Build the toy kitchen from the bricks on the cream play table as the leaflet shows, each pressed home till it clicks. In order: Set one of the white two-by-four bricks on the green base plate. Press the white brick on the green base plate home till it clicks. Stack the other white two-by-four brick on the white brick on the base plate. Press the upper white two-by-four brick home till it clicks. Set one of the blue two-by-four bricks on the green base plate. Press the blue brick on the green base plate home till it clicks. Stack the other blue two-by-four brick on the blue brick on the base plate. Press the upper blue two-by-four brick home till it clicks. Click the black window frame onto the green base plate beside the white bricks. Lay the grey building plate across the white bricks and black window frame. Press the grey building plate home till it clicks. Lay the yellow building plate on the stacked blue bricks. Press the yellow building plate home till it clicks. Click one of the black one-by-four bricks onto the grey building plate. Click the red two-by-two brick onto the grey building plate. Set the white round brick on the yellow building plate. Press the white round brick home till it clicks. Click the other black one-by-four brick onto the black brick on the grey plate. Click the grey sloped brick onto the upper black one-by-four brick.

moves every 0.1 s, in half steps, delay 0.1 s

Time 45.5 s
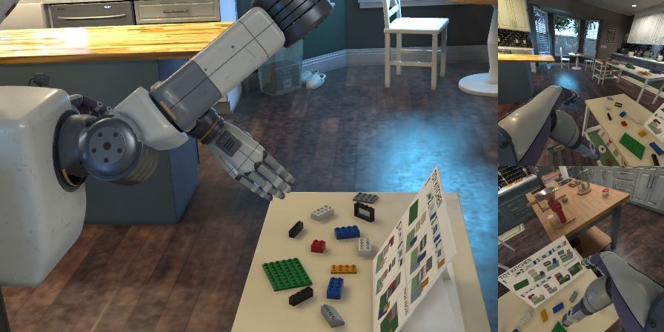C522 R502637579548568556555527421096t515488623i521606624m504606625r487607622l472604602e514553533 L406637656574568503481525405096t515512623i521394624m504394625r487393622l472396602e312659589

hold
B501500499
B505500496
B510500492
B516501488
B521501485
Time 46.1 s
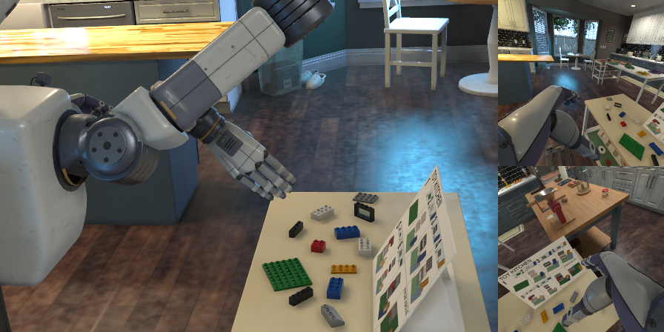C522 R503637579549567556554527420096t515488623i521606624m504606625r487607622l472604602e514553534 L407637657574568502480525405096t515512623i521394624m504394625r487393622l472396602e313659592

B526501481
B530502477
B535503473
B540503469
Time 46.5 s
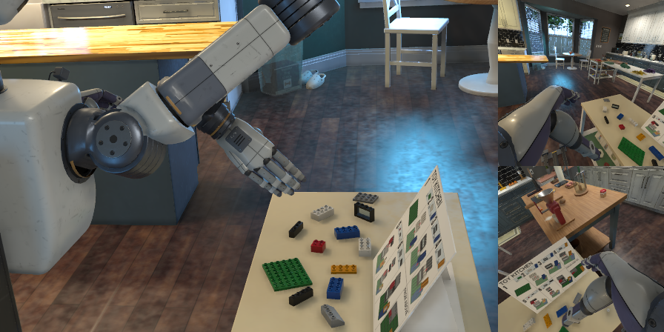C522 R508637584551568553550527418096t515488623i521606624m504606625r487607622l472604602e517553537 L417637666574568498475525406096t515512623i521394624m504394625r487393622l472396602e319659605

B544504466
B548507463
B551509460
B554510457
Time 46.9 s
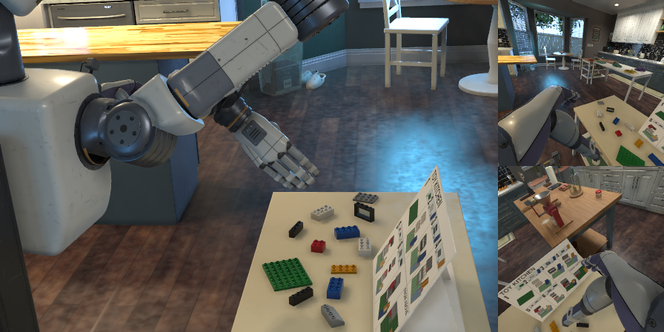C522 R517637589556568548542527413096t515488623i521606624m504606625r487607622l472604602e521553542 L434637680573568491466525409096t515512623i521394624m504394625r487393622l472396602e330659629

B557512455
B559515452
B560517450
B562520447
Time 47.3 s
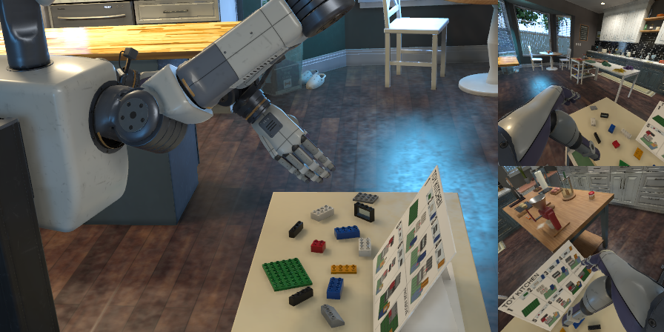C522 R526637596562568540530527409096t515488623i521606624m504606625r487607622l472604602e524553549 L455637697571568482455525414096t515512623i521394624m504394625r487393622l472396602e346659660

B563523445
B563526443
B561528443
B560531442
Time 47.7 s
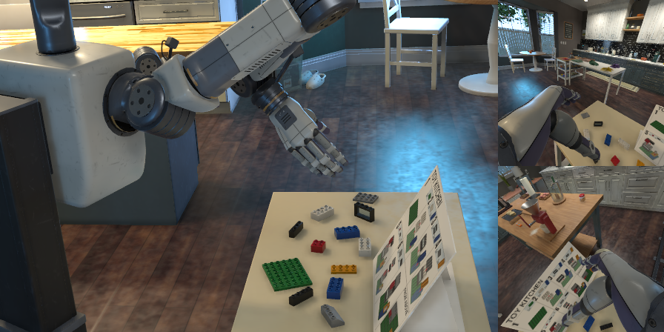C522 R534637603567568530516527405096t515488623i521606624m504606625r487607622l472604602e525553556 L480637713568568471442525422096t515512623i521394624m504394625r487393622l472396602e367659693

B558533441
B556534440
B553536439
B550537439
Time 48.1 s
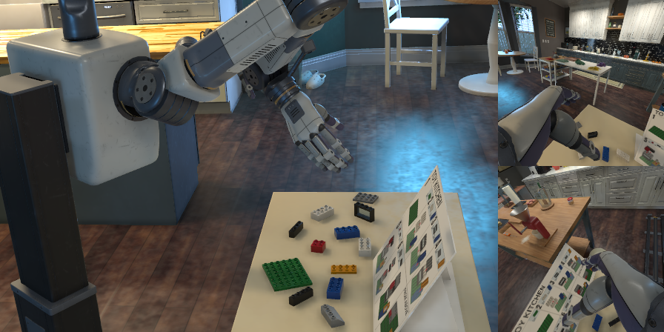C522 R539637607571568518499527404096t515488623i521606624m504606625r487607622l472604602e522553562 L505637725562568460430525433096t515512623i521394624m504394625r487393622l472396602e390659724

B546537440
B542538441
B538538442
B535537442
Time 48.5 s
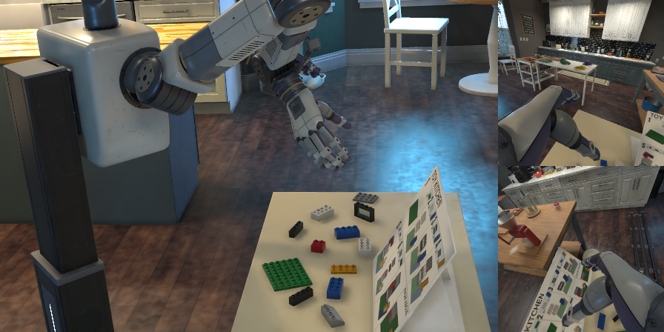C522 R540637608573568506483527405096t515488623i521606624m504606625r487607622l472604602e515553567 L526637730554568450419525447096t515512623i521394624m504394625r487393622l472396602e413659750

B531535444
B527534445
B524532447
B521530448
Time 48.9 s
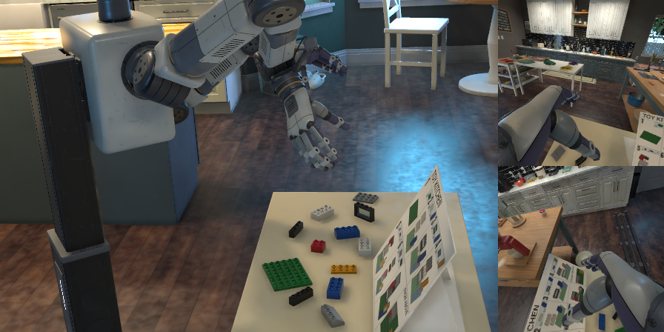C522 R537637607573568494467527409096t515488623i521606624m504606625r487607622l472604602e506553570 L543637729545568442412525460096t515512623i521394624m504394625r487393622l472396602e434659767

B517528451
B514525454
B512523457
B510521459
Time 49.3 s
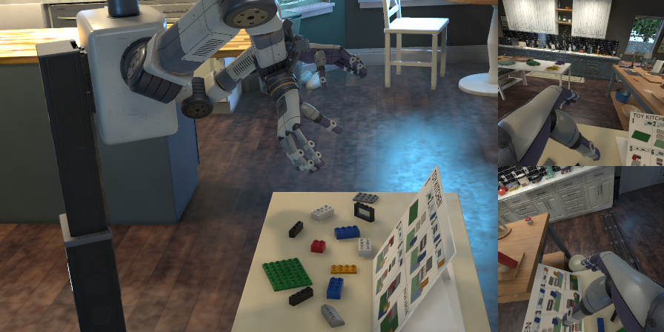C522 R530637603572568483455527415096t515488623i521606624m504606625r487607622l472604602e494553571 L554637723536568436407525473096t515512623i521394624m504394625r487393622l472396602e451659776

B508518462
B506515465
B505514468
B504512472
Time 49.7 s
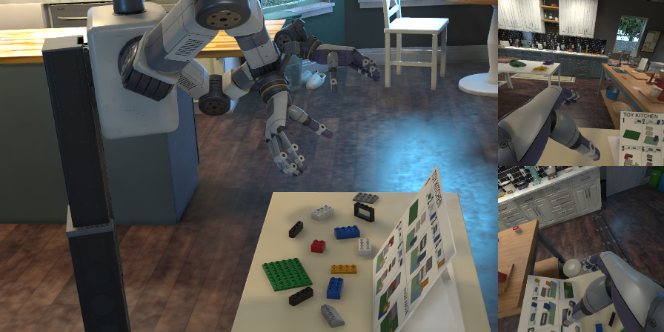C522 R523637598569568475446527421096t515488623i521606624m504606625r487607622l472604602e484553570 L560637715529568432404525484096t515512623i521394624m504394625r487393622l472396602e464659779

B503509476
B503507480
B502506484
B501505488
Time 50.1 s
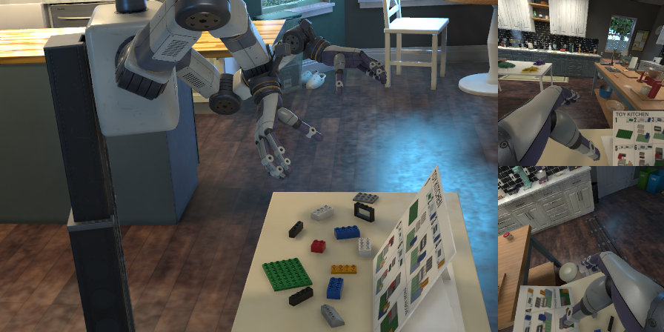C522 R517637595568567470440527425096t515488623i521606624m504606625r487607622l472604602e476553570 L563637709524568430404525491096t515512623i521394624m504394625r487393622l472396602e472659780

B501503492
B500502495
hold
hold
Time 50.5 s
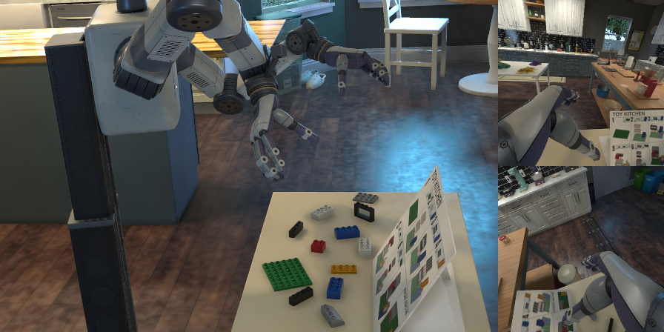C522 R515637594567568468438527426096t515488623i521606624m504606625r487607622l472604602e473553570 L563637706522568430403525493096t515512623i521394624m504394625r487393622l472396602e474659780

hold
hold
B501503500
B504512500
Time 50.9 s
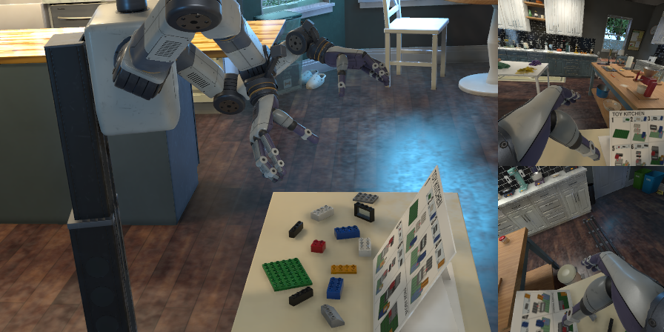C522 R515637593567568468438527426096t515488623i521606624m504606625r487607622l472604602e473553570 L563637706522568430403525494096t515512623i521394624m504394625r487393622l472396602e474659780

B507526500
B509540500
B512551500
B514559500
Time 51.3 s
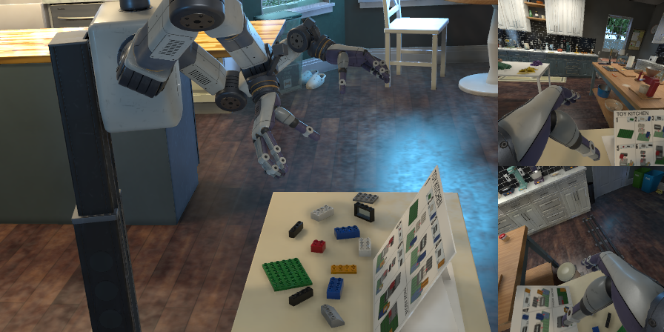C522 R516637601567568469438527427096t515488623i521606624m504606625r487607622l472604602e475553579 L565637714522568430403525494096t515512623i521394624m504394625r487393622l472396602e476659789

B515562501
B516562501
B515558500
B512552500
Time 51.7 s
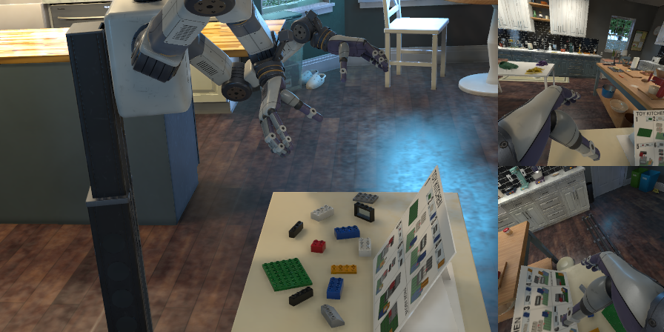C522 R521637629567567468438527426096t515488623i521606624m504606625r487607622l472604602e479553605 L569637742522568430403525493096t515512623i521394624m504394625r487393622l472396602e480659815

B510543500
B508531500
B504517500
hold
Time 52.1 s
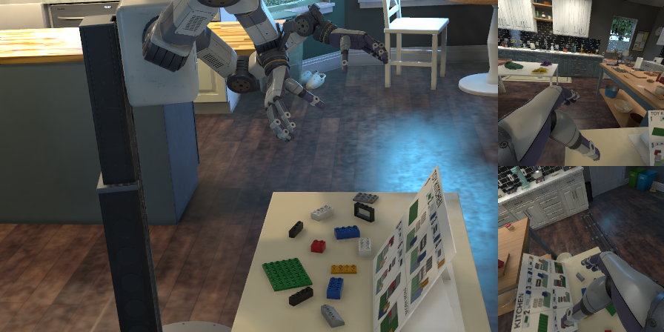C522 R523636649567567468438527426096t515488623i521606624m504606625r487607622l472604602e482553624 L572637762522567429403525493096t515512623i521394624m504394625r487393622l472396602e483659834

hold
hold
hold
hold
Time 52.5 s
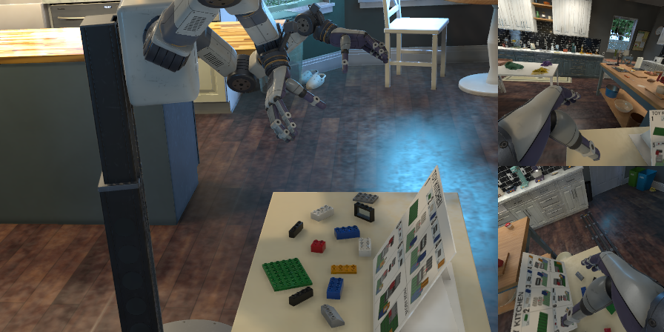C522 R523637648567568469438527426096t515488623i521606624m504606625r487607622l472604602e482553625 L572637761522568430403525493096t515512623i521394624m504394625r487393622l472396602e483659835

hold
hold
hold
hold
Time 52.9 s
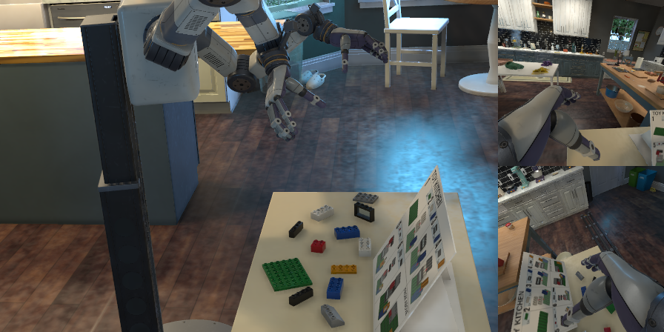C522 R524637649567568468438527426096t515488623i521606624m504606625r487607622l472604602e482553625 L572637762522568430403525493096t515512623i521394624m504394625r487393622l472396602e483659835

hold
hold
hold
R500502497501502499500
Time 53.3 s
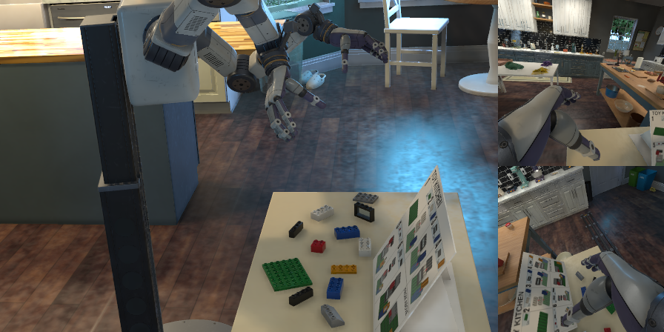C522 R524637649567568469438527426096t515488623i521606624m504606625r487607622l472604602e482553625 L572637762522568430403525493096t515512623i521394624m504394625r487393622l472396602e483659835

R500506489506508497500
R502510482510514496500
R502516476516518496500
R500522472520522495500e466524468
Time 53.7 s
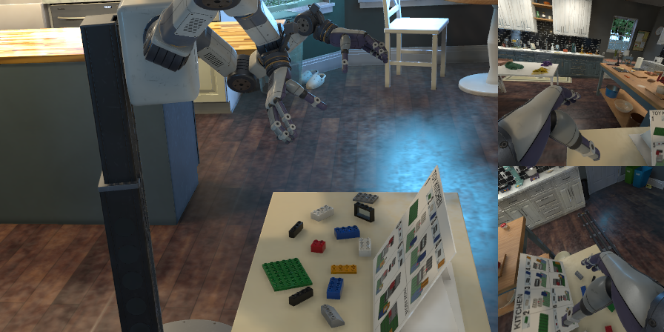C522 R524638647566568468435530430096t515488623i521606624m504606625r487607622l472604602e480554623 L572637762522568430403525493096t515512623i521394624m504394625r487393622l472396602e483659835

R499530467523528492500e464534463
R499536465526534492500e461544457
R500546463531538492500e455560451
R500556463535540491500e451568453
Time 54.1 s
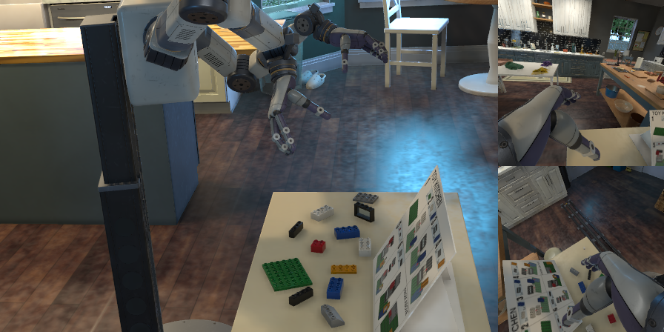C522 R524643641563570466426543449096t515488623i521606624m504606625r487607622l472604602e473561615 L572637762522568430403525493096t515512623i521394624m504394625r487393622l472396602e483659835

R499566467538540491500
R499578476541542491500
R500588489543544492500
R501600501544544494500e465612473
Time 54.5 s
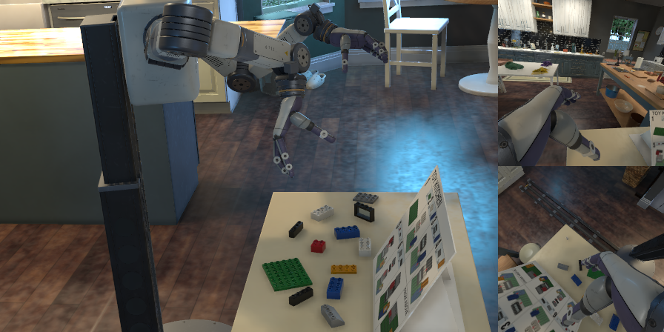C522 R524656635558575468419556484096t515488623i521606624m504606625r487607622l472604602e464577606 L572637762522568430403525493096t515512623i521394624m504394625r487393622l472396602e483659835

R504608516547542496500e466622480
R508614534550540496500e470634490
R512614552548536498500e486628503
R515618575547534499500e497630514
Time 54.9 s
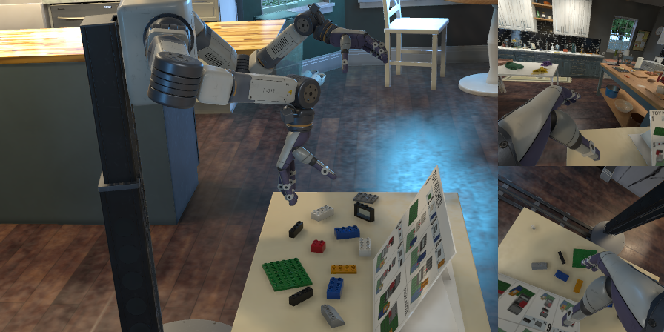C522 R524677637552582477422557526096t515488623i521606624m504606625r487607622l472604602e457600602 L572637762522568430403525493096t515512623i521394624m504394625r487393622l472396602e483659835

R520614595547530502500e510628527
R521608613545526503500e516624537
R521598628542520506500e526618547
R522588640540516506500e535610556
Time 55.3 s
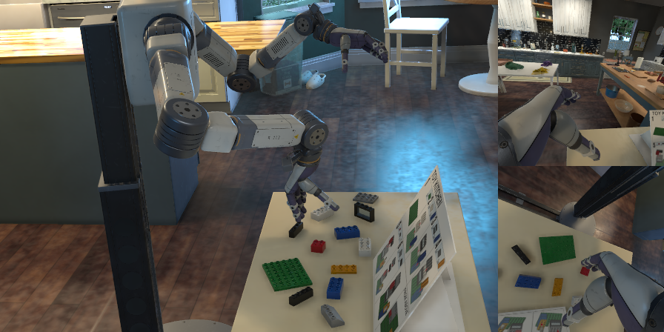C522 R528700655548588493431542558096t515488623i521606624m504606625r487607622l472604602e458626606 L572637762522568430403525493096t515512623i521394624m504394625r487393622l472396602e483659835

R522574646537512506500e539596560
R519564652534510506500e542588566
R516550652531506506500e544576568
R514538646525504506500e544564568
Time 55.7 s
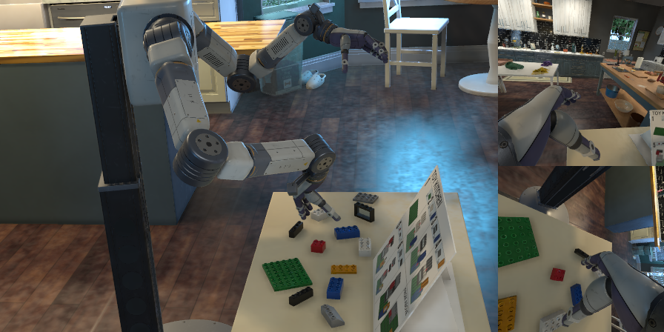C522 R531716685543590511435522573096t515488623i521606624m504606625r487607622l472604602e466647618 L572637762522568430403525493096t515512623i521394624m504394625r487393622l472396602e483659835

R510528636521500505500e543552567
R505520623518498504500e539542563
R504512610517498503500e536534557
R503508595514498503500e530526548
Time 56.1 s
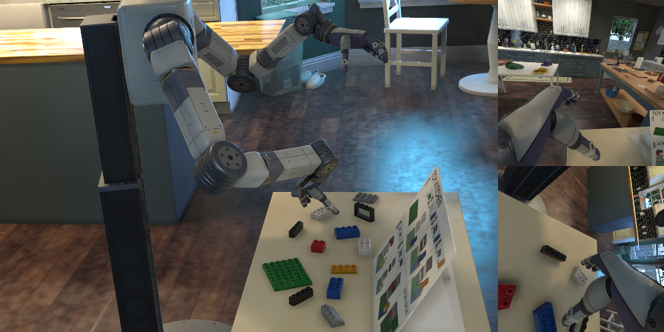C522 R533722713540588525435508576096t515488623i521606624m504606625r487607622l472604602e474658632 L572637762522568430403525493096t515512623i521394624m504394625r487393622l472396602e483659835

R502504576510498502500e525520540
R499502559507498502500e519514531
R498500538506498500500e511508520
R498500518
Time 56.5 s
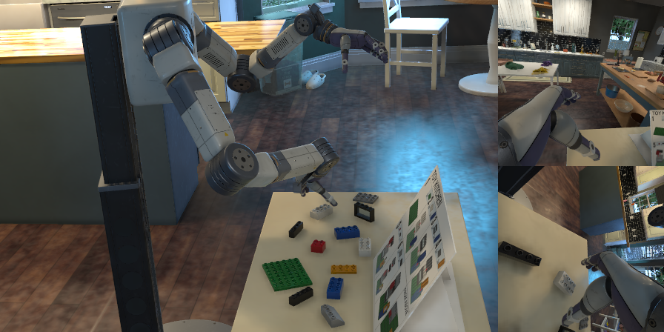C522 R534723730538587531434501576096t515488623i521606624m504606625r487607622l472604602e480662641 L572637762522568430403525493096t515512623i521394624m504394625r487393622l472396602e483659835

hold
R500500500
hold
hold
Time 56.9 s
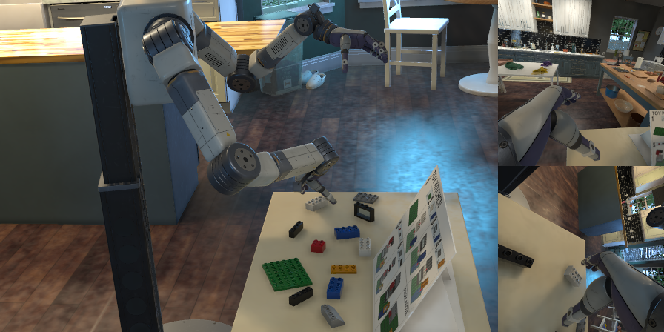C522 R533723732538587533434500575096t515488623i521606624m504606625r487607622l472604602e480663642 L572637762522568430403525493096t515512623i521394624m504394625r487393622l472396602e483659835

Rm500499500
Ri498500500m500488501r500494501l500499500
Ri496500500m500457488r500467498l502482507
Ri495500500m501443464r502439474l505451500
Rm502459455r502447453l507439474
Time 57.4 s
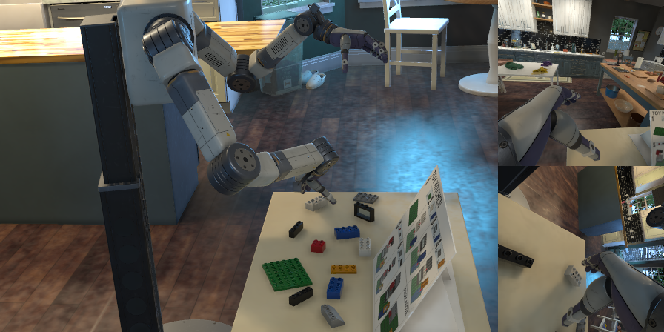C522 R533723732538587533434500575093t515488623i519605624m504586624r487594623l473599605e480663642 L572637762522568430403525493096t515512623i521394624m504394625r487393622l472396602e483659835

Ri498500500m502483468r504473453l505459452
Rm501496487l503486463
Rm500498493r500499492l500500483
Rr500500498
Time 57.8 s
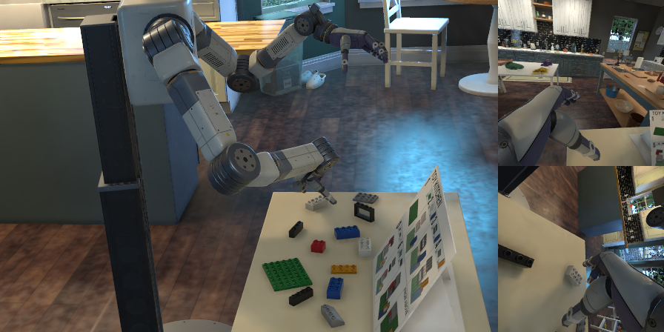C522 R533723732538587533434500575072t515488623i515605624m506544579r490540571l478538565e480663642 L572637762522568430403525493096t515512623i521394624m504394625r487393622l472396602e483659835

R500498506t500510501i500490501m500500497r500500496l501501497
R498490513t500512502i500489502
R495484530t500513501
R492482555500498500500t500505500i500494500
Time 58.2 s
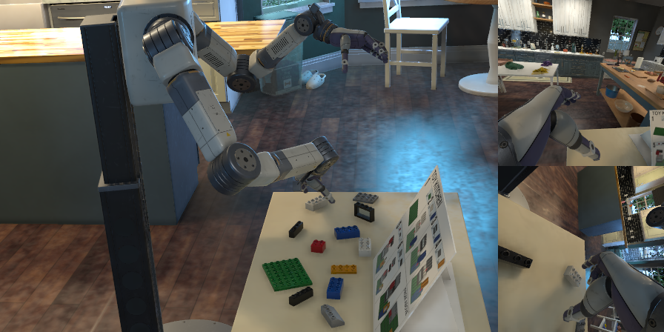C522 R533723733538587533434500575059t515496624i515596625m506544575r490540567l479539560e481663642 L572637762522568430403525493096t515512623i521394624m504394625r487393622l472396602e483659835

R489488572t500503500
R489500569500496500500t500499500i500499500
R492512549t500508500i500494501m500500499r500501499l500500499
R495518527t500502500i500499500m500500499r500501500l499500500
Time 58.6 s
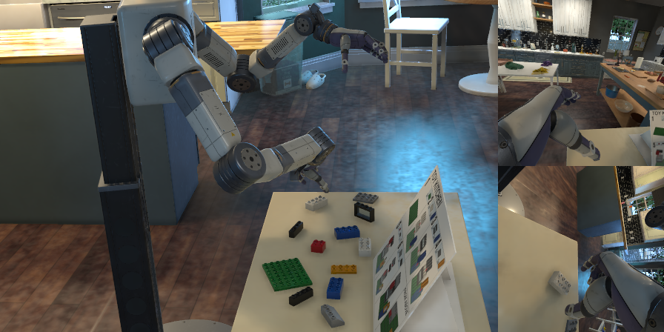C522 R531721745537587534433500574051t515502625i515591625m506544574r490540566l479539560e484665649 L572637762522568430403525493096t515512623i521394624m504394625r487393622l472396602e483659835

R498516507t500506500i500493500r500500499l500500499
Rt500497499i500502499m500500501r500500501l500500501
R500504500t500497500l501500500
hold
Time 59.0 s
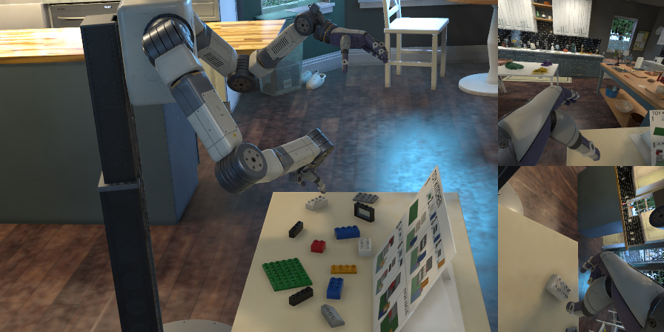C522 R531723748537587534432500574043t515507625i515586626m506544574r490540566l478539559e484667652 L572637762522568430403525493096t515512623i521394624m504394625r487393622l472396602e483659835

hold
R509532497t500504500i500494500
R516560496t500510499i500487500
R513566496t500510499i500487500
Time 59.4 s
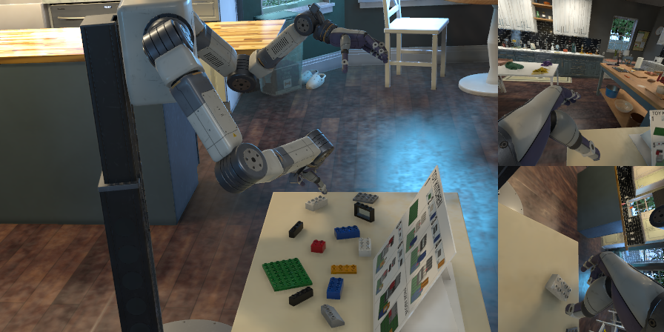C522 R531725748537586534432500574047t515504625i515588625m506544575r490540566l479539559e484667653 L572637762522568430403525493096t515512623i521394624m504394625r487393622l472396602e483659835

R506544500t500511500i500488500
R500522500t500511500i500488500
Rt500509500i500489500
Rt500509500i500496500
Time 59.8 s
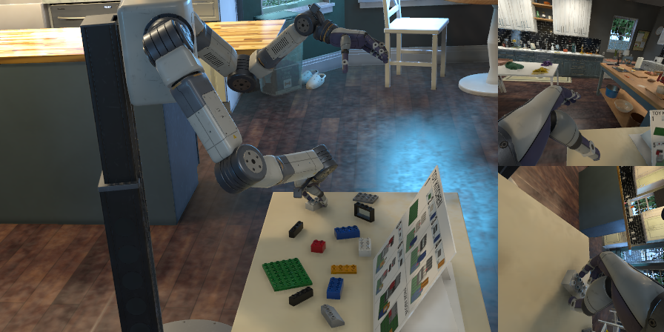C522 R533735748537587534432500574025t515518624i515571625m506544575r490540566l479539559e483669657 L572637762522568430403525493096t515512623i521394624m504394625r487393622l472396602e483659835

Rt500503500
Rt500503499i500493498m500500499r500500499
R500492500t501508498i502486496m500500497r500500497l500500497
R501478499t501513497i502483495
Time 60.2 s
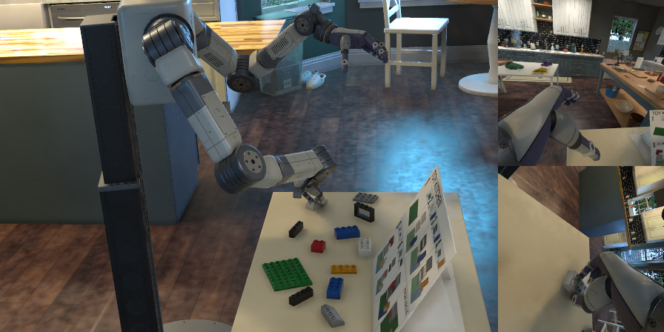C522 R533735748537587534432500574017t515523624i515567625m506544574r490540566l479539559e483669657 L572637762522568430403525493096t515512623i521394624m504394625r487393622l472396602e483659835

R499464496500504500500t501515497i502486496m500500497r500500497l501500497
R497458489500514500500t501517496i502485496m500500497r500500497l501501498
R493460479500526500500m500500497r500500497l501501498
R489464463500534500500m500500497r500500497l500500498
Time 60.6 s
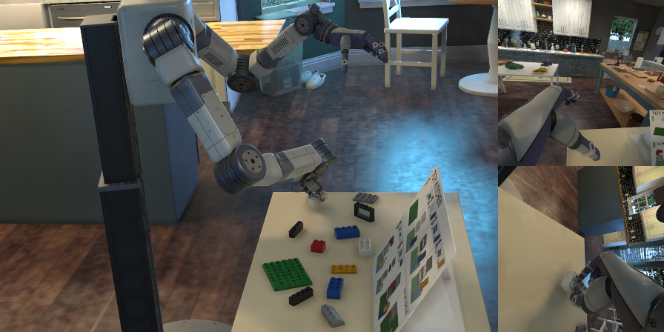C522 R533729747538587532435500576016t515523624i516564625m506544570r490540562l479539556e483668654 L572637762522568430403525493096t515512623i521394624m504394625r487393622l472396602e483659835

R486474452500540500500m500500497r500500497l500500498
R484484443500542500500
R484492443500544500500m500500497r500501498l500501498
R484498440500544500500
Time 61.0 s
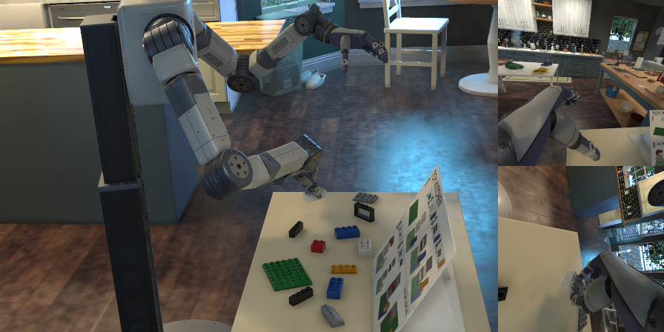C522 R531724738545587522457500590016t515523624i516564625m506544567r490540559l479540553e474666643 L572637762522568430403525493096t515512623i521394624m504394625r487393622l472396602e483659835

R484502440500544500500m500500497r500501498
R484504440500542500500
R485504442500542500500m500501498r499501499l500501499
R485504442500542500500
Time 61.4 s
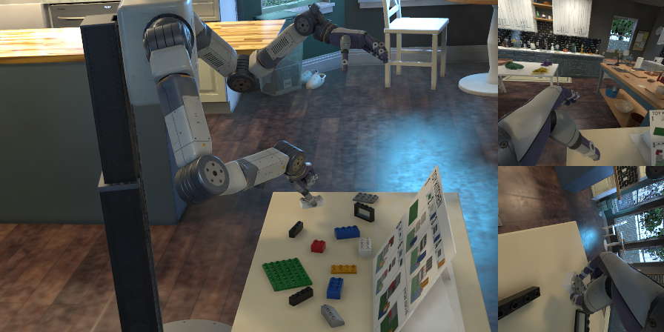C522 R528724726549587508485500599016t515523624i516564625m506544563r490541557l479541552e460666636 L572637762522568430403525493096t515512623i521394624m504394625r487393622l472396602e483659835

R485504442500542500500
R485504442499544499500r500502499
R485504442499544499500e405514523
R485504442499542499500e406514530
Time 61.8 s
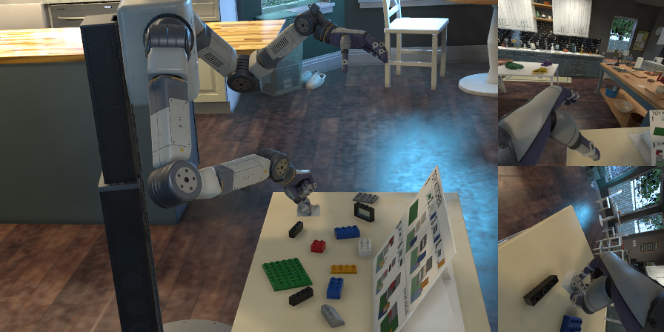C522 R525724713549587493514500599017t515523624i516564625m506545562r490542556l478542551e444667635 L572637762522568430403525493096t515512623i521394624m504394625r487393622l472396602e483659835

R487504440500542500500
R488502442500544500500
R488502442499544499500
R485504442499544499500
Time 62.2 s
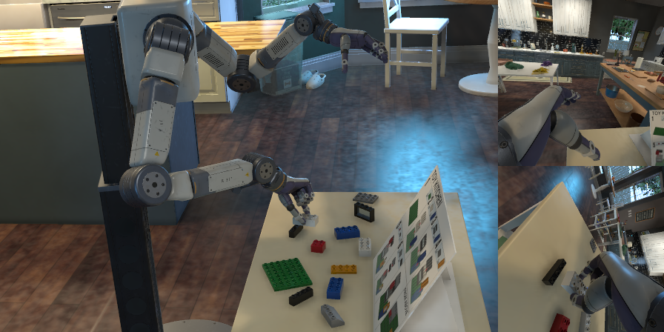C522 R522725701545587480542499591017t515523624i516564625m506545562r490543556l478542551e427669641 L572637762522568430403525493096t515512623i521394624m504394625r487393622l472396602e483659835

R485504442499542499500
R487504440499542501500
R489502440499542501500
R489502440500544500500
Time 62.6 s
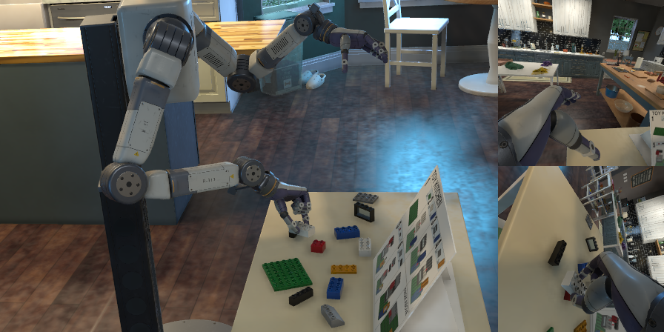C522 R519726689538587467566500575017t515523624i516564625m506545562r490543556l478542551e413670651 L572637762522568430403525493096t515512623i521394624m504394625r487393622l472396602e483659835

R487504440499544499500
R487504440497542500500e471504562
R487506440499542501500e484502538
R489508440500542500500e494502517
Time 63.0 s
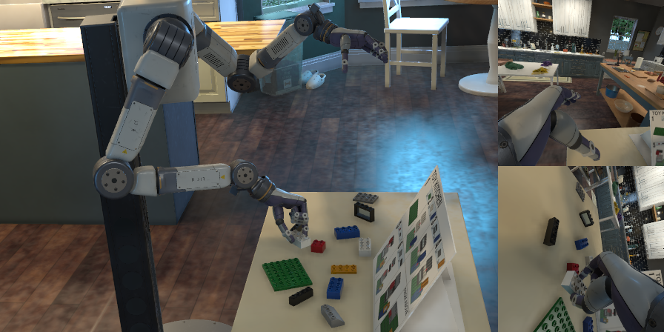C522 R516726676526587457585500552017t515523624i516564625m506545562r490543556l478542551e405671664 L572637762522568430403525493096t515512623i521394624m504394625r487393622l472396602e483659835

R491512445499540499500e498502510
R492514455499536499500e503504509
R495516469500526500500e506504503
R497520483e506502494
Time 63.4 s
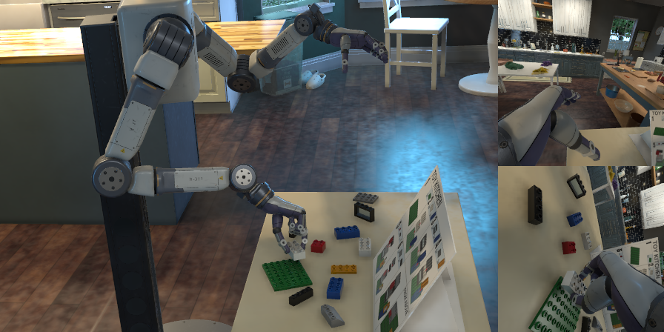C522 R514728665514587452596500527017t515523624i516564625m506545562r490543556l478542551e405671666 L572637762522568430403525493096t515512623i521394624m504394625r487393622l472396602e483659835

R500516494e506500492
R500510497497500500500e503500494
R500502500
hold
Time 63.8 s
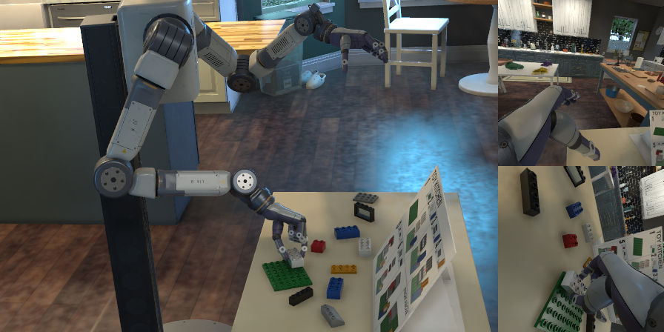C522 R513731663511587451598500522017t515523624i516564625m506545562r490543556l478542551e406672665 L572637762522568430403525493096t515512623i521394624m504394625r487393622l472396602e483659835

hold
hold
R503502497503500500500
R504502496
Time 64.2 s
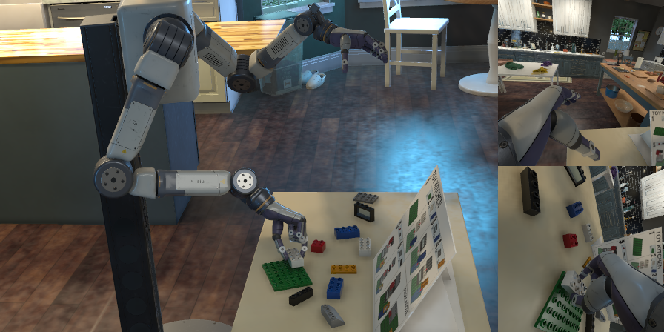C522 R513731663511586451598500522017t515523624i516564625m506545562r490543556l478542551e406672665 L572637762522568430403525493096t515512623i521394624m504394625r487393622l472396602e483659835

R503504494
R501504499
R500506500
R499508501
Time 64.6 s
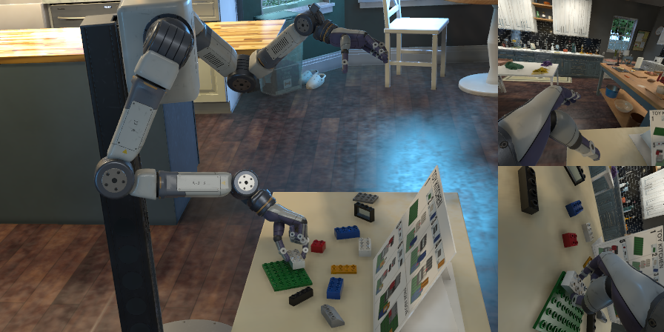C522 R514732662511587452598500522017t515523624i516564625m506545562r490543556l478542551e406672664 L572637762522568430403525493096t515512623i521394624m504394625r487393622l472396602e483659835

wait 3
R500502500t501508499i501492498
Rt500499500i500499500
Rt500498500i500502500
R500498500t500496500i500504500
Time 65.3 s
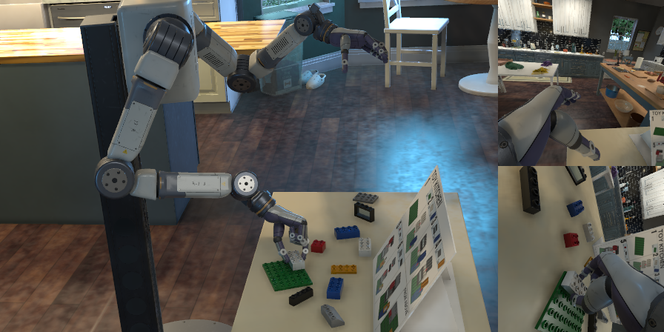C522 R514733662511587452598500522018t515522624i515565625m506545562r490543556l478542551e406672665 L572637762522568430403525493096t515512623i521394624m504394625r487393622l472396602e483659835

R500490500503500500500t500490500i500513500m500499503r500499502l500499501
R499482499506500500500t500480500i500524500m500499506r500496504l501497503
R487476493514500503500t500486500i500519500m500500507r500499505l501498505
R476474490525500506500m500500506r500499503
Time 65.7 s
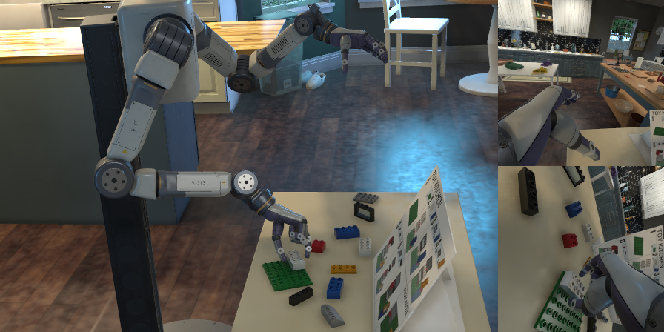C522 R514731662511588453598499521036t515511624i515580626m506544565r490541558l478540552e406672664 L572637762522568430403525493096t515512623i521394624m504394625r487393622l472396602e483659835

R462480484534500509500m500500505r500501504l500500502
R454492484535500508500m500499504r500501503l500500502
R458498485530500507500r500500503
R470500490521500505500l500500502
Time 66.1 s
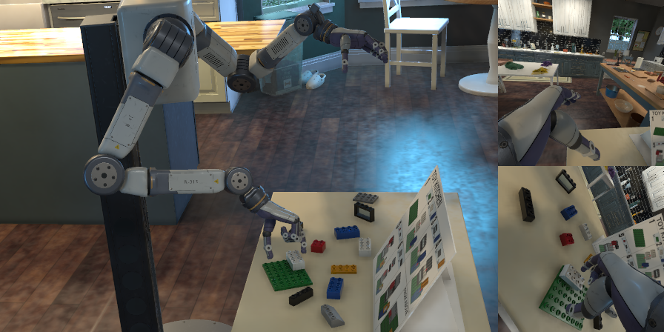C522 R507728661506596471598500521048t515504624i515590626m506544573r490541563l478539556e402664651 L572637762522568430403525493096t515512623i521394624m504394625r487393622l472396602e483659835

R487510496511500503500
R493524498r500499501l500500502
R496532499500500506500r500499501
R493534496498500513500l501500501
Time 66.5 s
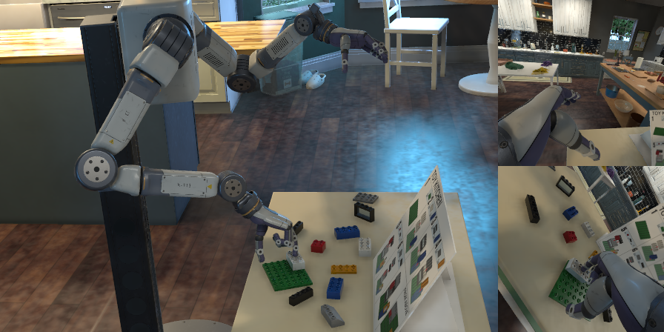C522 R503730660504598481598500522048t515504624i515590625m506543574r490541565l478539559e401659645 L572637762522568430403525493096t515512623i521394624m504394625r487393622l472396602e483659835

R490536493498502516500r500500501
R490540490498502516500
R490540490i503498501
R492536489i504497501
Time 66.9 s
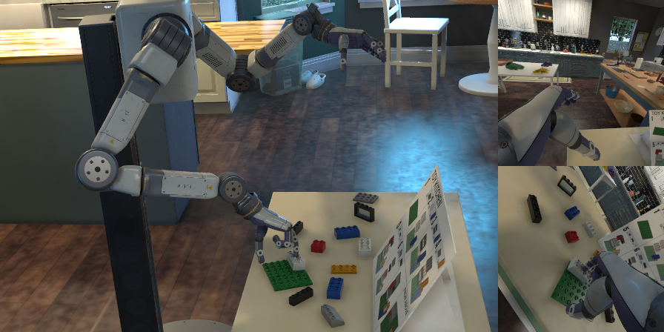C522 R503730660504598481598500522049t515504624i512592624m506543574r490540566l479539560e402659644 L571637762522567430403525493096t515512623i521394624m504394625r487393622l472396602e483659835

R494526491498502510500i505497502
R500512494499502504500i506496502
R501496496497502503500i506495502
R503484497499500504500
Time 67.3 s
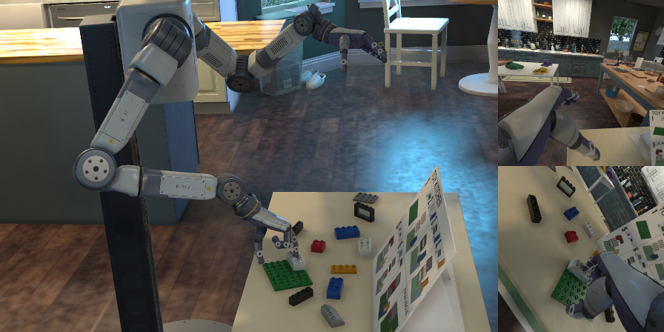C522 R503730660506598482598498522049t515504624i514593625m506543574r490540566l479539560e400659645 L571637762522568430403525493096t515512623i521394624m504394625r487393622l472396602e483659835

R501482501i502495501
Ri498500500
R499496501499500501500i497502499
hold
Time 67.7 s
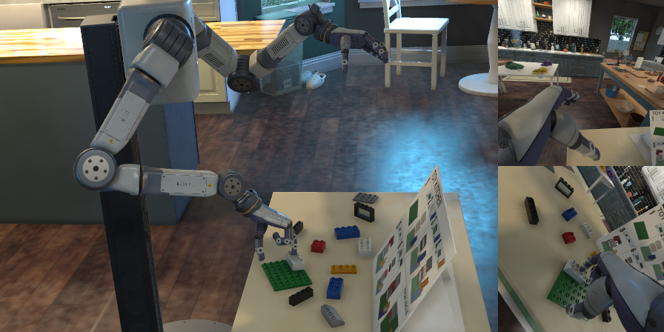C522 R503728660504598481598500522047t515504624i518588626m506543574r490540566l479539560e400658644 L572637762522568430403525493096t515512623i521394624m504394625r487393622l472396602e483659835

hold
R493502498
R484502498
R483512497500500503500
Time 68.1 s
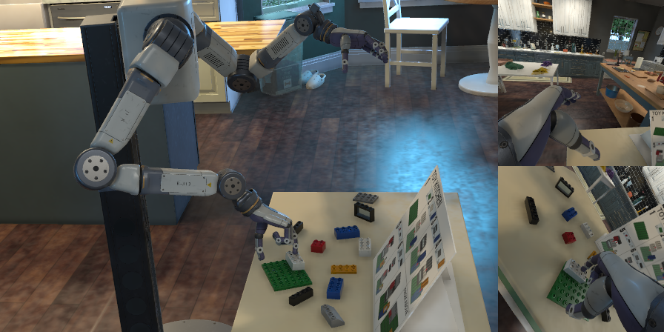C522 R503728659504598481598500522048t515504624i515590625m506543574r490540566l479539560e400658644 L572637762522568430403525493096t515512623i521394624m504394625r487393622l472396602e483659835

R490522498
R494530497498500507500
R492534494498502513500
R492532494500502514500
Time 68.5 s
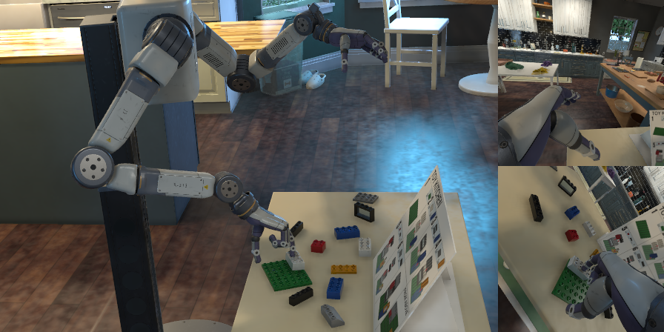C522 R501730659504598481598501522049t515504624i514592625m506543574r490540566l479539560e399658645 L571637762522568430403525493096t515512623i521394624m504394625r487393622l472396602e483659835

R490534493500502514500i501498501
R490536490
R493532490i503496502
R496520490498502507500i504496502
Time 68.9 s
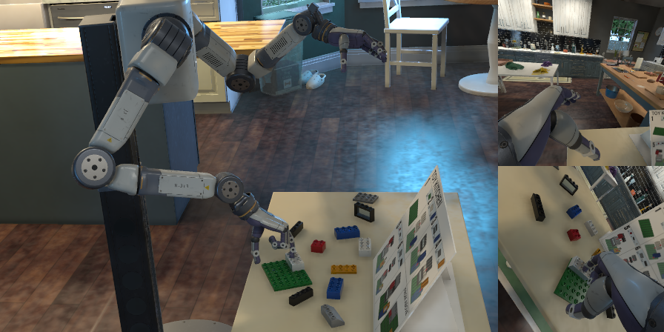C522 R500731660502598481598502522049t515504624i512592624m506543574r490540566l479539560e400658644 L571637762522567430403525493096t515512623i521394624m504394625r487393622l472396602e483659835

R500506494499502501500i505495502
R501494496499500501500
R504482499499500501500
R508484503i502496501
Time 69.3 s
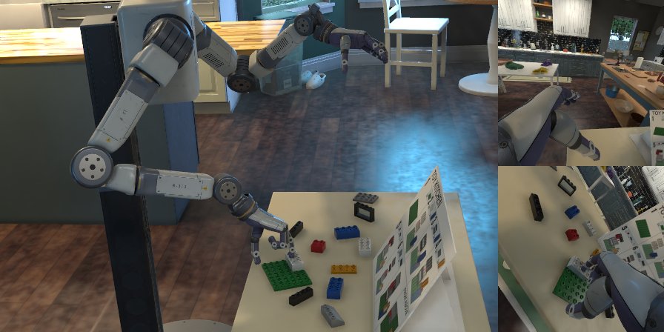C522 R500730659505598481598499522048t515504624i516591626m506543574r490540566l479539560e398657645 L572637762522568430403525493096t515512623i521394624m504394625r487393622l472396602e483659835

R514492506i499500500
R513510504i498502499
R506524500500500503500
R497534497498500507500
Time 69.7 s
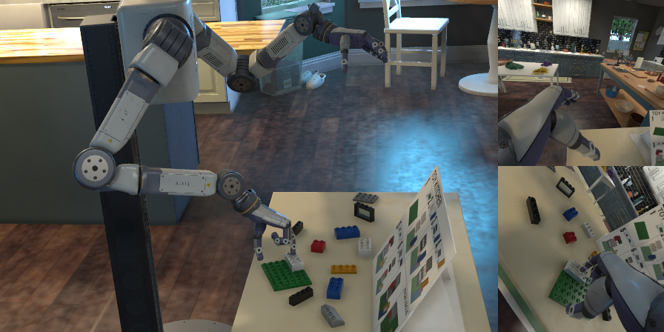C522 R502729660504598481598500522047t515504624i516588626m506543574r490540566l479539560e400659645 L572637762522568430403525493096t515512623i521394624m504394625r487393622l472396602e483659835

R493532496500502511500i499501500
R487538493498502516500i500503500
R489542489498502516500
Ri503502501
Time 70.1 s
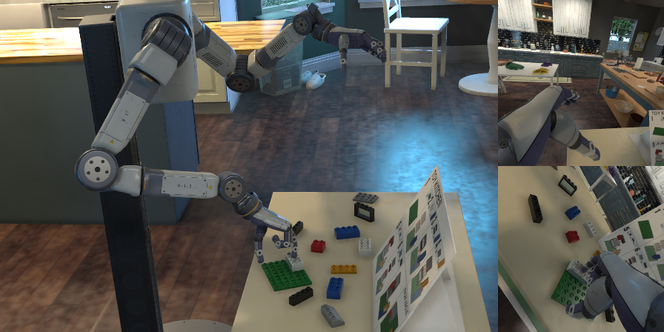C522 R502730661503598481598501522048t515504624i513590624m506543574r490540566l479539560e402660645 L571636762522567430403525493096t515512623i521394624m504394625r487393622l472396602e483659835

R492538489i504502502
R496526490498502510500
R500512492499502504500i505502502
R503496494499502501500
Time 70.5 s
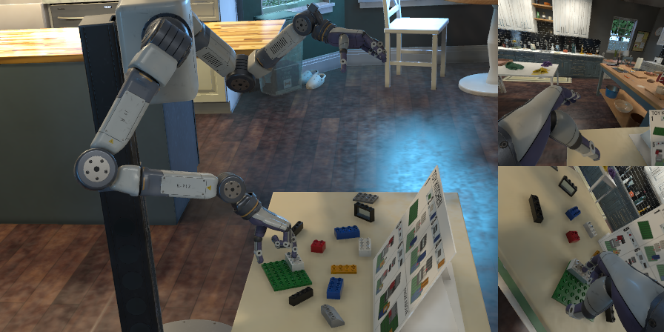C522 R502731660504598481598500522048t515504624i513590625m506543574r490540566l479539560e401659645 L571637762522567430403525493096t515512623i521394624m504394625r487393622l472396602e483659835

R503484497500500503500i504502500
R503482500500500503500i502502500
Ri498499499
hold
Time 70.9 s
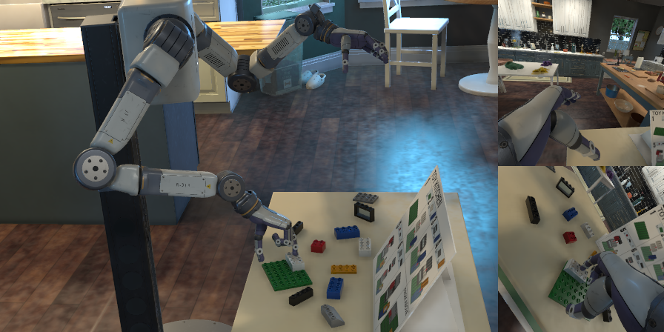C522 R503728660505598481598499522049t515504624i518592626m506543574r490540566l479539560e400658644 L572637762522568430403525493096t515512623i521394624m504394625r487393622l472396602e483659835

hold
hold
R511494503
R523488509
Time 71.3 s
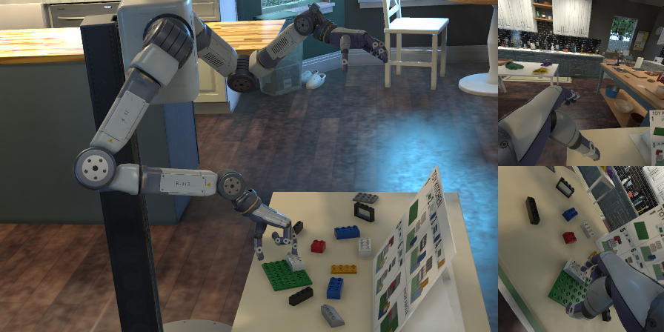C522 R503728660504598481598500522048t515504624i515590625m506543574r490540566l479539560e400658644 L572637762522568430403525493096t515512623i521394624m504394625r487393622l472396602e483659835

R545488515496504499500
R563494522492508497500
R586498528487514498500
R599498535484518498500
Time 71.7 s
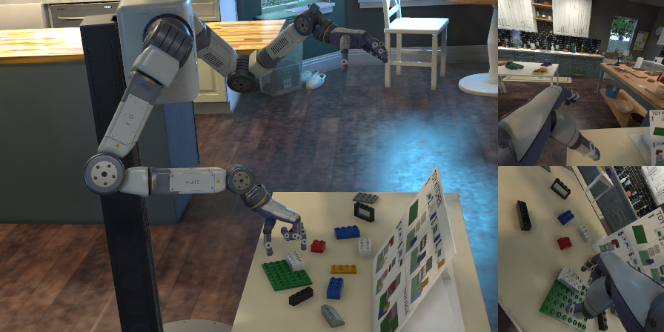C522 R510726662505598478598500519048t515504624i515590625m506543574r490540566l479539560e406664648 L572637762522568430403525493096t515512623i521394624m504394625r487393622l472396602e483659835

R610498538482520498500
R608498540479520498500e612562583
R610498538480520500500e621542555
R610500538480520500500e630526533
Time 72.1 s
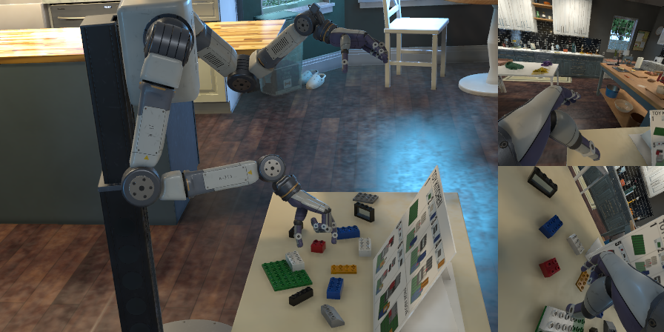C522 R530726669502594467600500506048t515504624i515590625m506543574r490540566l479539560e425679664 L572637762522568430403525493096t515512623i521394624m504394625r487393622l472396602e483659835

R604502535482518498500e628512523
R597504534483516500500e624502516
R580510528486514500500e609494508
R561514519489512500500e588490504
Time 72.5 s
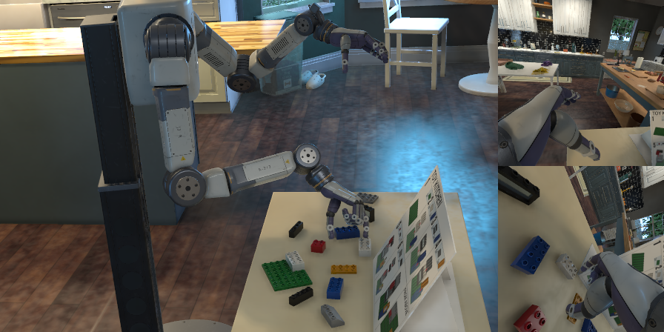C522 R551726676497589455600500494048t515504624i515590625m506543574r490540566l479539560e450682670 L572637762522568430403525493096t515512623i521394624m504394625r487393622l472396602e483659835

R532520510e548492503
R515518504497502500500
R501514501
hold
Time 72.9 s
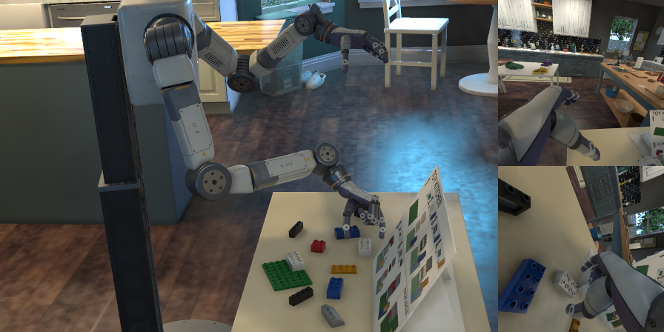C522 R560729678494587450599500488048t515504624i515590625m506543574r490540566l479539560e462681671 L572637762522568430403525493096t515512623i521394624m504394625r487393622l472396602e483659835

hold
hold
hold
R501516499t501512500i500487500
R500530497
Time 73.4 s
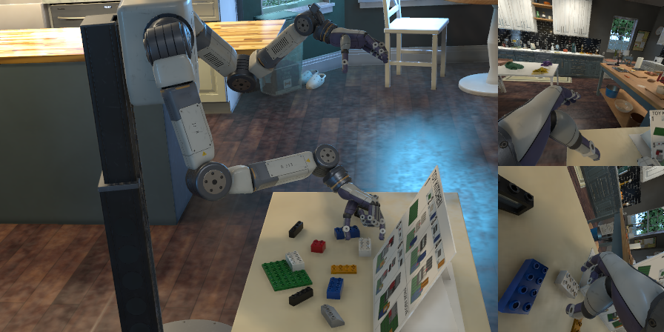C522 R560730679494586450599500488048t515504624i515590625m506543574r490540566l479539560e462681671 L572637762522568430403525493096t515512623i521394624m504394625r487393622l472396602e483659835

R500532497t500511500i500488500
R501520499t500510500i500488500
R500510500t500509500i500488500
Rt500509500i500493500
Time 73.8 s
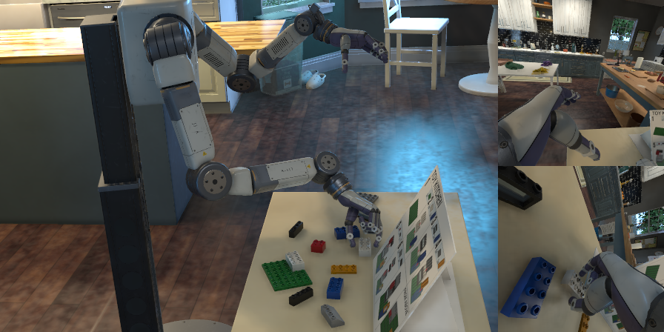C522 R560735678494586450599500488026t515518624i515574625m506543574r490540566l479539560e463681672 L572637762522568430403525493096t515512623i521394624m504394625r487393622l472396602e483659835

Rt500509500i500495500
Rt500502499i500495499
Rt501507498i502488497m500500498r500500497l500500498
R500494500t501513496i502482494m500500497
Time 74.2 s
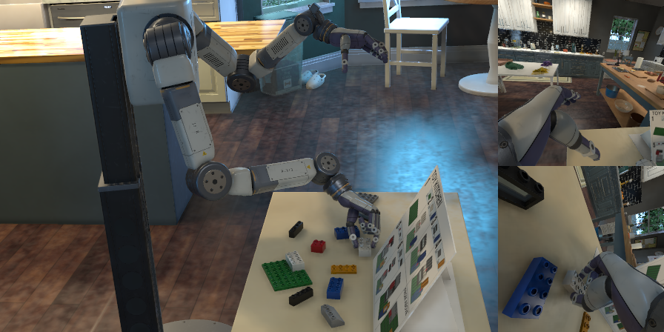C522 R560735678494587450599500488016t515524625i515568626m506543574r490540566l479539560e463681672 L572637762522568430403525493096t515512623i521394624m504394625r487393622l472396602e483659835

R499480499t501515496i502484495m500500497r500500497l501500497
R483464494500496500500t501517496i502483495m500500497r500500497
R459454487500490500500m500500497r500500497l501501497
R428458478500484500500i503484495m500500497r500500497
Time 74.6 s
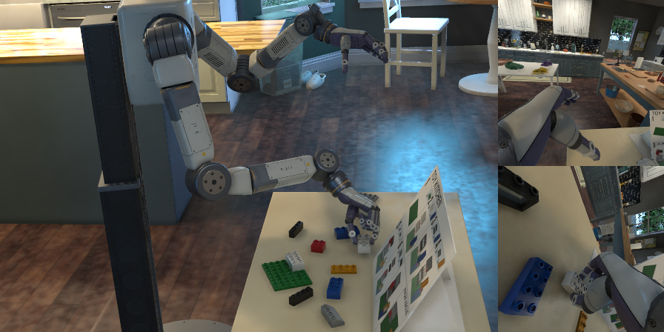C522 R559731678495587450599500489015t515524624i515565625m507543570r490540562l479539556e461681671 L572637762522568430403525493096t515512623i521394624m504394625r487393622l472396602e483659835

R404468468500480500500m500500497r500500497l500500498
R389480463500478500500m500500497r500501497l500500498e391476411
R385486462499476501500
R386490463499476501500t502518496m500500497l500501498
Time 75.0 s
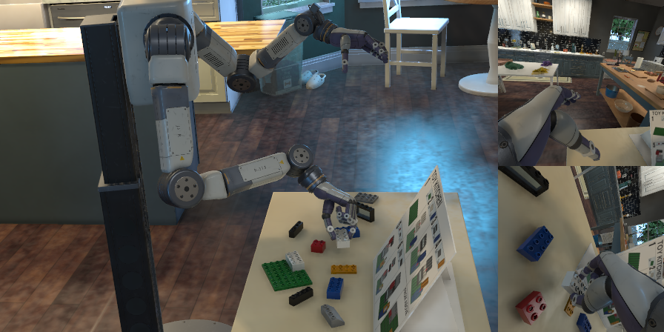C522 R542725672501587450600499501016t515524624i516565625m507543566r491540559l479540553e444679657 L572637762522568430403525493096t515512623i521394624m504394625r487393622l472396602e483659835

R389492463499476501500m500501498r499501498
R403498469500480500500
R418506473500484500500
R446514482500490500500m500501499r500502499l500501499
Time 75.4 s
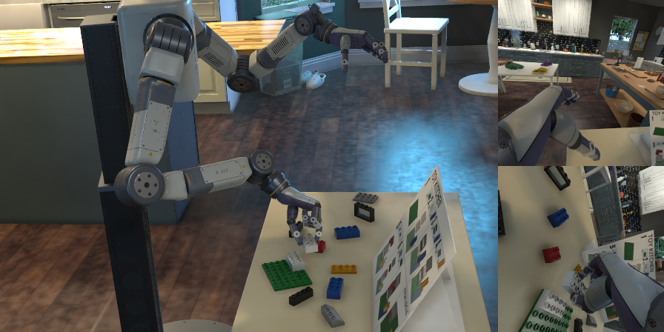C522 R521723665509586450598500518016t515524624i516565625m507544563r490541556l479541552e423668641 L572637762522568430403525493096t515512623i521394624m504394625r487393622l472396602e483659835

R470520490
R492516497
R499510499500500503500
hold
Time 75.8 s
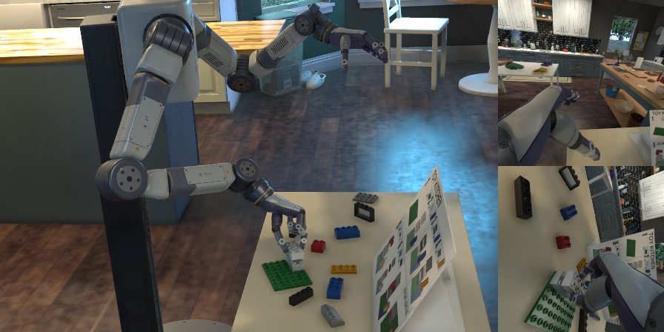C522 R513726663512586451597500522016t515524624i516565625m507545563r490543556l478542551e416663637 L572637762522568430403525493096t515512623i521394624m504394625r487393622l472396602e483659835

hold
hold
R500502500500502497500
R503504500500504497500
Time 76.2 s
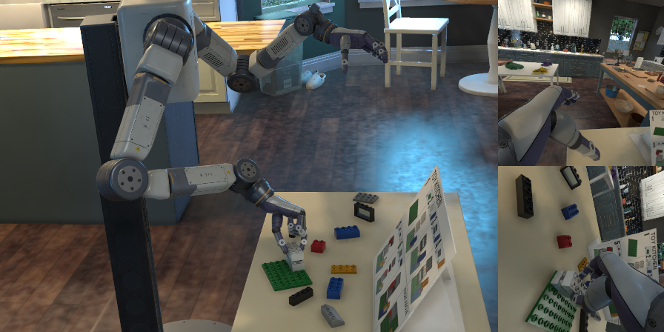C522 R513726663511586451597500522016t515524624i516565625m507545563r490543556l478542551e417663637 L572637762522568430403525493096t515512623i521394624m504394625r487393622l472396602e483659835

R503506500
R503504500
R500506500
R499508499
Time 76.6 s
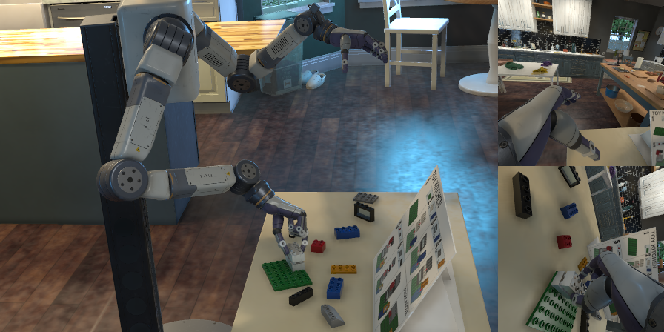C522 R514727663511586451598499521016t515524624i516565625m507545563r490543556l478542551e417664638 L572637762522568430403525493096t515512623i521394624m504394625r487393622l472396602e483659835

hold
Rt503517496
R500502500
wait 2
R500504500t501509498i500492498
Rt500499500i500499500
R500502500t500498500i500502500
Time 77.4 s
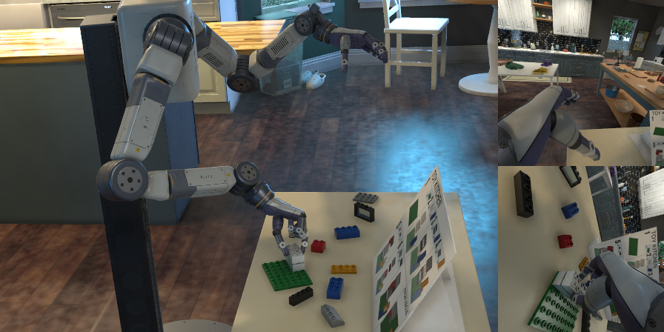C522 R514728663511586451598499521017t515523624i515565625m507545563r490543556l478542551e416664639 L572637762522568430403525493096t515512623i521394624m504394625r487393622l472396602e483659835

R500498500t501496500i501504500
R500492500t501491500i501512500m500499503r500499502l500499501
R500484497503498500500t500480500i500524500m500499507r500496503l501498505
R494478494511492503500t500485500i500519500m500498507r500499505l500499504
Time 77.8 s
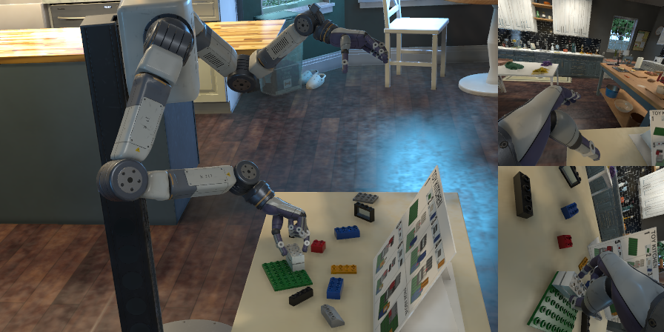C522 R514727663511586451598499521029t515516624i516575626m507544564r490542557l478541551e416664639 L572637762522568430403525493096t515512623i521394624m504394625r487393622l472396602e483659835

R487474490518484504500i499510500m500500506r500499504l501498504
R478480483524480507500m500500505r500501505l501499504
R469488480528478509500l501499504
R465496478527478510500r500500503l500500502e517400414
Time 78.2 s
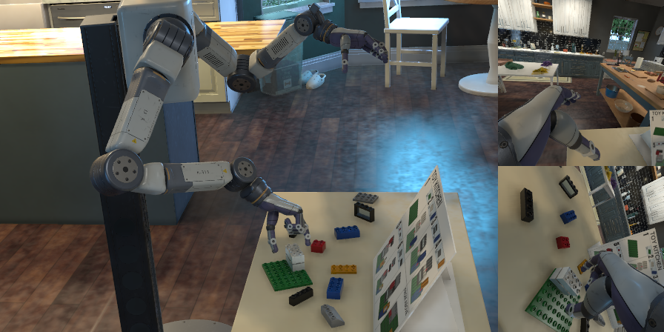C522 R510723661512592463595500531048t515503624i515590626m507543573r490541563l479539557e416655628 L572637762522568430403525493096t515512623i521394624m504394625r487393622l472396602e483659835

R466498480527478510500l500500501e525400423
R473500481521482510500r500499502
R482500487515488507500
R490510493
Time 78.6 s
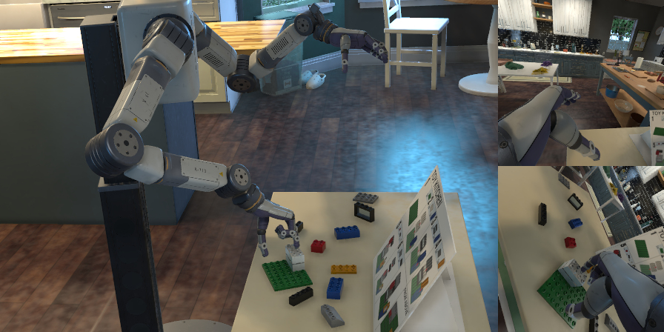C522 R504723658510598481590500544049t515503624i515590626m507543574r490540566l479539559e420636613 L572637762522568430403525493096t515512623i521394624m504394625r487393622l472396602e483659835

R494522497501498501500
R497530497497500506500
R494532494496500510500i501500500
R493532490496502513500
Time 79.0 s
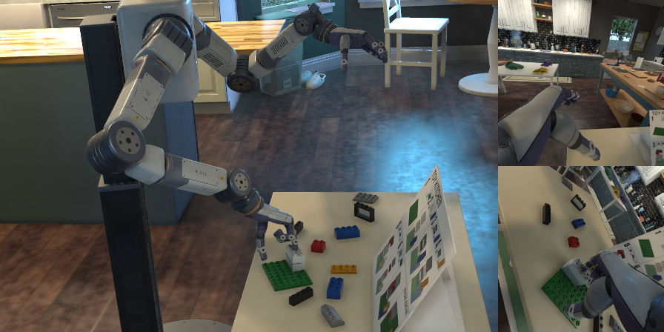C522 R504725658509598482589500545049t515503624i513590625m507543574r490540566l479539559e422635612 L571637762522568430403525493096t515512623i521394624m504394625r487393622l472396602e483659835

R492536489496502513500
R493536487i504499501
R495534486
R497524489497502508500i505498501
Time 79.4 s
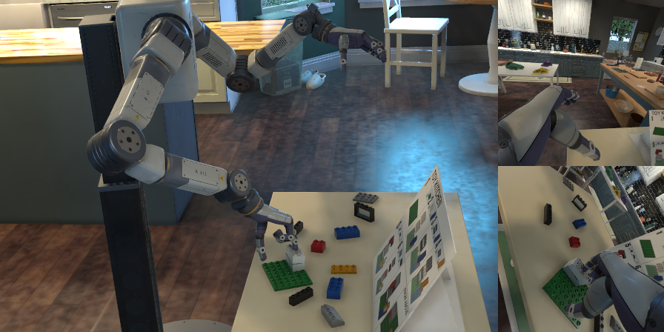C522 R503726658509598483589500546049t515503624i512591624m507543574r490540566l479539559e423635612 L571637762522567430403525493096t515512623i521394624m504394625r487393622l472396602e483659835

R500510494497502506500i506498501
R501496496499502504500i506497502
R503482500497502503500
R501482501499500501500i503497501
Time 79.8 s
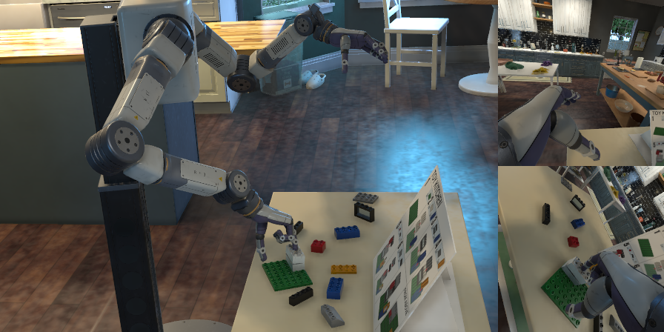C522 R504725657510598483589499545049t515503624i517591626m507543574r490540566l479539559e421634612 L572637762522568430403525493096t515512623i521394624m504394625r487393622l472396602e483659835

R500488503i499499500
Ri497501499
hold
hold
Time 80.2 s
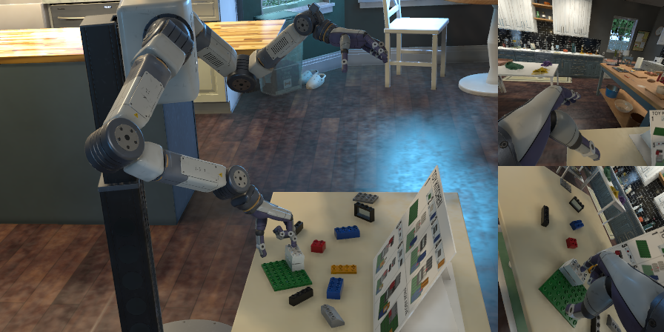C522 R504723657510598483589499545048t515503624i516590626m507543574r490540566l479539559e421633611 L572637762522568430403525493096t515512623i521394624m504394625r487393622l472396602e483659835

hold
R497500497499492501500
R497500494499482501500
R496500490500472500500
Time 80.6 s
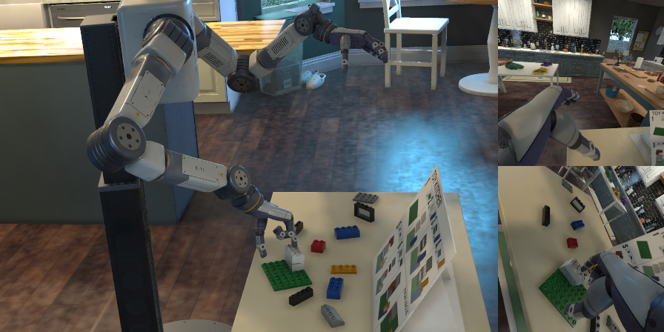C522 R503723657510598483588500548049t515503624i516590625m507543574r490540566l479539559e422632611 L572637762522568430403525493096t515512623i521394624m504394625r487393622l472396602e483659835

R496502487500468500500
R496500487500472500500
R496502490501478501500
R497510494500488503500
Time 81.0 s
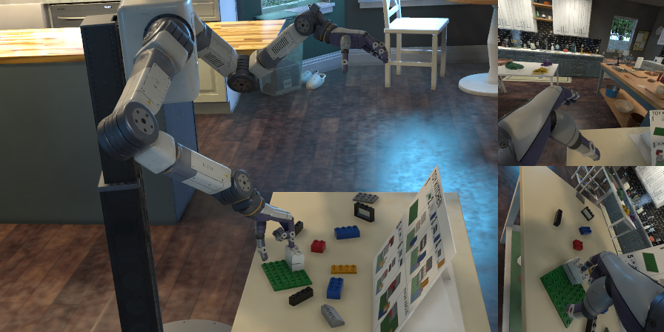C522 R503723655513598485577500564049t515503624i516590625m507543574r490540566l479539559e430623606 L572637762522568430403525493096t515512623i521394624m504394625r487393622l472396602e483659835

R497522497
R499526499496502504500
R494528494494502508500
R492532489493502510500
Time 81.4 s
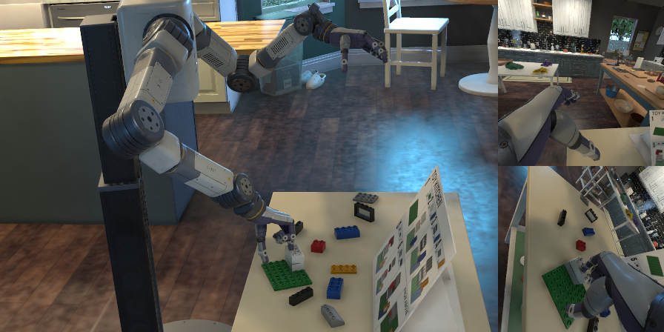C522 R503725655513598485574501567048t515503624i514589625m507543574r490540566l479539559e434622605 L571637762522568430403525493096t515512623i521394624m504394625r487393622l472396602e483659835

R496530487493502510500
R495530486i502502501
R495528486
R497518489497502506500i503503502
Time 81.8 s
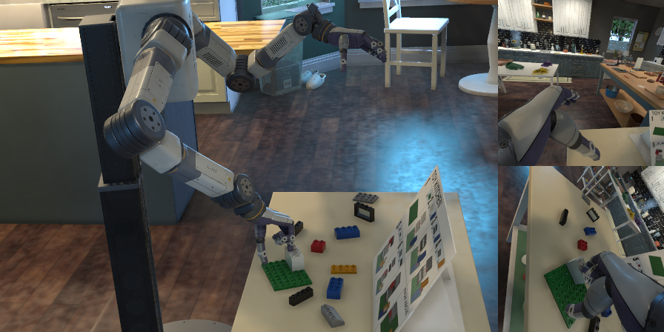C522 R502726655512598484574502567048t515503624i513589624m507543574r490540566l479539559e435623605 L571637762522567430403525493096t515512623i521394624m504394625r487393622l472396602e483659835

R500504494499502501500i504503502
R503492497500502500500
R504484501500502500500
R510484504
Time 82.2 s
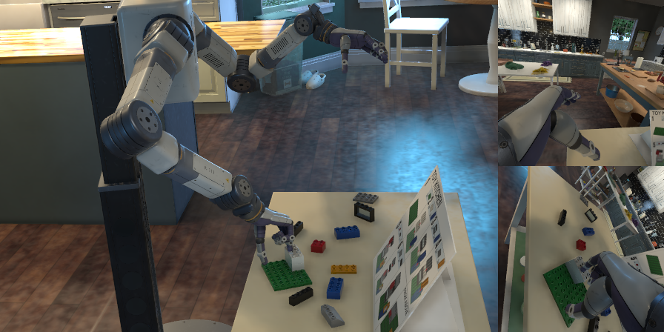C522 R503725654514598486574499567049t515503624i516591626m507543574r490540566l479539559e432622605 L572637761522568430403525493096t515512623i521394624m504394625r487393622l472396602e483659835

R513492504i500500499
R511508503i499499499
R504524499497500503500i498499499
R499532496494500506500
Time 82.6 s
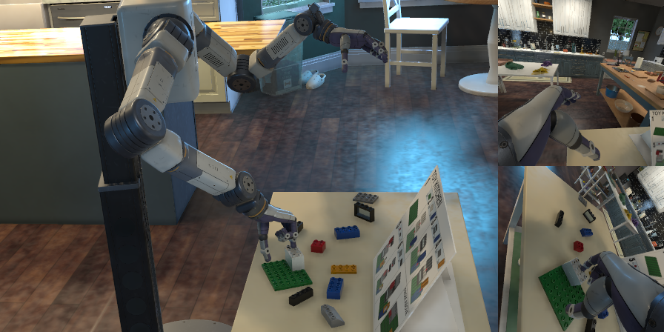C522 R505724655513598486575500567049t515503624i516591626m507543574r490540566l479539559e434622605 L572637762522568430403525493096t515512623i521394624m504394625r487393622l472396602e483659835

R496530493494502508500
R493532487493502510500
R493536484491502511500
R495536483
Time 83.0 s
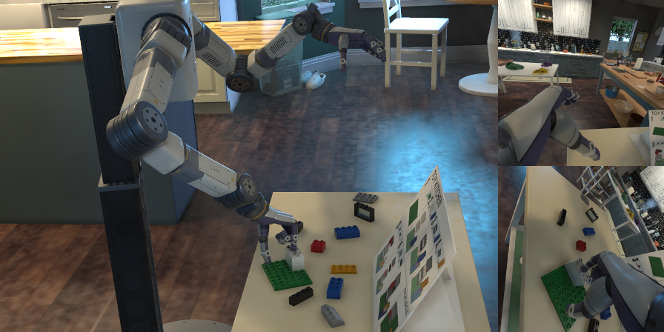C522 R504726656512598485574501567048t515503624i513589624m507543574r490540566l479539559e436624605 L571636762522567430403525493096t515512623i521394624m504394625r487393622l472396602e483659835

R495534483493504510500i504502502
R497522486496504507500
R499510490499504504500i505502502
R500494494499502501500i504502501
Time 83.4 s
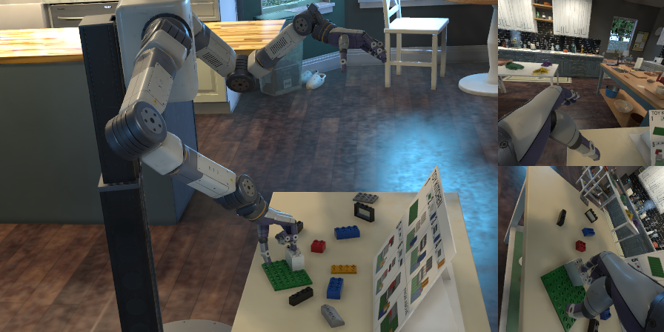C522 R504726655514598486574500567049t515503624i514590625m507543574r490540566l479539559e435624605 L571637762522567430403525493096t515512623i521394624m504394625r487393622l472396602e483659835

R501482499
R503480503499500501500
R500486503499500501500i499499500
Ri498499499
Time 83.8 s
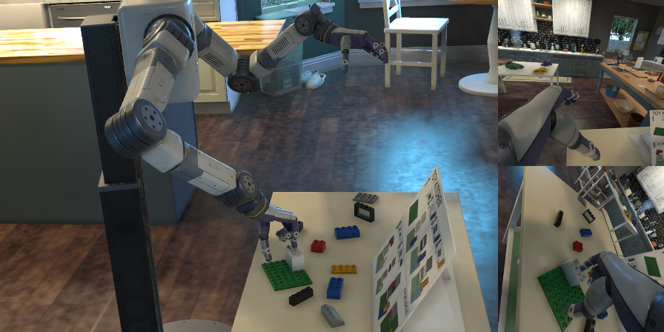C522 R505723655514598486574499567049t515503624i517592626m507543574r490540566l479539559e435622605 L572637762522568430403525493096t515512623i521394624m504394625r487393622l472396602e483659835

R500500500
hold
hold
hold
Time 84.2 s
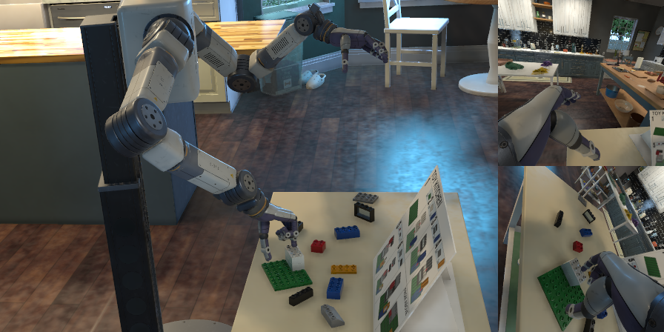C522 R505723655513598485574500567049t515503624i515590625m507543574r490540566l479539559e435621604 L572637762522568430403525493096t515512623i521394624m504394625r487393622l472396602e483659835

Re483512505
Re469522511
R499502499e459528515
Re459528518
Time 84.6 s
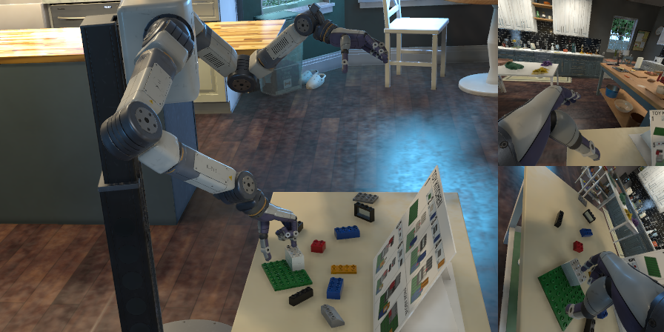C522 R505723655513598485574500567049t515503624i515590625m507543574r490540566l479539559e432623605 L572637762522568430403525493096t515512623i521394624m504394625r487393622l472396602e483659835

Re459532521
Re457536525
Re453540529
Re450544535
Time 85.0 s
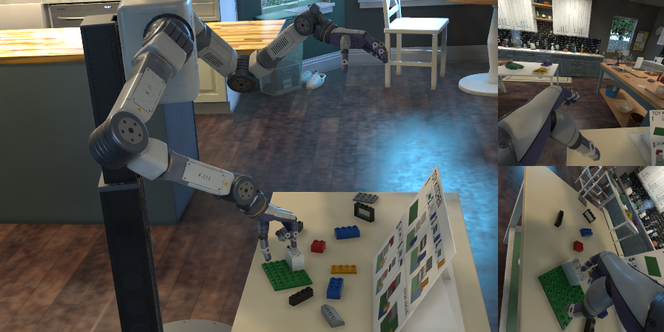C522 R505723655513598485574500567049t515503624i515591625m507543574r490540566l479539559e424629609 L572637762522568430403525493096t515512623i521394624m504394625r487393622l472396602e483659835

Re447550543
Re446556553
Re447562563
Re450568574
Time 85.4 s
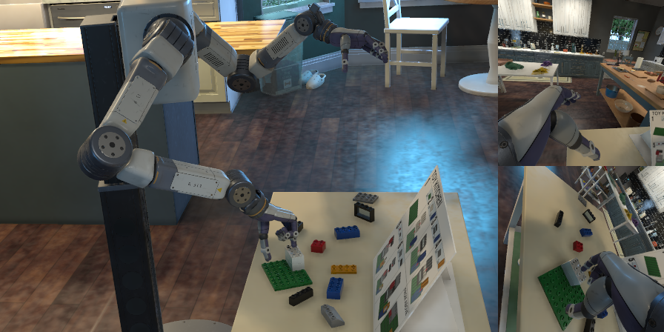C522 R505723655513598485574500567049t515503624i515591625m507543574r490540566l479539559e414639617 L572637762522568430403525493096t515512623i521394624m504394625r487393622l472396602e483659835

Re454572584
Re466560575
hold
R500500500
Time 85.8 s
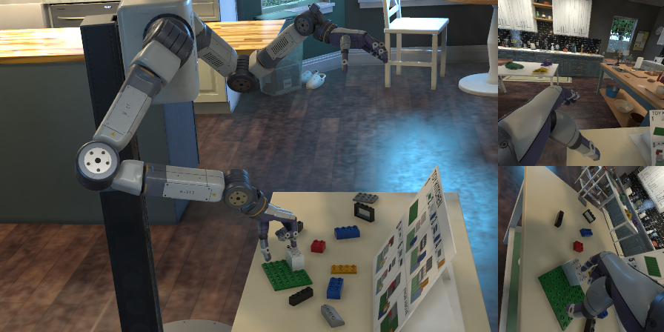C522 R505723655513598485574500567049t515503624i515591625m507543574r490540566l479539559e405652632 L572637762522568430403525493096t515512623i521394624m504394625r487393622l472396602e483659835

hold
hold
hold
R506488497
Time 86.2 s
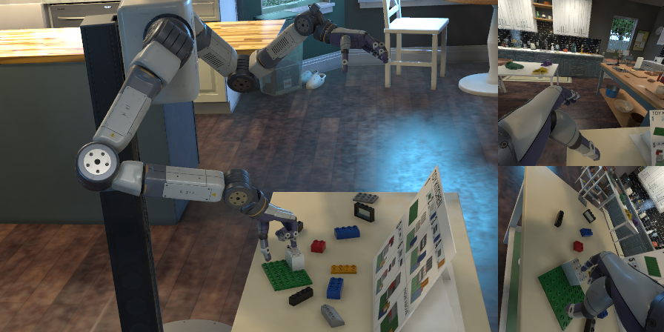C522 R505723655513598485574500567049t515503624i515591625m507543574r490540566l479539559e405653633 L572637762522568430403525493096t515512623i521394624m504394625r487393622l472396602e483659835

R511478492
R520478483503506503500
R526490478508514506500
R533498471513524510500e528522503
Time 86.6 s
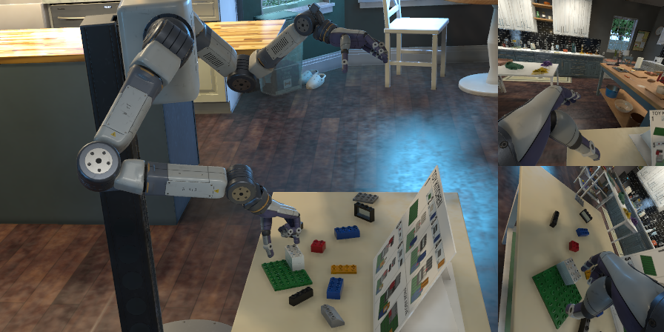C522 R507720653512598486576500565049t515503624i515591625m507543574r490540566l479539559e406652632 L572637762522568430403525493096t515512623i521394624m504394625r487393622l472396602e483659835

R534502469518530513500e532528507
R537504469521534513500
R537504467521534513500
R537506467521536510500
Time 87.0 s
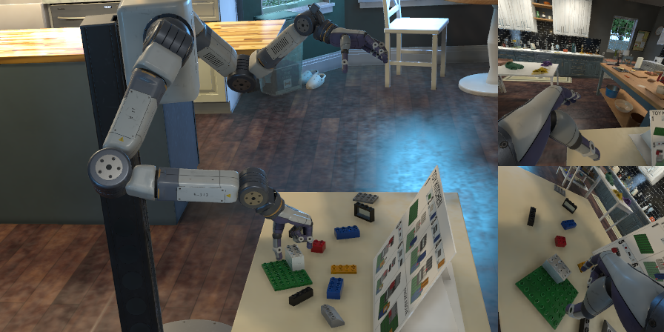C522 R514720648502600497588500548049t515503624i515591625m507543574r490540566l479539559e412657633 L572637762522568430403525493096t515512623i521394624m504394625r487393622l472396602e483659835

R537508467523536509500
R537510467524536507500
R536508465523534506500
R534508467523534506500
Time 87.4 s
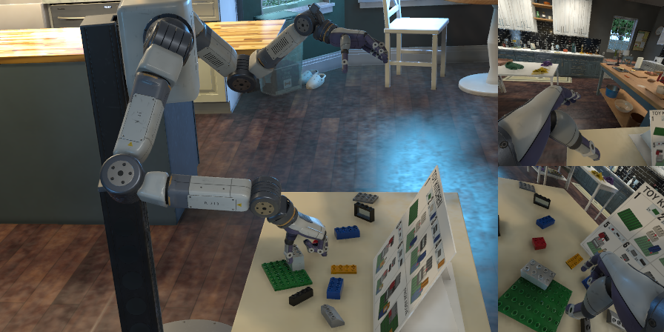C522 R521722642497599513597500526049t515503624i515591625m507543574r490540566l479539559e419661634 L572637762522568430403525493096t515512623i521394624m504394625r487393622l472396602e483659835

R534508467524534505500
R534510467524534502500
R534512467523534500500
R533514468524534499500
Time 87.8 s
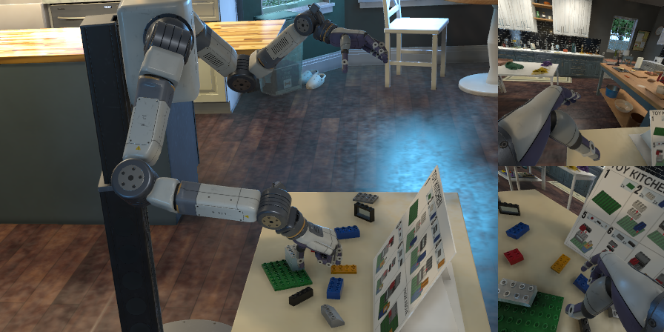C522 R528723636499595530600500503049t515503624i515591625m507543574r490540566l479539559e425665636 L572637762522568430403525493096t515512623i521394624m504394625r487393622l472396602e483659835

R532516469523534497500
R524520473520532497500
R519520479516524496500
R511520486510516499500
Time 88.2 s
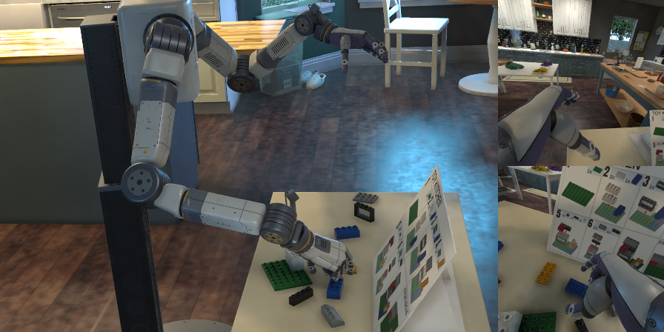C522 R534726630508590544598500481049t515503624i515591625m507543574r490540566l479539559e430669639 L572637762522568430403525493096t515512623i521394624m504394625r487393622l472396602e483659835

R506518494
R501512499500502500500
hold
hold
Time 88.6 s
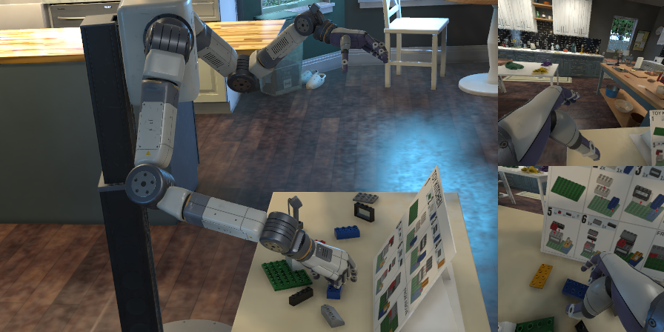C522 R535729629511588546597500476049t515503624i515591625m507543574r490540566l479539559e432670641 L572637762522568430403525493096t515512623i521394624m504394625r487393622l472396602e483659835

hold
R500516500t500512500i500487500
R500530500
R500532500t500511500i500487500
R500522500t500510500i500488500
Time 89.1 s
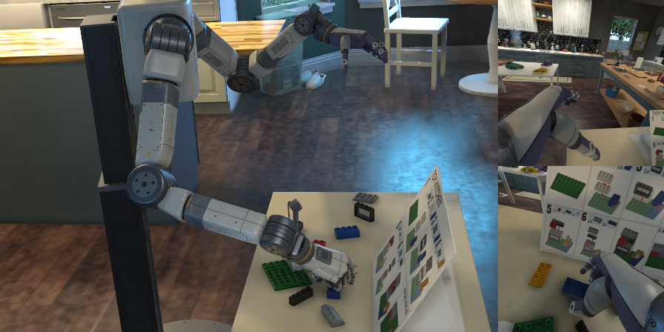C522 R535732629511588546597500476035t515512624i515580625m507543574r490540566l479539559e433671642 L572637762522568430403525493096t515512623i521394624m504394625r487393622l472396602e483659835

R500512500t500509500i500489500
Rt500509500
Rt500509500i500496500
Rt500499500i500499500
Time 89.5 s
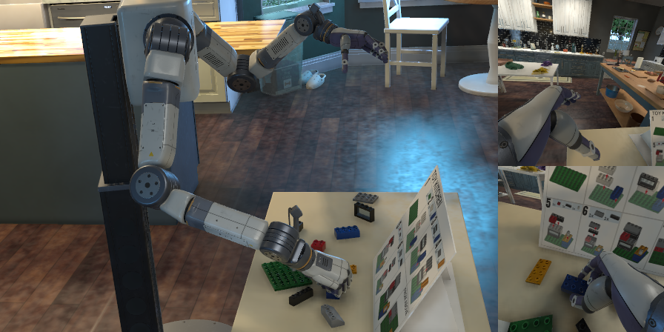C522 R535735629511588546597500476018t515523625i515568625m507543574r490540566l479539559e434672643 L572637762522568430403525493096t515512623i521394624m504394625r487393622l472396602e483659835

Rt500504498i501492498r500500499
Rt501510497i502486496m500500497r500500497l500501498e496492490
Rt501516496i502484495l501500497e492476463
Rm500500497r500500497l501501497e491458442
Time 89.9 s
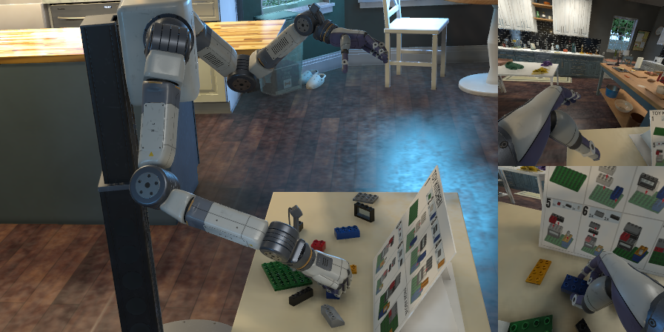C522 R535735629511588546597500476016t515524624i515566625m507543573r490540565l479539559e434671642 L572637762522568430403525493096t515512623i521394624m504394625r487393622l472396602e483659835

Rt502517496i502485496m500500497r500500497l501501498e494448433
Rm500500497r500500497l500500498e501446435
Rm500500497r500500497l500500498e506446438
R500496500e511448445
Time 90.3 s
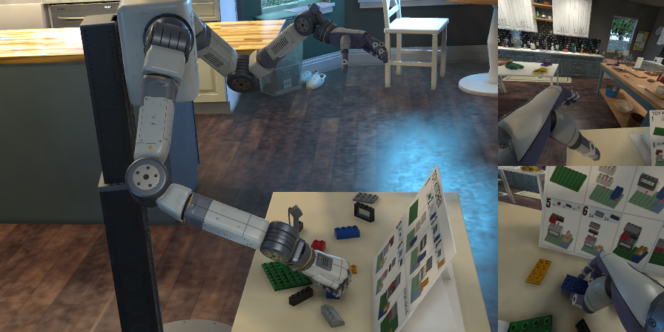C522 R535735629511588546597500476015t515524624i515566625m507544569r490540561l479540555e433662630 L572637762522568430403525493096t515512623i521394624m504394625r487393622l472396602e483659835

R500484500i502484495m500500497r500501497l500501498e505458459
R499472501500502500500
R496466501500508500500t501516496m500500497l500501498
R489466503500514500500m500501498r499501499
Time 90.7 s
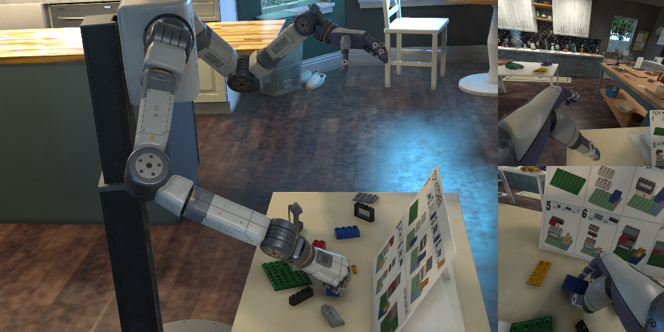C522 R535733629511588546597500476015t515524624i515565625m507544565r491541558l479541553e434653621 L572637762522568430403525493096t515512623i521394624m504394625r487393622l472396602e483659835

R480470508500524500500
R473472512500532500500
R466478517501538499500r500501499l500501499
R462484515501542499500
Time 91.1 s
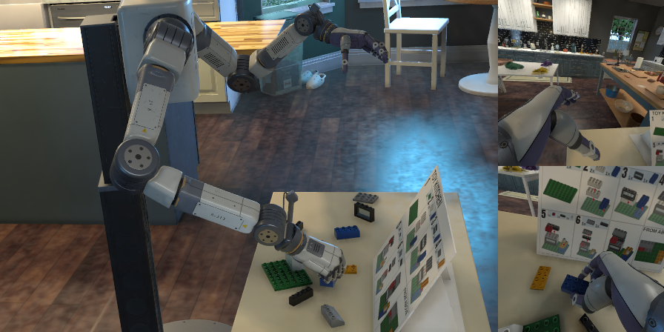C522 R532726630518589543593500462016t515524624i515565625m507545563r490541557l478541551e427648619 L572637762522568430403525493096t515512623i521394624m504394625r487393622l472396602e483659835

R457492514500542500500
R457498514500540500500
R459504515500538500500e449550608
R457506516500540500500e459544613
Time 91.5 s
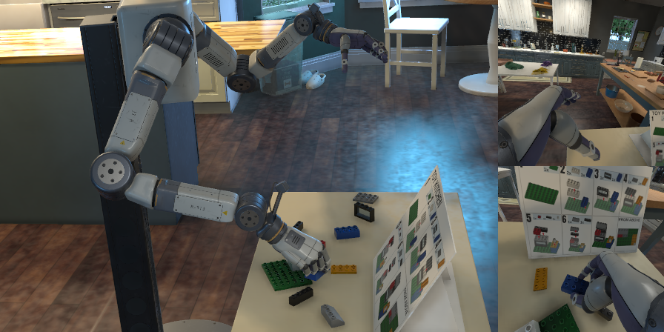C522 R524724633529588537578500438016t515524624i515565625m507545563r490542556l478542551e411662639 L572637762522568430403525493096t515512623i521394624m504394625r487393622l472396602e483659835

R460506516499538501500e467538616
R459508518501540501500e473534616
R460508516500538500500e479522602
R459510518500540500500e482514596
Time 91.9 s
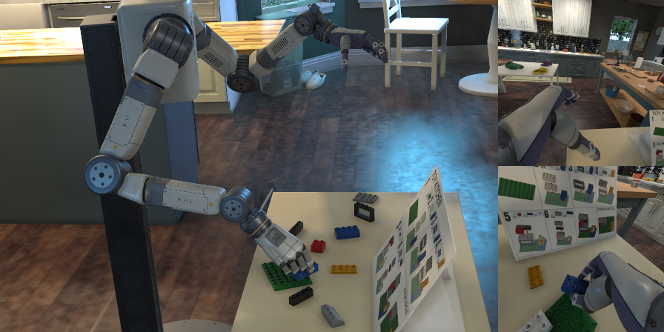C522 R516725636538588528559501419016t515524624i515565625m507545563r490542556l478542551e404669661 L572637762522568430403525493096t515512623i521394624m504394625r487393622l472396602e483659835

R460512516500538500500e487510593
R463514516500538500500e493508588
R470516512500532500500e498504566
R477516511500524500500e499500542
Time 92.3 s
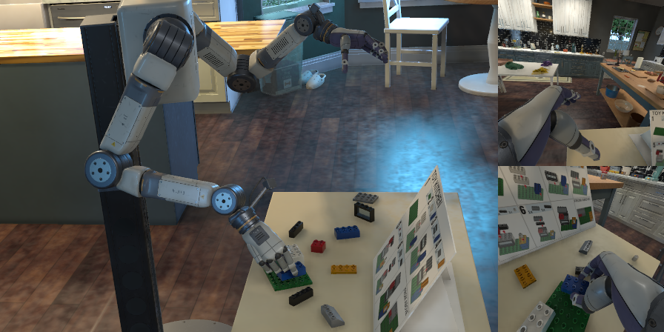C522 R509727638544588518536501407016t515524624i515565625m507545563r490542556l478542551e401672680 L572637762522568430403525493096t515512623i521394624m504394625r487393622l472396602e483659835

R489518506500512500500e498500516
R494518503499504501500e500500497
hold
hold
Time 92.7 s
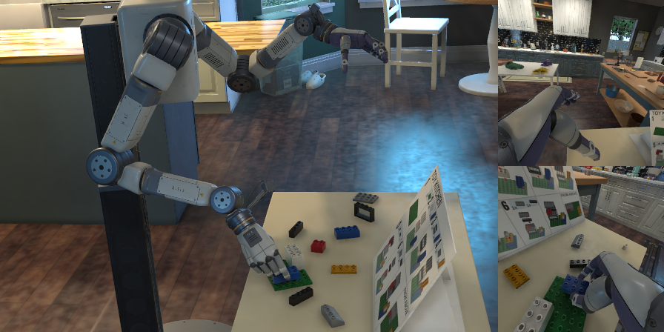C522 R506731640546588512525501403016t515524624i515565625m507545563r490542556l478542551e400672685 L572637762522568430403525493096t515512623i521394624m504394625r487393622l472396602e483659835

hold
R500500500
R500502497500502500500e499500493
R500504494e499498487
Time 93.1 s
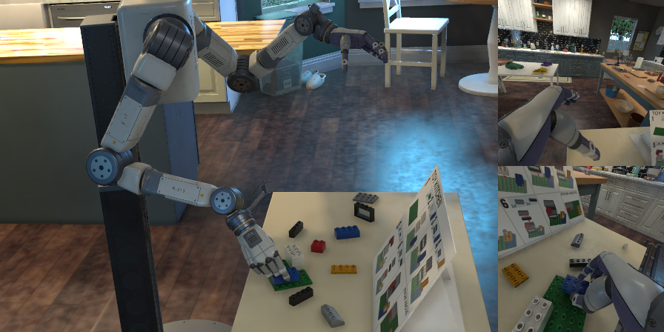C522 R506731640546588512525500403016t515524624i515565625m507545563r490542556l478542551e400672684 L572637762522568430403525493096t515512623i521394624m504394625r487393622l472396602e483659835

R501506496e499498484
R501506499e497498483
R500508500e497498483
R500506500e496496484
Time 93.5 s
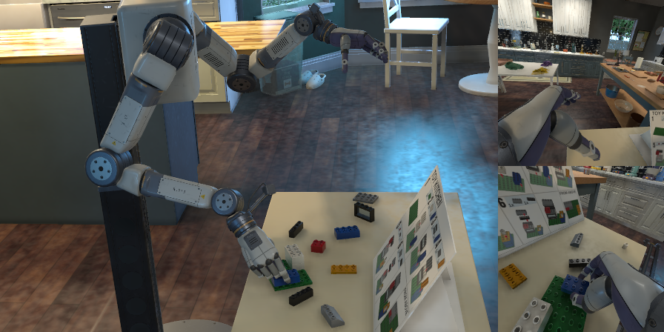C522 R506732639546588512524500403016t515524624i515565625m507545563r490542556l478542551e400671682 L572637762522568430403525493096t515512623i521394624m504394625r487393622l472396602e483659835

R500504500e497498489
Re499498496
hold
hold
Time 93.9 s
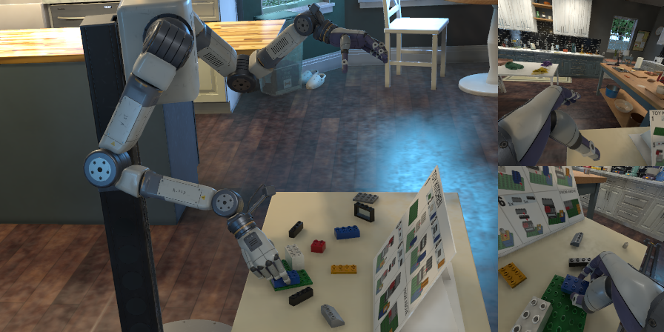C522 R506733639546588512524500403016t515524624i515565625m507545563r490542556l478542551e400671679 L572637762522568430403525493096t515512623i521394624m504394625r487393622l472396602e483659835

hold
Rt500508498i501492498e499500493
R500504500t500499500i500499500e497498486
R500502500t500498500i500502500e496496482
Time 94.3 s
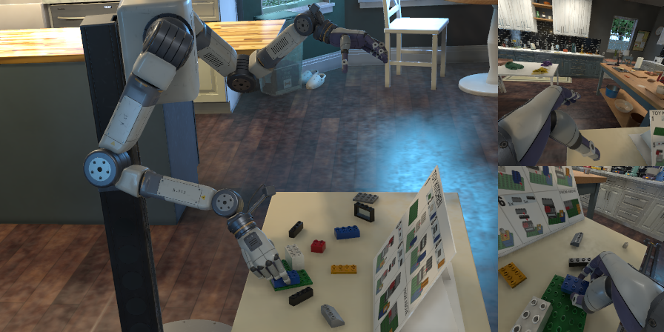C522 R506733639546588512524500403016t515524624i515566625m507545563r490542556l478542551e400671679 L572637762522568430403525493096t515512623i521394624m504394625r487393622l472396602e483659835

R500498500t500496500i500504500e495494480
R500490500t500490500i500512500m500499503r500499502l500499501e495494477
R501482501497500503500t500480500i500524500m500500506r500497503l501497503e495492472
R501476513496500513500t500485500i500519500m499499507r500499506l500499504e500494466
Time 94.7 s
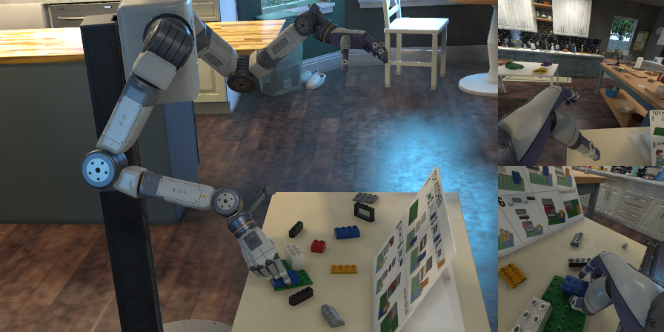C522 R506732639546588512524500403029t515516624i515575625m507544565r490541557l478541551e399670675 L572637762522568430403525493096t515512623i521394624m504394625r487393622l472396602e483659835

R500472525494500523500m499500506r500500504l500499503e510498459
R495480541494500531500m500500505r500500503l501499505e520504461
R494490548493500532500m500500503r500500502e530510468
R495498544494500528500r500500502l501500504e530512476
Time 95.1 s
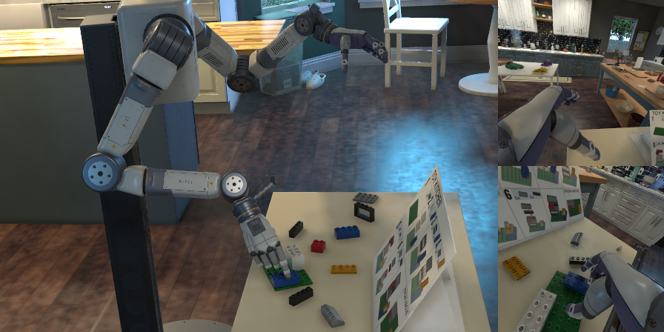C522 R504728645531595508524500403049t515504624i515590625m506544573r490540562l479539557e400669668 L572637762522568430403525493096t515512623i521394624m504394625r487393622l472396602e483659835

R497502531495500521500r500500502l500500502e526510483
R498512516r500500502e516506493
R497522506r500500502e507504499
R496530501506500503500
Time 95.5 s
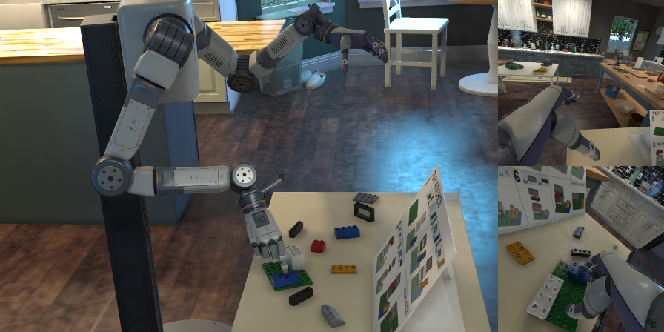C522 R503729650519598505524500403048t515503624i515590625m506543574r490540565l479539560e405671665 L572637762522568430403525493096t515512623i521394624m504394625r487393622l472396602e483659835

R496532501508500506500
R494534503510500507500
R493538501513500507500i500497501
R494538500
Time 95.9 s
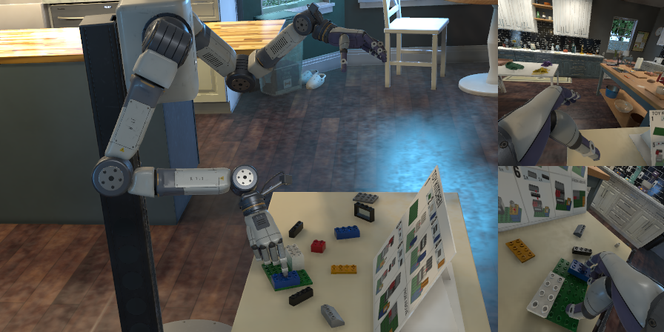C522 R503730650519598505524500403050t515503624i515594624m506543574r490540566l479539560e406672665 L571637763522567430403525493096t515512623i521394624m504394625r487393622l472396602e483659835

R496536499i500495501
R497524500507500504500i499494501
R499512499504500501500
R500496497503500500500i499494502
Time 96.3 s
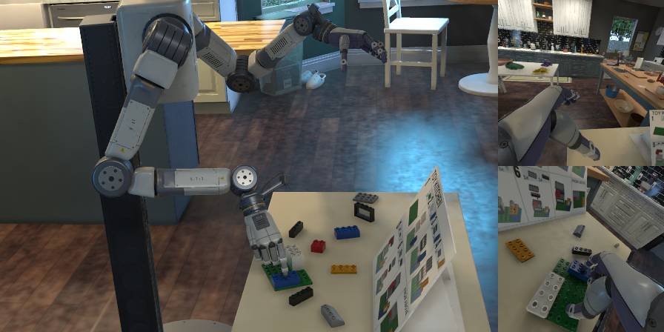C522 R503731650519598504524499403050t515503624i515593625m506543574r490540566l479539560e406672665 L571637762522568430403525493096t515512623i521394624m504394625r487393622l472396602e483659835

R500482500504500499500
R500480500i499495501
R499488501503500500500i500500499
Ri500503499
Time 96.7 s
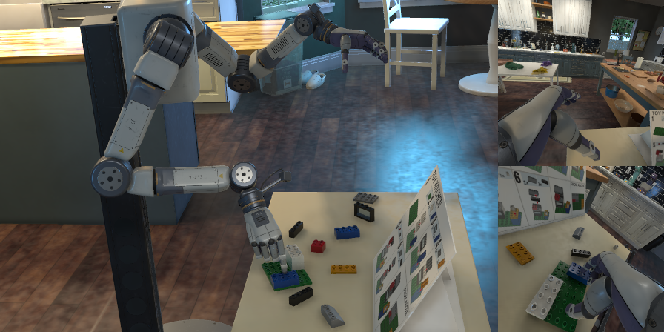C522 R503728650520598505524500403047t515503624i514586626m506543574r490540566l479539560e405671665 L572637762522568430403525493096t515512623i521394624m504394625r487393622l472396602e483659835

Ri501504499
hold
hold
R498500507e502496490
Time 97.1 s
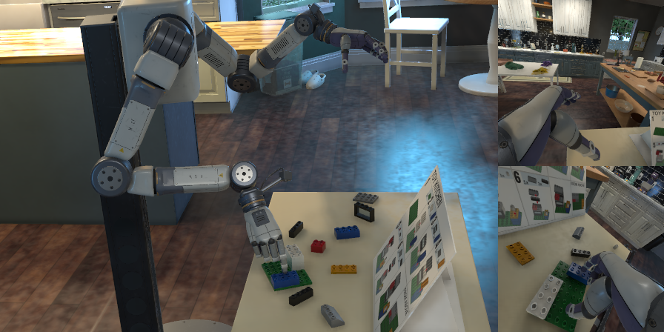C522 R503728650519598505524500403048t515503624i515590625m506543574r490540566l479539560e405671665 L572637762522568430403525493096t515512623i521394624m504394625r487393622l472396602e483659835

R496502515e500496486
R497512514e502498490
R498522507503500503500
R497528503507500504500
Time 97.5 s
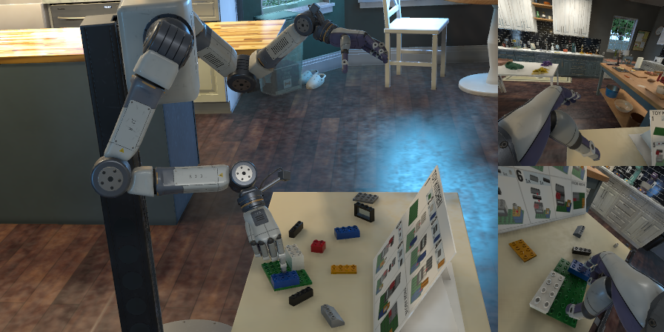C522 R503729652519598505524500403049t515503624i515591625m506543574r490540566l479539560e405671663 L572637762522568430403525493096t515512623i521394624m504394625r487393622l472396602e483659835

R494530503510500504500
R494532503510500504500
R494534503510502507500i499499501
Ri499498501
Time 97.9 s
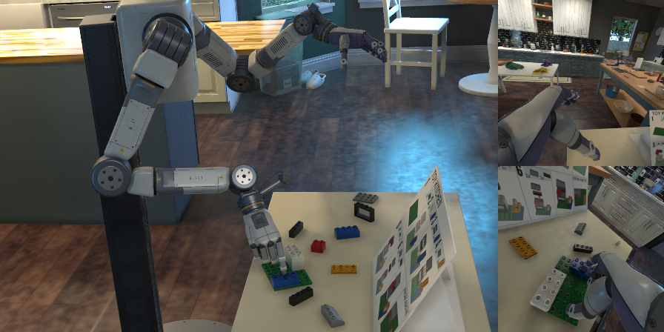C522 R502730652519598507524502403049t515503624i516592624m506543574r490540566l479539560e405671663 L571637762522567430403525493096t515512623i521394624m504394625r487393622l472396602e483659835

R494532500
R497520500506500503500i499497501
R499504499503498500500
R501492499501498499500
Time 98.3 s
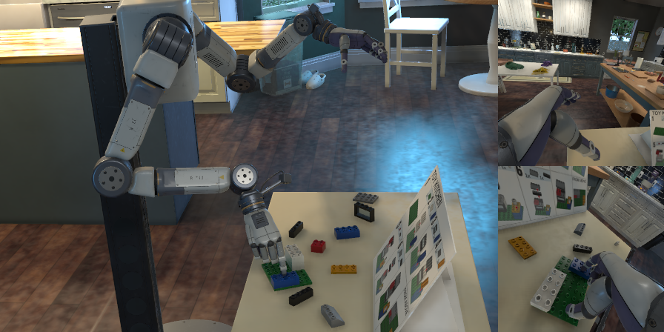C522 R502731652518598505524500403049t515503624i516591625m506543574r490540566l479539560e406671664 L571637762522568430403525493096t515512623i521394624m504394625r487393622l472396602e483659835

R503482497501500499500i499498501
R503482492e500496489
R503490489i500501500e502494484
R502510487
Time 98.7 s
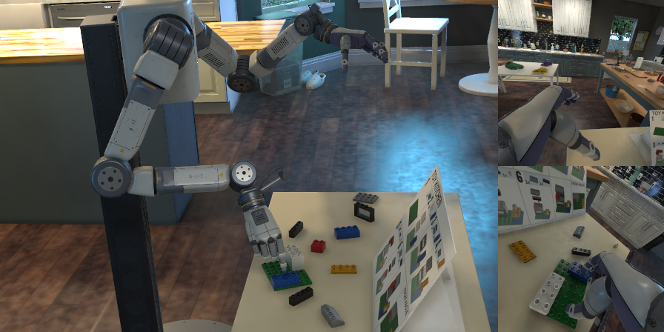C522 R503728651519598505524500403048t515503624i515589626m506543574r490540566l479539560e405671664 L572637762522568430403525493096t515512623i521394624m504394625r487393622l472396602e483659835

R500526494501500501500
R499534499506500503500
R496532501508500506500
R493536501511500506500
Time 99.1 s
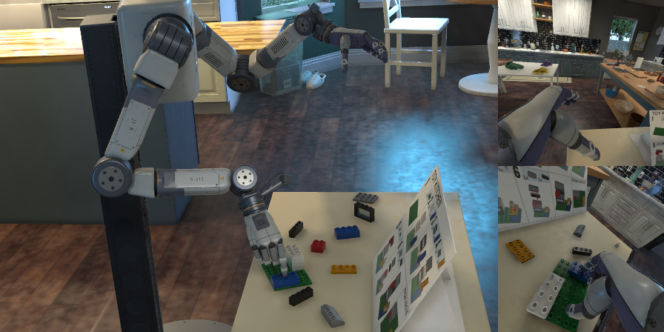C522 R503730650519598506524501403048t515503624i514590626m506543574r490540566l479539560e406671663 L571637762522568430403525493096t515512623i521394624m504394625r487393622l472396602e483659835

R493540501513502507500i501500500
hold
Ri500498500
R497526500507498504500
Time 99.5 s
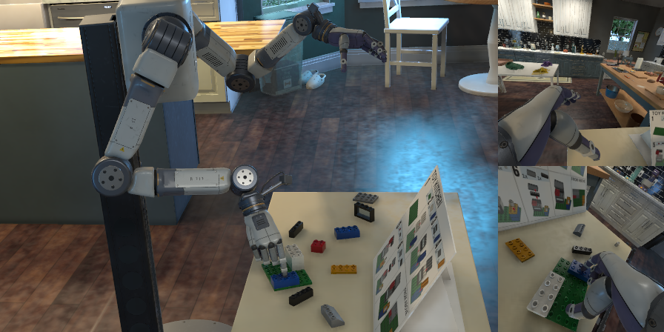C522 R503731651519598505523501403049t515503624i516592625m506543574r490540566l479539560e406671663 L571637763522567430403525493096t515512623i521394624m504394625r487393622l472396602e483659835

R500510500504498501500
R501494499503498500500i499497501e497496491
R503480497503500500500e497496489
R501478499501500499500
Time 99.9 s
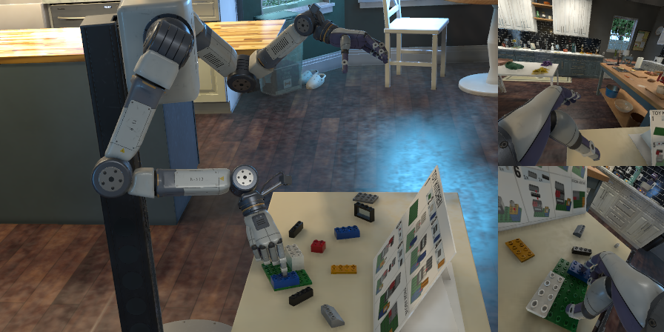C522 R503730650519598504524499403048t515503624i515590625m506543574r490540566l479539560e405671663 L572637761522568430403525493096t515512623i521394624m504394625r487393622l472396602e483659835

Ri500501500
hold
hold
hold
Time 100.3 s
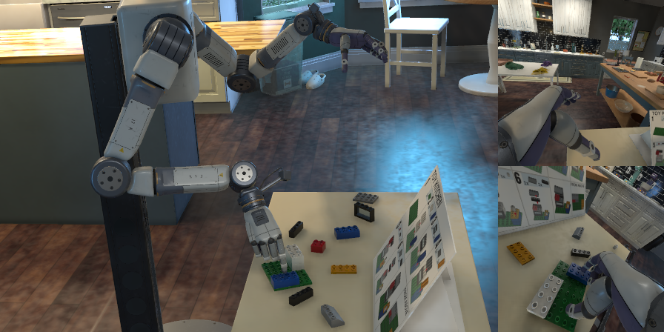C522 R503728650519598504524500403048t515503624i515590625m506543574r490540566l479539560e405671662 L572637762522568430403525493096t515512623i521394624m504394625r487393622l472396602e483659835

hold
R501486501
R503474506
R520464520500502497500
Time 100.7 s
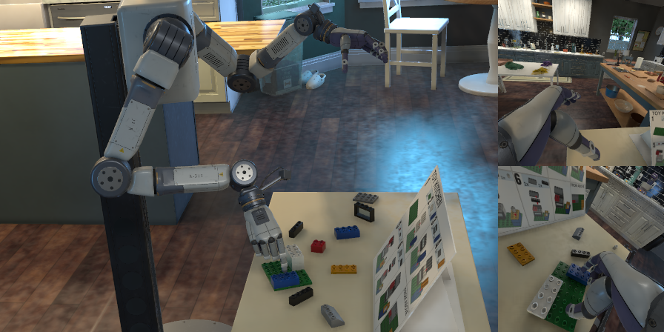C522 R503726650520598505524500403048t515503624i515590625m506543574r490540566l479539560e405670662 L572637762522568430403525493096t515512623i521394624m504394625r487393622l472396602e483659835

R538464539503502494500e530520513
R559476560503504492500e554526504
R568492573503506489500e566532508
R575506580503506486500e578532508
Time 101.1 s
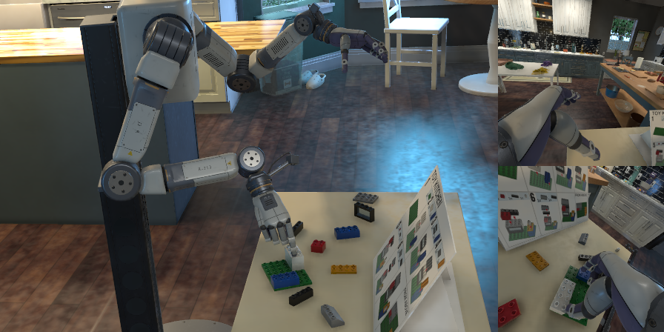C522 R511720659524597506522500402048t515503624i515590625m506543574r490540566l479539560e410674664 L572637762522568430403525493096t515512623i521394624m504394625r487393622l472396602e483659835

R574510582503506486500e578532519
R577510582503506486500e583526514
R575510580503506486500e586522514
R577510582503504486500e592518514
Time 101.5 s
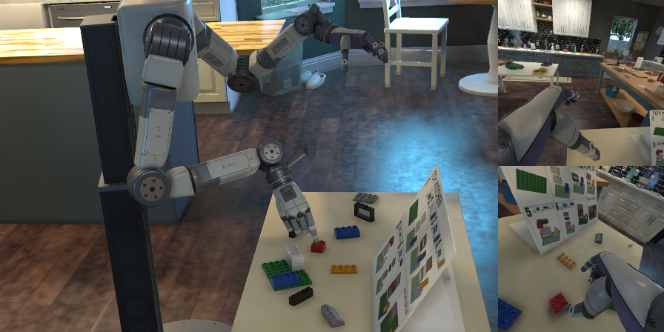C522 R527722675533594506518500402048t515503624i515590625m506543574r490540566l479539560e426680667 L572637762522568430403525493096t515512623i521394624m504394625r487393622l472396602e483659835

R575512580503504486500e593514515
R574512579502504487500e595508517
R570514574503506489500e596502513
R557518562502504490500e582496510
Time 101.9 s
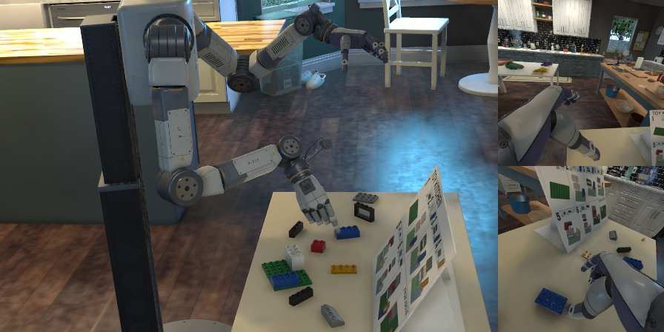C522 R542724691542591505514499401048t515503624i515590625m506543574r490540566l479539560e444683670 L572637762522568430403525493096t515512623i521394624m504394625r487393622l472396602e483659835

R543522547503502492500e564494505
R525524526e540494501
R510520510501500499500e523496495
R501512501e509498494
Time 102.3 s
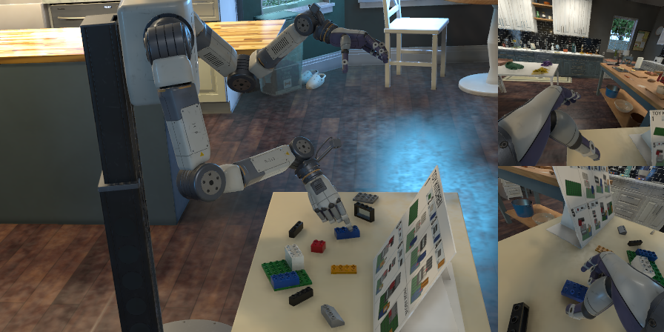C522 R550728699546588506512500401048t515503624i515590625m506543574r490540566l479539560e458682672 L572637762522568430403525493096t515512623i521394624m504394625r487393622l472396602e483659835

Re503500497
hold
hold
R500516500t500513500i500488500
R499532499
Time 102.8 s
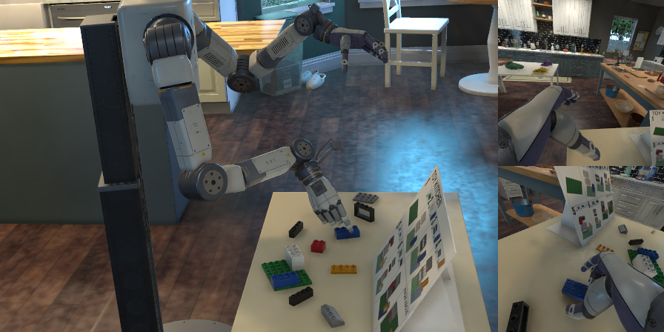C522 R550729699546588506513500401048t515504624i515589625m506543574r490540566l479539560e459682671 L572637762522568430403525493096t515512623i521394624m504394625r487393622l472396602e483659835

R499534499t500512500i500489500
R500522500t500510500i500488500
R500510500t500509500i500488500
Rt500508500i500492500
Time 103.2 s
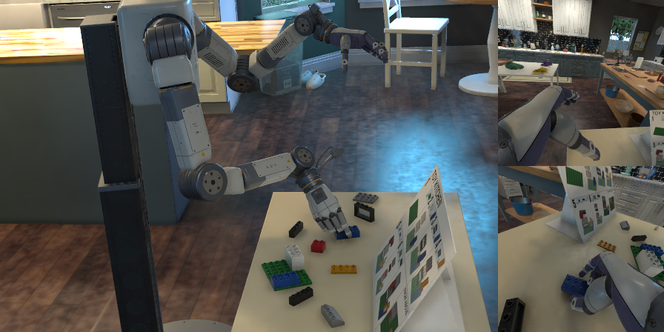C522 R550735699546588506513500401023t515520624i515572626m506543574r490540566l479539560e459682672 L572637762522568430403525493096t515512623i521394624m504394625r487393622l472396602e483659835

Rt500508500i500494500
Rt501502500i501494499
Rt501507498i502488497m500500498r500500497l500500498
R500494500t502514496i503482494m500500497l501500497
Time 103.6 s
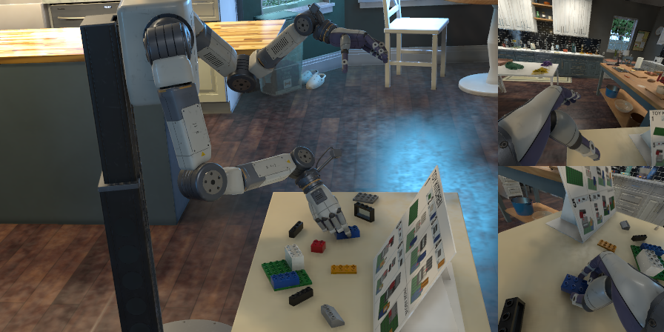C522 R550735699546588506513500401016t515524625i515567626m506543574r490540566l479539560e459682672 L572637762522568430403525493096t515512623i521394624m504394625r487393622l472396602e483659835

R500482500t501516496i502484495m500500497r500500497
R494462491t501518495i502483495m500500497r500500497l501501497
R483440477m500500497r500500497e485494464
R467438454501498499500m500500497r500500497l500500498e468490442
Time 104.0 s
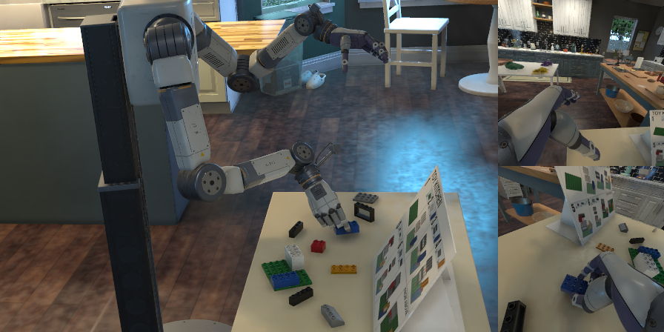C522 R549730698546589506513500401015t515524624i515565625m506543570r490540561l479540556e458682671 L572637762522568430403525493096t515512623i521394624m504394625r487393622l472396602e483659835

R450452431501496499500m500500497r500500497l500500498e449484422
R436474417500494500500e433478411
R432484410m500500497r500501498l500501498e430468409
R433490409500496500500
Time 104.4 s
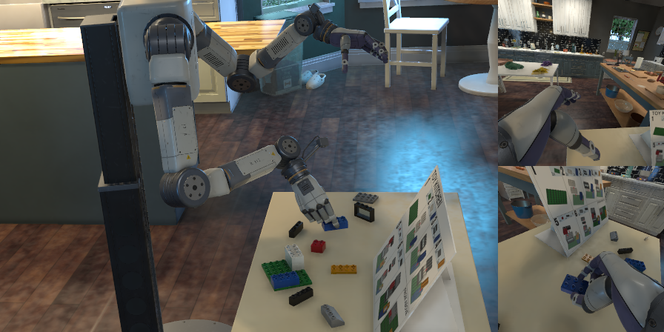C522 R539721685546588508516500401015t515525624i515566625m506544566r490540558l479540553e449679657 L572637762522568430403525493096t515512623i521394624m504394625r487393622l472396602e483659835

R435492410500496500500
R433494411500494500500m500501498r499501499l500501499
R430494409e435428410
R432494410499496501500
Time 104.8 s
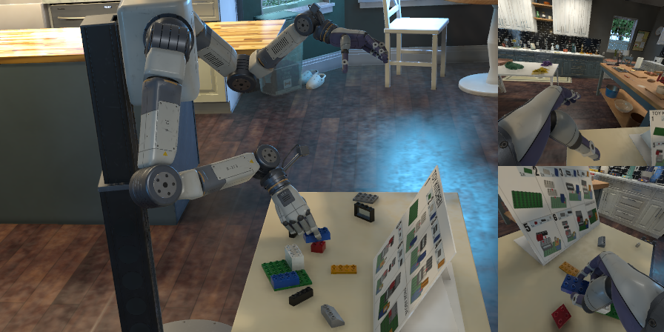C522 R526720667546588509519501402015t515525624i515566625m506544563r490541557l478541552e435670639 L572637762522568430403525493096t515512623i521394624m504394625r487393622l472396602e483659835

R432492407499496501500t502517496m500501500r500501499
R435496413500494500500
R437502416e458404434
R446516427500496500500
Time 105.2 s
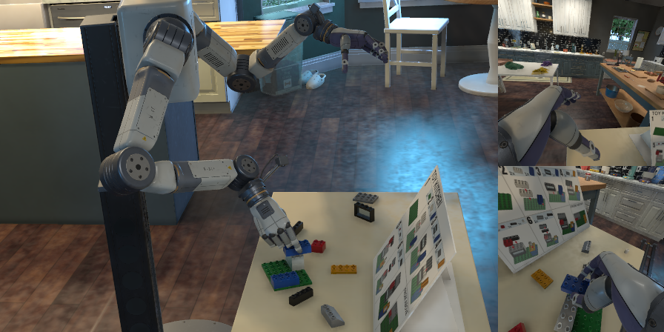C522 R512719649546588511522501402016t515525624i515566625m506545563r490542556l478541551e423652623 L572637762522568430403525493096t515512623i521394624m504394625r487393622l472396602e483659835

R463532447
R478538471499498501500
R490532487
R499520499
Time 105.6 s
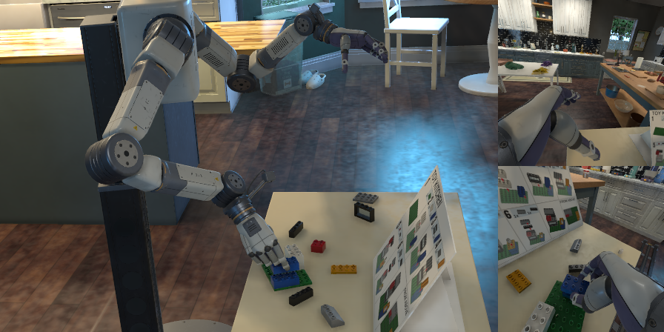C522 R505725640545589512524501403016t515525624i515566625m506545563r490542556l478541551e419642617 L572637762522568430403525493096t515512623i521394624m504394625r487393622l472396602e483659835

hold
hold
hold
R499504499
R497508497
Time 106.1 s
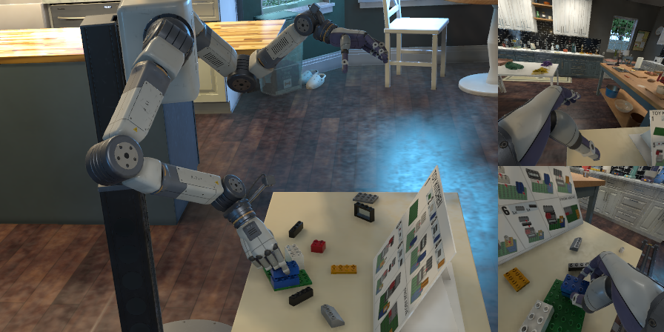C522 R505726640545589511524500403016t515525624i515566625m506545563r490542556l478541551e418644619 L572637762522568430403525493096t515512623i521394624m504394625r487393622l472396602e483659835

R499510499
R500508500501500499500
R500506500
hold
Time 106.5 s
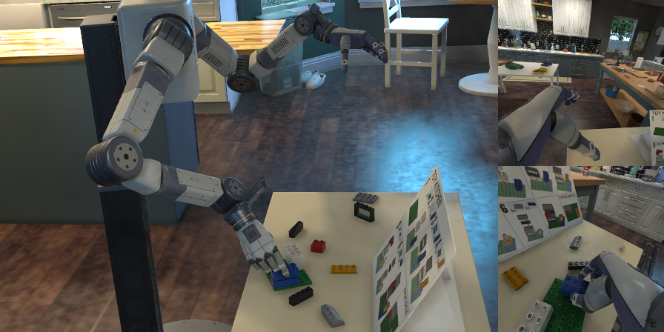C522 R505728639545588512524501403016t515525624i515566625m506545563r490542556l478541551e418644619 L572637762522568430403525493096t515512623i521394624m504394625r487393622l472396602e483659835

hold
Rt500509498i501491498
Rt499500500i500499500
Rt500498500i500502500
R500498500t500496500i500504500
R500492500500500503500t500490500i500512500m500499503r500499502l500499502e509492492
R501482501499500504500t500479500i500523500m500499506r500497503l500499504e513488487
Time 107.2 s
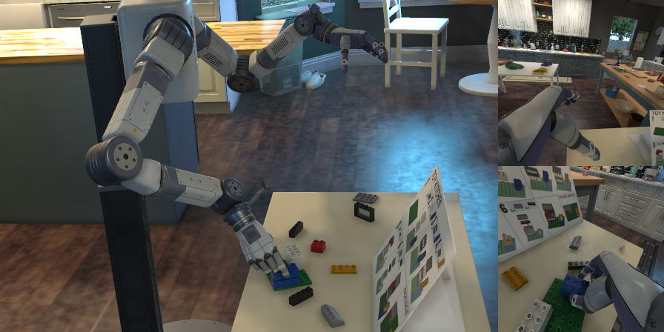C522 R505728639545588512524501403020t515522624i515568626m506545563r490542556l478541551e418644619 L572637762522568430403525493096t515512623i521394624m504394625r487393622l472396602e483659835

R501476513496500513500t500484500i500519500m500500506r500499506l500499503
R500474525494500523500i500510499m500500506r500500504l501498503
R497480540493500530500m500499505r500500503l501498503
R495490549493500532500m500499504r500500502l501499503
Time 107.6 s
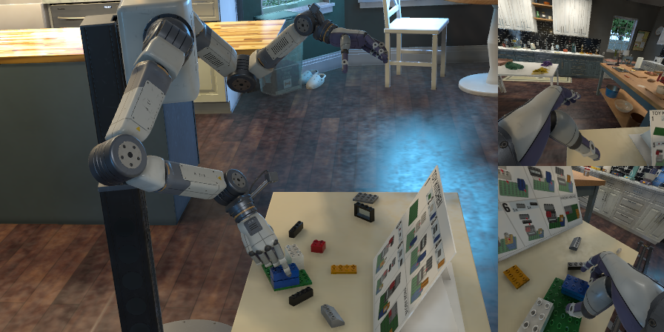C522 R505724641538592510524500403049t515504624i515590626m506544570r490540562l478540555e421643617 L572637762522568430403525493096t515512623i521394624m504394625r487393622l472396602e483659835

R494498545494500528500r500500502
R498502533496500518500r500500502l500500502
R498512516498500510500r500500502e515518510
R497522506
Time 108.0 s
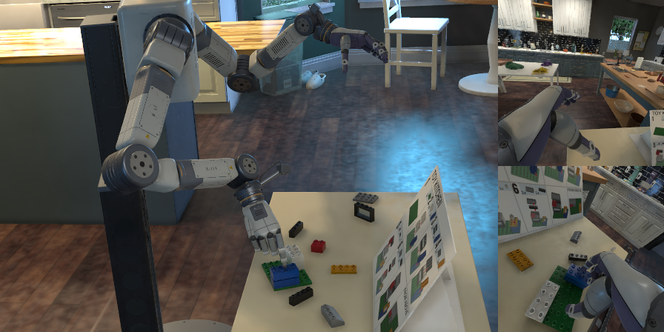C522 R503723650521598505523500403049t515503624i515590625m506543574r490540564l479539558e426651621 L572637762522568430403525493096t515512623i521394624m504394625r487393622l472396602e483659835

R497528500504500504500r500500501
R494530500508500506500
R494532500511500506500i500498501
R493536498511500506500
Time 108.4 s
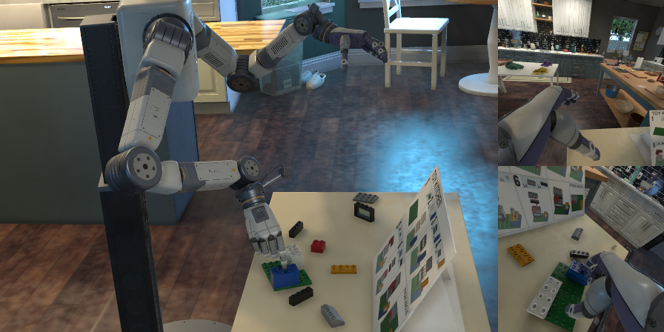C522 R503726650519598506523501403050t515503624i515593624m506543574r490540566l478538559e427652622 L571637762522568430403525493096t515512623i521394624m504394625r487393622l472396602e483659835

Ri499495501
R494534497
R497524497507500504500i499494502
R499510499504500501500i499494502
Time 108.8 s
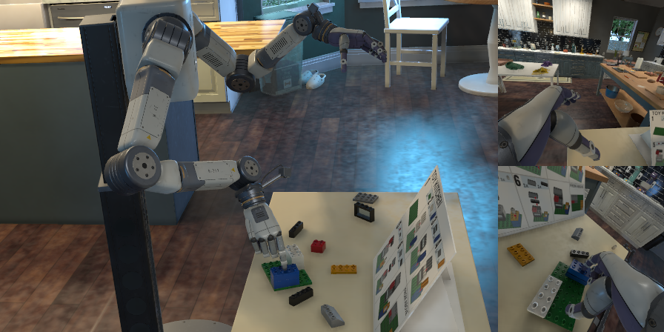C522 R503726650519598505524500403050t515503624i515593624m506543574r490540566l478538559e427653622 L571637763522567430403525493096t515512623i521394624m504394625r487393622l472396602e483659835

R500496500503500500500
R500482500i499494501
R500480500504500499500
Ri500500499e504486490
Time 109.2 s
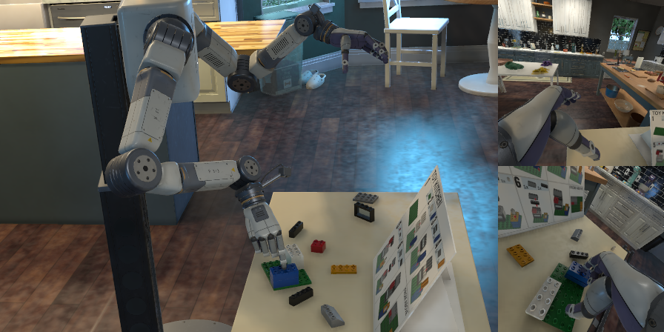C522 R503725650519598504524499403048t515503624i514588626m506543574r490540566l478538559e427653622 L572637761522568430403525493096t515512623i521394624m504394625r487393622l472396602e483659835

Ri501503499
Ri501504499
hold
Ri500501500
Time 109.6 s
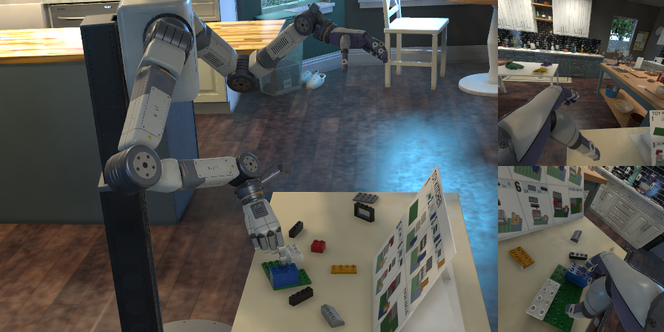C522 R503723650520598505524500403048t515503624i515589626m506543574r490540566l478538559e427651621 L572637762522568430403525493096t515512623i521394624m504394625r487393622l472396602e483659835

hold
R499500504
R498500507
R498500513
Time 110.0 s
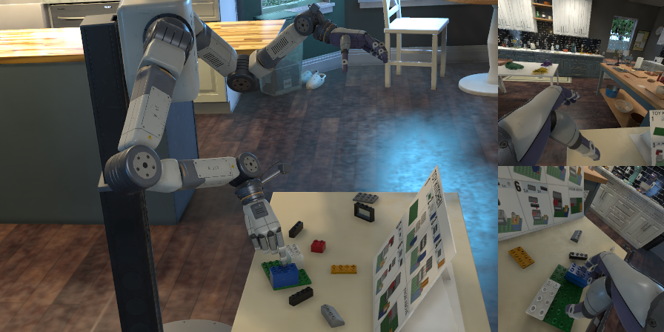C522 R503723650520598505524500403049t515503624i515590626m506543574r490540566l478538559e427651621 L572637762522568430403525493096t515512623i521394624m504394625r487393622l472396602e483659835

R497502514
R497512511501500501500
R496522504
R496528501504500504500
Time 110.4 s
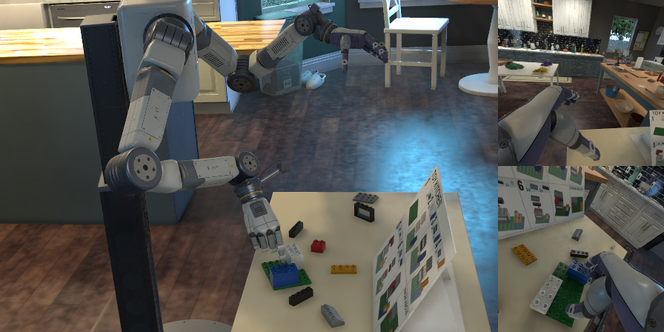C522 R502724653519598505524501403049t515503624i515590626m506543574r490540566l478538559e427653623 L572637762522568430403525493096t515512623i521394624m504394625r487393622l472396602e483659835

R493532501510500507500
R494536500511500509500
R494538497511500509500
Ri498499500
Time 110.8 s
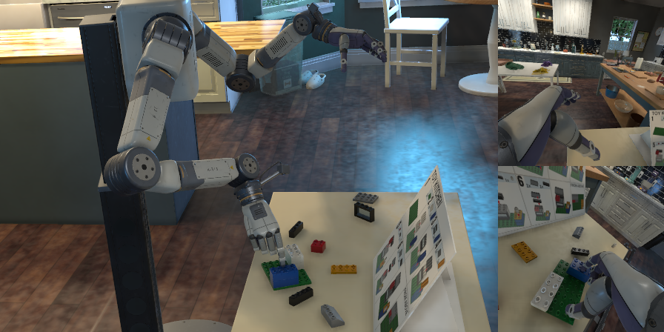C522 R502725653519598506524501403049t515503624i516591625m506543574r490540566l478538559e427653623 L571637763522567430403525493096t515512623i521394624m504394625r487393622l472396602e483659835

R496536499
R499524499507500504500
R500510497503500503500i497499501
R501496496501500501500e504494493
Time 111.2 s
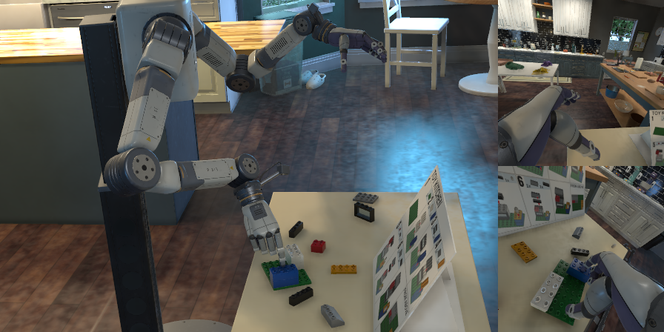C522 R502725653519598505524500403049t515503624i516591625m506543574r490540566l478538559e426654624 L571637762522567430403525493096t515512623i521394624m504394625r487393622l472396602e483659835

R503486494
R503482492503500500500
R503492489i501500500
R502510490
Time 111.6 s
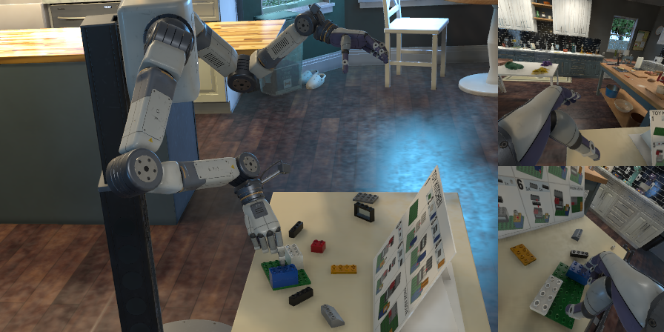C522 R503723652519598505524500403049t515503624i513590626m506543574r490540566l478538559e427653623 L572637761522568430403525493096t515512623i521394624m504394625r487393622l472396602e483659835

R502524493
R499530499506500503500
R496530501508500506500i501501500
R493534501511500506500
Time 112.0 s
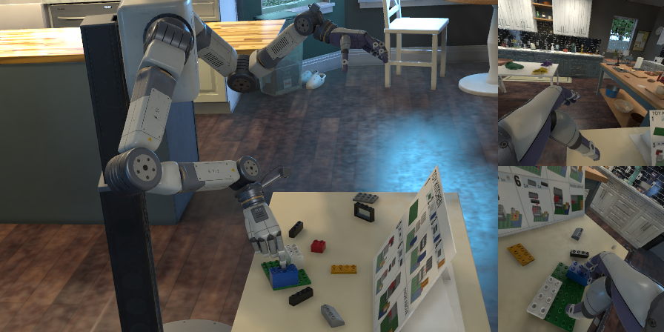C522 R503726651519598505523500403048t515503624i514589625m506543574r490540566l478538559e427653623 L572637762522568430403525493096t515512623i521394624m504394625r487393622l472396602e483659835

R494538500513500507500
R494538497
R496536499510500507500
R497524497506500503500i500498501
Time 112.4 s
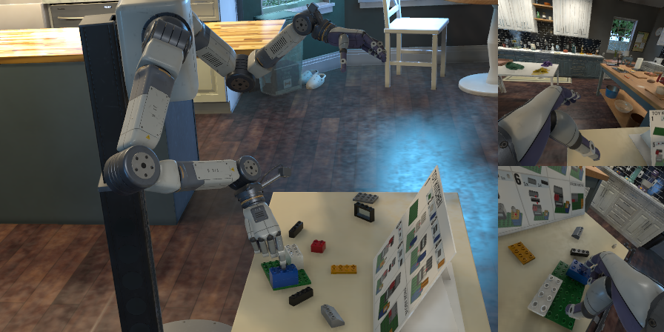C522 R502726651518598506523502403050t515503624i515592625m506543574r490540566l478538559e427653623 L571637763522567430403525493096t515512623i521394624m504394625r487393622l472396602e483659835

R500510497503498500500i500498501e503496494
R503494497503498500500
R504480499503500500500
R503478500
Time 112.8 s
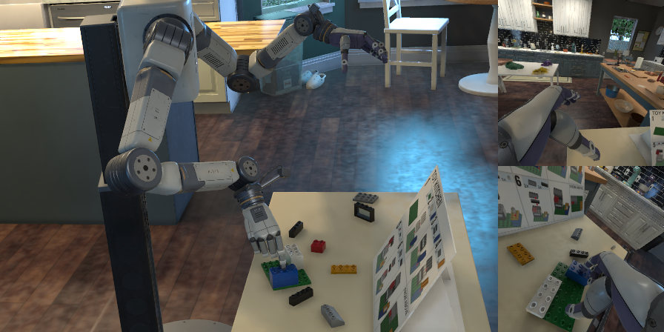C522 R502726651519598504524499403049t515503624i515590626m506543574r490540566l478538559e427653623 L572637762522568430403525493096t515512623i521394624m504394625r487393622l472396602e483659835

hold
Ri500501500
hold
hold
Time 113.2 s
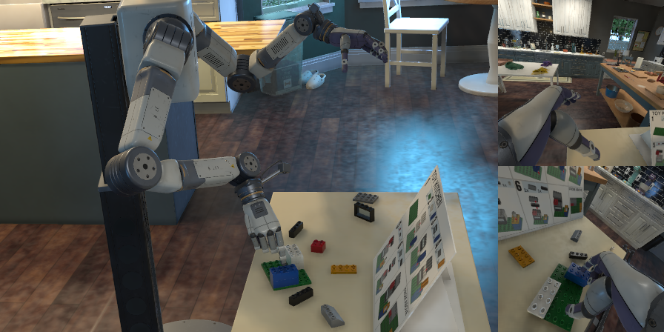C522 R503723651519598504524500403049t515503624i515590626m506543574r490540566l478538559e427652622 L572637762522568430403525493096t515512623i521394624m504394625r487393622l472396602e483659835

hold
R503490506t500493500i500507500
R510478513500498500500t500489500i500511499
R528474531499496501500
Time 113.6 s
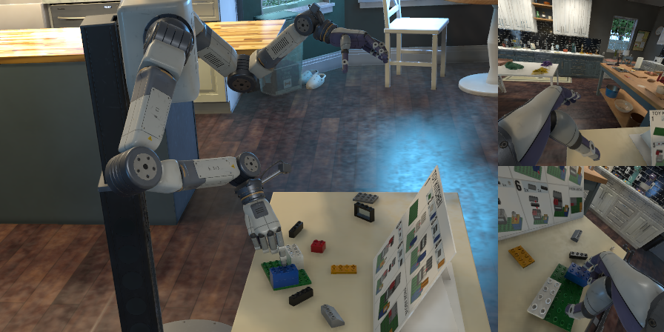C522 R503722651519598505524500403052t515501624i515593626m506543574r490540566l478538559e427652622 L572637762522568430403525493096t515512623i521394624m504394625r487393622l472396602e483659835

R546480550500492503500
R564490572500488506500i500501500e562560546
R571498582498486507500e574564556
R578502589497484506500e581564566
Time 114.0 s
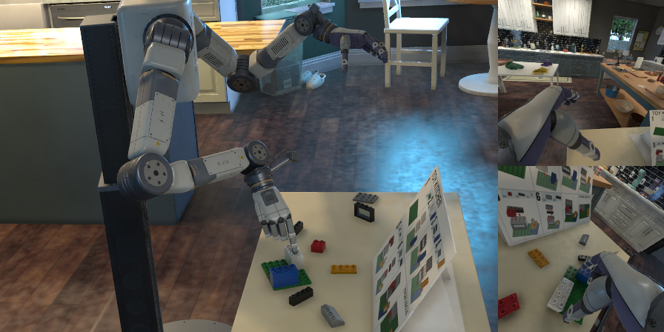C522 R511718660517598505528500404066t515492624i515601625m506543574r490540566l478538559e434659627 L572637762522568430403525493096t515512623i521394624m504394625r487393622l472396602e483659835

R578504589497484506500e583558570
R577502587498484507500e584546572
R578502589498484507500
R578502589497484506500
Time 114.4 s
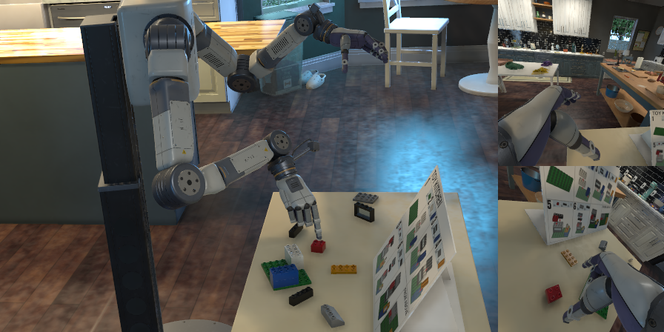C522 R526719677512599505538500408066t515492624i515601625m506543574r490540566l478538559e450671640 L572637762522568430403525493096t515512623i521394624m504394625r487393622l472396602e483659835

R578502589497484506500
R578502589497484506500
R577502587497484506500e581504575
R577502590497482506500e582498576
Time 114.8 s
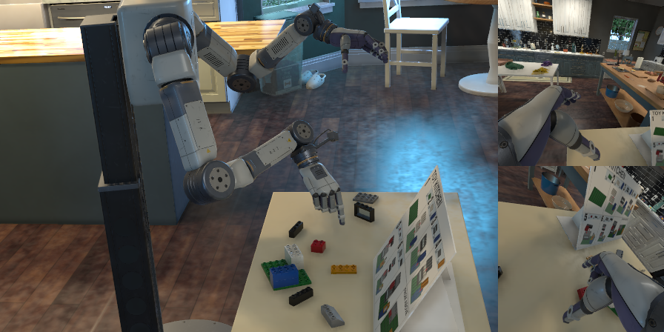C522 R541719695507600504548500412066t515492624i515601625m506543574r490540566l478538559e466676656 L572637762522568430403525493096t515512623i521394624m504394625r487393622l472396602e483659835

R577502587497484506500e578490577
R575504586497484506500
R570506580497486506500
R559512569497486503500
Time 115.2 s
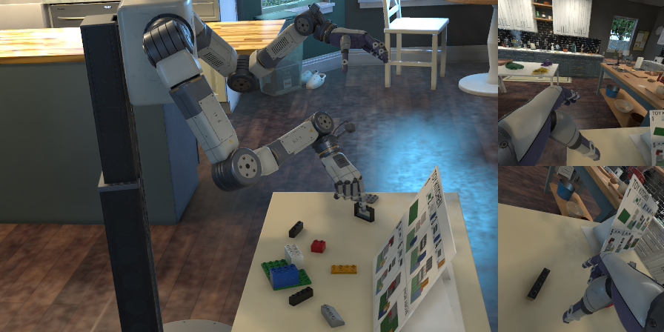C522 R556720712502600502558500418066t515492624i515601625m506543574r490540566l478538559e482674672 L572637762522568430403525493096t515512623i521394624m504394625r487393622l472396602e483659835

R545518551497490503500
R526520530499494501500
R511518514
R501514501
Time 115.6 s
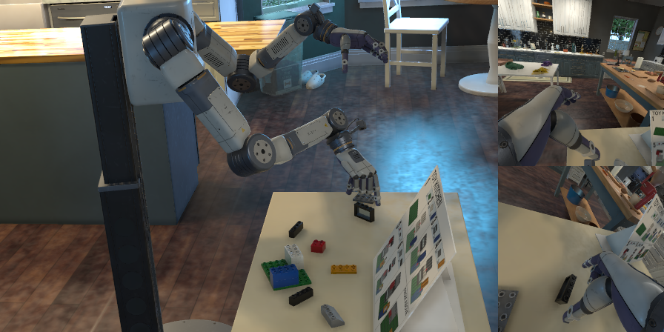C522 R565723724499600500563500423066t515492624i515601625m506543574r490540566l478538559e490671684 L572637762522568430403525493096t515512623i521394624m504394625r487393622l472396602e483659835

hold
hold
hold
R500518500t500506500i500493500
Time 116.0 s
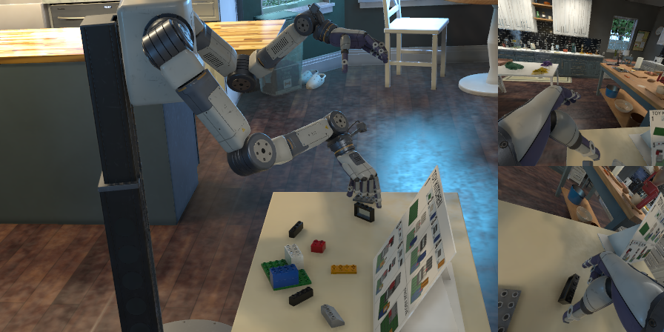C522 R565724724500600500564500423066t515492624i515601625m506543574r490540566l478538559e490671685 L572637762522568430403525493096t515512623i521394624m504394625r487393622l472396602e483659835

R500536500t500512500i500487500
R500540500t500511500i500488500
R500526500t500510500i500488500
R499512501t500511500i500494500
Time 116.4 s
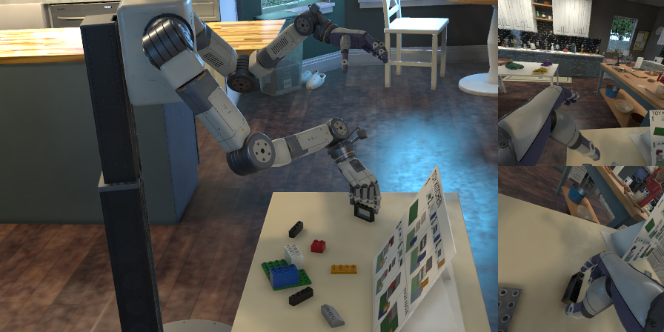C522 R566730724500600500564500423047t515504625i515588625m506543574r490540566l478538559e489671686 L572637762522568430403525493096t515512623i521394624m504394625r487393622l472396602e483659835

R499504501t500504500i500495500
Rt500500499
Rt500506500i500489500m500500498r500500498l501501499
Rt500514499i501484498m500500497r500500497l501501497
R500492500t501518499i502483498m500500497r500500497
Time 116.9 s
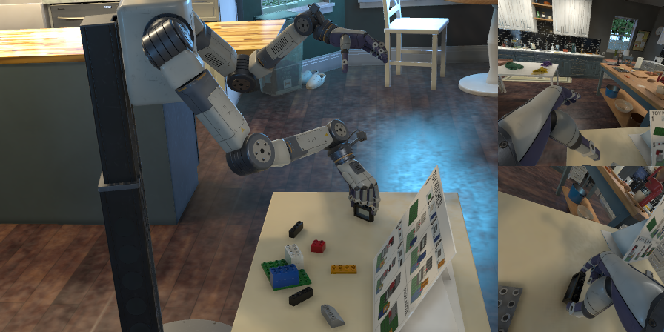C522 R565731724500600500564500423041t515507624i515582625m506544573r490540565l479539559e489672686 L572637762522568430403525493096t515512623i521394624m504394625r487393622l472396602e483659835

R500478500t501520499i502482498m500500497r500500497l501500497
R494456494m500500497r500500497e503498480
R486436486500502500500t501520498m500500497r500500497l500500498e499500467
R467438463500508500500m500500497r500500497l500500498e484506452
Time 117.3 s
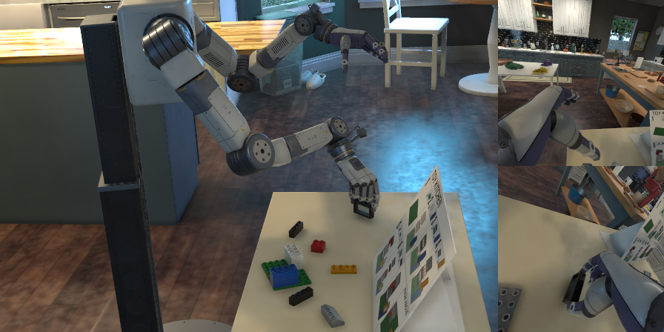C522 R565727724500600500564500423039t515508625i516581625m506544569r490540561l479539555e489672685 L572637762522568430403525493096t515512623i521394624m504394625r487393622l472396602e483659835

R441458437500514500500e461516437
R422482417500518500500t502518498i501481497m500500497r500501498l500501498e443520424
R416492411500518500500
R415494410500520500500
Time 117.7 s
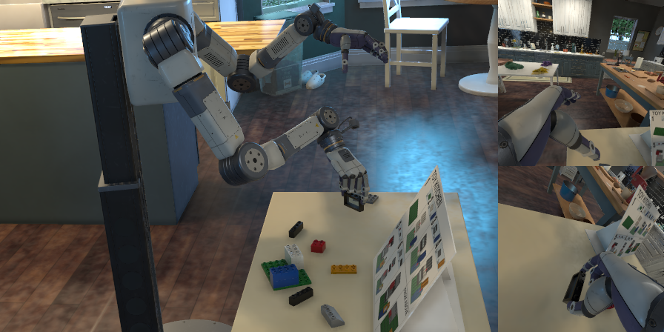C522 R555718713500600500557500418039t515509624i515582626m506544566r490540558l479540553e483674673 L572637762522568430403525493096t515512623i521394624m504394625r487393622l472396602e483659835

R415496410499520501500m500501498r499501498l500501499
R416496411499518501500
R416496411499518501500e427494426
R415494413499520501500r500502499l500501499e427488428
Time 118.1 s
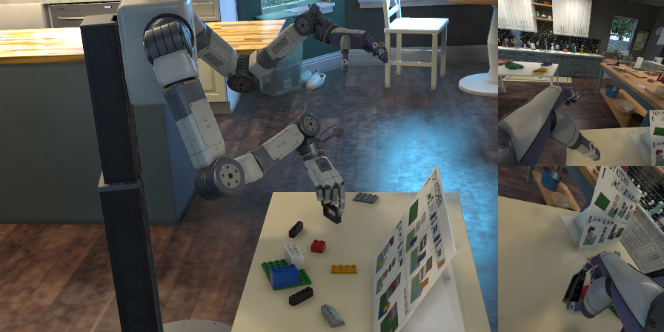C522 R538717695500600500546500411040t516508624i515581625m506545563r490541556l478541552e468676658 L572637762522568430403525493096t515512623i521394624m504394625r487393622l472396602e483659835

R415496413499520501500e425482428
R416496411500518500500
R418496413500518500500
R420500416499518501500
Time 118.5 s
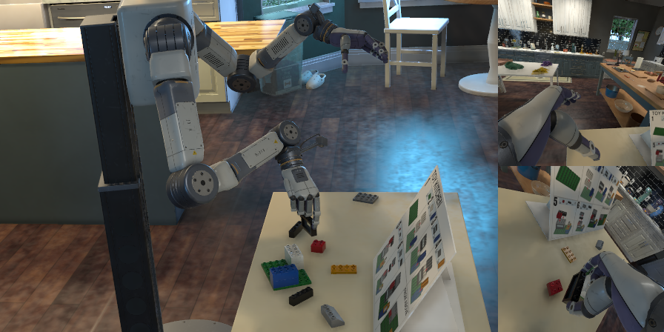C522 R522716678500600500535500406040t516508624i515581625m506545563r490543556l478542551e453673644 L572637762522568430403525493096t515512623i521394624m504394625r487393622l472396602e483659835

R427512426499518501500
R446532441499514501500
R468552467e466484483
R487556487t500519499
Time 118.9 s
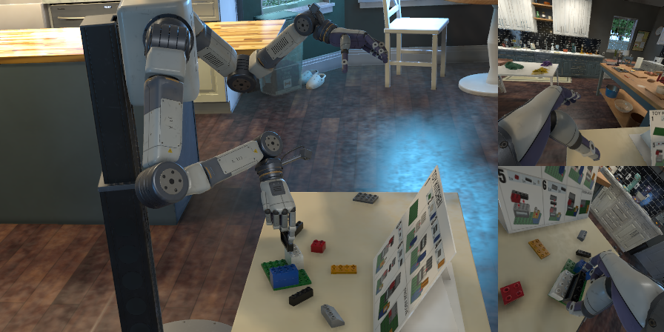C522 R508718663500600500524500403040t516508624i515581625m506545563r490543556l478542551e438666634 L572637762522568430403525493096t515512623i521394624m504394625r487393622l472396602e483659835

R497544497
R500526500
hold
hold
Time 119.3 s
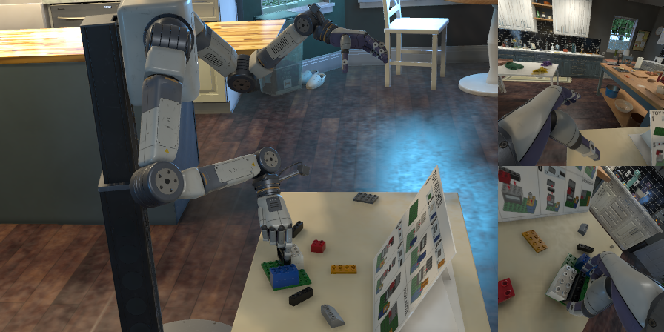C522 R506727661500600499523499403040t515508625i515581625m506545563r490543556l478542551e436666634 L572637762522568430403525493096t515512623i521394624m504394625r487393622l472396602e483659835

hold
R501500501
hold
R506502500503500500500
R507504499
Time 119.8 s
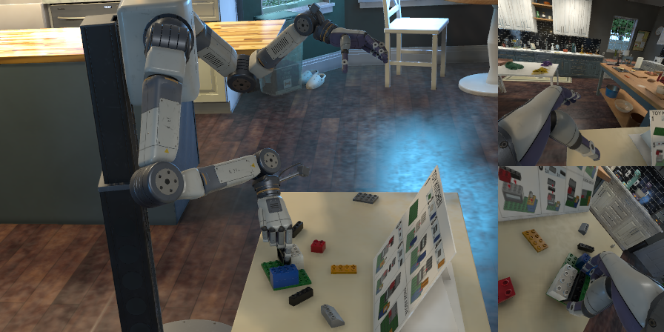C522 R506727661500600499523499403040t515508625i515581625m506545563r490543556l478542551e437666634 L572637762522568430403525493096t515512623i521394624m504394625r487393622l472396602e483659835

R506504497
R503504500
R500506500
R500508500
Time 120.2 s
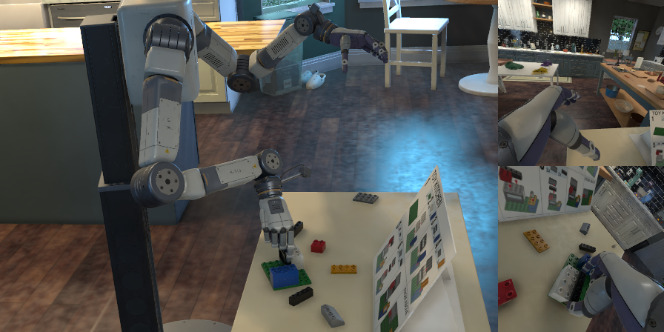C522 R507728661500600501523501403040t515508625i515581625m506545563r490543556l478542551e437666634 L572637762522568430403525493096t515512623i521394624m504394625r487393622l472396602e483659835

hold
hold
hold
R499506501
R499512501501500501500
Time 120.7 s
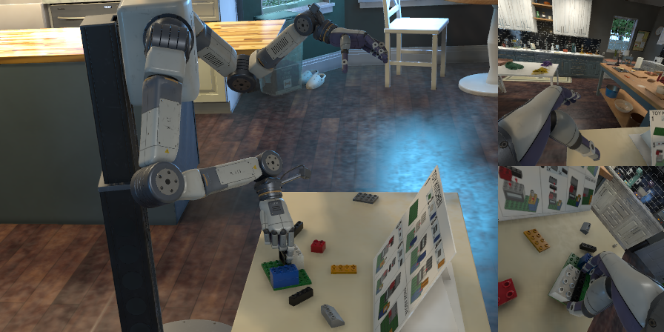C522 R507729661500600501523501403040t515508625i515581625m506545563r490543556l478542551e437666634 L572637762522568430403525493096t515512623i521394624m504394625r487393622l472396602e483659835

R496518501
R496520501
hold
hold
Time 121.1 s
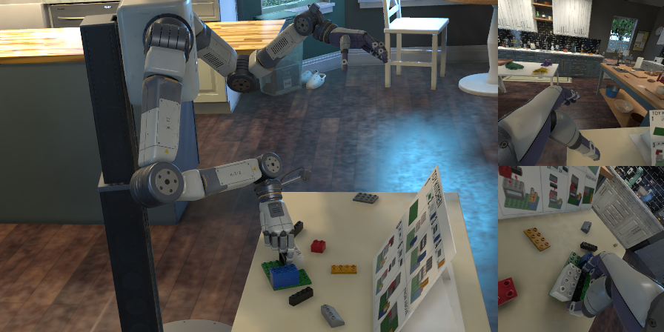C522 R507730661500600501523501403040t515508625i515581625m506545563r490543556l478542551e437667635 L572637762522568430403525493096t515512623i521394624m504394625r487393622l472396602e483659835

R499506501
R500500500
R500500500
R500500500500500500500
hold
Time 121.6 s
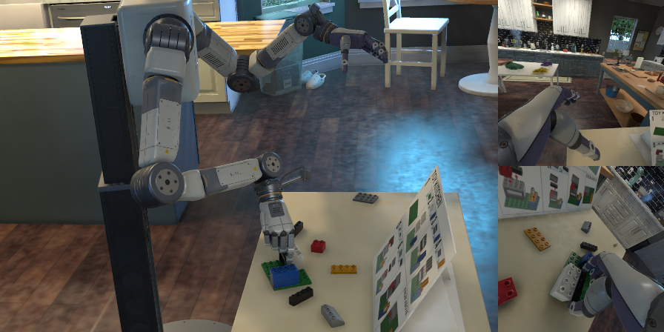C522 R507730661499600501523501403040t515508625i515581625m506545563r490543556l478542551e437667635 L572637762522568430403525493096t515512623i521394624m504394625r487393622l472396602e483659835

hold
R500502500t500510500i501491500
Rt500499500i500499500
Rt500498500i500502500
R500498500t500496500i500504500
R500490500t500494500i500509500m500499503r500499502l500499501
R500480500t500496500m500499506r500496503l501497503
R500466500t500499500i500504500m500500506r500499505l500499504
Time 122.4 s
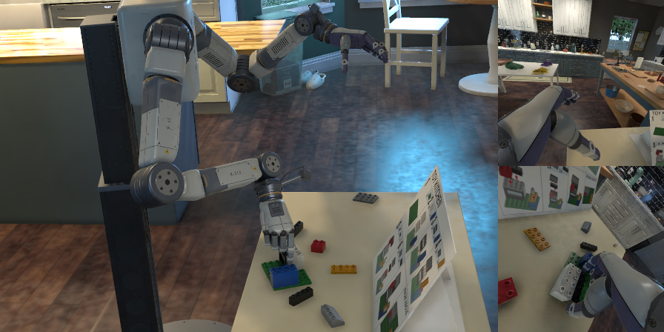C522 R507729661499600501523501403047t515503625i515587625m506544564r490543556l478542551e437667635 L572637762522568430403525493096t515512623i521394624m504394625r487393622l472396602e483659835

R500454500m500500506r500499504l500500505e507488485
R501458499t500501500m500500505r500501505l501499505
R501470499m500500504
R500486500r500500502l501499503
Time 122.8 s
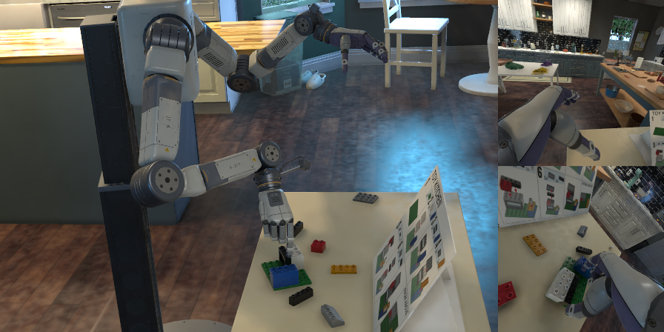C522 R507722661500600501523501403050t515502625i515591625m506544572r490541562l478540557e437665632 L572637762522568430403525493096t515512623i521394624m504394625r487393622l472396602e483659835

Rr500500502
R500500500
Rr500499501
Rr500499501
hold
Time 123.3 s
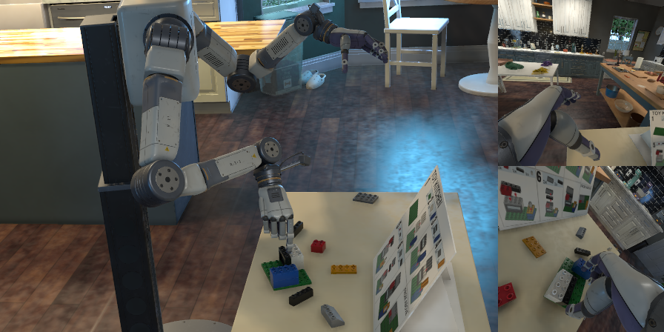C522 R507720661499600501523501403050t515503625i515591625m506544574r490540566l479539560e438665632 L572637762522568430403525493096t515512623i521394624m504394625r487393622l472396602e483659835

Rt500497500i500504500
Rt500491500i500510500
Rt501488499i501512499
Rt501489498i501509498
hold
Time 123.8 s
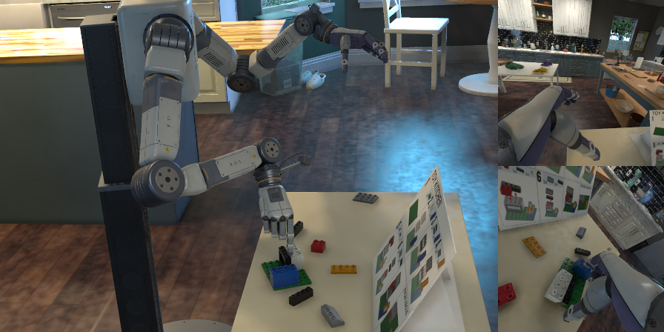C522 R507720661500600501523501403067t515492624i515603625m506544574r490540566l479539560e438665632 L572637762522568430403525493096t515512623i521394624m504394625r487393622l472396602e483659835

hold
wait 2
R504488504t500512501i500488501
R508478511500498500500
R515478521500492500500t500513500i500488498
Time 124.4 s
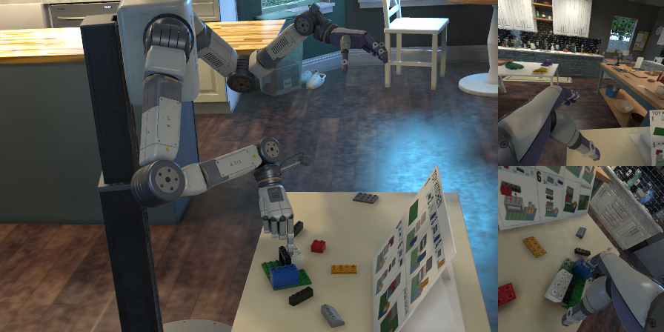C522 R507719661499600501523501403066t515491624i515600625m506544574r490540566l479539560e438665632 L572637762522568430403525493096t515512623i521394624m504394625r487393622l472396602e483659835

R519486531500486500500t500510496i500490489
R528492543500474500500t500509492i500495493
R535496550500466500500t499504493i499497492
R539500554500460500500t499502494i499498495
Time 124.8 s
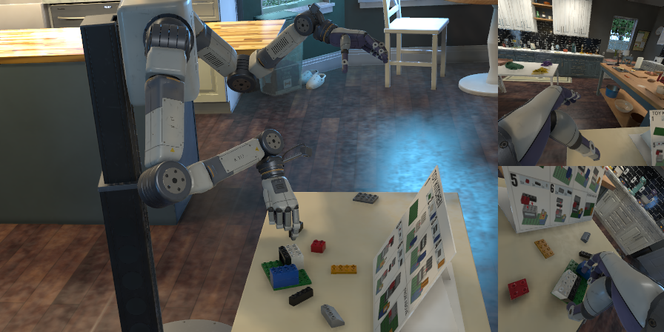C522 R511716667499600501532501405041t516508620i516584618m506544574r490540566l479539560e442666634 L572637762522568430403525493096t515512623i521394624m504394625r487393622l472396602e483659835

R539504557500460500500t500502499i500498500
R539506557500458500500t500507498i501495500m500500499r500500498l500500499e540504506
R539506557501458499500t500502499i500498499m500500501r500501500l500500499e538502505
R540504556501458499500t500505499i500495498m500500499r500500499e537500506
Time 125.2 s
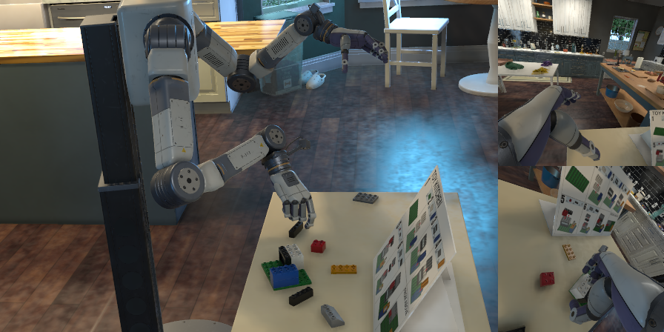C522 R518717678499600500556501417036t515512616i515581615m506544574r490540566l479539560e449668636 L572637762522568430403525493096t515512623i521394624m504394625r487393622l472396602e483659835

R539504557501460499500t501508499i501493498m500500497r500500497l501500497e535502510
R539504557500460500500t501509499i501493498
R537506556500460500500t500495498i500507500m500500502r500500502l500500502
R539504557501458499500i499509501r500500502l500500503
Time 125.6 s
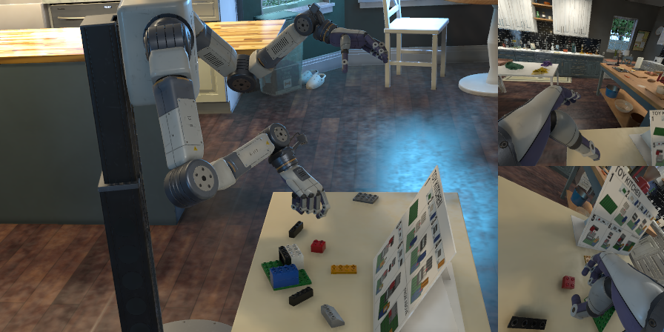C522 R526718689499600500577501436023t516520614i516573612m506544571r490540563l479539557e457668638 L572637762522568430403525493096t515512623i521394624m504394625r487393622l472396602e483659835

R537506556501458499500r500500502l500500502
R537506556500460500500r500500501
R537504556500460500500
R539504557501460499500
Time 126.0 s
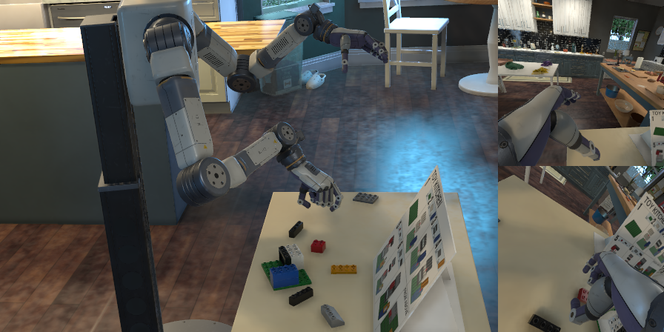C522 R533719700499600500592501460036t515512612i515582613m506544574r490540565l479539559e463669641 L572637762522568430403525493096t515512623i521394624m504394625r487393622l472396602e483659835

R537504556503458500500
R539504554500460500500e545492512
R537504556500460500500
R539506557501460499500
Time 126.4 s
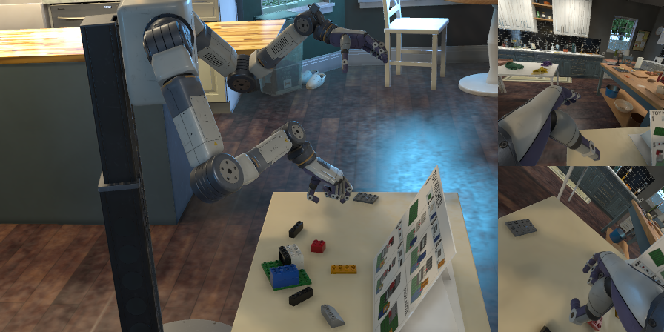C522 R541719711499600500599501488036t515512612i515582613m506544574r490540566l479539559e471668644 L572637762522568430403525493096t515512623i521394624m504394625r487393622l472396602e483659835

R539506557503458500500
R537504556500460500500
R537502556500460500500
R537504556501460499500
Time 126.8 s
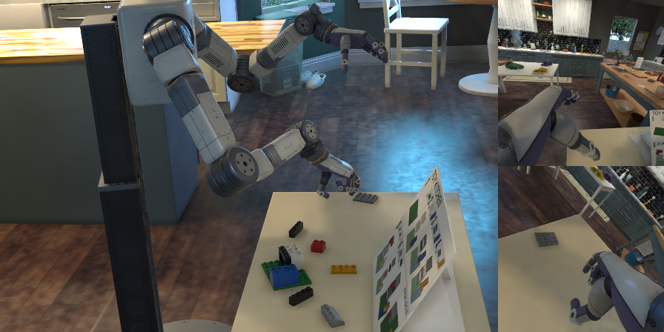C522 R549721723499600499599501516036t515512612i515582613m506544574r490540566l479539559e480667648 L572637762522568430403525493096t515512623i521394624m504394625r487393622l472396602e483659835

R540504556503458500500
R537506556501460501500
R537504556500460500500
R537504556501460499500
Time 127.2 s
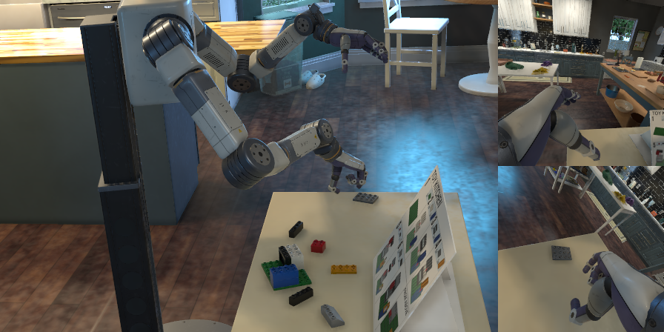C522 R556722734499600500591501543036t515512612i515582613m506544574r490540566l479539559e490664654 L572637762522568430403525493096t515512623i521394624m504394625r487393622l472396602e483659835

R539504557501458499500
R537508556500458500500
R537512556500458500500
R536520551500460500500
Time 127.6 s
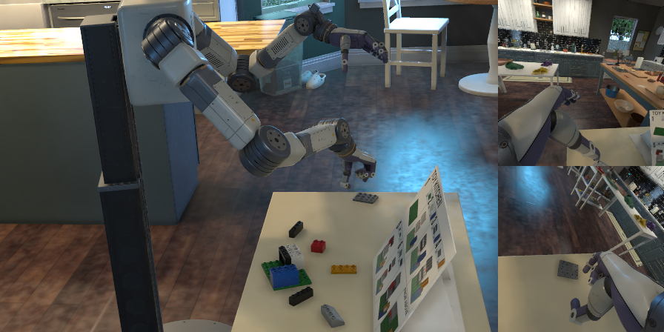C522 R564723745500600499575501566036t515512612i515582613m506544574r490540566l479539559e500659662 L572637762522568430403525493096t515512623i521394624m504394625r487393622l472396602e483659835

R533526549501462499500
R524530536501468499500
R514532520501474499500
R506528506500484500500
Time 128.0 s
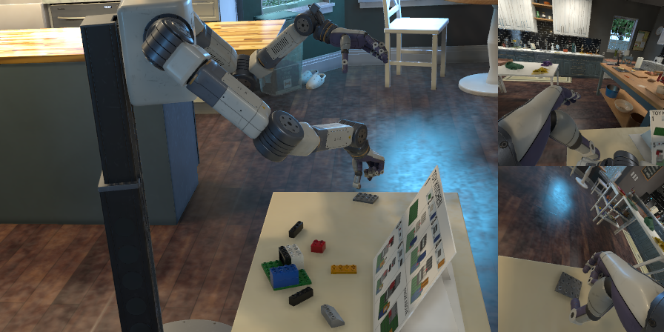C522 R570728755500600500556500583036t515512612i515582613m506544574r490540566l479539559e508655673 L572637762522568430403525493096t515512623i521394624m504394625r487393622l472396602e483659835

R501522501
R500512500
R499506501
hold
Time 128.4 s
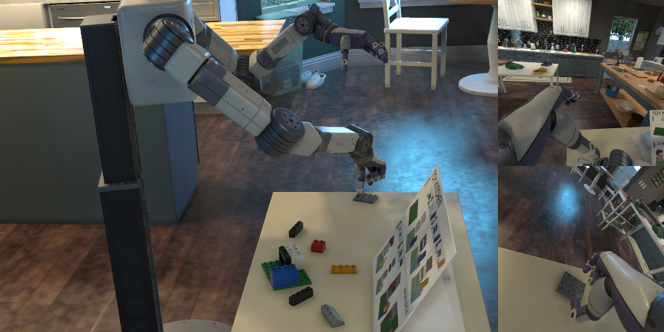C522 R571732755500600500550500587036t515512612i515582613m506544574r490540566l479539559e508655678 L572637762522568430403525493096t515512623i521394624m504394625r487393622l472396602e483659835

hold
hold
R500512500
R500524500e500500511
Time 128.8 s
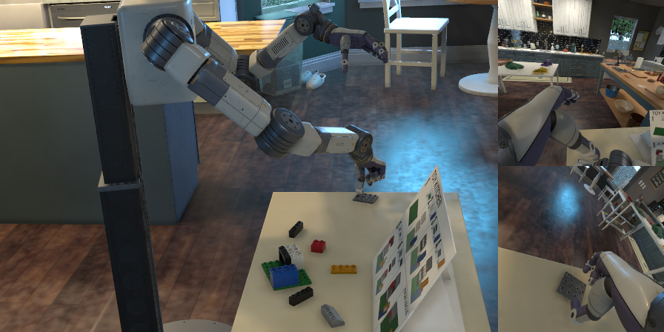C522 R571732756500600500550500587036t515512612i515582613m506544574r490540566l479539559e508656678 L572637762522568430403525493096t515512623i521394624m504394625r487393622l472396602e483659835

R500536500
R501536499
R499528499
R500512500
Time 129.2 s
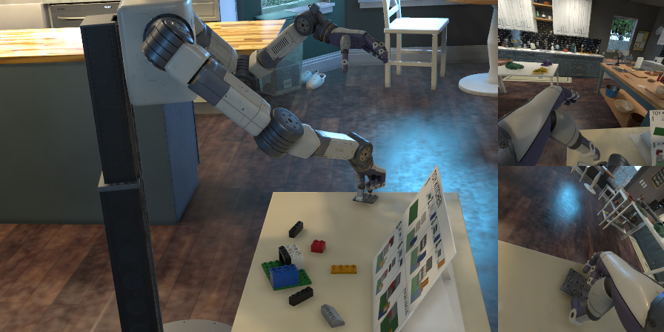C522 R571739756500600500550500587036t515512612i515582613m506544574r490540566l479539559e508656681 L572637762522568430403525493096t515512623i521394624m504394625r487393622l472396602e483659835

hold
hold
R500504500t501505494i501496494
R500508500
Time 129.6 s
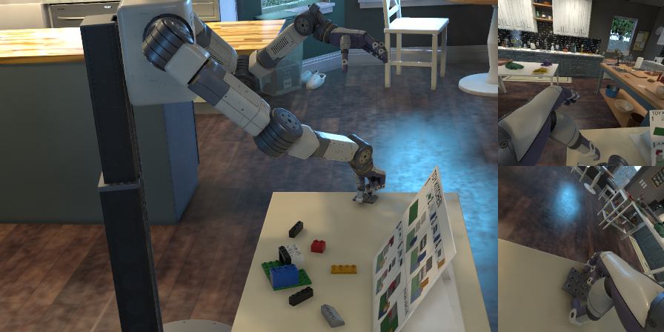C522 R571740755500600500550500587036t515512612i515581613m506544574r490540566l479539559e507657682 L572637762522568430403525493096t515512623i521394624m504394625r487393622l472396602e483659835

R500510500t501504496i501496496
R500506500t500504499i500496500
Rt500505499i500495500
R500502500t500502500i500499500
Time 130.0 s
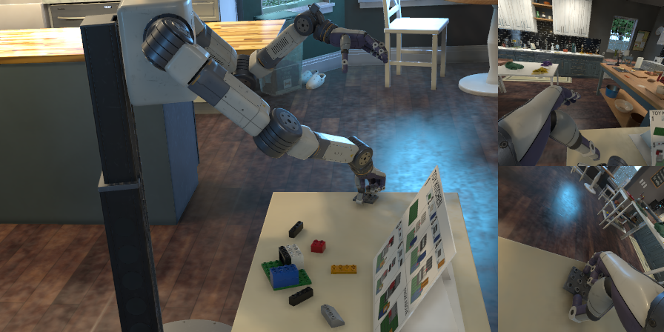C522 R571741755500600500550500587027t516518607i516576608m506544574r490540566l479539559e507657683 L572637762522568430403525493096t515512623i521394624m504394625r487393622l472396602e483659835

Rt500504499i500497498m500500498r500500499l500500499
Rm500500497r500500497l500500498
Rt500505499i500496499m500500497l501500497
Rm500500497r500500497
hold
Rt501505499i501494499m500500497r500501498l500501498
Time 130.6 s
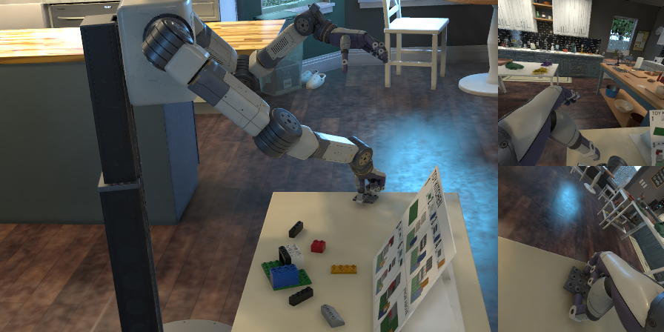C522 R571741755500600500550500587027t516518606i516576607m506544570r490540562l479539556e507657683 L572637762522568430403525493096t515512623i521394624m504394625r487393622l472396602e483659835

hold
R500494500t501507499i501493499m500500497r500501498l500501498
R500480500
R494460491500502500500t500508498i501492498m500500497r499501497l500501498
R486440477500508500500
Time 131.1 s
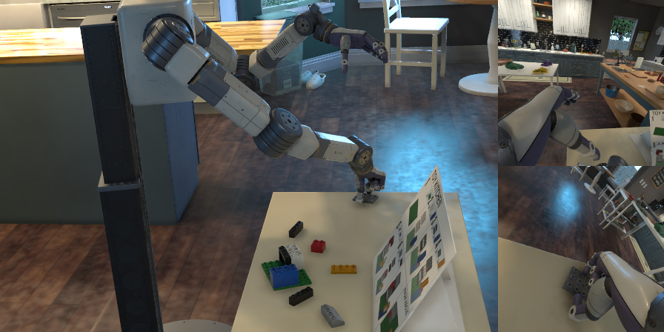C522 R571740755500600500550500587026t517518607i516575608m507544566r491541560l479540554e507657682 L572637762522568430403525493096t515512623i521394624m504394625r487393622l472396602e483659835

R471440453500516500500
R453452429500520500500t500509498i501491497m500501498r500501498l500501498
R440470410501524501500
R436482403501524501500
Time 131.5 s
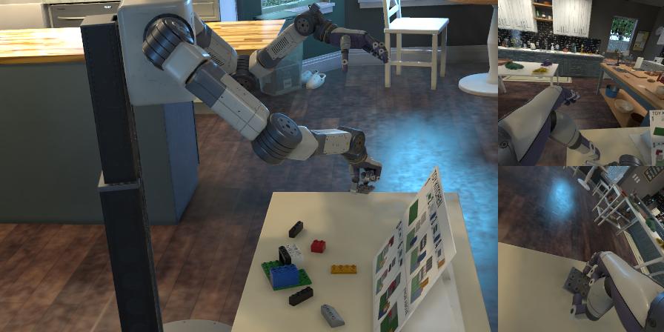C522 R566729747500600499557500582026t517519607i516576608m507544564r490542557l478541552e505656665 L572637762522568430403525493096t515512623i521394624m504394625r487393622l472396602e483659835

R435488402500524500500
R436490403499522501500
R438490404499524501500
R438490404499524501500
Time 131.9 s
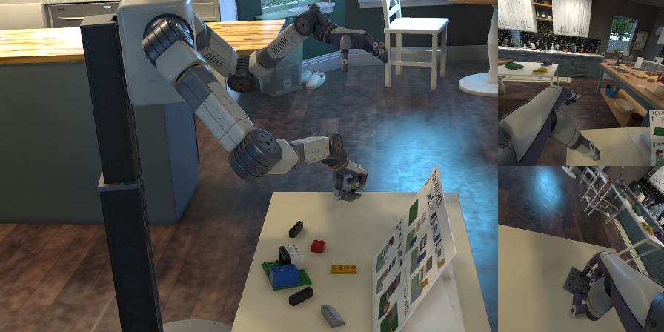C522 R553726728500600500570500571027t517519607i516576608m507545563r490542556l478542551e491657644 L572637762522568430403525493096t515512623i521394624m504394625r487393622l472396602e483659835

R435492402500524500500
R435490402500522500500e429464421
R436490403500524500500
R436490403499524501500
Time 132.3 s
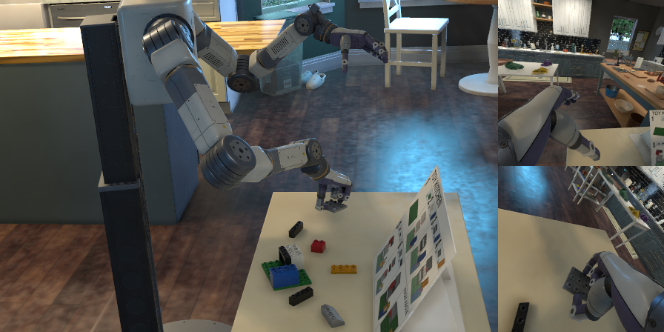C522 R541724709500600500581500559027t517519607i516576608m507545563r490542556l478542551e477652628 L572637762522568430403525493096t515512623i521394624m504394625r487393622l472396602e483659835

R436492403500524503500
R436490403499522501500
R436490403500522500500
R436490403500524500500
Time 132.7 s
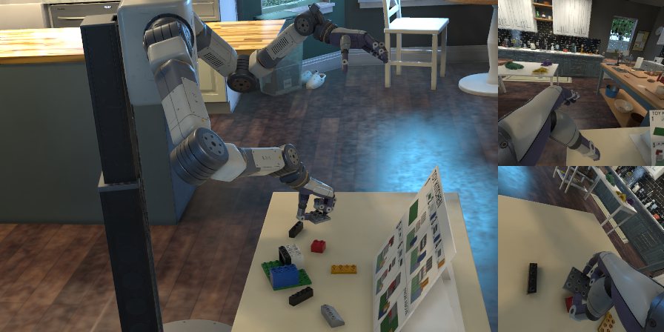C522 R528721689500600499589500545027t517519607i516576608m507545563r490542556l478542551e463642615 L572637762522568430403525493096t515512623i521394624m504394625r487393622l472396602e483659835

R436494403500524500500
R440502407499524501500
R450516423499520501500
R464530443499516501500
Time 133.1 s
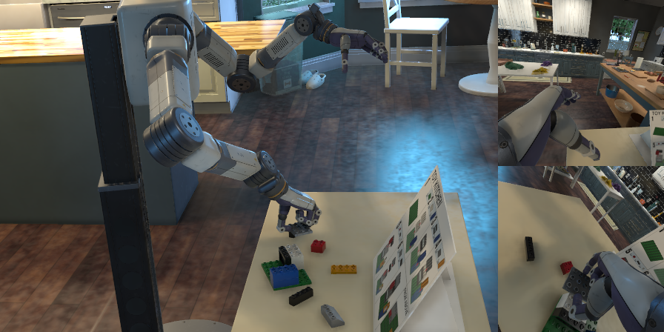C522 R516720670500600499595500530027t517519607i516576608m507545563r490542556l478542551e452627606 L572637762522568430403525493096t515512623i521394624m504394625r487393622l472396602e483659835

R478536469500510500500
R492534486500506500500
R497522497
hold
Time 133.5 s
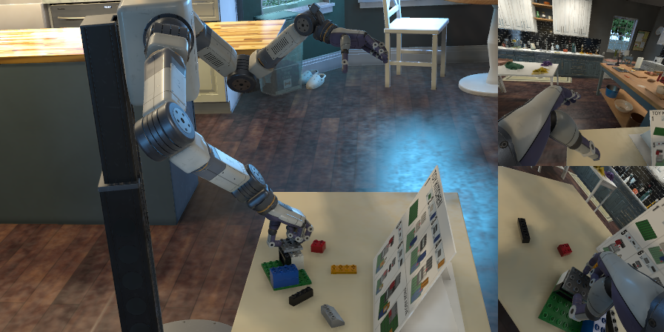C522 R511726662499600499597501522027t517519607i516576608m507545563r490542556l478542551e449625605 L572637762522568430403525493096t515512623i521394624m504394625r487393622l472396602e483659835

hold
hold
R500502500507500502500
R501504499511498503500
R501506499510498502500
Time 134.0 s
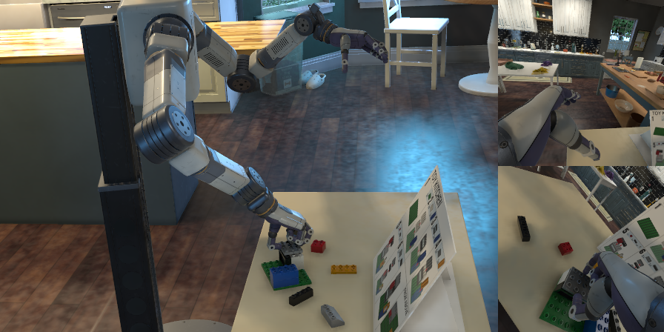C522 R511727662499600501597501522027t517519607i516576608m507545563r490542556l478542551e449626605 L572637762522568430403525493096t515512623i521394624m504394625r487393622l472396602e483659835

R501506499
hold
R500502500
hold
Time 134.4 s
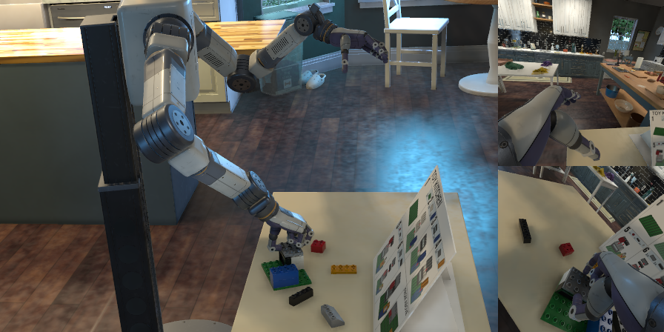C522 R511728662499600505597500523027t517519607i516576608m507545563r490542556l478542551e448626605 L572637762522568430403525493096t515512623i521394624m504394625r487393622l472396602e483659835

hold
R500504500t500504499i501495499
Rt500501500i500499500
R500502500t499498501i500502500
R500500500t499495503i499505503
Rt498492508i498510511m500499503r500499502l500499501
R500496500t499489514i499514517m500499507r500497503l501497503
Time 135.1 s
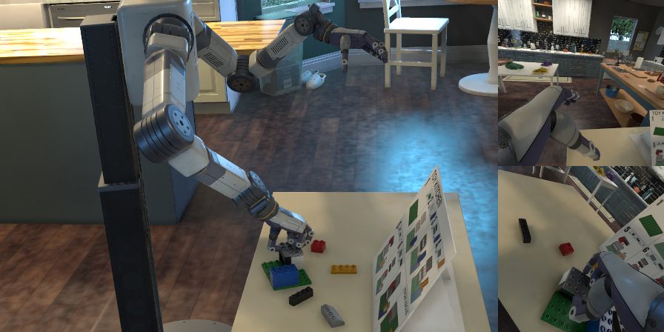C522 R511728662498600505597500523030t516516608i516578609m507545563r490542556l478542551e448626605 L572637762522568430403525493096t515512623i521394624m504394625r487393622l472396602e483659835

R500486500t500491513i500509512m500498507r500499506l500499504
R496474499t501495508i501502505m500500506r500499504l500499503
R477466494t502499503m500500504r500500503l500501504
R456466490t501500501m500500503r500500502
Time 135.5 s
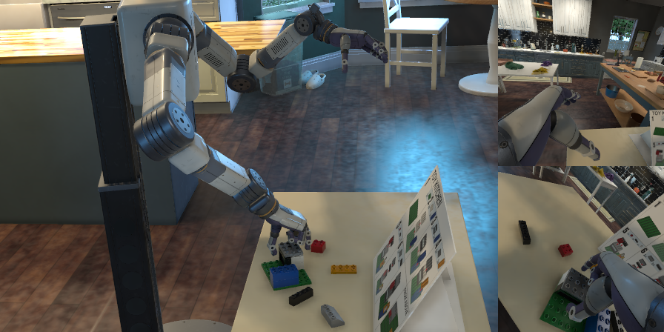C522 R511726662499600505597500523048t515504623i515591625m507543571r490540562l478540555e449623605 L572637762522568430403525493096t515512623i521394624m504394625r487393622l472396602e483659835

R446478488t500499500r500500502l500500502
R453492489t499499500r500500502l500500501
R472510494t499499500r500500502
R490522496500500503500r500500502l501500501e496512501
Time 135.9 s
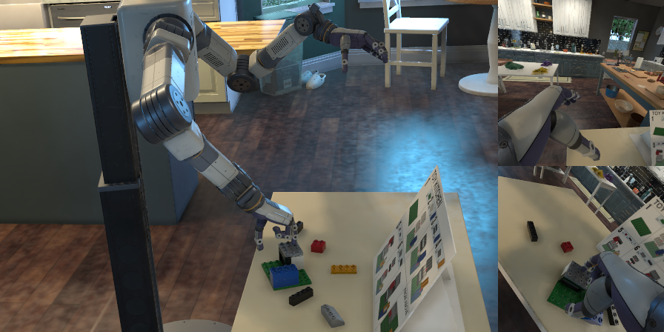C522 R502721660499600505597500523048t516504625i515590625m507543574r490540564l478540558e449614602 L572637762522568430403525493096t515512623i521394624m504394625r487393622l472396602e483659835

R496528496498500507500m500500501e499522504
R496528496498500510500e501520504
R490532493498502513500l500499501
R490536490497502514500i501501501
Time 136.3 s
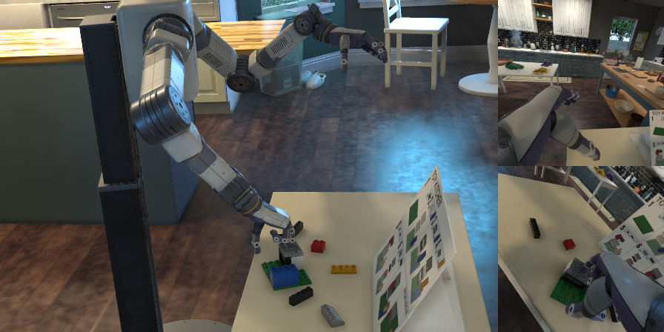C522 R501723660498600505597501523048t515504625i514589625m506543574r490540566l479540559e449615603 L571637762522568430403525493096t515512623i521394624m504394625r487393622l472396602e483659835

hold
R490532490i502501501
R492520491498500507500
R494506494499500501500
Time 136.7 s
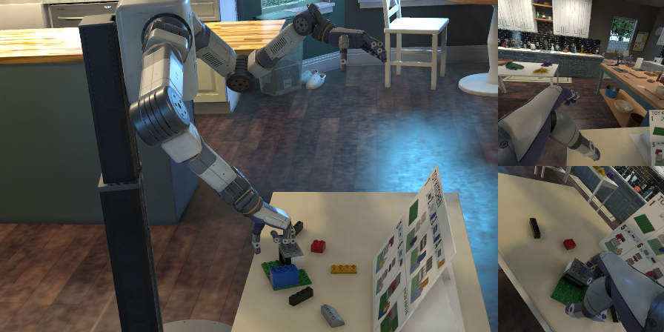C522 R501724660497600505597501523048t515503625i514589625m506543574r490540566l479539560e449616603 L571637762522567430403525493096t515512623i521394624m504394625r487393622l472396602e483659835

R497494497499500501500i502502502
R499482499499500501500
R500484500
Ri500500499
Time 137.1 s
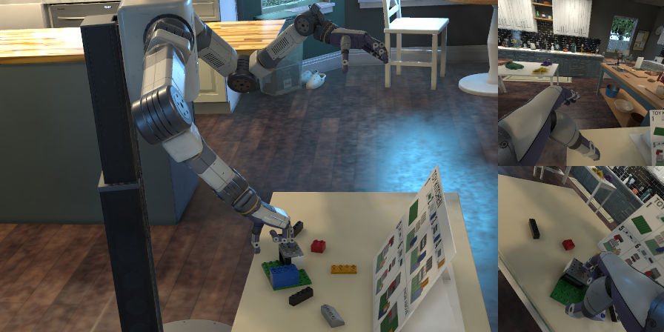C522 R501723660499600505597500523049t515503625i516591626m506543574r490540566l479539560e449614602 L572637761522568430403525493096t515512623i521394624m504394625r487393622l472396602e483659835

R500498500i499499499
R499500499500500500500i499499499
hold
hold
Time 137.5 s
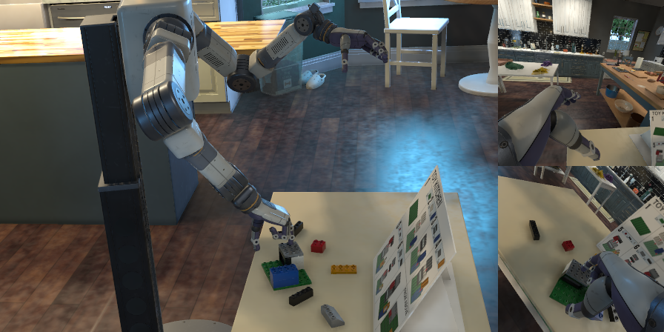C522 R501721660499600505597500523048t515503625i515590626m506543574r490540566l479539560e450613602 L572637762522568430403525493096t515512623i521394624m504394625r487393622l472396602e483659835

hold
R493500498
R486502497
R487512496
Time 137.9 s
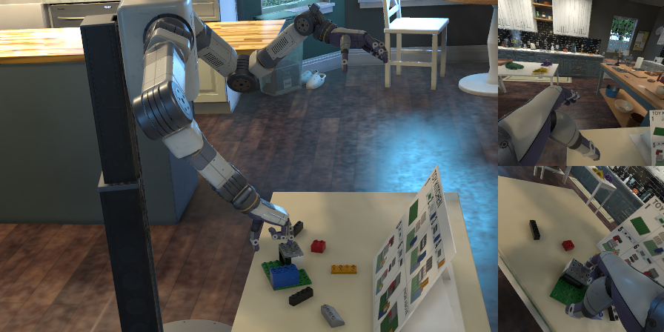C522 R500721660499600505597500523048t515503625i515590625m506543574r490540566l479539560e450612602 L572637762522568430403525493096t515512623i521394624m504394625r487393622l472396602e483659835

R494524497500500503500
R496530499498500507500
R496530499498500510500
R492536494498500513500
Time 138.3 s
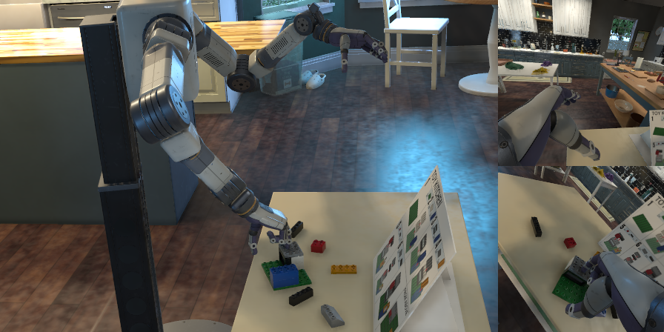C522 R499724659498600505597501523048t515503625i514589625m506543574r490540566l479539560e449614602 L571637762522568430403525493096t515512623i521394624m504394625r487393622l472396602e483659835

R489540491498502513500i502502501
R490538490497502514500i503503501
R489534489497500514500i503504501
R492524491498500510500i504505501
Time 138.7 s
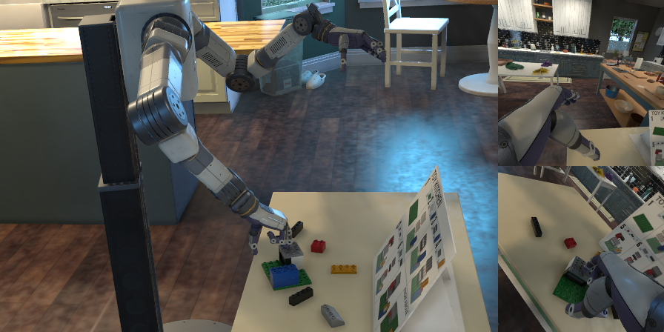C522 R499724660498600505597501523047t515503625i513587625m506543574r490540566l479539560e448616603 L571637762522567430403525493096t515512623i521394624m504394625r487393622l472396602e483659835

R493510493499500504500
R496494496499500501500i504506501
R499480499
R507478502
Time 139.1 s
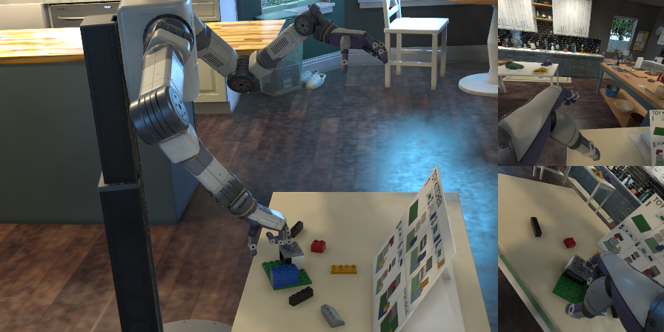C522 R499724659500600505597499523049t515503625i517592626m506543574r490540566l479539560e448615602 L572637761522568430403525493096t515512623i521394624m504394625r487393622l472396602e483659835

R511488503500498503500i499500500
R510508502i498498500
R504522499499500504500i498497500
R497528497498502507500
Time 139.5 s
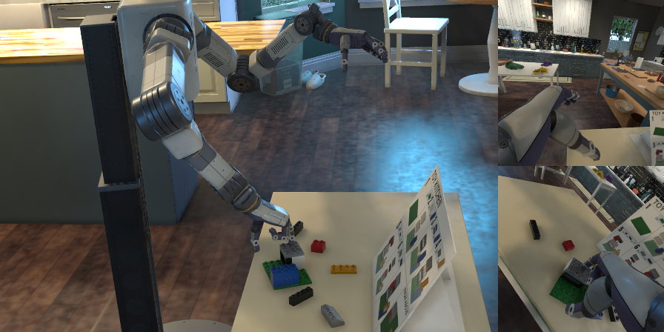C522 R500722660499600505597500524049t515503625i516592626m506543574r490540566l479539560e449613602 L572637762522568430403525493096t515512623i521394624m504394625r487393622l472396602e483659835

R496528496498502510500
R490534493498502513500
R490538490
R490538487498502513500
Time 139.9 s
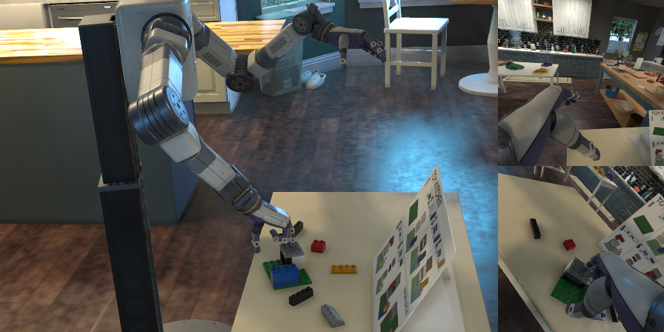C522 R501723661498600505597501523049t515503625i513591625m506543574r490540566l479539560e448616603 L571636762522567430403525493096t515512623i521394624m504394625r487393622l472396602e483659835

R490536487i504500501
R492524489498500510500
R493510490500500506500i505500501
R496498493501500504500i505500501
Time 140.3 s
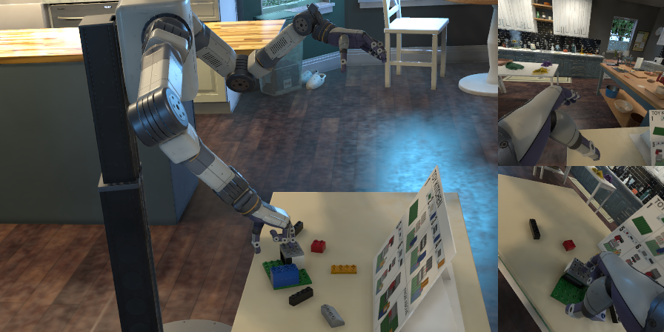C522 R501723660500600505597499523048t515503625i513590625m506543574r490540566l479539560e448616603 L571637762522568430403525493096t515512623i521394624m504394625r487393622l472396602e483659835

R497486497500500503500
R497484500
Ri498500500
hold
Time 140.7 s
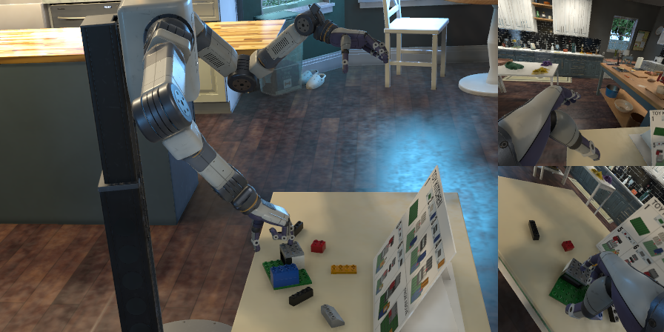C522 R501721660500600505597499523048t515503625i518590626m506543574r490540566l479539560e449613602 L572637762522568430403525493096t515512623i521394624m504394625r487393622l472396602e483659835

Ri498500500
hold
hold
hold
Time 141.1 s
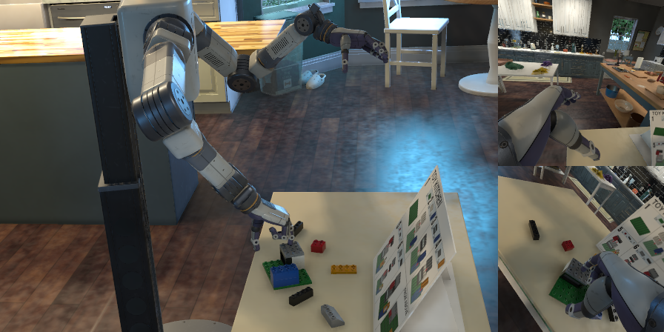C522 R500721660499600505597500523048t515503625i515590626m506543574r490540566l479539560e449613602 L572637762522568430403525493096t515512623i521394624m504394625r487393622l472396602e483659835

Re490506501
Re473512501
R500502500e463518502
Re453522504
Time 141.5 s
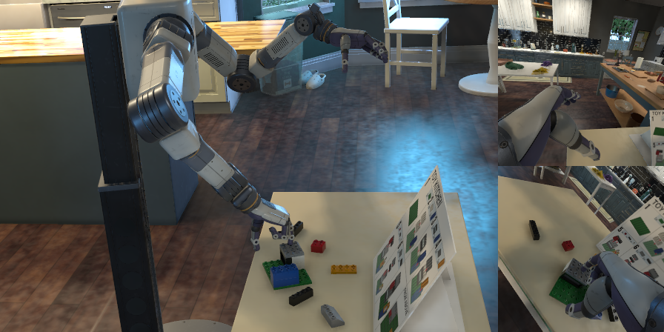C522 R500721660499600505597500523048t515503625i515590626m506543574r490540566l479539560e447614602 L572637762522568430403525493096t515512623i521394624m504394625r487393622l472396602e483659835

Re448526506
Re443530511
Re440532513
Re439534518
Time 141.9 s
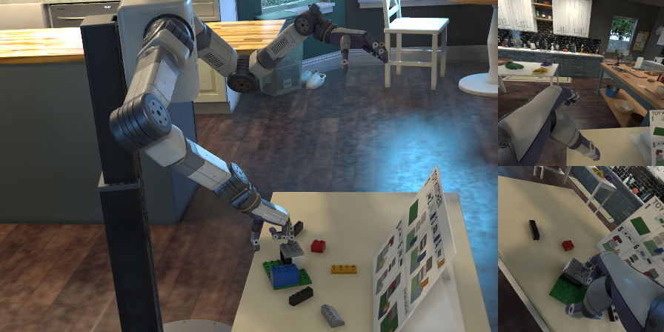C522 R500721660499600505597500523048t515503625i515590626m506543574r490540566l479539560e438618603 L572637762522568430403525493096t515512623i521394624m504394625r487393622l472396602e483659835

Re439536520
Re442536523
Re443540528
Re444540532
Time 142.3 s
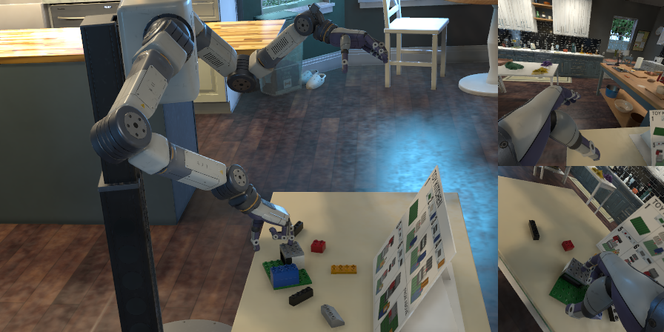C522 R501721660499600505597500523048t515503625i515590626m506543574r490540566l479539560e426625607 L572637762522568430403525493096t515512623i521394624m504394625r487393622l472396602e483659835

Re444544537
Re446544542
Re446548547
Re447552554
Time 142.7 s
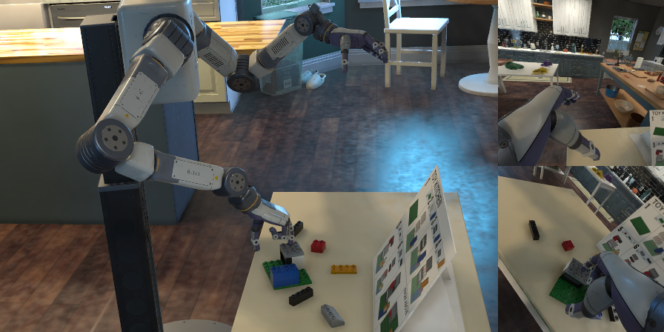C522 R500721660499600505597500523048t515503625i515590626m506543574r490540566l479539560e415634614 L572637762522568430403525493096t515512623i521394624m504394625r487393622l472396602e483659835

Re447556563
R500500500e451558570
Re455562580
Re459564590
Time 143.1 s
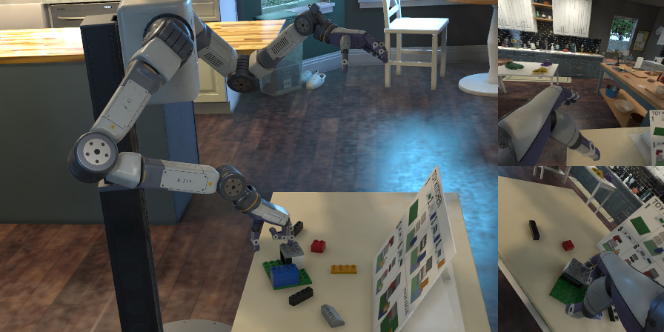C522 R500721660499600505597500523048t515503625i515590626m506543574r490540566l479539560e405644626 L572637762522568430403525493096t515512623i521394624m504394625r487393622l472396602e483659835

Re468566599
Re477562600
Re489542569
hold
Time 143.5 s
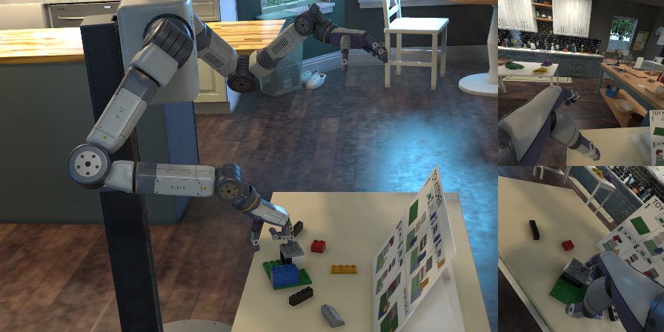C522 R500721660499600505597500523048t515503625i515590626m506543574r490540566l479539560e398657644 L572637762522568430403525493096t515512623i521394624m504394625r487393622l472396602e483659835

hold
hold
R510496499t500504497i499494491
R523492497500498500500t501510489i500489483
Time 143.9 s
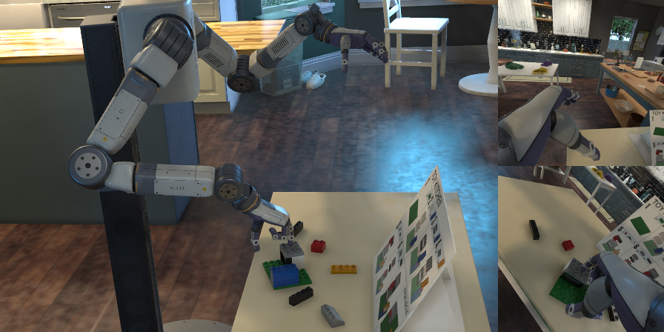C522 R500721660499600505597500523048t515504624i515589625m506543574r490540566l479539560e397659648 L572637762522568430403525493096t515512623i521394624m504394625r487393622l472396602e483659835

R533494496500492500500t501511483i501490484
R534502495499486501500t500508486i501493491
R538506493500474500500i501497498
R541506493500466500500t500503498i501498500
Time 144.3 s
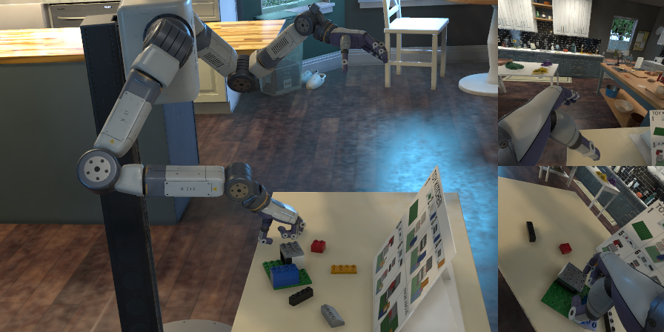C522 R507721659498600504596500530028t516517608i516576608m506543574r490540566l479539560e403660644 L572637762522568430403525493096t515512623i521394624m504394625r487393622l472396602e483659835

R544506494499462499500t500502499i500499500e567488437
R544508494499460499500t500504499i500496499m500500499r500500499l500500499e571490447
R544508494499460499500t500501499i500498499r500501500l501500500
R544508494500460500500i500501500m500501500
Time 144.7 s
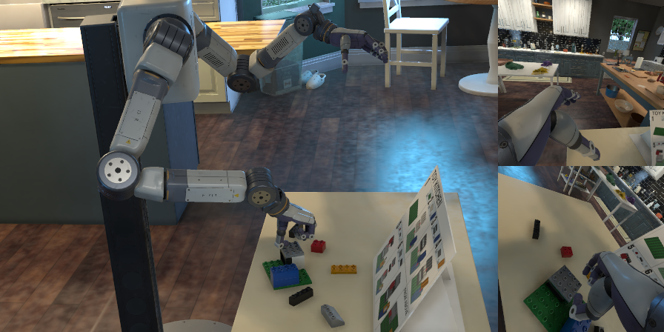C522 R515722658498600503584500554023t516520606i517573607m506543574r490540566l478539559e416658632 L572637762522568430403525493096t515512623i521394624m504394625r487393622l472396602e483659835

R542508495500460500500r500500501
R543508492499460499500
R543508492499462499500
R543508492499462499500
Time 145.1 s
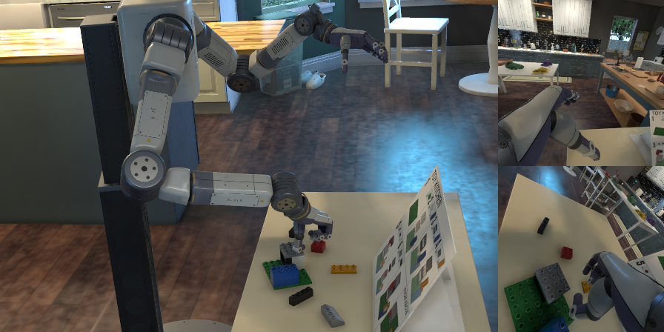C522 R524724656498600502566500575025t516519606i516574608m506544574r490540566l479539560e431656625 L572637762522568430403525493096t515512623i521394624m504394625r487393622l472396602e483659835

R542508495499460499500
R544508494499460499500
R542510495499460499500
R542512495500460500500
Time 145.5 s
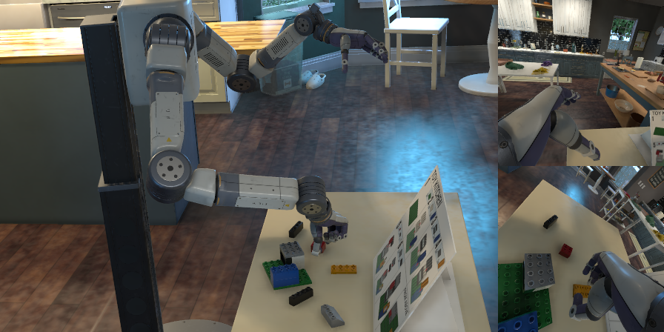C522 R532726655498600500544501590025t516519606i516574608m506544574r490540566l479539560e445657624 L572637762522568430403525493096t515512623i521394624m504394625r487393622l472396602e483659835

R541514493501460499500
R540514495500462497500
R534516495499466499500
R525518498499474499500
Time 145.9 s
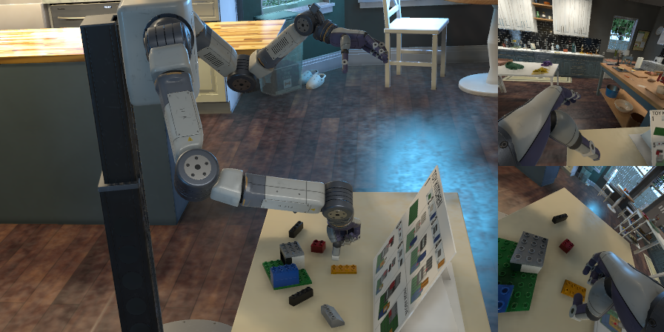C522 R540728654500600500519500598025t516519606i516574608m506544574r490540566l479539560e460659628 L572637762522568430403525493096t515512623i521394624m504394625r487393622l472396602e483659835

R514518497500484500500
R504518499
hold
R500504500
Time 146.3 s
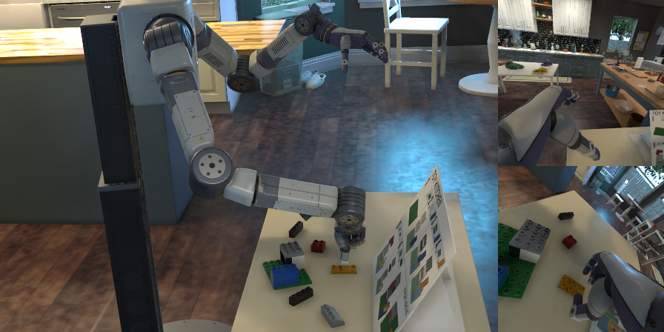C522 R543732654499600500509500600025t516519606i516574608m506544574r490540566l479539560e468660631 L572637762522568430403525493096t515512623i521394624m504394625r487393622l472396602e483659835

hold
hold
R500512500
R500524500
R500536500
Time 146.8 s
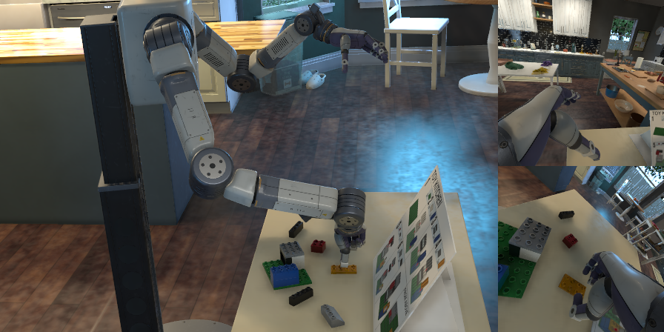C522 R543733654500600500509500600025t516519606i516574608m506544574r490540566l479539560e468660632 L572637762522568430403525493096t515512623i521394624m504394625r487393622l472396602e483659835

R500538500
R499534501
R501524501
hold
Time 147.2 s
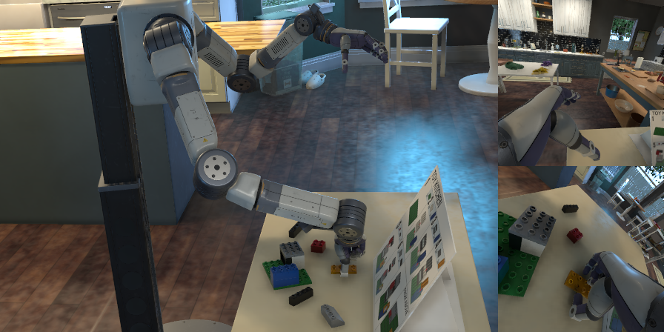C522 R543740654499600500509500600025t516519606i516574608m506544574r490540566l479539560e470662635 L572637762522568430403525493096t515512623i521394624m504394625r487393622l472396602e483659835

R500504500
hold
hold
hold
Rt501503500i501495500
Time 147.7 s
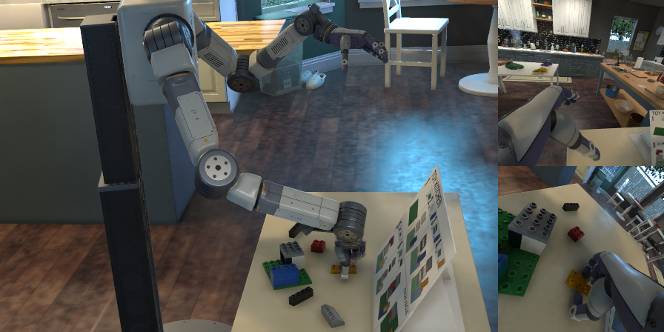C522 R543741654500600500509500600025t516519606i516575608m506544574r490540566l479539560e471663636 L572637762522568430403525493096t515512623i521394624m504394625r487393622l472396602e483659835

hold
Rt500503500i500495500
Ri500495500
Rt500503500i500495500
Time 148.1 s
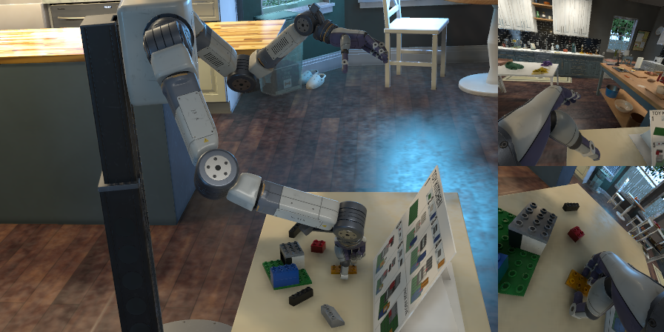C522 R543741654500600500509500600019t517522606i517569608m506544574r490540566l479539560e470663636 L572637762522568430403525493096t515512623i521394624m504394625r487393622l472396602e483659835

Rt501503500i501495500
Rt501500500i500499499
Rt500503499i501496498m500499498r500500498l500500498
Rt500506498i501494497m500500497r500500497
Rt500507498i501493497m500500497r500500497l500500497
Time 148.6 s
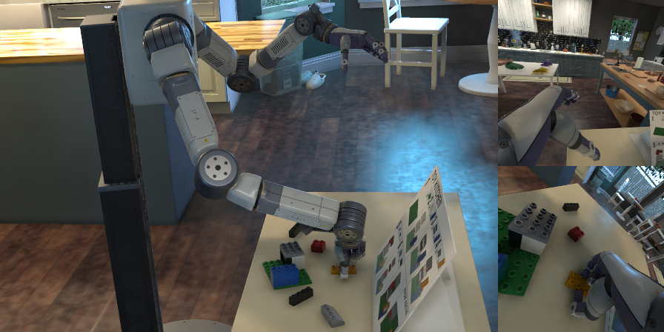C522 R543741654500600500509500600016t517524606i517566608m507544573r490540565l479539559e470663635 L572637762522568430403525493096t515512623i521394624m504394625r487393622l472396602e483659835

Rt500506498m500500497r500500497
Rm500500497r500500497l501500497
Rm500500497r500500497
Rm500500497r500500497l500501498
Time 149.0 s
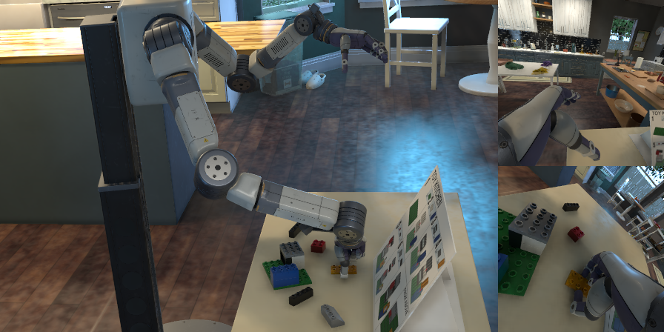C522 R543741654500600500509500600016t517525607i517567608m507544569r490540561l479539555e470662635 L572637762522568430403525493096t515512623i521394624m504394625r487393622l472396602e483659835

Rm500500497r500500497l500500498
R501500501
R501488501m500500497r499501498l500501498
R500472500
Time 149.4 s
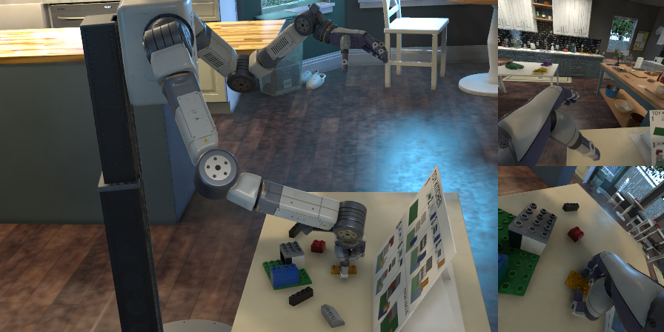C522 R543741654500600500509500600016t517525607i517567608m507544566r491540558l479540553e470662635 L572637762522568430403525493096t515512623i521394624m504394625r487393622l472396602e483659835

R492444497500494500500
R479426493500488500500m500501499r500501499l500501499
R451424481500484500500
R424440474500482500500
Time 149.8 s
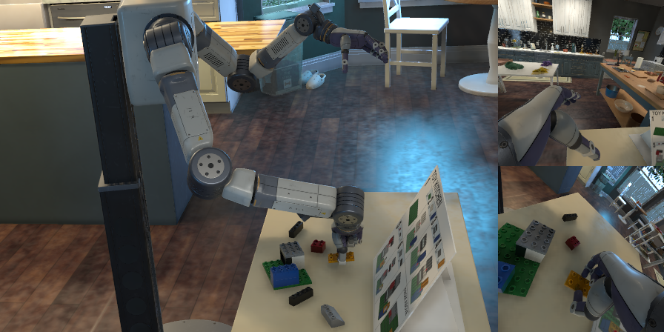C522 R540730653500600499504501600016t517525607i517567608m507545563r490541557l478541551e467660631 L572637762522568430403525493096t515512623i521394624m504394625r487393622l472396602e483659835

R403466469500480500500r500502499
R396486468500478500500
R397498466500478503500
R403502466500480503500
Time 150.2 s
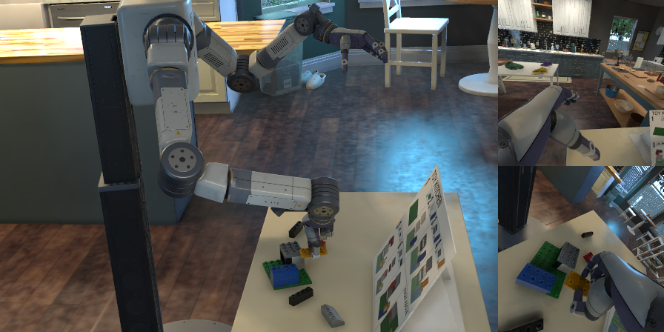C522 R522723646501600499490501600016t517525607i517567608m507545563r490543556l478542551e453652620 L572637762522568430403525493096t515512623i521394624m504394625r487393622l472396602e483659835

R418510473500484503500
R438516479500488500500
R466520488
R486520494500496500500
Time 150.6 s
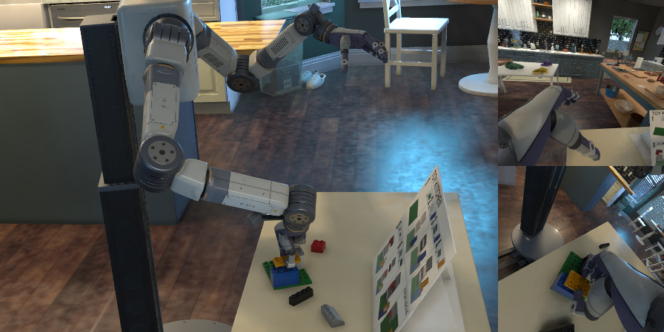C522 R507725641500600499480501598016t517525607i517567608m507545563r490543556l478542551e442646615 L572637762522568430403525493096t515512623i521394624m504394625r487393622l472396602e483659835

R497514500
hold
R500500500
hold
hold
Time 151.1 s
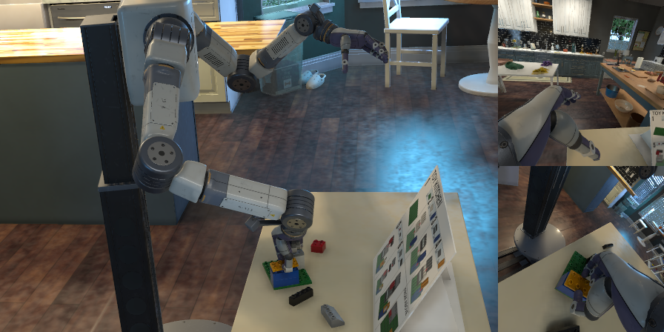C522 R506727641500600499479501598016t517525607i517567608m507545563r490543556l478542551e441647616 L572637762522568430403525493096t515512623i521394624m504394625r487393622l472396602e483659835

R500502500493502507500
R501502501489502511500
R503502503490500510500t499506496
R501504501
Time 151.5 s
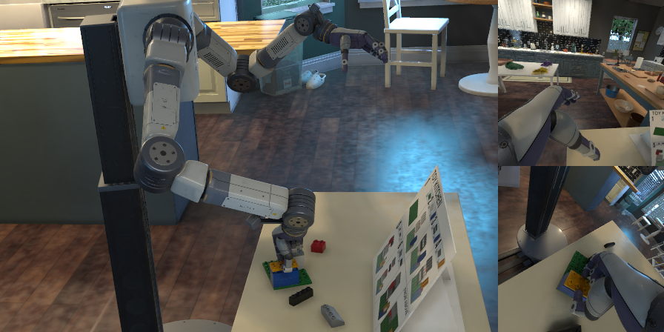C522 R506728641496600495480504598016t517525607i517567608m507545563r490543556l478542551e443647615 L572637762522568430403525493096t515512623i521394624m504394625r487393622l472396602e483659835

R500506500
R499508499
hold
hold
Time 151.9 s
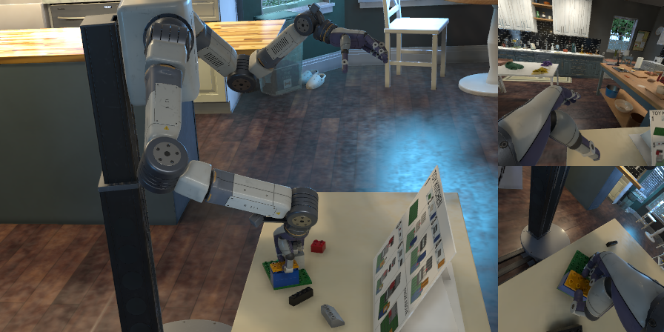C522 R506729641494600493479506598016t517525606i517568608m507545563r490543556l478542551e444647616 L572637762522568430403525493096t515512623i521394624m504394625r487393622l472396602e483659835

hold
R500502500t500502499i501496499
Rt499500500i500499500
Rt500498500i500502500
R500500500t499495501i499505500
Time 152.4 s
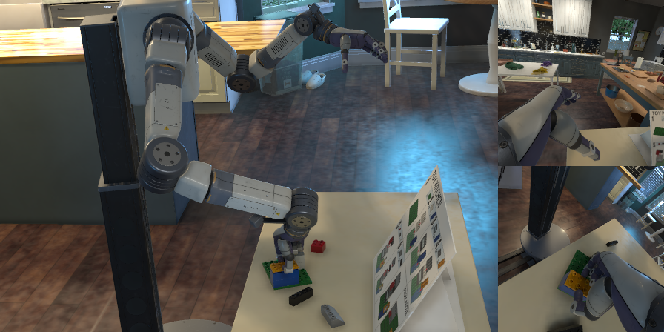C522 R506729641494600493479506598016t517525606i517568608m507545563r490543556l478542551e444647616 L572637762522568430403525493096t515512623i521394624m504394625r487393622l472396602e483659835

Rt498490502i499511500m500499503r500499502l500499501
R501496499t499487510i498518514m500499506r500497503l501497503
R500488500t500486516i499515517m500500506r500498506l500498505
R500476500500502500500t500489514i500507512m500500506r500499504l500499503
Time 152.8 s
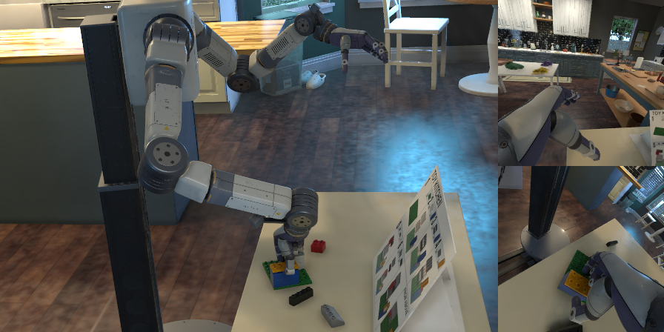C522 R506729641494600493479506598037t516513614i515585618m507544568r490541558l479539553e444647616 L572637762522568430403525493096t515512623i521394624m504394625r487393622l472396602e483659835

R499464499497510497500t500494507i500503504m500500505l500500502
R499456490494520494500r500500502l501500502
R496466470492528491500t501499500m500500502
R496480450490530490500t500499500r500500502
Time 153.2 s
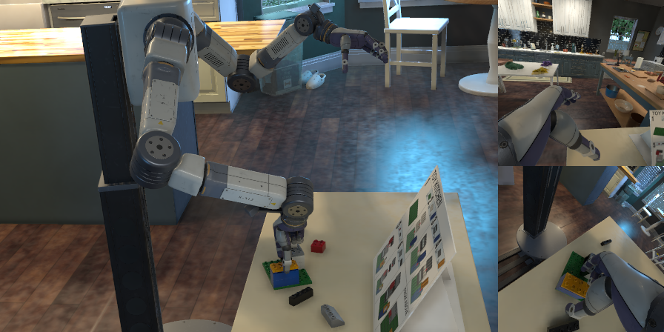C522 R506721640496600491488509599048t516504625i515591626m507544573r490540563l479539557e441643613 L572637762522568430403525493096t515512623i521394624m504394625r487393622l472396602e483659835

R498494449492526491500t499499500r500500502l500500502
R499500462494518494500r500500502
R500512480496510499500r500500502l500500502
R499524493
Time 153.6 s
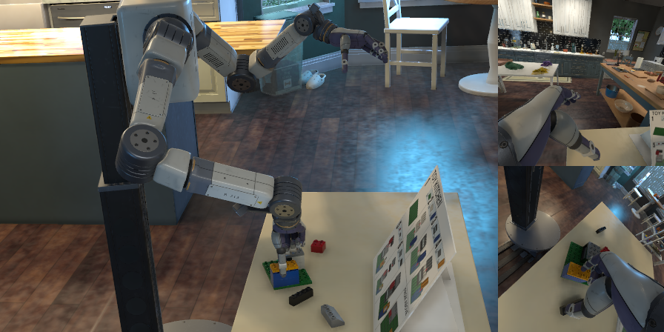C522 R505720631499599486504514599049t515503625i515591626m507544574r490540565l479539559e434638611 L572637762522568430403525493096t515512623i521394624m504394625r487393622l472396602e483659835

R499530499496500501500
R494532497493500501500
R493536493489500503500
R494538491
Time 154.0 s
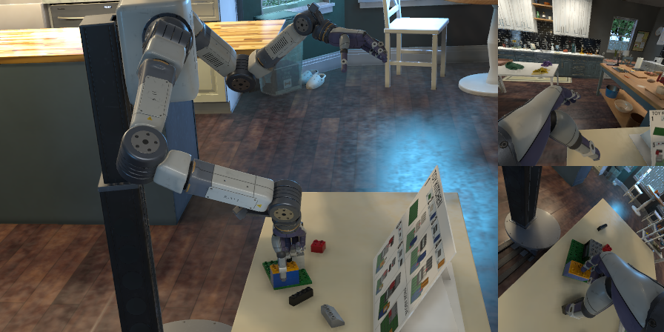C522 R505722631499599485505515599048t515503625i515589625m507544574r490540566l479539560e435639612 L571637762522567430403525493096t515512623i521394624m504394625r487393622l472396602e483659835

hold
hold
R496526493494500503500i501503501
R497510494496500501500
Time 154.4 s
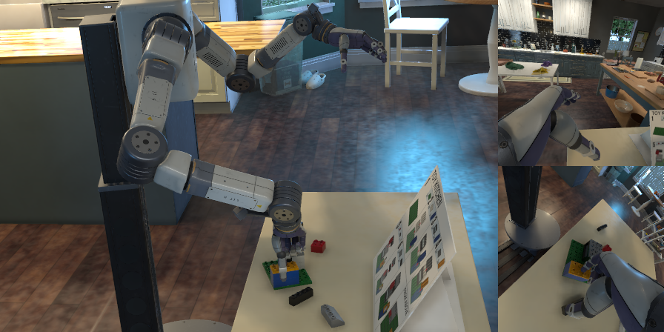C522 R505723631499599486505514599048t515503625i515589625m507544574r490540566l479539560e435640612 L571637762522567430403525493096t515512623i521394624m504394625r487393622l472396602e483659835

R499496496497500500500
R499482499i501503500e496480490
R500480503497500500500e499480490
R500486503i500500499
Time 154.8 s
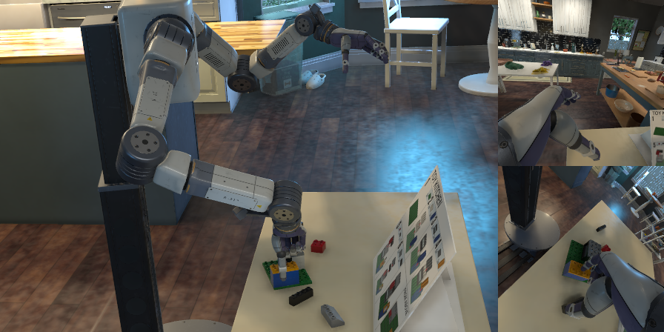C522 R505721630499599487505513599049t515503625i516592626m507544574r490540566l479539560e434639611 L572637761522568430403525493096t515512623i521394624m504394625r487393622l472396602e483659835

Ri499499500
hold
Ri500499500
hold
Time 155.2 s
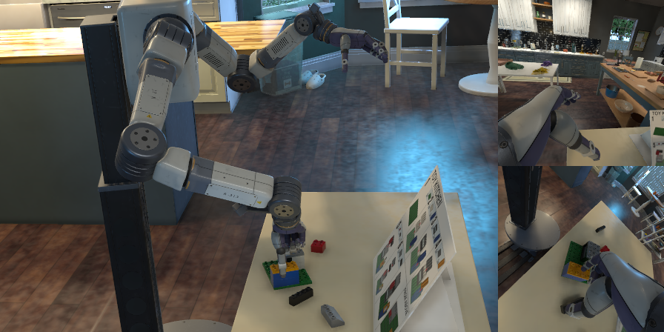C522 R505720631499599486505514599049t515503625i515591626m507544574r490540566l479539560e434637611 L572637762522568430403525493096t515512623i521394624m504394625r487393622l472396602e483659835

Rt500492500i500507500
R501494499499502499500t500489499i500509500
R504492496500504497500t500491500i500509500
R507492493502514493500
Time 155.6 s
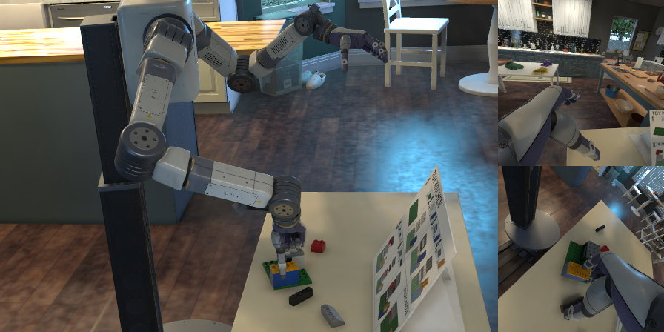C522 R506719630500599486506514599062t515495624i515598625m507544574r490540566l479539560e434637610 L572637762522568430403525493096t515512623i521394624m504394625r487393622l472396602e483659835

R509496492503522492500
R509498492502530487500
R510500490502534484500
R510502490502536482500
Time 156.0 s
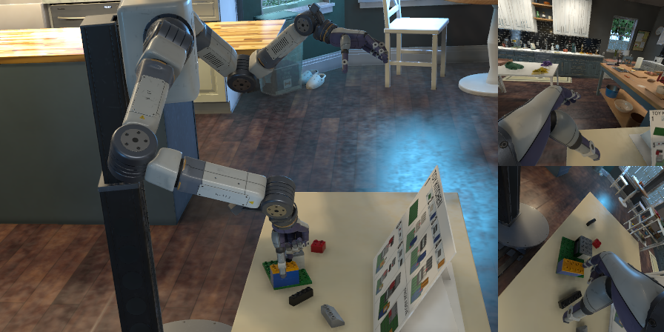C522 R508718629504599487522512597066t515492624i515602625m507544574r490540566l479539560e430638612 L572637762522568430403525493096t515512623i521394624m504394625r487393622l472396602e483659835

R510502490502534482500
R510504490500534483500
R511504492499536484500
R511504492497536483500
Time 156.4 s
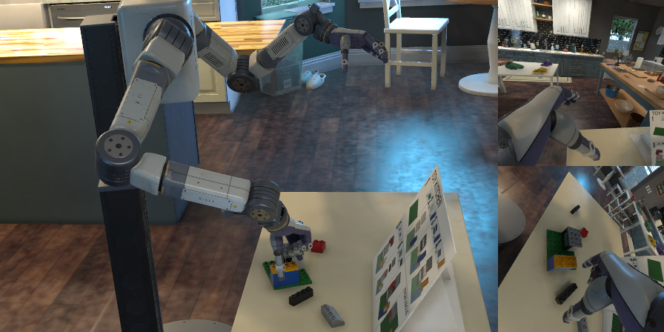C522 R510719627513598486546507589066t515492624i515602625m507544574r490540566l479539560e421641616 L572637762522568430403525493096t515512623i521394624m504394625r487393622l472396602e483659835

R510506493496536484500
R510508493495536483500
R509510494493534484500
R507510496495530486500
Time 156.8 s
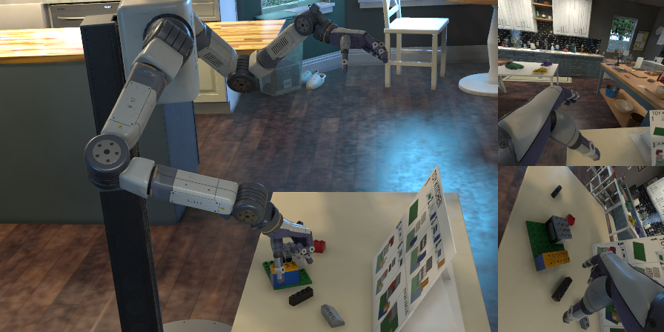C522 R512720625519596479567503574066t515492624i515602625m507544574r490540566l479539560e414646622 L572637762522568430403525493096t515512623i521394624m504394625r487393622l472396602e483659835

R507512496496522490500
R507524496497514494500
R509536494497506497500
R506538497
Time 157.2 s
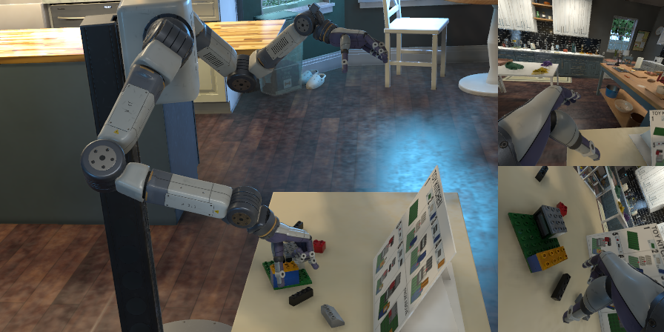C522 R514723624521594474577500564066t515492624i515602625m507544574r490540566l479539560e410650627 L572637762522568430403525493096t515512623i521394624m504394625r487393622l472396602e483659835

R503528497
R500514500
hold
hold
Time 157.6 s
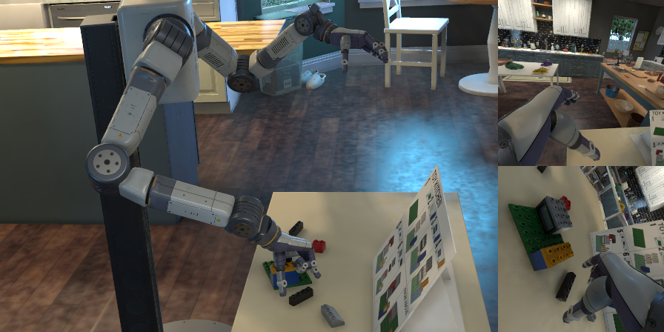C522 R515728623522594473577500564066t515492624i515602625m507544574r490540566l479539560e412653629 L572637762522568430403525493096t515512623i521394624m504394625r487393622l472396602e483659835

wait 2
Rt500499500i500501500
Rt500497499i500503499
Rt500496499i500503499
Ri500503499
Ri500503499
hold
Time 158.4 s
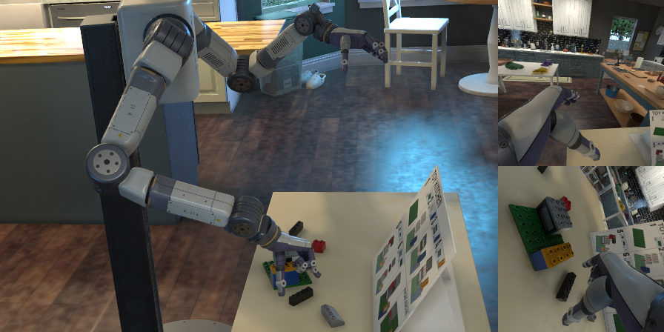C522 R514728624522594473577500564070t515489623i515604624m507544574r490540566l479539560e412653629 L572637762522568430403525493096t515512623i521394624m504394625r487393622l472396602e483659835

hold
hold
R500520500t500516502i500489502
R500540500
R500544500t500513500i500487500
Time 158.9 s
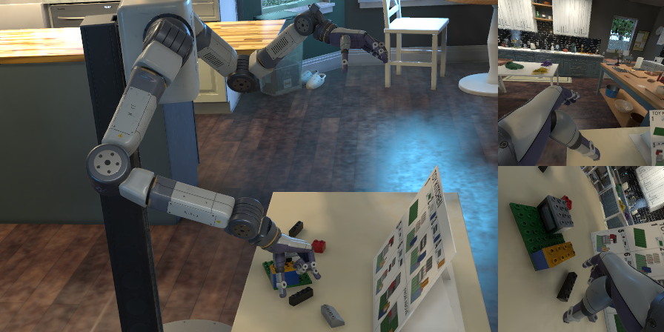C522 R514730624522594473577501564059t515497625i515598625m507544574r490540566l479539560e412653629 L572637762522568430403525493096t515512623i521394624m504394625r487393622l472396602e483659835

R500528500t500508499i500489499
R500514500t500510500i500489500
Rt500506500
R500500500t500501500i500498500
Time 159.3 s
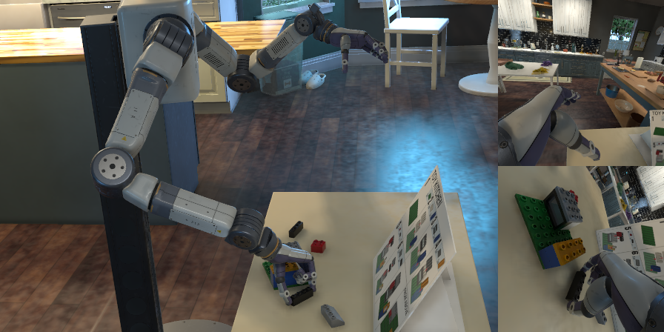C522 R514736624522594473577500564040t515509625i515585625m507544574r490540566l479539560e414656630 L572637762522568430403525493096t515512623i521394624m504394625r487393622l472396602e483659835

Rt500507500i500493500m500500499r500500499l500500499
Rt501514499i501486499m500500497r500500497l501500497
R500494500t501519498i502482498
R500480500m500500497r500500497l501501497
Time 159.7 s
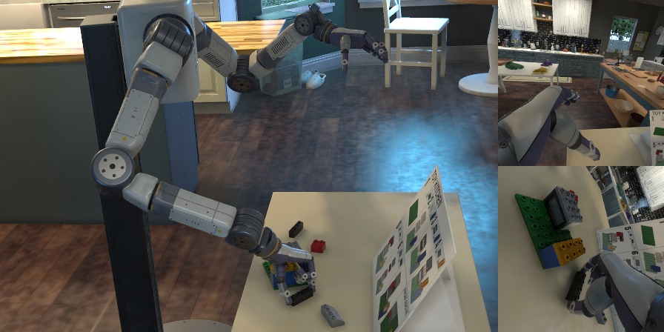C522 R514736624522594473577500564039t515510625i515583625m507544572r490540564l479539558e414656630 L572637762522568430403525493096t515512623i521394624m504394625r487393622l472396602e483659835

R500466500500496500500i501482498m500500497r500500497
R500458503500490500500t501518498m500500497r500500497l500500498
R498454507501480501500m500500497r500500497l500500498
R500450514500470500500
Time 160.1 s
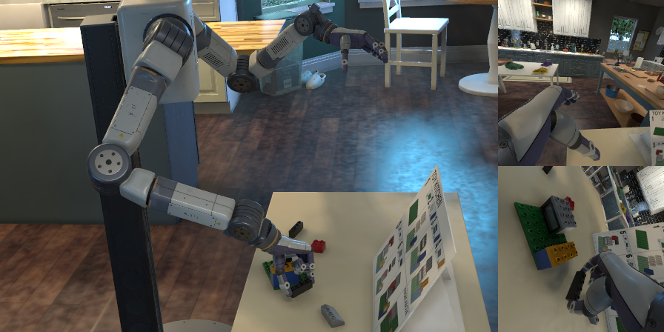C522 R514729624523594474574501567038t515510624i515583625m507544568r490540560l479540555e413653628 L572637762522568430403525493096t515512623i521394624m504394625r487393622l472396602e483659835

R498452524500462500500m500500497r500501497l500501498
R500458537501460501500
R501466544501460501500m500500497l500501498
R502476551501462501500m500501498r499501499
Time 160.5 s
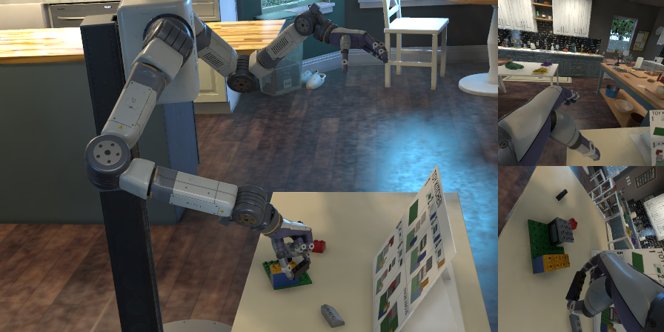C522 R514720630528594481555501584038t515510624i515583625m507544565r491541557l479541552e414646622 L572637762522568430403525493096t515512623i521394624m504394625r487393622l472396602e483659835

R501486555501462501500
R501492555500460500500
R501496555500460500500i502482498m500500499r500501499l500501499
R502498557501460501500
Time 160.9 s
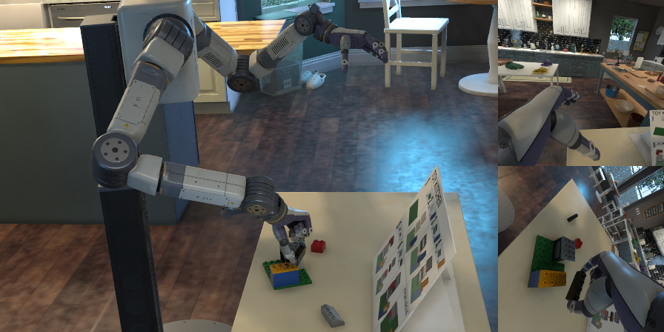C522 R515717641532594489530501595039t515510624i515583625m507545563r490542557l478541551e418644619 L572637762522568430403525493096t515512623i521394624m504394625r487393622l472396602e483659835

R502498557501462501500
R501498558501460501500
R501500558500460500500
R502502557500462500500
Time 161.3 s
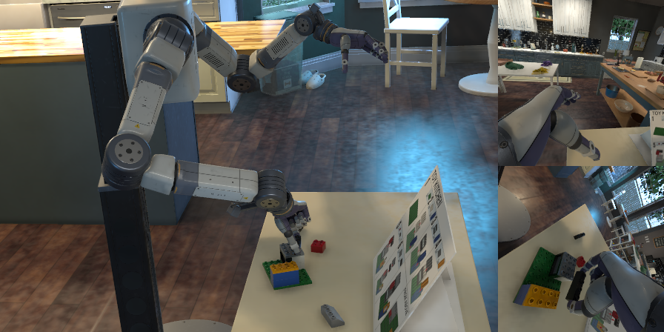C522 R515717653533594498504501600039t515510624i515583625m507545562r490542556l478542551e425644617 L572637762522568430403525493096t515512623i521394624m504394625r487393622l472396602e483659835

R501506550500466500500
R501510541501470501500
R501514527501480501500
R500518514501490501500
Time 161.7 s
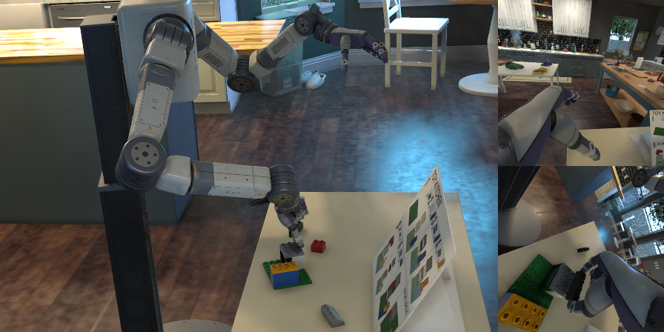C522 R515718662532594506481501598039t515510624i515583625m507545562r490542556l478542551e432646616 L572637762522568430403525493096t515512623i521394624m504394625r487393622l472396602e483659835

R500514506
R499508501
R500502500
hold
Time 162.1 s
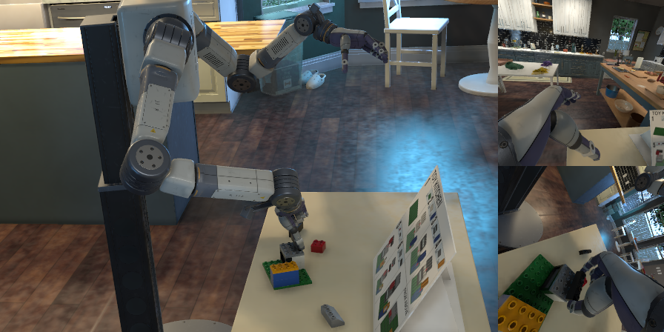C522 R515720663532595507479500598039t515510624i515583625m507545562r490542556l478542551e434648617 L572637762522568430403525493096t515512623i521394624m504394625r487393622l472396602e483659835

hold
R500504500500500497500
R500508500500500494500
R500510500
R500508500
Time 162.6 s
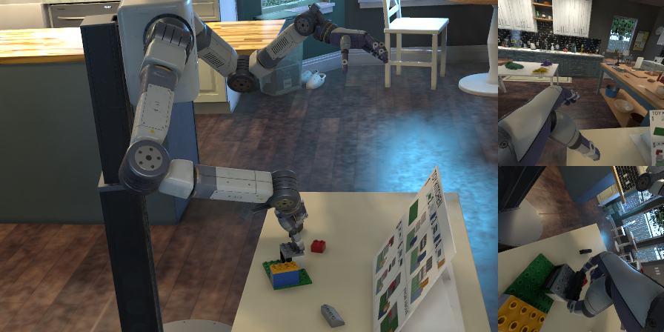C522 R515721663534594507479501598039t515510624i515583625m507545562r490542556l478542551e434649618 L572637762522568430403525493096t515512623i521394624m504394625r487393622l472396602e483659835

hold
hold
R499508499
R499512499
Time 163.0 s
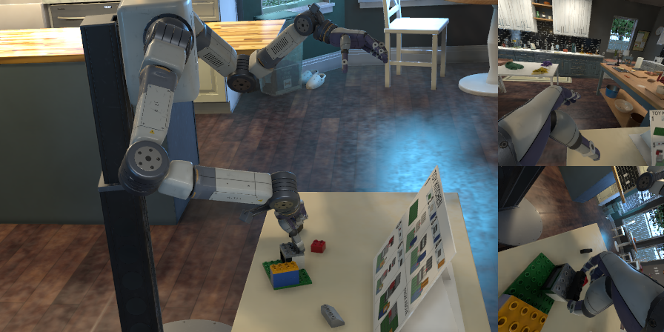C522 R515722663534594507479501598039t515510624i515583625m507545562r490542556l478542551e433649618 L572637762522568430403525493096t515512623i521394624m504394625r487393622l472396602e483659835

R499518499499500501500
R497520497
hold
hold
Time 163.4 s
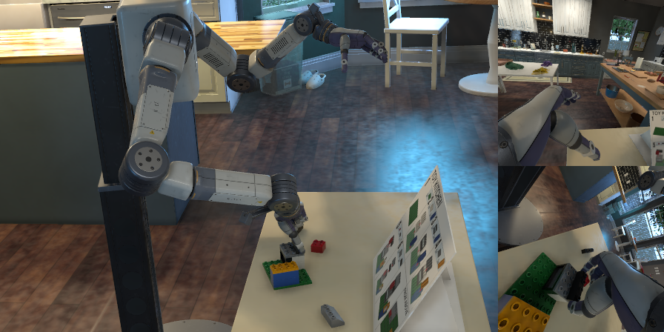C522 R515723663534594506479501598039t514510624i514583625m507545562r490542556l478542551e434650619 L571637762522568430403525493096t515512623i521394624m504394625r487393622l472396602e483659835

R501506499
R501500499500500500500
R501500499
R500500500
hold
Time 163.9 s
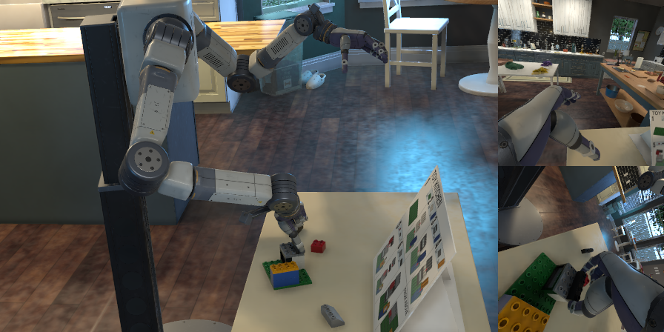C522 R515723663534594507479501598039t514510624i515583625m507545562r490542556l478542551e433650618 L572637762522568430403525493096t515512623i521394624m504394625r487393622l472396602e483659835

hold
R500502500t501509500i501491500
Rt500501500i500499500
Rt500498500i500502500
R500498500t500496500i500504500
R501484501t500494500i500506500m500499503r500499502l500499501
R504470504500502500500t501495500m500499507r500497503l501497503
R510466513501508499500t501498500m500498507r500499506l500499504
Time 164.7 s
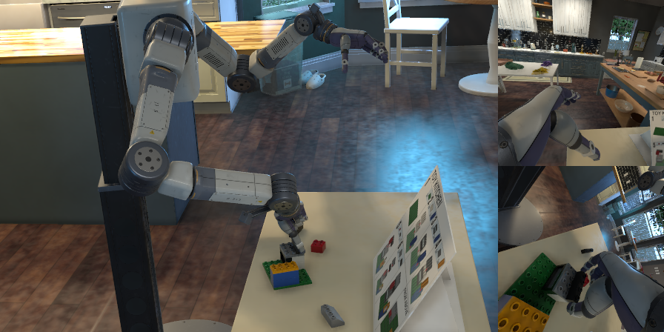C522 R515722663534594506479501598046t514505624i515588625m507544563r490542556l478542551e433649618 L572637762522568430403525493096t515512623i521394624m504394625r487393622l472396602e483659835

R515474521501516496500m500500506r500499504l500499503
R525486537500526492500m500500505r500500503l501499505
R535500550500536489500r500500502
R539512557502540487500r500500502l501500504
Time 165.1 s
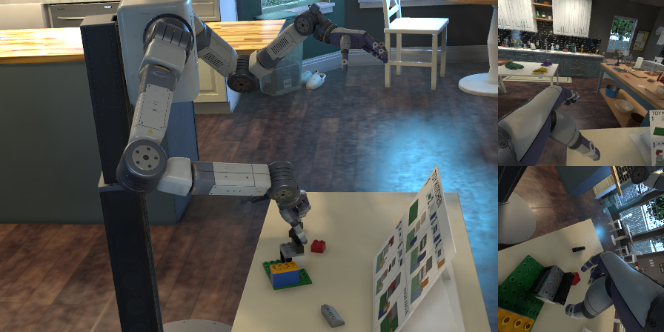C522 R518717667537593503489501599049t515503624i515590625m507543572r490540562l478539556e432649618 L572637762522568430403525493096t515512623i521394624m504394625r487393622l472396602e483659835

R537518556502540487500r500500502l500500502
R535528553499540487500r500500502
R532536547499540487500m500500501r500500502
R522540534497534489500
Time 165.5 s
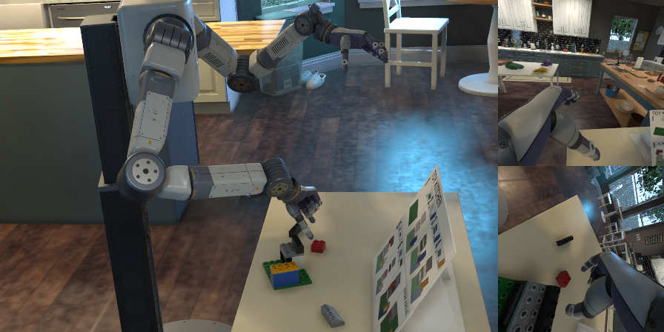C522 R526720678544590492516501599049t515503624i515590625m507543573r490540565l479539560e429660628 L572637762522568430403525493096t515512623i521394624m504394625r487393622l472396602e483659835

R511538520497526491500
R504532507497516494500
R501526501
R500514500
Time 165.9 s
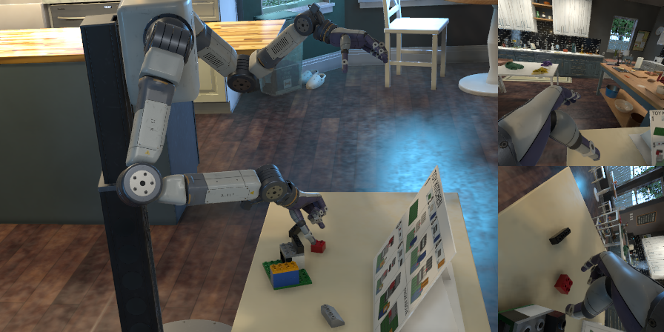C522 R529728682547587482535500594049t515503624i515590625m507543574r490540566l479539560e425669641 L572637762522568430403525493096t515512623i521394624m504394625r487393622l472396602e483659835

hold
hold
hold
R500516500t500512500i500487500
R500532500
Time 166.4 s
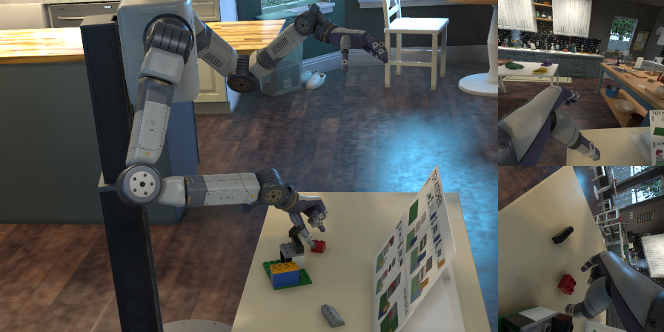C522 R529729682547586482535500594049t515503624i515590625m507543574r490540566l479539560e425669642 L572637762522568430403525493096t515512623i521394624m504394625r487393622l472396602e483659835

R500534500t500511500i500488500
R500524500t500510500i500488500
Rt500509500i500488500
R500504500t500509500i500493500
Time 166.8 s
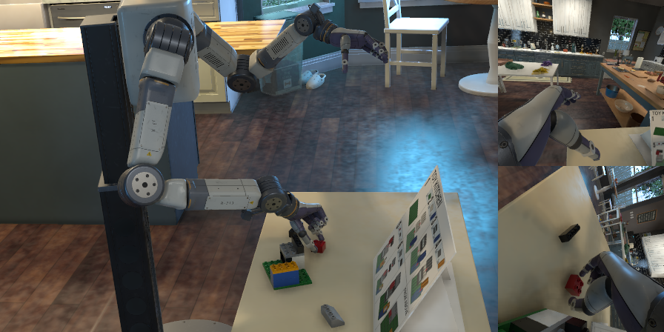C522 R529735682547587482535500594026t515517625i515574625m507543574r490540566l479539560e426670643 L572637762522568430403525493096t515512623i521394624m504394625r487393622l472396602e483659835

Rt500509500i500495500
Rt500502499i501495499
Rt501507498i502488497m500500497r500500498l500501498
R500492500t501513496i503482494r500500497l501500497e496502504
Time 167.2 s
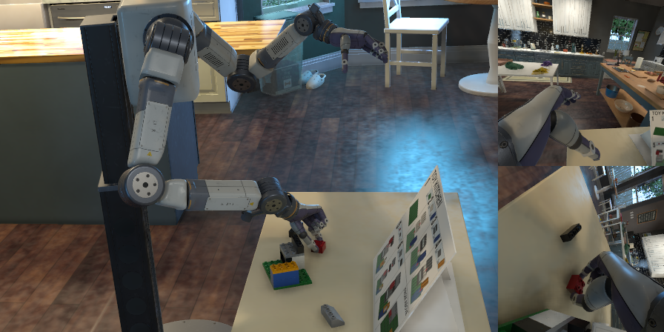C522 R529735682547586482535500594016t515524625i515568626m507543574r490540566l479539560e426670643 L572637762522568430403525493096t515512623i521394624m504394625r487393622l472396602e483659835

R500480500t501515496i502484495m500500497r500500497l501501497e494500503
R500454500t501517496i502484496m500500497r500500497l501501497e490494496
R499426499m500500497r500500497e487488487
R493418493500494500500t502517496i503484495m500500497r500500497l500500498e490478470
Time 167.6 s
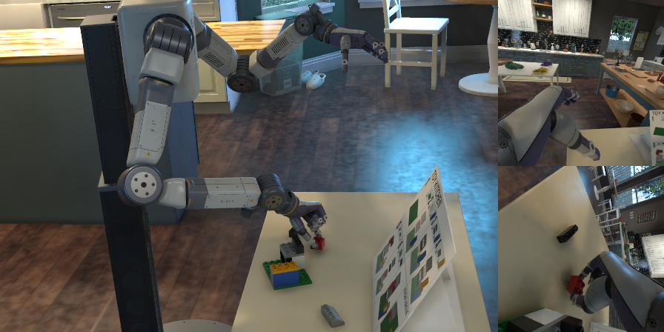C522 R529731682547586482535500594016t515524624i515565625m507543570r490540562l479540556e425670643 L572637762522568430403525493096t515512623i521394624m504394625r487393622l472396602e483659835

R485434487500486500500m500500497r500500497l500500498
R473454478500474500500
R461464468500466500500m500500497r500501498l500501498
R452470460500460500500e503406405
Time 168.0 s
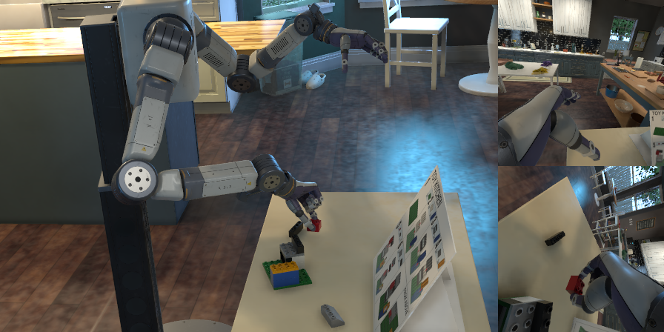C522 R526718680549586486527500596016t515523624i516564625m507543567r490540559l479540553e424663634 L572637762522568430403525493096t515512623i521394624m504394625r487393622l472396602e483659835

R447472457500460500500e501404418
R447474457500458500500m500501498r499501499l500501499e498412435
R447476457500460500500
R452486463501464501500
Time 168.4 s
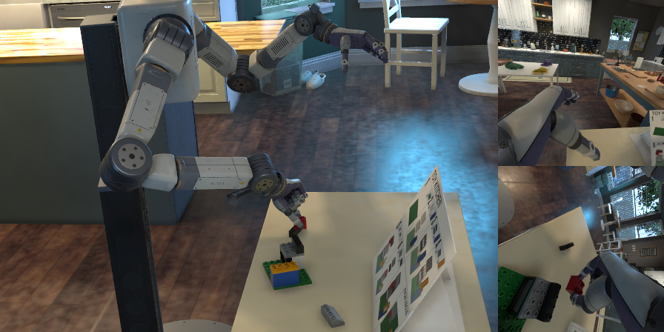C522 R516712673551586499500501600016t515523624i516564625m507544564r490541557l478541552e424645617 L572637762522568430403525493096t515512623i521394624m504394625r487393622l472396602e483659835

R462500470501474501500m500501499r500501499l500500499
R475522480500484500500
R485546487500492500500
R493554496
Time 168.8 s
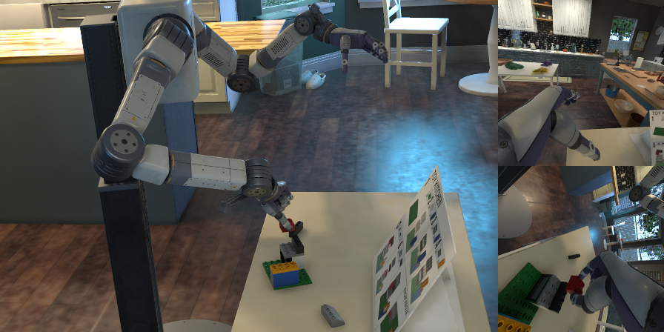C522 R508711667550586509481500598016t515523624i516564625m507545562r490542556l478542551e422638614 L572637762522568430403525493096t515512623i521394624m504394625r487393622l472396602e483659835

R499542499
R500524500
hold
R499504501
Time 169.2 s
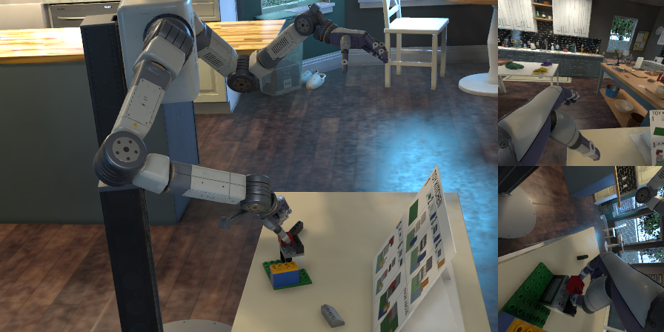C522 R507720666550586510479500598016t515523624i516564625m507545562r490542556l478542551e422642616 L572637762522568430403525493096t515512623i521394624m504394625r487393622l472396602e483659835

hold
hold
R504500501501502499500
R506502503503504497500
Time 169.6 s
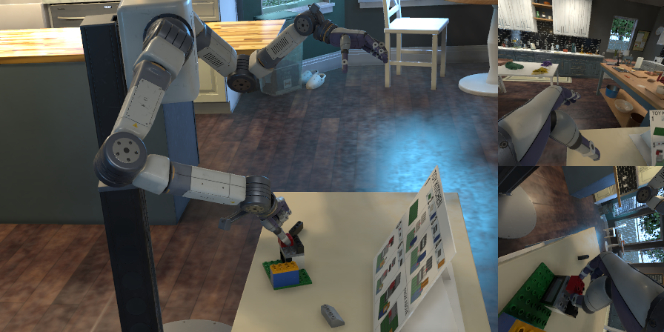C522 R507720666550586510479500598016t515523624i516564625m507545562r490542556l478542551e422643617 L572637762522568430403525493096t515512623i521394624m504394625r487393622l472396602e483659835

R504504501
R501506501
R500506500t503518496r500501500
R500506500
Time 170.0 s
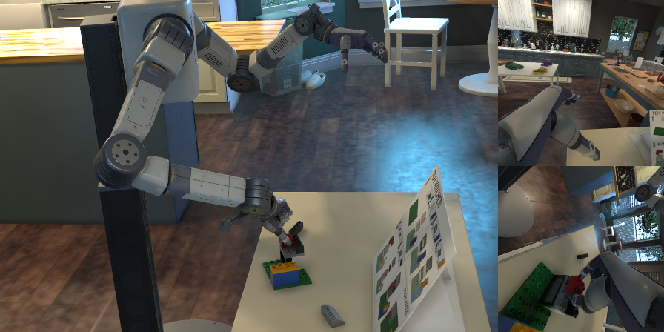C522 R508721667551586510481499598016t515523624i516564625m507545562r490542556l478542551e421644618 L572637762522568430403525493096t515512623i521394624m504394625r487393622l472396602e483659835

R500504500
hold
R500502500501502501500
hold
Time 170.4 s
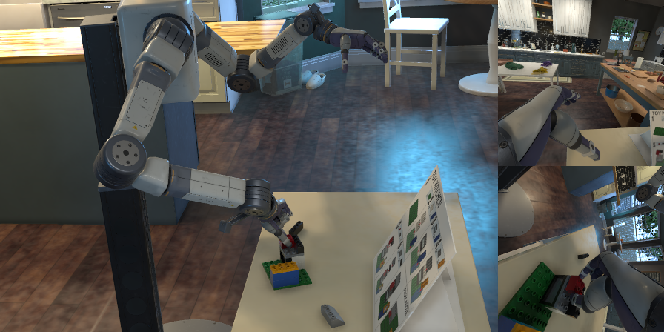C522 R508722667551586510481499598016t516524624i516565625m507545562r490543556l478542551e421644618 L572637762522568430403525493096t515512623i521394624m504394625r487393622l472396602e483659835

hold
R500506500
R499512499499500501500
R499516499
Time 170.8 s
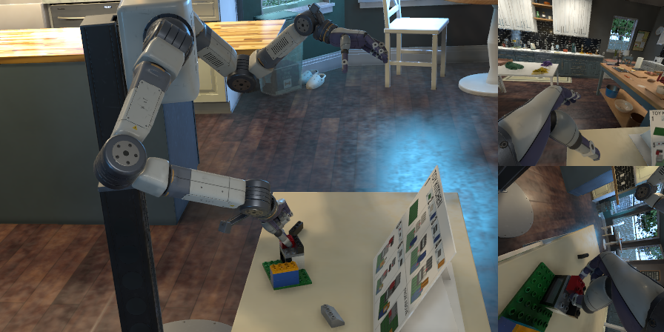C522 R508722667550586510482499598016t515524624i516565625m507545562r490543556l478542551e421645618 L572637762522568430403525493096t515512623i521394624m504394625r487393622l472396602e483659835

R497520497
hold
Rt505517496
R500506500
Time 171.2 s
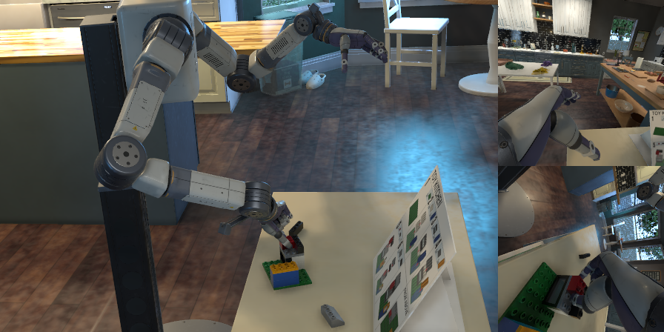C522 R508723667551586510482499598016t514524624i515565625m507545562r490543556l478542551e421645619 L572637762522568430403525493096t515512623i521394624m504394625r487393622l472396602e483659835

R500500500
R500500500
hold
hold
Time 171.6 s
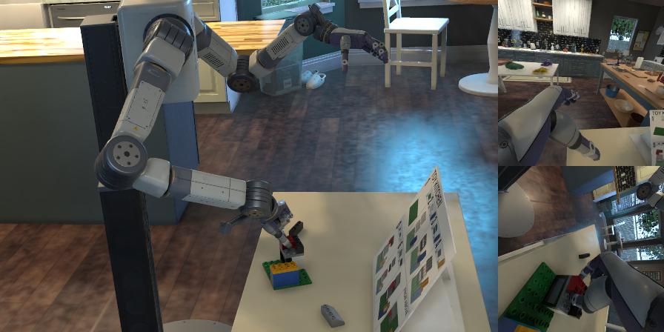C522 R508723667550586510482499598016t515524624i516565625m507545562r490543556l478542551e421645618 L572637762522568430403525493096t515512623i521394624m504394625r487393622l472396602e483659835

Rt503513497i501488497
Rt501504499i500496499
R500502500t500499500i500501500
R500498500501500499500t500497500i500503500
R501486499t501495500i501505500
R500470497t500489500i500514500m500499505r500498503l501498504
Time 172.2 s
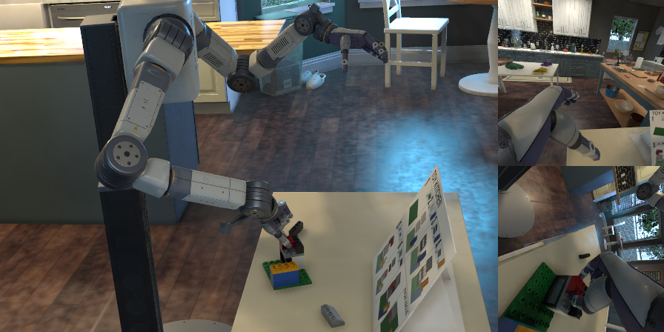C522 R508723667550586510482499598020t515521624i515567625m507545562r490543556l478542551e421645618 L572637762522568430403525493096t515512623i521394624m504394625r487393622l472396602e483659835

R499456487500506500500t500493500i500511500m500498507r500497504l500499503
R493450470499516501500t500497500m499499508r500498506l501498506e475454483
R485462439499526501500m499500506l500499503e455456494
R479482412500534500500m500500504l500500503e438470511
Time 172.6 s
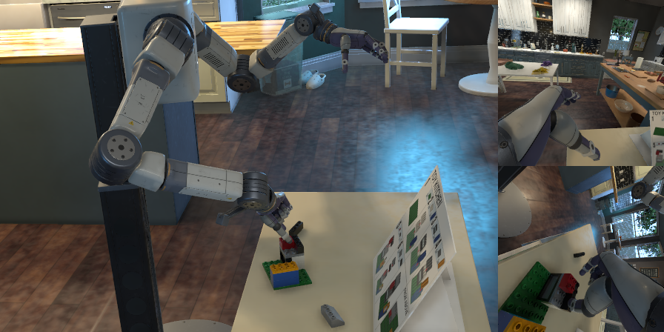C522 R508715664551586508486499599033t515513624i516579625m507543569r490540561l478540555e419640616 L572637762522568430403525493096t515512623i521394624m504394625r487393622l472396602e483659835

R475504394500538500500i499500500m500500503r500500502l500500502e432488525
R476514389500540500500r500500502e439500532
R476518389499540501500r500500502l501500502e443522547
R476520392499540501500r500500502
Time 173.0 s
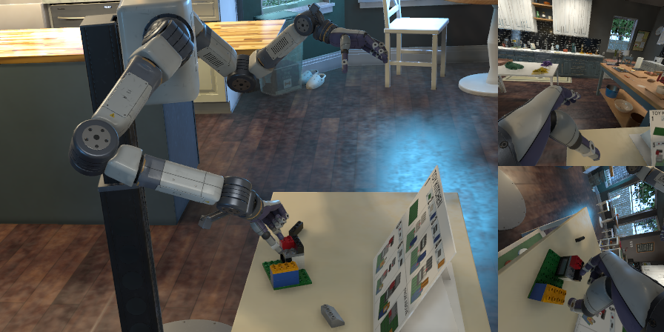C522 R503714644551586495511499599033t515514624i515579625m506543574r490540564l478539558e407636619 L572637762522568430403525493096t515512623i521394624m504394625r487393622l472396602e483659835

R476520392499540501500
R477520391499538499500
R477520391499538499500
R477520391499540501500e493510513
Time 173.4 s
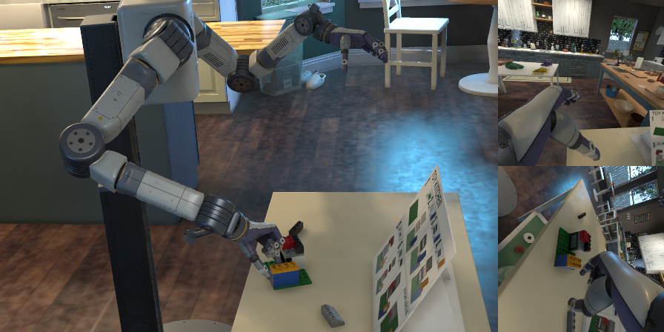C522 R498718622547586482537499593033t515514624i515579625m506543574r490540566l479540559e400640627 L572637762522568430403525493096t515512623i521394624m504394625r487393622l472396602e483659835

R475520391499540501500e500508506
R477518391499540501500e506510503
R479520395500538500500e511514503
R481522404500536500500
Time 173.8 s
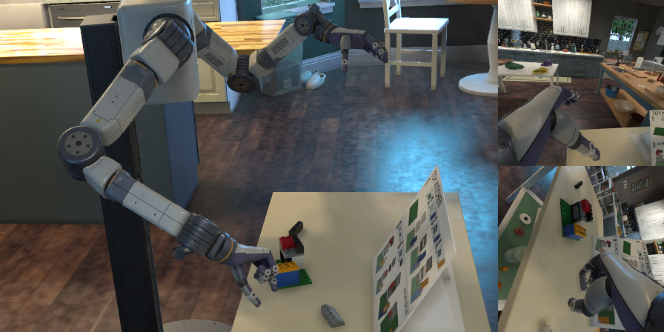C522 R494722600540586470560499580033t515514624i515579625m506543574r490540566l479540559e399643629 L572637762522568430403525493096t515512623i521394624m504394625r487393622l472396602e483659835

R483524422499530501500
R487526443499522501500
R493526467499512501500
R497522486
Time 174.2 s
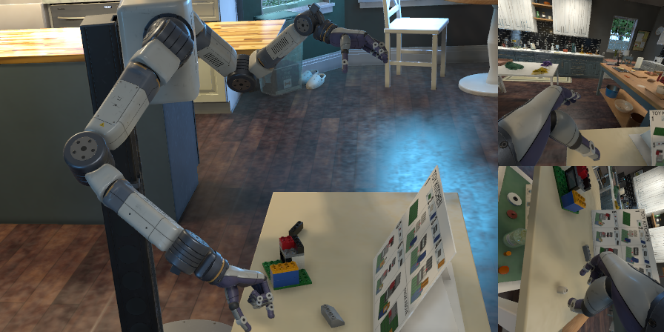C522 R490726583533587463575500566033t515514624i515579625m506543574r490540566l479540559e403646629 L572637762522568430403525493096t515512623i521394624m504394625r487393622l472396602e483659835

hold
R500506500
hold
hold
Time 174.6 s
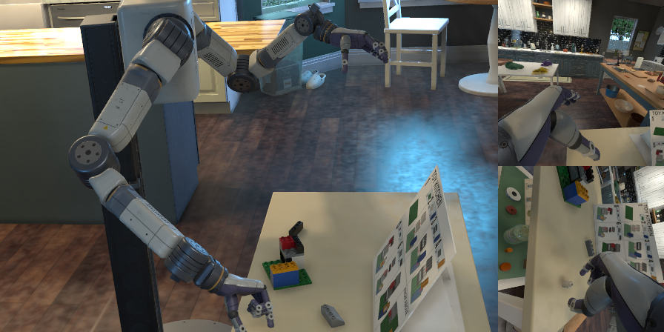C522 R490729581532587462577500564033t515514624i515579625m506543574r490540566l479540559e405648630 L572637762522568430403525493096t515512623i521394624m504394625r487393622l472396602e483659835

hold
R499516501t500512500i501488500
R499530501
R499534501t500511500i500488500
R500522500t500510500i500488500
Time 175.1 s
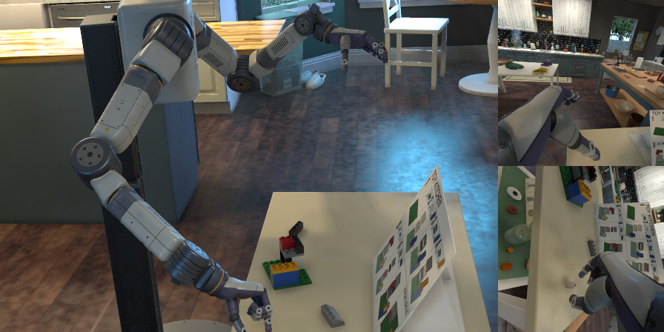C522 R489732582532587462577500564020t515522624i515570625m506543574r490540566l479540559e406650631 L572637762522568430403525493096t515512623i521394624m504394625r487393622l472396602e483659835

Rt500510500
R500504500t500504500
Rt500501500i500499500
Rt500503499i501495499
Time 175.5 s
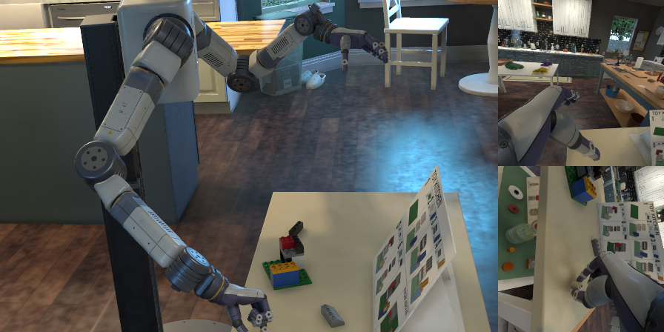C522 R489735582532587462577500564005t515532625i515560626m506543574r490540566l479540559e407652631 L572637762522568430403525493096t515512623i521394624m504394625r487393622l472396602e483659835

Rt501508497i502491497m500500497r500500497l500500498
R500494500t501511497i502488496
R500482500m500500497r500500497l501500497
R500468508500498500500t501511497m500500497r500500497e479476490
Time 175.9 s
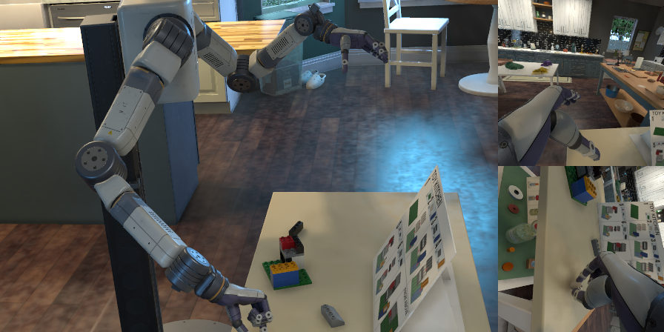C522 R489735582532587462577500564004t515532624i516558625m506544572r490540564l479540558e407652631 L572637762522568430403525493096t515512623i521394624m504394625r487393622l472396602e483659835

R503458523500492500500m500500497r500500497l501500498e473468490
R506456544500482500500m500500497r500500497l500500498e472466491
R513460568500472500500e475470494
R516468588500464500500m500500497r500501497l500500498
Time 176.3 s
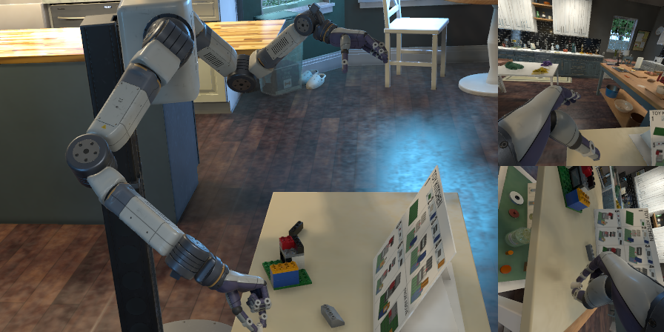C522 R490728586534587463573500568004t515533624i516558625m506544568r490540560l479540555e403647630 L572637762522568430403525493096t515512623i521394624m504394625r487393622l472396602e483659835

R517474595499462501500
R517478598499460501500m500500497r500501498l500501498
R517482598501462501500e497480489
R519482599501460501500m500501498r499501499l500501498e503486489
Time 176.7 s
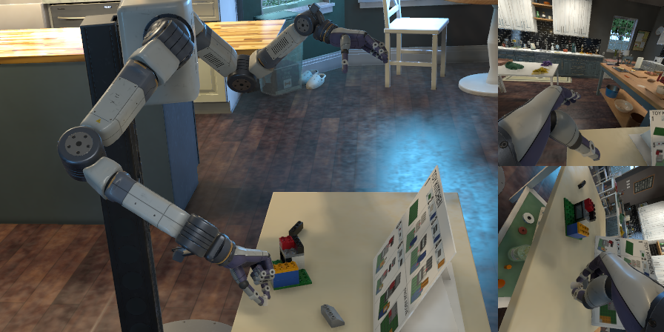C522 R493722604541587472554502584004t515533624i516558625m506544565r490541558l479540553e399642629 L572637762522568430403525493096t515512623i521394624m504394625r487393622l472396602e483659835

R519482599501462501500e504502499
R519482596500462500500e507510502
R517486592500464500500m500500499r500501499l500501500e511506494
R515492578499468501500
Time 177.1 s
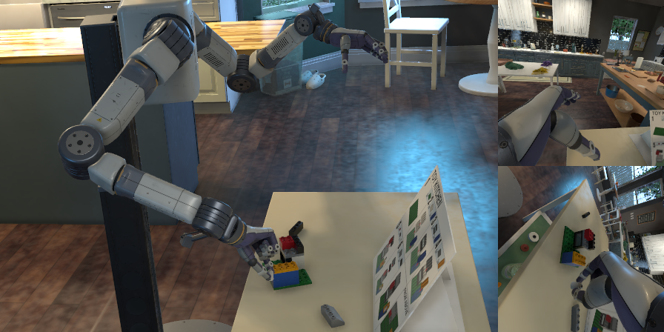C522 R497719624547587484530502595004t515533624i516558625m506545564r490542557l478541551e400642628 L572637762522568430403525493096t515512623i521394624m504394625r487393622l472396602e483659835

R511502560501476501500
R508510537501484501500
R504516518
R501514507
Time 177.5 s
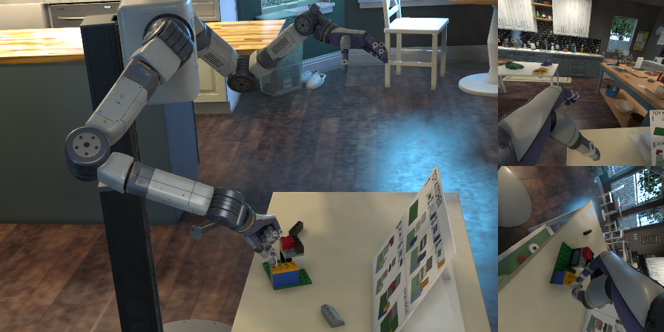C522 R499718637548587492513502599004t515533624i516558625m506545563r490543556l478542551e403642626 L572637762522568430403525493096t515512623i521394624m504394625r487393622l472396602e483659835

hold
R500502500
hold
hold
R500504500501500499500
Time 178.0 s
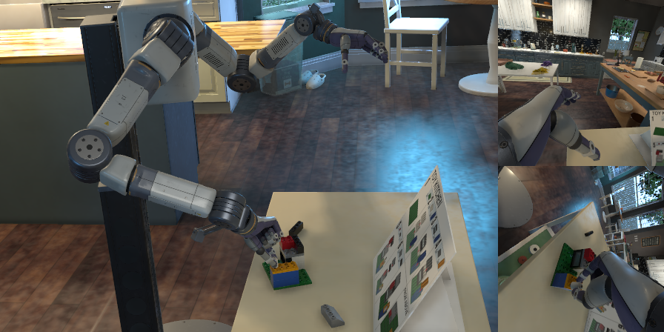C522 R500720638548587492512502599004t515533624i516558625m506545563r490543556l478542551e404643626 L572637762522568430403525493096t515512623i521394624m504394625r487393622l472396602e483659835

R500508500
R499510499
R499508499
hold
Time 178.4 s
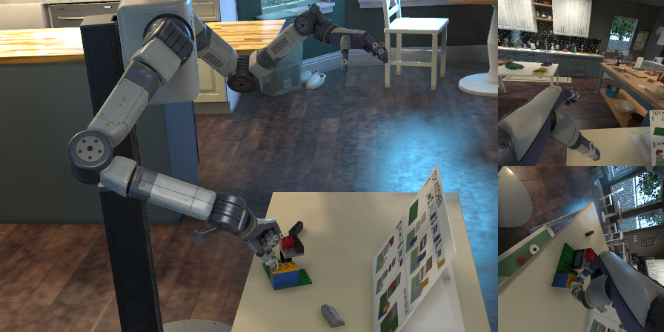C522 R500722638549587493512502599004t515533624i516558625m506545563r490543556l478542551e404644627 L572637762522568430403525493096t515512623i521394624m504394625r487393622l472396602e483659835

hold
R500508500
R500512500501500501500
R499512499t503511497
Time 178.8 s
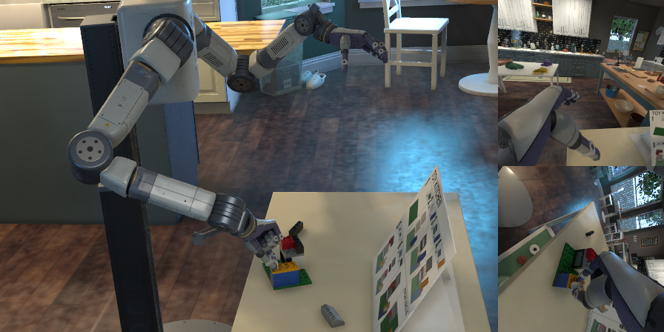C522 R499722638549587493512502599004t514533624i516558625m506545563r490543556l478542551e404644627 L572637762522568430403525493096t515512623i521394624m504394625r487393622l472396602e483659835

hold
R500504500
R501502501
hold
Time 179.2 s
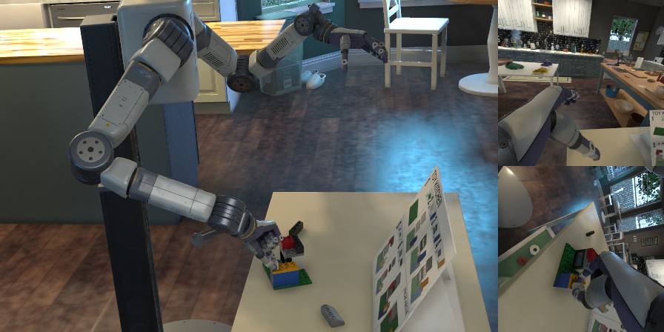C522 R499722638548587493512501599004t514532624i516558625m506545563r490543556l478542551e404645627 L572637762522568430403525493096t515512623i521394624m504394625r487393622l472396602e483659835

hold
hold
R500500500
R500498500
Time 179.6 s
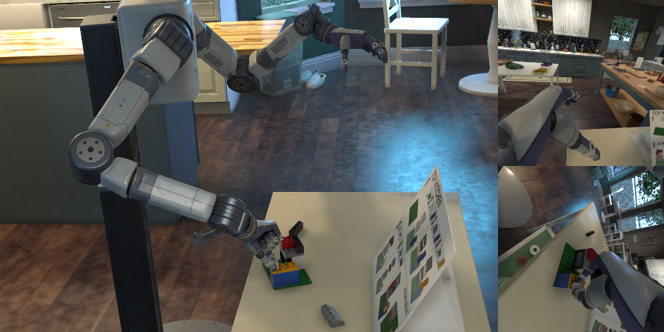C522 R499722638548587493512501599004t515532624i516557625m506545563r490543556l478542551e404645627 L572637762522568430403525493096t515512623i521394624m504394625r487393622l472396602e483659835

R501498501494500500500
R500500503490500501500
R500502503
R500506503
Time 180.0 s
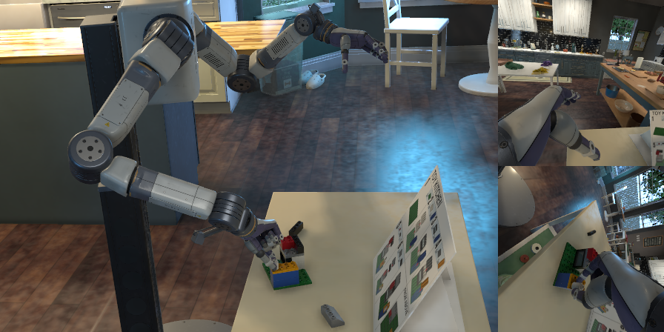C522 R499722638548587490512505599004t516532624i516558625m506545563r490543556l478542551e404644626 L572637762522568430403525493096t515512623i521394624m504394625r487393622l472396602e483659835

hold
hold
hold
R499508499
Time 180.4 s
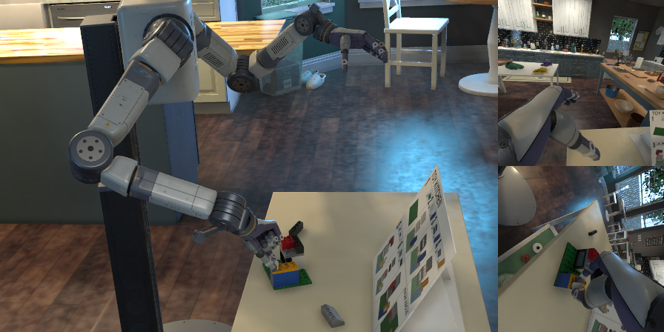C522 R499723638548587489512506599004t515532624i516558625m506545563r490543556l478542551e404644626 L572637762522568430403525493096t515512623i521394624m504394625r487393622l472396602e483659835

R499512499
R499512499
hold
R497506500
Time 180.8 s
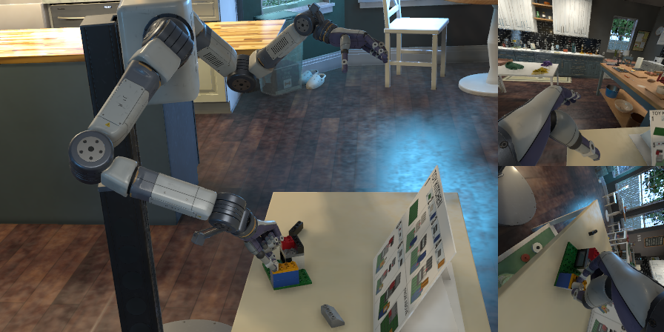C522 R500723638548587489512505599004t516532624i516557625m506545563r490543556l478542551e404644627 L572637762522568430403525493096t515512623i521394624m504394625r487393622l472396602e483659835

R497504500
hold
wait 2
R497508500
R499512499499500501500
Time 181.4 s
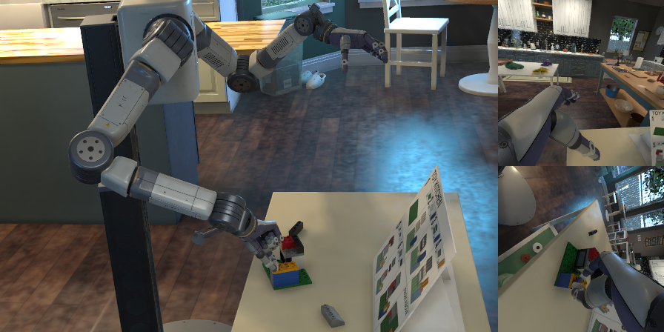C522 R500723638548587489512505599004t516532624i516558625m506545563r490543556l478542551e404644627 L572637762522568430403525493096t515512623i521394624m504394625r487393622l472396602e483659835

hold
hold
R497508500
R497504500
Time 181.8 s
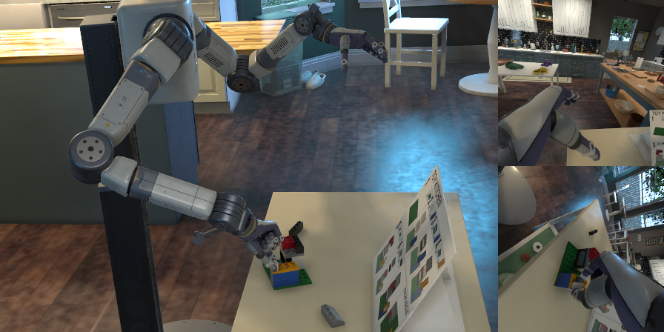C522 R500723638548587489512506599004t516532624i516557625m506545563r490543556l478542551e404644627 L572637762522568430403525493096t515512623i521394624m504394625r487393622l472396602e483659835

hold
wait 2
R500502500t502506499i501495499
Rt500501500i500499500
R500500500t500498500i500502500
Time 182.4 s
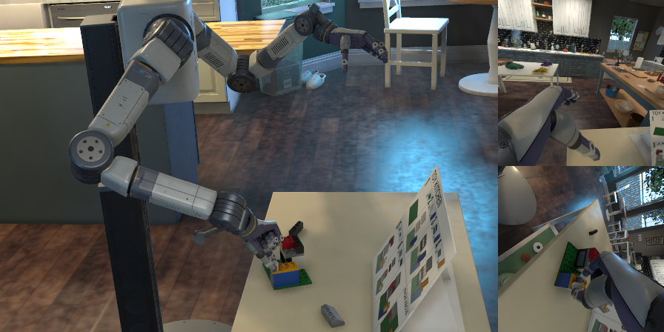C522 R500723638548587489512506599005t516532625i516558625m506545563r490543556l478542551e404644626 L572637762522568430403525493096t515512623i521394624m504394625r487393622l472396602e483659835

R500498500t500496500i500504500
R500492500t500490500i500512500m500500502r500499502l500499501
R500484500501504501500t499479499i499526499m500497504r500497503l501498505
R501476499504514507500t499476500i499528500m500499507r500499506l500499503
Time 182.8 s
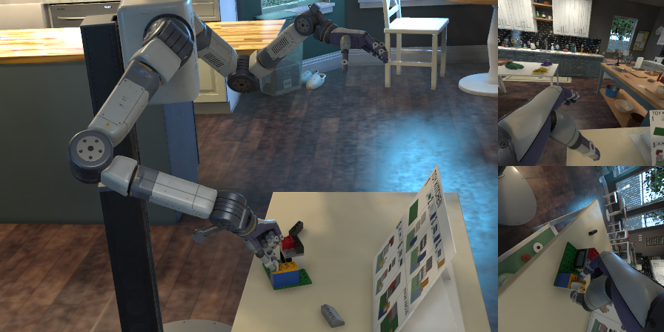C522 R500722638547587489512506599017t516524625i516567625m506544564r490542557l478541552e404644626 L572637762522568430403525493096t515512623i521394624m504394625r487393622l472396602e483659835

R500472497507524513500i499518500m500500506r500499504l501498503
R497474491508530517500t500492500i500507500m500501506l501498503
R492482483508534517500m500500504r500500502e490490501
R489490477508536517500m500500503r500500502e486506514
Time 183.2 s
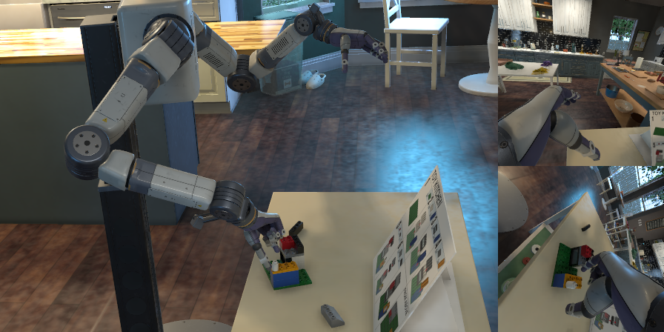C522 R499717637537592486528504596048t515503625i515590625m506543572r490540562l479538557e403641625 L572637762522568430403525493096t515512623i521394624m504394625r487393622l472396602e483659835

R486496474511536517500r500500502l500500502e486510517
R485498473513534516500r500500502e490506513
R485498473513534516500r500500502e490508515
R486500477510528513500l500501501e491516520
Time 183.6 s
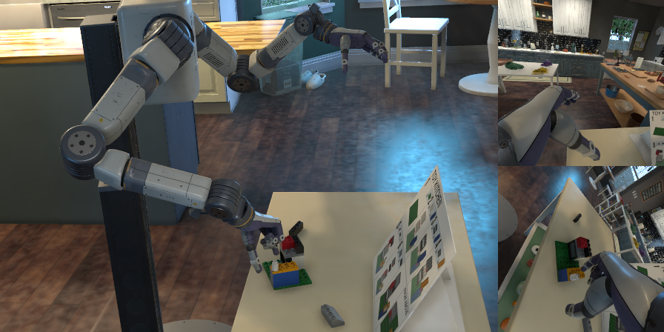C522 R496716632523596486550501587049t515503625i515590625m506543574r490540565l479538559e400641627 L572637762522568430403525493096t515512623i521394624m504394625r487393622l472396602e483659835

R492502483508520509500e494520520
R496508493504510504500e498516513
R499514499
R499516499499500501500
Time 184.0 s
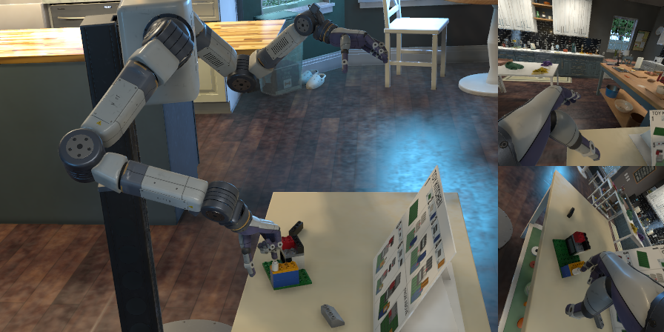C522 R494717629516598488560500580049t515503625i515590625m506543574r490540566l478539560e399644630 L572637762522568430403525493096t515512623i521394624m504394625r487393622l472396602e483659835

R499514499497500503500
R499510499
R499506499
R500504497500500500500i501498501
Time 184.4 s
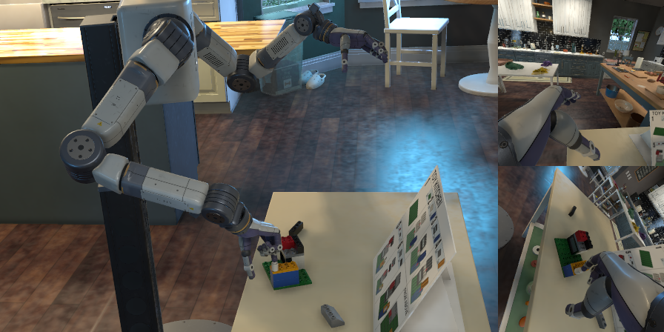C522 R493719629515598487560501580050t515503625i515592625m506543574r490540566l478539560e399645631 L572637762522568430403525493096t515512623i521394624m504394625r487393622l472396602e483659835

R501500499
R501492499500500500500
R501486499i500497500
R500486500
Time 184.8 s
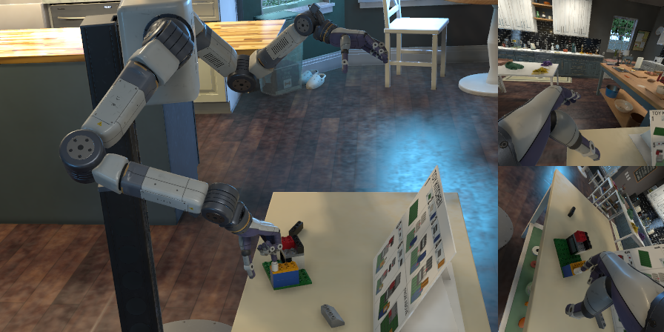C522 R494718629516598488560500580049t515503625i516590626m506543574r490540566l478539560e399645631 L572637762522568430403525493096t515512623i521394624m504394625r487393622l472396602e483659835

Ri499500500
Ri500502500
hold
hold
R503488506t500489500i500511500
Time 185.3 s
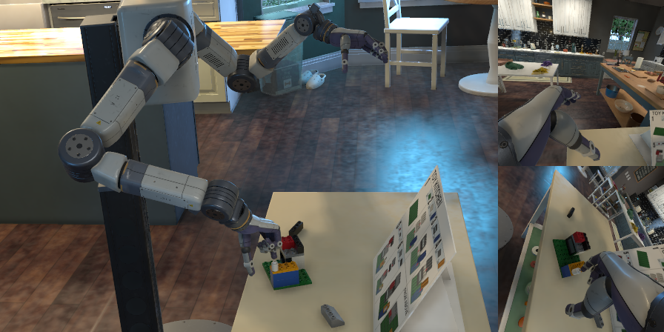C522 R494716629515598488560501580049t515503625i515590626m506543574r490540566l478539560e399644630 L572637762522568430403525493096t515512623i521394624m504394625r487393622l472396602e483659835

R505478517
R514476545500498497500
R522486577499496496500
R528496601497494494500
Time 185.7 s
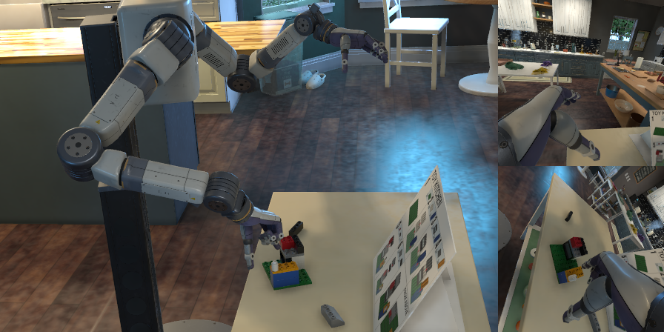C522 R495713635516598488560500580064t515492624i515599626m506543574r490540566l478539560e398643630 L572637762522568430403525493096t515512623i521394624m504394625r487393622l472396602e483659835

R531502609496494496500
R532506614497492494500
R532506616497492494500e525552531
R531508615499492496500e528560543
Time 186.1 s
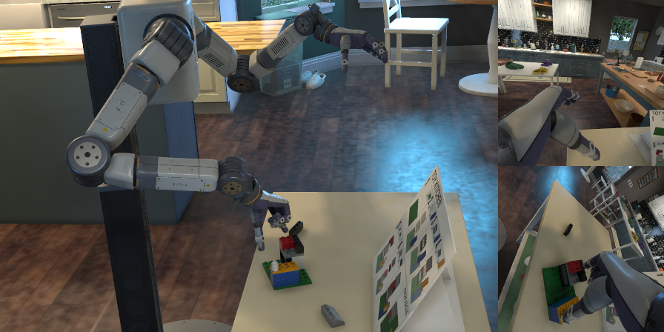C522 R501713656520597486556500583064t515492624i515599626m506543574r490540566l478539560e401649633 L572637762522568430403525493096t515512623i521394624m504394625r487393622l472396602e483659835

R532508616499494496500e530566551
R532508614497494494500e533564557
R532508616497494494500e533566565
R531506615497492494500e536562571
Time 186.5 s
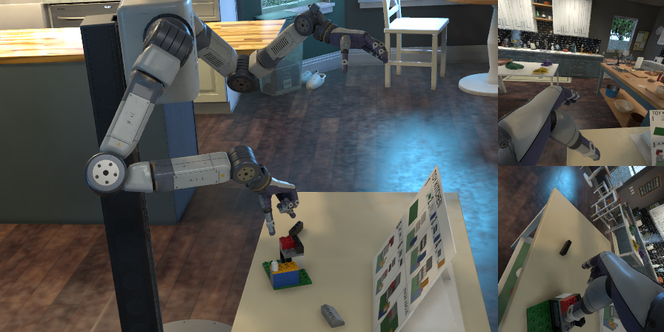C522 R508715679524596485552500585064t515492624i515599626m506543574r490540566l478539560e407661642 L572637762522568430403525493096t515512623i521394624m504394625r487393622l472396602e483659835

R531510615497492494500e537558575
R530522608497492494500e534548575
R526538595499494496500e530540571
R518552567499494496500
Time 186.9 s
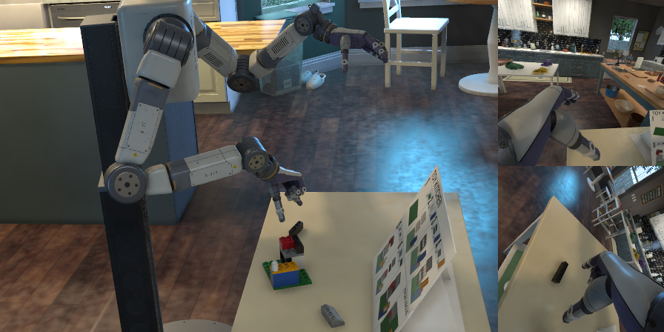C522 R514718701528595484548500588064t515492624i515599626m506543574r490540566l478539560e414673657 L572637762522568430403525493096t515512623i521394624m504394625r487393622l472396602e483659835

R509558538
R504548513500498497500
R500532503
R499516499
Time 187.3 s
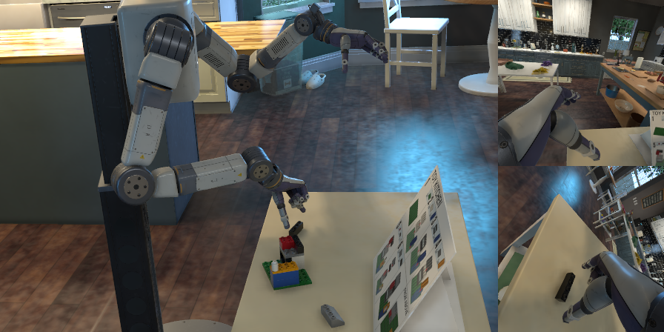C522 R516728709530594484546500589064t515492624i515599626m506543574r490540566l478539560e417677664 L572637762522568430403525493096t515512623i521394624m504394625r487393622l472396602e483659835

hold
hold
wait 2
R501518499t500512500i500491500
R501534499
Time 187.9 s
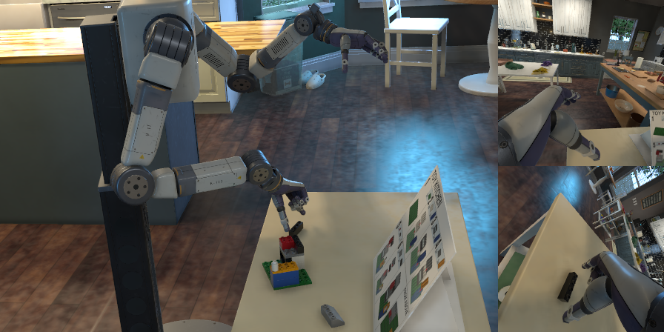C522 R516729708531594485546500589064t515492624i515599626m506543574r490540566l478539560e417676664 L572637762522568430403525493096t515512623i521394624m504394625r487393622l472396602e483659835

R500536500t500510499i500492499
R501522501t500510499i500492499
R501510501t500505500i500491500
Rt500506500i500495500
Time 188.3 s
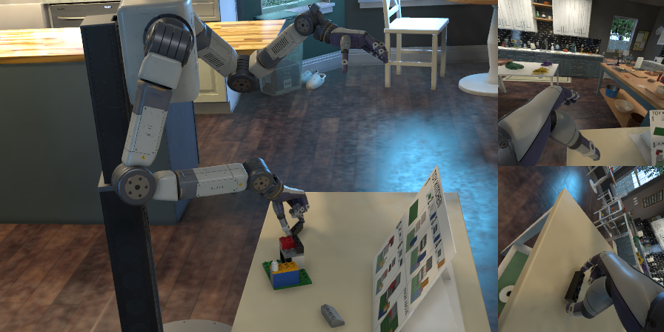C522 R516735708530594484546500589044t515507624i515587625m506543574r490540566l478539560e418677664 L572637762522568430403525493096t515512623i521394624m504394625r487393622l472396602e483659835

Rt500504500
Rt500511500i500492500m500500498r500500498l501500498
Rt501517499i501485499m500500497r500500497
R500494500t501519498i501482498m500500497r500500497l501500497
R500482500m500500497r500500497
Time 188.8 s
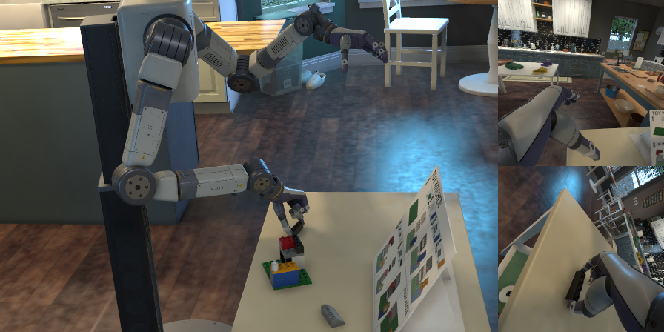C522 R516735708531594485546500589038t515510624i515584626m506544572r490540564l479539558e418677664 L572637762522568430403525493096t515512623i521394624m504394625r487393622l472396602e483659835

R500462497500494500500m500500497r500500497l501500497e499496490
R500442492500486500500i502482498m500500497r500500497
R499430473500478500500m500500497r500500497l500500498
R499426448500468500500m500500497r500501497l500500498
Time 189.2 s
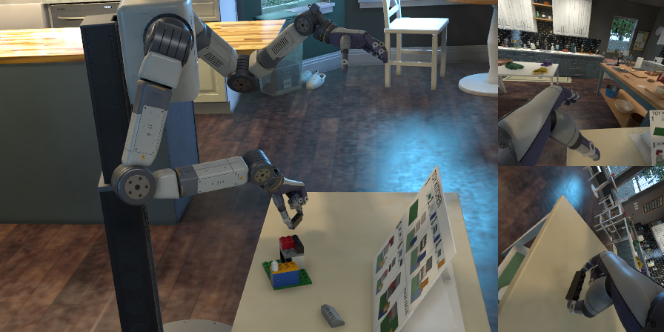C522 R516727708532594486540500591038t515511624i515583625m506544568r490540560l479539555e418676662 L572637762522568430403525493096t515512623i521394624m504394625r487393622l472396602e483659835

R497438422500462500500e536448373
R497456402500460500500m500500497r500501498l500501498e533430367
R496474395500460500500e528420377
R499480390500460500500e530414390
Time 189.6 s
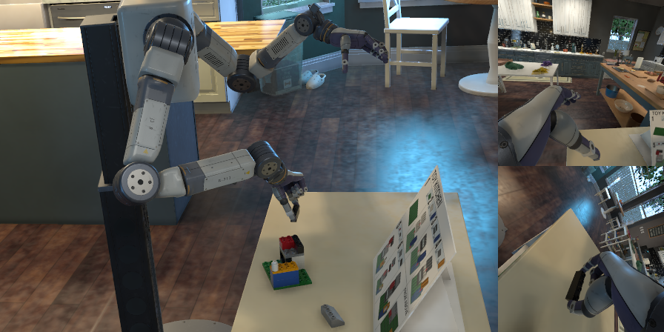C522 R515716692534594494516500599038t515510624i515583626m506544564r490541557l479540552e424667639 L572637762522568430403525493096t515512623i521394624m504394625r487393622l472396602e483659835

R499484392500462500500m500501499r499501499l500501499e525422414
R499486395500462500500e521432435
R497494411500468500500
R498500429500474500500r500502499l500501500
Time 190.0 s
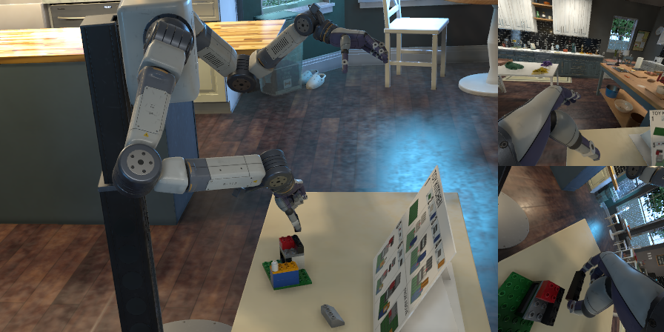C522 R515713672535594503490500599039t515510624i515583626m506545563r490542556l478541551e429651621 L572637762522568430403525493096t515512623i521394624m504394625r487393622l472396602e483659835

R499510453500482500500
R499516476
R500516492
R500510500
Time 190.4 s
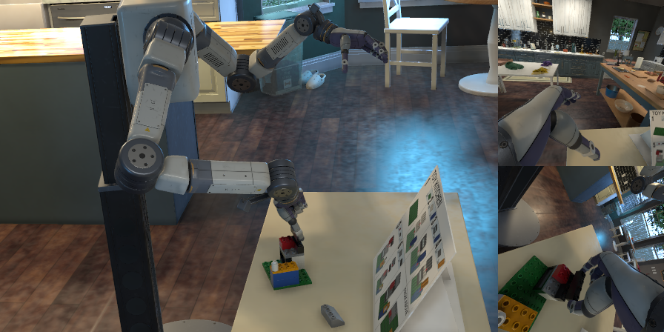C522 R515715663535593507479500598039t515510624i515583626m506545563r490543556l478542551e431647617 L572637762522568430403525493096t515512623i521394624m504394625r487393622l472396602e483659835

hold
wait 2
R500504500
R500506500
R500508500
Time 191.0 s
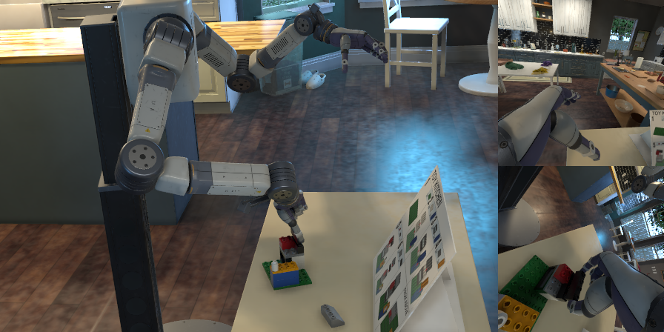C522 R515716663535593507480500598039t515510624i515583626m506545563r490543556l478542551e431648618 L572637762522568430403525493096t515512623i521394624m504394625r487393622l472396602e483659835

R500508500
hold
hold
hold
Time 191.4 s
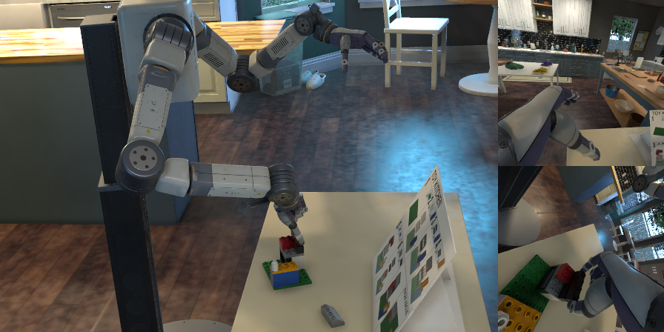C522 R515717663535593507480500598039t515510624i515583625m506545563r490543556l478542551e431649618 L572637762522568430403525493096t515512623i521394624m504394625r487393622l472396602e483659835

R499506499
R499512499
R499518499500500503500
R499520499
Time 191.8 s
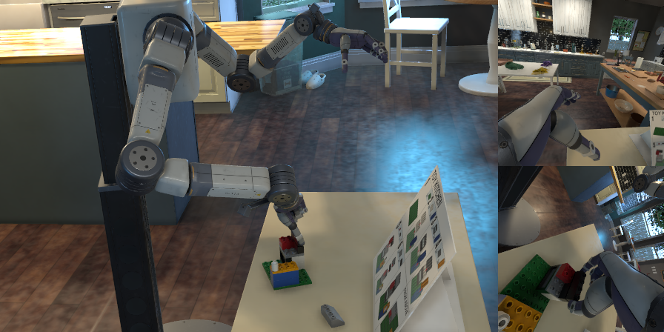C522 R515718663535593507480500598039t514510624i515583625m506545563r490543556l478542551e431649618 L572637762522568430403525493096t515512623i521394624m504394625r487393622l472396602e483659835

R500518497
R500512497
R500506500500500500500t504518498
R500498500
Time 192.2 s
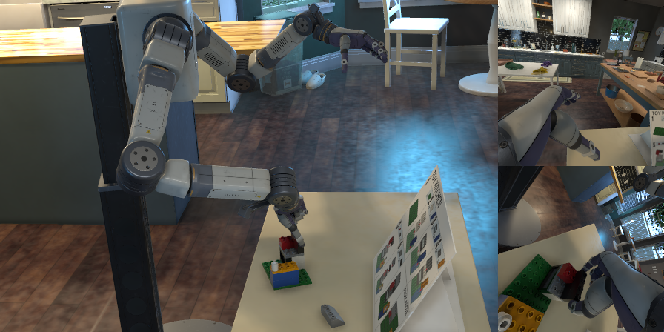C522 R515719663534594507480500598038t513511624i514584625m506545563r490543556l478542551e432649619 L571637762522568430403525493096t515512623i521394624m504394625r487393622l472396602e483659835

R500498500
hold
hold
R500502500t502513499i501486499
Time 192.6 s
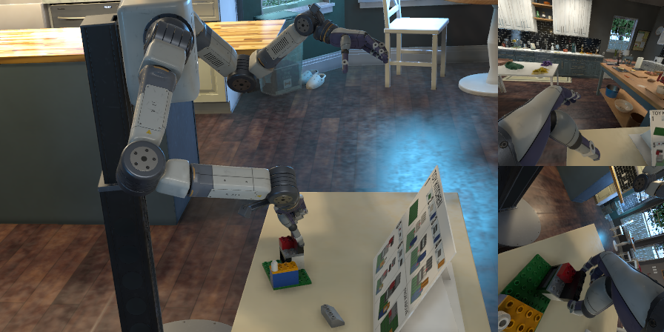C522 R515718663534594507480500598039t515511624i515584625m506545563r490543556l478542551e432649619 L572637762522568430403525493096t515512623i521394624m504394625r487393622l472396602e483659835

Rt500505500i500495500
Rt500499500i500501500
R500496500t500497500i500503500
R501484499t500495500i500505500
R501470496t500483500i500516500m500499505r500498504l501498503
R503466489500506500500i500512500m500498507l500499503
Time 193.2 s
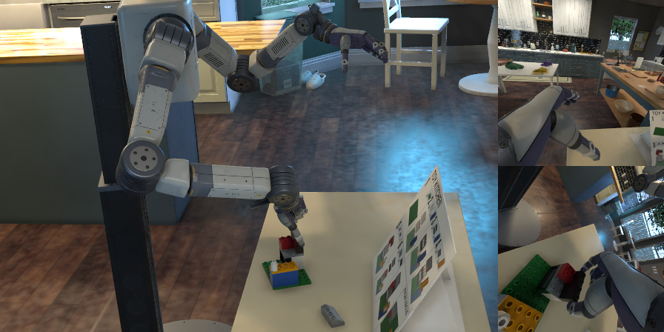C522 R515717663534594507480500598044t515507624i515587625m506545563r490543556l478542551e431649618 L572637762522568430403525493096t515512623i521394624m504394625r487393622l472396602e483659835

R503468483500514500500t500491499i500508499m500499507r500498507l501498505
R506480477501526499500m500500506r500500504l500499503
R506490475500536500500r500500502
R506500472500540500500m500501503r500500502l500500502
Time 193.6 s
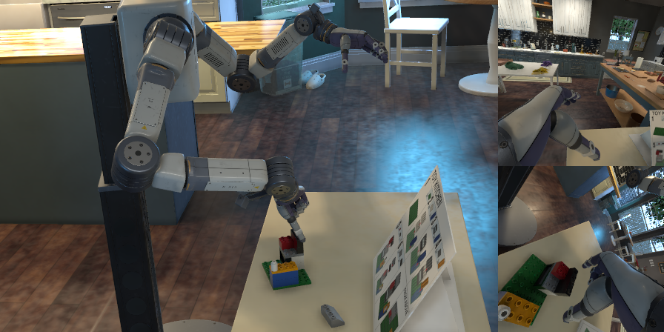C522 R516711660535594504489500599064t515493624i515601625m506543571r490541562l478539556e429646617 L572637762522568430403525493096t515512623i521394624m504394625r487393622l472396602e483659835

R507504473500542500500
R507506473500542500500r500500502
R506508475500544500500r500500502l501500502
R507508473499544499500
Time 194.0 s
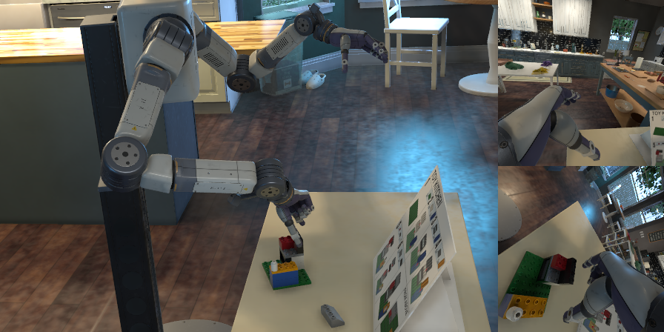C522 R517712654534594495517499599065t515492624i515601625m506544574r490541564l478539558e422647619 L572637762522568430403525493096t515512623i521394624m504394625r487393622l472396602e483659835

R506508475499544499500
R507506473500542500500
R507508473500542500500
R509508472500542500500
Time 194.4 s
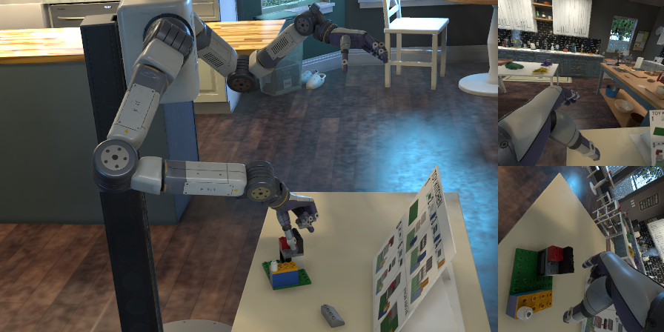C522 R518713649531594485545500589065t515492624i515601625m506544574r490541566l479539560e416649623 L572637762522568430403525493096t515512623i521394624m504394625r487393622l472396602e483659835

R510506473500544500500
R509506475500544500500e484542549
R507508473500542500500e487546558
R507508473497542500500e489548561
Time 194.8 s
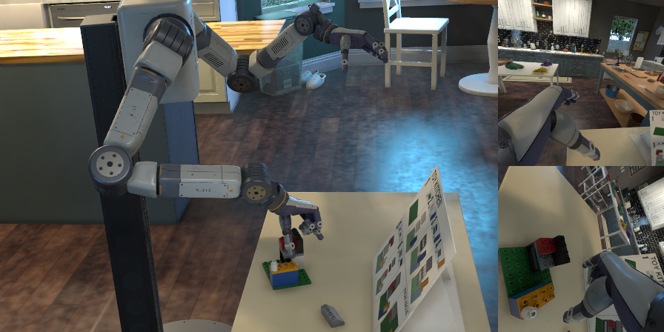C522 R520714643525594477569499572065t515492624i515601625m506544574r490541566l479539560e413655631 L572637762522568430403525493096t515512623i521394624m504394625r487393622l472396602e483659835

R507506473497542500500
R509506475500544500500
R509506472500544500500
R509508472500542500500
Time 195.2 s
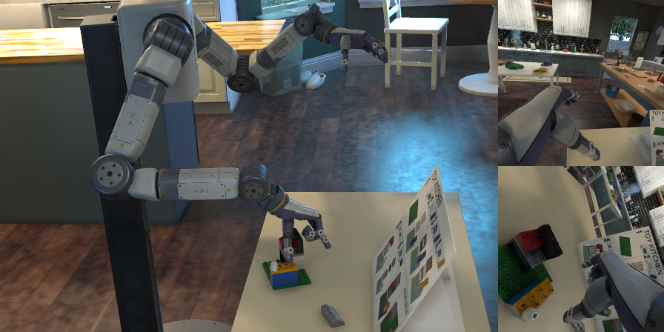C522 R521716637517594470587500549065t515492624i515601625m506544574r490541566l479539560e412664642 L572637762522568430403525493096t515512623i521394624m504394625r487393622l472396602e483659835

R509508472499542501500
R509508472500542500500
R510506473500542500500
R509506472500544500500
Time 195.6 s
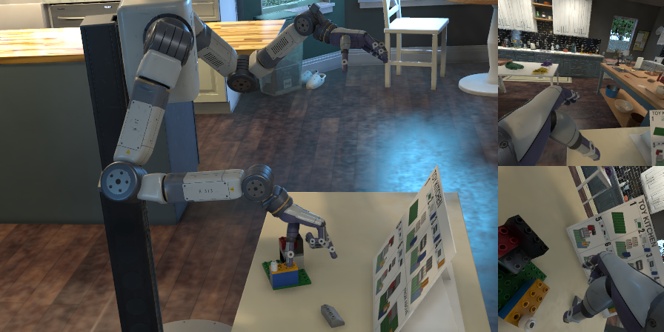C522 R523717631508594467598500521065t515492624i515601625m506544574r490541566l479539560e416673654 L572637762522568430403525493096t515512623i521394624m504394625r487393622l472396602e483659835

R509508472499544501500e539530551
R509508472499542501500e532518524
R510506470497542500500e528510503
R510506470499542499500e533508502
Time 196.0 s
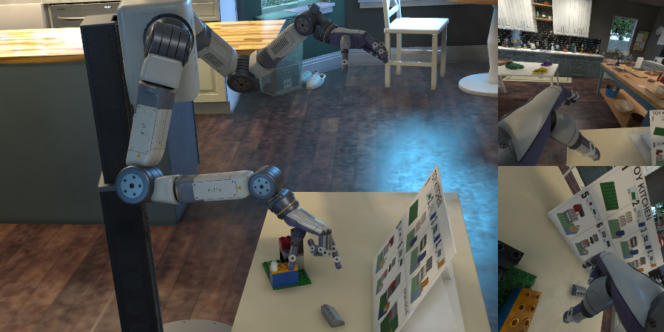C522 R524719626497594466600500492065t515492624i515601625m506544574r490541566l479539560e422678664 L572637762522568430403525493096t515512623i521394624m504394625r487393622l472396602e483659835

R507508470500542500500e535508502
R509508472500542500500e538508502
R509508472499544501500e540506495
R510506470500544500500e545508503
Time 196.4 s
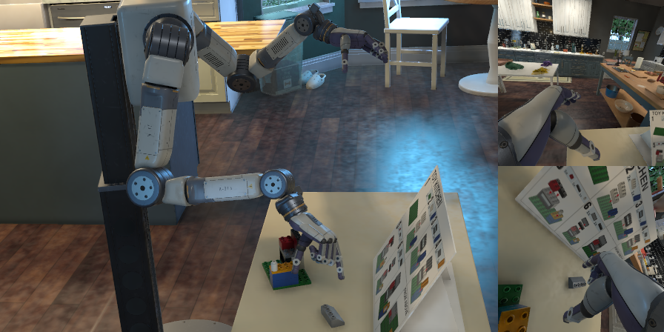C522 R525720620488594468593500464065t515492624i515601625m506544574r490541566l479539560e429680664 L572637762522568430403525493096t515512623i521394624m504394625r487393622l472396602e483659835

R509506469500542500500e549510511
R509506469500542500500e551508509
R507508470500542500500e550504496
R509506469500542500500e551500495
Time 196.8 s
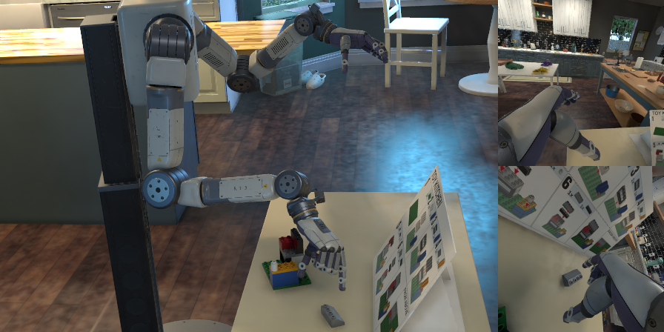C522 R527722614479594473578500438065t515492624i515601625m506544574r490541566l479539560e438681665 L572637762522568430403525493096t515512623i521394624m504394625r487393622l472396602e483659835

R509508469499544501500e557502504
R509506469499544501500
R507508470500542500500
R507510470500542500500
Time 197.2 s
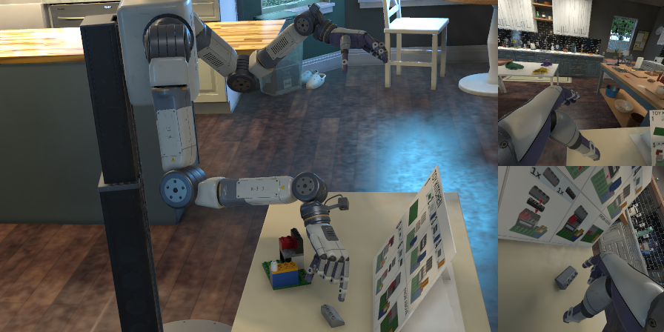C522 R528723608472594481556500417065t515492624i515601625m506544574r490541566l479539560e449682665 L572637762522568430403525493096t515512623i521394624m504394625r487393622l472396602e483659835

R507514473500540500500
R506514477499532501500
R503516483499522501500
R503518489
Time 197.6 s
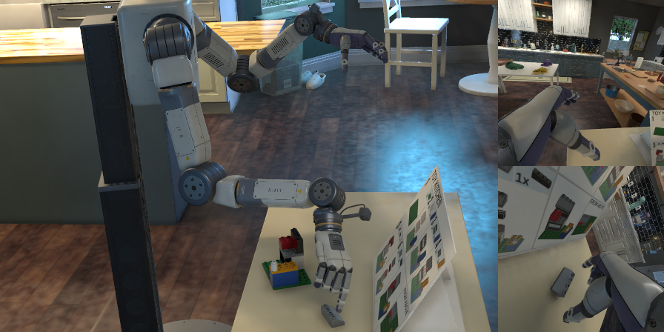C522 R529726603467594489533500405065t515492624i515601625m506544574r490541566l479539560e461680666 L572637762522568430403525493096t515512623i521394624m504394625r487393622l472396602e483659835

R500520494
R500514497
hold
hold
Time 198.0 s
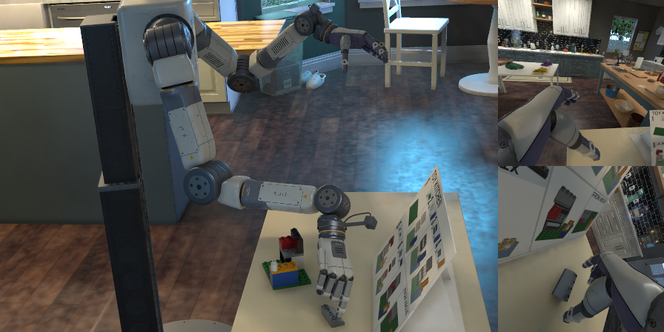C522 R530729602467594490528500404065t515492624i515601625m506544574r490541566l479539560e463680666 L572637762522568430403525493096t515512623i521394624m504394625r487393622l472396602e483659835

hold
R500516500t500514500i500486500
R500532500
R500536500t500512500i500489500
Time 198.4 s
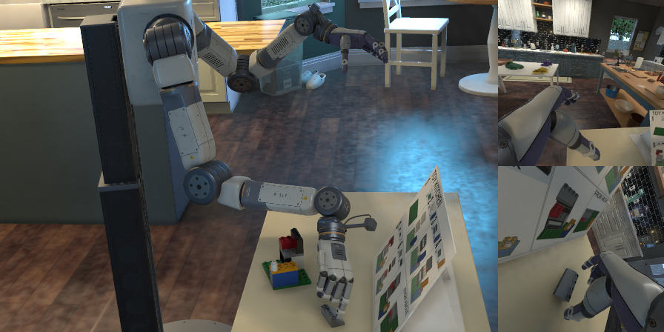C522 R530731602467594490529500404052t515501624i515592626m506544574r490541566l479539560e463680666 L572637762522568430403525493096t515512623i521394624m504394625r487393622l472396602e483659835

R501524499t500502500i500499500
R501512499500500497500t500507500i500493500m500500499r500500499l500500499
Rt500506500i500495500m500499500r500499500l500499500
Ri500495500
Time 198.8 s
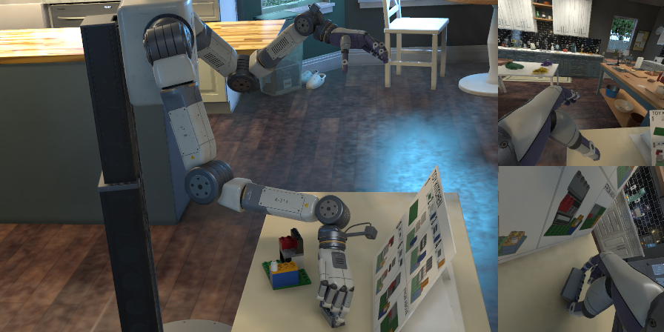C522 R530735602468594490529500404041t515509624i515584625m506544574r490541565l479539559e463680666 L572637762522568430403525493096t515512623i521394624m504394625r487393622l472396602e483659835

Rt501505500i501494500
Rt501512499i501487499m500500497r500500497l501501498
R500494500t501518498i501482498
R500480500m500500497r500500497l501500497
R499468501500494500500t501519498i502481498m500500497r500500497l500500497
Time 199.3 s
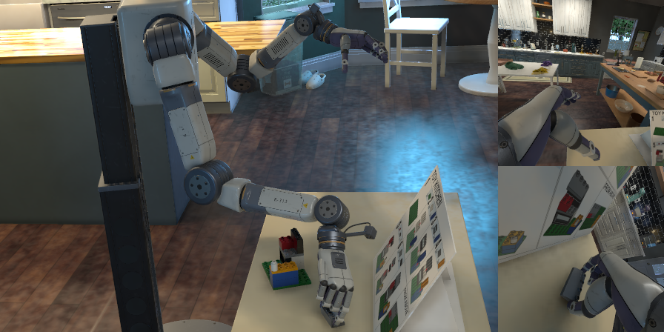C522 R530735602468594490529500404038t515510624i515583625m506543572r490540564l479539558e463680666 L572637762522568430403525493096t515512623i521394624m504394625r487393622l472396602e483659835

R499462504500486500500m500500497r500500497
R497462506500474500500m500500497r500500497l500500498
R497464508500464500500m500500497r500501497l501501498
R497466511500460500500
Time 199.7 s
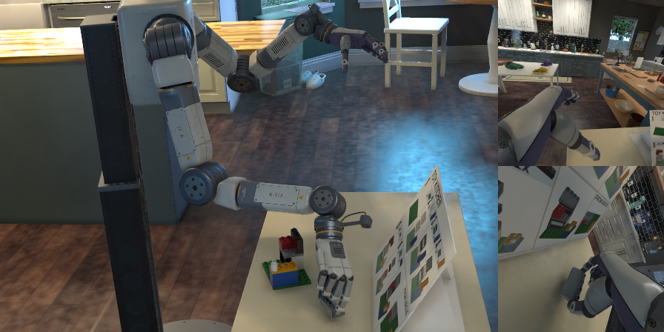C522 R530728602469594487537500407038t515510624i515583625m506543568r490540560l479539555e459680665 L572637762522568430403525493096t515512623i521394624m504394625r487393622l472396602e483659835

R496468515500458500500m500500497r500501498l500501498
R496468518500458500500
R493472521501458501500
R493474524501460501500i501481498m500501498r499501499l500501499e445492475
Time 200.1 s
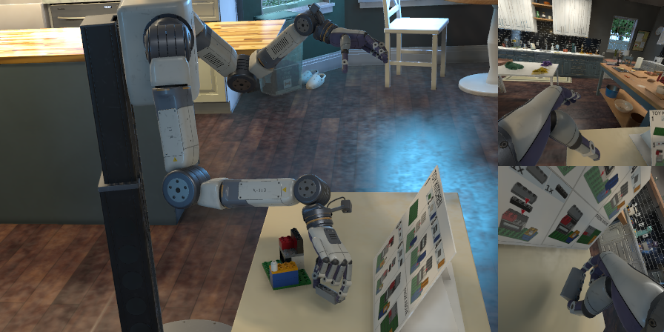C522 R529722605474594479562499421038t515510624i516583625m507543565r491541557l479541552e449681663 L572637762522568430403525493096t515512623i521394624m504394625r487393622l472396602e483659835

R493478527500460500500e442488472
R493480530500458500500e442486472
R491484531500458500500m500501500r500501499
R490484532500458500500
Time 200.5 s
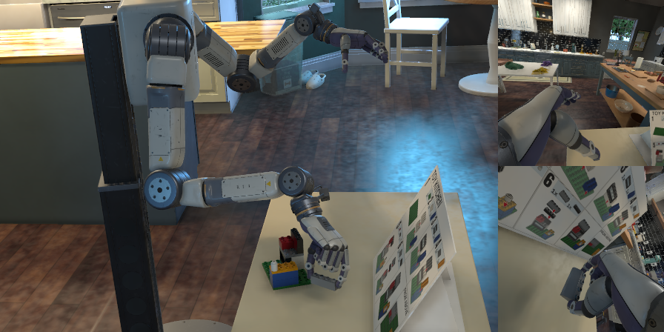C522 R528717610480594472581500442039t515510624i515583625m507544563r490542557l478542552e438679658 L572637762522568430403525493096t515512623i521394624m504394625r487393622l472396602e483659835

R490488535500458500500
R491490534501458499500
R491492534501458499500
R490490532500458500500
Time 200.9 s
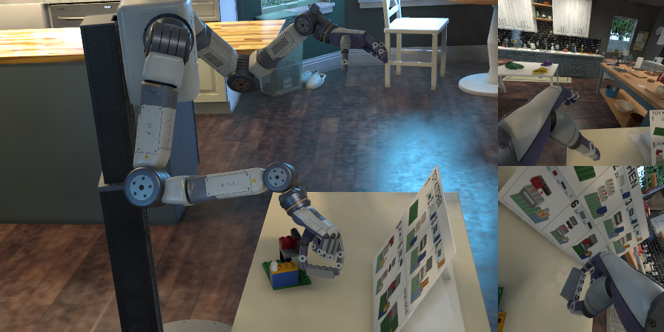C522 R526714616489594467595500468039t515510624i515583625m506545563r490542556l478542551e427675652 L572637762522568430403525493096t515512623i521394624m504394625r487393622l472396602e483659835

R488490534501458501500
R488492534501458501500
R491492534500458500500
R491492534501460499500
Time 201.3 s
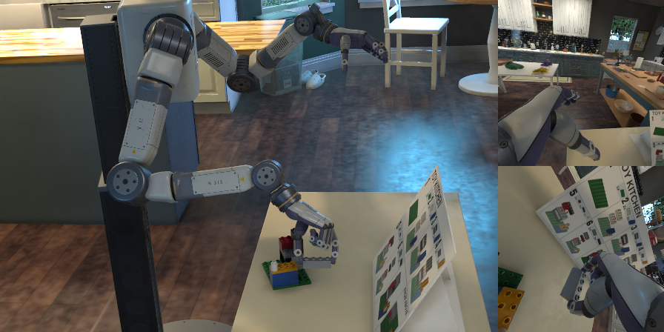C522 R524712623498594465600500496039t515510624i515583625m506545563r490542556l478542551e419669644 L572637762522568430403525493096t515512623i521394624m504394625r487393622l472396602e483659835

R490490532501458499500
R490492532500458500500
R490492532500458500500
R490492532501460501500
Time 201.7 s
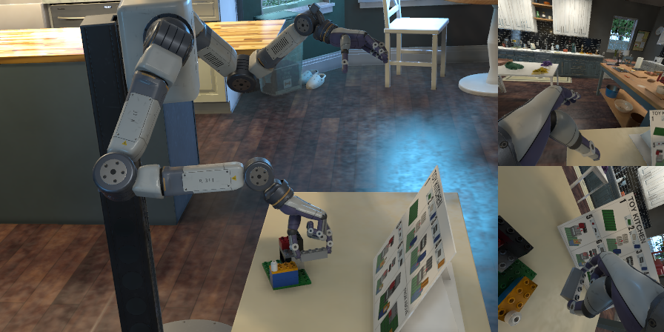C522 R523711630509594466597500525039t515510624i515583625m506545563r490542556l478542551e414659635 L572637762522568430403525493096t515512623i521394624m504394625r487393622l472396602e483659835

R490490532501458501500
R491490534500458500500
R490492532501458499500
R490492532501458499500
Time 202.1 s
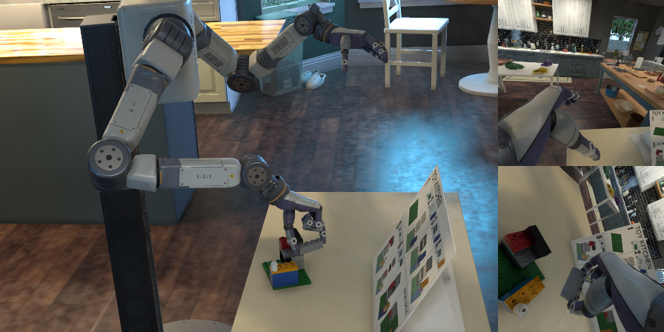C522 R521709636518594470586500551039t515510624i515583625m506545563r490542556l478542551e414648623 L572637762522568430403525493096t515512623i521394624m504394625r487393622l472396602e483659835

R491492531501458501500
R493492532500458500500
R491492531500458500500e543428452
R491492531500460500500e540442464
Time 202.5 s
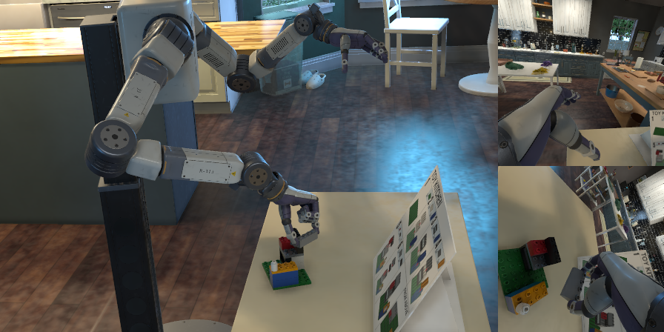C522 R520707643526594476568500573039t515510624i515583625m506545563r490542556l478542551e419633612 L572637762522568430403525493096t515512623i521394624m504394625r487393622l472396602e483659835

R491490531501460501500e530468479
R491492531501458501500e514496495
R491492534500456500500e514504497
R491492534500458500500
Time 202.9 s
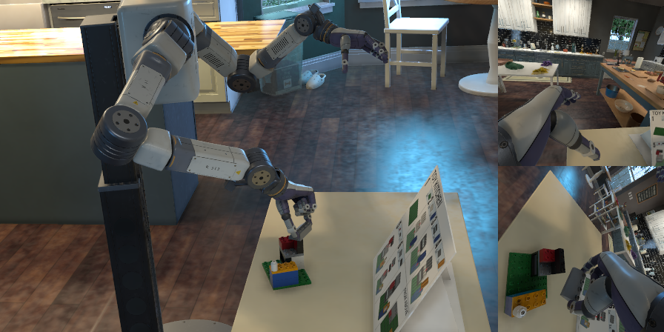C522 R518706649531594484545500589039t515510624i515583625m506545563r490542556l478542551e425626608 L572637762522568430403525493096t515512623i521394624m504394625r487393622l472396602e483659835

R491494534500458500500
R493496532500458500500
R493500532500458500500
R493506530501458501500
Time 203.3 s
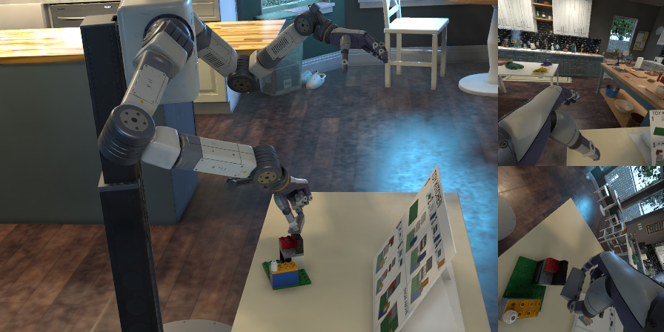C522 R516704656534594493518500598039t515510624i515583625m506545563r490542556l478542551e430625606 L572637762522568430403525493096t515512623i521394624m504394625r487393622l472396602e483659835

R493514527501458501500
R495518521500462500500
R497520514500468500500
R498520507500478500500
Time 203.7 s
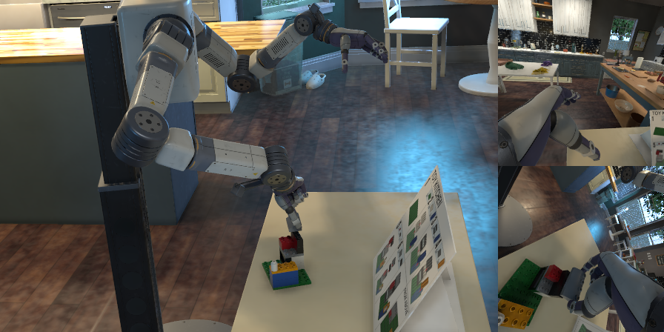C522 R515706662535594503489500599039t515510624i515583625m506545563r490542556l478542551e437627606 L572637762522568430403525493096t515512623i521394624m504394625r487393622l472396602e483659835

R499520501
R500516500500496500500
hold
R500502500
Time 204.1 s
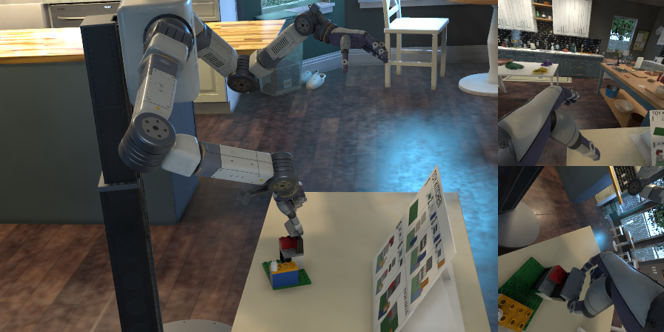C522 R515710663534594507479500598039t515510624i515583625m506545563r490542556l478542551e439631607 L572637762522568430403525493096t515512623i521394624m504394625r487393622l472396602e483659835

hold
hold
R500502500501502499500
R499506499
R497510500
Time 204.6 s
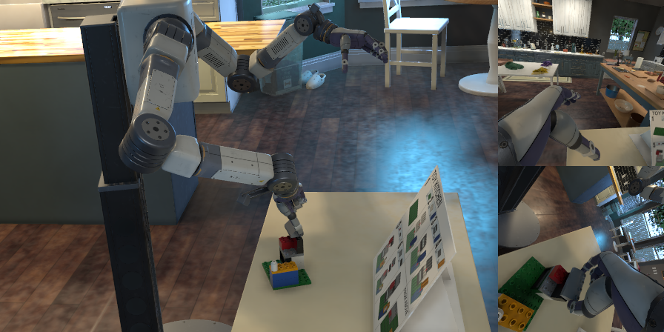C522 R515711663534594507479500598039t515510624i515583625m506545563r490542556l478542551e439631607 L572637762522568430403525493096t515512623i521394624m504394625r487393622l472396602e483659835

R500508500
R500506500
R500502500
hold
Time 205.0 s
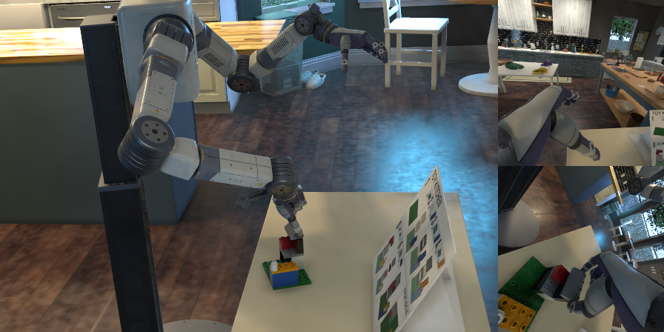C522 R515712663535593507480500598039t515510624i515583625m506545563r490542556l478542551e438632608 L572637762522568430403525493096t515512623i521394624m504394625r487393622l472396602e483659835

hold
R499506499
R499512499500500503500
R499516499
R500520497
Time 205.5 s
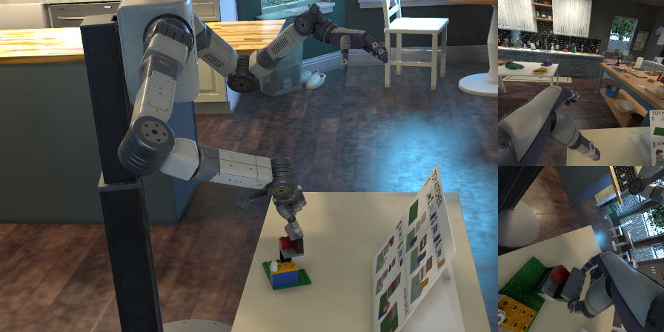C522 R514713663535594507480500598039t514510624i515583625m506545563r490542556l478542551e438633608 L572637762522568430403525493096t515512623i521394624m504394625r487393622l472396602e483659835

R500518497
hold
R499504499
R500498500500500500500
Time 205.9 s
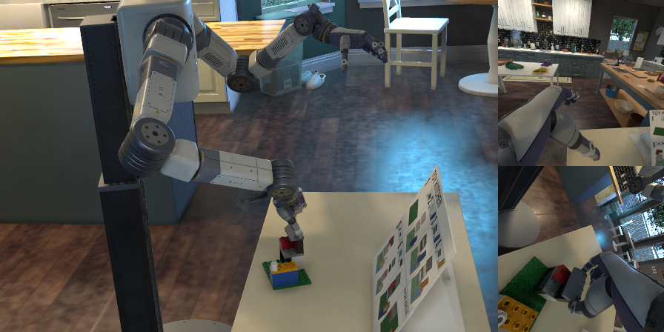C522 R514714663534594508480499598039t513510624i514583625m506545563r490542556l478542551e439634609 L572637762522568430403525493096t515512623i521394624m504394625r487393622l472396602e483659835

Rt504518498r500501500
hold
hold
Rt502514499i501486499
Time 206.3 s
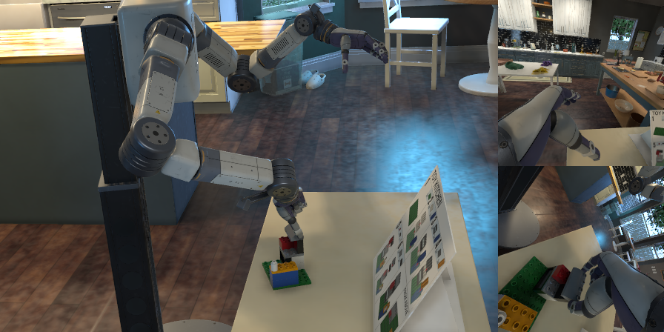C522 R514713663534594508480499598039t514510624i515583625m506545563r490543556l478542551e438633608 L572637762522568430403525493096t515512623i521394624m504394625r487393622l472396602e483659835

R500502500t500505500i500495500
R500500500t500499500i500501500
R500498500t500497500i500503500
R501490501t500495500i500505500
R501476501t501484500i501516500m500499505r500498503l500499501
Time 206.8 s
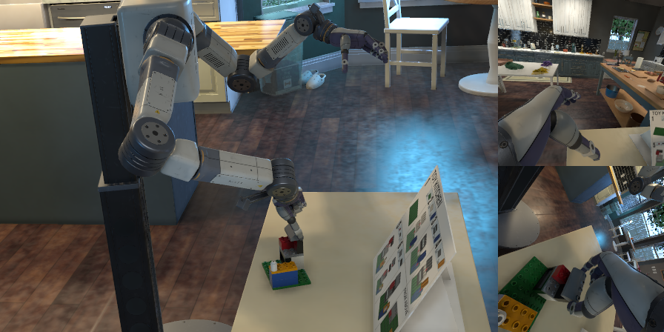C522 R514713663534594508480499598043t514507624i515586625m506545563r490543556l478542551e438633608 L572637762522568430403525493096t515512623i521394624m504394625r487393622l472396602e483659835

R500454500i501512500m500500506r500499503l501498506
R496434499t501492500i501508500m500500506r500498506
R487418504i500502500m500500505r500500504l500499502
R476414510m500499505r500500502l500500502
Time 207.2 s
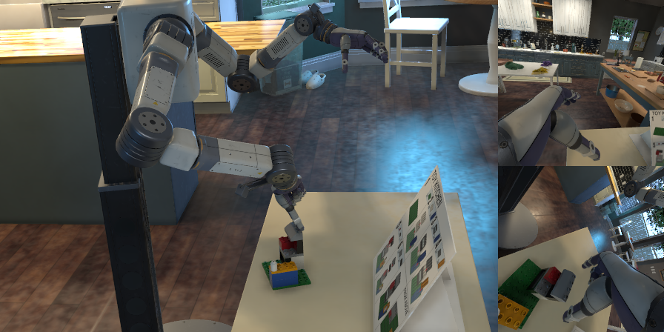C522 R514703663534594507480500598065t515493624i515600625m506545570r490541561l479539557e438627606 L572637762522568430403525493096t515512623i521394624m504394625r487393622l472396602e483659835

R466420514r500500502e439494506
R460432514e426528522
R465454509r500500502l500500502e439538526
R476474507r500500502e460528519
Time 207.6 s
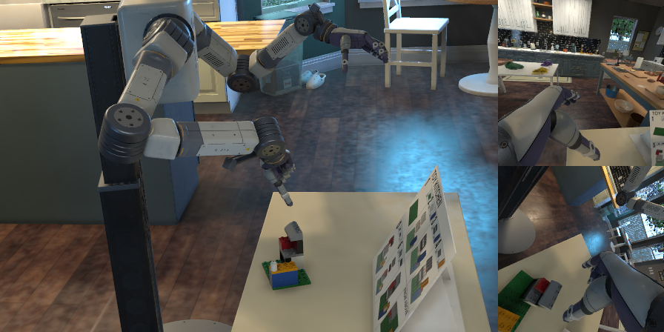C522 R507688666534594508480500598064t515493625i515601625m506544574r490541564l479539558e428625607 L572637762522568430403525493096t515512623i521394624m504394625r487393622l472396602e483659835

R489488503
R499496501r500499501
hold
hold
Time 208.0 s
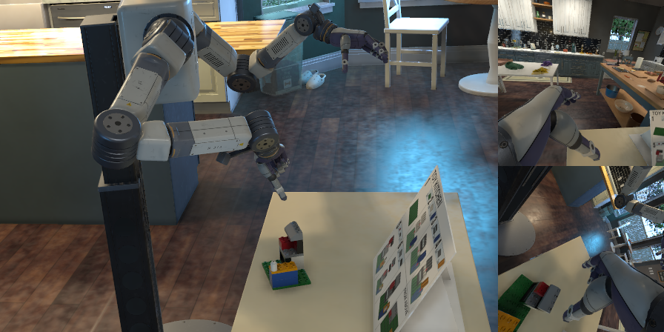C522 R505686666534594507480500598064t515493625i515601625m506544574r490540566l478539559e423628609 L572637762522568430403525493096t515512623i521394624m504394625r487393622l472396602e483659835

hold
hold
hold
hold
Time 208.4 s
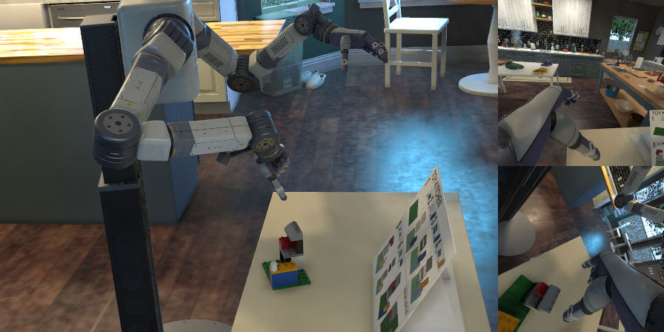C522 R505686666534594508480499598064t515493625i515601625m506544574r490540566l478539559e423628609 L572637762522568430403525493096t515512623i521394624m504394625r487393622l472396602e483659835

hold
hold
hold
hold
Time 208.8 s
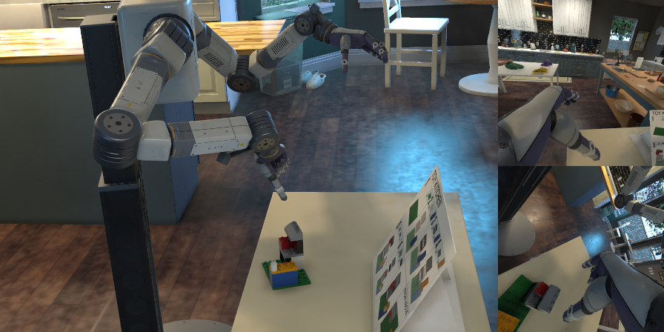C522 R505686666534594508480499598064t515493625i515601625m506544574r490540566l478539559e423628609 L572637762522568430403525493096t515512623i521394624m504394625r487393622l472396602e483659835

hold
hold
hold
hold
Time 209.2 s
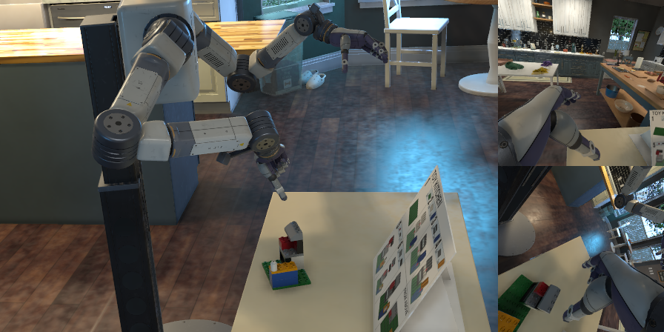C522 R505686666534594508480499598064t515493625i515601625m506544574r490540566l478539559e423628609 L572637762522568430403525493096t515512623i521394624m504394625r487393622l472396602e483659835

done
